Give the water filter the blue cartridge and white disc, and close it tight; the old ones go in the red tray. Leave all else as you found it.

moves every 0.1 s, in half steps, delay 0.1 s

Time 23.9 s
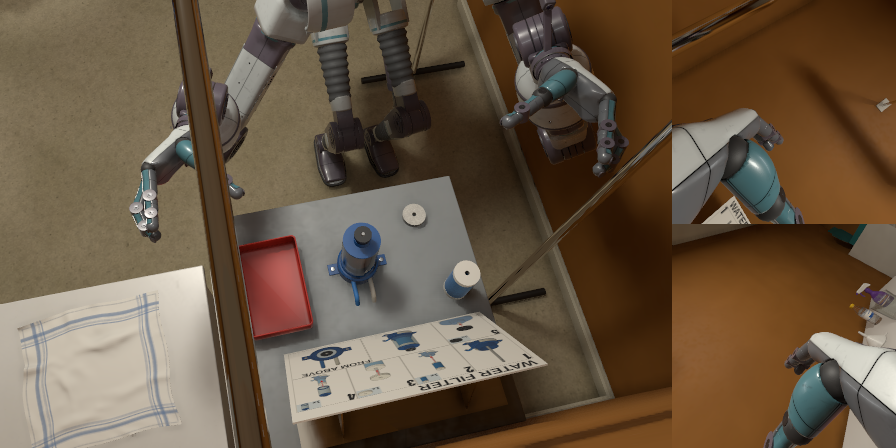C568 R449714343552488415415486450119t521486652i530630654m506630655e434832445 L586682359442488419419519555119t521513652i530370654m506370654e645797429

hold
B498498500
B494494500
B489489500
B483483500
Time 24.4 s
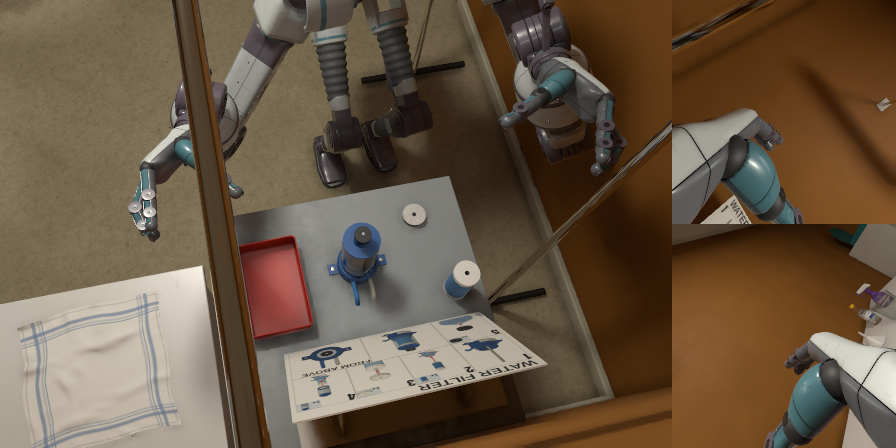C568 R447714344552488415415485450119t521486652i530630654m506630655e432832447 L584682360442488419419519555119t521513652i530370654m506370654e642797430

B477477500
B472472500
B468468500
B466465500
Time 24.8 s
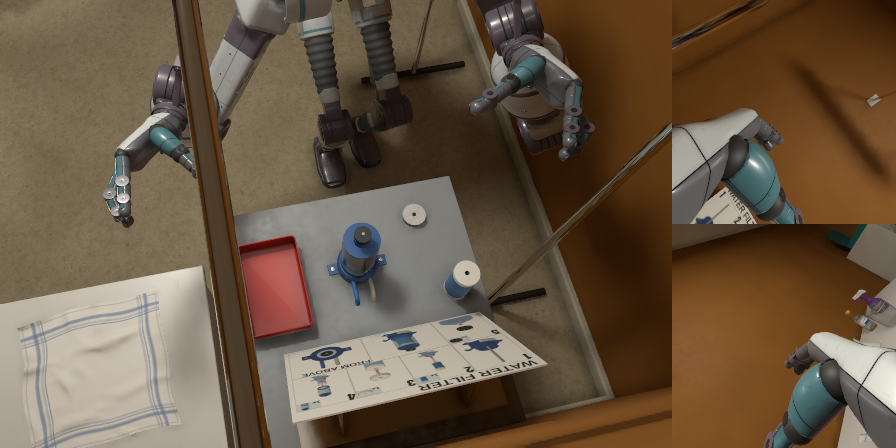C568 R434714352552488415415486450119t521486652i530630654m506630655e419832454 L570682368442488419419519555119t521513652i530370654m506370654e629797437

B463463500
B462462500
B461462500
B462462500
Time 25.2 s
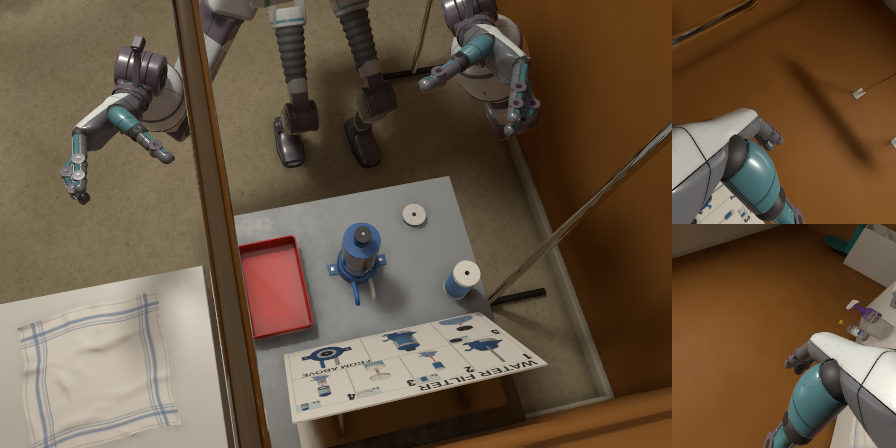C568 R414714362552488415415486450119t521486652i530630654m506630655e399832464 L551682378442488419419519555119t521513652i530370654m506370654e610797447

B464464500
B467466500
B470470500
B474474500
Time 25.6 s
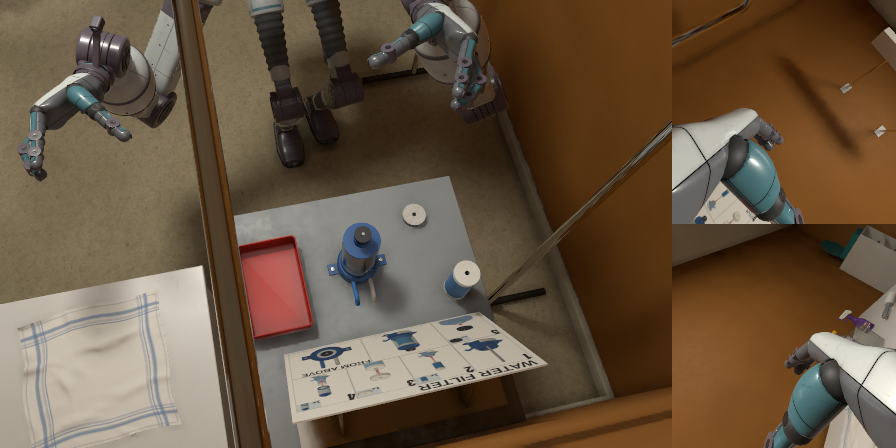C568 R397714371552488415415486450119t521486652i530630654m506630655e382832473 L533682387442488419419519555119t521513652i530370654m506370654e592797457

B479479500
B484484500
B490490500
B495495500
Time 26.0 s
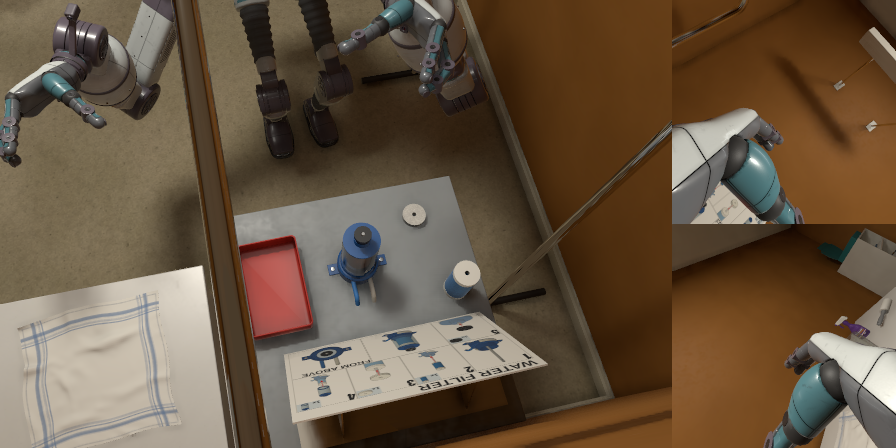C568 R388714376552488415415486450119t521486652i530630654m506630655e373832478 L524682392442488419419520555119t521513652i530370654m506370654e583797461

hold
hold
hold
hold
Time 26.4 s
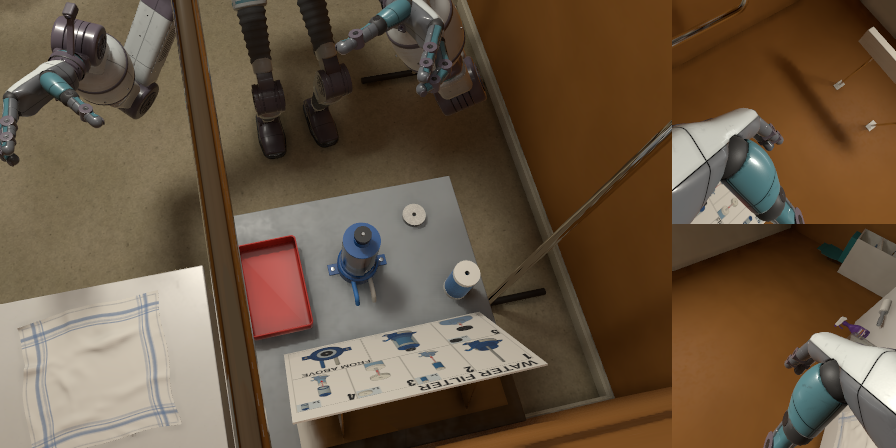C568 R388714376552488415415486450119t521486652i530630654m506630655e373832478 L524682392442488419419519555119t521513652i530370654m506370654e583797461

hold
R515504499508494503500t500503501i500497501m500497500 L501508491501506491500t500497501i500503501m500503500
R530508495514488508500t500506501i500493501m500493500 L502518482502512482500t500494501i500507501m500507500
R547512493519484512500t500510501i500490501m500490500 L503526473503516475500t500490501i500510501m500510500
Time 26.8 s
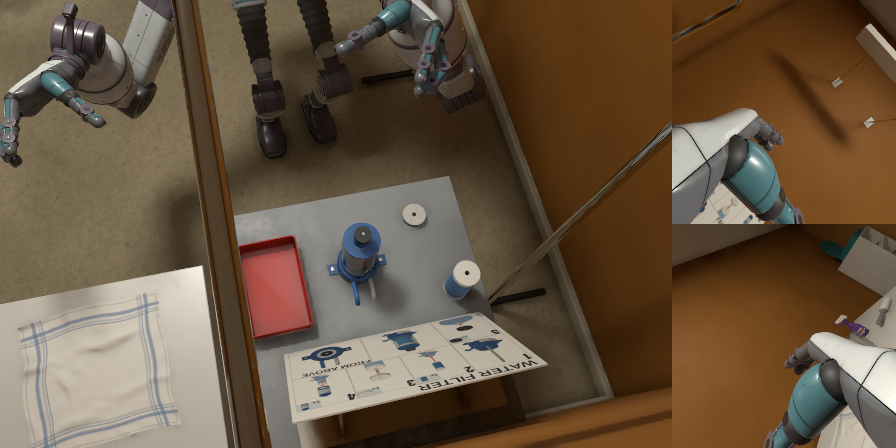C568 R391715376555493417417486446117t521489653i530626655m506627654e369830478 L524684390439492421422524558117t522511653i530374655m506373654e587797464

R555516492525480514500t500505501i500494501m500499500 L504530471504520471500t500489501i500510500m500511500
R558516491528478517500t500514502i500493501m500496500 L501530470503522469500t500489500i500510500m500511500e580476547
R558516491526476518500t500501500i500500499m500499500 L503530469502522467500t500489500i500510500m500511500
R558516491524476519500t500502499i500498499m500495500 L502528471504522466500t500490500i500511500m500511500
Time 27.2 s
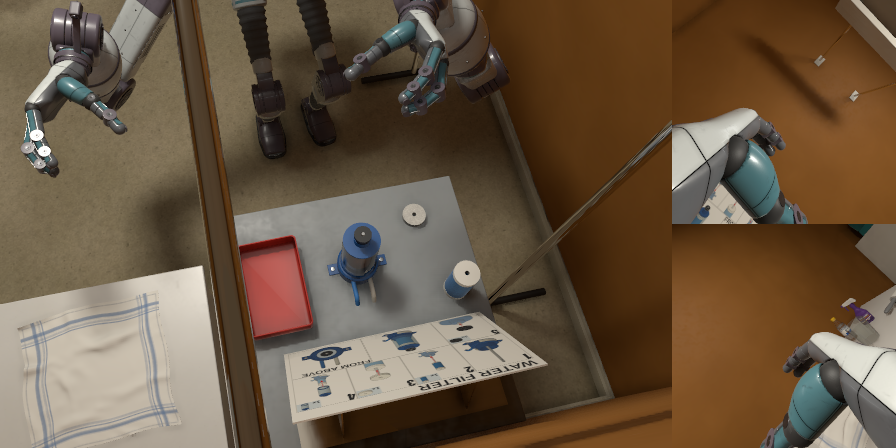C568 R403719374566513426427488433098t521501655i530617656m506622654e357820475 L523690385429508430437538568090t522497653i530387655m506387654e601793472

R558518491525474521500t500498499i500502499m500499500 L502530471504524466500t500490500i500510500m500511500
R558516491525474521500t500522501i500486502m500491500 L499528470504524466500t500489500i500510500m500511500
R558516491523474521500t499500500i500499500m500499500 L499526470504524466500t500489500i500506500m500503500
R558516491521474522500t500505500i500496500m500498500 L500524472504522466500t500502500i500500499m500501500
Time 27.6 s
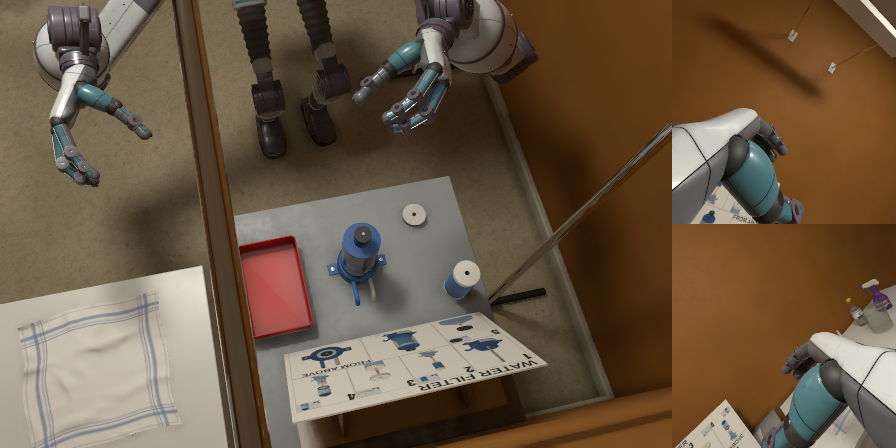C568 R415724373575533442441492419082t521510655i530610656m506615655e346806470 L523697379423527443459548578065t522484653i530399655m506399655e614782477

R558516491520474520500t500488499i500507499m500502500 L500526472504522466500t500502500i500501500m500502500
R558516491519472521500 L500524472505524468500t500500499i500501500
R560516490519472523500t500494499 L500524472505524468500t501482498i500512499m500505499
R558516489517472523500 L498524473504522466500t500499500i500501500m500501500
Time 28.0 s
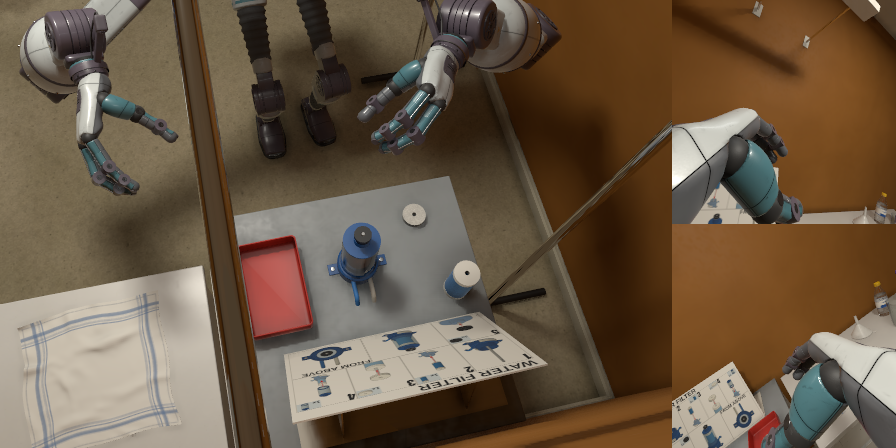C568 R427728371577551462458496409097t521499654i530617655m506617655e338790464 L522703374423547456484552584060t522482653i530402655m506401654e621769479

R557514491515474522500 L496524474504522466500t500497500i500501500m500501500
R544512492511478517500 L496524474504522466500t499507501i500495501m500499501
R532508494507482512500e493454477 L496524472504522466500i500498500m500499500
R518504497e498478488 L494524472504522466500
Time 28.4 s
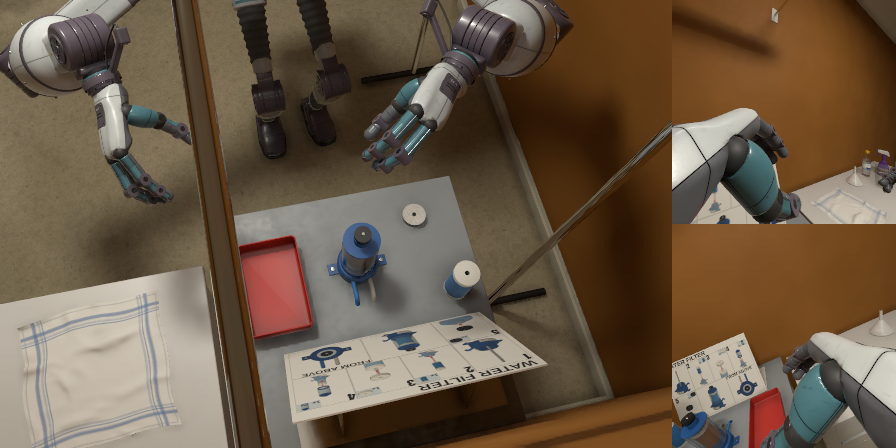C568 R437731371574564479473500404098t521499653i530617655m506617655e335776457 L522709369431565469509551586060t521482653i530402655m506401655e622760475

Re496492500 L492524473504522466500
L495524474504522466500
L493526475504522466500
L494526472504522466500
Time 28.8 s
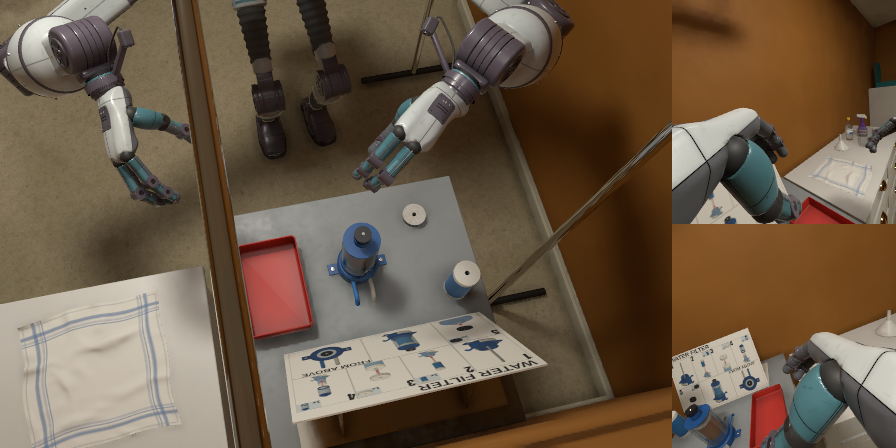C568 R438731371574564480475500403098t521499653i530617655m506617655e334775457 L521715364444580481534543584062t521483654i530401655m506400654e617752468

L491528471504522466500
L493526471502522467500
L492528473502522467500
L492530473504520466500
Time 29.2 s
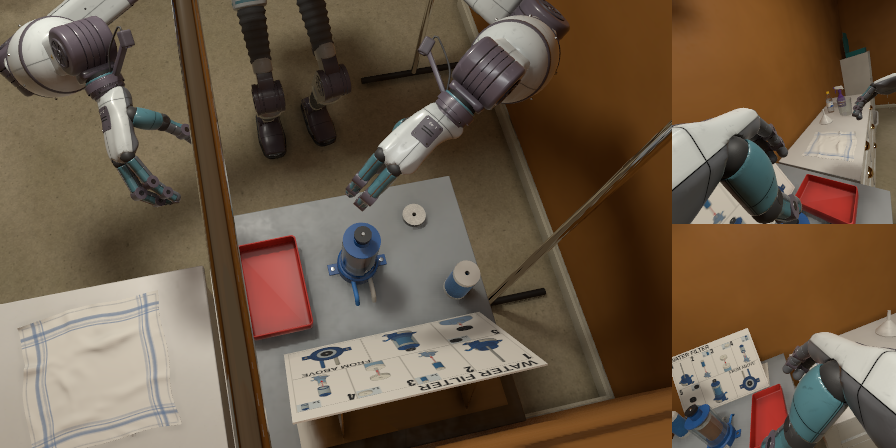C568 R438731370574564480475500403098t521499653i530617655m506617655e335775457 L521721359461592491556531577062t521483654i530401655m506400654e610744459

L491532471504520464500
L491530469504520464500
L491534469504522466500e455456466
L491544471502522467500
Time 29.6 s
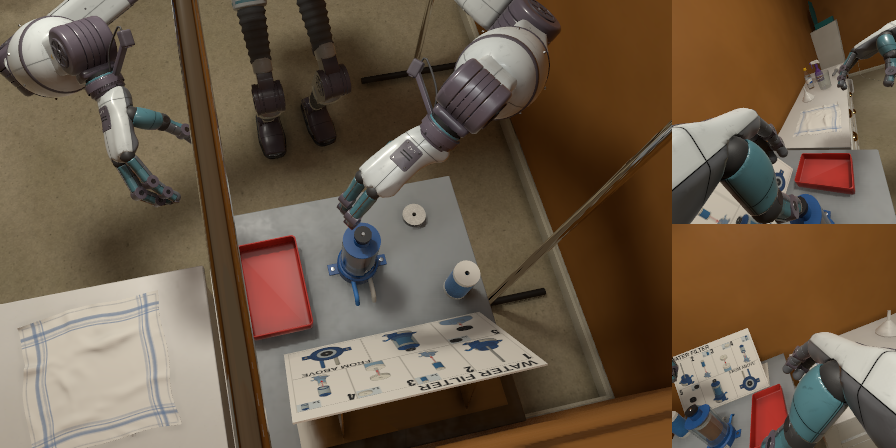C568 R438731370574564480475500403098t521499653i530617655m506617655e335775457 L520728353483599498572514568062t521483654i530401655m506400654e600736452

L492554473503520469500
L494560479502512478500
L495552487501506487500
L500534496
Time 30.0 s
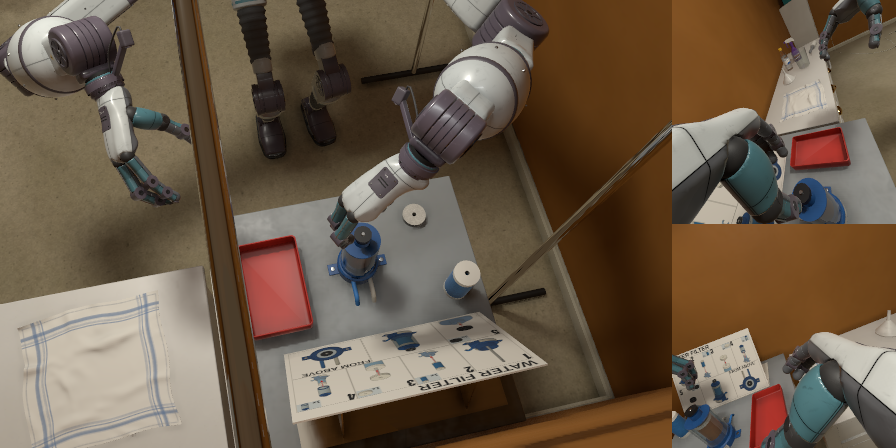C568 R437731370574564480475500403098t521499653i530617655m506617655e335775457 L519739349499600501580500560062t521483654i530401655m506400654e594735447

L500512500499502498500
hold
hold
L503516501t500498500i500502500m500502500
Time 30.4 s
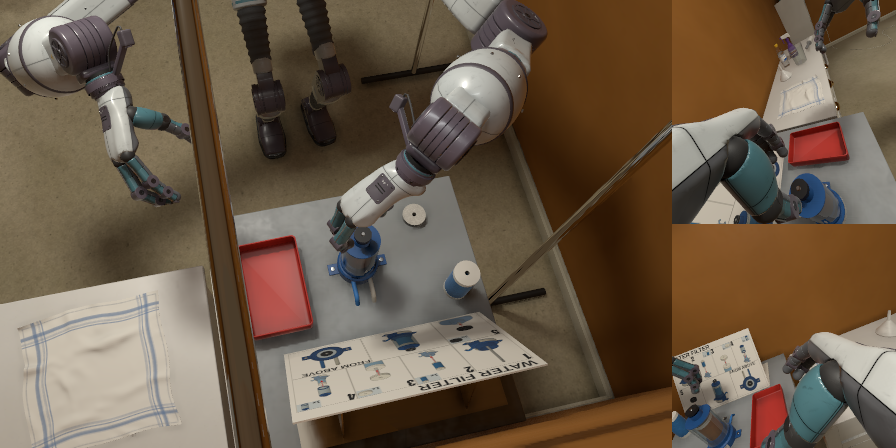C568 R438731371574564480475500403098t521499653i530617655m506617655e335775457 L519741349500600500580500560062t521483654i530401655m506400654e594735447

L507536502t500494500i500505500m500505500
L509552501e518528513
L507556502i500505500m500505500
L503550501t500496500i500505500m500505500
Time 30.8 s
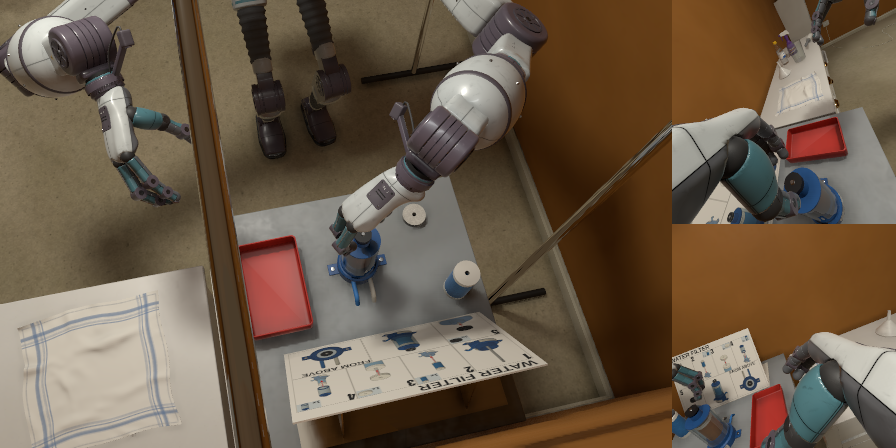C568 R438731370574564480475500403098t521499653i530617655m506617655e335775457 L521750349500600500580500560052t521478654i530406655m506405654e597740449

L498540501t500496500i500505500m500505500
L498520501t500496500i500505500m500505500
L500508500t500495500i500505500m500505500
Lt500495500i500505500m500505500
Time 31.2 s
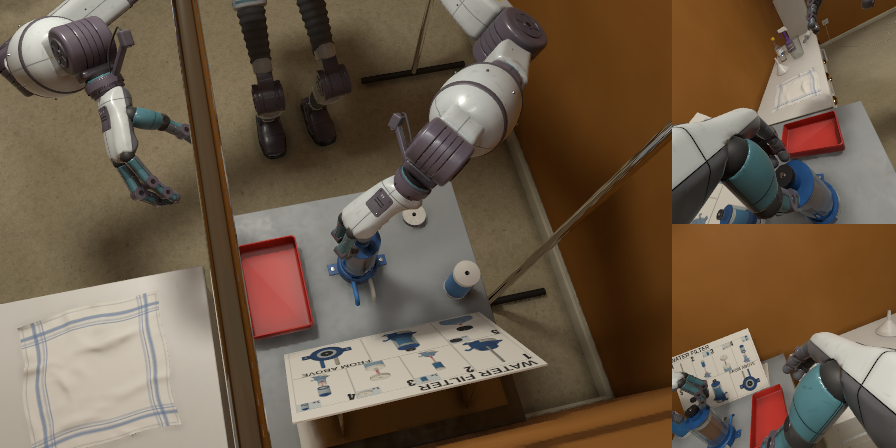C568 R438731370574564480475500403098t521499653i530617655m506617655e335775457 L521755350500600500580500560041t521473654i530412655m506412654e597744450

Lt500495500i500505500m500505500
Lt500495499i500505500m500505500
Lt500495499i500505500m500505500
Lt500495500i500505500m500505500
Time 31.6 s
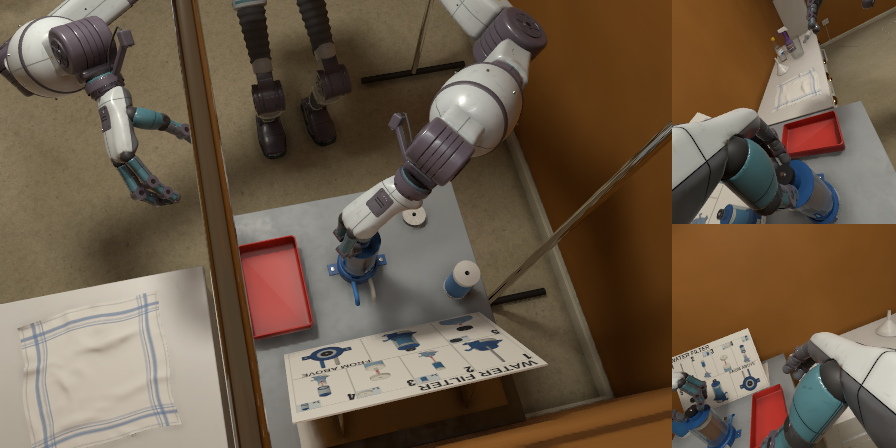C568 R438731370574564480475500403098t521499653i530617655m506617655e335775457 L521755350500600500580500560029t522467653i530418655m506418654e597744450

Lt500501500i501500500m500505500
Li500499500m500505500
Lm500505500
Lt500494499i499505499m500501499
Lt501486497i500510497m500502498
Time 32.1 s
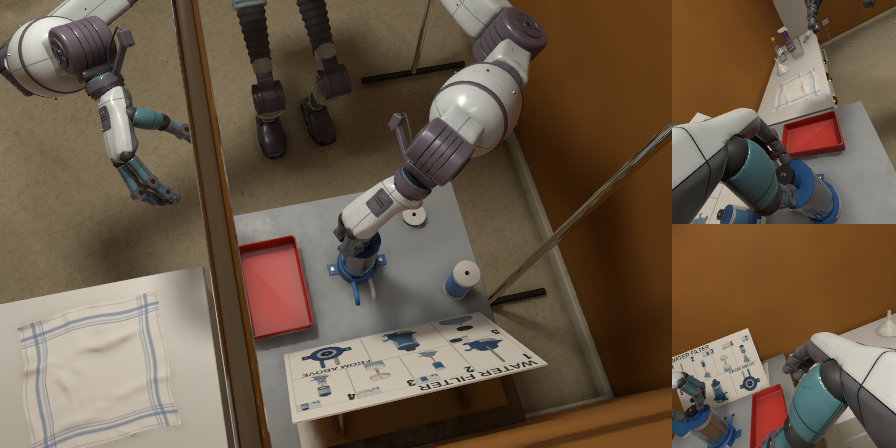C568 R438731370574564480475500403098t521499653i530617655m506617655e335775457 L521755349500600500580500560026t522467653i530419655m506423654e597744450

Lt501485497i500510497m500503498
Lt501484496i500511497m500505498
Lt502480495i499514497m500506498
Li499514496
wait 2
L500500500500470500500
L500500500500442500500
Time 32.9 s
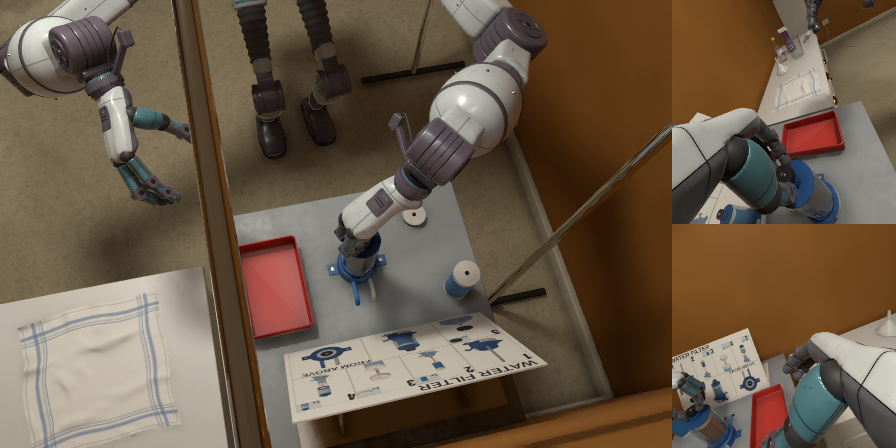C568 R438731370574564480475500403098t521499653i530617655m506617655e335775457 L521755349500600501576500565023t521465653i530420654m506424654e598744450

L501498502498426501500t502478494i500514496
L500500500498426501500t502476493i500517495m501506498e520478514
L500500500500426500500t503473491i500519494m501507497
L500498500499426498500t504472491m501508497
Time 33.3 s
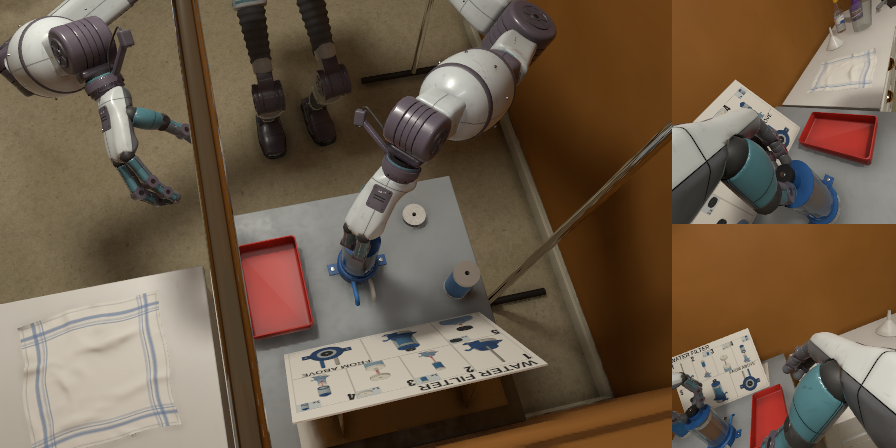C568 R438731370574564480475500403098t521499653i530617655m506617655e335775457 L521755350499600501534500594023t521464653i531420655m506423654e602740453

L500500500499426498500
L500500500499430498500
L500498500500454500500
hold
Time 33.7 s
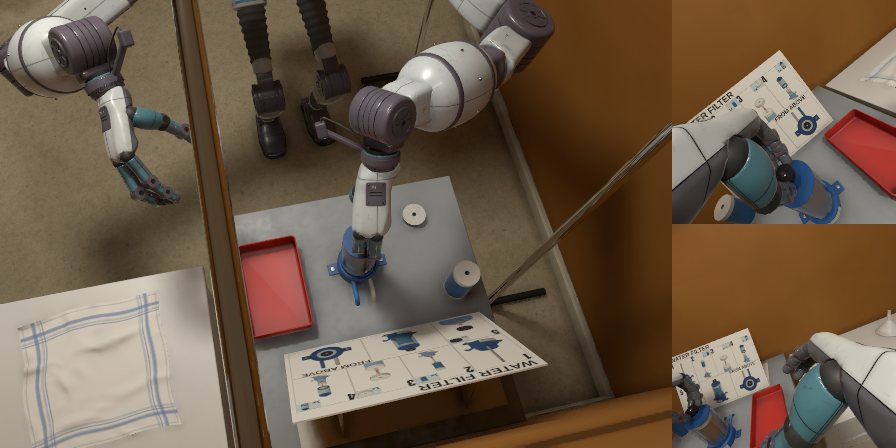C568 R437731370574564480475500403098t521499653i530617655m506617655e335775457 L521755349499600500489500599022t521464653i531420655m506423654e598737450

L500500500499498498500
Lt504478494i498516495m500506498
Lt504481494i498514495m500505498
Lt503485496i499511497m500504498
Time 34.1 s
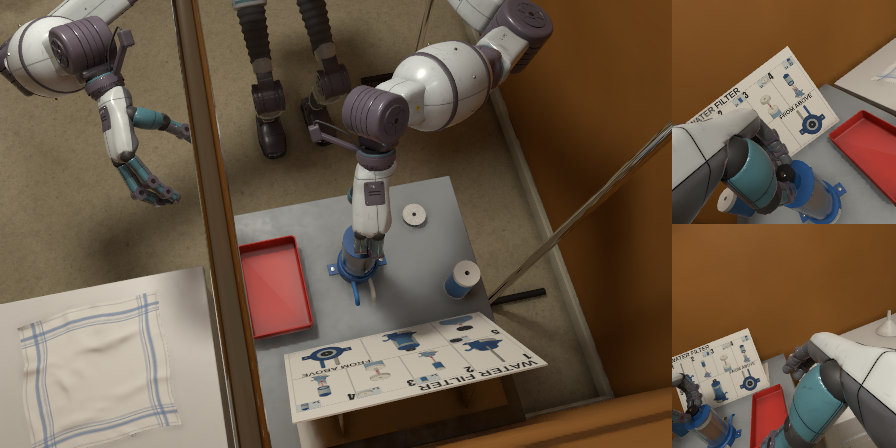C568 R438731370574564480475500403098t521499653i530617655m506617655e335775457 L521755349500600500488500599023t521465653i530420655m506423654e598737450

Lt501495499i500504499m500501499
L501502502t499500500i501500500m501500500
Li501500500m500499500
L500500500t500501500i501500500m500499500
Lt500501500i500499500m500499500
L499498498t500503500i500497500m500497500
L503500490t500506500i499493500m500491500
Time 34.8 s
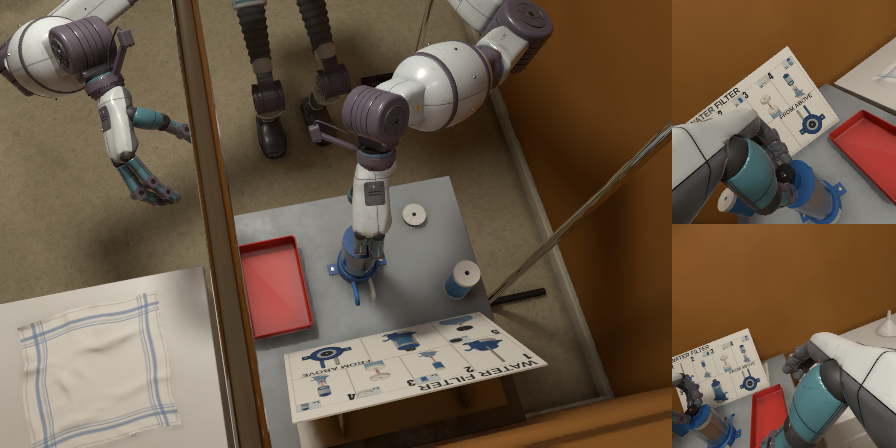C568 R438731370574564480475500403098t521499653i530617655m506617655e335775457 L521755349500600500488500599028t521467653i532417655m506421654e598737450

L501500480t500510499i499491499m500488500
L487502466t500509500
L473500452t501506500e457484471
L483500438500500500500i499499500m500498500
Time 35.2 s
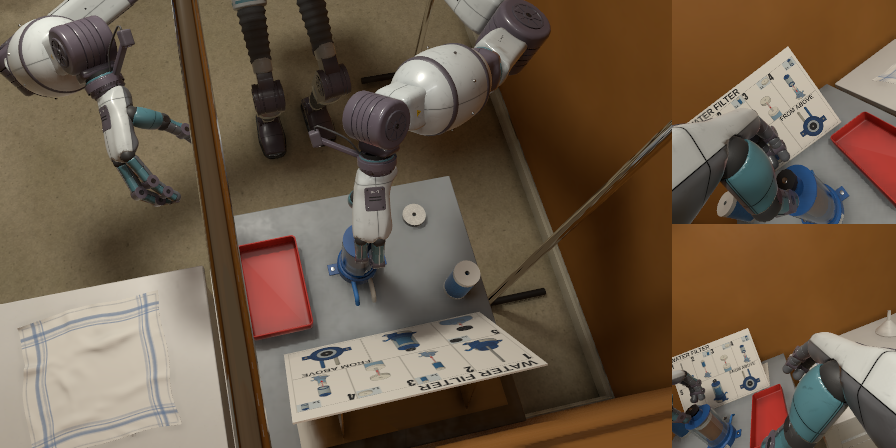C568 R438731371574564480475500403098t521499653i530617655m506617655e335775457 L520755345500600500488500599053t519482653i531409654m506410654e593736447

L511500434t503493499
L542502454t499488499
L560502488t494487499
L553500533t492493499
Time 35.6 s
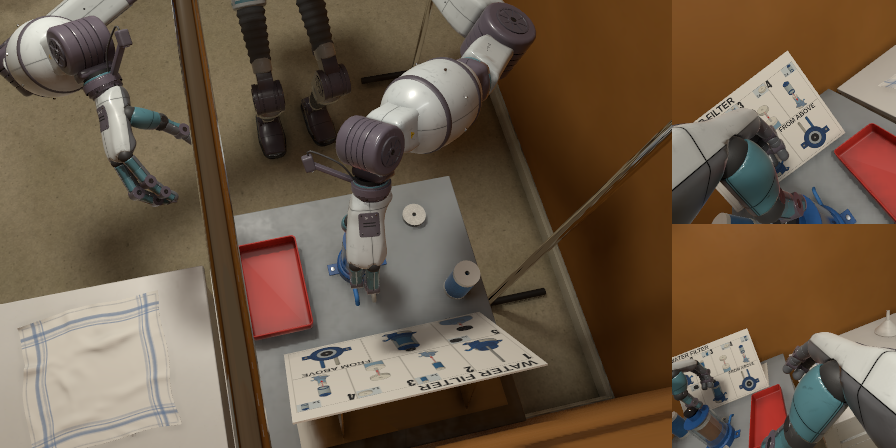C568 R437732370574564480474500403098t521499653i530617655m506617655e334775457 L521755334500600501488499599047t529476653i530408654m506408654e590735445

R503498503 L528500562t491500500e557510536
L487500567t494506501e537504524
L456500549t498510502
L443500507t502508501
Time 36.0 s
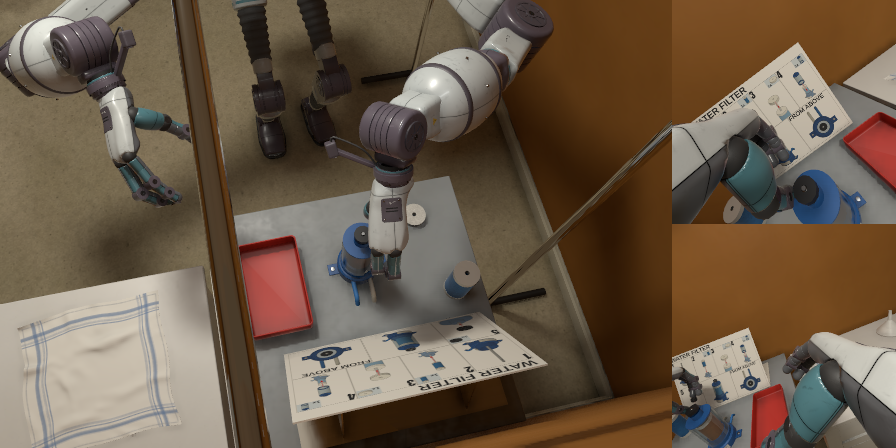C568 R438731371574564480475500403098t521499653i530617655m506617655e335775457 L525755345500600500488500599043t516471652i530408654m506408654e598736450

L451500467t505505501
L479502439t507500501
L511502432t508492501
L542502454t503486500e497490497
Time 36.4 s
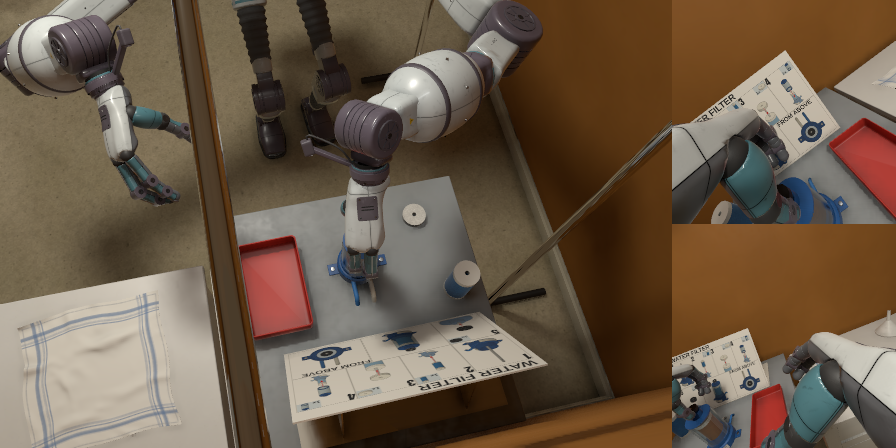C568 R437731371574564480475500403098t521499653i530617655m506617655e334775458 L517755339500600501488499599061t524490654i530408654m506408654e589735444

L560500488t497486499
L555498533t493491499
L528500562t491499499
L487502567t493506500
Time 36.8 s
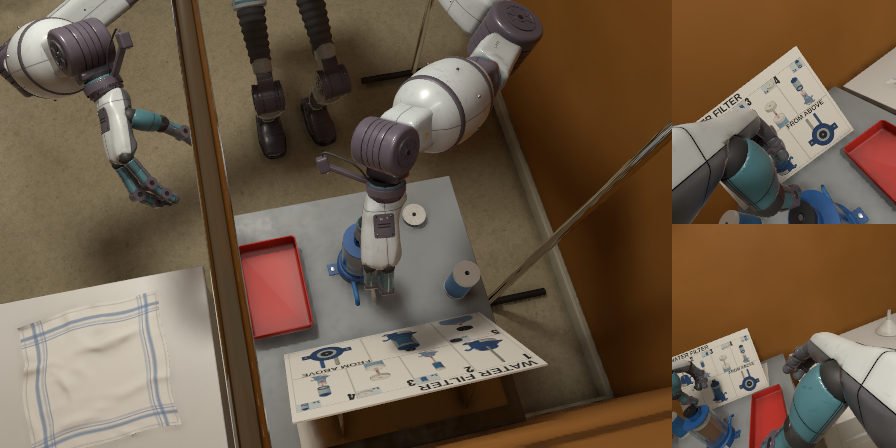C568 R438731370574564481475500403098t521499653i530617655m506617655e335775457 L527755338500600500488500599036t523465652i530408654m506408654e596735449

L456502549t497511501
L443500507t501511501
L447500469t506507501e454484470
L477502440t508501501
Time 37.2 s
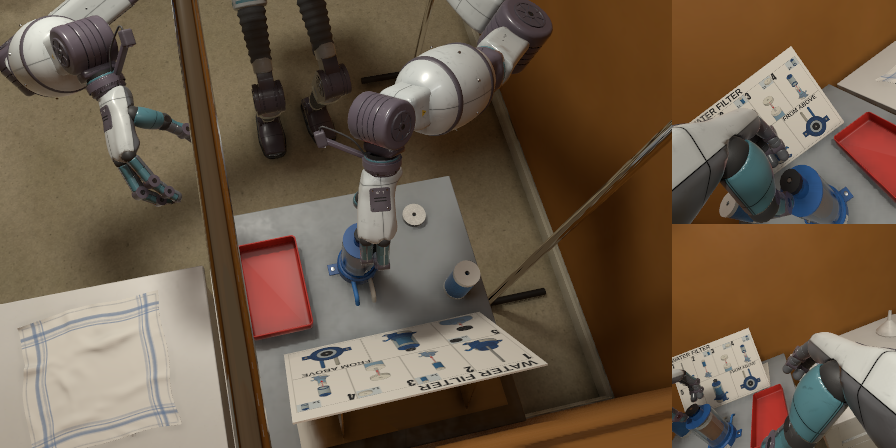C568 R438731371574564480475500403098t521499653i530617655m506617655e335775457 L520755345500600500488500599053t513482652i530408654m506408654e593735447

L511500432t509492501
L544502453t503487500
L560502488t497486500
L553500531t493493499
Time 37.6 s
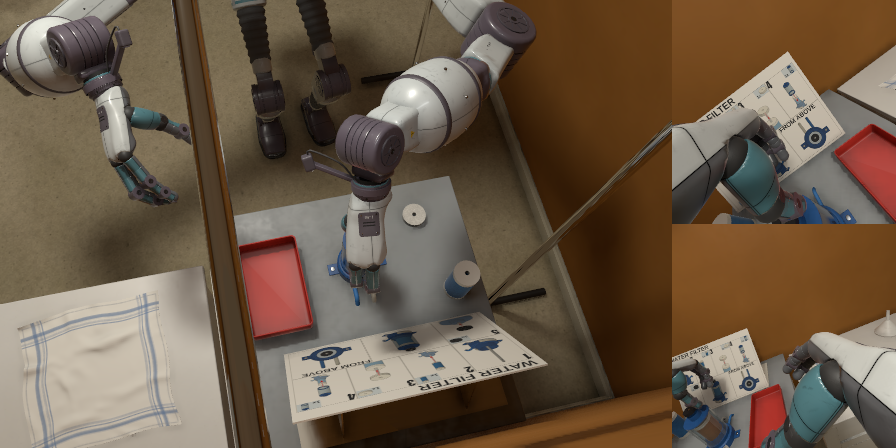C568 R437732370574564480474500403098t521499653i530617655m506617655e334775457 L521755335500600501488499599047t529475653i530408654m506408654e590734445

L528500562t491500500
L489500566t493507500e537506524
L456502549t497512502e509500507
L441500507t501511501e475492484
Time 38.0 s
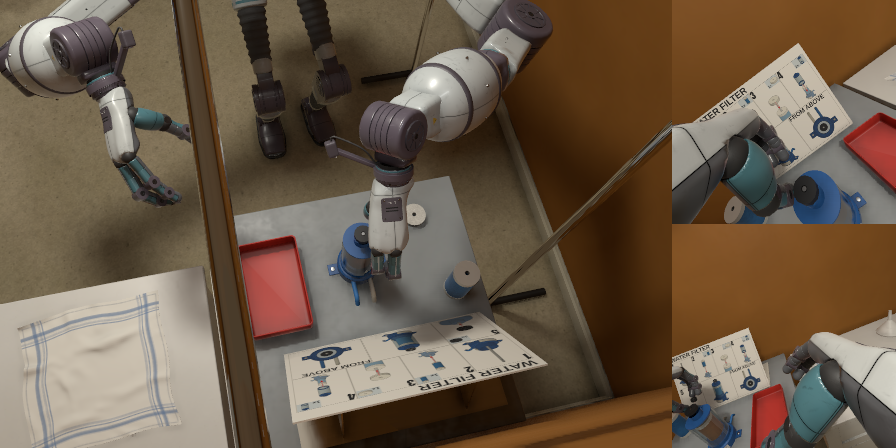C568 R438731371574564480475500403098t521499653i530617655m506617655e335775457 L526754345500600500488500599041t516469652i530408654m506408654e598736450

L447500469t506507501
L477502440t508501501
L511502434t508493500
L544502453t502488500
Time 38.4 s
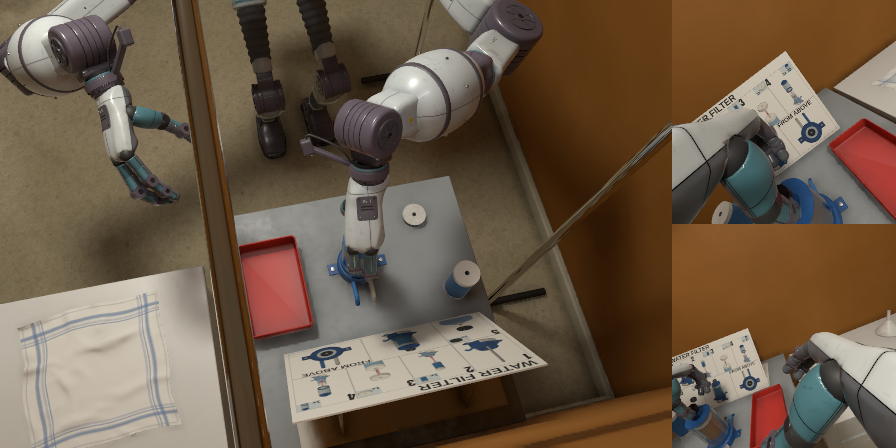C568 R437731371574564480474500403098t521499653i530617655m506617655e334775458 L517754339500600501489500599060t524488654i530408654m506408654e589734444

L560500488t497487499
L553500533t493493499e553506531
L528500562t491500500e556508534
L489500566t492507501e537508524
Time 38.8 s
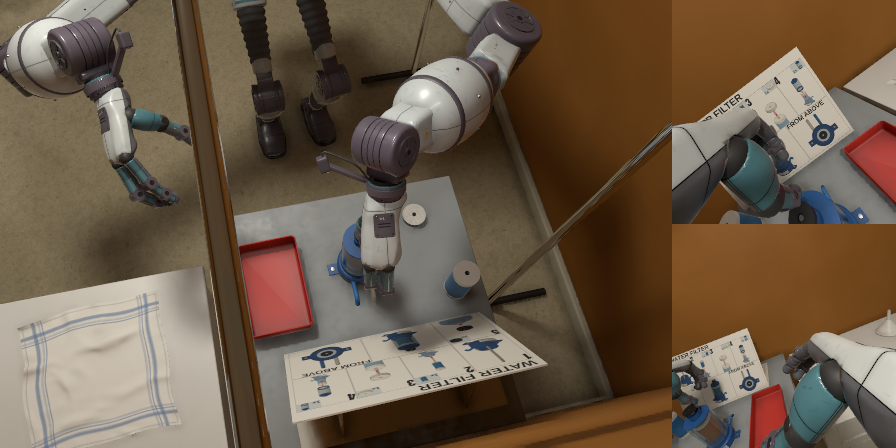C568 R438732370574564481475500403098t521499653i530617655m506617655e335775457 L527754338500600500487500599036t524464651i530408654m506408654e596735449

L458502552t497512502e508504505
L459502528t500511501
L478500510t505508501
Lt505504501
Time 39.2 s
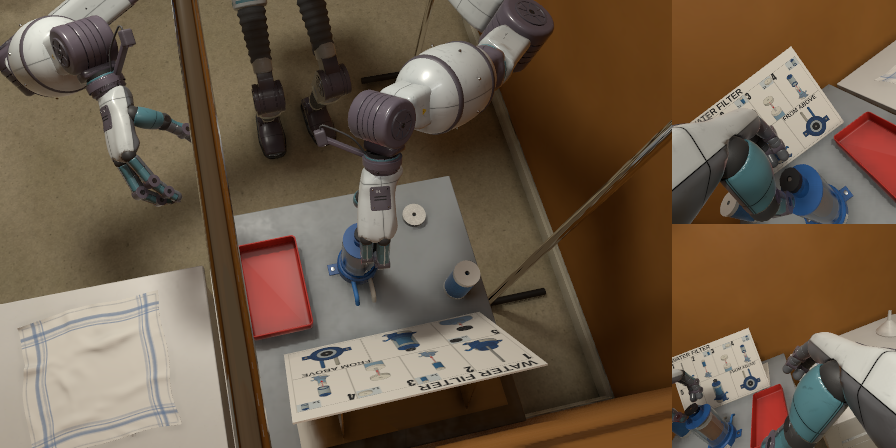C568 R437731371574564480475500403098t521499653i530617655m506617655e335775457 L521754347500600500488500599048t517477653i530408654m506408654e597735449

Lt503499500
Lt502497500
hold
L489500489t501498500
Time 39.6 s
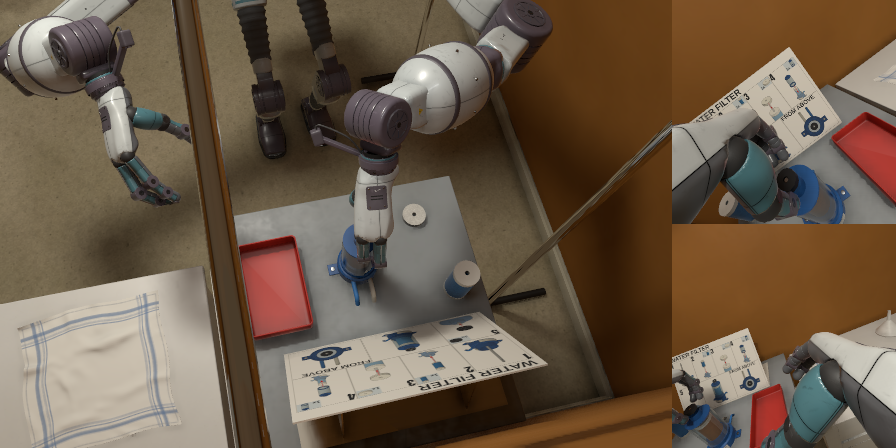C568 R438731370574564480475500403098t521499653i530617655m506617655e335775457 L522754347500600500488500599049t521477653i530408654m506408654e597735449

L473500469
L474500448
L496502433t501494499
L529504442t499490499
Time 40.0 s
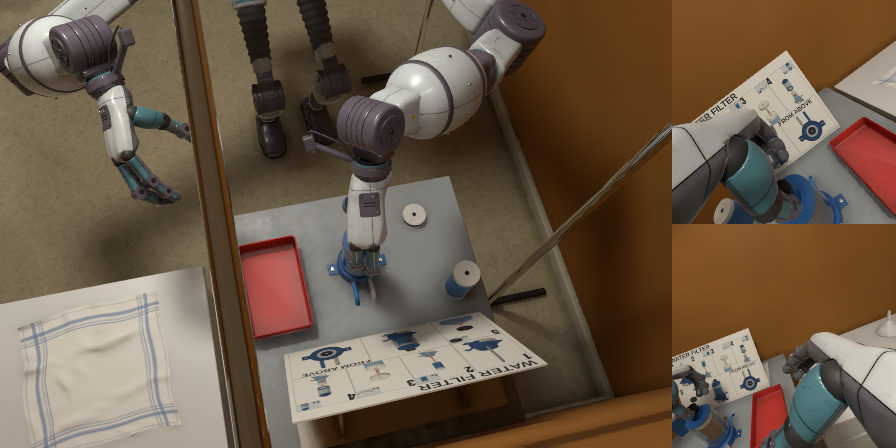C568 R437731371574564480475500403098t521499653i530617655m506617655e334775457 L517754341500600500488500599054t525483654i530408654m506408654e589734445

L555504471t495491499
L558500512t494496499e542502525
L539498552t496499500e556504534
L501498566t498502500e546506530
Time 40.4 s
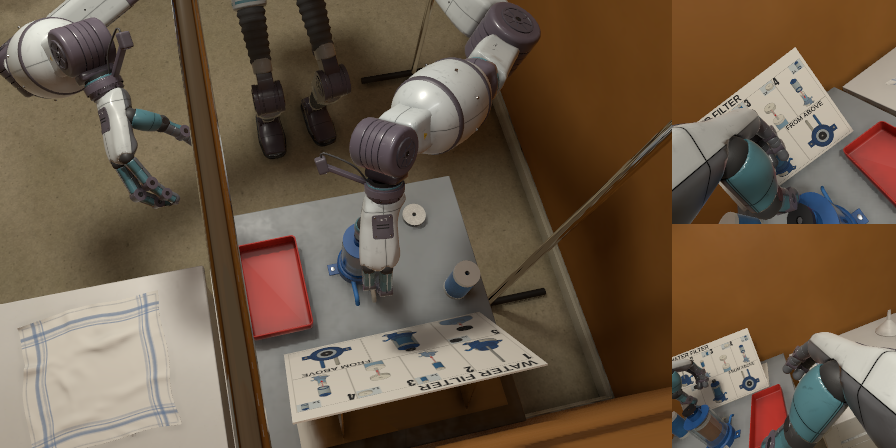C568 R438731370574564481475500403098t521499653i530617655m506617655e335775457 L526754337500600500488500599042t521471652i530408654m506408654e595734448

L468502557t500504501
L458502535t501504501
L471502513t504503501
Lt504500500
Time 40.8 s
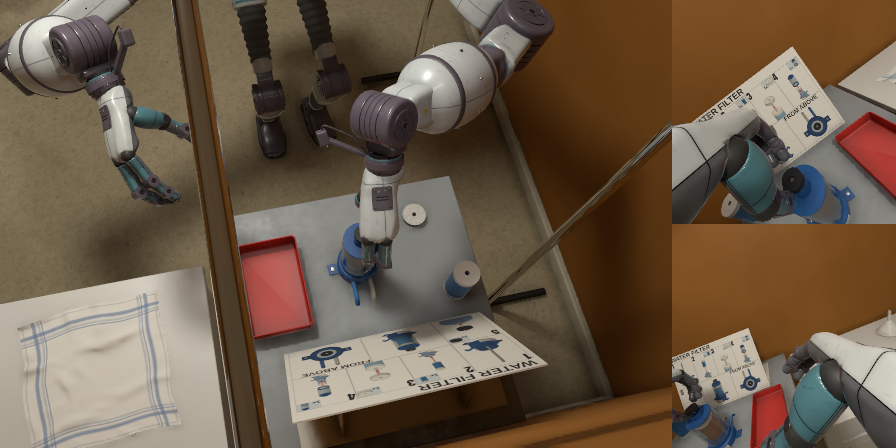C568 R437731371574564480475500403098t521499653i530617655m506617655e335775457 L522754347500600499488501599047t519476653i530408654m506408654e597736449

L502500499
Lt502500500
hold
hold
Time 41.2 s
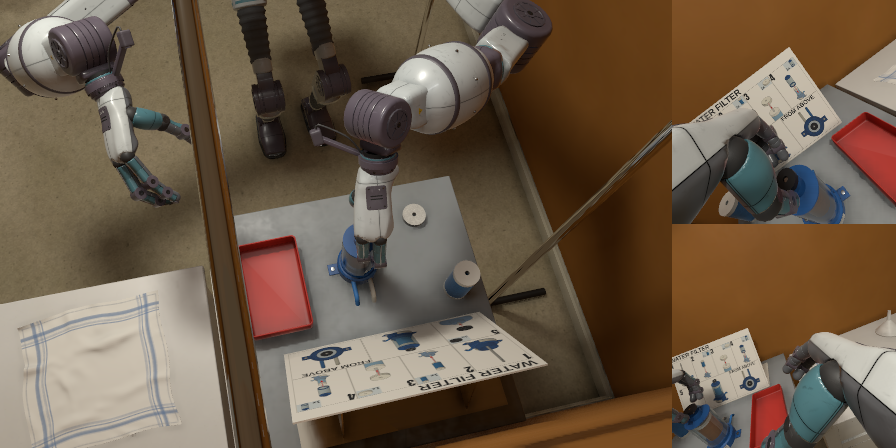C568 R438731370574564480475500403098t521499653i530617655m506617655e335775457 L522754347500600500488500599048t522476653i530408654m506408654e597736449

L496498506t500498500i500501500m500501500
L495498510t500495500i500504500m500504500
L497498508
Lt500495500i500504500m500504500
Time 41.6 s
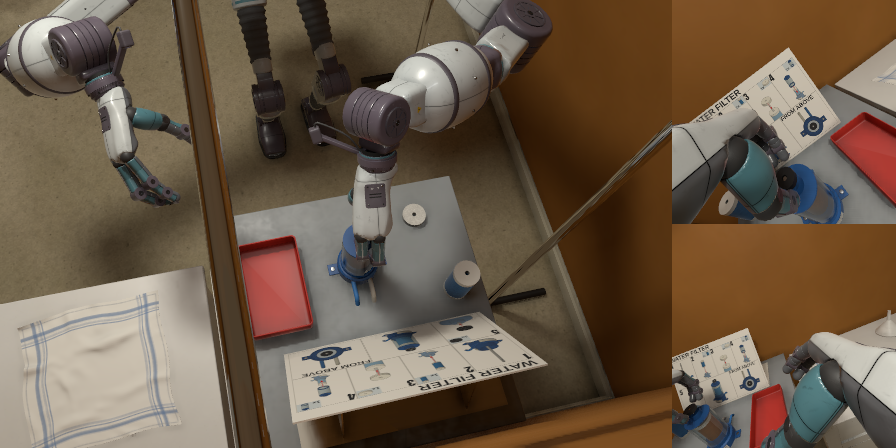C568 R438731370574564480475500403098t521499653i530617655m506617655e335775457 L521754349500600500488500599043t522474653i530410654m506410654e597736450

L500500500t499496500i500504500m500504500
Lt499496500i500504500m500504500
Lt500496500i500504500m500504500
Lt500501500i500504500m500504500
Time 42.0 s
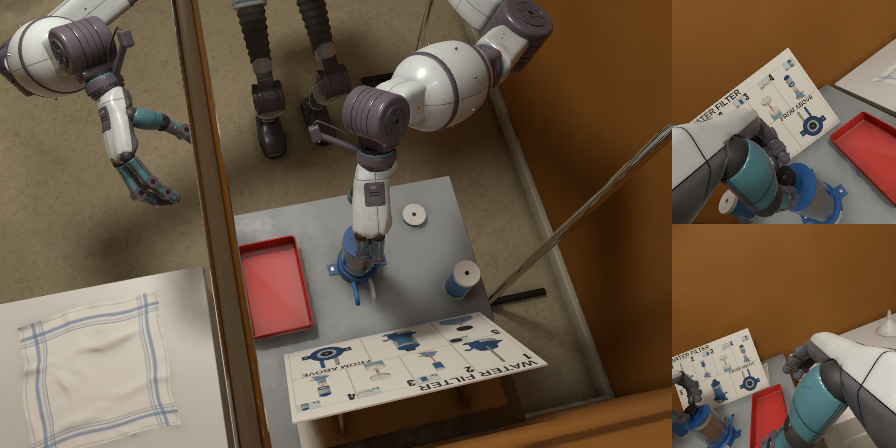C568 R438731370574564480475500403098t521499653i530617655m506617655e335775457 L521754349500600500488500599034t521470653i530415654m506415654e597736450

Li500504500m500504500
Li500504500m500504500
Li500504500m500504500
Li500504500m500504500
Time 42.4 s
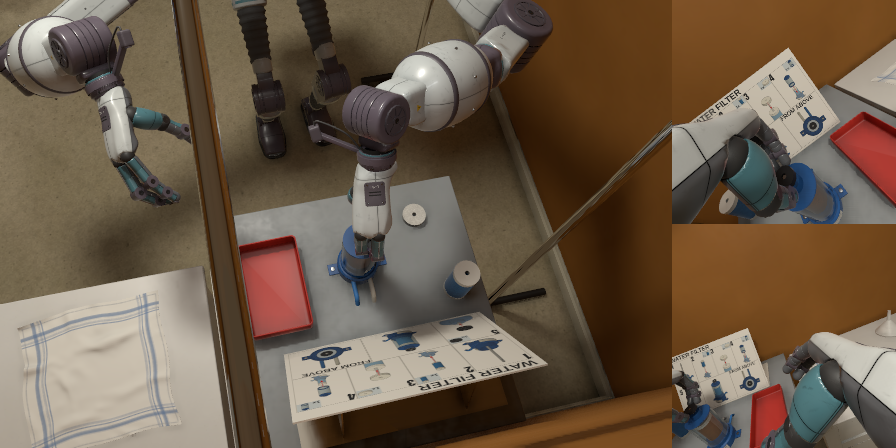C568 R438731370574564480475500403098t521499653i530617655m506617655e335775457 L521754349500600500488500599030t521471653i529420654m506420654e597736450

Li500504500m500504500
Li500499500m500504500
Lm500504500
Lm500505500
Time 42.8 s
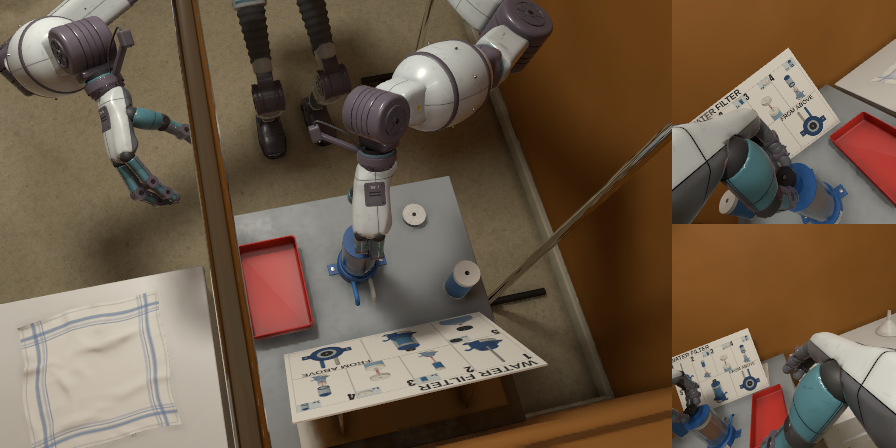C568 R438731370574564480475500403098t521499653i530617655m506617655e335775457 L521754349500600500488500599028t521471653i530421655m506425654e597736450

Lt500497500i500501500m499500500
Lt501492499i500504499m500501499
Lt501489498i500506499m500501499
Lt500491498i500505499
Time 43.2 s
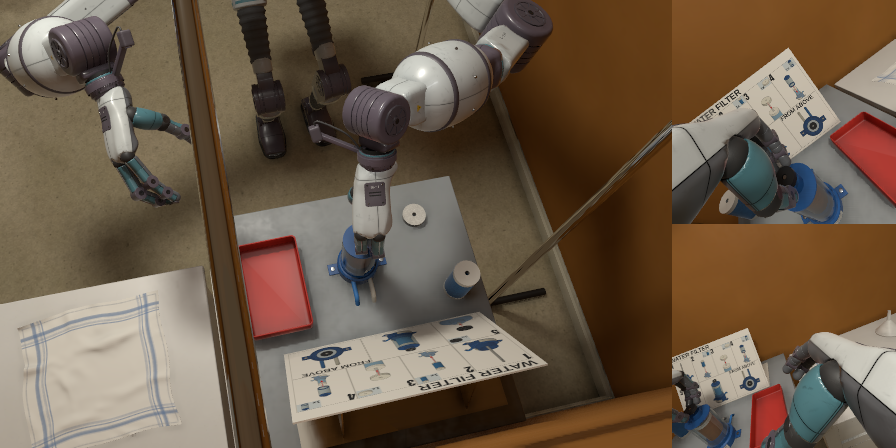C568 R438731370574564480475500403098t521499653i530617655m506617655e335775457 L521754349500600500488500599025t521469653i530421654m506426654e597736450

Lt500491498i500506499m500503499
Lt501490498i500507498m500504498
hold
hold
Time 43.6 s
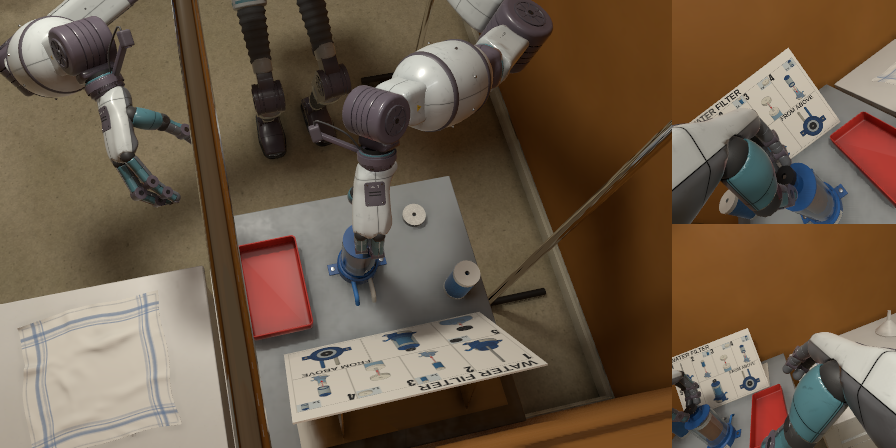C568 R438731370574564480475500403098t521499653i530617655m506617655e335775457 L521754349500600500488500599024t521468653i530422655m506426654e597736450

L500496500
L500490500
L500488500
L500488500
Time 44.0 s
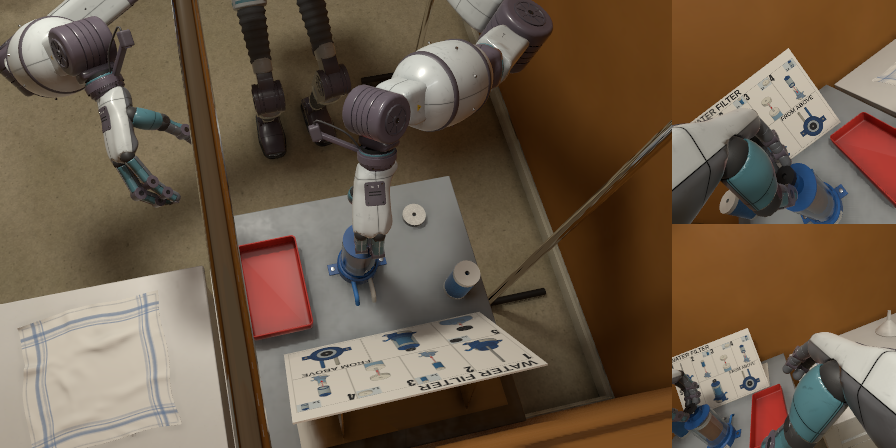C568 R438731370574564480475500403098t521499653i530617655m506617655e335775457 L521753349500600500488500599024t521468653i530422654m506426654e597735449

hold
hold
hold
hold
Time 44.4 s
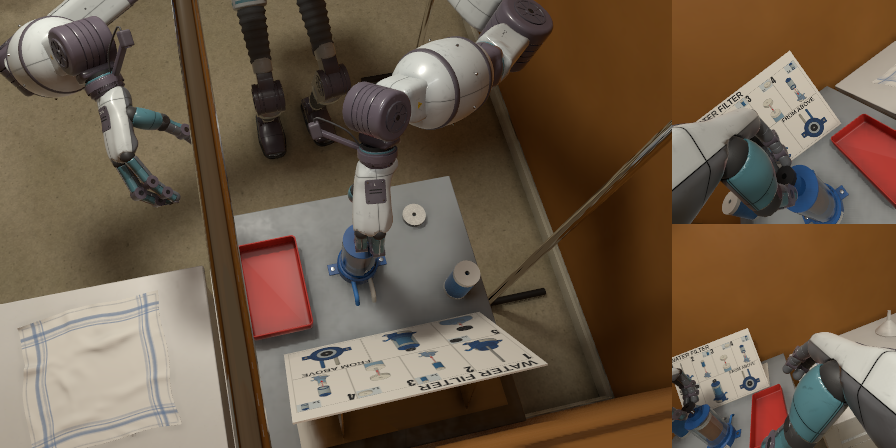C568 R438731370574564480475500403098t521499653i530617655m506617655e335775457 L521751349500600500488500599024t521468653i530422654m506426654e597734449

Lm500502499
L498484501
L498456501
L512444504500496500500t501489498i500507498e501464502
L535458508500492500500t501490498
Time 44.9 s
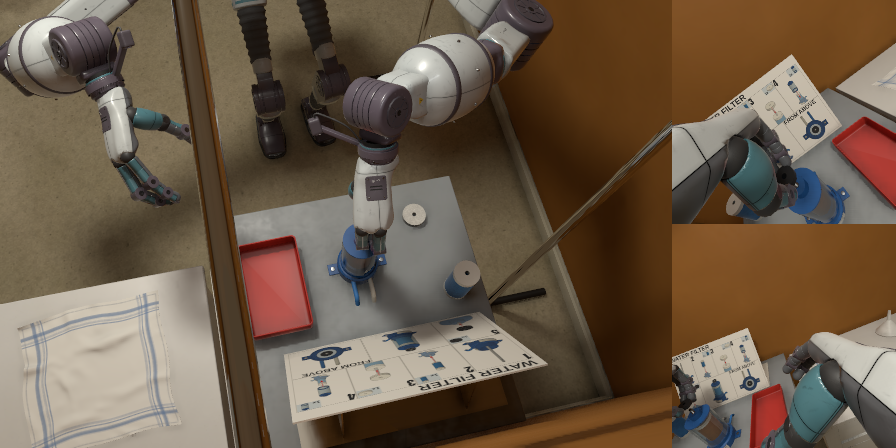C568 R437731370574564480475500403098t521499653i530617655m506617655e335775457 L521745349500600500487500599024t521468653i530422654m505426654e596731449

L558498512500486500500
L571548514500484500500
L574584515500482500500t501489498
L573594513500482500500e552548542
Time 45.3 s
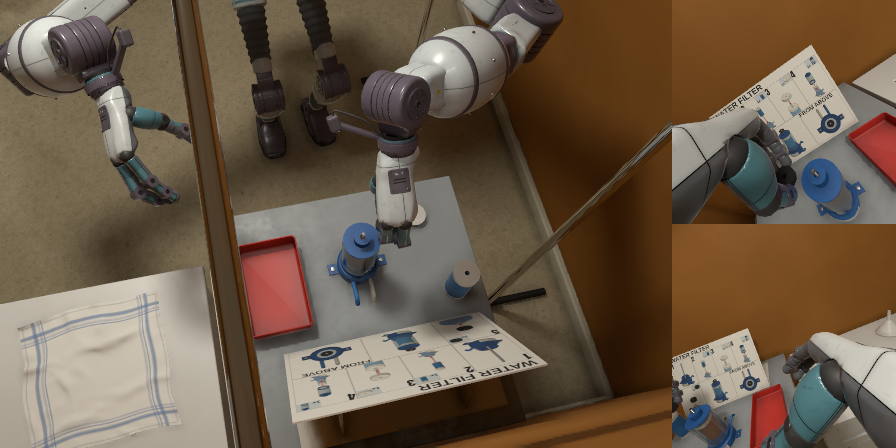C568 R438731370574564480475500403098t521499653i530617655m506617655e335775457 L534751351500600500477500597024t521468653i530422654m505426654e604735455

L565596514500484500500t501490498e545546539
L556600513502486499500e537550535
L542608510502490499500t502490498i499507498e526554529
L529614504500492500500e518556525
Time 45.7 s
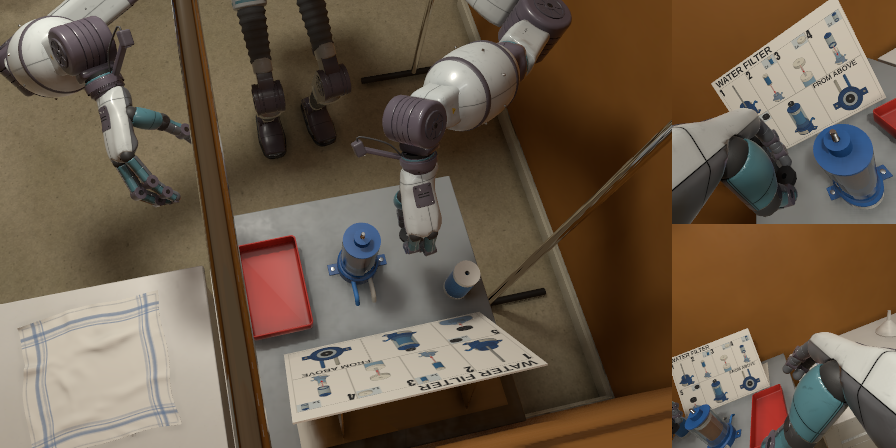C568 R438731371574564480475500403098t521499653i530617655m506617655e335775457 L546772354500600500467500595024t521468653i530422655m505426654e612745462

L515616501500496500500e512556521
L504612500e506554517
L500594500e502546512
L500564500e502532510
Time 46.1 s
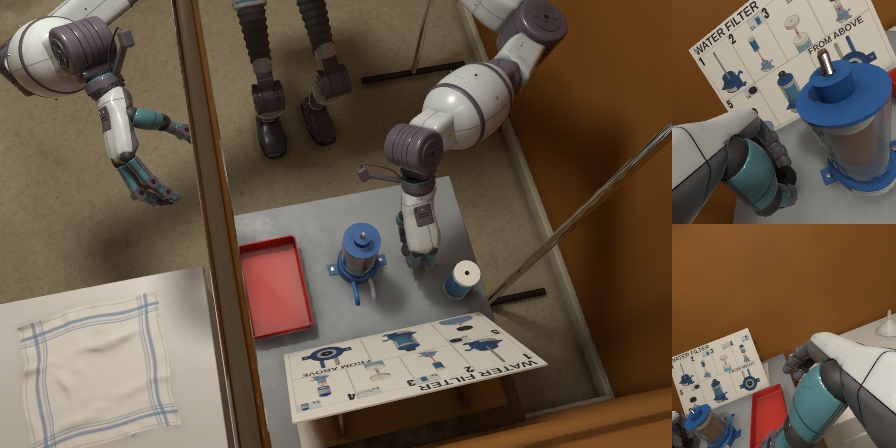C568 R438731370574564480475500403098t521499653i530617655m506617655e335775457 L548794354500600500466500594024t521468653i529422654m505426654e614756465

L500536500
L500514500
hold
hold
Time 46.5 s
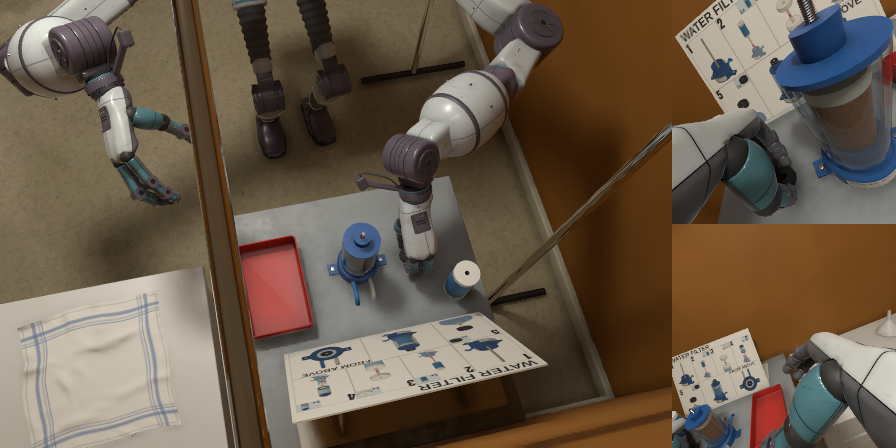C568 R438731370574564480475500403098t521499653i530617655m506617655e335775457 L548799354500600500466500594024t521468653i529422654m505426654e614758466

hold
L500500500t500495499i500504499m500501500
Lt500501500i500501500m500501500
Li500499500m500499500
hold
Lt501500500i500499500m500498500
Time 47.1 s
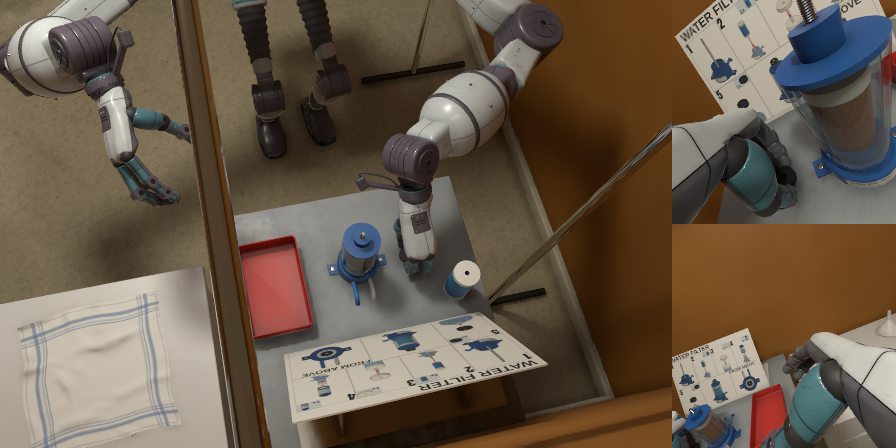C568 R438731370574564480475500403098t521499653i530617655m506617655e335775457 L548799354500600500466500594026t521470653i530421655m505426654e614758466

R504502499 L500494500t500501500i500499500m500498500
R523508493500498500500 L500470500t500505500i500494500m500494500
R546516487500496500500 L501442502499500503500t500508499i500489499m500488500
R569524480501492502500 L505414507495498508500t500509500i500489500m500485501e513466506
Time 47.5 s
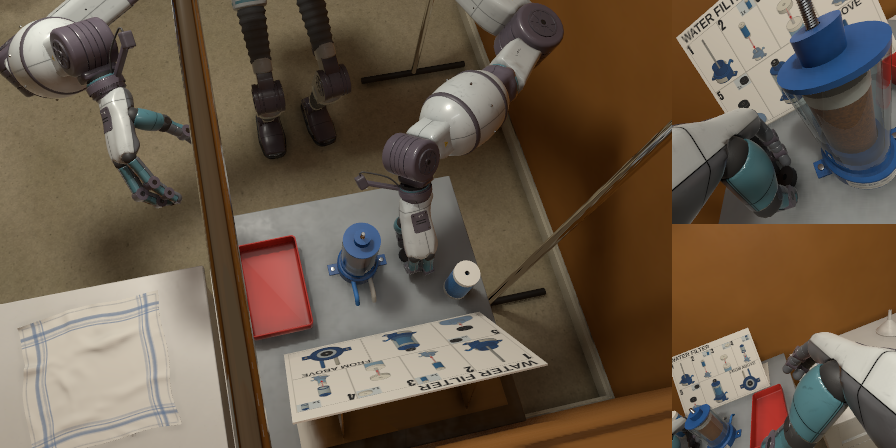C568 R440732370574564481475500403098t521499653i530617655m506617655e336776455 L548795354500600500466500594033t521472653i530417655m505421654e614756466

R584530474501492502500 L513402512492496518500t500504500e527468520
R594532473500492500500 L518404519489496528500e537482535
R596536472500492500500 L520424525487496533500t500498500e542504548
R596534470498490501500 L523434526484496536500e545512558
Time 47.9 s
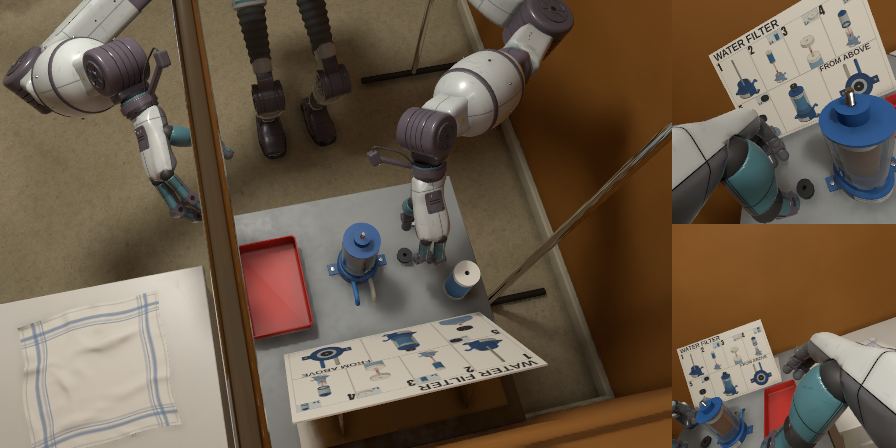C568 R458739364575565486481500402098t521499653i530617655m506617655e348780442 L549776357486599494463501593050t521478653i530408655m505408655e621752472

R596534470498490501500 L523440526484496538500e544516560
R596534472500492500500 L522442524484494538500e539518558
R596534472501492502500 L522442524484494538500e534520556
R594534471501492502500 L520442525484496536500m501500500e532522556
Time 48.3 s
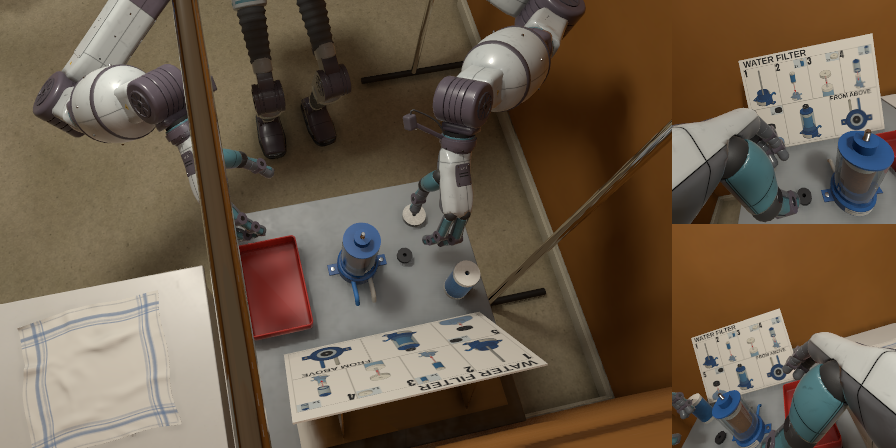C568 R477746359575566491488500401098t521499653i530617655m506617655e364786432 L553763361462591482460501591048t521477653i530408655m505408655e629756483

R594534471498492501500 L521442526484496536500e533516558
R594534473498492501500 L520442525484494538500
R589532475500492500500 L520444525484494538500
R572526477500494500500 L516454520486496531500
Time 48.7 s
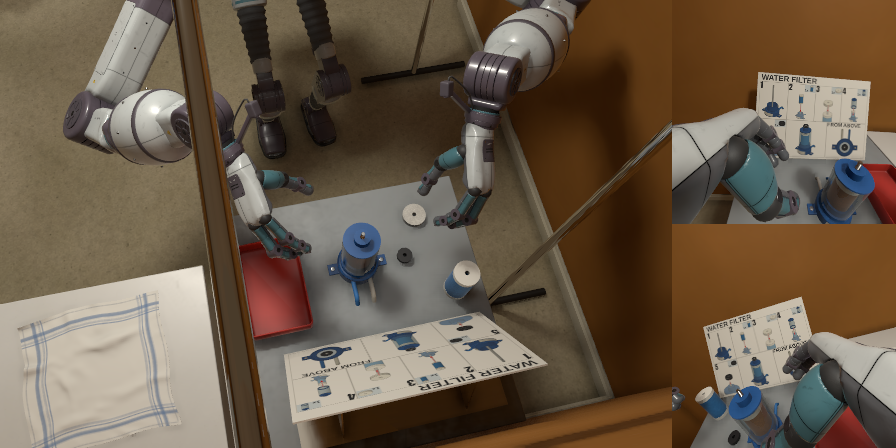C568 R496753353574567496494500400098t521499653i530617655m506617655e379790424 L556751366442576471456501590048t521477653i530408655m506408655e634759494

R551520483500496500500 L512468515491498521500
R525510493 L505484507496500512500
R507502497 L501492502498500505500
hold
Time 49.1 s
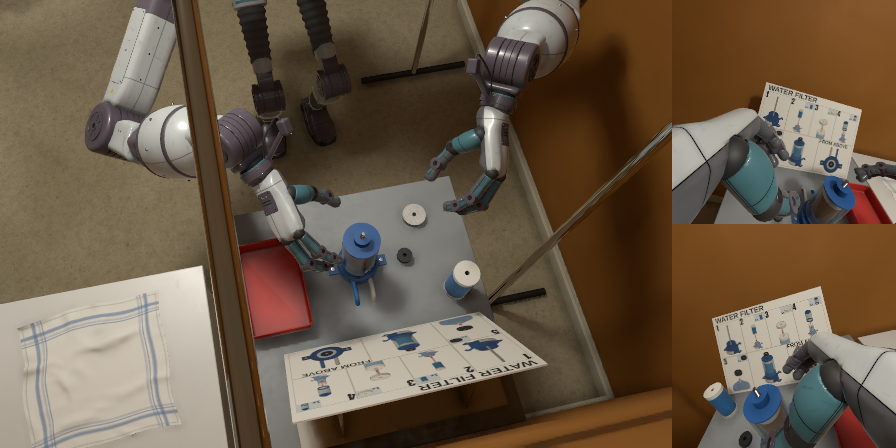C568 R506756350574567498497501400098t521499653i530617655m506617655e385791422 L557744368433566466454500589048t521477653i530408655m506408655e636761498

hold
hold
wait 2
L500502500
hold
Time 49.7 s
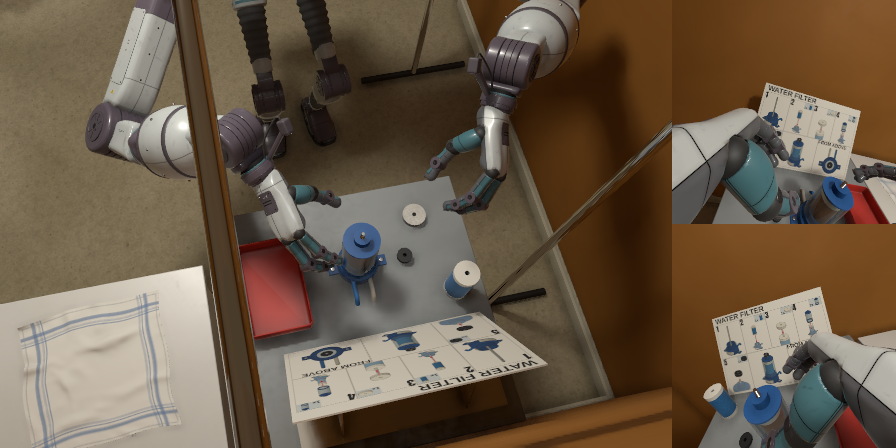C568 R506756350574567498497500400098t521499653i530617655m506617655e385791422 L557744368433566465454500589048t521477653i530408655m506408655e636761498

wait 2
Lt500501500i500498500m500501499
Lt500508502i498489502m500511494
Lt500522502i496476502m501531472
Lt500531500i493470499m502533454
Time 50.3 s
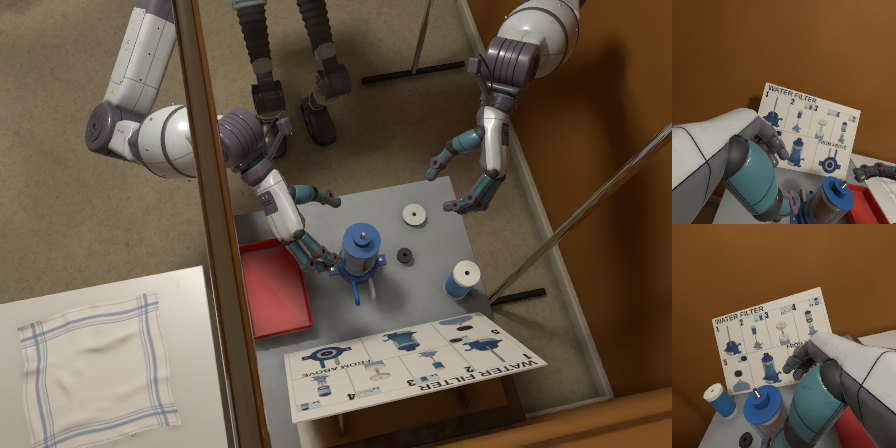C568 R506756350574567498497500400098t521499653i530617655m506617655e385791422 L557745368433566465454500589053t521481654i529401656m506415651e636761499

Lt501529497i494474496m501524450
Lt500518497m500508466
Lt500508498m501501485
Lm501501494
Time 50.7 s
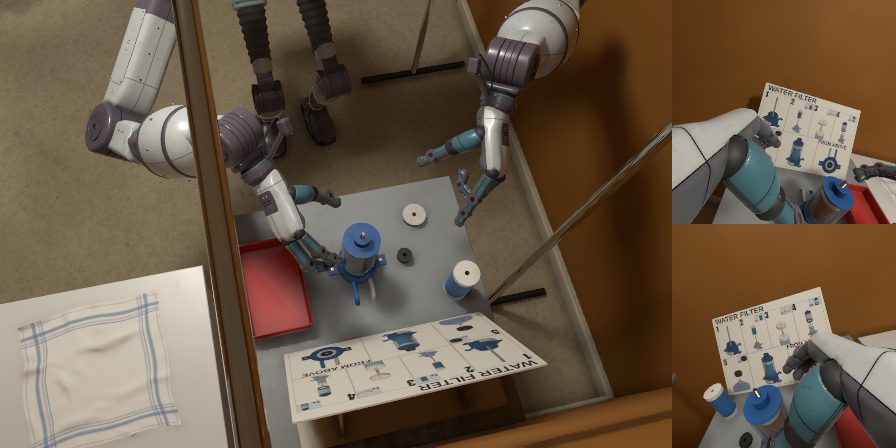C568 R506756350574567498497500400098t521499653i530617655m506617655e385791422 L557745368433566465454500589085t521513652i522371653m508445597e636761499

hold
R507508497t500504500i500498500m500497500 Lt500495501i499503501
R523522493t500506500i500497500m500495500 Lt500491502i499507502
R540536491t500506500 Lt500489501i500510502
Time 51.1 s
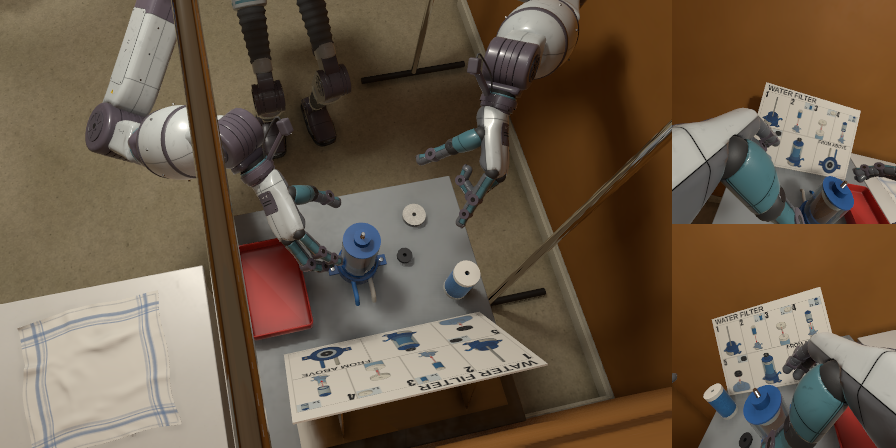C568 R506757350574567498497500400095t521500653i530616655m506616655e387792422 L557744368433566465454500589082t521511653i522372653m509446593e636761499

R550546490t500506500i500497500m500495500 Lt500489500i500511501
R550546492t500505500i500497500m500495500 L502500499t500490500i500510500
R544540496t500505500i500497500m500495500 Lt500490500i500510500
R530528499t500505500i500497500m500495500 Lt500490500i500510500
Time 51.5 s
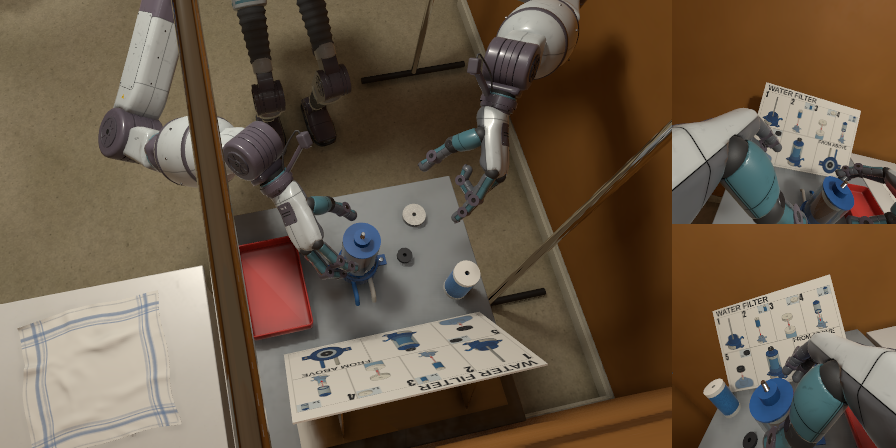C568 R516766348574567498497501400083t521507653i530613655m506610655e394797422 L558745368433566465454500589061t522497653i521386655m509446593e636761499

R515512501t500505500i500497500m500495500 Lt500496500i500509500
Rt500505500i500497500m500495500 Lt500497500i500503500
Rt500504500i500496500m500495500 Lt500497500i500503500
Rt500499500m500495500
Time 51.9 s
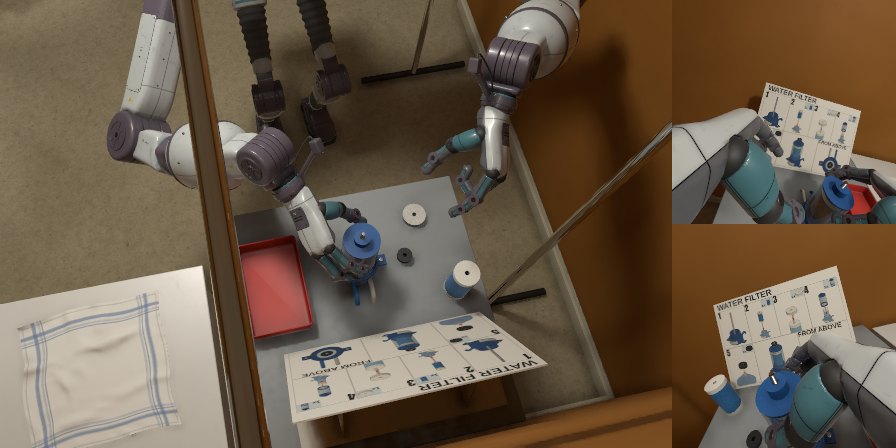C568 R519768348574567498497500400074t521512653i530609655m506604655e395798422 L558744368433566465454500589050t522491653i521395655m509446593e636761499

Ri500496500m499500500 Lt500501500i500499500
Ri500496500m500501500 Lt500495500i500505500m500500498
Ri500496500m500501500 Lt500499500i500500499m500500499
Ri500496500 Lt500496500i500503500
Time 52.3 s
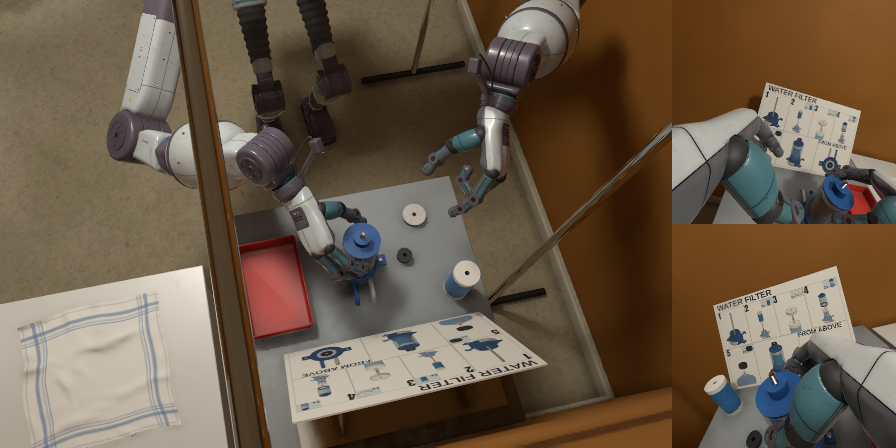C568 R519768348574567498497500400073t521511653i530604655m506603655e395798422 L558744368433566465454500589046t522488654i522397655m509446592e636761499

Ri500496500 Lt500501500i500498500m500500501
Ri500496500 Li500499500
Rt500508500m500497499
Rt501517499i500492499m500495499
Rt501524498i500488499m500493499
Ri500487498
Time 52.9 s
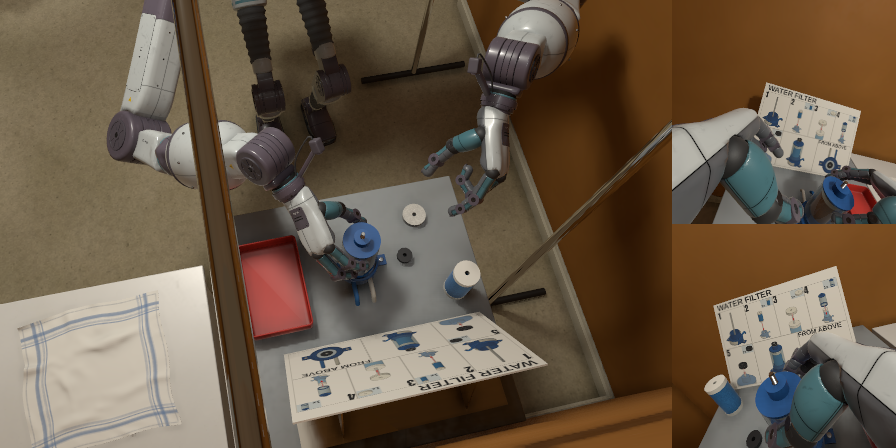C568 R519768348574567498497500400067t521514653i530601655m506602654e395798422 L558744368433566465454500589046t522487654i521397655m509446593e636761499

Rt502522498i500485498m500491499
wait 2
R500478500
R500450500
R500416500e512456470
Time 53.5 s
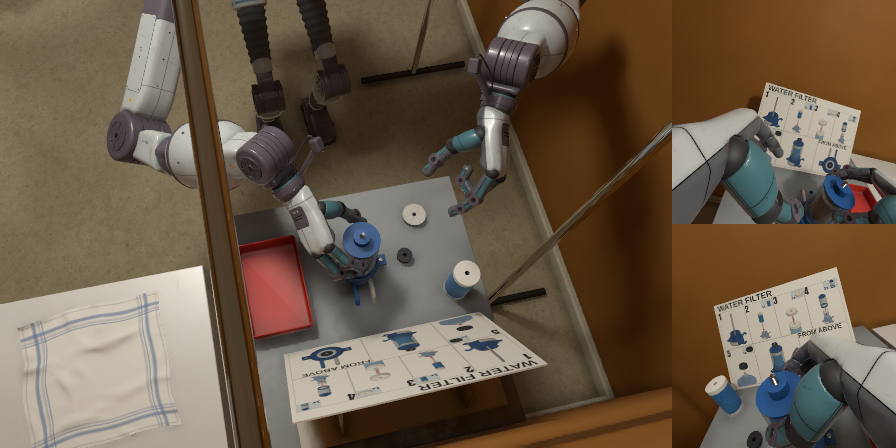C568 R519764348574567498497500400067t521514653i530600654m505601654e396796420 L557745368433566466454500589046t522487654i521397655m509446593e636761499

R501396502e517442461
R498382501e522434457
R498382501e527434460
R500382500e530430461
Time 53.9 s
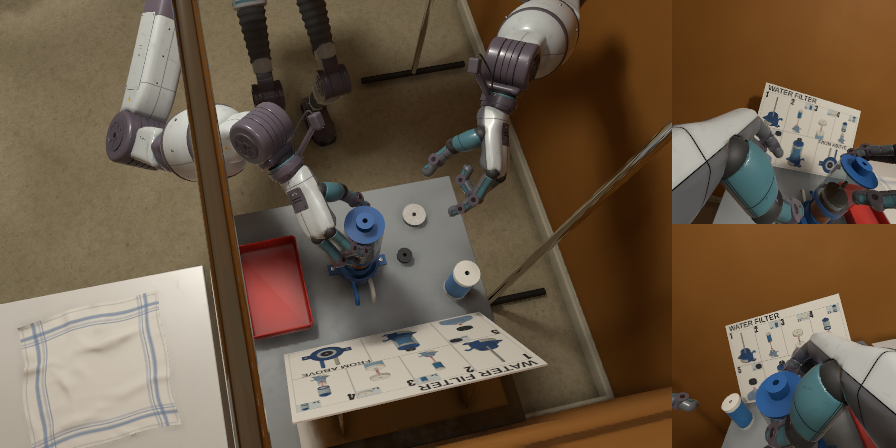C568 R519742348575567498497500400067t521514653i530600654m505601654e401783412 L558744368433566465454500589046t522487654i521397655m509446593e636761499

R496384500e527428464
R478400498498498501500e507438474
R451422495
R419462490499496498500
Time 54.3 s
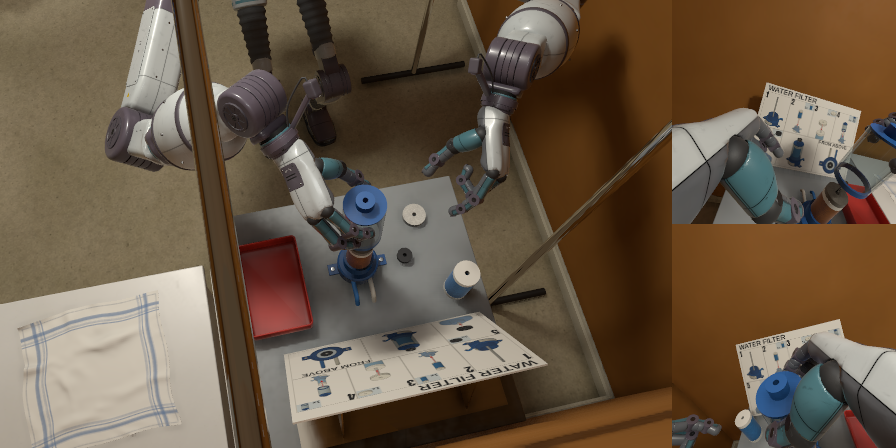C568 R515722347574567498498500400067t521513653i530600654m505601654e403771407 L558745368433566465454500589046t522487654i521397655m509446593e636761499

R394498487501494497500
R385522484501494497500
R383522485499494498500
R385522486500494500500
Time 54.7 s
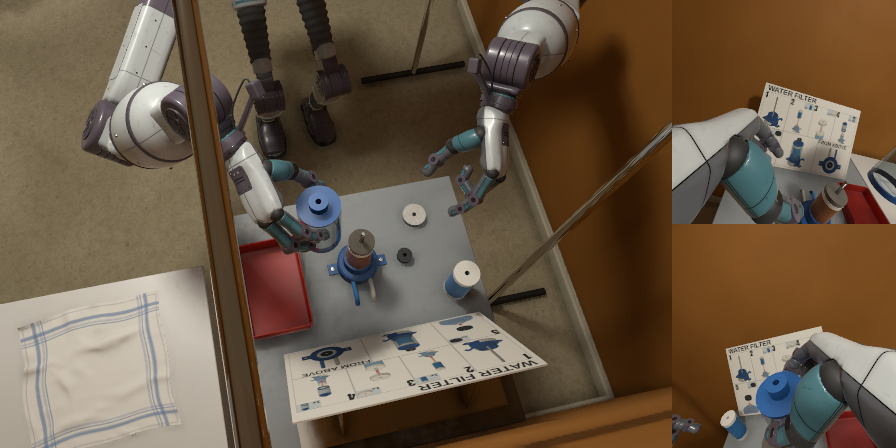C568 R493723345575566501502500400067t521513653i530600654m505601654e387774413 L557744368433566465454500589046t522487654i521397655m509446593e636761498

R385520486500494500500
R387520485502494499500e419510546
R385520484502494499500 L497502497
R385520484500494500500 L481508490
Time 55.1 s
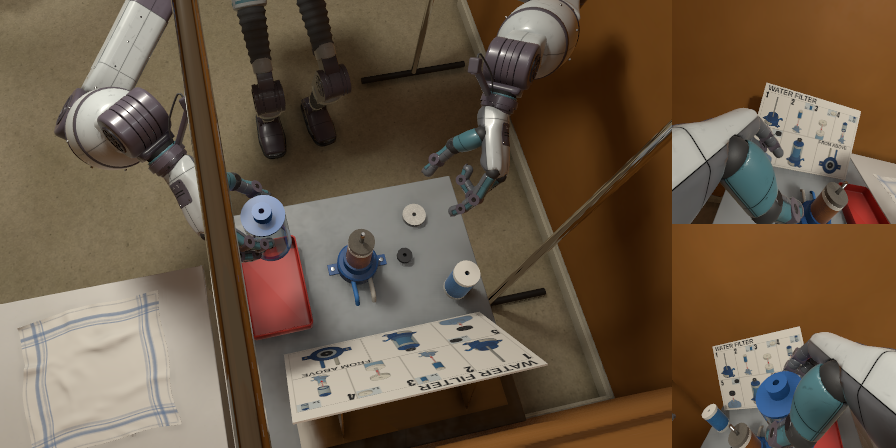C568 R469727342575566504506500400067t521513653i530600654m505601654e371777422 L557744368433566465454500589046t522487654i521397655m509446593e636761498

R385522486499494498500 L461518481
R385522486 L439528470
R385522484502496499500 L425534460e464516445
R387520483502494499500 L420536458
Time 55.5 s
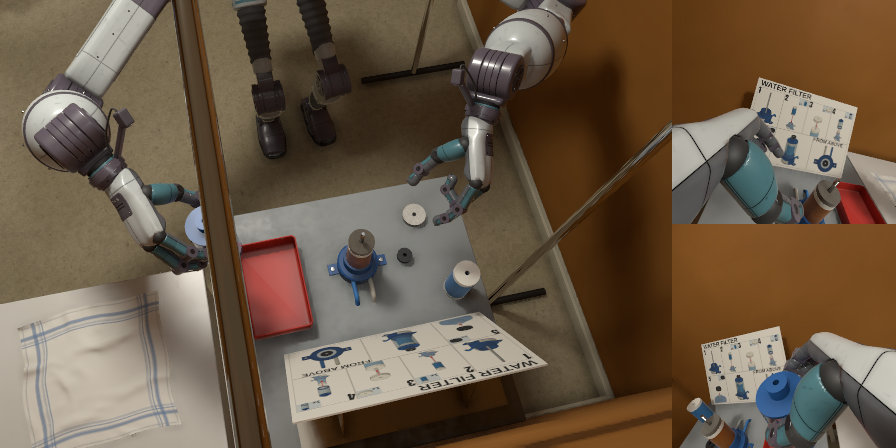C568 R446732340576565507509500400067t521513653i530600654m505601654e358778432 L547749362433566466455500589046t522487654i521397655m509446593e631764490

R392520485502494499500 L423532461
R410518489500496500500 L437528468
R435510493500496500500 L455520478
R466504496500498500500 L479510489
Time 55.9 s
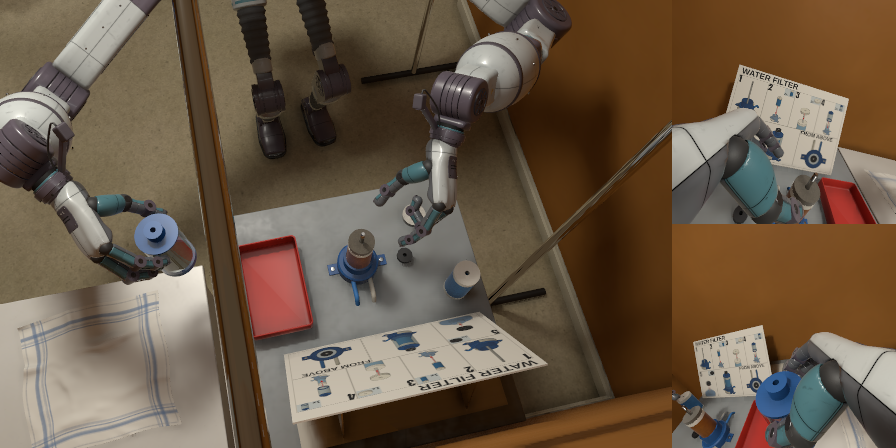C568 R427735337576564510513500401067t521513653i530600654m505601654e352778438 L533755356433566466455500589046t522487654i521397655m509446593e623768481

R489500500
R500500500
L501500502
hold
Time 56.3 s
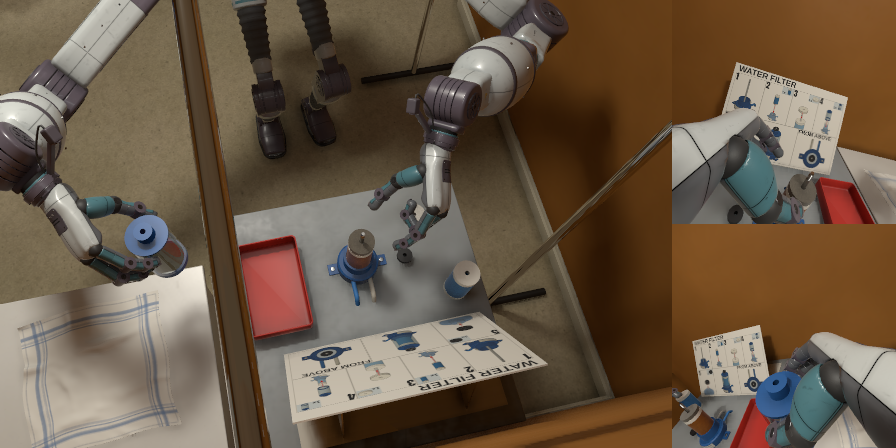C568 R426736337576564510513500401067t521513653i530600654m505601654e351778439 L533755355433566465454500589046t522487654i521397655m509446593e623769480

hold
L487512494t500497500i500504500
L473524487t500495500i500505500e485508484
L461538481i500505500e479514478
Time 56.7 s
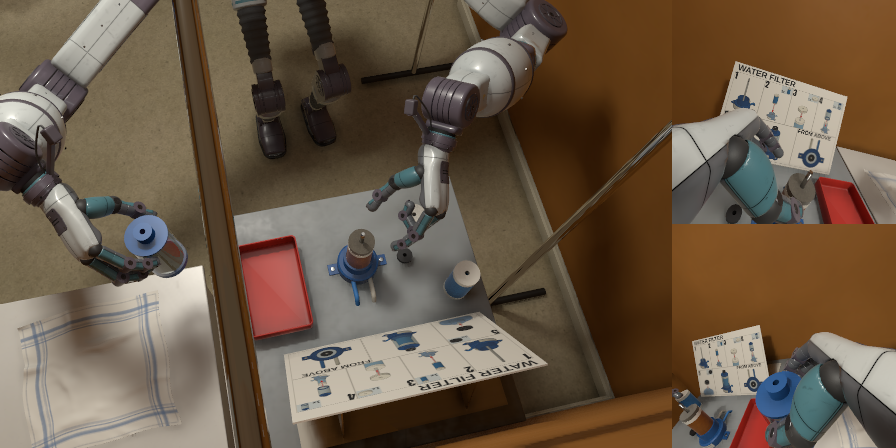C568 R426735337576564510513500401067t521513653i530600654m505601654e351778438 L530758354433566466454500589042t522485654i522400655m509446593e621770479

L457540478t500496500i500505500
L461536481t499496500i500505500
L473526485i500505500
L485514493t499496500i500505500
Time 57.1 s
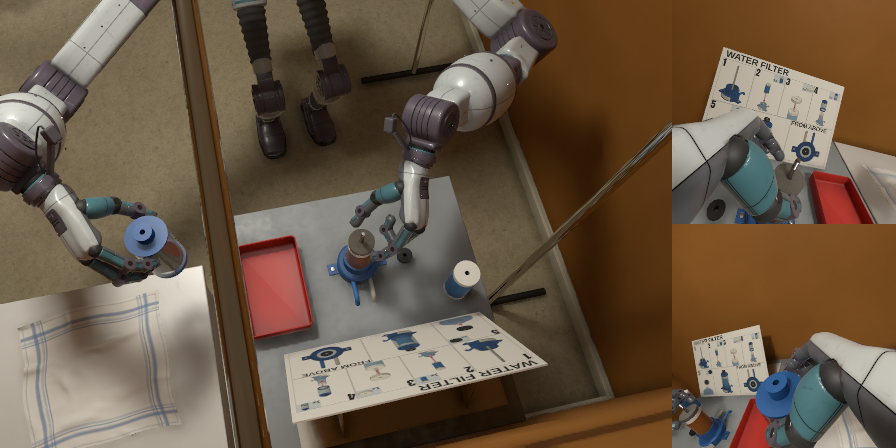C568 R426736337576564510513500401067t521513653i530600654m505601654e351778438 L523765350433566466455500589035t521481654i522405655m509446593e616773474

Lt500496500i500505500
Lt500496500i500505500
Lt501496500i501505500
Lt500498500i500502500
Lt501492499i501507499m500500497
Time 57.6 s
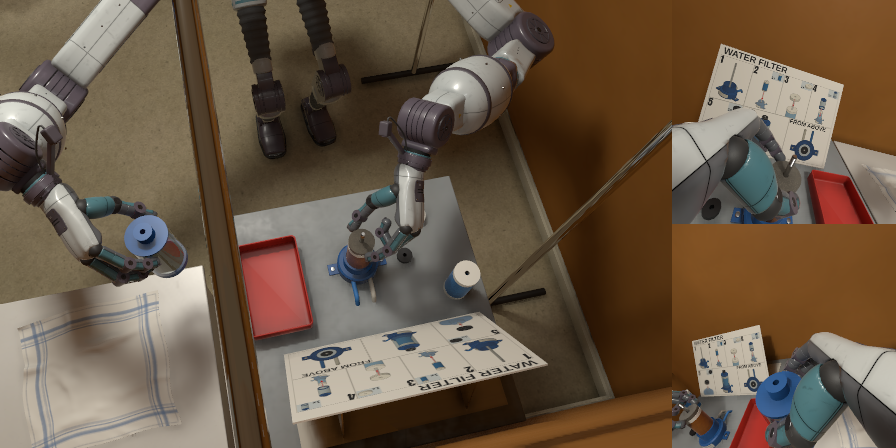C568 R426736337576564510513500401067t521513653i530600654m505601654e351778438 L522766350433566465454500589030t521478654i522410655m509446593e616774474

Lt501486497i502513497m500501496
Lt501484497i502515497
Lt501483497i502516497m500500496
Lm500500496
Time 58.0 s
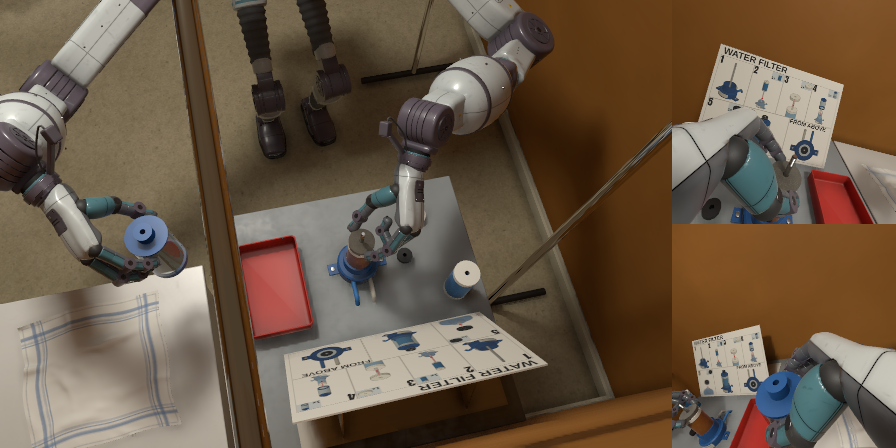C568 R426736337576564510513500401067t521513653i530600654m505601654e351778438 L522766350433566465454500589027t521476653i522411654m509447589e616774474

L500496500m500500496
L501474502t501484497m500500496
L501444502
L500418500m500500496e500452478
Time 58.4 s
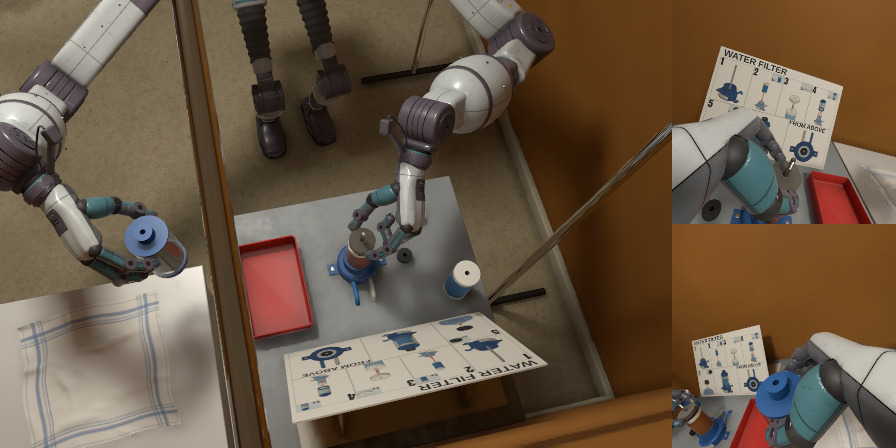C568 R426736337576564510513500401067t521513653i530600654m505601654e351778438 L522761350433565465454500589027t521476653i522411655m509446584e616772473

L496408500e496444474
L477422491501502497500m500499497e484450463
L455452483503506497500e468466454
L431504471502510495500e456490452
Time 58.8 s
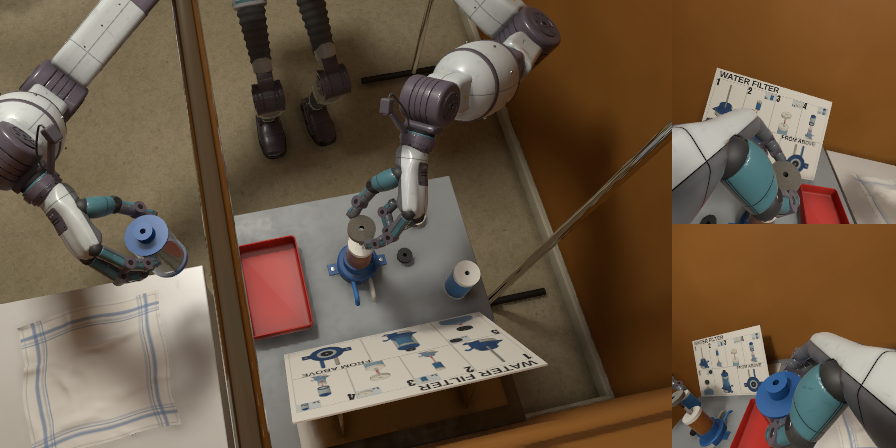C568 R426736337576564510513500401067t521513653i530600654m505601654e351778438 L518746349433567467456500590027t521476653i522411655m509445580e613762466

L418546465502510495500m500499498e446510454
L413572462502510495500e441524458
L413572462500510496500e439526459
L411572463500510494500e438524461
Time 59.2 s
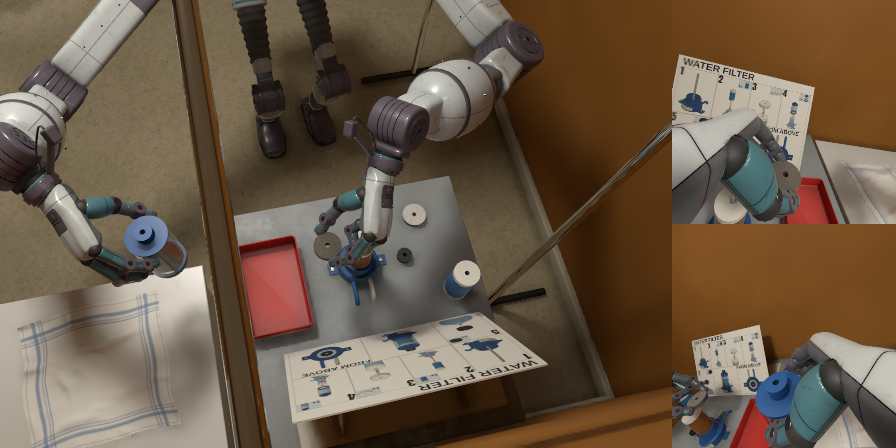C568 R426736337576564510513500401067t521513653i530600654m505601654e351778438 L501757341433570474463500593028t521476653i522411655m509444578e601765457

L409574464502510493500e434522461
L409572464502510493500e433520464
L412576465502510495500e432522466
L421580468500510496500e436526473
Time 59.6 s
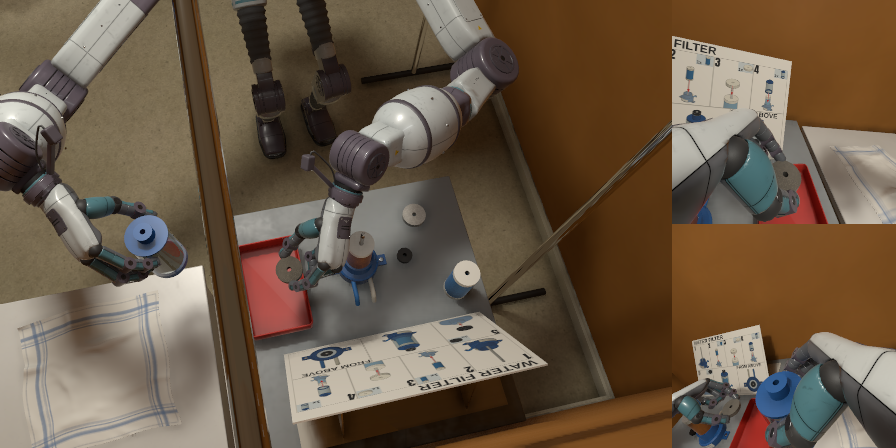C568 R426736337576564510513500401067t521513653i530600654m505601654e351778438 L483772334435573480470500595028t521476653i522411655m509444578e587769449

L434590474500508496500e444532483
L461600483e465544498
L485602493e483550511
L499582498
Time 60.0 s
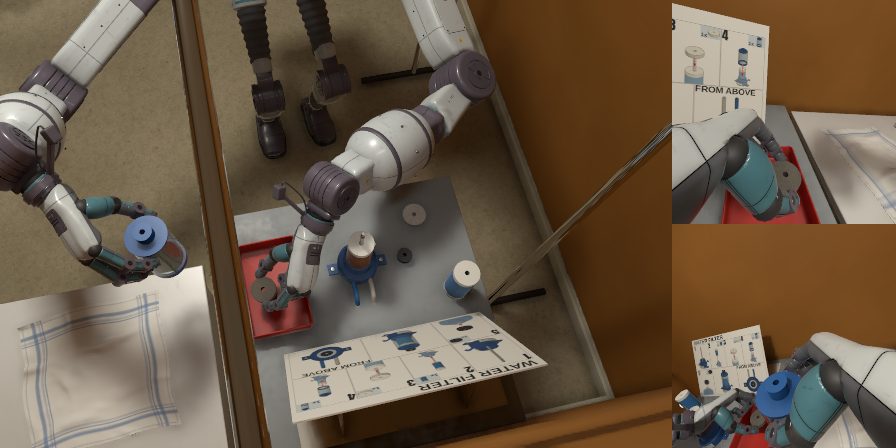C568 R426736337576564510513500401067t521513653i530600654m505601654e351778438 L473791331436575483474500597028t521476653i522411655m509444578e579777448

L503554501
L501524502
hold
hold
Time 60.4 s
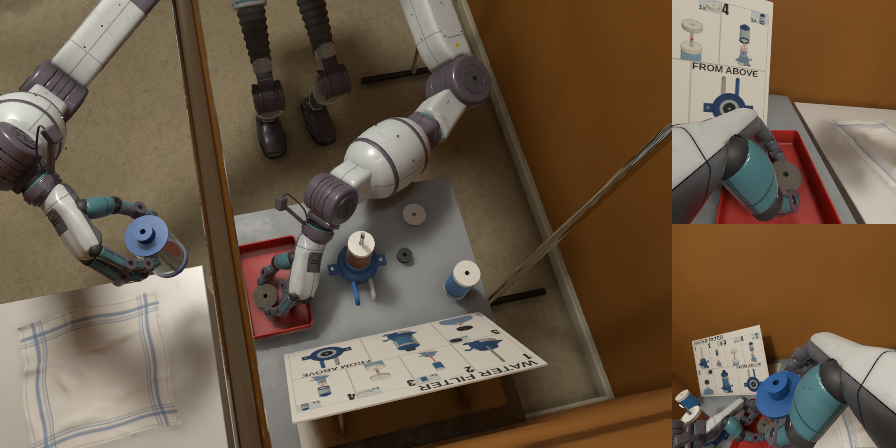C568 R426736337576564510513500401067t521513653i530600654m505601654e351778438 L474798331435574482474500596028t522475653i522411655m509444578e579781449

hold
L500504500t500489498i502512498
Lt500496500i501504500
Lt500501500i500499500
hold
L499502498t499501500
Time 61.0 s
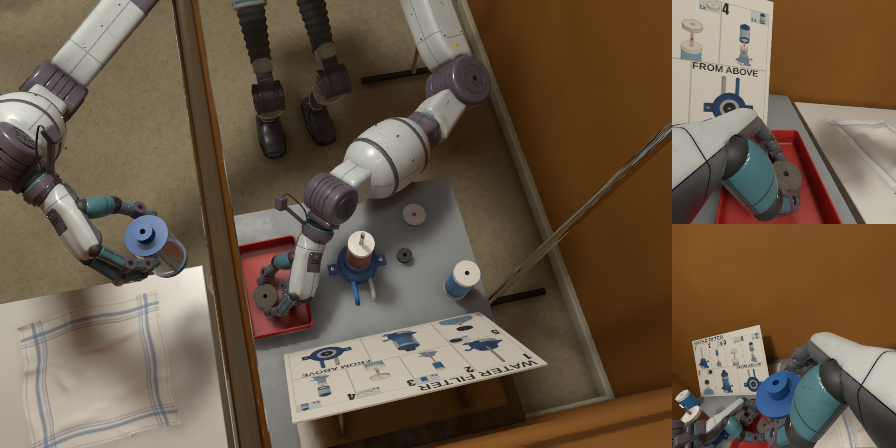C568 R426736337576564510513500401067t521513653i530600654m505601654e351778438 L474798331435574483474500596029t523476653i522409655m509444578e578781449

L499496498t499501500i499500500
L500474500t499503500i499497500
L501446502t499507500i499492500m500501504
L508416505t499510500i499489500m500501507e513456489
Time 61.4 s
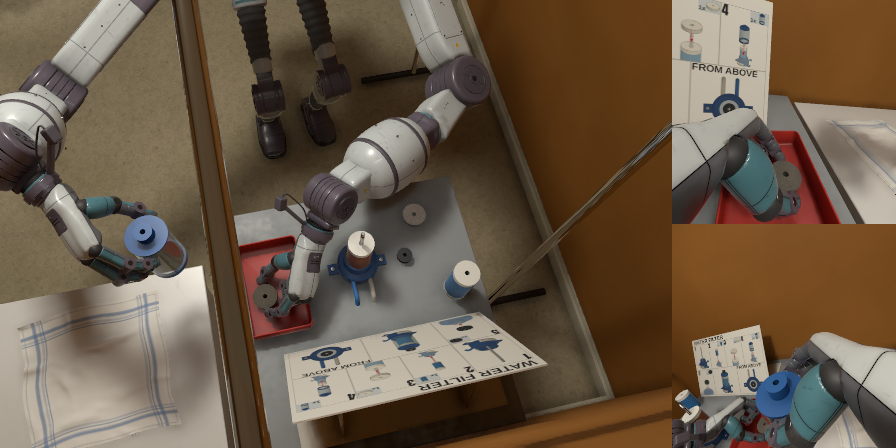C568 R426736337576564510513500401067t521513653i530600654m505601654e351778438 L473795331435574482474500596032t522479653i521407655m509444578e579779448

L519402510i500491500m500499509e522448490
L543404518499496503500m500500508e542456503
L564420529500494504500t500501500m500500507e556472519
L581430533500492504500m500501505e568480532
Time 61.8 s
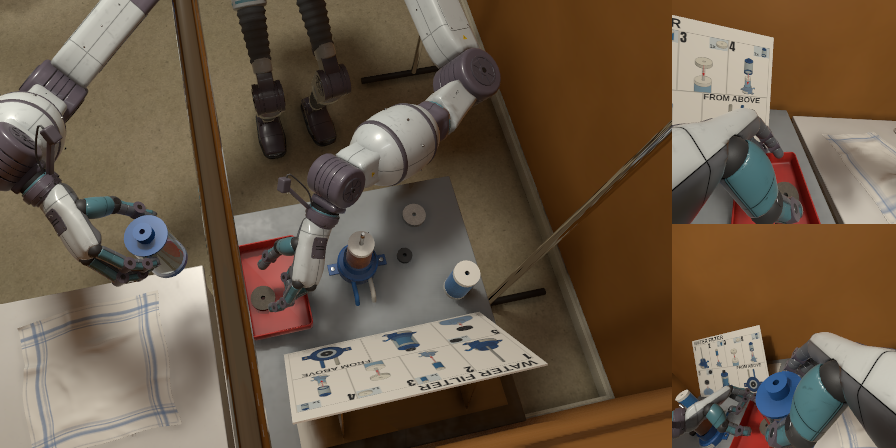C568 R425736337576564510513500401067t521513653i530600654m505601654e351778438 L479777333435573481472500596046t521487653i521397655m509445588e586770449

L584432536498492505500e567480535
L583434537498492505500m500500502
L583434537500492504500
L583434537500494504500
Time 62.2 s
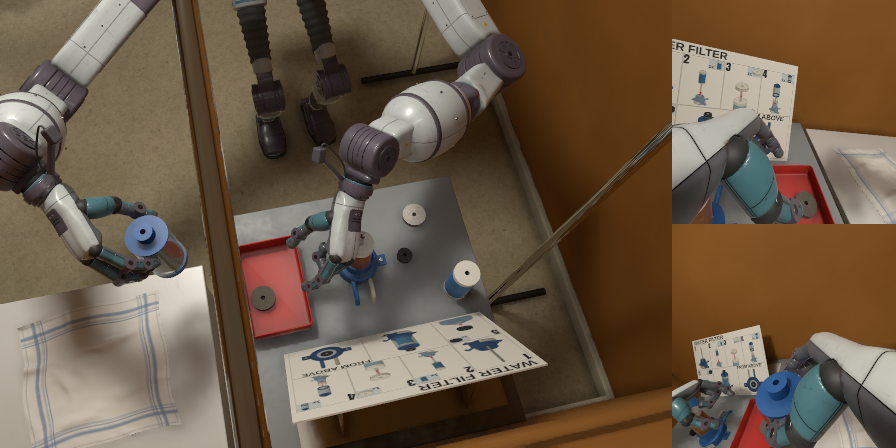C568 R426736337576564510513500401067t521513653i530600654m505601654e351778438 L496763340434571475466501594046t521487653i521397655m509446593e600767456

L585436538500494504500e563474542
L587436538500492504500e561472543
L587438538500492504500e558476546
L590454539498492505500e557488553
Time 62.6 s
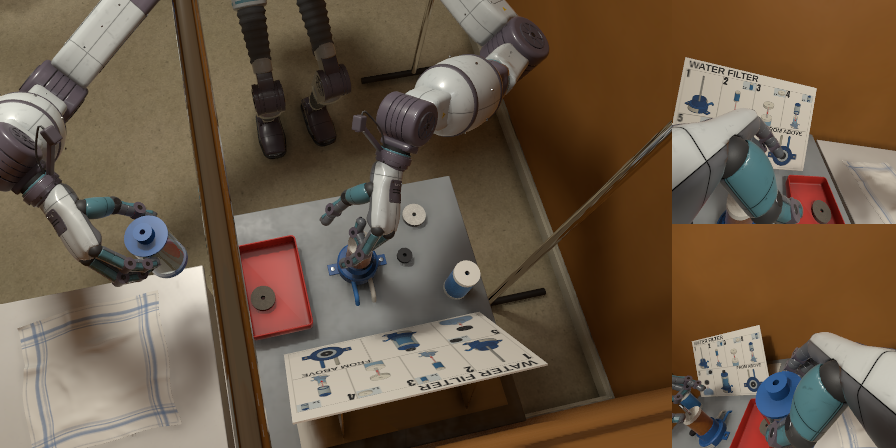C568 R426736337576564510513500401067t521513653i530600654m505601654e351778438 L513750348433569471460501592046t521487653i521397655m509446593e612762465

L590478541498492505500e558500562
L577528533500492504500e550522564
L553568523e535540557
L527580509501498502500e518542542
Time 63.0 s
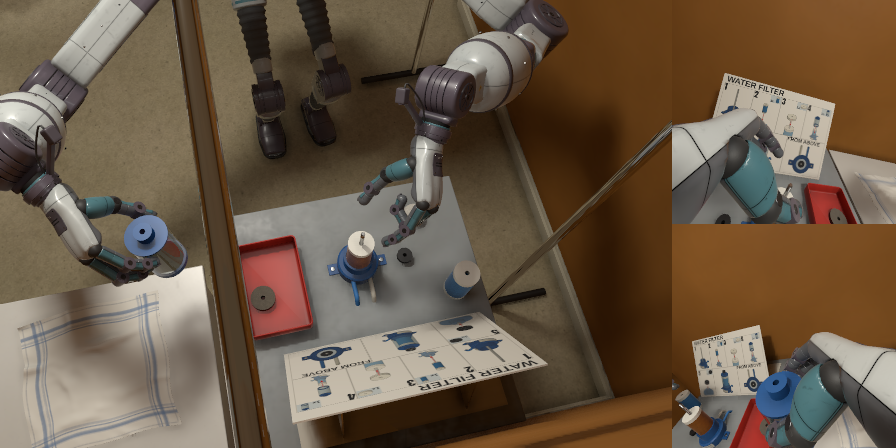C568 R426735337576564510513500401067t521513653i530600654m505601654e351778438 L530749355433566466455501589046t521487653i521397655m509446593e622766478

L510562503
L500534500
hold
hold
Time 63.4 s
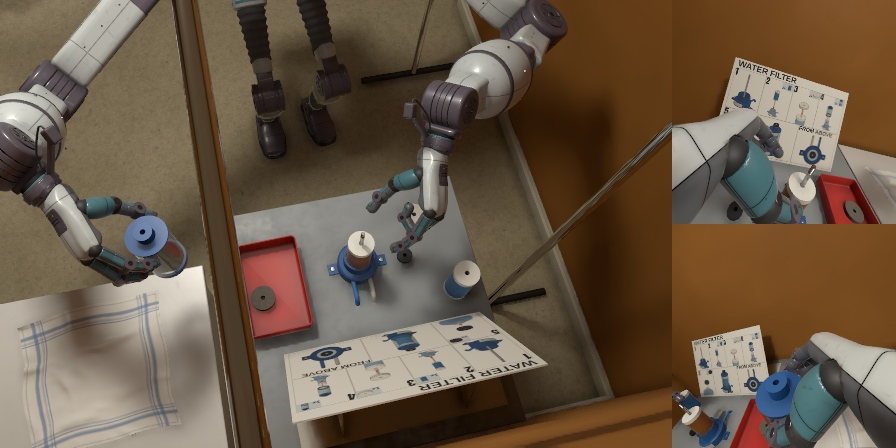C568 R426736337576564510513500401067t521513653i530600654m505601654e351778439 L532760355433566466455500589046t521487653i521397655m509446593e622770481

hold
L489512493t500496500i500502500
L475526486t500495500i500504500
Rt501523497i499486499m501492499 L462538480t500495500
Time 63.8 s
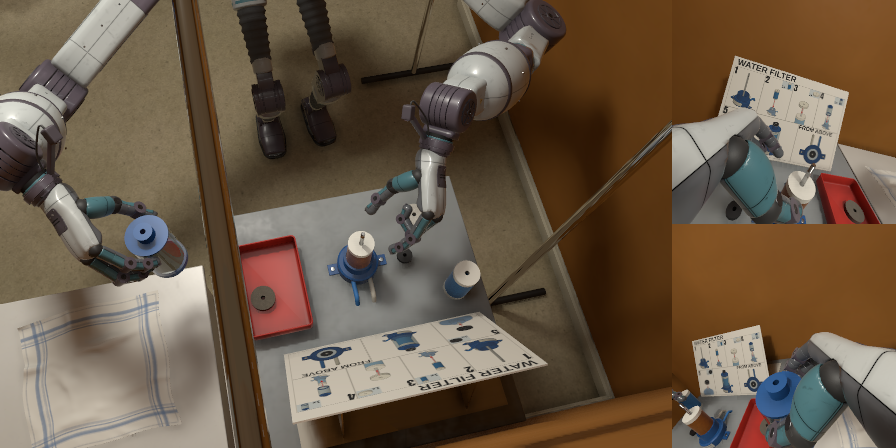C568 R426736337576564510513500401067t521513653i530600654m505601654e351778438 L530762354433566466455500589042t521485653i521398655m509446593e621772479

L460540479t500496500i500504500
L465534481t500496500i500505500
L475524486t500496500i500505500
L485514493i500505500e493504492
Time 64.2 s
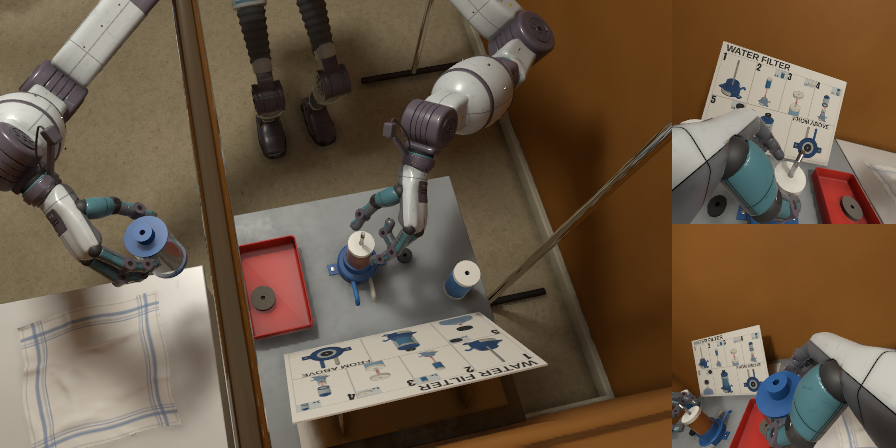C568 R426736337576564510513500401067t521514653i529601655m506601655e351778438 L523769350433566466455500589035t521480653i521404655m509446593e616776475

Lt500497500i501506500
Lt500496500i501506500
Li501506500
Lt501500500i500502500
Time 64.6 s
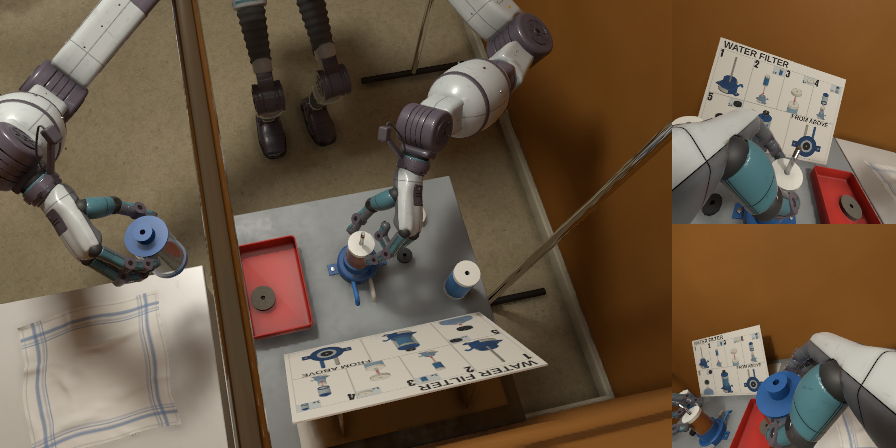C568 R426736337576564510513500401067t521514653i529601655m506601655e351778438 L522770350433566466455500589030t521478653i522409655m509446593e616776475

Lt501494499i501508499m500500498
Lt501487498i502514497m500501496
Lt501482497i502518496
Lm500500496
Lt501481496i502518496m500500496
Lm500500496
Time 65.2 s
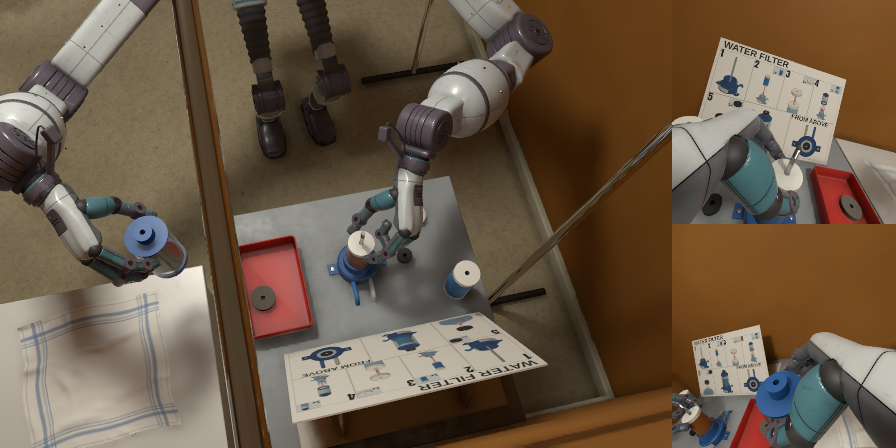C568 R426736337576564510513500401067t521514653i529601655m506601655e351778438 L522770350433566466455500589028t521477653i522411655m509446588e616776475

Lm500500496
L501496502m500500496
hold
Lm500500496
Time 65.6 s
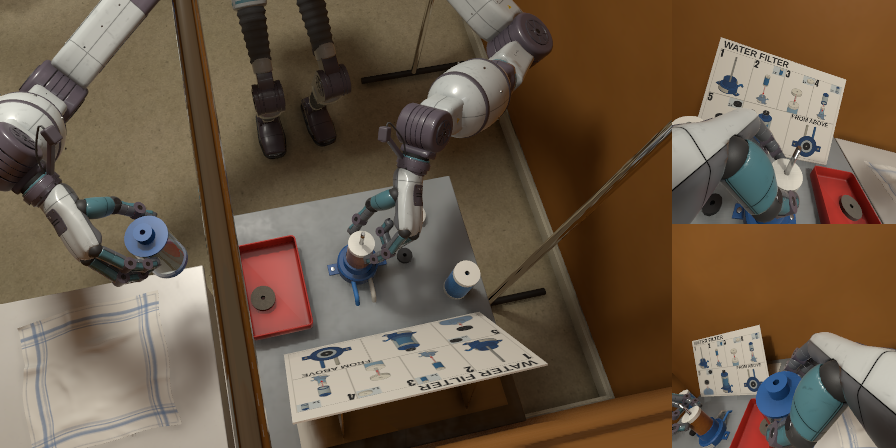C568 R426736337576564510513500401067t521514653i529601655m506601655e351778438 L522770350433566466455500589027t521476653i522411655m509446583e616776475

hold
hold
L500472500m500498498
L500444500
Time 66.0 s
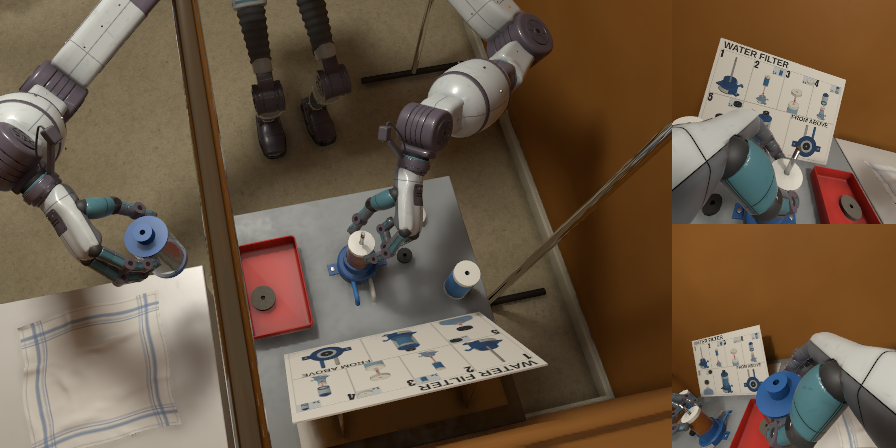C568 R426736337576564510513500401067t521514653i529601655m506601655e351778438 L522770350433566466455500589027t521476653i522411655m509446580e616775475

L498416501
L499410503e500450477
L498402501e499444475
L501402502e497442475
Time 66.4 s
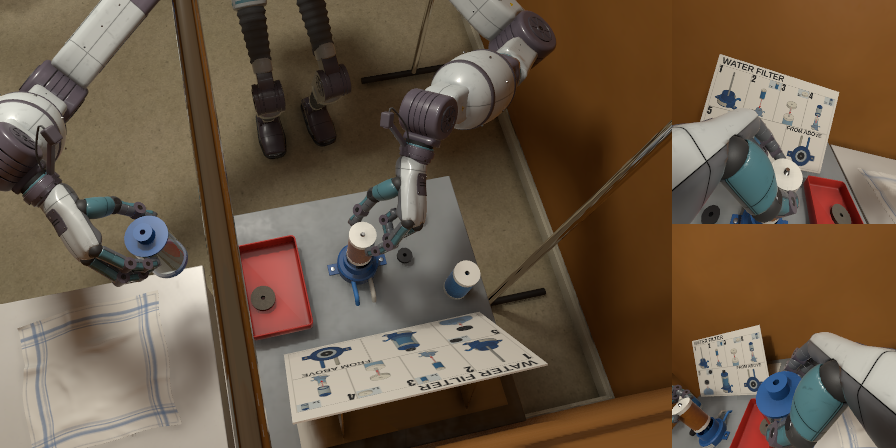C568 R426736337576564510513500401067t521514653i529601655m506601655e351778438 L522753350433566466455500589028t521476653i522411655m509444578e615766470

L499404503e495446476
L501402502e493444475
L500402500e491444476
L496406501t503482497e489446476
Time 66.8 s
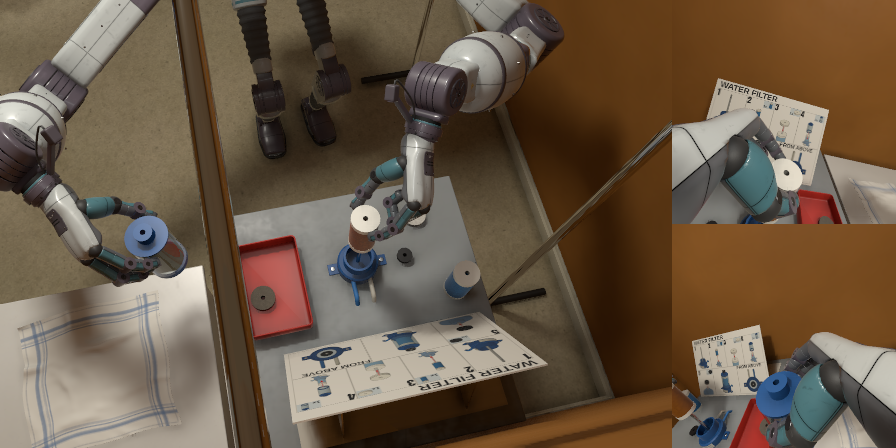C568 R426736337576564510513500401067t521514653i529601655m506601655e351778438 L522734350433566466455500589028t520476653i522411655m509444578e614755465

L477430500500504500500e481458473
L452464499500506500500e474478471
L431514494500510500500e468504472
L420552492500510500500e467528476
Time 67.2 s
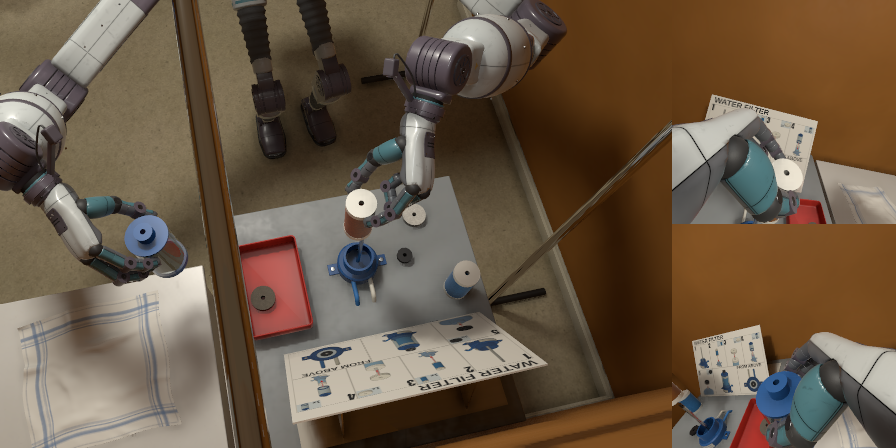C568 R426736337576564510513500401067t521514653i529601655m506601655e351778438 L516722350432566468457500590028t521476653i522411655m509444578e609750460

L416576493500512500500e466544479
L416574493498512501500e464544479
L415576496500512500500e463544482
L415574496500512500500e459542481
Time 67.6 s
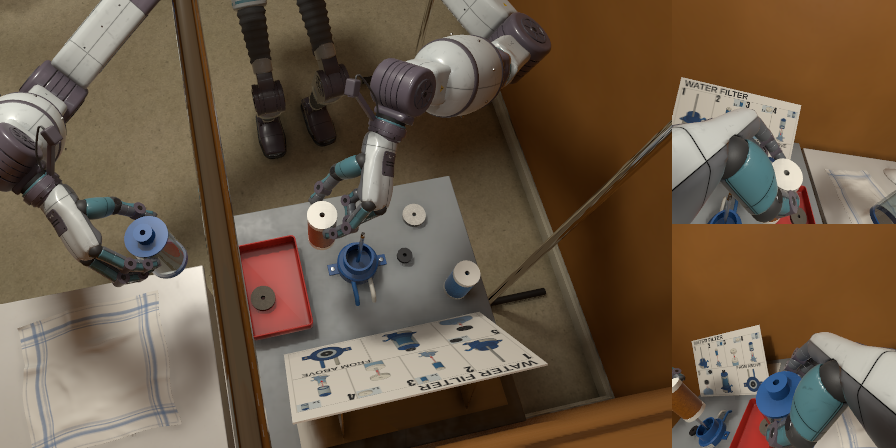C568 R426736337576564510513500401067t521514653i529601655m506601655e351778438 L498737349430566474465500594028t521476653i522411655m509444578e602758455

Rt503522497 L415576496501512502500e457544482
L419578494499510503500e458544484
L428584495498510501500e462548489
L443590496500508500500e469552497
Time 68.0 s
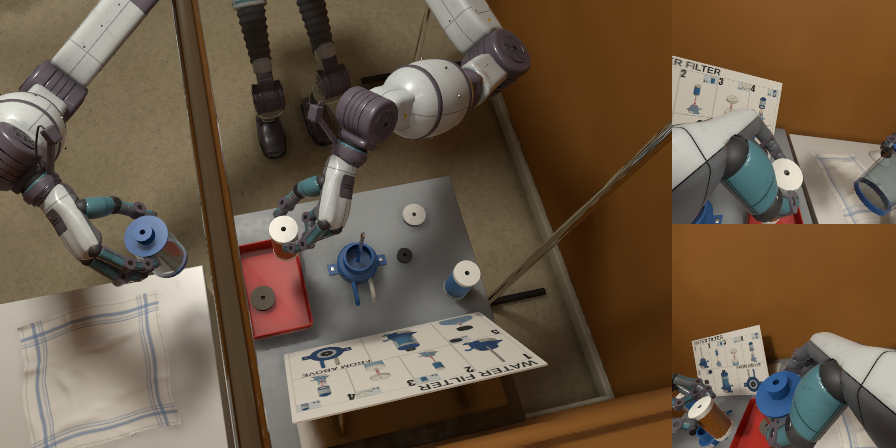C568 R426736337576564510513500401067t522514653i529601655m506601655e351778438 L481753348427566479473500596028t521476653i522411655m509444578e593767452

L467598498500504500500e482556509
L487596501e494554519
L501574502e501542519
L503546501e503528514
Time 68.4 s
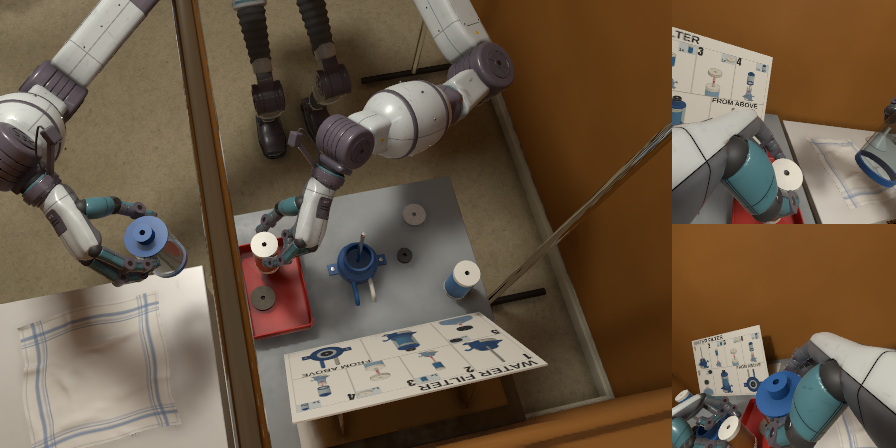C568 R426736337576564510513500401067t522514653i529601655m506601655e351778438 L475772348427566482476500597028t521476653i522411655m509444578e591777455

L500520500
hold
hold
hold
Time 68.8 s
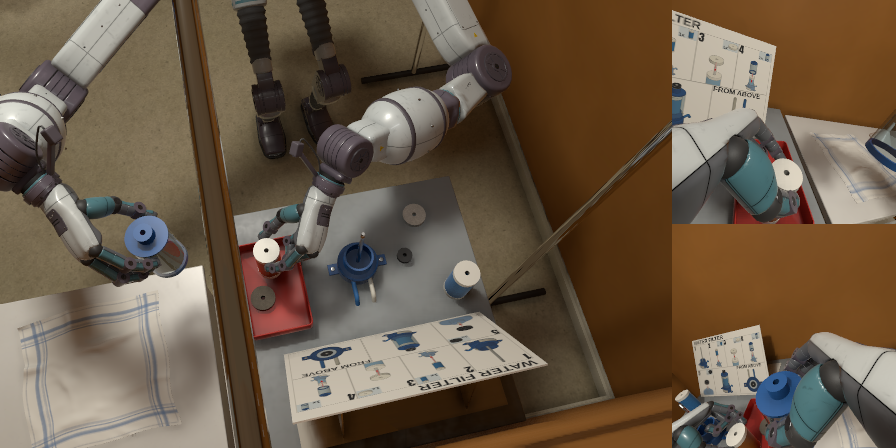C568 R426736337576564510513500401067t522514653i529601655m506601655e351778438 L475776348427566481475500597028t521476653i522411655m509444578e591779455

L501500502t502486498i502514497
L501502502t501495499i501505499
Lt500501500i500499500
L500498500
Lt500501500
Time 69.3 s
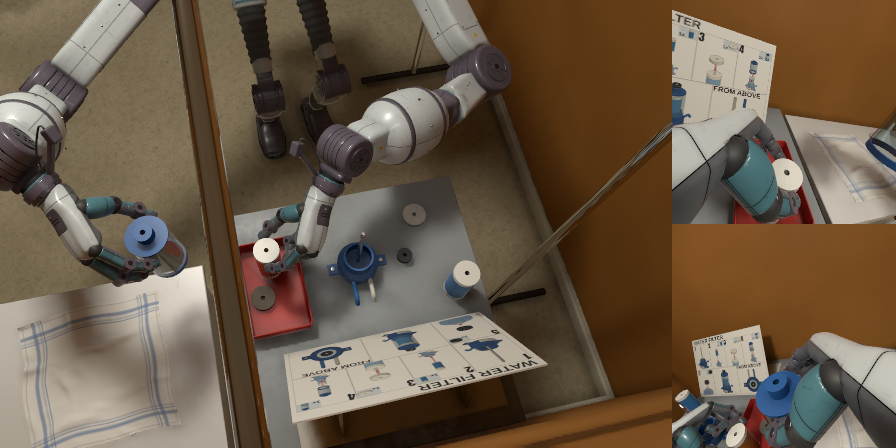C568 R426736337576564510513500401067t522514653i529601655m506601655e351778438 L475776348427566481475500597031t521478653i522409655m509444578e591779455

L500494500t500501500i500499500
Rt501522497 L500472500t500503500i499497500
L500444500t500506500i499491500m500501504
L501414502t500509500i499489500m500502508e501450480
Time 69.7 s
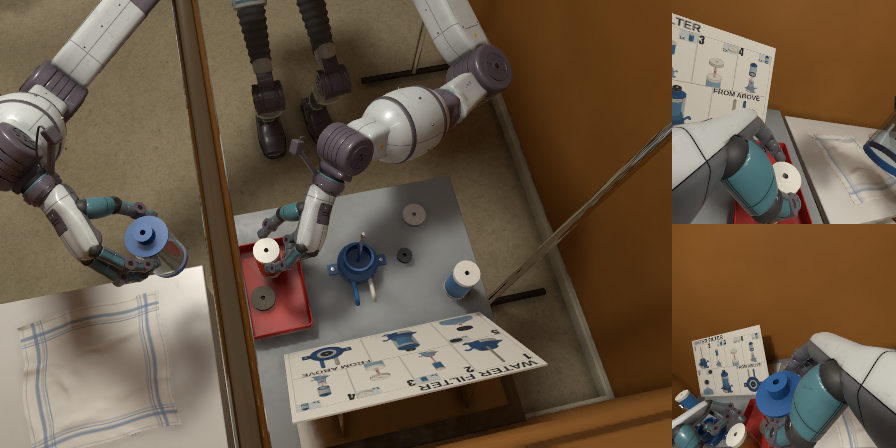C568 R426736337576564510513500401067t521514653i529601655m506601655e351778438 L475771348427566481475500597036t521481653i521406655m509444579e590777454

L505396502i500491500m500502509e502440478
L526396501500498500500t500504500m500501509e514438486
L551412500500494500500m500500507e525450499
L584442500500490500500e543468518
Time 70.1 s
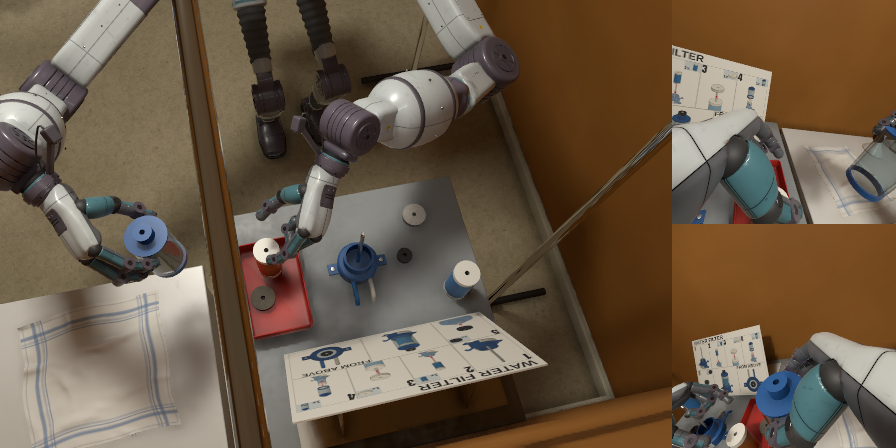C568 R425736337576564510513500401067t521514653i529601655m506601655e351778438 L480751348427566480473500596046t521488653i521397655m509446590e593765451

L601474502501488502500e557490536
L611498501501486502500t500499500e560504546
L611508501500486500500e560508550
L611514501500486500500e558510553
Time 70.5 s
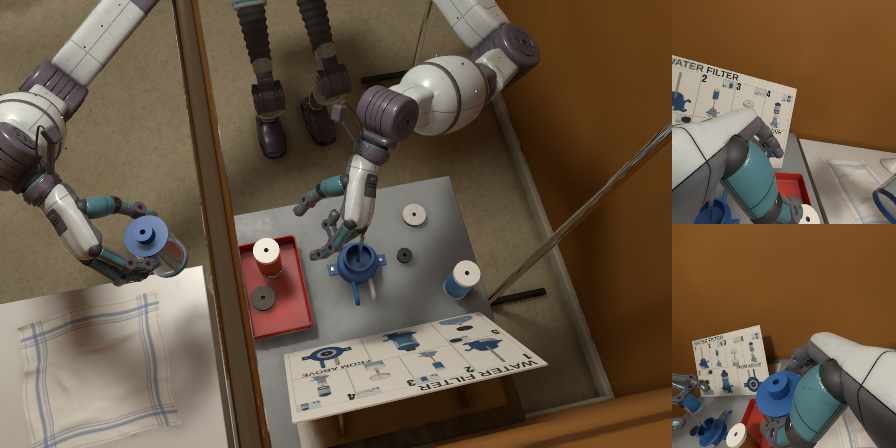C568 R426736337576564510513500401067t521514653i529601655m506601655e351778438 L502749348429565473464500593045t521488653i521397655m509446592e605765460

L611512501498486501500e557508553
L611510501498486501500e552506553
L611512501500486500500e548506552
L613512500500486500500e545504551
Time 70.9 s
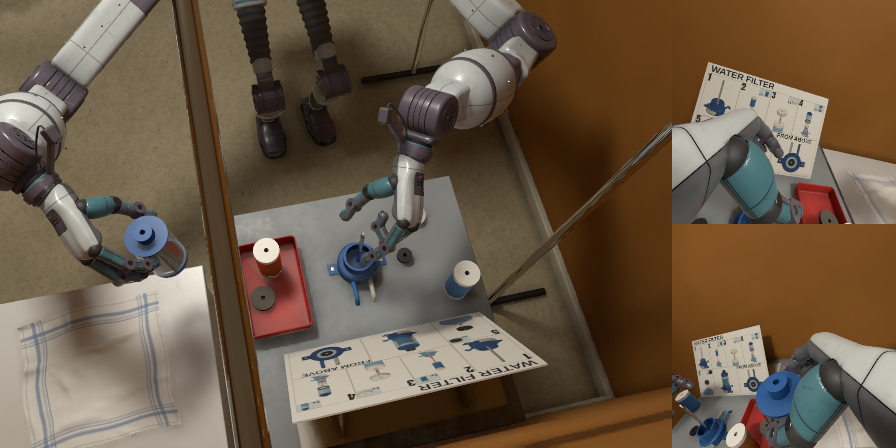C568 R426736337576564510513500401067t521514653i529601655m506601655e351778438 L524751347432565466455501590045t521487653i521397655m509446592e616766470

L611512501500486500500e543502552
L611512501501486502500e541502551
L611512501501486502500e536502549
L611512501500486500500e536500549
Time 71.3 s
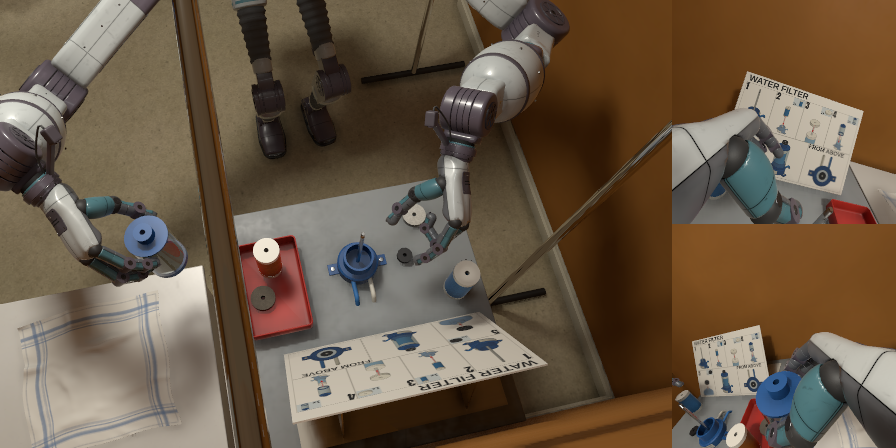C568 R426736337576564510513500401067t521514653i529601655m506601655e351778438 L547754347435564459447500585045t521487653i521397655m509446592e624767481

L610512501500486500500e533498547
L611512501500484500500e530500546
L611516499498484501500e525502544
L603530500498486501500e523506545
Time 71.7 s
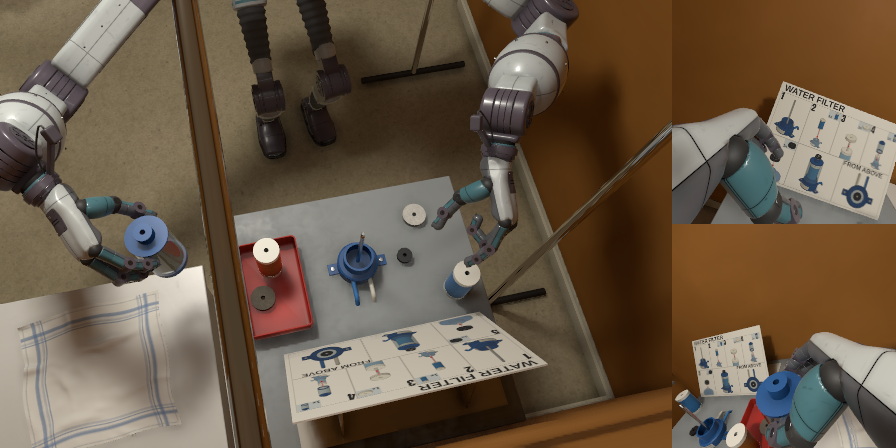C568 R426736337576564510513500401067t521514653i529601655m506601655e351778438 L570756346439564452438500579045t521487653i521397655m509446592e630767490

L590546500500488500500
L562556500
L530548499500496500500
L509532501
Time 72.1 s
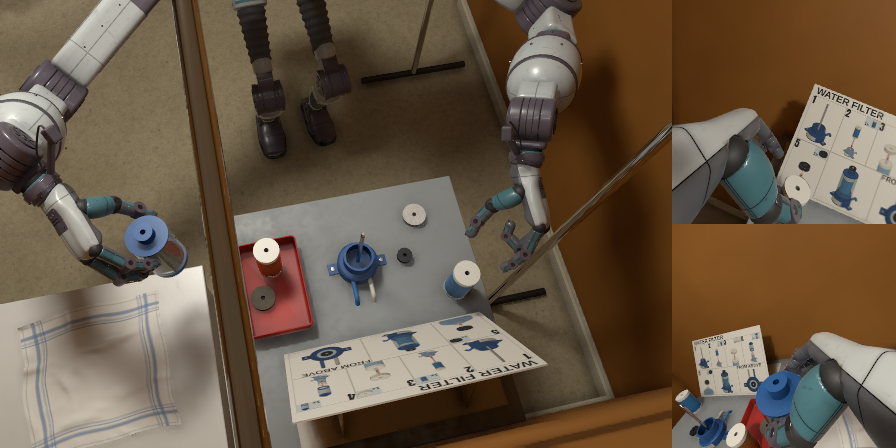C568 R426736337576564510513500401067t521514653i529601655m506601655e351778438 L583766346442564449434500575045t521487653i521397655m509446592e633770497

hold
hold
L500500500
hold
hold
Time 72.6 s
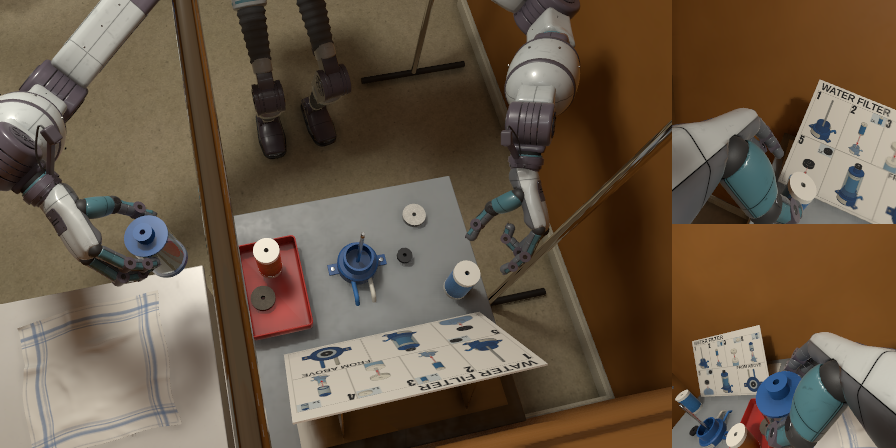C568 R426736337576564510513500401067t521514653i529601655m506601655e351778438 L584767346442564449434500575045t521487653i521397655m509446592e633771497

hold
L500502500
hold
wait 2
L489510489t500498500i500501500
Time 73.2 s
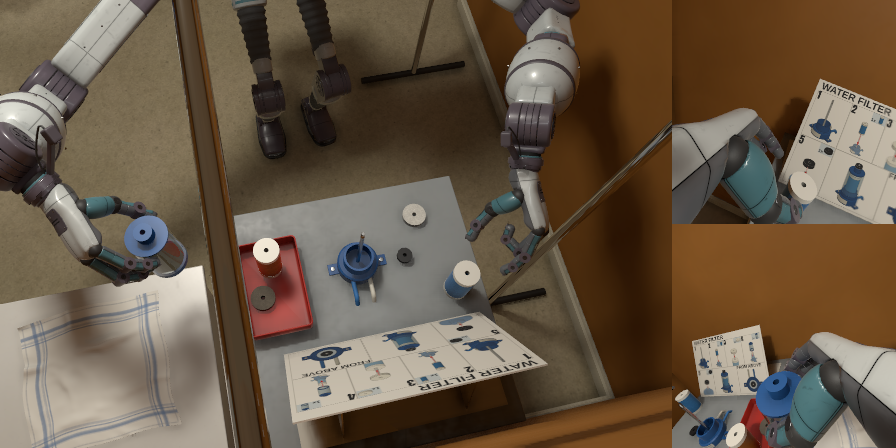C568 R426736337576564510513500401067t521514653i529601655m506601655e351778438 L584768346442564449434500575045t521487653i521397655m509446592e633771497

L477524479t500494500i500505500
L465538470
L463540469t500495500i500505500e477518472
L468534472t500496500i500505500e480514475
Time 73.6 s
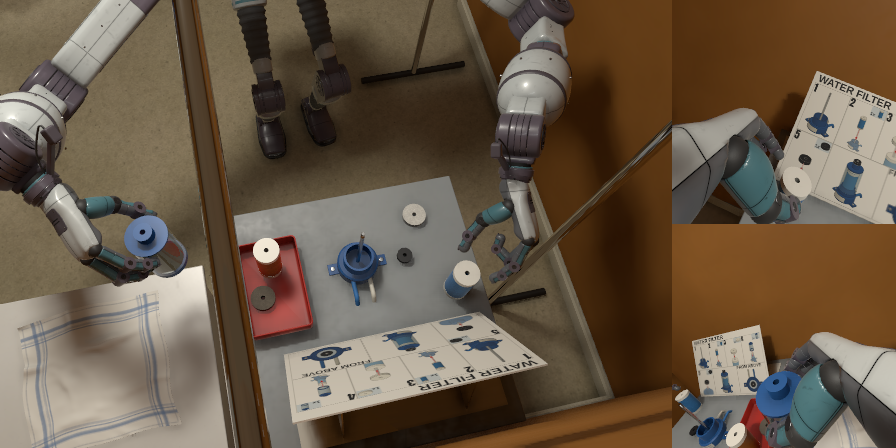C568 R426736337576564510513500401067t521514653i529601655m506601655e351778438 L578774341442564449434500575038t521482653i521402655m509446592e629774492

L477524479t500496500i500505500
L488512490i500505500
L494504496t500497500i500506500
Lt501497500i501506500
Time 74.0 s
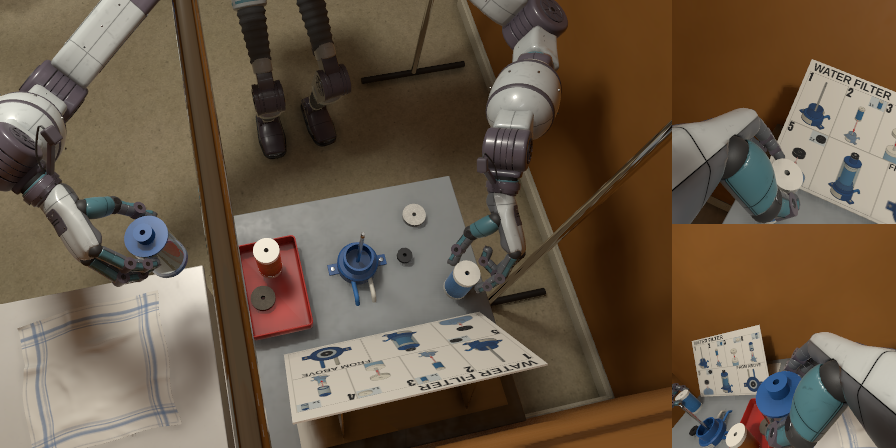C568 R426736337576564510513500401067t521514653i529601655m506601655e351778438 L575777338442564449434500575031t521479653i522408655m509446592e626776490

Lt501501500i501506500
Lt501498500i501504499
Lt500490499i501510498m500500497
Lt501482497i502515496m500501496
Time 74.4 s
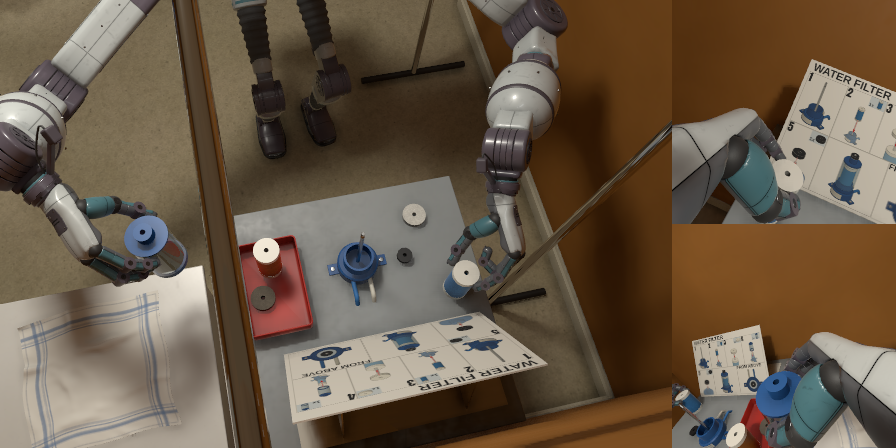C568 R426736337576564510513500401067t521514653i529601655m506601655e351778438 L575777338442564449434500575030t521479653i522412655m509446592e626776490

Lt501481497i502516497
Rt500522498i500485499m500491498 Lt501481497i502517497m500500496
Lm500500496
Lm500500496
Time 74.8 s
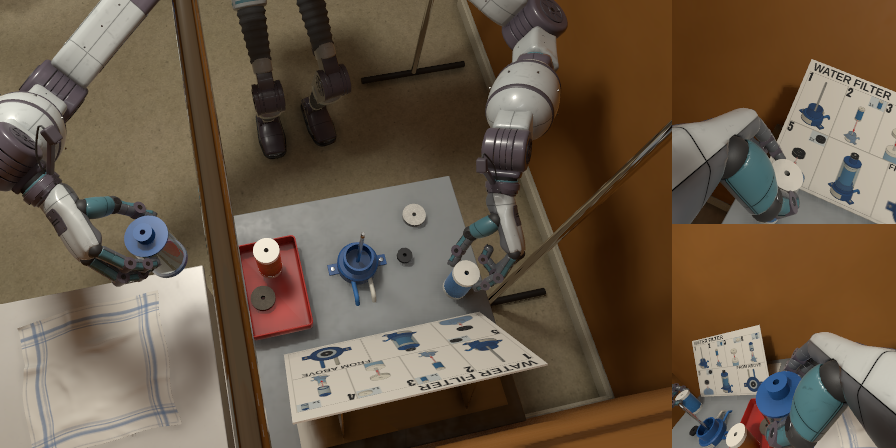C568 R426736337576564510513500401067t520513653i530600655m506601654e351778438 L575777338442564449434500575028t521477653i522412655m509446587e626776490

Lm500500496
L500486500
L498464501m500500496
L489438504
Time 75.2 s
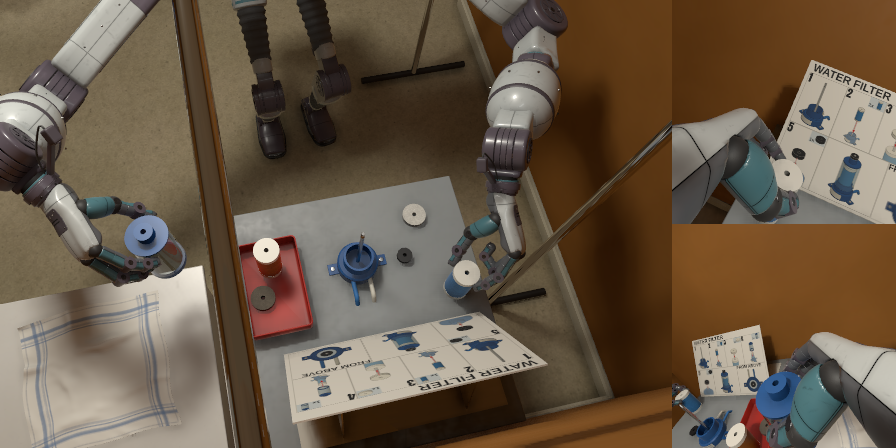C568 R426736337576564510513500401067t520513653i530600655m506601654e351778438 L575775338442564449434500575028t520477653i522412655m509446582e626775489

Rt503523497i500487498 L473422508500504500500e502466482
L451416512500508500500m500499498e500462477
L435414514500510500500e493466471
L423420516500510500500e491468469
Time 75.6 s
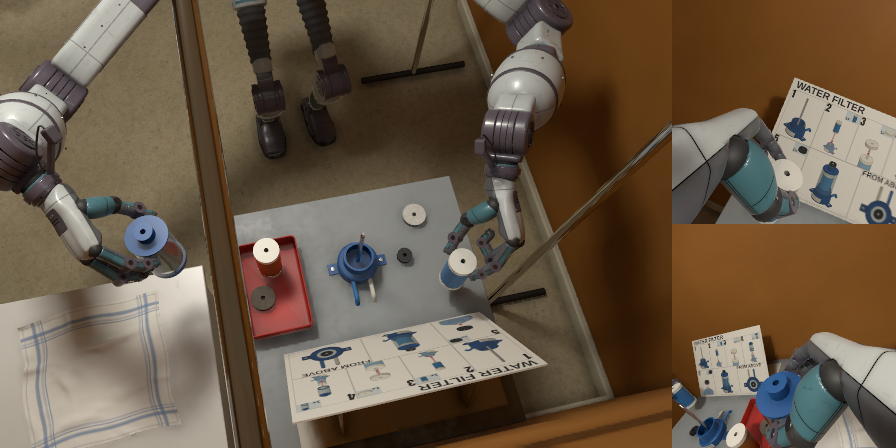C568 R426736337576564510513500401067t520513653i530600655m506601654e351778438 L566759340440564451437500578028t520477653i522412655m509446579e626768484

L421420517500512500500t503482497m500498499
L419420518500512500500
L419418518500512500500
L419420518500512500500
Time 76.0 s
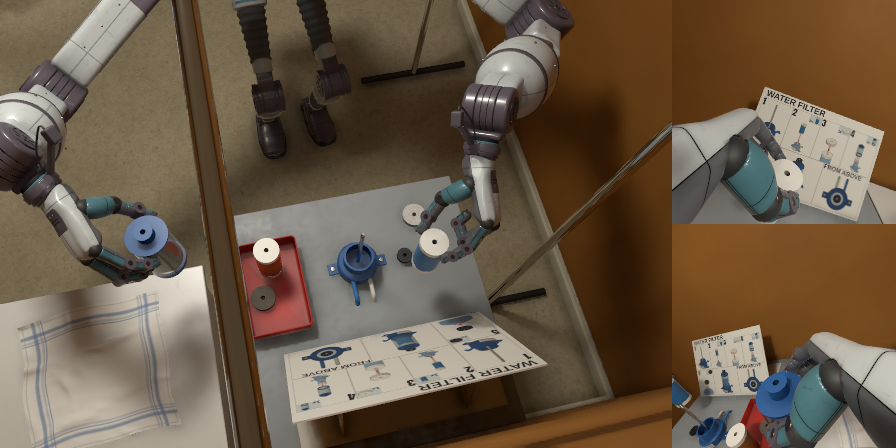C568 R426736337576564510513500401067t521513653i530600655m506601654e351778438 L549743344437564456443500582029t521477653i522412655m509444578e622762477

L419420518500512500500e478458459
L421420517500512500500e475454458
L422420519500512500500e474454459
L424434518500512500500e472464461
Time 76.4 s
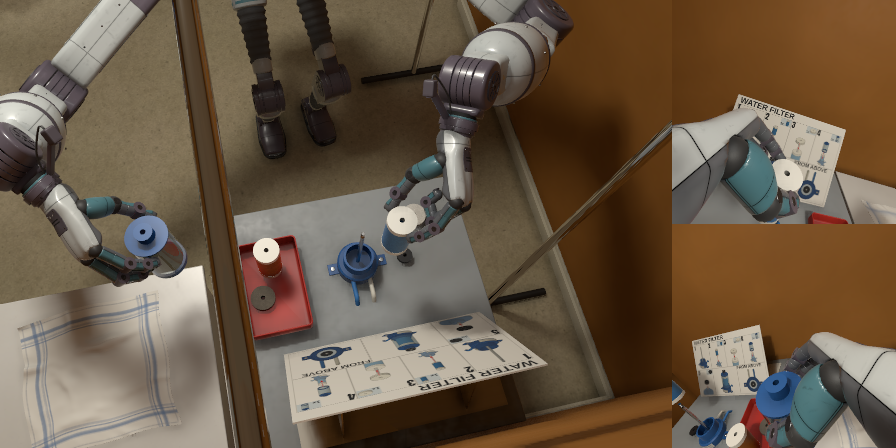C568 R426736337576564510513500401067t521513653i530600655m506601654e351778438 L533727347433564461450500587029t521477653i522412655m509444578e617753468

L429462516500510500500e475478469
L449494511501508502500
L474524505501504502500
L494530502
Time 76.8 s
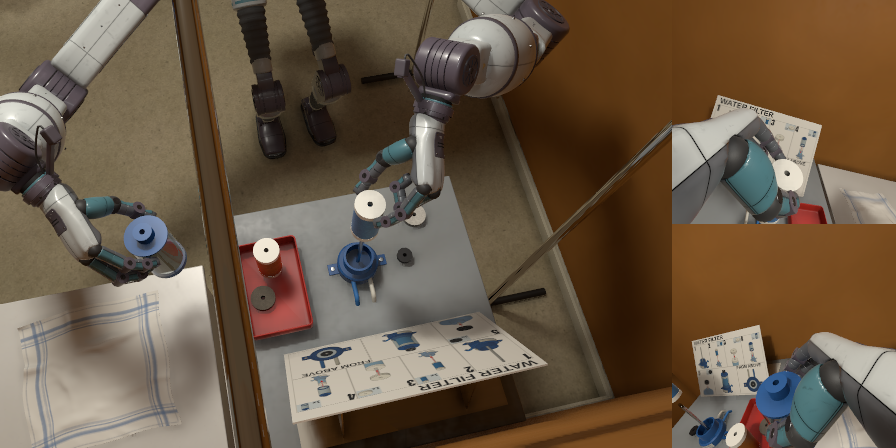C568 R426736337576564510513500401067t521513653i530600655m506601654e351778438 L522724350431564465455500589029t521477653i522412655m509444578e614752464

L500520500
hold
hold
hold
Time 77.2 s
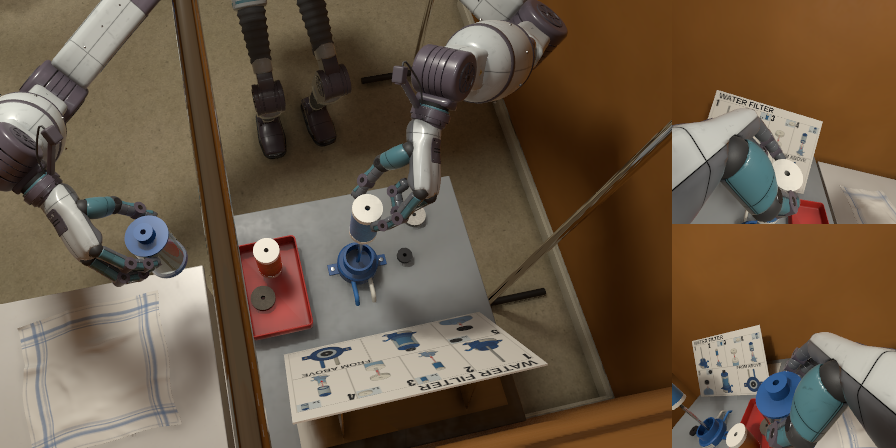C568 R426736337576564510513500401067t521513653i530600655m506601654e351778438 L522727350431563465455500589029t521477653i522412655m509444578e614754465

hold
L503500501
L504502499
L506506498
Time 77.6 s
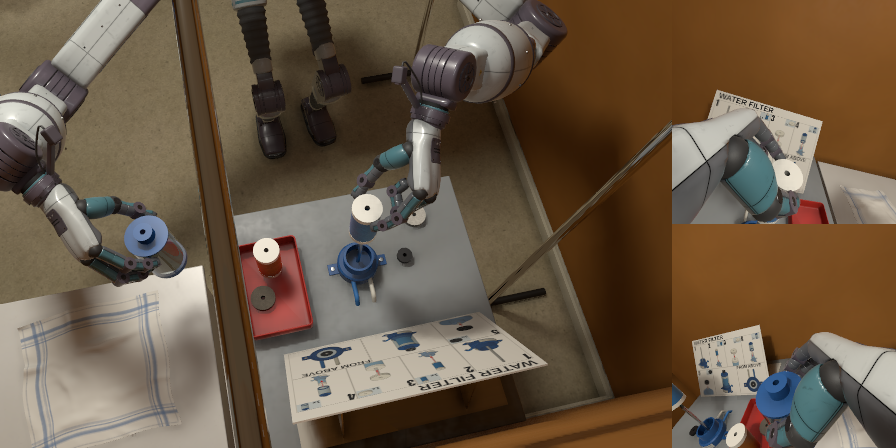C568 R426736337576564510513500401067t521513653i530600655m506601654e351778438 L522727350431563465455500589029t521477653i522412655m509444578e614754465

L504508499
L502510499
Rt503523498 L500510500
L500510500
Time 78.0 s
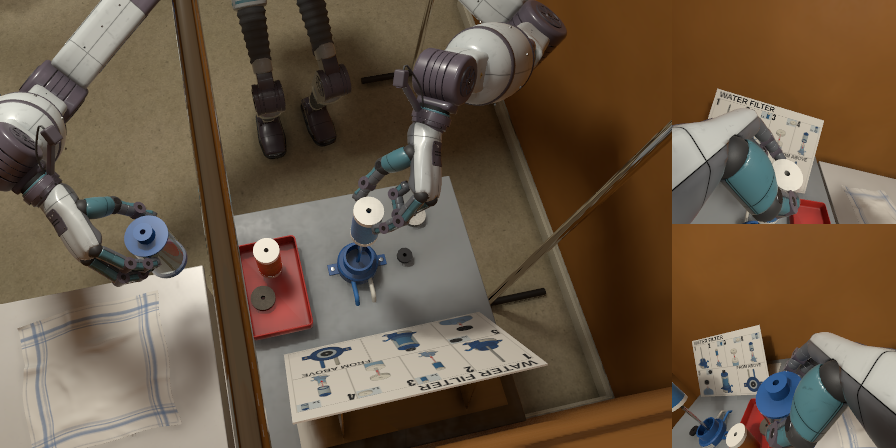C568 R426736337576564510513500401067t521513653i530600655m506601654e351778438 L523729349431563465455500589029t521477653i522412655m509444578e614755465

L498510501
L500510500
L501506502
hold
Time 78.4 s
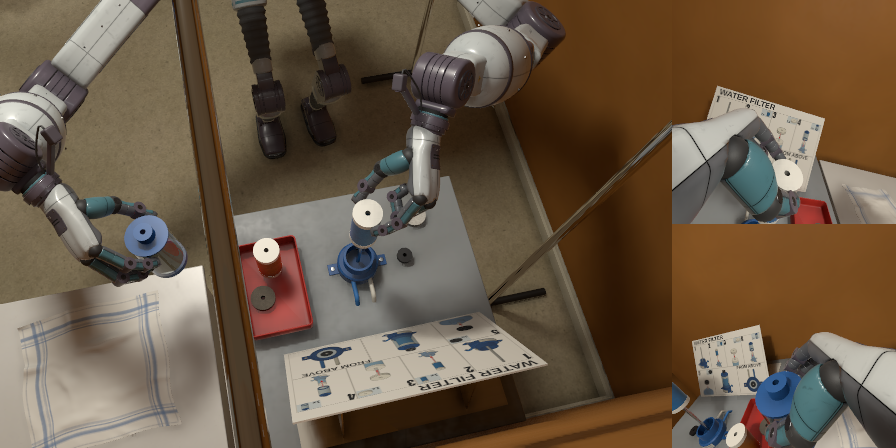C568 R426736337576564510513500401067t521513653i530600655m506601654e351778438 L523731349431563465455500589029t521477653i522412655m509444578e614757466

hold
L500498500
L500502500
L500522500
L500544500e508522514
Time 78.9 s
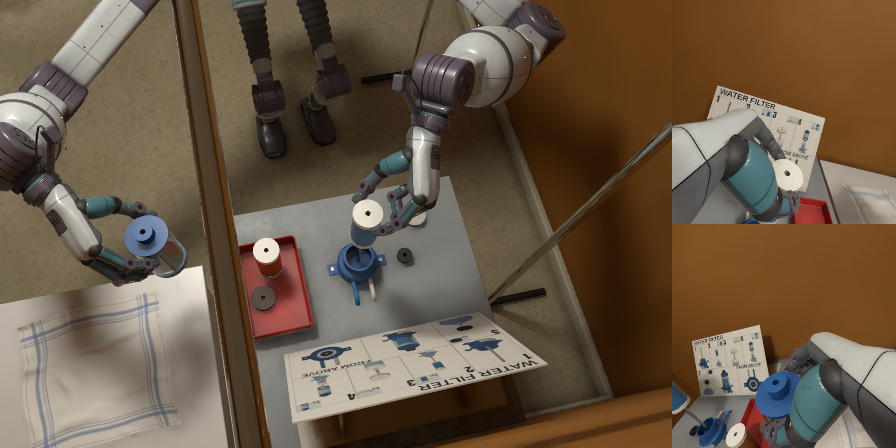C568 R426736337576564510513500401067t521513653i530600655m506601654e351778438 L523732349431563465455500589029t521477653i522412655m509444578e614757466

L500560500
L501564502
L501566502
L501566502
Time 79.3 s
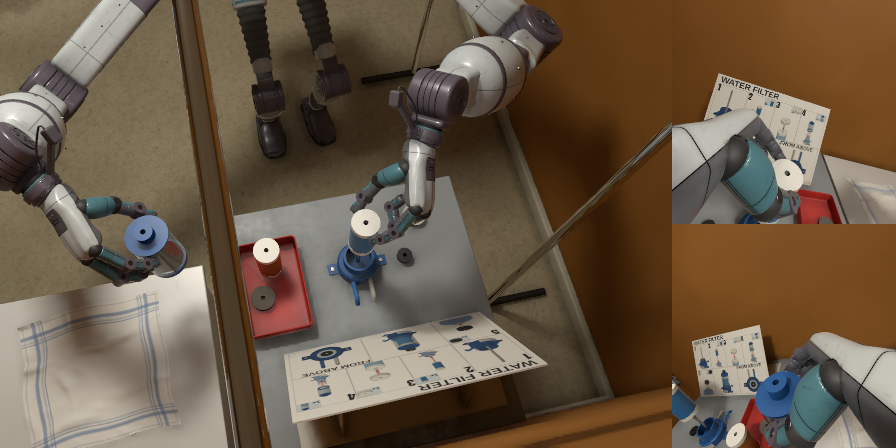C568 R426736337576564510513500401067t521513653i530600655m506601654e351778438 L523745350431563465455500589029t521477653i522412655m509444578e615765470

L500566500e505532518
L500566500e505530518
L500566500e503532518
L500564500e500534517
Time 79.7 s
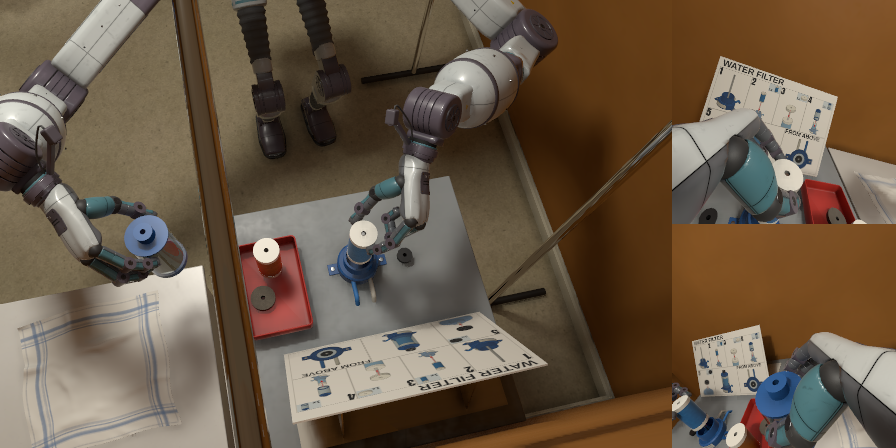C568 R426736337576564510513500401067t521513653i530600655m506601654e351778438 L522759350431563465455500589029t522477653i522412655m509444578e616771473

L501554502
L501542502
L500530500
L500520500
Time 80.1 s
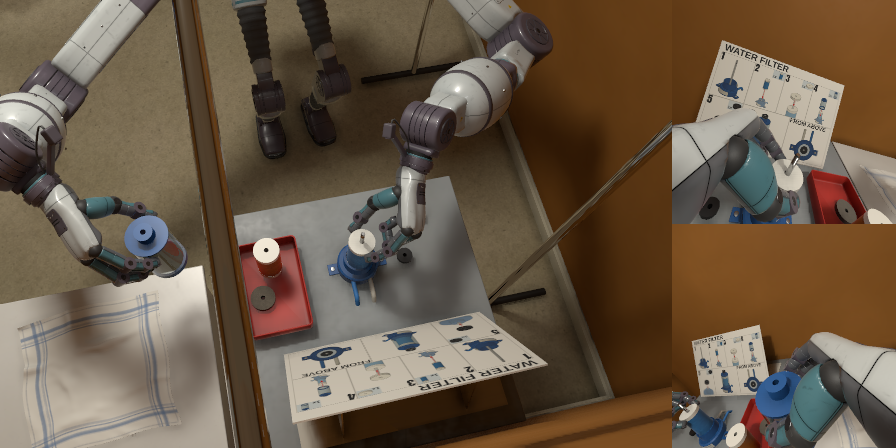C568 R426736337576564510513500401067t521513653i530600655m506601654e351778438 L522768350431563465455500589029t522477653i522412655m509444578e616777476

L500510500
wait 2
L500502500t501486498i502513497
Lt500495499i500504499
Lt500501500i500499500
hold
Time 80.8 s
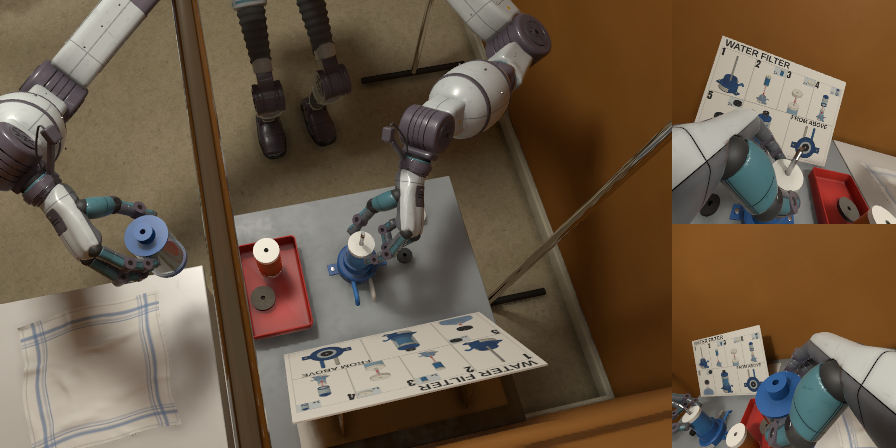C568 R426736337576564510513500401067t521513653i530600655m506601654e351778438 L522770350431563465455500589031t522479653i522411655m509444578e616778476

L500500500t500501500i500499500
L501494502i500499500
L511474507t500502500i500497500
L523456515499498498500t500506500i499491500m500501504e518472508
L542454531499494498500t500509500i499489500m500502509e533470526
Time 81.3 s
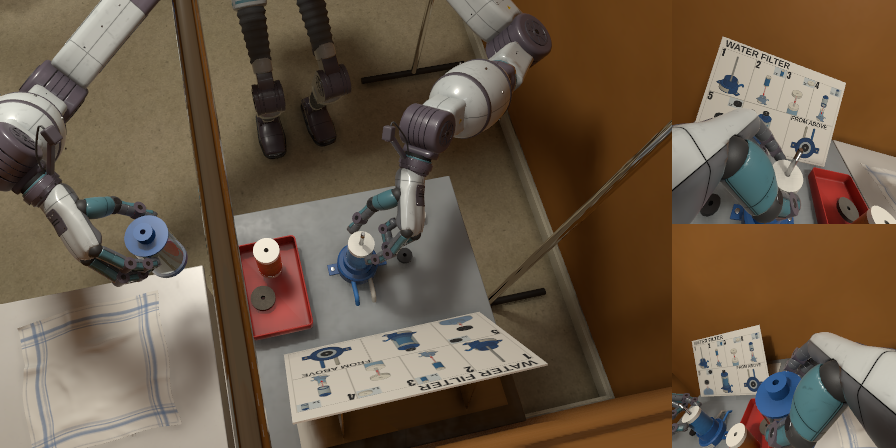C568 R426736337576564510513500401067t521513653i530600655m506601654e351778438 L524767350431563465455500589034t522480653i522408655m509444578e617775477

L557472549502490499500t500509500i500489500m500502509
L566508562504486499500t500504500i500494500m500501509
L566542567503484497500m500500506
L562562568503482497500t500499500e542520582
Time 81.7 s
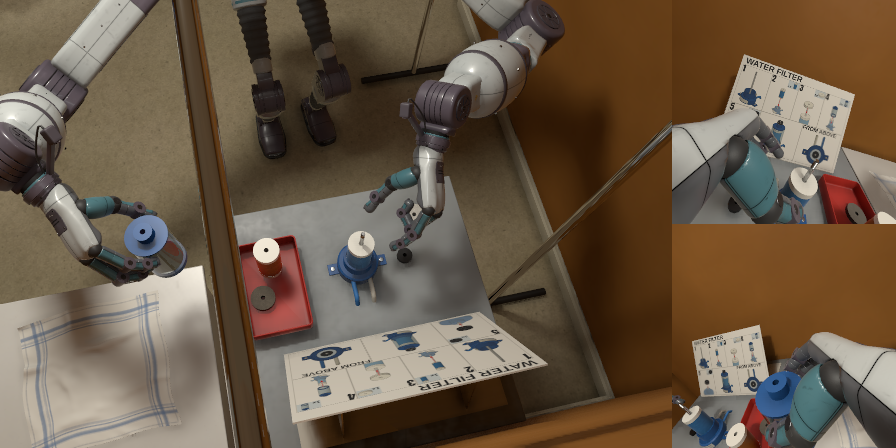C568 R426736337576564510513500401067t521513653i530600655m506601654e351778439 L535764360435565460447500585047t522489653i521397655m509446589e626775489

L562564568503480497500m499499502e541516585
L561562571503480497500t500499500
L561564571503482497500m500500501
L562564568505482496500
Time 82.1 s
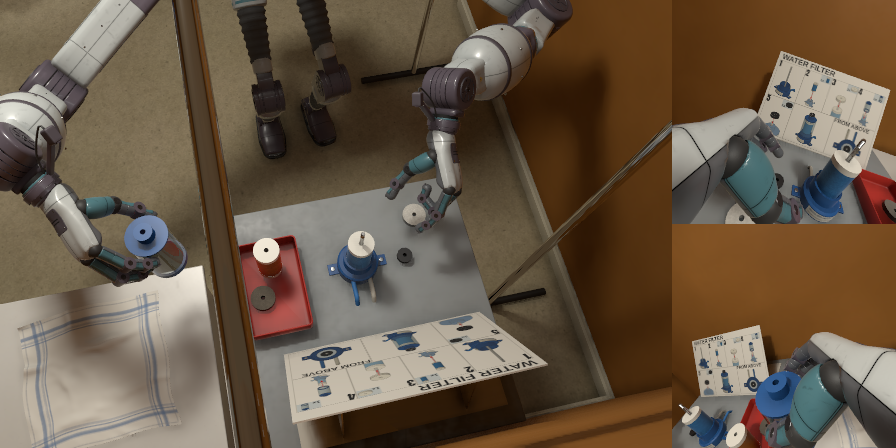C568 R426736337576564510513500401067t521513653i530600655m506601654e351778439 L548776374442566452436500577046t522488653i521396655m508445592e634778506

L559562565505482496500e529504581
L548550554503484497500e523498566
L535538540501488497500e515498550
L519520521
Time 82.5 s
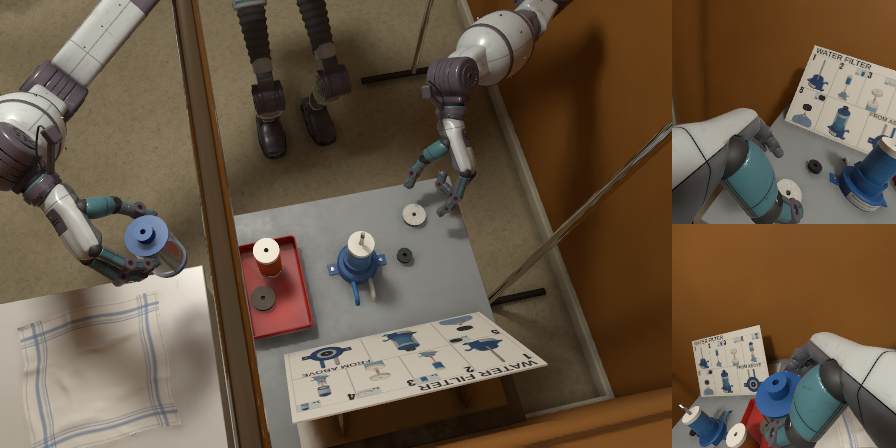C568 R426736337576564510513500401067t521513653i530600655m506601654e351778438 L560788386450568447427500569046t522488653i521396655m509446593e638779521

hold
L502500499502500499500
L499500498
hold
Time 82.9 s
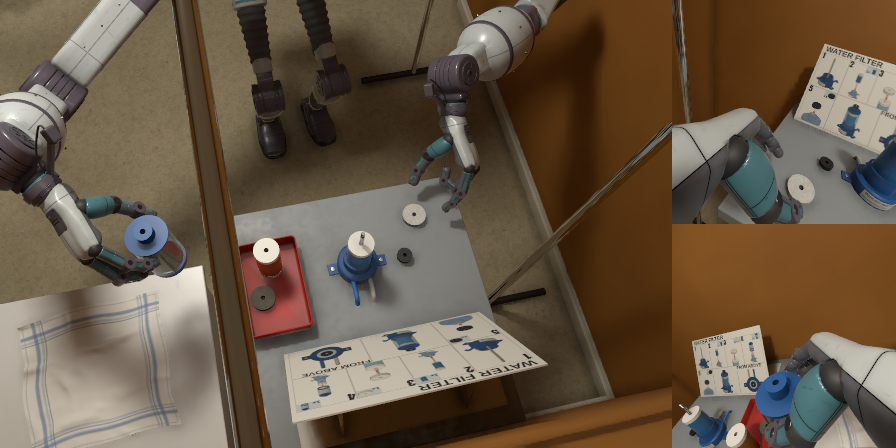C568 R426736337576564510513500401067t521513653i530600655m506601654e351778438 L561789388451569447426500568046t522488653i521396655m509446593e639779522

Rt501523497i499486499m501492498 L497502499t500498500
L492514490t500495500i500504500
L482526481
L472538472t500495500
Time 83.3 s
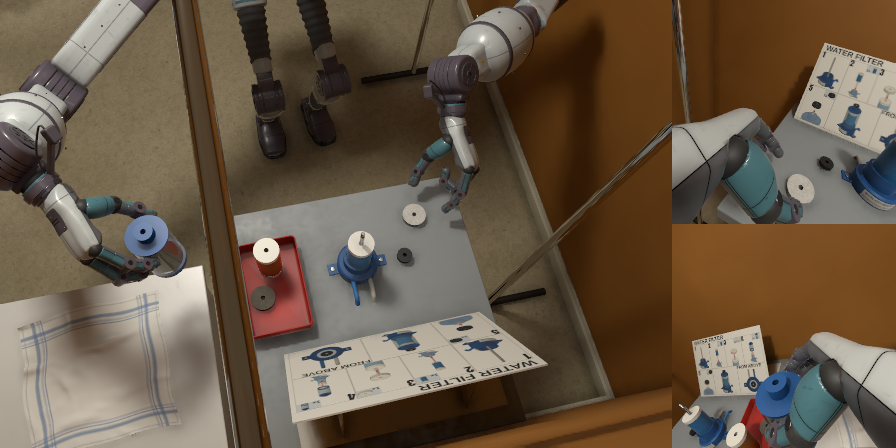C568 R426735337576564510513500401067t521514653i529600655m506601654e351778438 L560791386451569447426500568043t522485653i521398655m509446593e637781520

L470542466t500496500i500505500
L474538471t500496500i500505500
L479528478t500496500i500505500
L489516489i501506500
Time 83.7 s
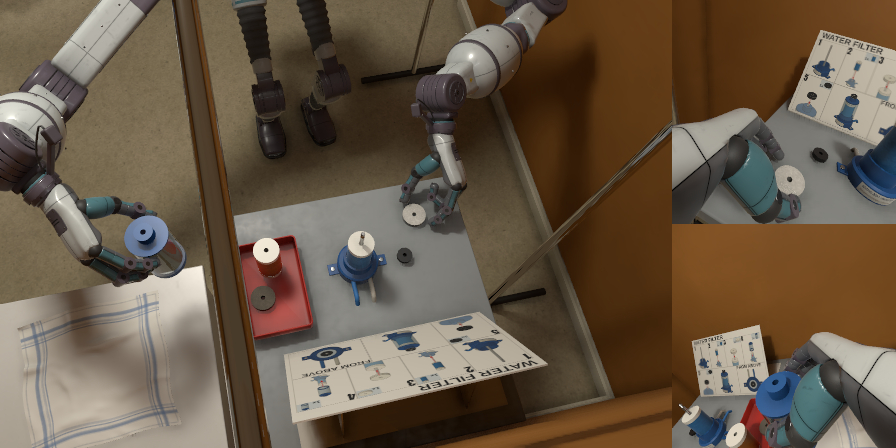C568 R426736337576564510513500401067t521514653i529600655m506601654e351778438 L555799380451569447427500568035t522480653i521404655m509446593e632787514

Lt499497500i500506500
Lt499496500i501506500
Li500507500
Lt498498499i500504499
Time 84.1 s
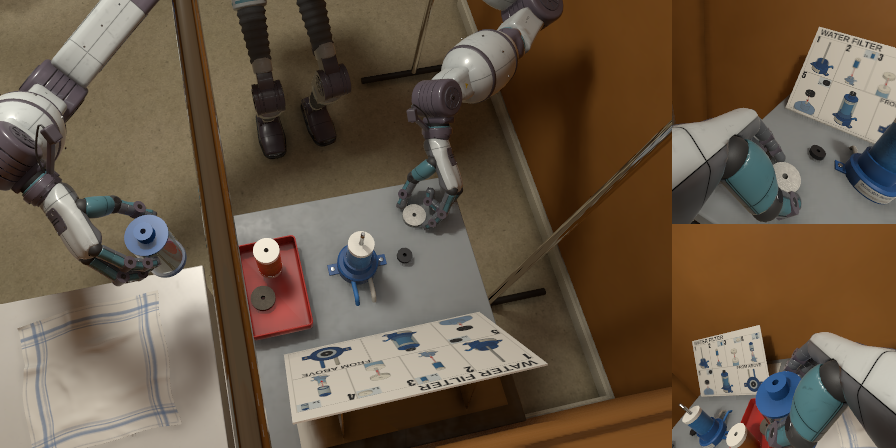C568 R426736337576564510513500401067t521514653i529600655m506601654e351778438 L554799380451569447427500568031t523478654i522409655m509446593e632788513

Lt499493499i501509498m500500498
Lt499487498i501513497m500501496
Lt500485498i502514497
Lt499484498m500500496
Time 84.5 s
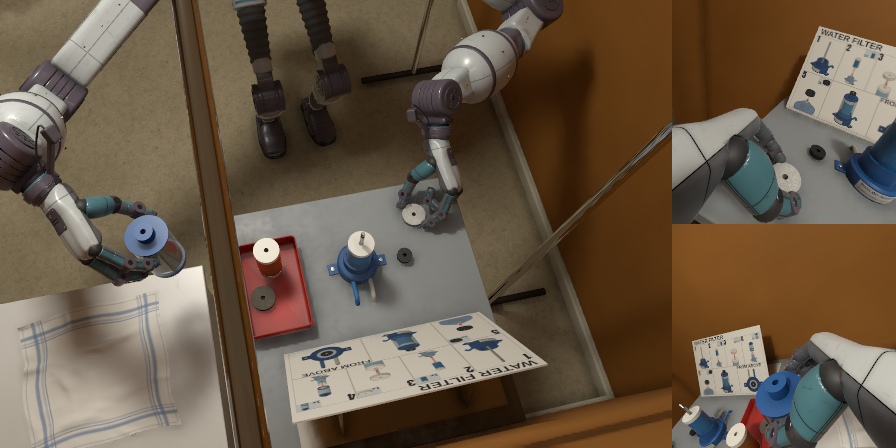C568 R426736337576564510513500401067t521514653i529600655m506601654e351778438 L554799380451569447427500568029t523478653i522411654m509446589e632788513

L500504500m500500496
L500500500t499485498m500500496e503492497
L499478498m500500496
L497450497
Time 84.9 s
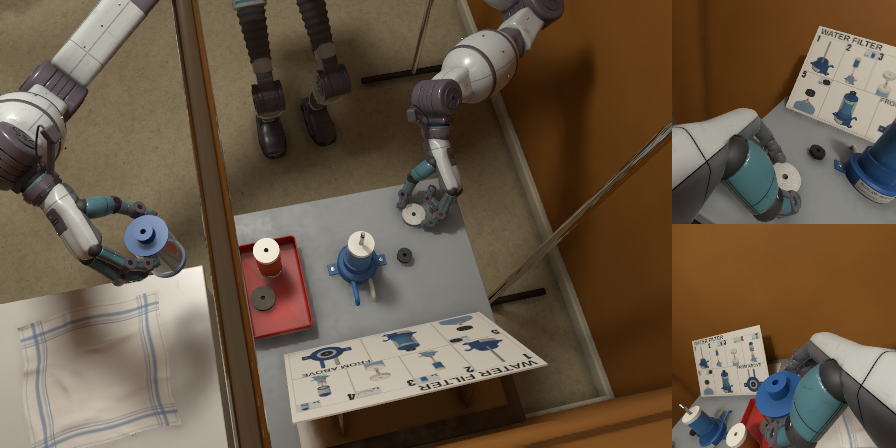C568 R426736337576564510513500401067t521514653i529600655m506601654e351778438 L554798380451569447426500568028t522478653i522411654m509446585e632787513

L486424486500504500500m500500496
L471412475500510500500e495466446
L459408460500514500500t501485498m500500497e488460430
L452406452499516498500m500499498e481460422
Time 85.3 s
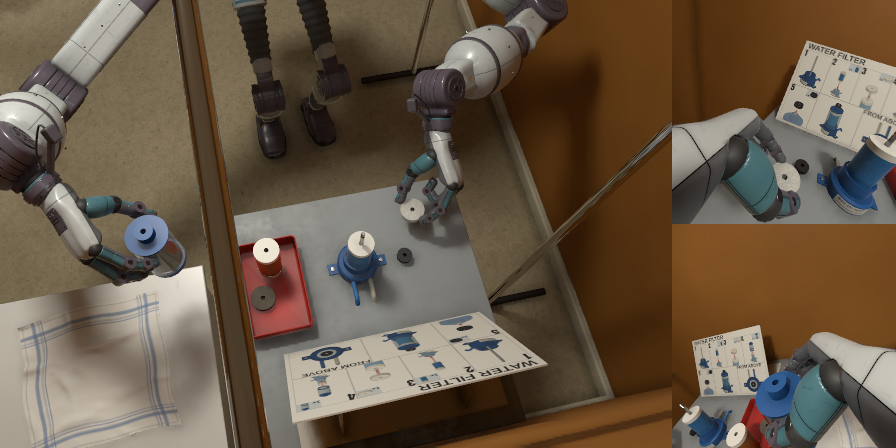C568 R426735337576564510513500401067t521514653i529600655m506601654e351778438 L548782375448569450430500572028t522478653i523411654m509446581e631781503

L446408448500518500500e473462416
L443406447500518500500e471460417
L446408448500518500500t502485498m500499499e467456418
L446408448500518500500e463454420
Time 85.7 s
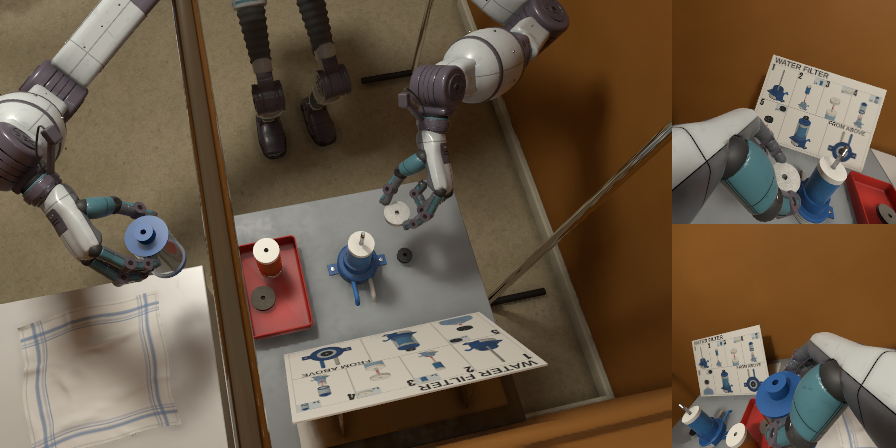C568 R426736337576564510513500401067t521514653i529600655m506601654e351778438 L537763364443569457440500580029t522477653i523411654m509445579e625772486

L446408448500518500500e462452422
L446410448498518501500e459452426
L449430449498518501500e459460436
L453458454498516501500
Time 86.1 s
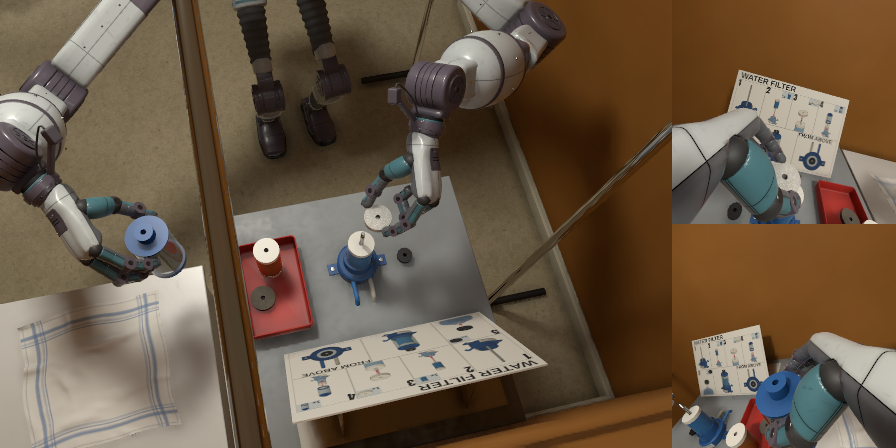C568 R426736337576564510513500401067t521514653i529600655m506601654e351778438 L526746354437570465451500587029t522477653i523411654m509444579e617763470

L470500471
L489528487
L501532497500500500500
hold
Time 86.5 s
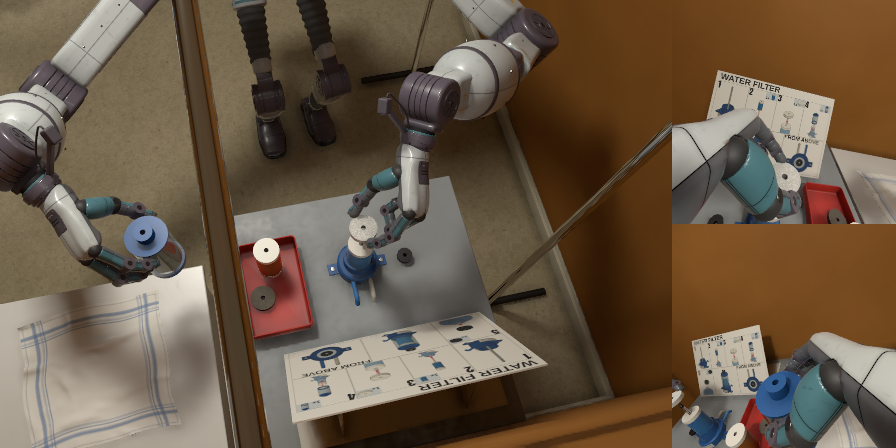C568 R426736337576564510513500401067t521514653i529600655m506601654e351778438 L522748350436570467454500589029t523477653i523411654m509444579e613764467

hold
hold
hold
hold
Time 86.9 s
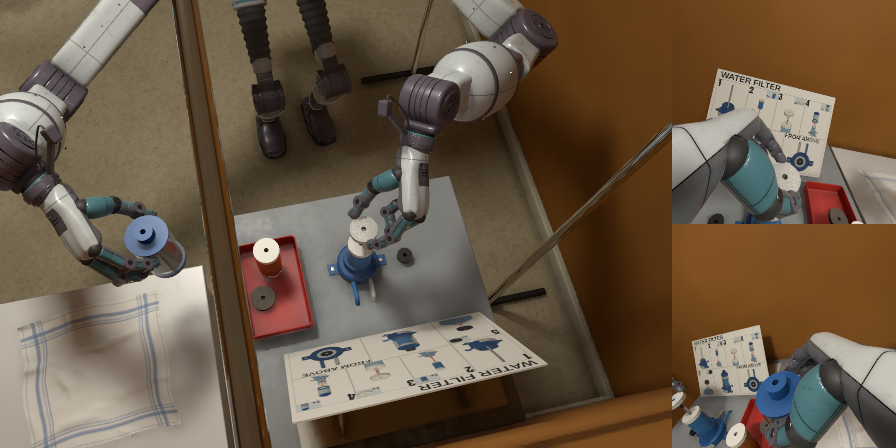C568 R426736337576564510513500401067t521514653i529600655m506601654e351778438 L522749350436570467454500589029t523477653i523411654m509444579e613764468

L500502500
L500504500
L497508499
L499512498
L500514500
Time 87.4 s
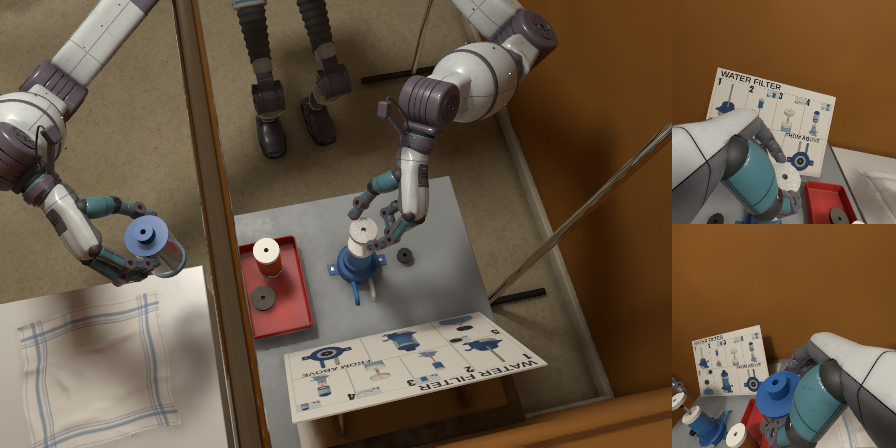C568 R426736337576564510513500401067t521514653i529600655m506601654e351778438 L522750350436570467454500589029t523477653i523411654m509444579e613765468

L500512500t502485497i501513498
L500510500
L500512500
L501510502
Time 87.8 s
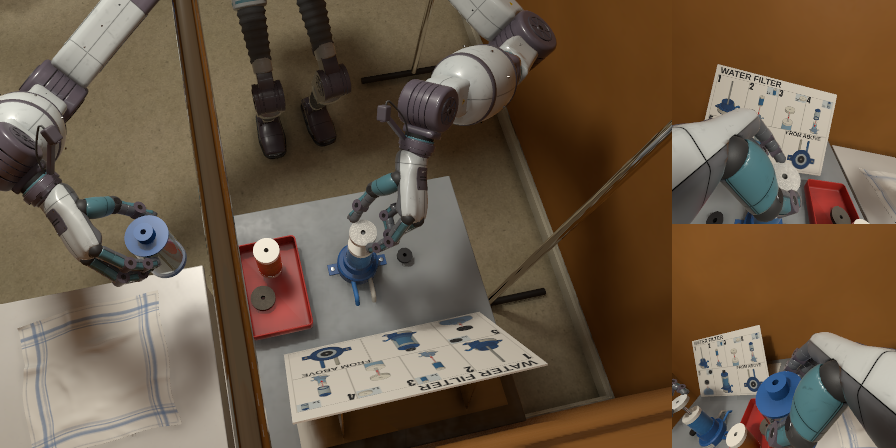C568 R426736337576564510513500401067t521514653i529600655m506601654e351778438 L522752350436569467454500589029t523477653i522410655m509444579e613767468

L500506500
hold
L500500500
hold
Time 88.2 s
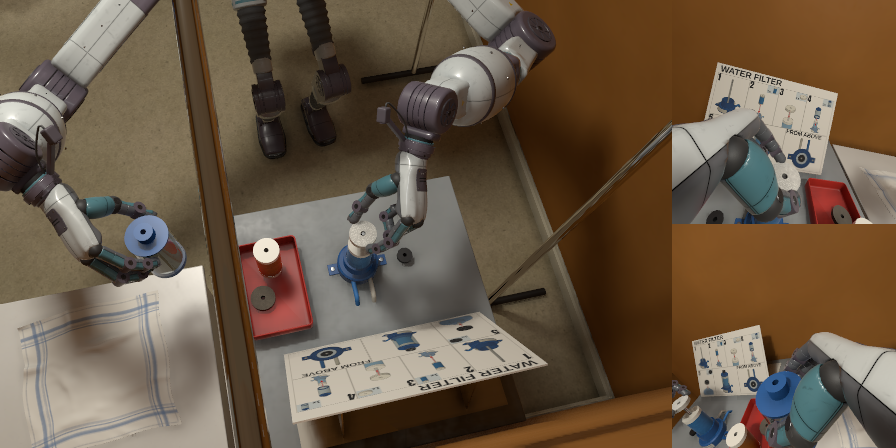C568 R426736337576564510513500401067t521514653i529600655m506601654e351778438 L522753350436569467454500589029t523477653i522410655m509444579e613767469

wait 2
L500502500
L500506500
L500508500
L500510500
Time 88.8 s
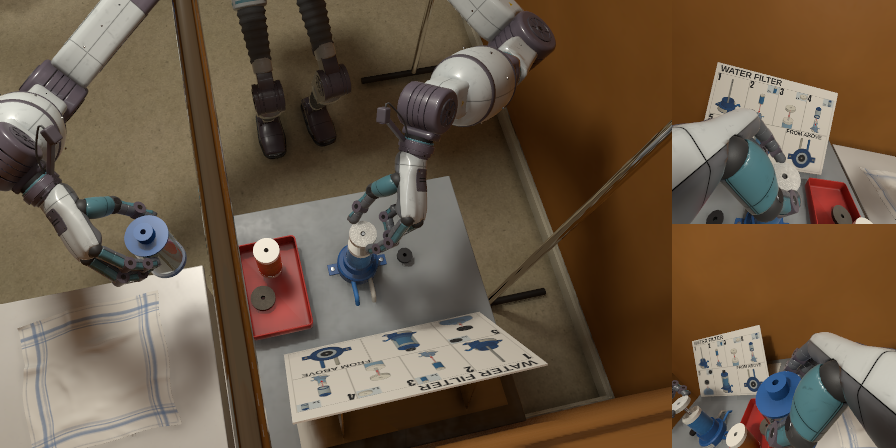C568 R426736337576564510513500401067t521514653i529600655m506601654e351778438 L522754350436570467454500589029t523477653i522410655m509444579e613768469

L500512500e504502505
L500512500
L500510500
L500512500
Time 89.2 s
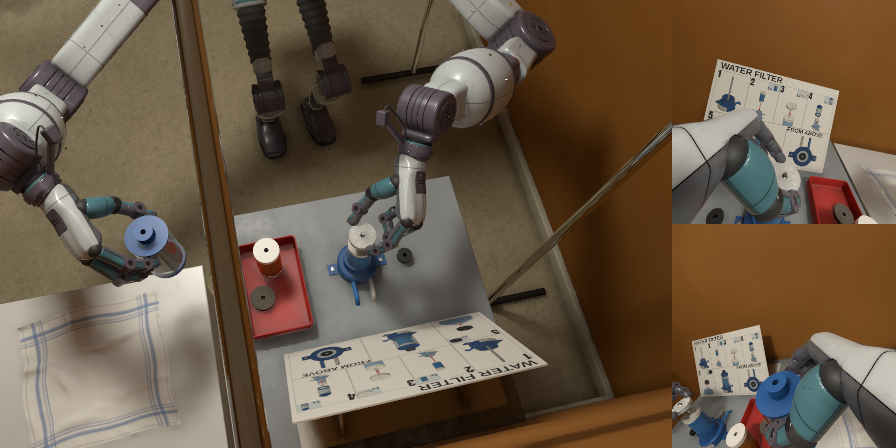C568 R426736337576564510513500401067t521514653i529600655m506601654e351778438 L522756350436570467454500589029t524477653i522410655m509444579e614768469

L500512500
L500512500
L500510500
L500512500
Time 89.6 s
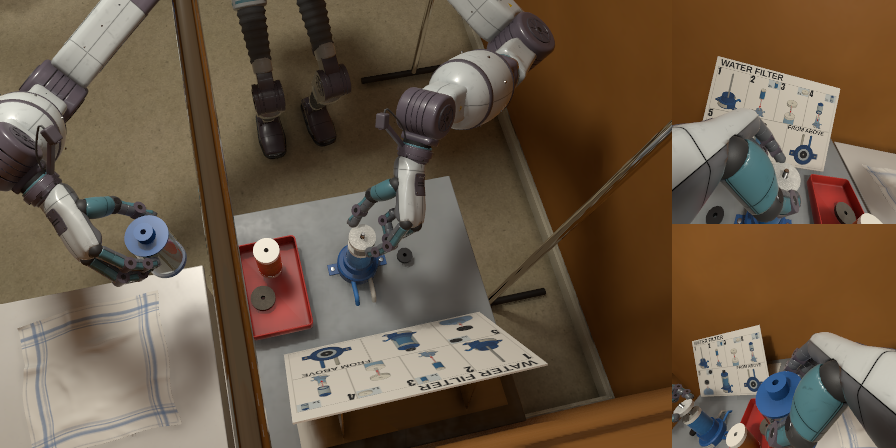C568 R426736337576564510513500401067t521514653i529600655m506601654e351778438 L522759350436570467454500589029t524477653i522410655m509444579e614770470

L500512500
L500512500
L500512500
L500512500
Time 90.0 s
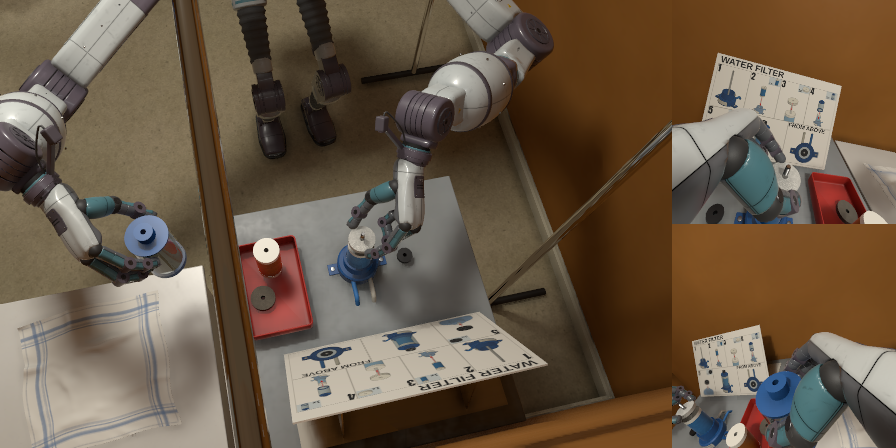C568 R426736337576564510513500401067t521514653i529600655m506601654e351778438 L522761350436569467455500589029t524477653i522410655m509444579e614771471

L500512500
L500510500
L500512500
L500510500
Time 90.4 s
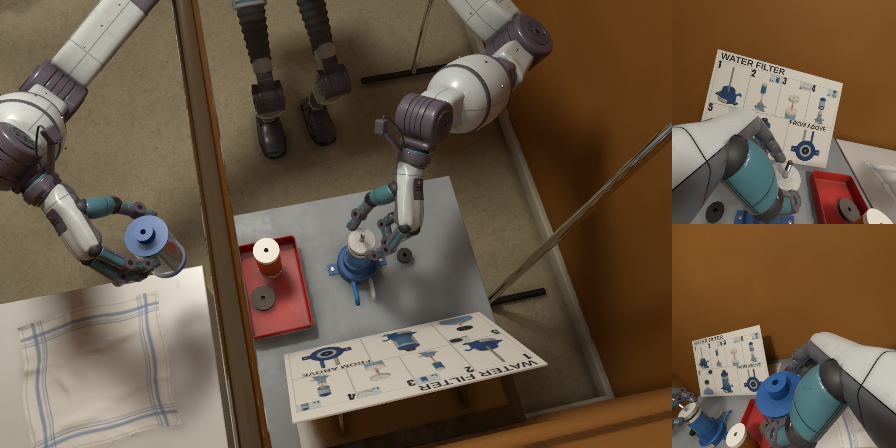C568 R426736337576564510513500401067t521514653i529600655m506601654e351778438 L522763350436570467454500589029t524477653i522410655m509444579e614773471

L500506500
L500502500
hold
hold
R527494505500502500500 L500502500t500493499i501507499
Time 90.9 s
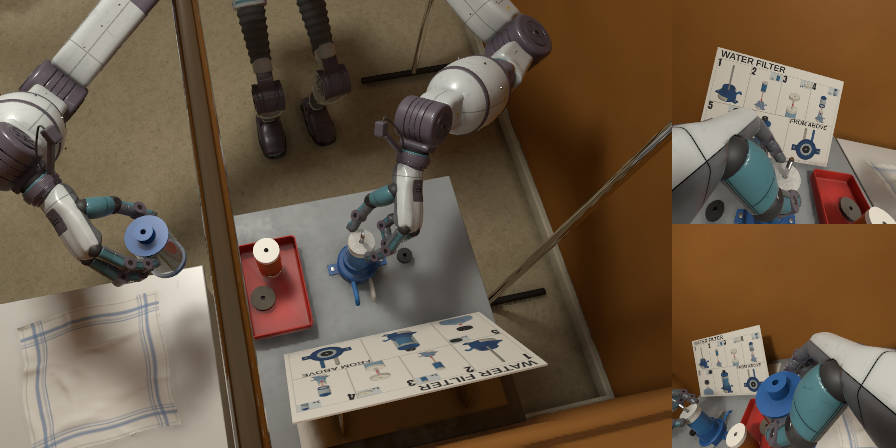C568 R426736337576564510513500401067t521514653i529600655m506601654e351778438 L522764350436569467454500589029t524477653i522410655m509444579e614773472

R559488508 Lt500499500i500501500
R592480512501504502500 Lt500501500i500499500
R606476513501506502500
R615476516498506501500 L500500500t500501500i500499500
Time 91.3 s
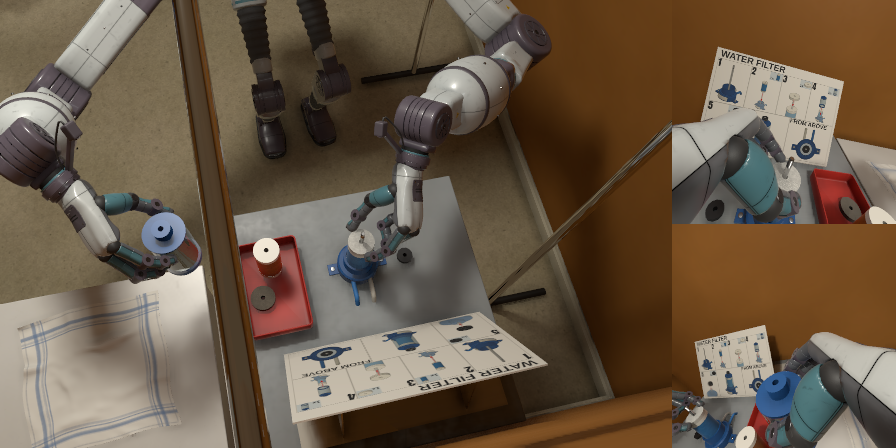C568 R439733339576565509511501401067t521514653i529600655m506601654e357777433 L522765350436569467455500589031t524478653i522409655m509444579e614773472

R615476516498506501500 L503496501i500499500
R615474516 L516480509t500505500i500495500m500500501e516486509
R615474514500506500500 L535462519t499508500i500490500m500501506e528474517
R615474516500506500500 L553444533500500496500t498509500i499489500m500500507e538462526
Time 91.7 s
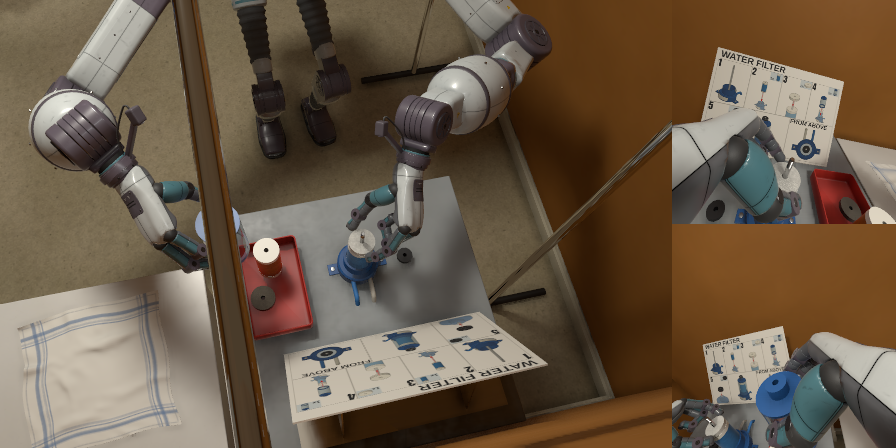C568 R462728341575565506507500400067t521514653i529600655m506601654e368776424 L524762351436570467454500589035t524481653i522406655m509444579e616771473

R615474516501506502500 L559436548505502490500t498505500m500500507e544448531
R613474517499506503500 L560440563510502481500i500497500m500500507
R615476516498506501500t503523497i500486498m500492499 L556448573515504473500m500501506
R615476516500506500500 L552456576518504468500m500501505
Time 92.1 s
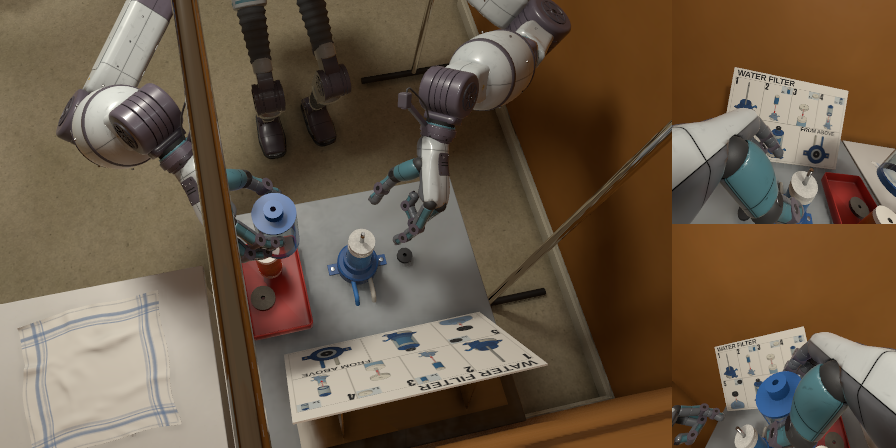C568 R486723344575566502503500400067t521514653i529600655m506601654e383773414 L536751361442576470455500589046t521488653i521397655m509445589e625760479

R615476514500504500500 L547458574518504468500
R613476515499506503500 L538468560515502473500
R608484515 L527476543511502479500
R584516513500504500500 L513488523508502486500
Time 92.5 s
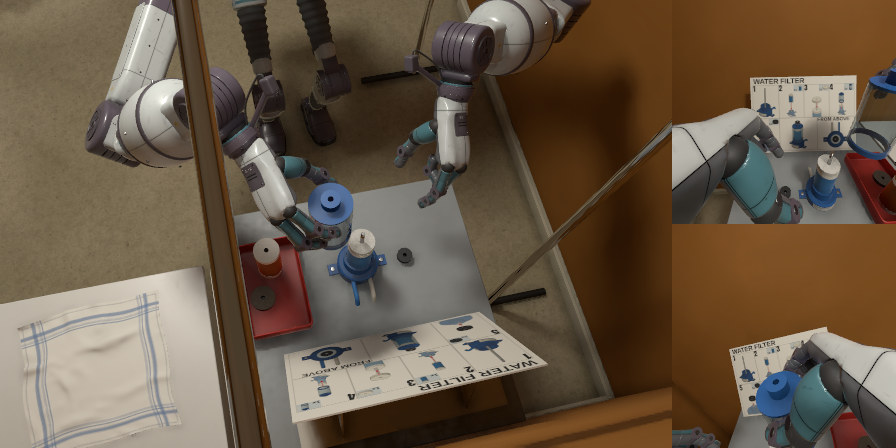C568 R509719347574567500499500400067t522514653i530601655m506601654e401768407 L546744375459589479456500590046t521488653i522397655m509446592e629749483

R553552505
R522576500
R504580500e481548522 L497500499
R498582501e471550526
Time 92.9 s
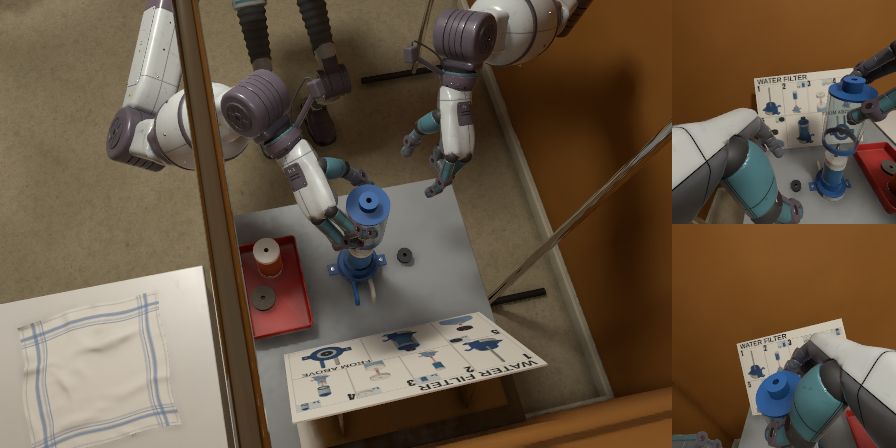C568 R519729348574567499498501400067t522514653i530601655m506601654e403776409 L547743377462591482457500590046t521488653i522397655m509446592e629748482

R501582502e474550527
R500584500e478550527
R500582500e479548529
R498572501e482542526
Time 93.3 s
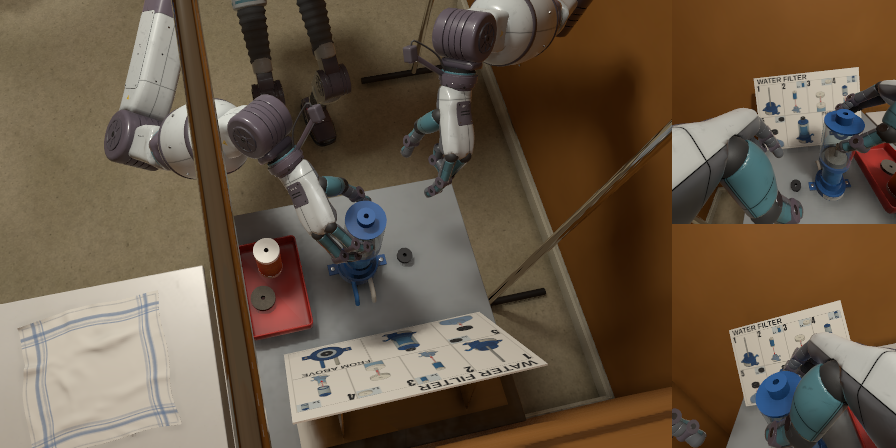C568 R519746348574567499498500400067t522514653i530601655m506601654e398786414 L547743377462591482457500590046t521488653i522397655m509446592e630748482

R498558501e486532520
R500534500e492518512
Rt501522497
hold
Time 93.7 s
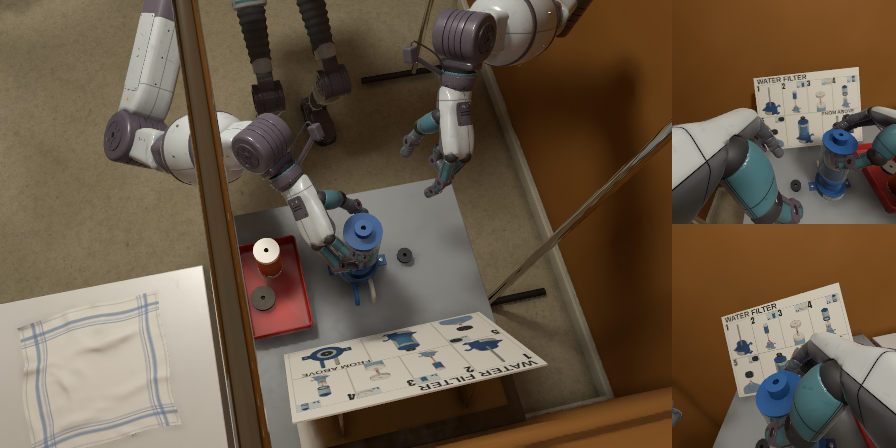C568 R519757348574567499498501400067t522514653i530601655m506601654e397791417 L547743377462591482457500590046t521488653i522397655m509446592e629748482

hold
hold
Lt500503501i501496501m499500506
Lt500510501i504487501m498493527
Lt500519500i507483500m498465553
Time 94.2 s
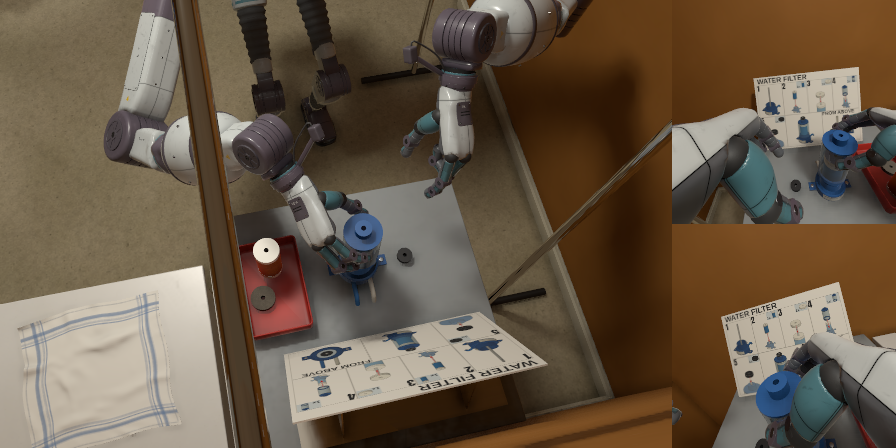C568 R519757348574567499498501400067t521514653i530601655m506601654e397791417 L547743377462591482457500590052t521491654i523392656m507446601e629748482

Lt500522498i508480498m501437553
Li504489498m502437534
Lt500509498i506491498m501454510
Lm501478501
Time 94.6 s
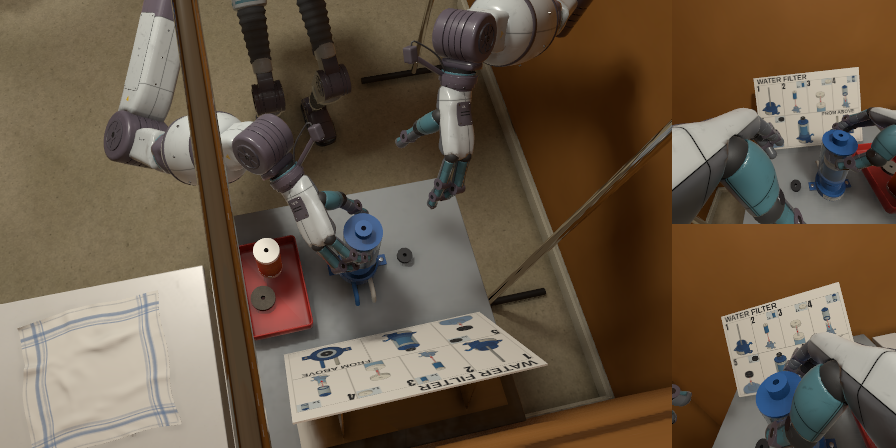C568 R519757348574567499498501400067t521514653i530601655m506601654e397791417 L547743377462591482457500590116t521512652i530373654m509379655e629748482

hold
Li501499500
Lt500493501i500505501m500502500
R498500501499502503500 Lt500490501i500509501m500506500
R498502501 Lt500487501i500512501m500509500
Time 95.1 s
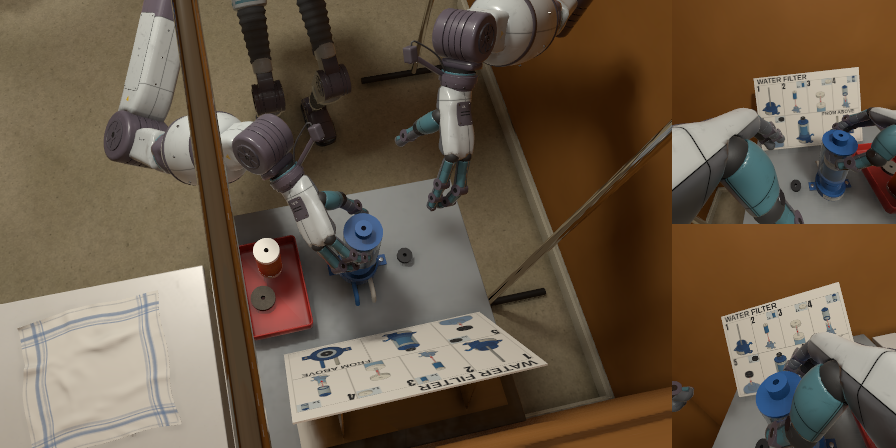C568 R519757348574567499498501400067t521514653i530601655m506601654e397790417 L547743377462591482457500590118t521510652i534373654m509371654e629748482

R500506500499500503500 Lt500489500i500511500m500511500
R500510500 Lt500489500i500510500m500511500
R500512500 Lt500489500i500511500m500511500
R500510500 Lt500489500i500511500m500511500
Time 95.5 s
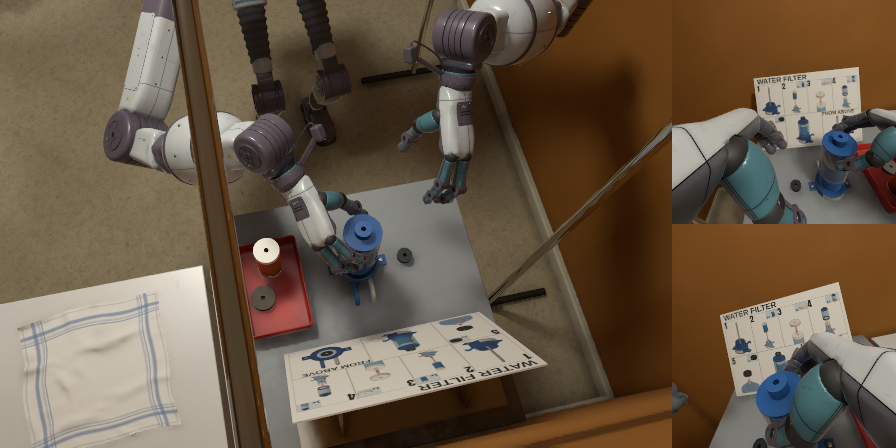C568 R519758348573568498497500400067t521514653i530601655m506601654e396791418 L547743377462591482457500590090t521496653i534387655m509384654e629748482

R500510500 Lt500488500i500511500m500511500
R498510501 Lt500495500i500510500m500511500
R498512501 Lt500496500i500505500m500510500
R500510500 Lt500497500i500504500m500505500
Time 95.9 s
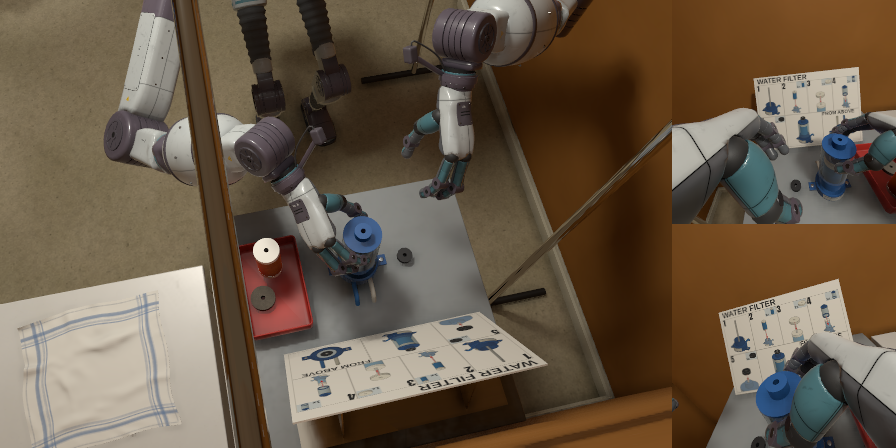C568 R519761348573568498497500400067t521514653i530601655m506601654e396792419 L547743377462591482457500590065t521485653i534401655m509398654e629748482

R500506500 Lm500503500
Li500502500
Lt500501500
Lt500499500i500501500m500501500
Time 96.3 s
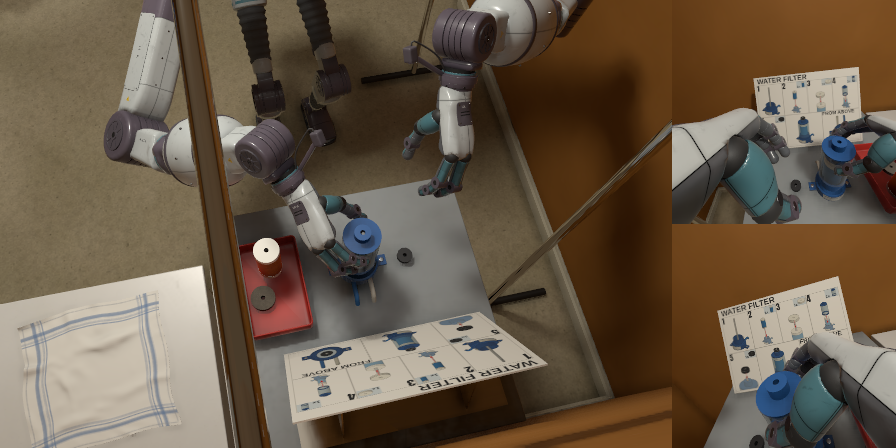C568 R519762348573568498497500400067t521514653i530601655m506601654e396793419 L547743377462591482457500590059t521482653i534403655m509402654e629748482

Li500499500
R501500502t500522497i500486499
R503502501 Li500499500
R503506501
R500508500
R500510500
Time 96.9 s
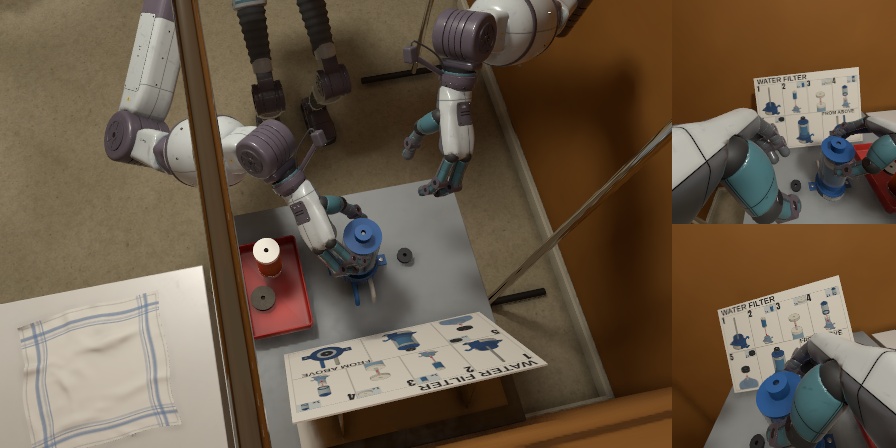C568 R519763348573568498497500400067t520514653i530601655m506601654e396793419 L547743377462591482457500590059t521482653i534402655m509403654e629748482

R500510500
R500512500
R500512500
R500512500
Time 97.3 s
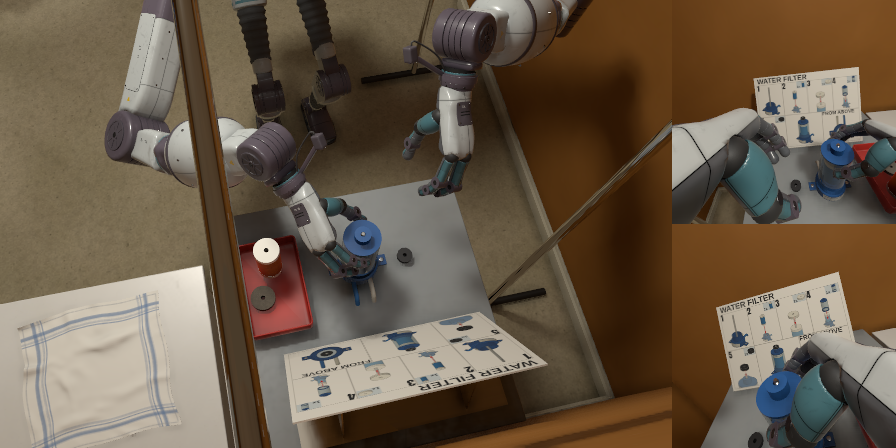C568 R519766348573568498497500400067t520514653i530601655m506601654e395795420 L547743377462591482457500590059t521482653i534402655m509403654e629748482

R500510500
R500510500t503522498
R498510501
R498508501
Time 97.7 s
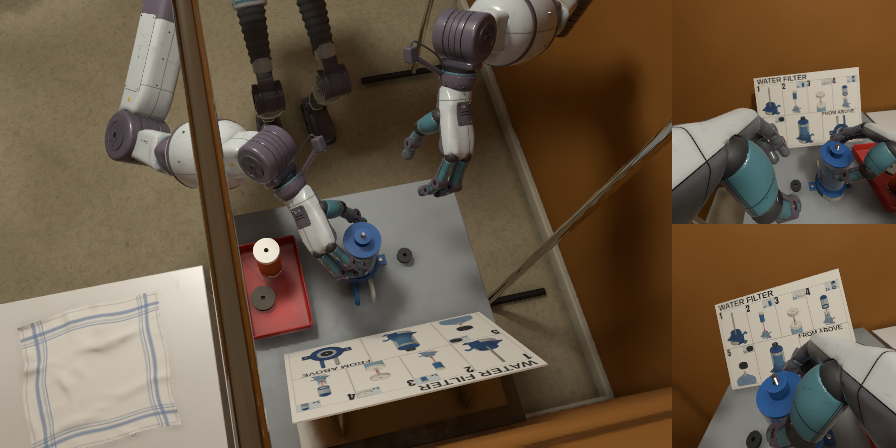C568 R519768348573568498497500400067t521514653i530601655m506601654e395796421 L547743377462591482457500590059t521482653i534402655m509403654e629748482

hold
R501500502
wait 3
R500502500t501512499i500492499m500495499
Rt500501500i500499500m500499500
Rt500499500i500501500m500501500
hold
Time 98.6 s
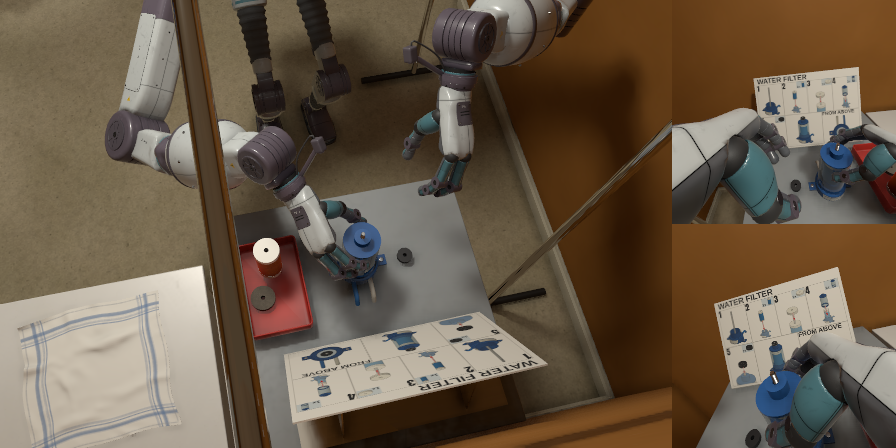C568 R519768348573568498497500400070t521512653i530602655m506602654e395796421 L547743377462591482457500590059t521482653i534402655m509403654e629748482

R500500500t499500500i500501500m500501500
R497496499t500499500i500501500m500501500
R481482501t500496500i500505500m500505500
R461464500t500492500i500508500m500508500
R435448499t500490500i500510500m500511500e452468499
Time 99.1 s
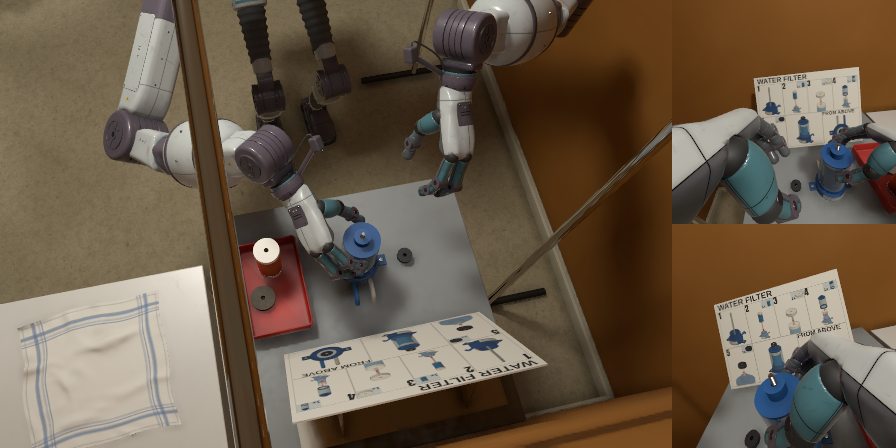C568 R515765348573568498497500400078t521508653i530607655m505607654e392795421 L547743377462591482457500590059t521482653i534402655m509403654e630748482

R420442498502498499500t500491500i500509500m500510500e439462504
R405446493m500506500
R400456489501496497500t500498500
R396468486499494498500
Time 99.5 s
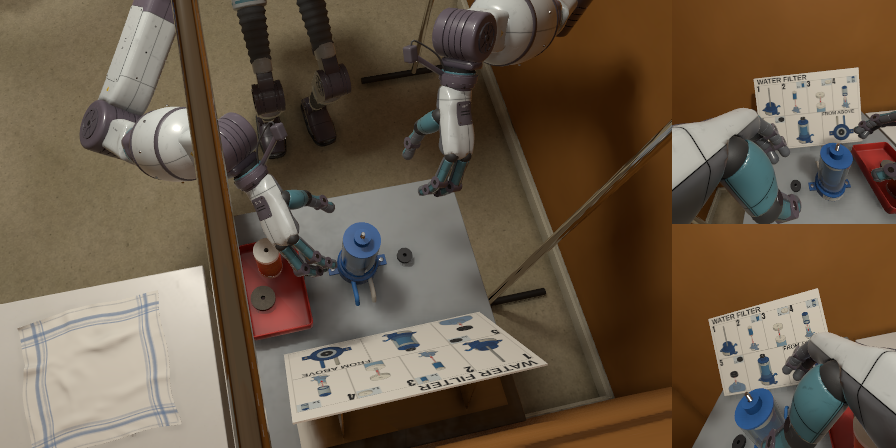C568 R497754347574568499498500400096t521499653i530616655m505616654e379788423 L547743377462591482457500590059t521482653i534402655m509403654e629748483

R394472485499492498500 L501504497
R394474485 L499518487502502495500
R393474483502494499500 L496540474506504487500
R395474482501494497500 L493562460509504479500e476498466
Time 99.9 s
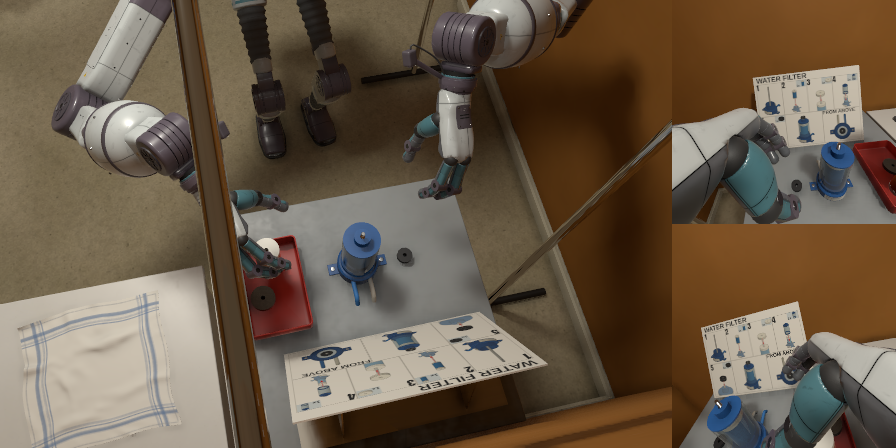C568 R476748345574567502503500400096t521500653i530616655m505616654e365784430 L547747375465592484458500591059t521482653i534402655m509403654e628748481

R393476483501494497500 L493578449512506474500e472498459
R393476483501494497500e441472531 L494582445511506472500e466500455
R394474485499494498500 L494584445511506472500e461506453
R394472485499494498500 L494584445510506470500e459506454
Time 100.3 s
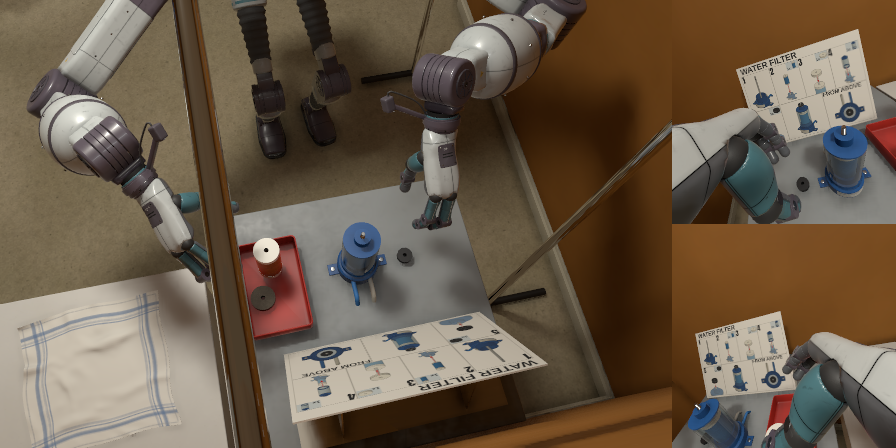C568 R454743341575565505507500400096t521500653i530616655m505616654e354779436 L546763364482598493462500593059t521482653i534402655m509403654e621748472

R394474485500494500500 L493586449511506472500e457508454
R396474484502494499500 L494590457509506477500e466516466
R400476484501494497500 L496588467506504483500e474522478
R420480487 L499576481e486526490
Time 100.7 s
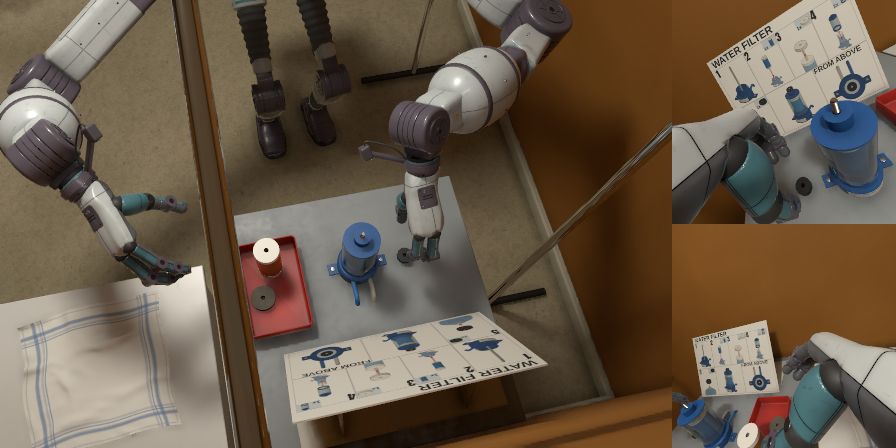C568 R433738339576564509511500401096t521500653i530616655m505616654e346774441 L546781356498600500466499594059t521482653i534402655m509403654e614751464

R441484490500496500500 L500554494500500496500
R471492496 L502528499
hold
R500502500
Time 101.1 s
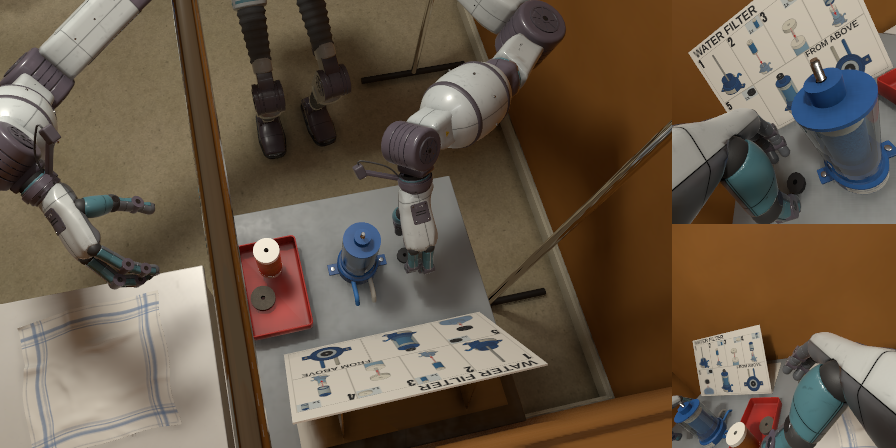C568 R425736338576564510513500401096t521500653i530616655m505616654e345772442 L546788355500600500466499594059t521482653i534402655m509403654e613754464

hold
L500504500t500499500i500502500m500502500
L501522497t500495500i500505500m500505500
L503544497
L503554497i500505500m500505500
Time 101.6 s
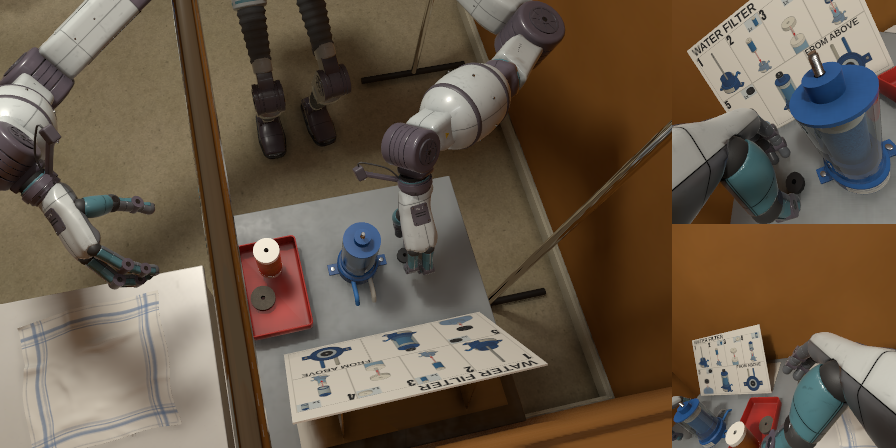C568 R425736338576564510513500401096t521500653i530616655m505616654e345772442 L546793355500600501466499594051t522478653i534406655m509407654e613757465

L502546499t500497500i500505500m500505500
L500528500t500497500i500505500m500505500
Lt500497500i500505500m500505500
L500500500t500496500i500505500m500505500
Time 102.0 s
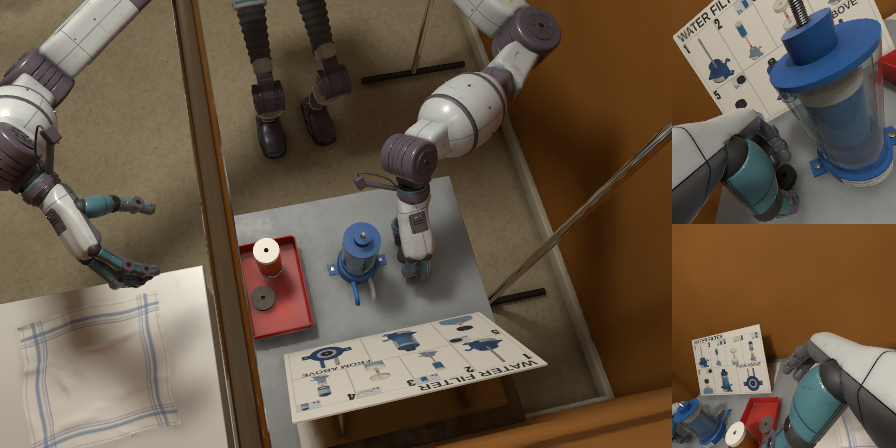C568 R425736338576564510513500401096t521500653i530616655m505616654e345772442 L547799355500600500466500594043t522475653i534412655m509412654e613760466

Lt500496500i500505500m500505500
R500500500 Lt500496500i500505500m500505500
Lt500496500i500505500m500505500
Lt500496500i500505500m500505500
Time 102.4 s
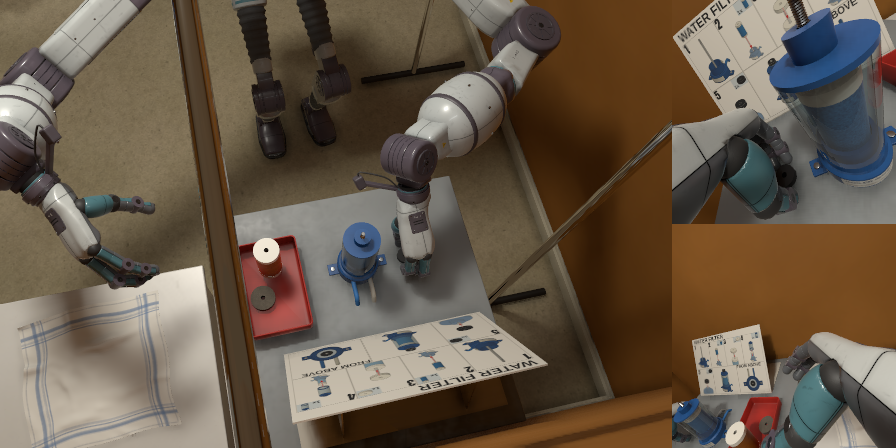C568 R425736338576564510513500401096t521500653i530616655m505616654e345772442 L547799355500600500466499594033t522471653i534418655m509419654e613760466

Lt500496500i500505500m500505500
Lt500496500i500505500m500505500
Lt499500500i500501500m500505500
Lt500499500i500501500m500501500
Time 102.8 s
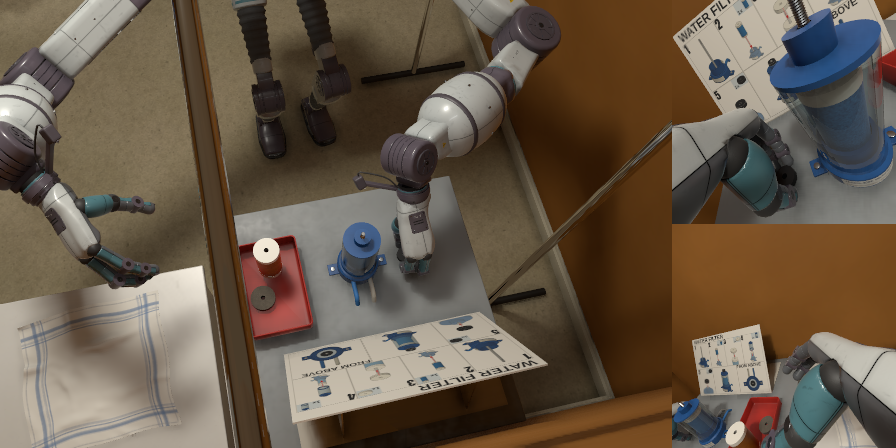C568 R425736338576564510513500401096t521500653i530616655m505616654e345772442 L547799355500600500466500594027t522470653i534422655m509424655e613760466

Lt500493499i499504499m500502499
Lt501487497i499506498m500504498
Lm500504498
Lt501487497i499507498m500505498
hold
L500496500m500506498e503492501
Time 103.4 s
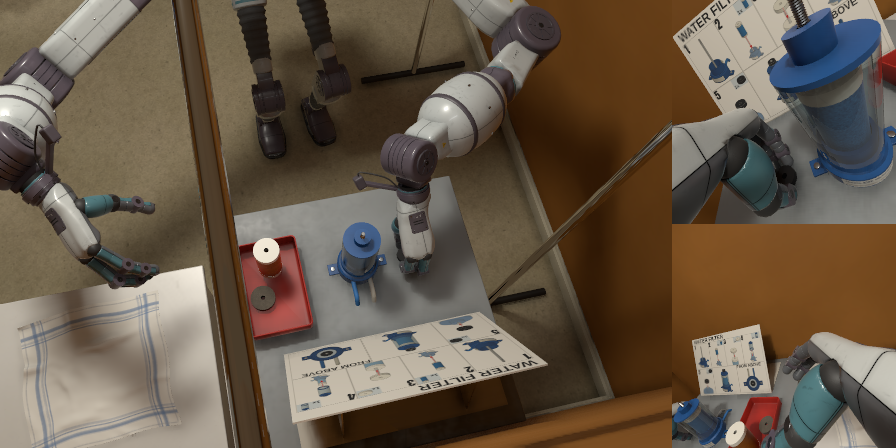C568 R425736338576564510513500401096t521500653i530616655m505616654e345772442 L547799355500600500466500594024t522468653i534422655m509424654e613760466

L500478500e504482499
L500454500t501487498i499508498e502474495
L500438500e502470493
L498432501e499468492
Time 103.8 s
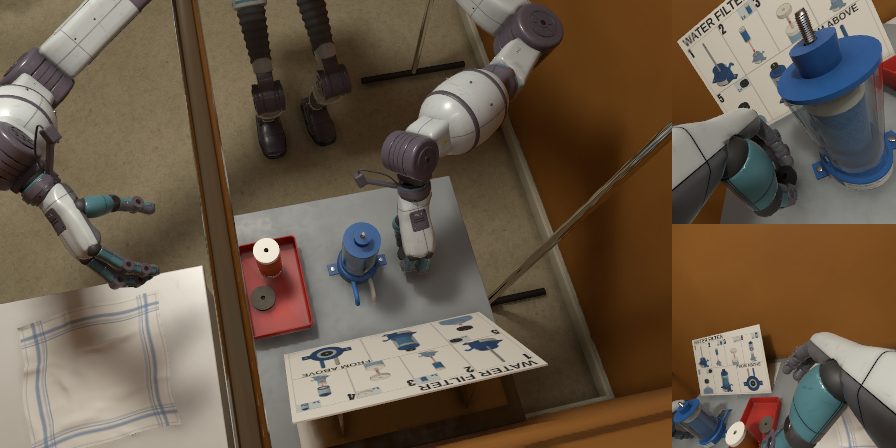C568 R425736338576564510513500401096t521500653i530616655m505616654e345772442 L547793355500600500466500594024t522468653i534423655m509424655e613756465

L496428500t501487497i499507498e499466492
L493424498500502500500e492464486
L489420498500504500500e492460486
L484416497500504500500e489456483
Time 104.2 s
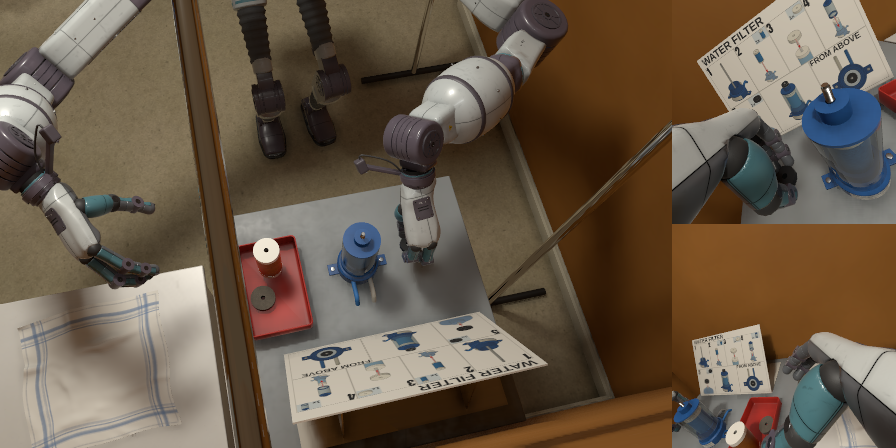C568 R425736338576564510513500401096t521500653i530616655m505616654e345772442 L546778354500600500467500594024t522468653i534423655m509424655e612748463

L474412495500506500500e483454479
L467410493500508500500e475454473
L458408490500510500500e470450471
L452406491500512500500t501486497i498508498
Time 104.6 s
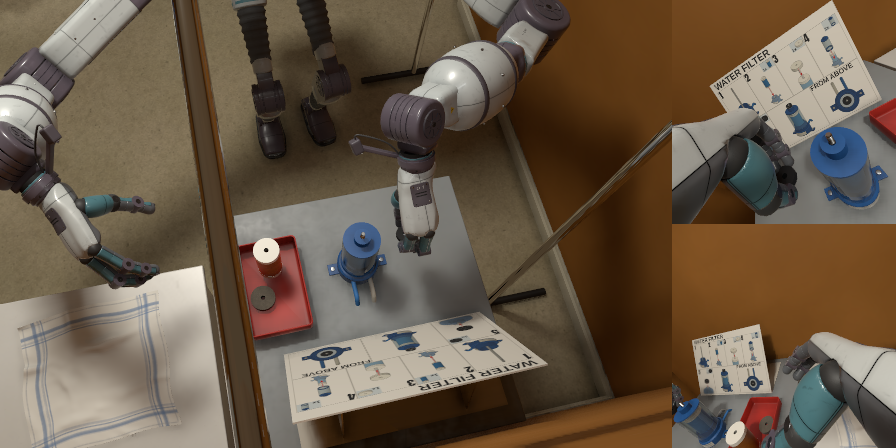C568 R425736338576564510513500401096t521500653i530616655m505616654e345772442 L540760353500600500472500596024t522468653i534423655m509424655e608739458

L447406490502514499500m499507497
L447404490500514500500t501485496
L444408489500514500500e456444469
L444424489500512500500
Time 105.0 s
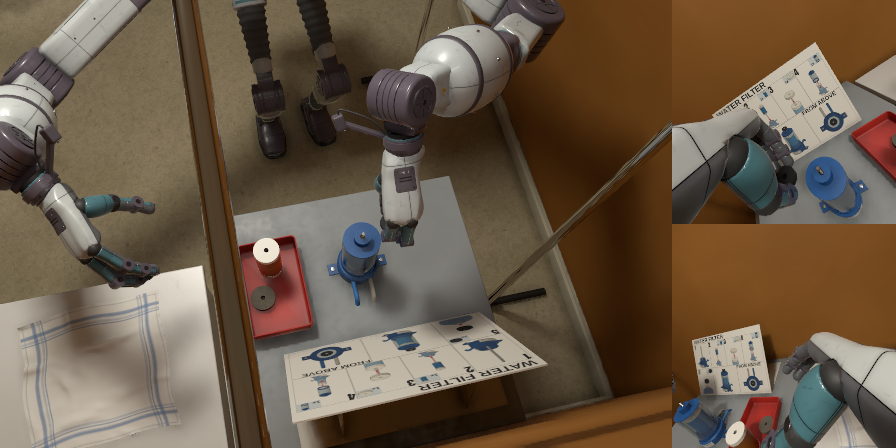C568 R425736338576565510513500401096t521500653i530616655m505616654e345772442 L530741351500600500481500598024t522468653i534423655m509424654e599728451

L453470490500510500500i499509497
L467520493498508501500t501485496
L485554495t501484496
L497558497
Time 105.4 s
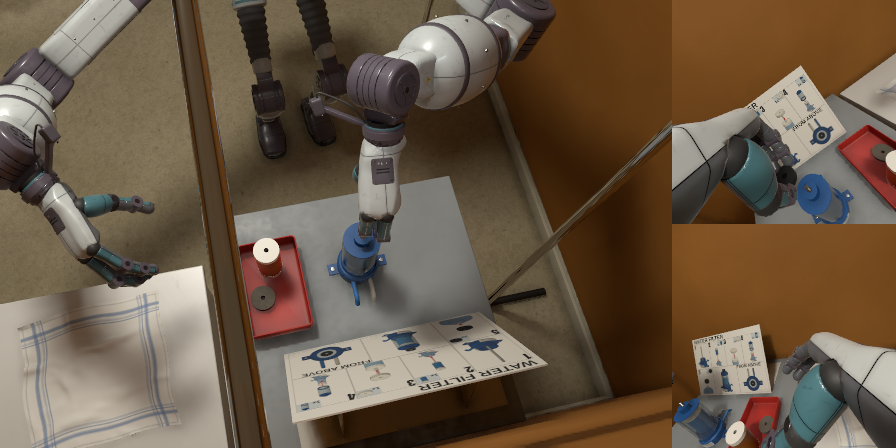C568 R425736338576564510513500401096t521500653i530616655m505616654e345772442 L521737349500600500488500599023t522468653i534423655m508424654e595728448

L500552500
L500544500e508520505
L500528500
hold
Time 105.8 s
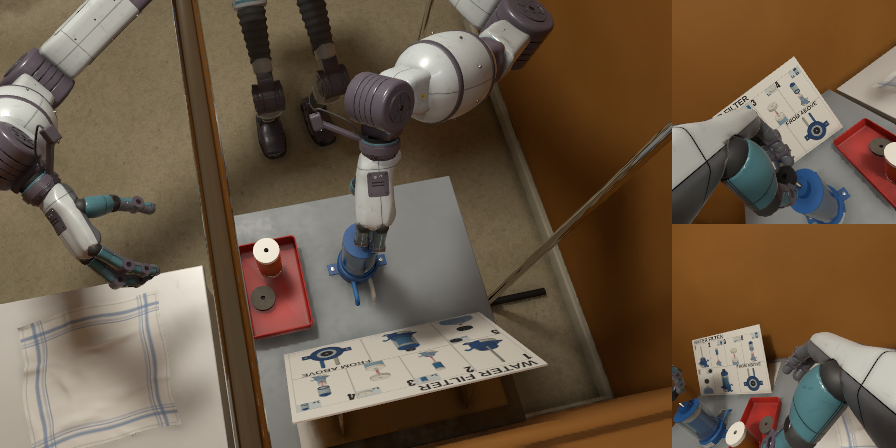C568 R425736338576564510513500401096t521500653i530616655m505616654e345772442 L521748349500600500488500599023t522467653i534423655m508424654e597733449

hold
hold
L500500500
L499504498
L499506498
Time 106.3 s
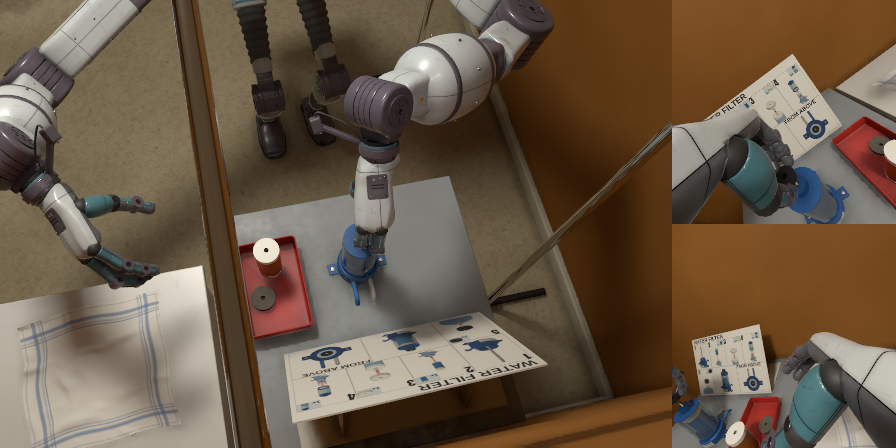C568 R425736338576564510513500401096t521500653i530616655m505616654e345772442 L521748349500600500488500599023t522467653i534423655m508424654e597733449

L499510498
L499510498
L500512500
L500510500
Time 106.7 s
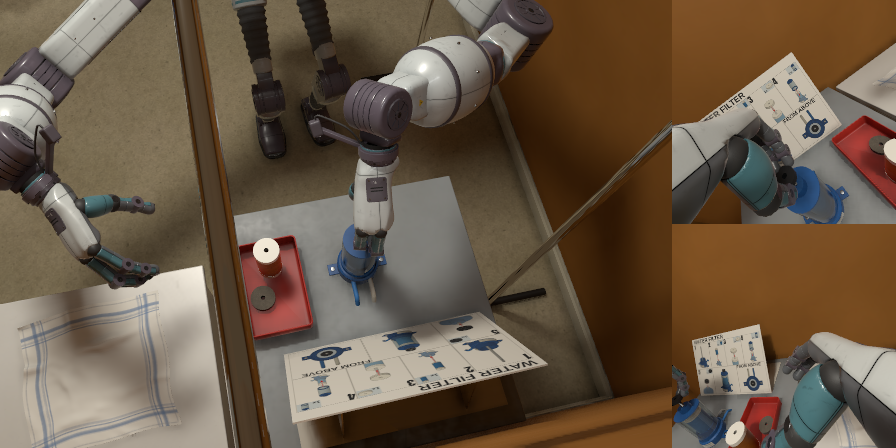C568 R425736338576564510513500401096t521500653i530616655m505616654e345772442 L521750349500600500488500599023t522467653i534423655m508424654e597734449

L500512500
L500510500
L500512500
L500510500
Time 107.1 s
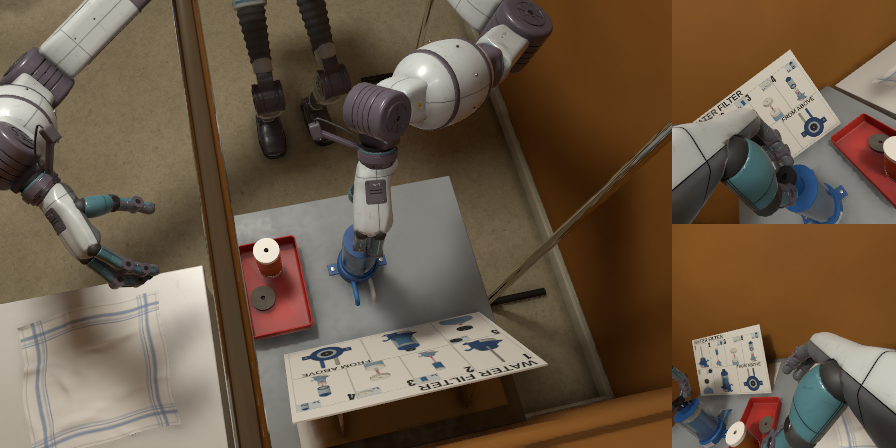C568 R425736338576564510513500401096t521500653i530616655m505616654e345772442 L521752349500600500488500599023t522467653i534423655m508424654e597736449

hold
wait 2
L500502500t501492499i499505499m500504499
Lt501500500i500501500m500501500
Lt500501500i500499500m500499500
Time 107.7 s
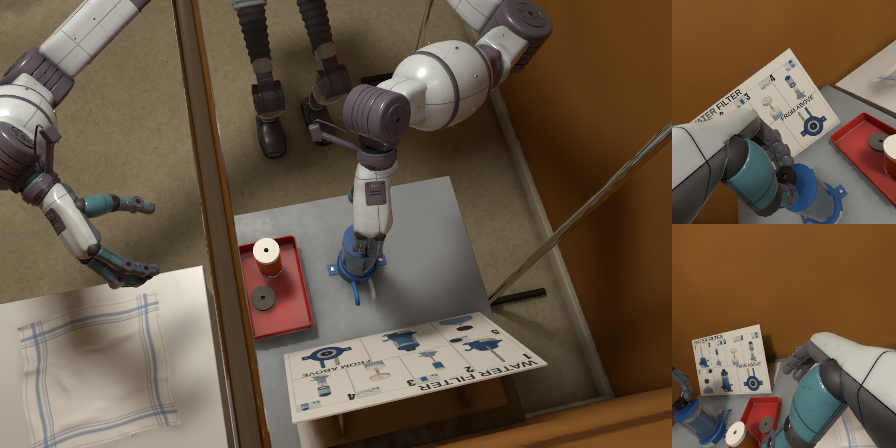C568 R425736338576564510513500401096t521500653i530616655m505616654e345772442 L521754349500600500488500599024t522468653i534423655m508424655e597736450

hold
L500498500t500500499i500499500m500499500
L499498498t500501500i500499500m500498500
L502502493t500504500i500494500m500494500
L507506485t500508500i500489499m500488499
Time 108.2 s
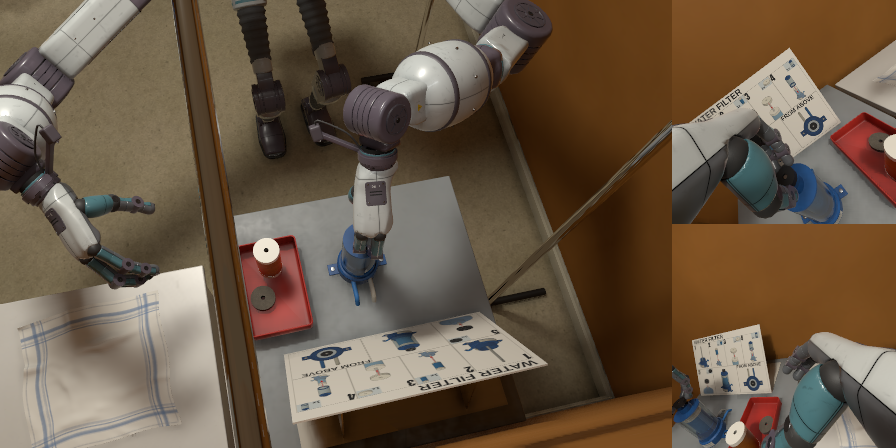C568 R425736338576564510513500401096t521500653i530616655m505616654e345772442 L521753349500600500488500599029t521471653i534421655m508422655e597736449

L524508474t500511500i499488500m500487500
L539504462t500509500
L531502446e486492490
L505502434t499497499i500499500e466486479
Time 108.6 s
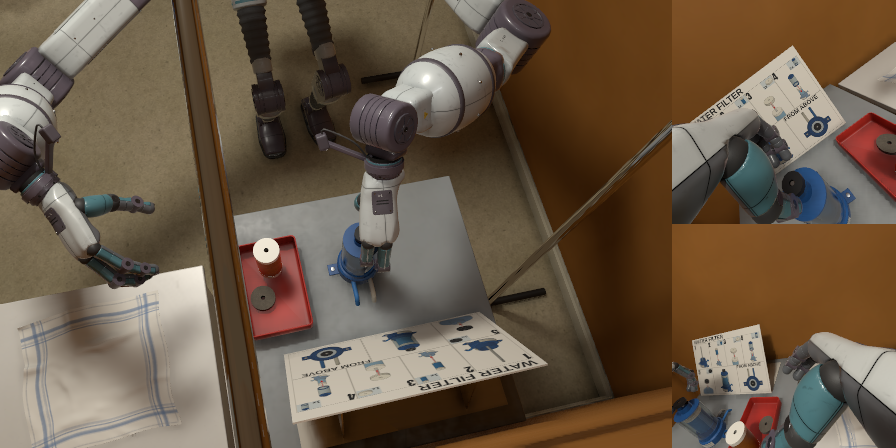C568 R425736338576564510513500401096t521500653i530616655m505616654e345772442 L526754343500600500488500599058t521487653i533409655m508409655e596736449

L469502447t501492500m501500500
L446502476499500498500t506490500
L441500520t509492501
L455502556t512500501
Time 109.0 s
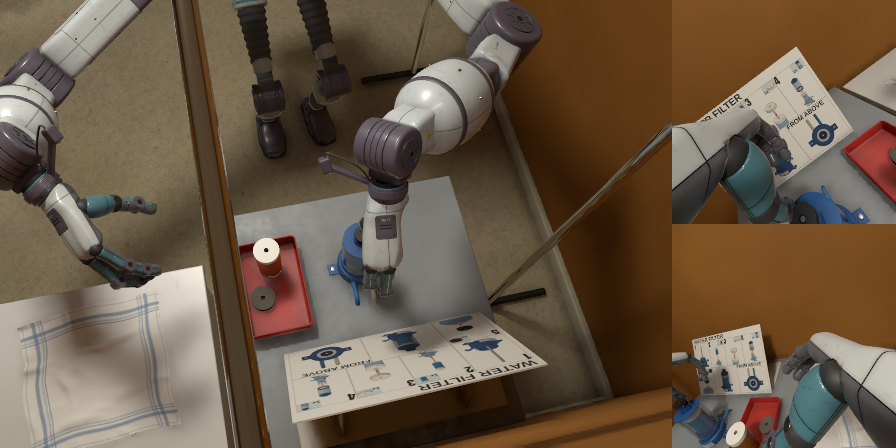C568 R425736337576565510513500401096t521500653i530616655m505616654e345772442 L522754334500600501489499599045t515474652i534408655m509408655e589734444

L492502569t509509502
L529504560t502515502e553508533
L555502522t498512501
L555502481t495507500
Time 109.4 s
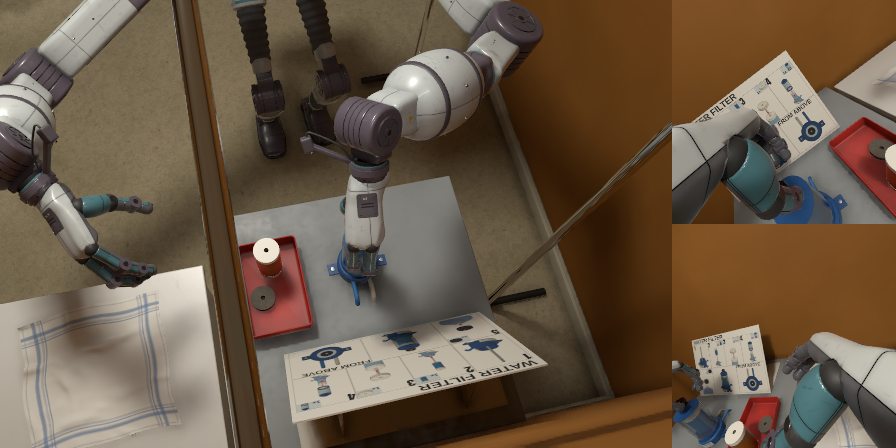C568 R425736338576564510513500401096t521500653i530616655m505616654e345772442 L521754346500600500488500599050t529479653i534408655m509408655e597736449

L531502446t495502500
L500502434t495497500
L468502448t498491500
L447502477t505489500
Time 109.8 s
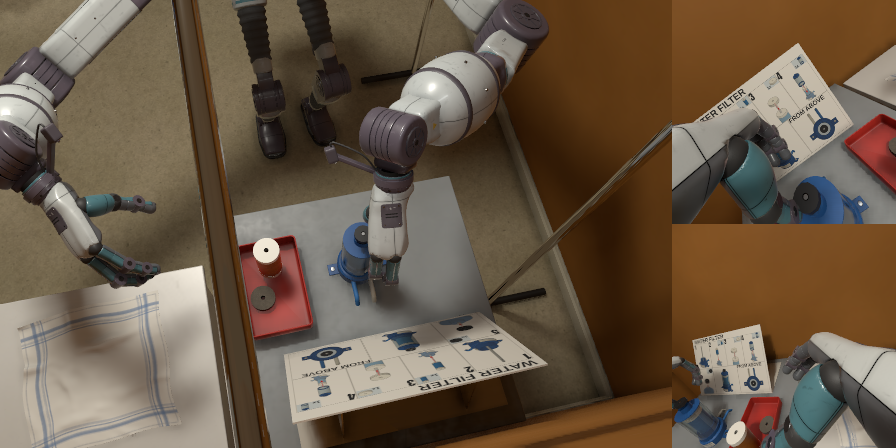C568 R425736338576565510513500401096t521500653i530616655m505616654e345772442 L527755336500600501488499599060t515488653i534408655m509408655e592735446

L441500520t509491501e486496492
L454500554t511499501
L490502570t510509502
L525506561t504517502
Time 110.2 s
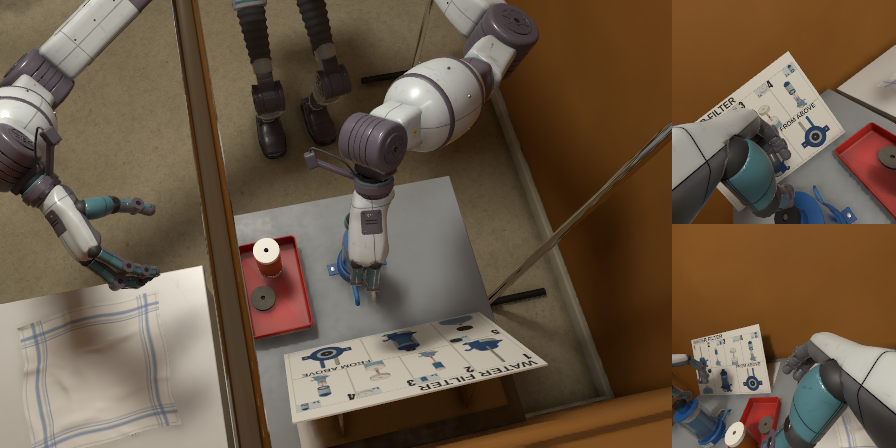C568 R424736337576564510513500401096t521500653i530616655m505616654e345772442 L517754340500600500489500599036t526465652i534408655m509408655e592735446

L555504522t498515502
L557502481t495510501
L533504447t494504500e489492493
L500504434t494497499e464488477
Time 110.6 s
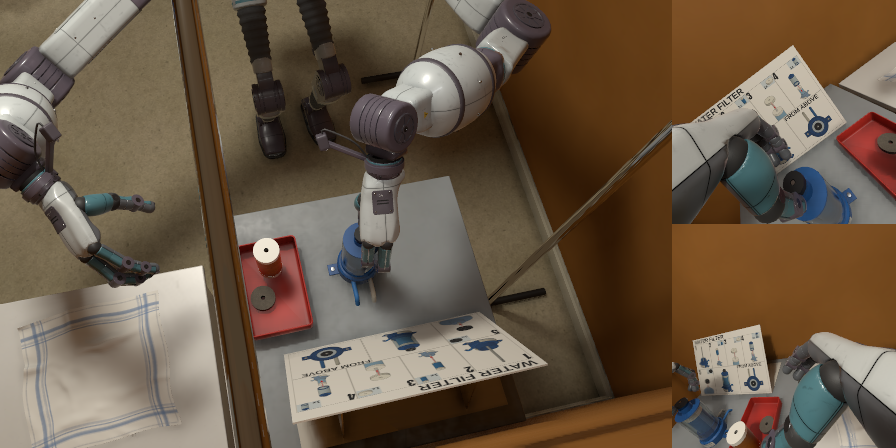C568 R426736338576565510513500401096t521500653i530616655m505616654e345772442 L527755343500600500488500599060t526488654i534408655m509408655e596736449

L468502448t497492499e456490474
L447502477t504488500e462496478
L443500519t510490501e486498492
L454500554t513498502
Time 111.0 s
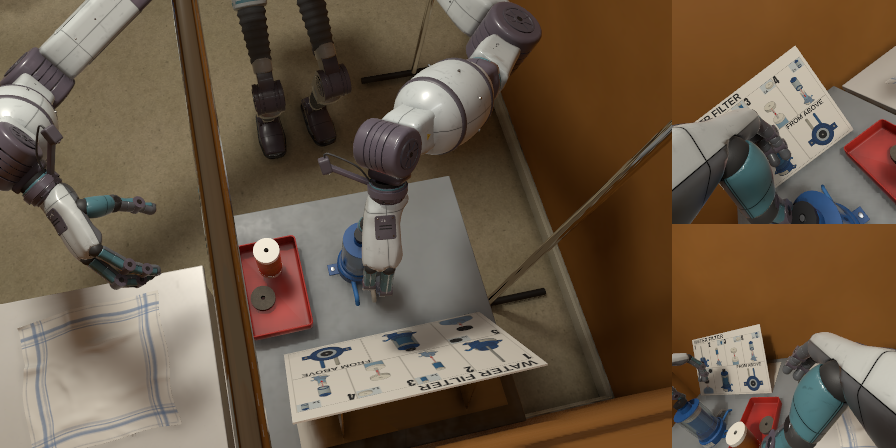C568 R426736337576565510513500401096t521500653i530616655m505616654e345772442 L522755335500600501489499599046t512474651i534408655m509408655e589734445

L488502569t513508502
L522506562t507519503
L554506524t499518502
L558504482t495512501
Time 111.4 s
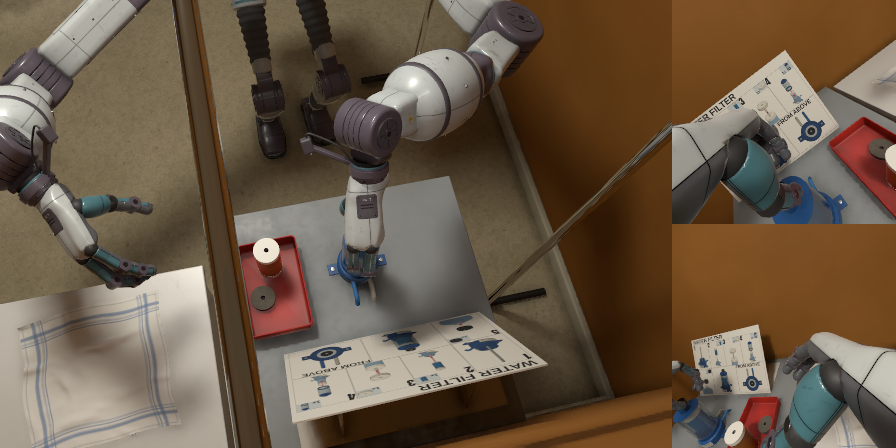C568 R424736338576564510513500401096t521500653i530616655m505616654e345772442 L520755346501600500488500599048t530477653i534408655m509409655e596737449

L535504446t493505500
L502504433t493498500
L467502446t496492500e456486474
L446500476t503488500
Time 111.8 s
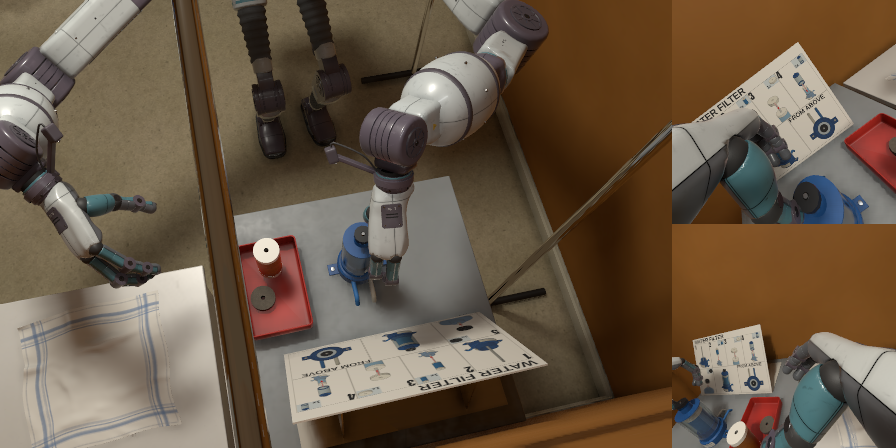C568 R426736338576565510513500401096t521500653i530616655m505616654e345772442 L527755336500600501488499599062t515491653i534408655m509408655e592736446

L441498520t509490500
L453502556t513497501
L488504571t512508502
L520506565t506519503
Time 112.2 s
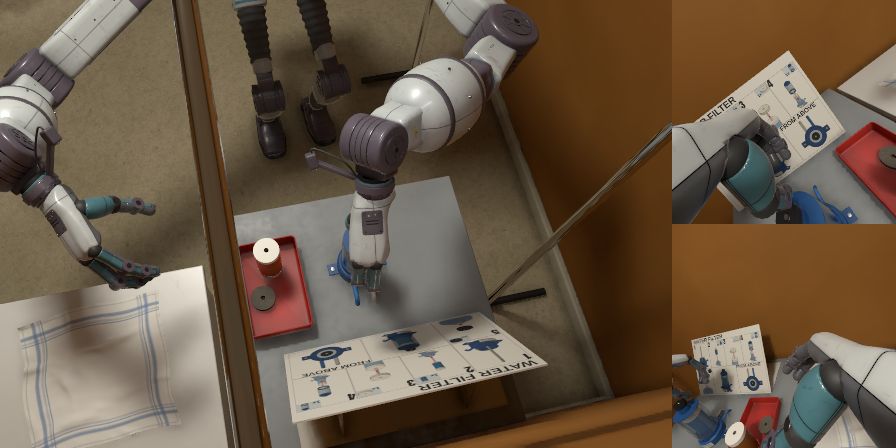C568 R425736337576564510513500401096t521500653i530616655m505616654e345772442 L517755340500600500489500599034t525463651i534408655m509408655e592736446

L534504538t498517502
Lt495511501
Lt495502500
Lt496496500
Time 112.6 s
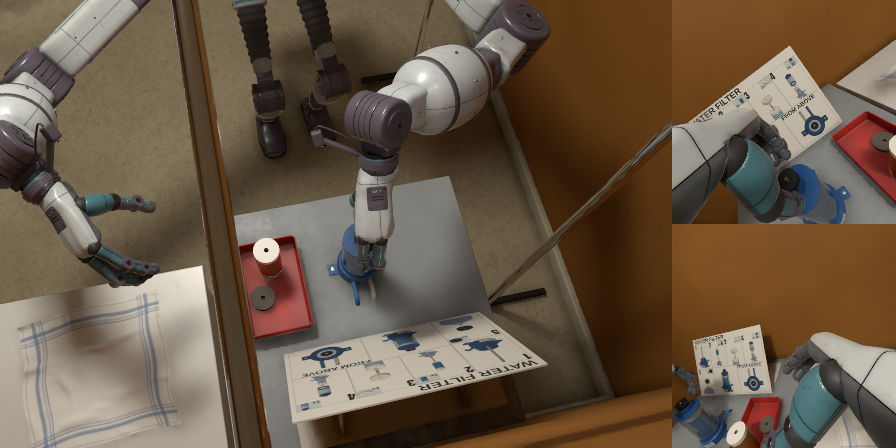C568 R426736338576565510513500401096t521500653i530616655m505616654e345772442 L522755347500600500488500599054t525483654i534408655m509408655e597738449

Lt497493500
Lt498494500
L501498504
hold
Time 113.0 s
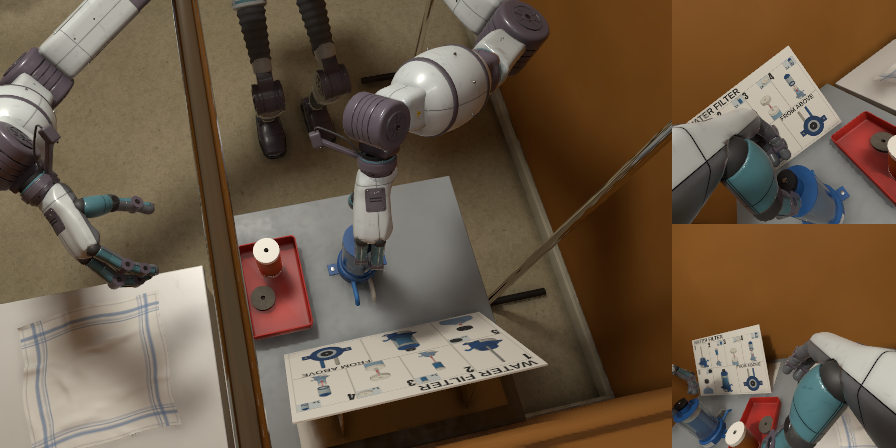C568 R425736338576564510513500401096t521500653i530616655m505616654e345772442 L521755347500600500488500599049t522478654i534408655m509408655e596737449

Lt500498499
Lt500498499
hold
hold
L521500483t500498500e506496504
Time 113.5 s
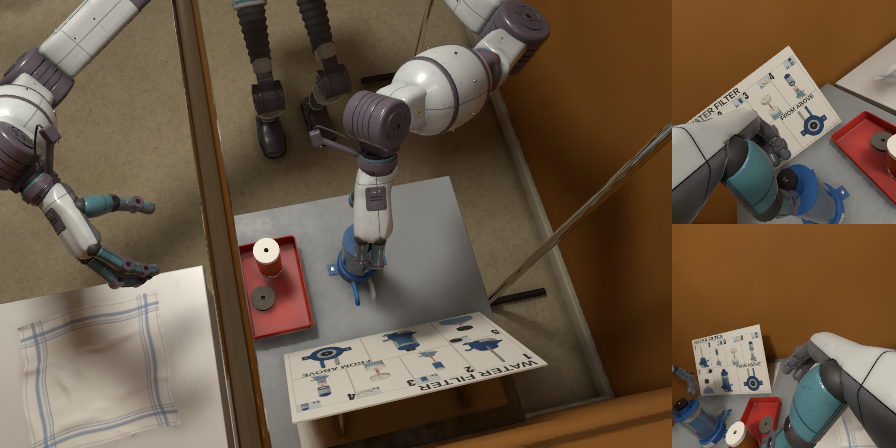C568 R425736338576564510513500401096t521500653i530616655m505616654e345772442 L521755347500600500488500599047t521476653i534408655m509408655e597737449

L540500465e506492504
L534500444t499496500e489492493
L507502433t500491500e466490479
L469504446t503490500
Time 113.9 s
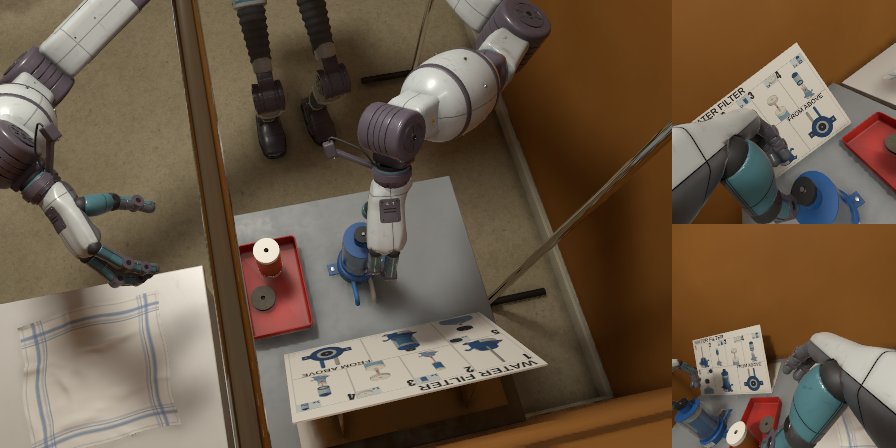C568 R426736338576565510513500401096t521500653i530616655m505616654e345772442 L527755338500600501488499599051t517479653i534408655m509408655e594736448

L446502476t505492500
L446500521t506496500
L465498554t505501500
L501500566t502504500
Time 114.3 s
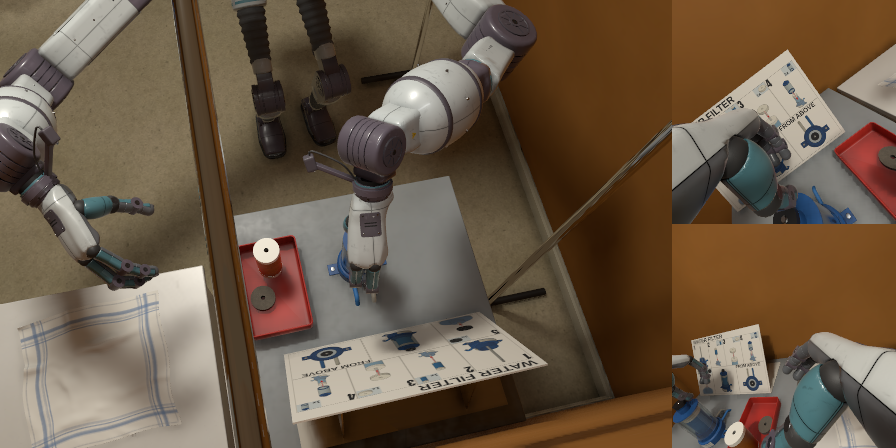C568 R424736337576564510513500401096t521500653i530616655m505616654e345772442 L517755339500600500488500599036t525465652i534408655m509408655e590736445

L528502558t498510501e551508532
L532502535t495511501
Lt491508500
L504502500t492504500
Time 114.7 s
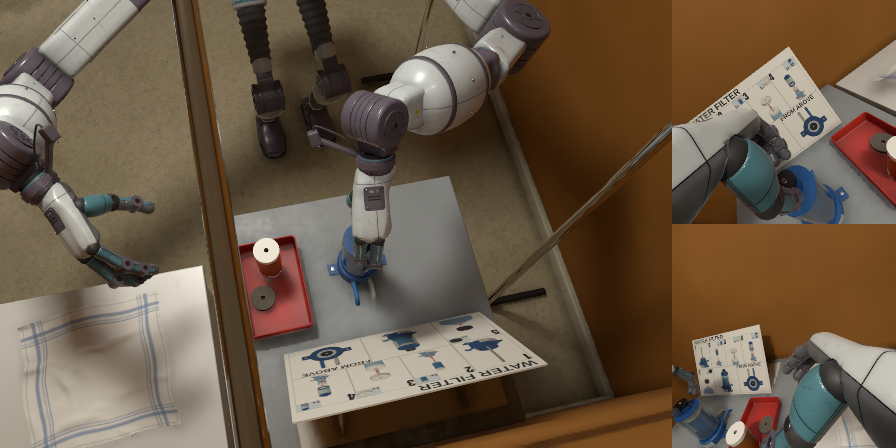C568 R425736338576564510513500401096t521500653i530616655m505616654e345772442 L522755347500600500488500599048t523476653i534408655m509408655e597737449

Lt497500500
Lt500499500
Lt501498500
hold
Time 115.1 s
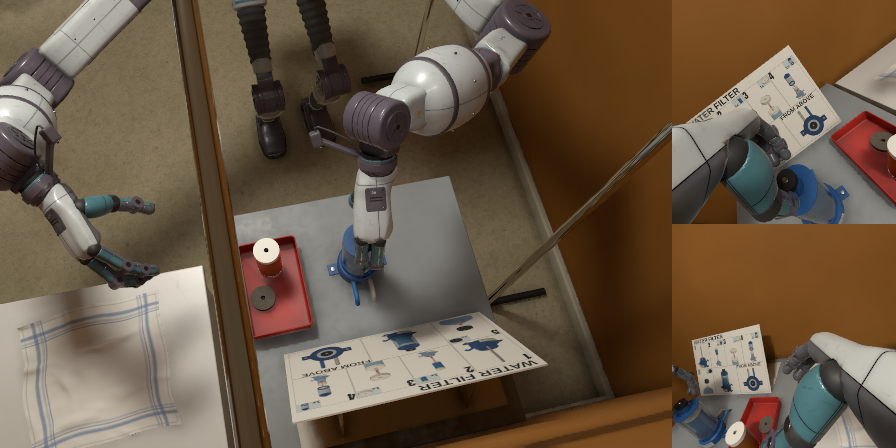C568 R425736338576564510513500401096t521500653i530616655m505616654e345772442 L521755347500600500488500599048t521477653i534408655m509408655e597737449

hold
hold
L498500501500498500500t500498500i500503500m500502500
L499500503500494500500t501500500i500506500m500505500
L499500503500492500500i500506500m500505500
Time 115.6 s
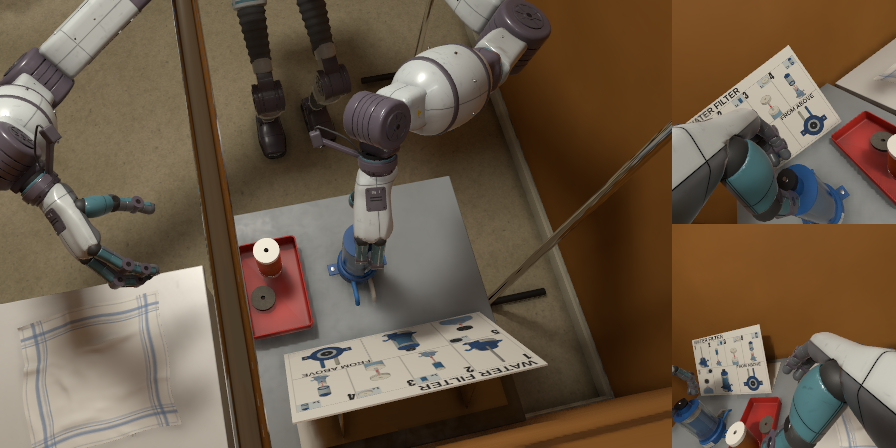C568 R425736338576564510513500401096t521500653i530616655m505616654e345772442 L521755347500600500487500599046t521476653i534410655m509409655e597737449

L499500503500490500500i500506500m500505500
L499500503500490500500i500506500m500505500
L499500503500492500500i500506500m500505500
L499500503500492500500i500506500m500505500
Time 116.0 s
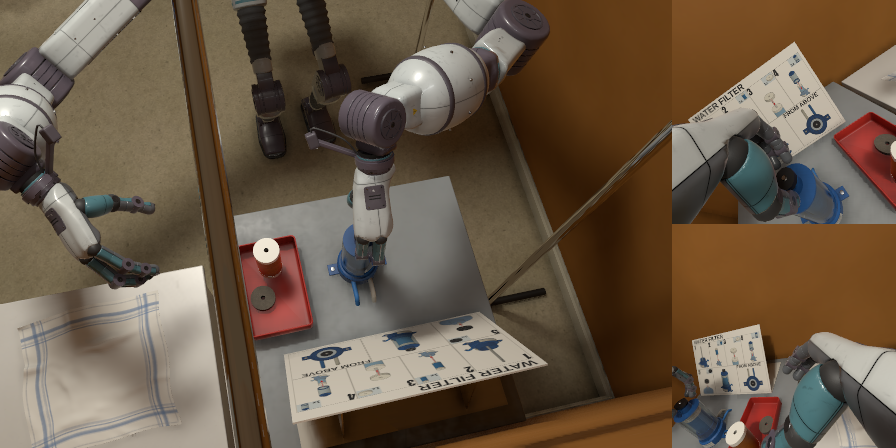C568 R425736338576564510513500401096t521500653i530616655m505616654e345772442 L521755348500600500480500598039t522477653i534418655m509416655e596736449

L501500504500490500500i500506500m500505500
L500500504500490500500i500506500m500505500
L499500503500492500500i500506500m500505500
L499500503500492500500i500501499m500506500
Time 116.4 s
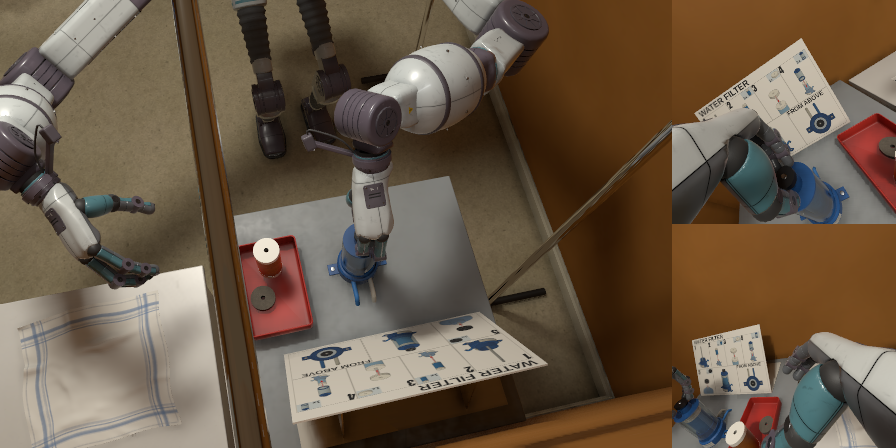C568 R425736338576564510513500401096t521500653i530616655m505616654e345772442 L521755349500600500474500597034t522477653i534424655m509422655e595736448

L500500504500492500500t500493499i499504498m499503498
L500500504500492500500t501479496i498510496m499508496
L500500504500492500500t503465491i497518494m499515492
Lt504461486i496522491m499520490
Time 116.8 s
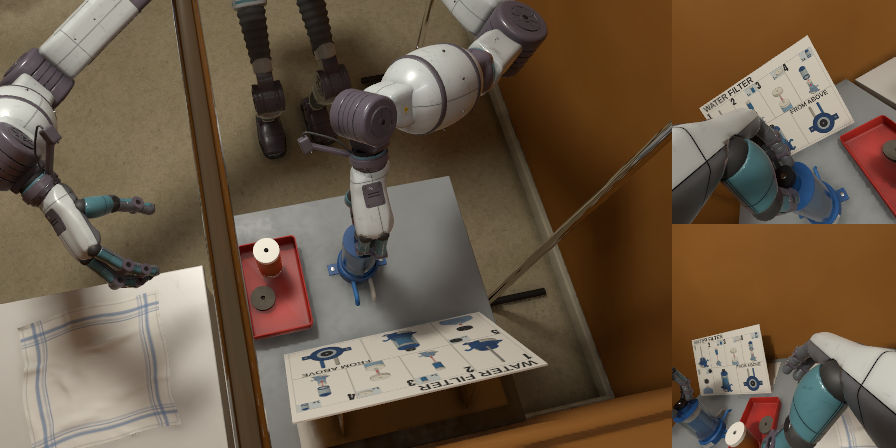C568 R425736337576564510513500401096t521500653i530616655m505616654e345772442 L521756349499600500469500595024t522468652i534425654m509423654e594736447

Li496522491
Lt504462486i495524491m498522490
L501498504
L501498504502502499500i496525490
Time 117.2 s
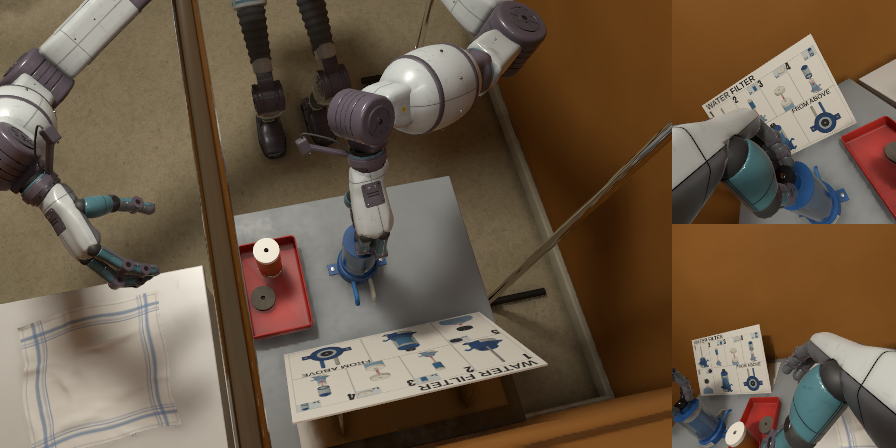C568 R425736338576564510513500401096t521500653i530616655m505616654e345772442 L521756349500600500468500595022t522466652i533425655m508424654e594736447

L501498504502520499500
L501498504500542500500e529504519
L501498504500556500500
L501498504500558500500
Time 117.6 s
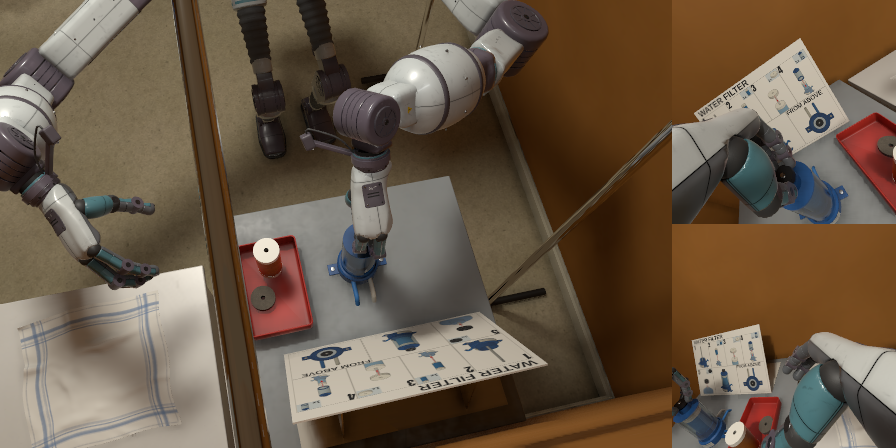C568 R425736337576564510513500401096t521500653i530616655m505616654e345772442 L521756349500600500485500599020t523466652i536427655m508425654e598737450

L503500503500558500500
L503498503500558500500
L503498503500558500500
L503500503501558502500e509512507
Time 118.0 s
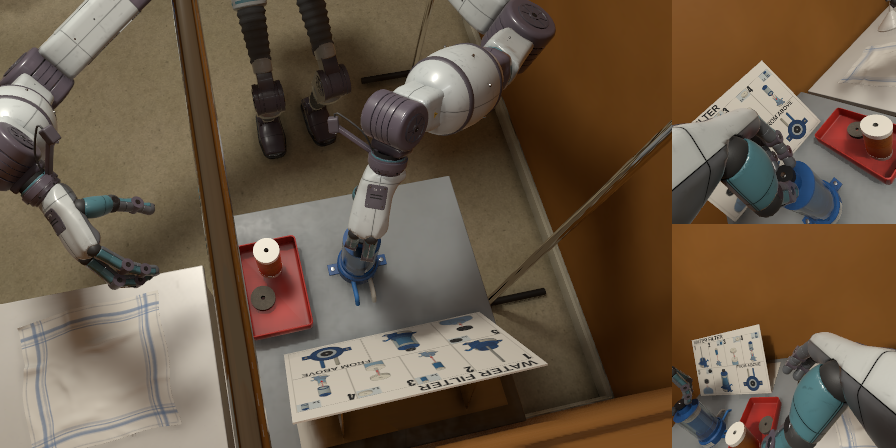C568 R425736337576564510513500401096t521500653i530616655m505616654e345772442 L521756349501600500525500597020t525466652i536427655m507425654e601740452

L503500503501558502500
L501500504500558500500
L501500504500558500500t497463485
L501500504500558500500
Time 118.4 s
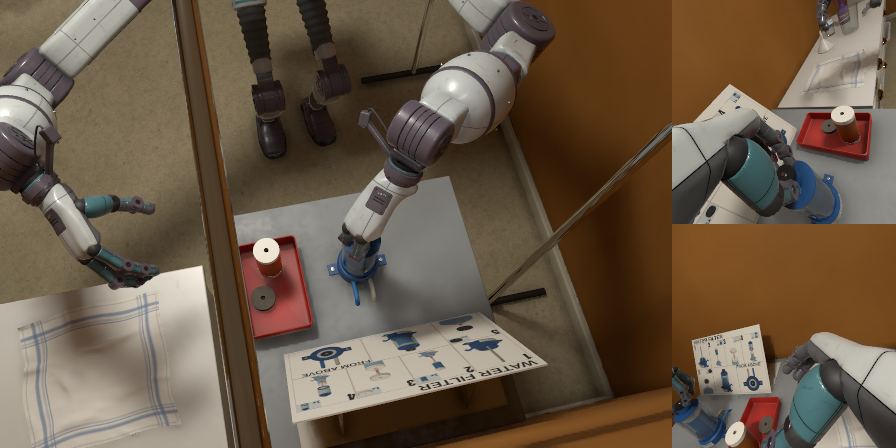C568 R425736337576564510513500401096t521500653i530616655m505616654e345772442 L521756349501600500560500580019t528466652i536426655m507426654e600743452

L501500504501546502500
L501500504501532502500
L502500506500524500500t492464485i493526489m501518491
L502500506499522498500
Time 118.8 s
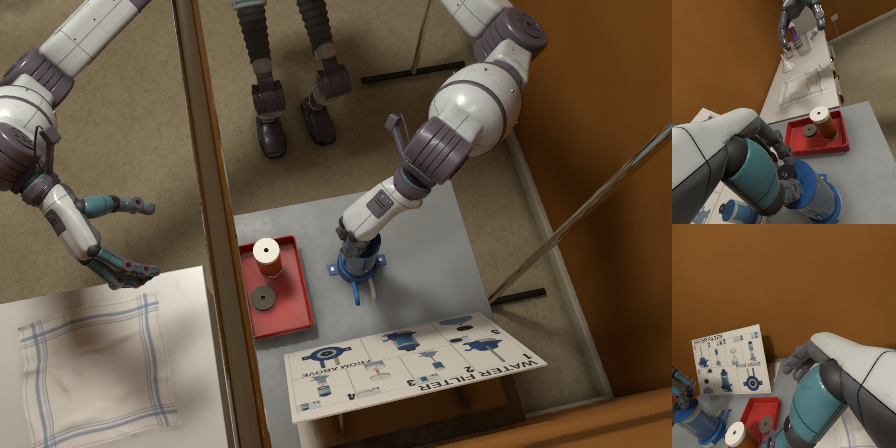C568 R425736337576564510513500401096t521500653i530616655m505616654e345772442 L521755349499600500579500561019t531465652i536425655m507427654e597744450

L502500506500522500500e494494496
L503500503500520500500t490464485m498518491
L505500502502514499500
hold
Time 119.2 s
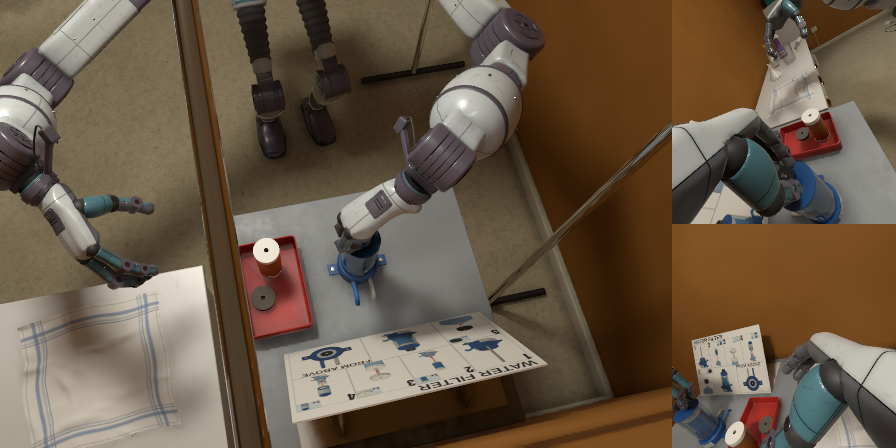C568 R425736338576564510513500401096t521500653i530616655m505616654e345772442 L520755349499600499586501551019t530466652i534426655m510426654e596743449

Lt489463485i495525489
L507500502500504500500
Lt488464485
hold
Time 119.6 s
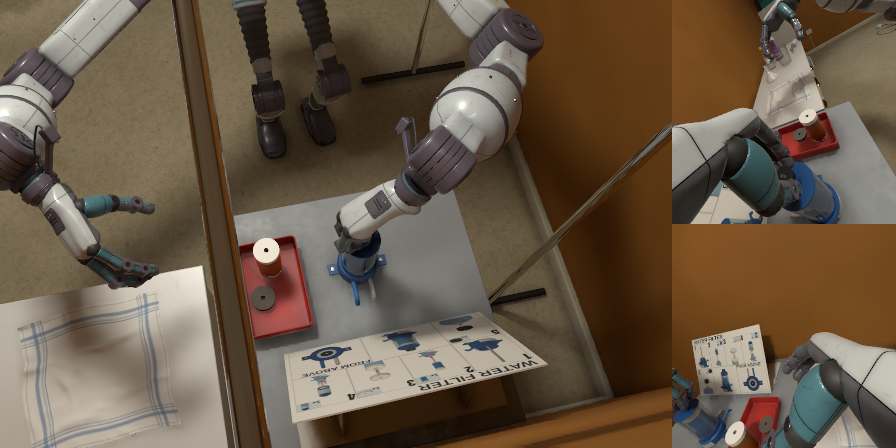C568 R425736338576564510513500401096t521500653i530616655m505616654e345772442 L520755349499600500587500550020t529466652i532426655m509426654e595743449

Lt495473491i499520493m500514494
L508502499t496490498i500507498m500505498
Lt500501500i500499500m499500500
Lm499500500
Lt499501500i499500500m500500499
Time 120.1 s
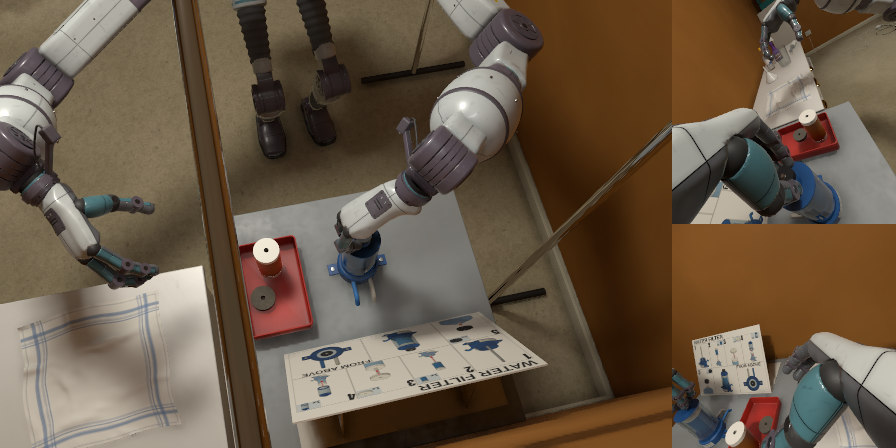C568 R425736338576564510513500401096t521500653i530616655m505616654e345772442 L520755349499600500587501549023t530467652i532423656m508424655e595743449

L504502500i499501499m501500499
L504496500t499503500i499499499m500498499
L504472500t497507500i499494499m500492500
L505446502500498500500t494510500i500488498m500487499
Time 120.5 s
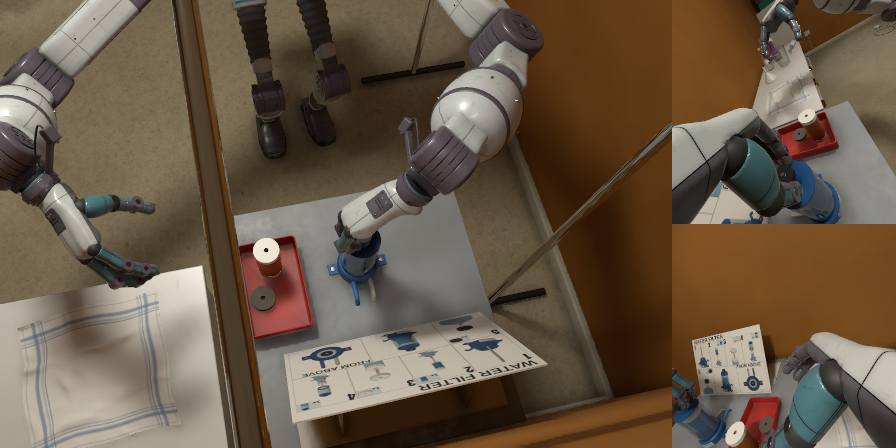C568 R425736337576564510513500401096t521500653i530616655m505616654e345772442 L521755349500600500587500549028t529469652i532420655m508421654e595742448

L509428514505488507500t494510501i501484498m501485500
L517430521508480514500t495510500i502487499m501488500
L525450527510472520500t497509501i502491501m500491501
L528470528512470521500t498505500
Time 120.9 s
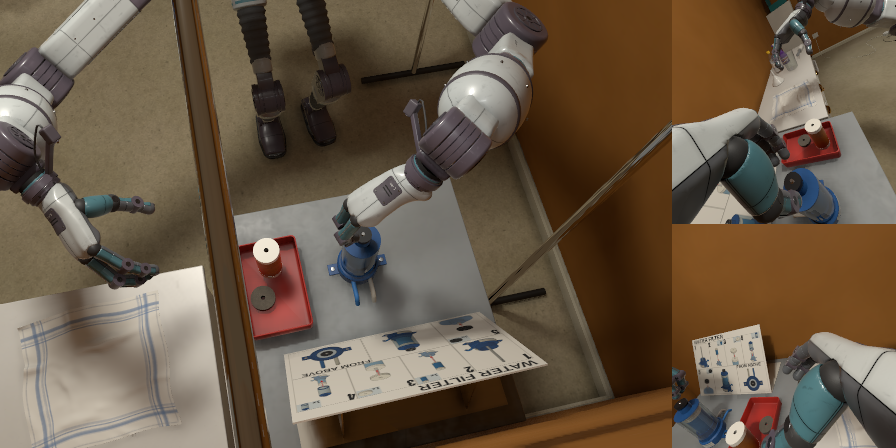C568 R425736338576564510513500401096t521500653i530616655m505616654e345772442 L523741352493600503582504557055t523481653i533404654m509405654e599738450

L527484531513470523500t499501500e548514535
L524486529513470523500
L524486529513470523500t500498500
L524488529513470523500
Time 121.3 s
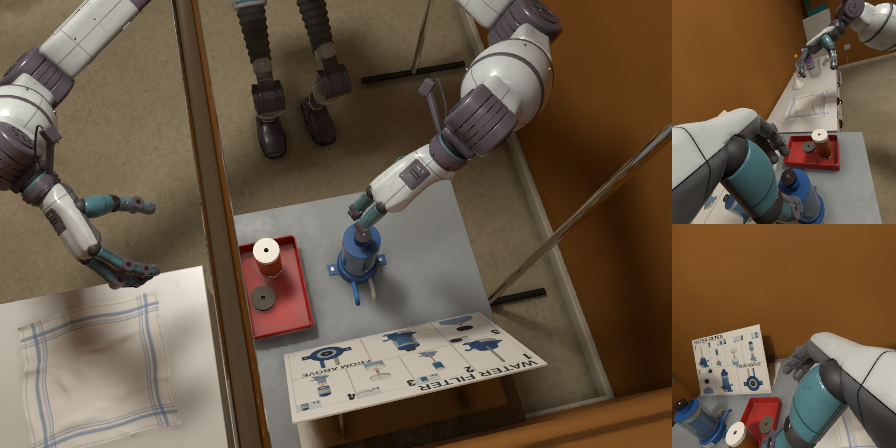C568 R425736338576564510513500401096t521500653i530616655m505616654e345772442 L527737358477597509567509574061t522483653i534401655m509402655e608742458

L524490529513470523500
L524490529512470521500
L524486529512470521500
L525488531513468523500
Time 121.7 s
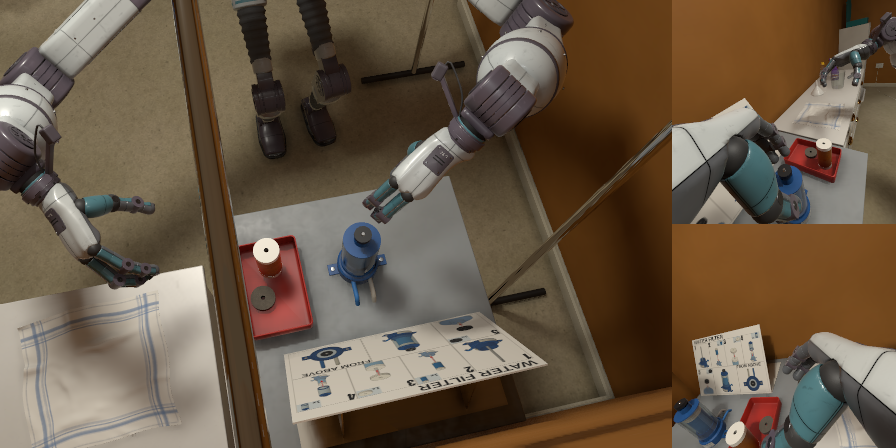C568 R425736338576564510513500401096t521500653i530616655m505616654e345772442 L531735365461591510547511587060t522482653i534401655m509402655e616746466

L525488531513468523500
L525490531513470523500e540512549
L525488531512470521500e541506553
L525488531510470522500
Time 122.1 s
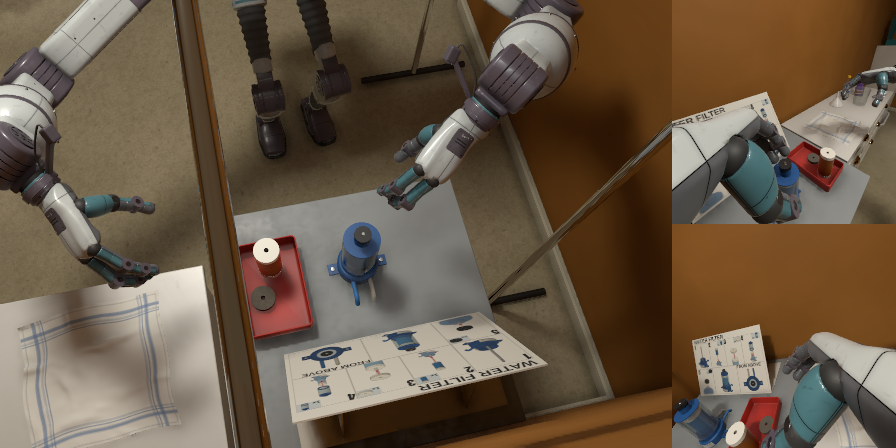C568 R425736338576564510513500401096t521500653i530616655m505616654e345772442 L536732371445583507525508596060t522482653i534401655m509402655e625749476

L524488534510470522500
L524490534512472521500
L519490527511478517500
L514492520508484514500
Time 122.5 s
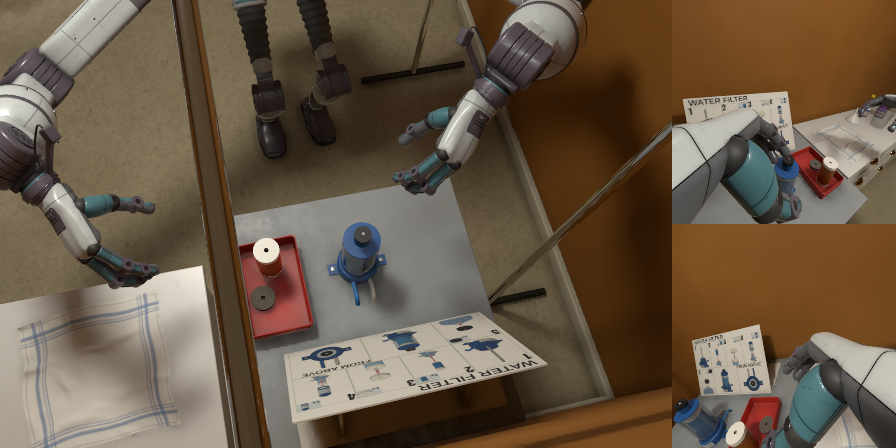C568 R425736338576564510513500401096t521500653i530616655m505616654e345772442 L540729377433574501504503600060t522482653i534401655m509402655e631750486

L506498511505490507500
hold
L499500498500500500500
L499500498
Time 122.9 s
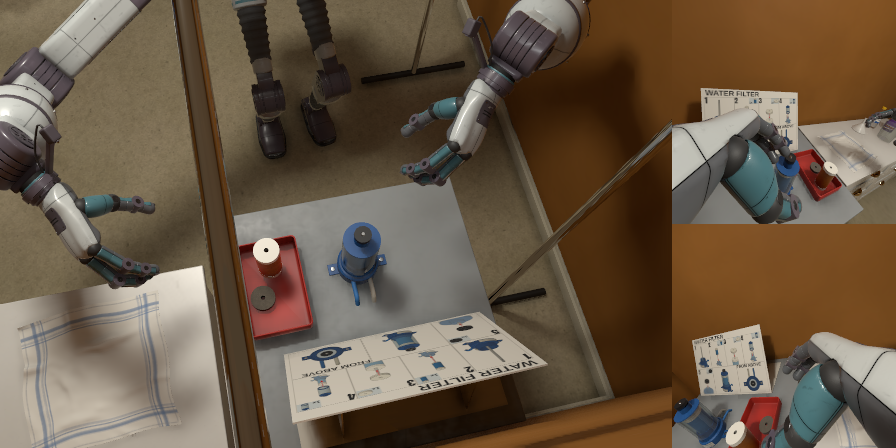C568 R425736338576564510513500401096t521500653i530616655m505616654e345772442 L541728379430571498497500600060t522482653i534401655m509402655e633751488

hold
hold
hold
hold
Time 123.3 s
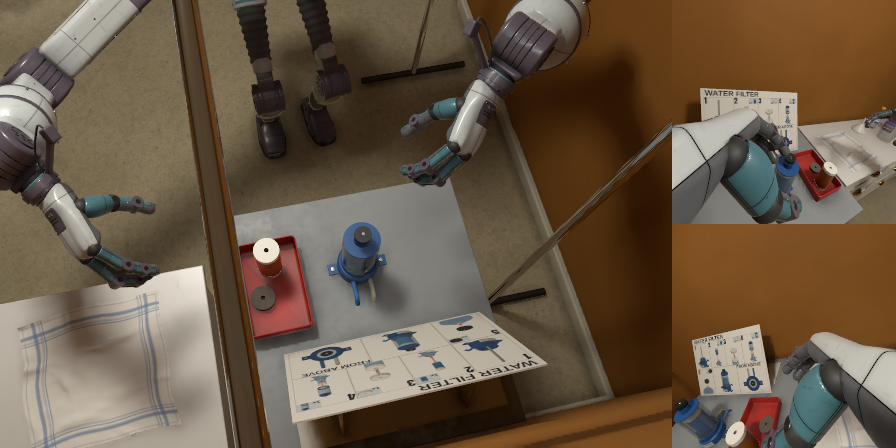C568 R425736338576564510513500401096t521500653i530616655m505616654e345772442 L541728379429571498498500600060t522482653i534401655m509402655e633751488

hold
hold
hold
hold
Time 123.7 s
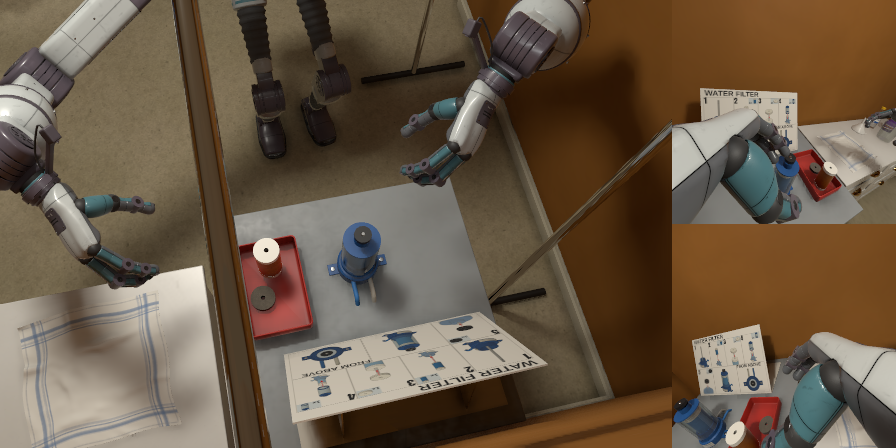C568 R425736338576564510513500401096t521500653i530616655m505616654e345772442 L541728379429571498498500600060t522482653i534401655m509402655e633751488

done
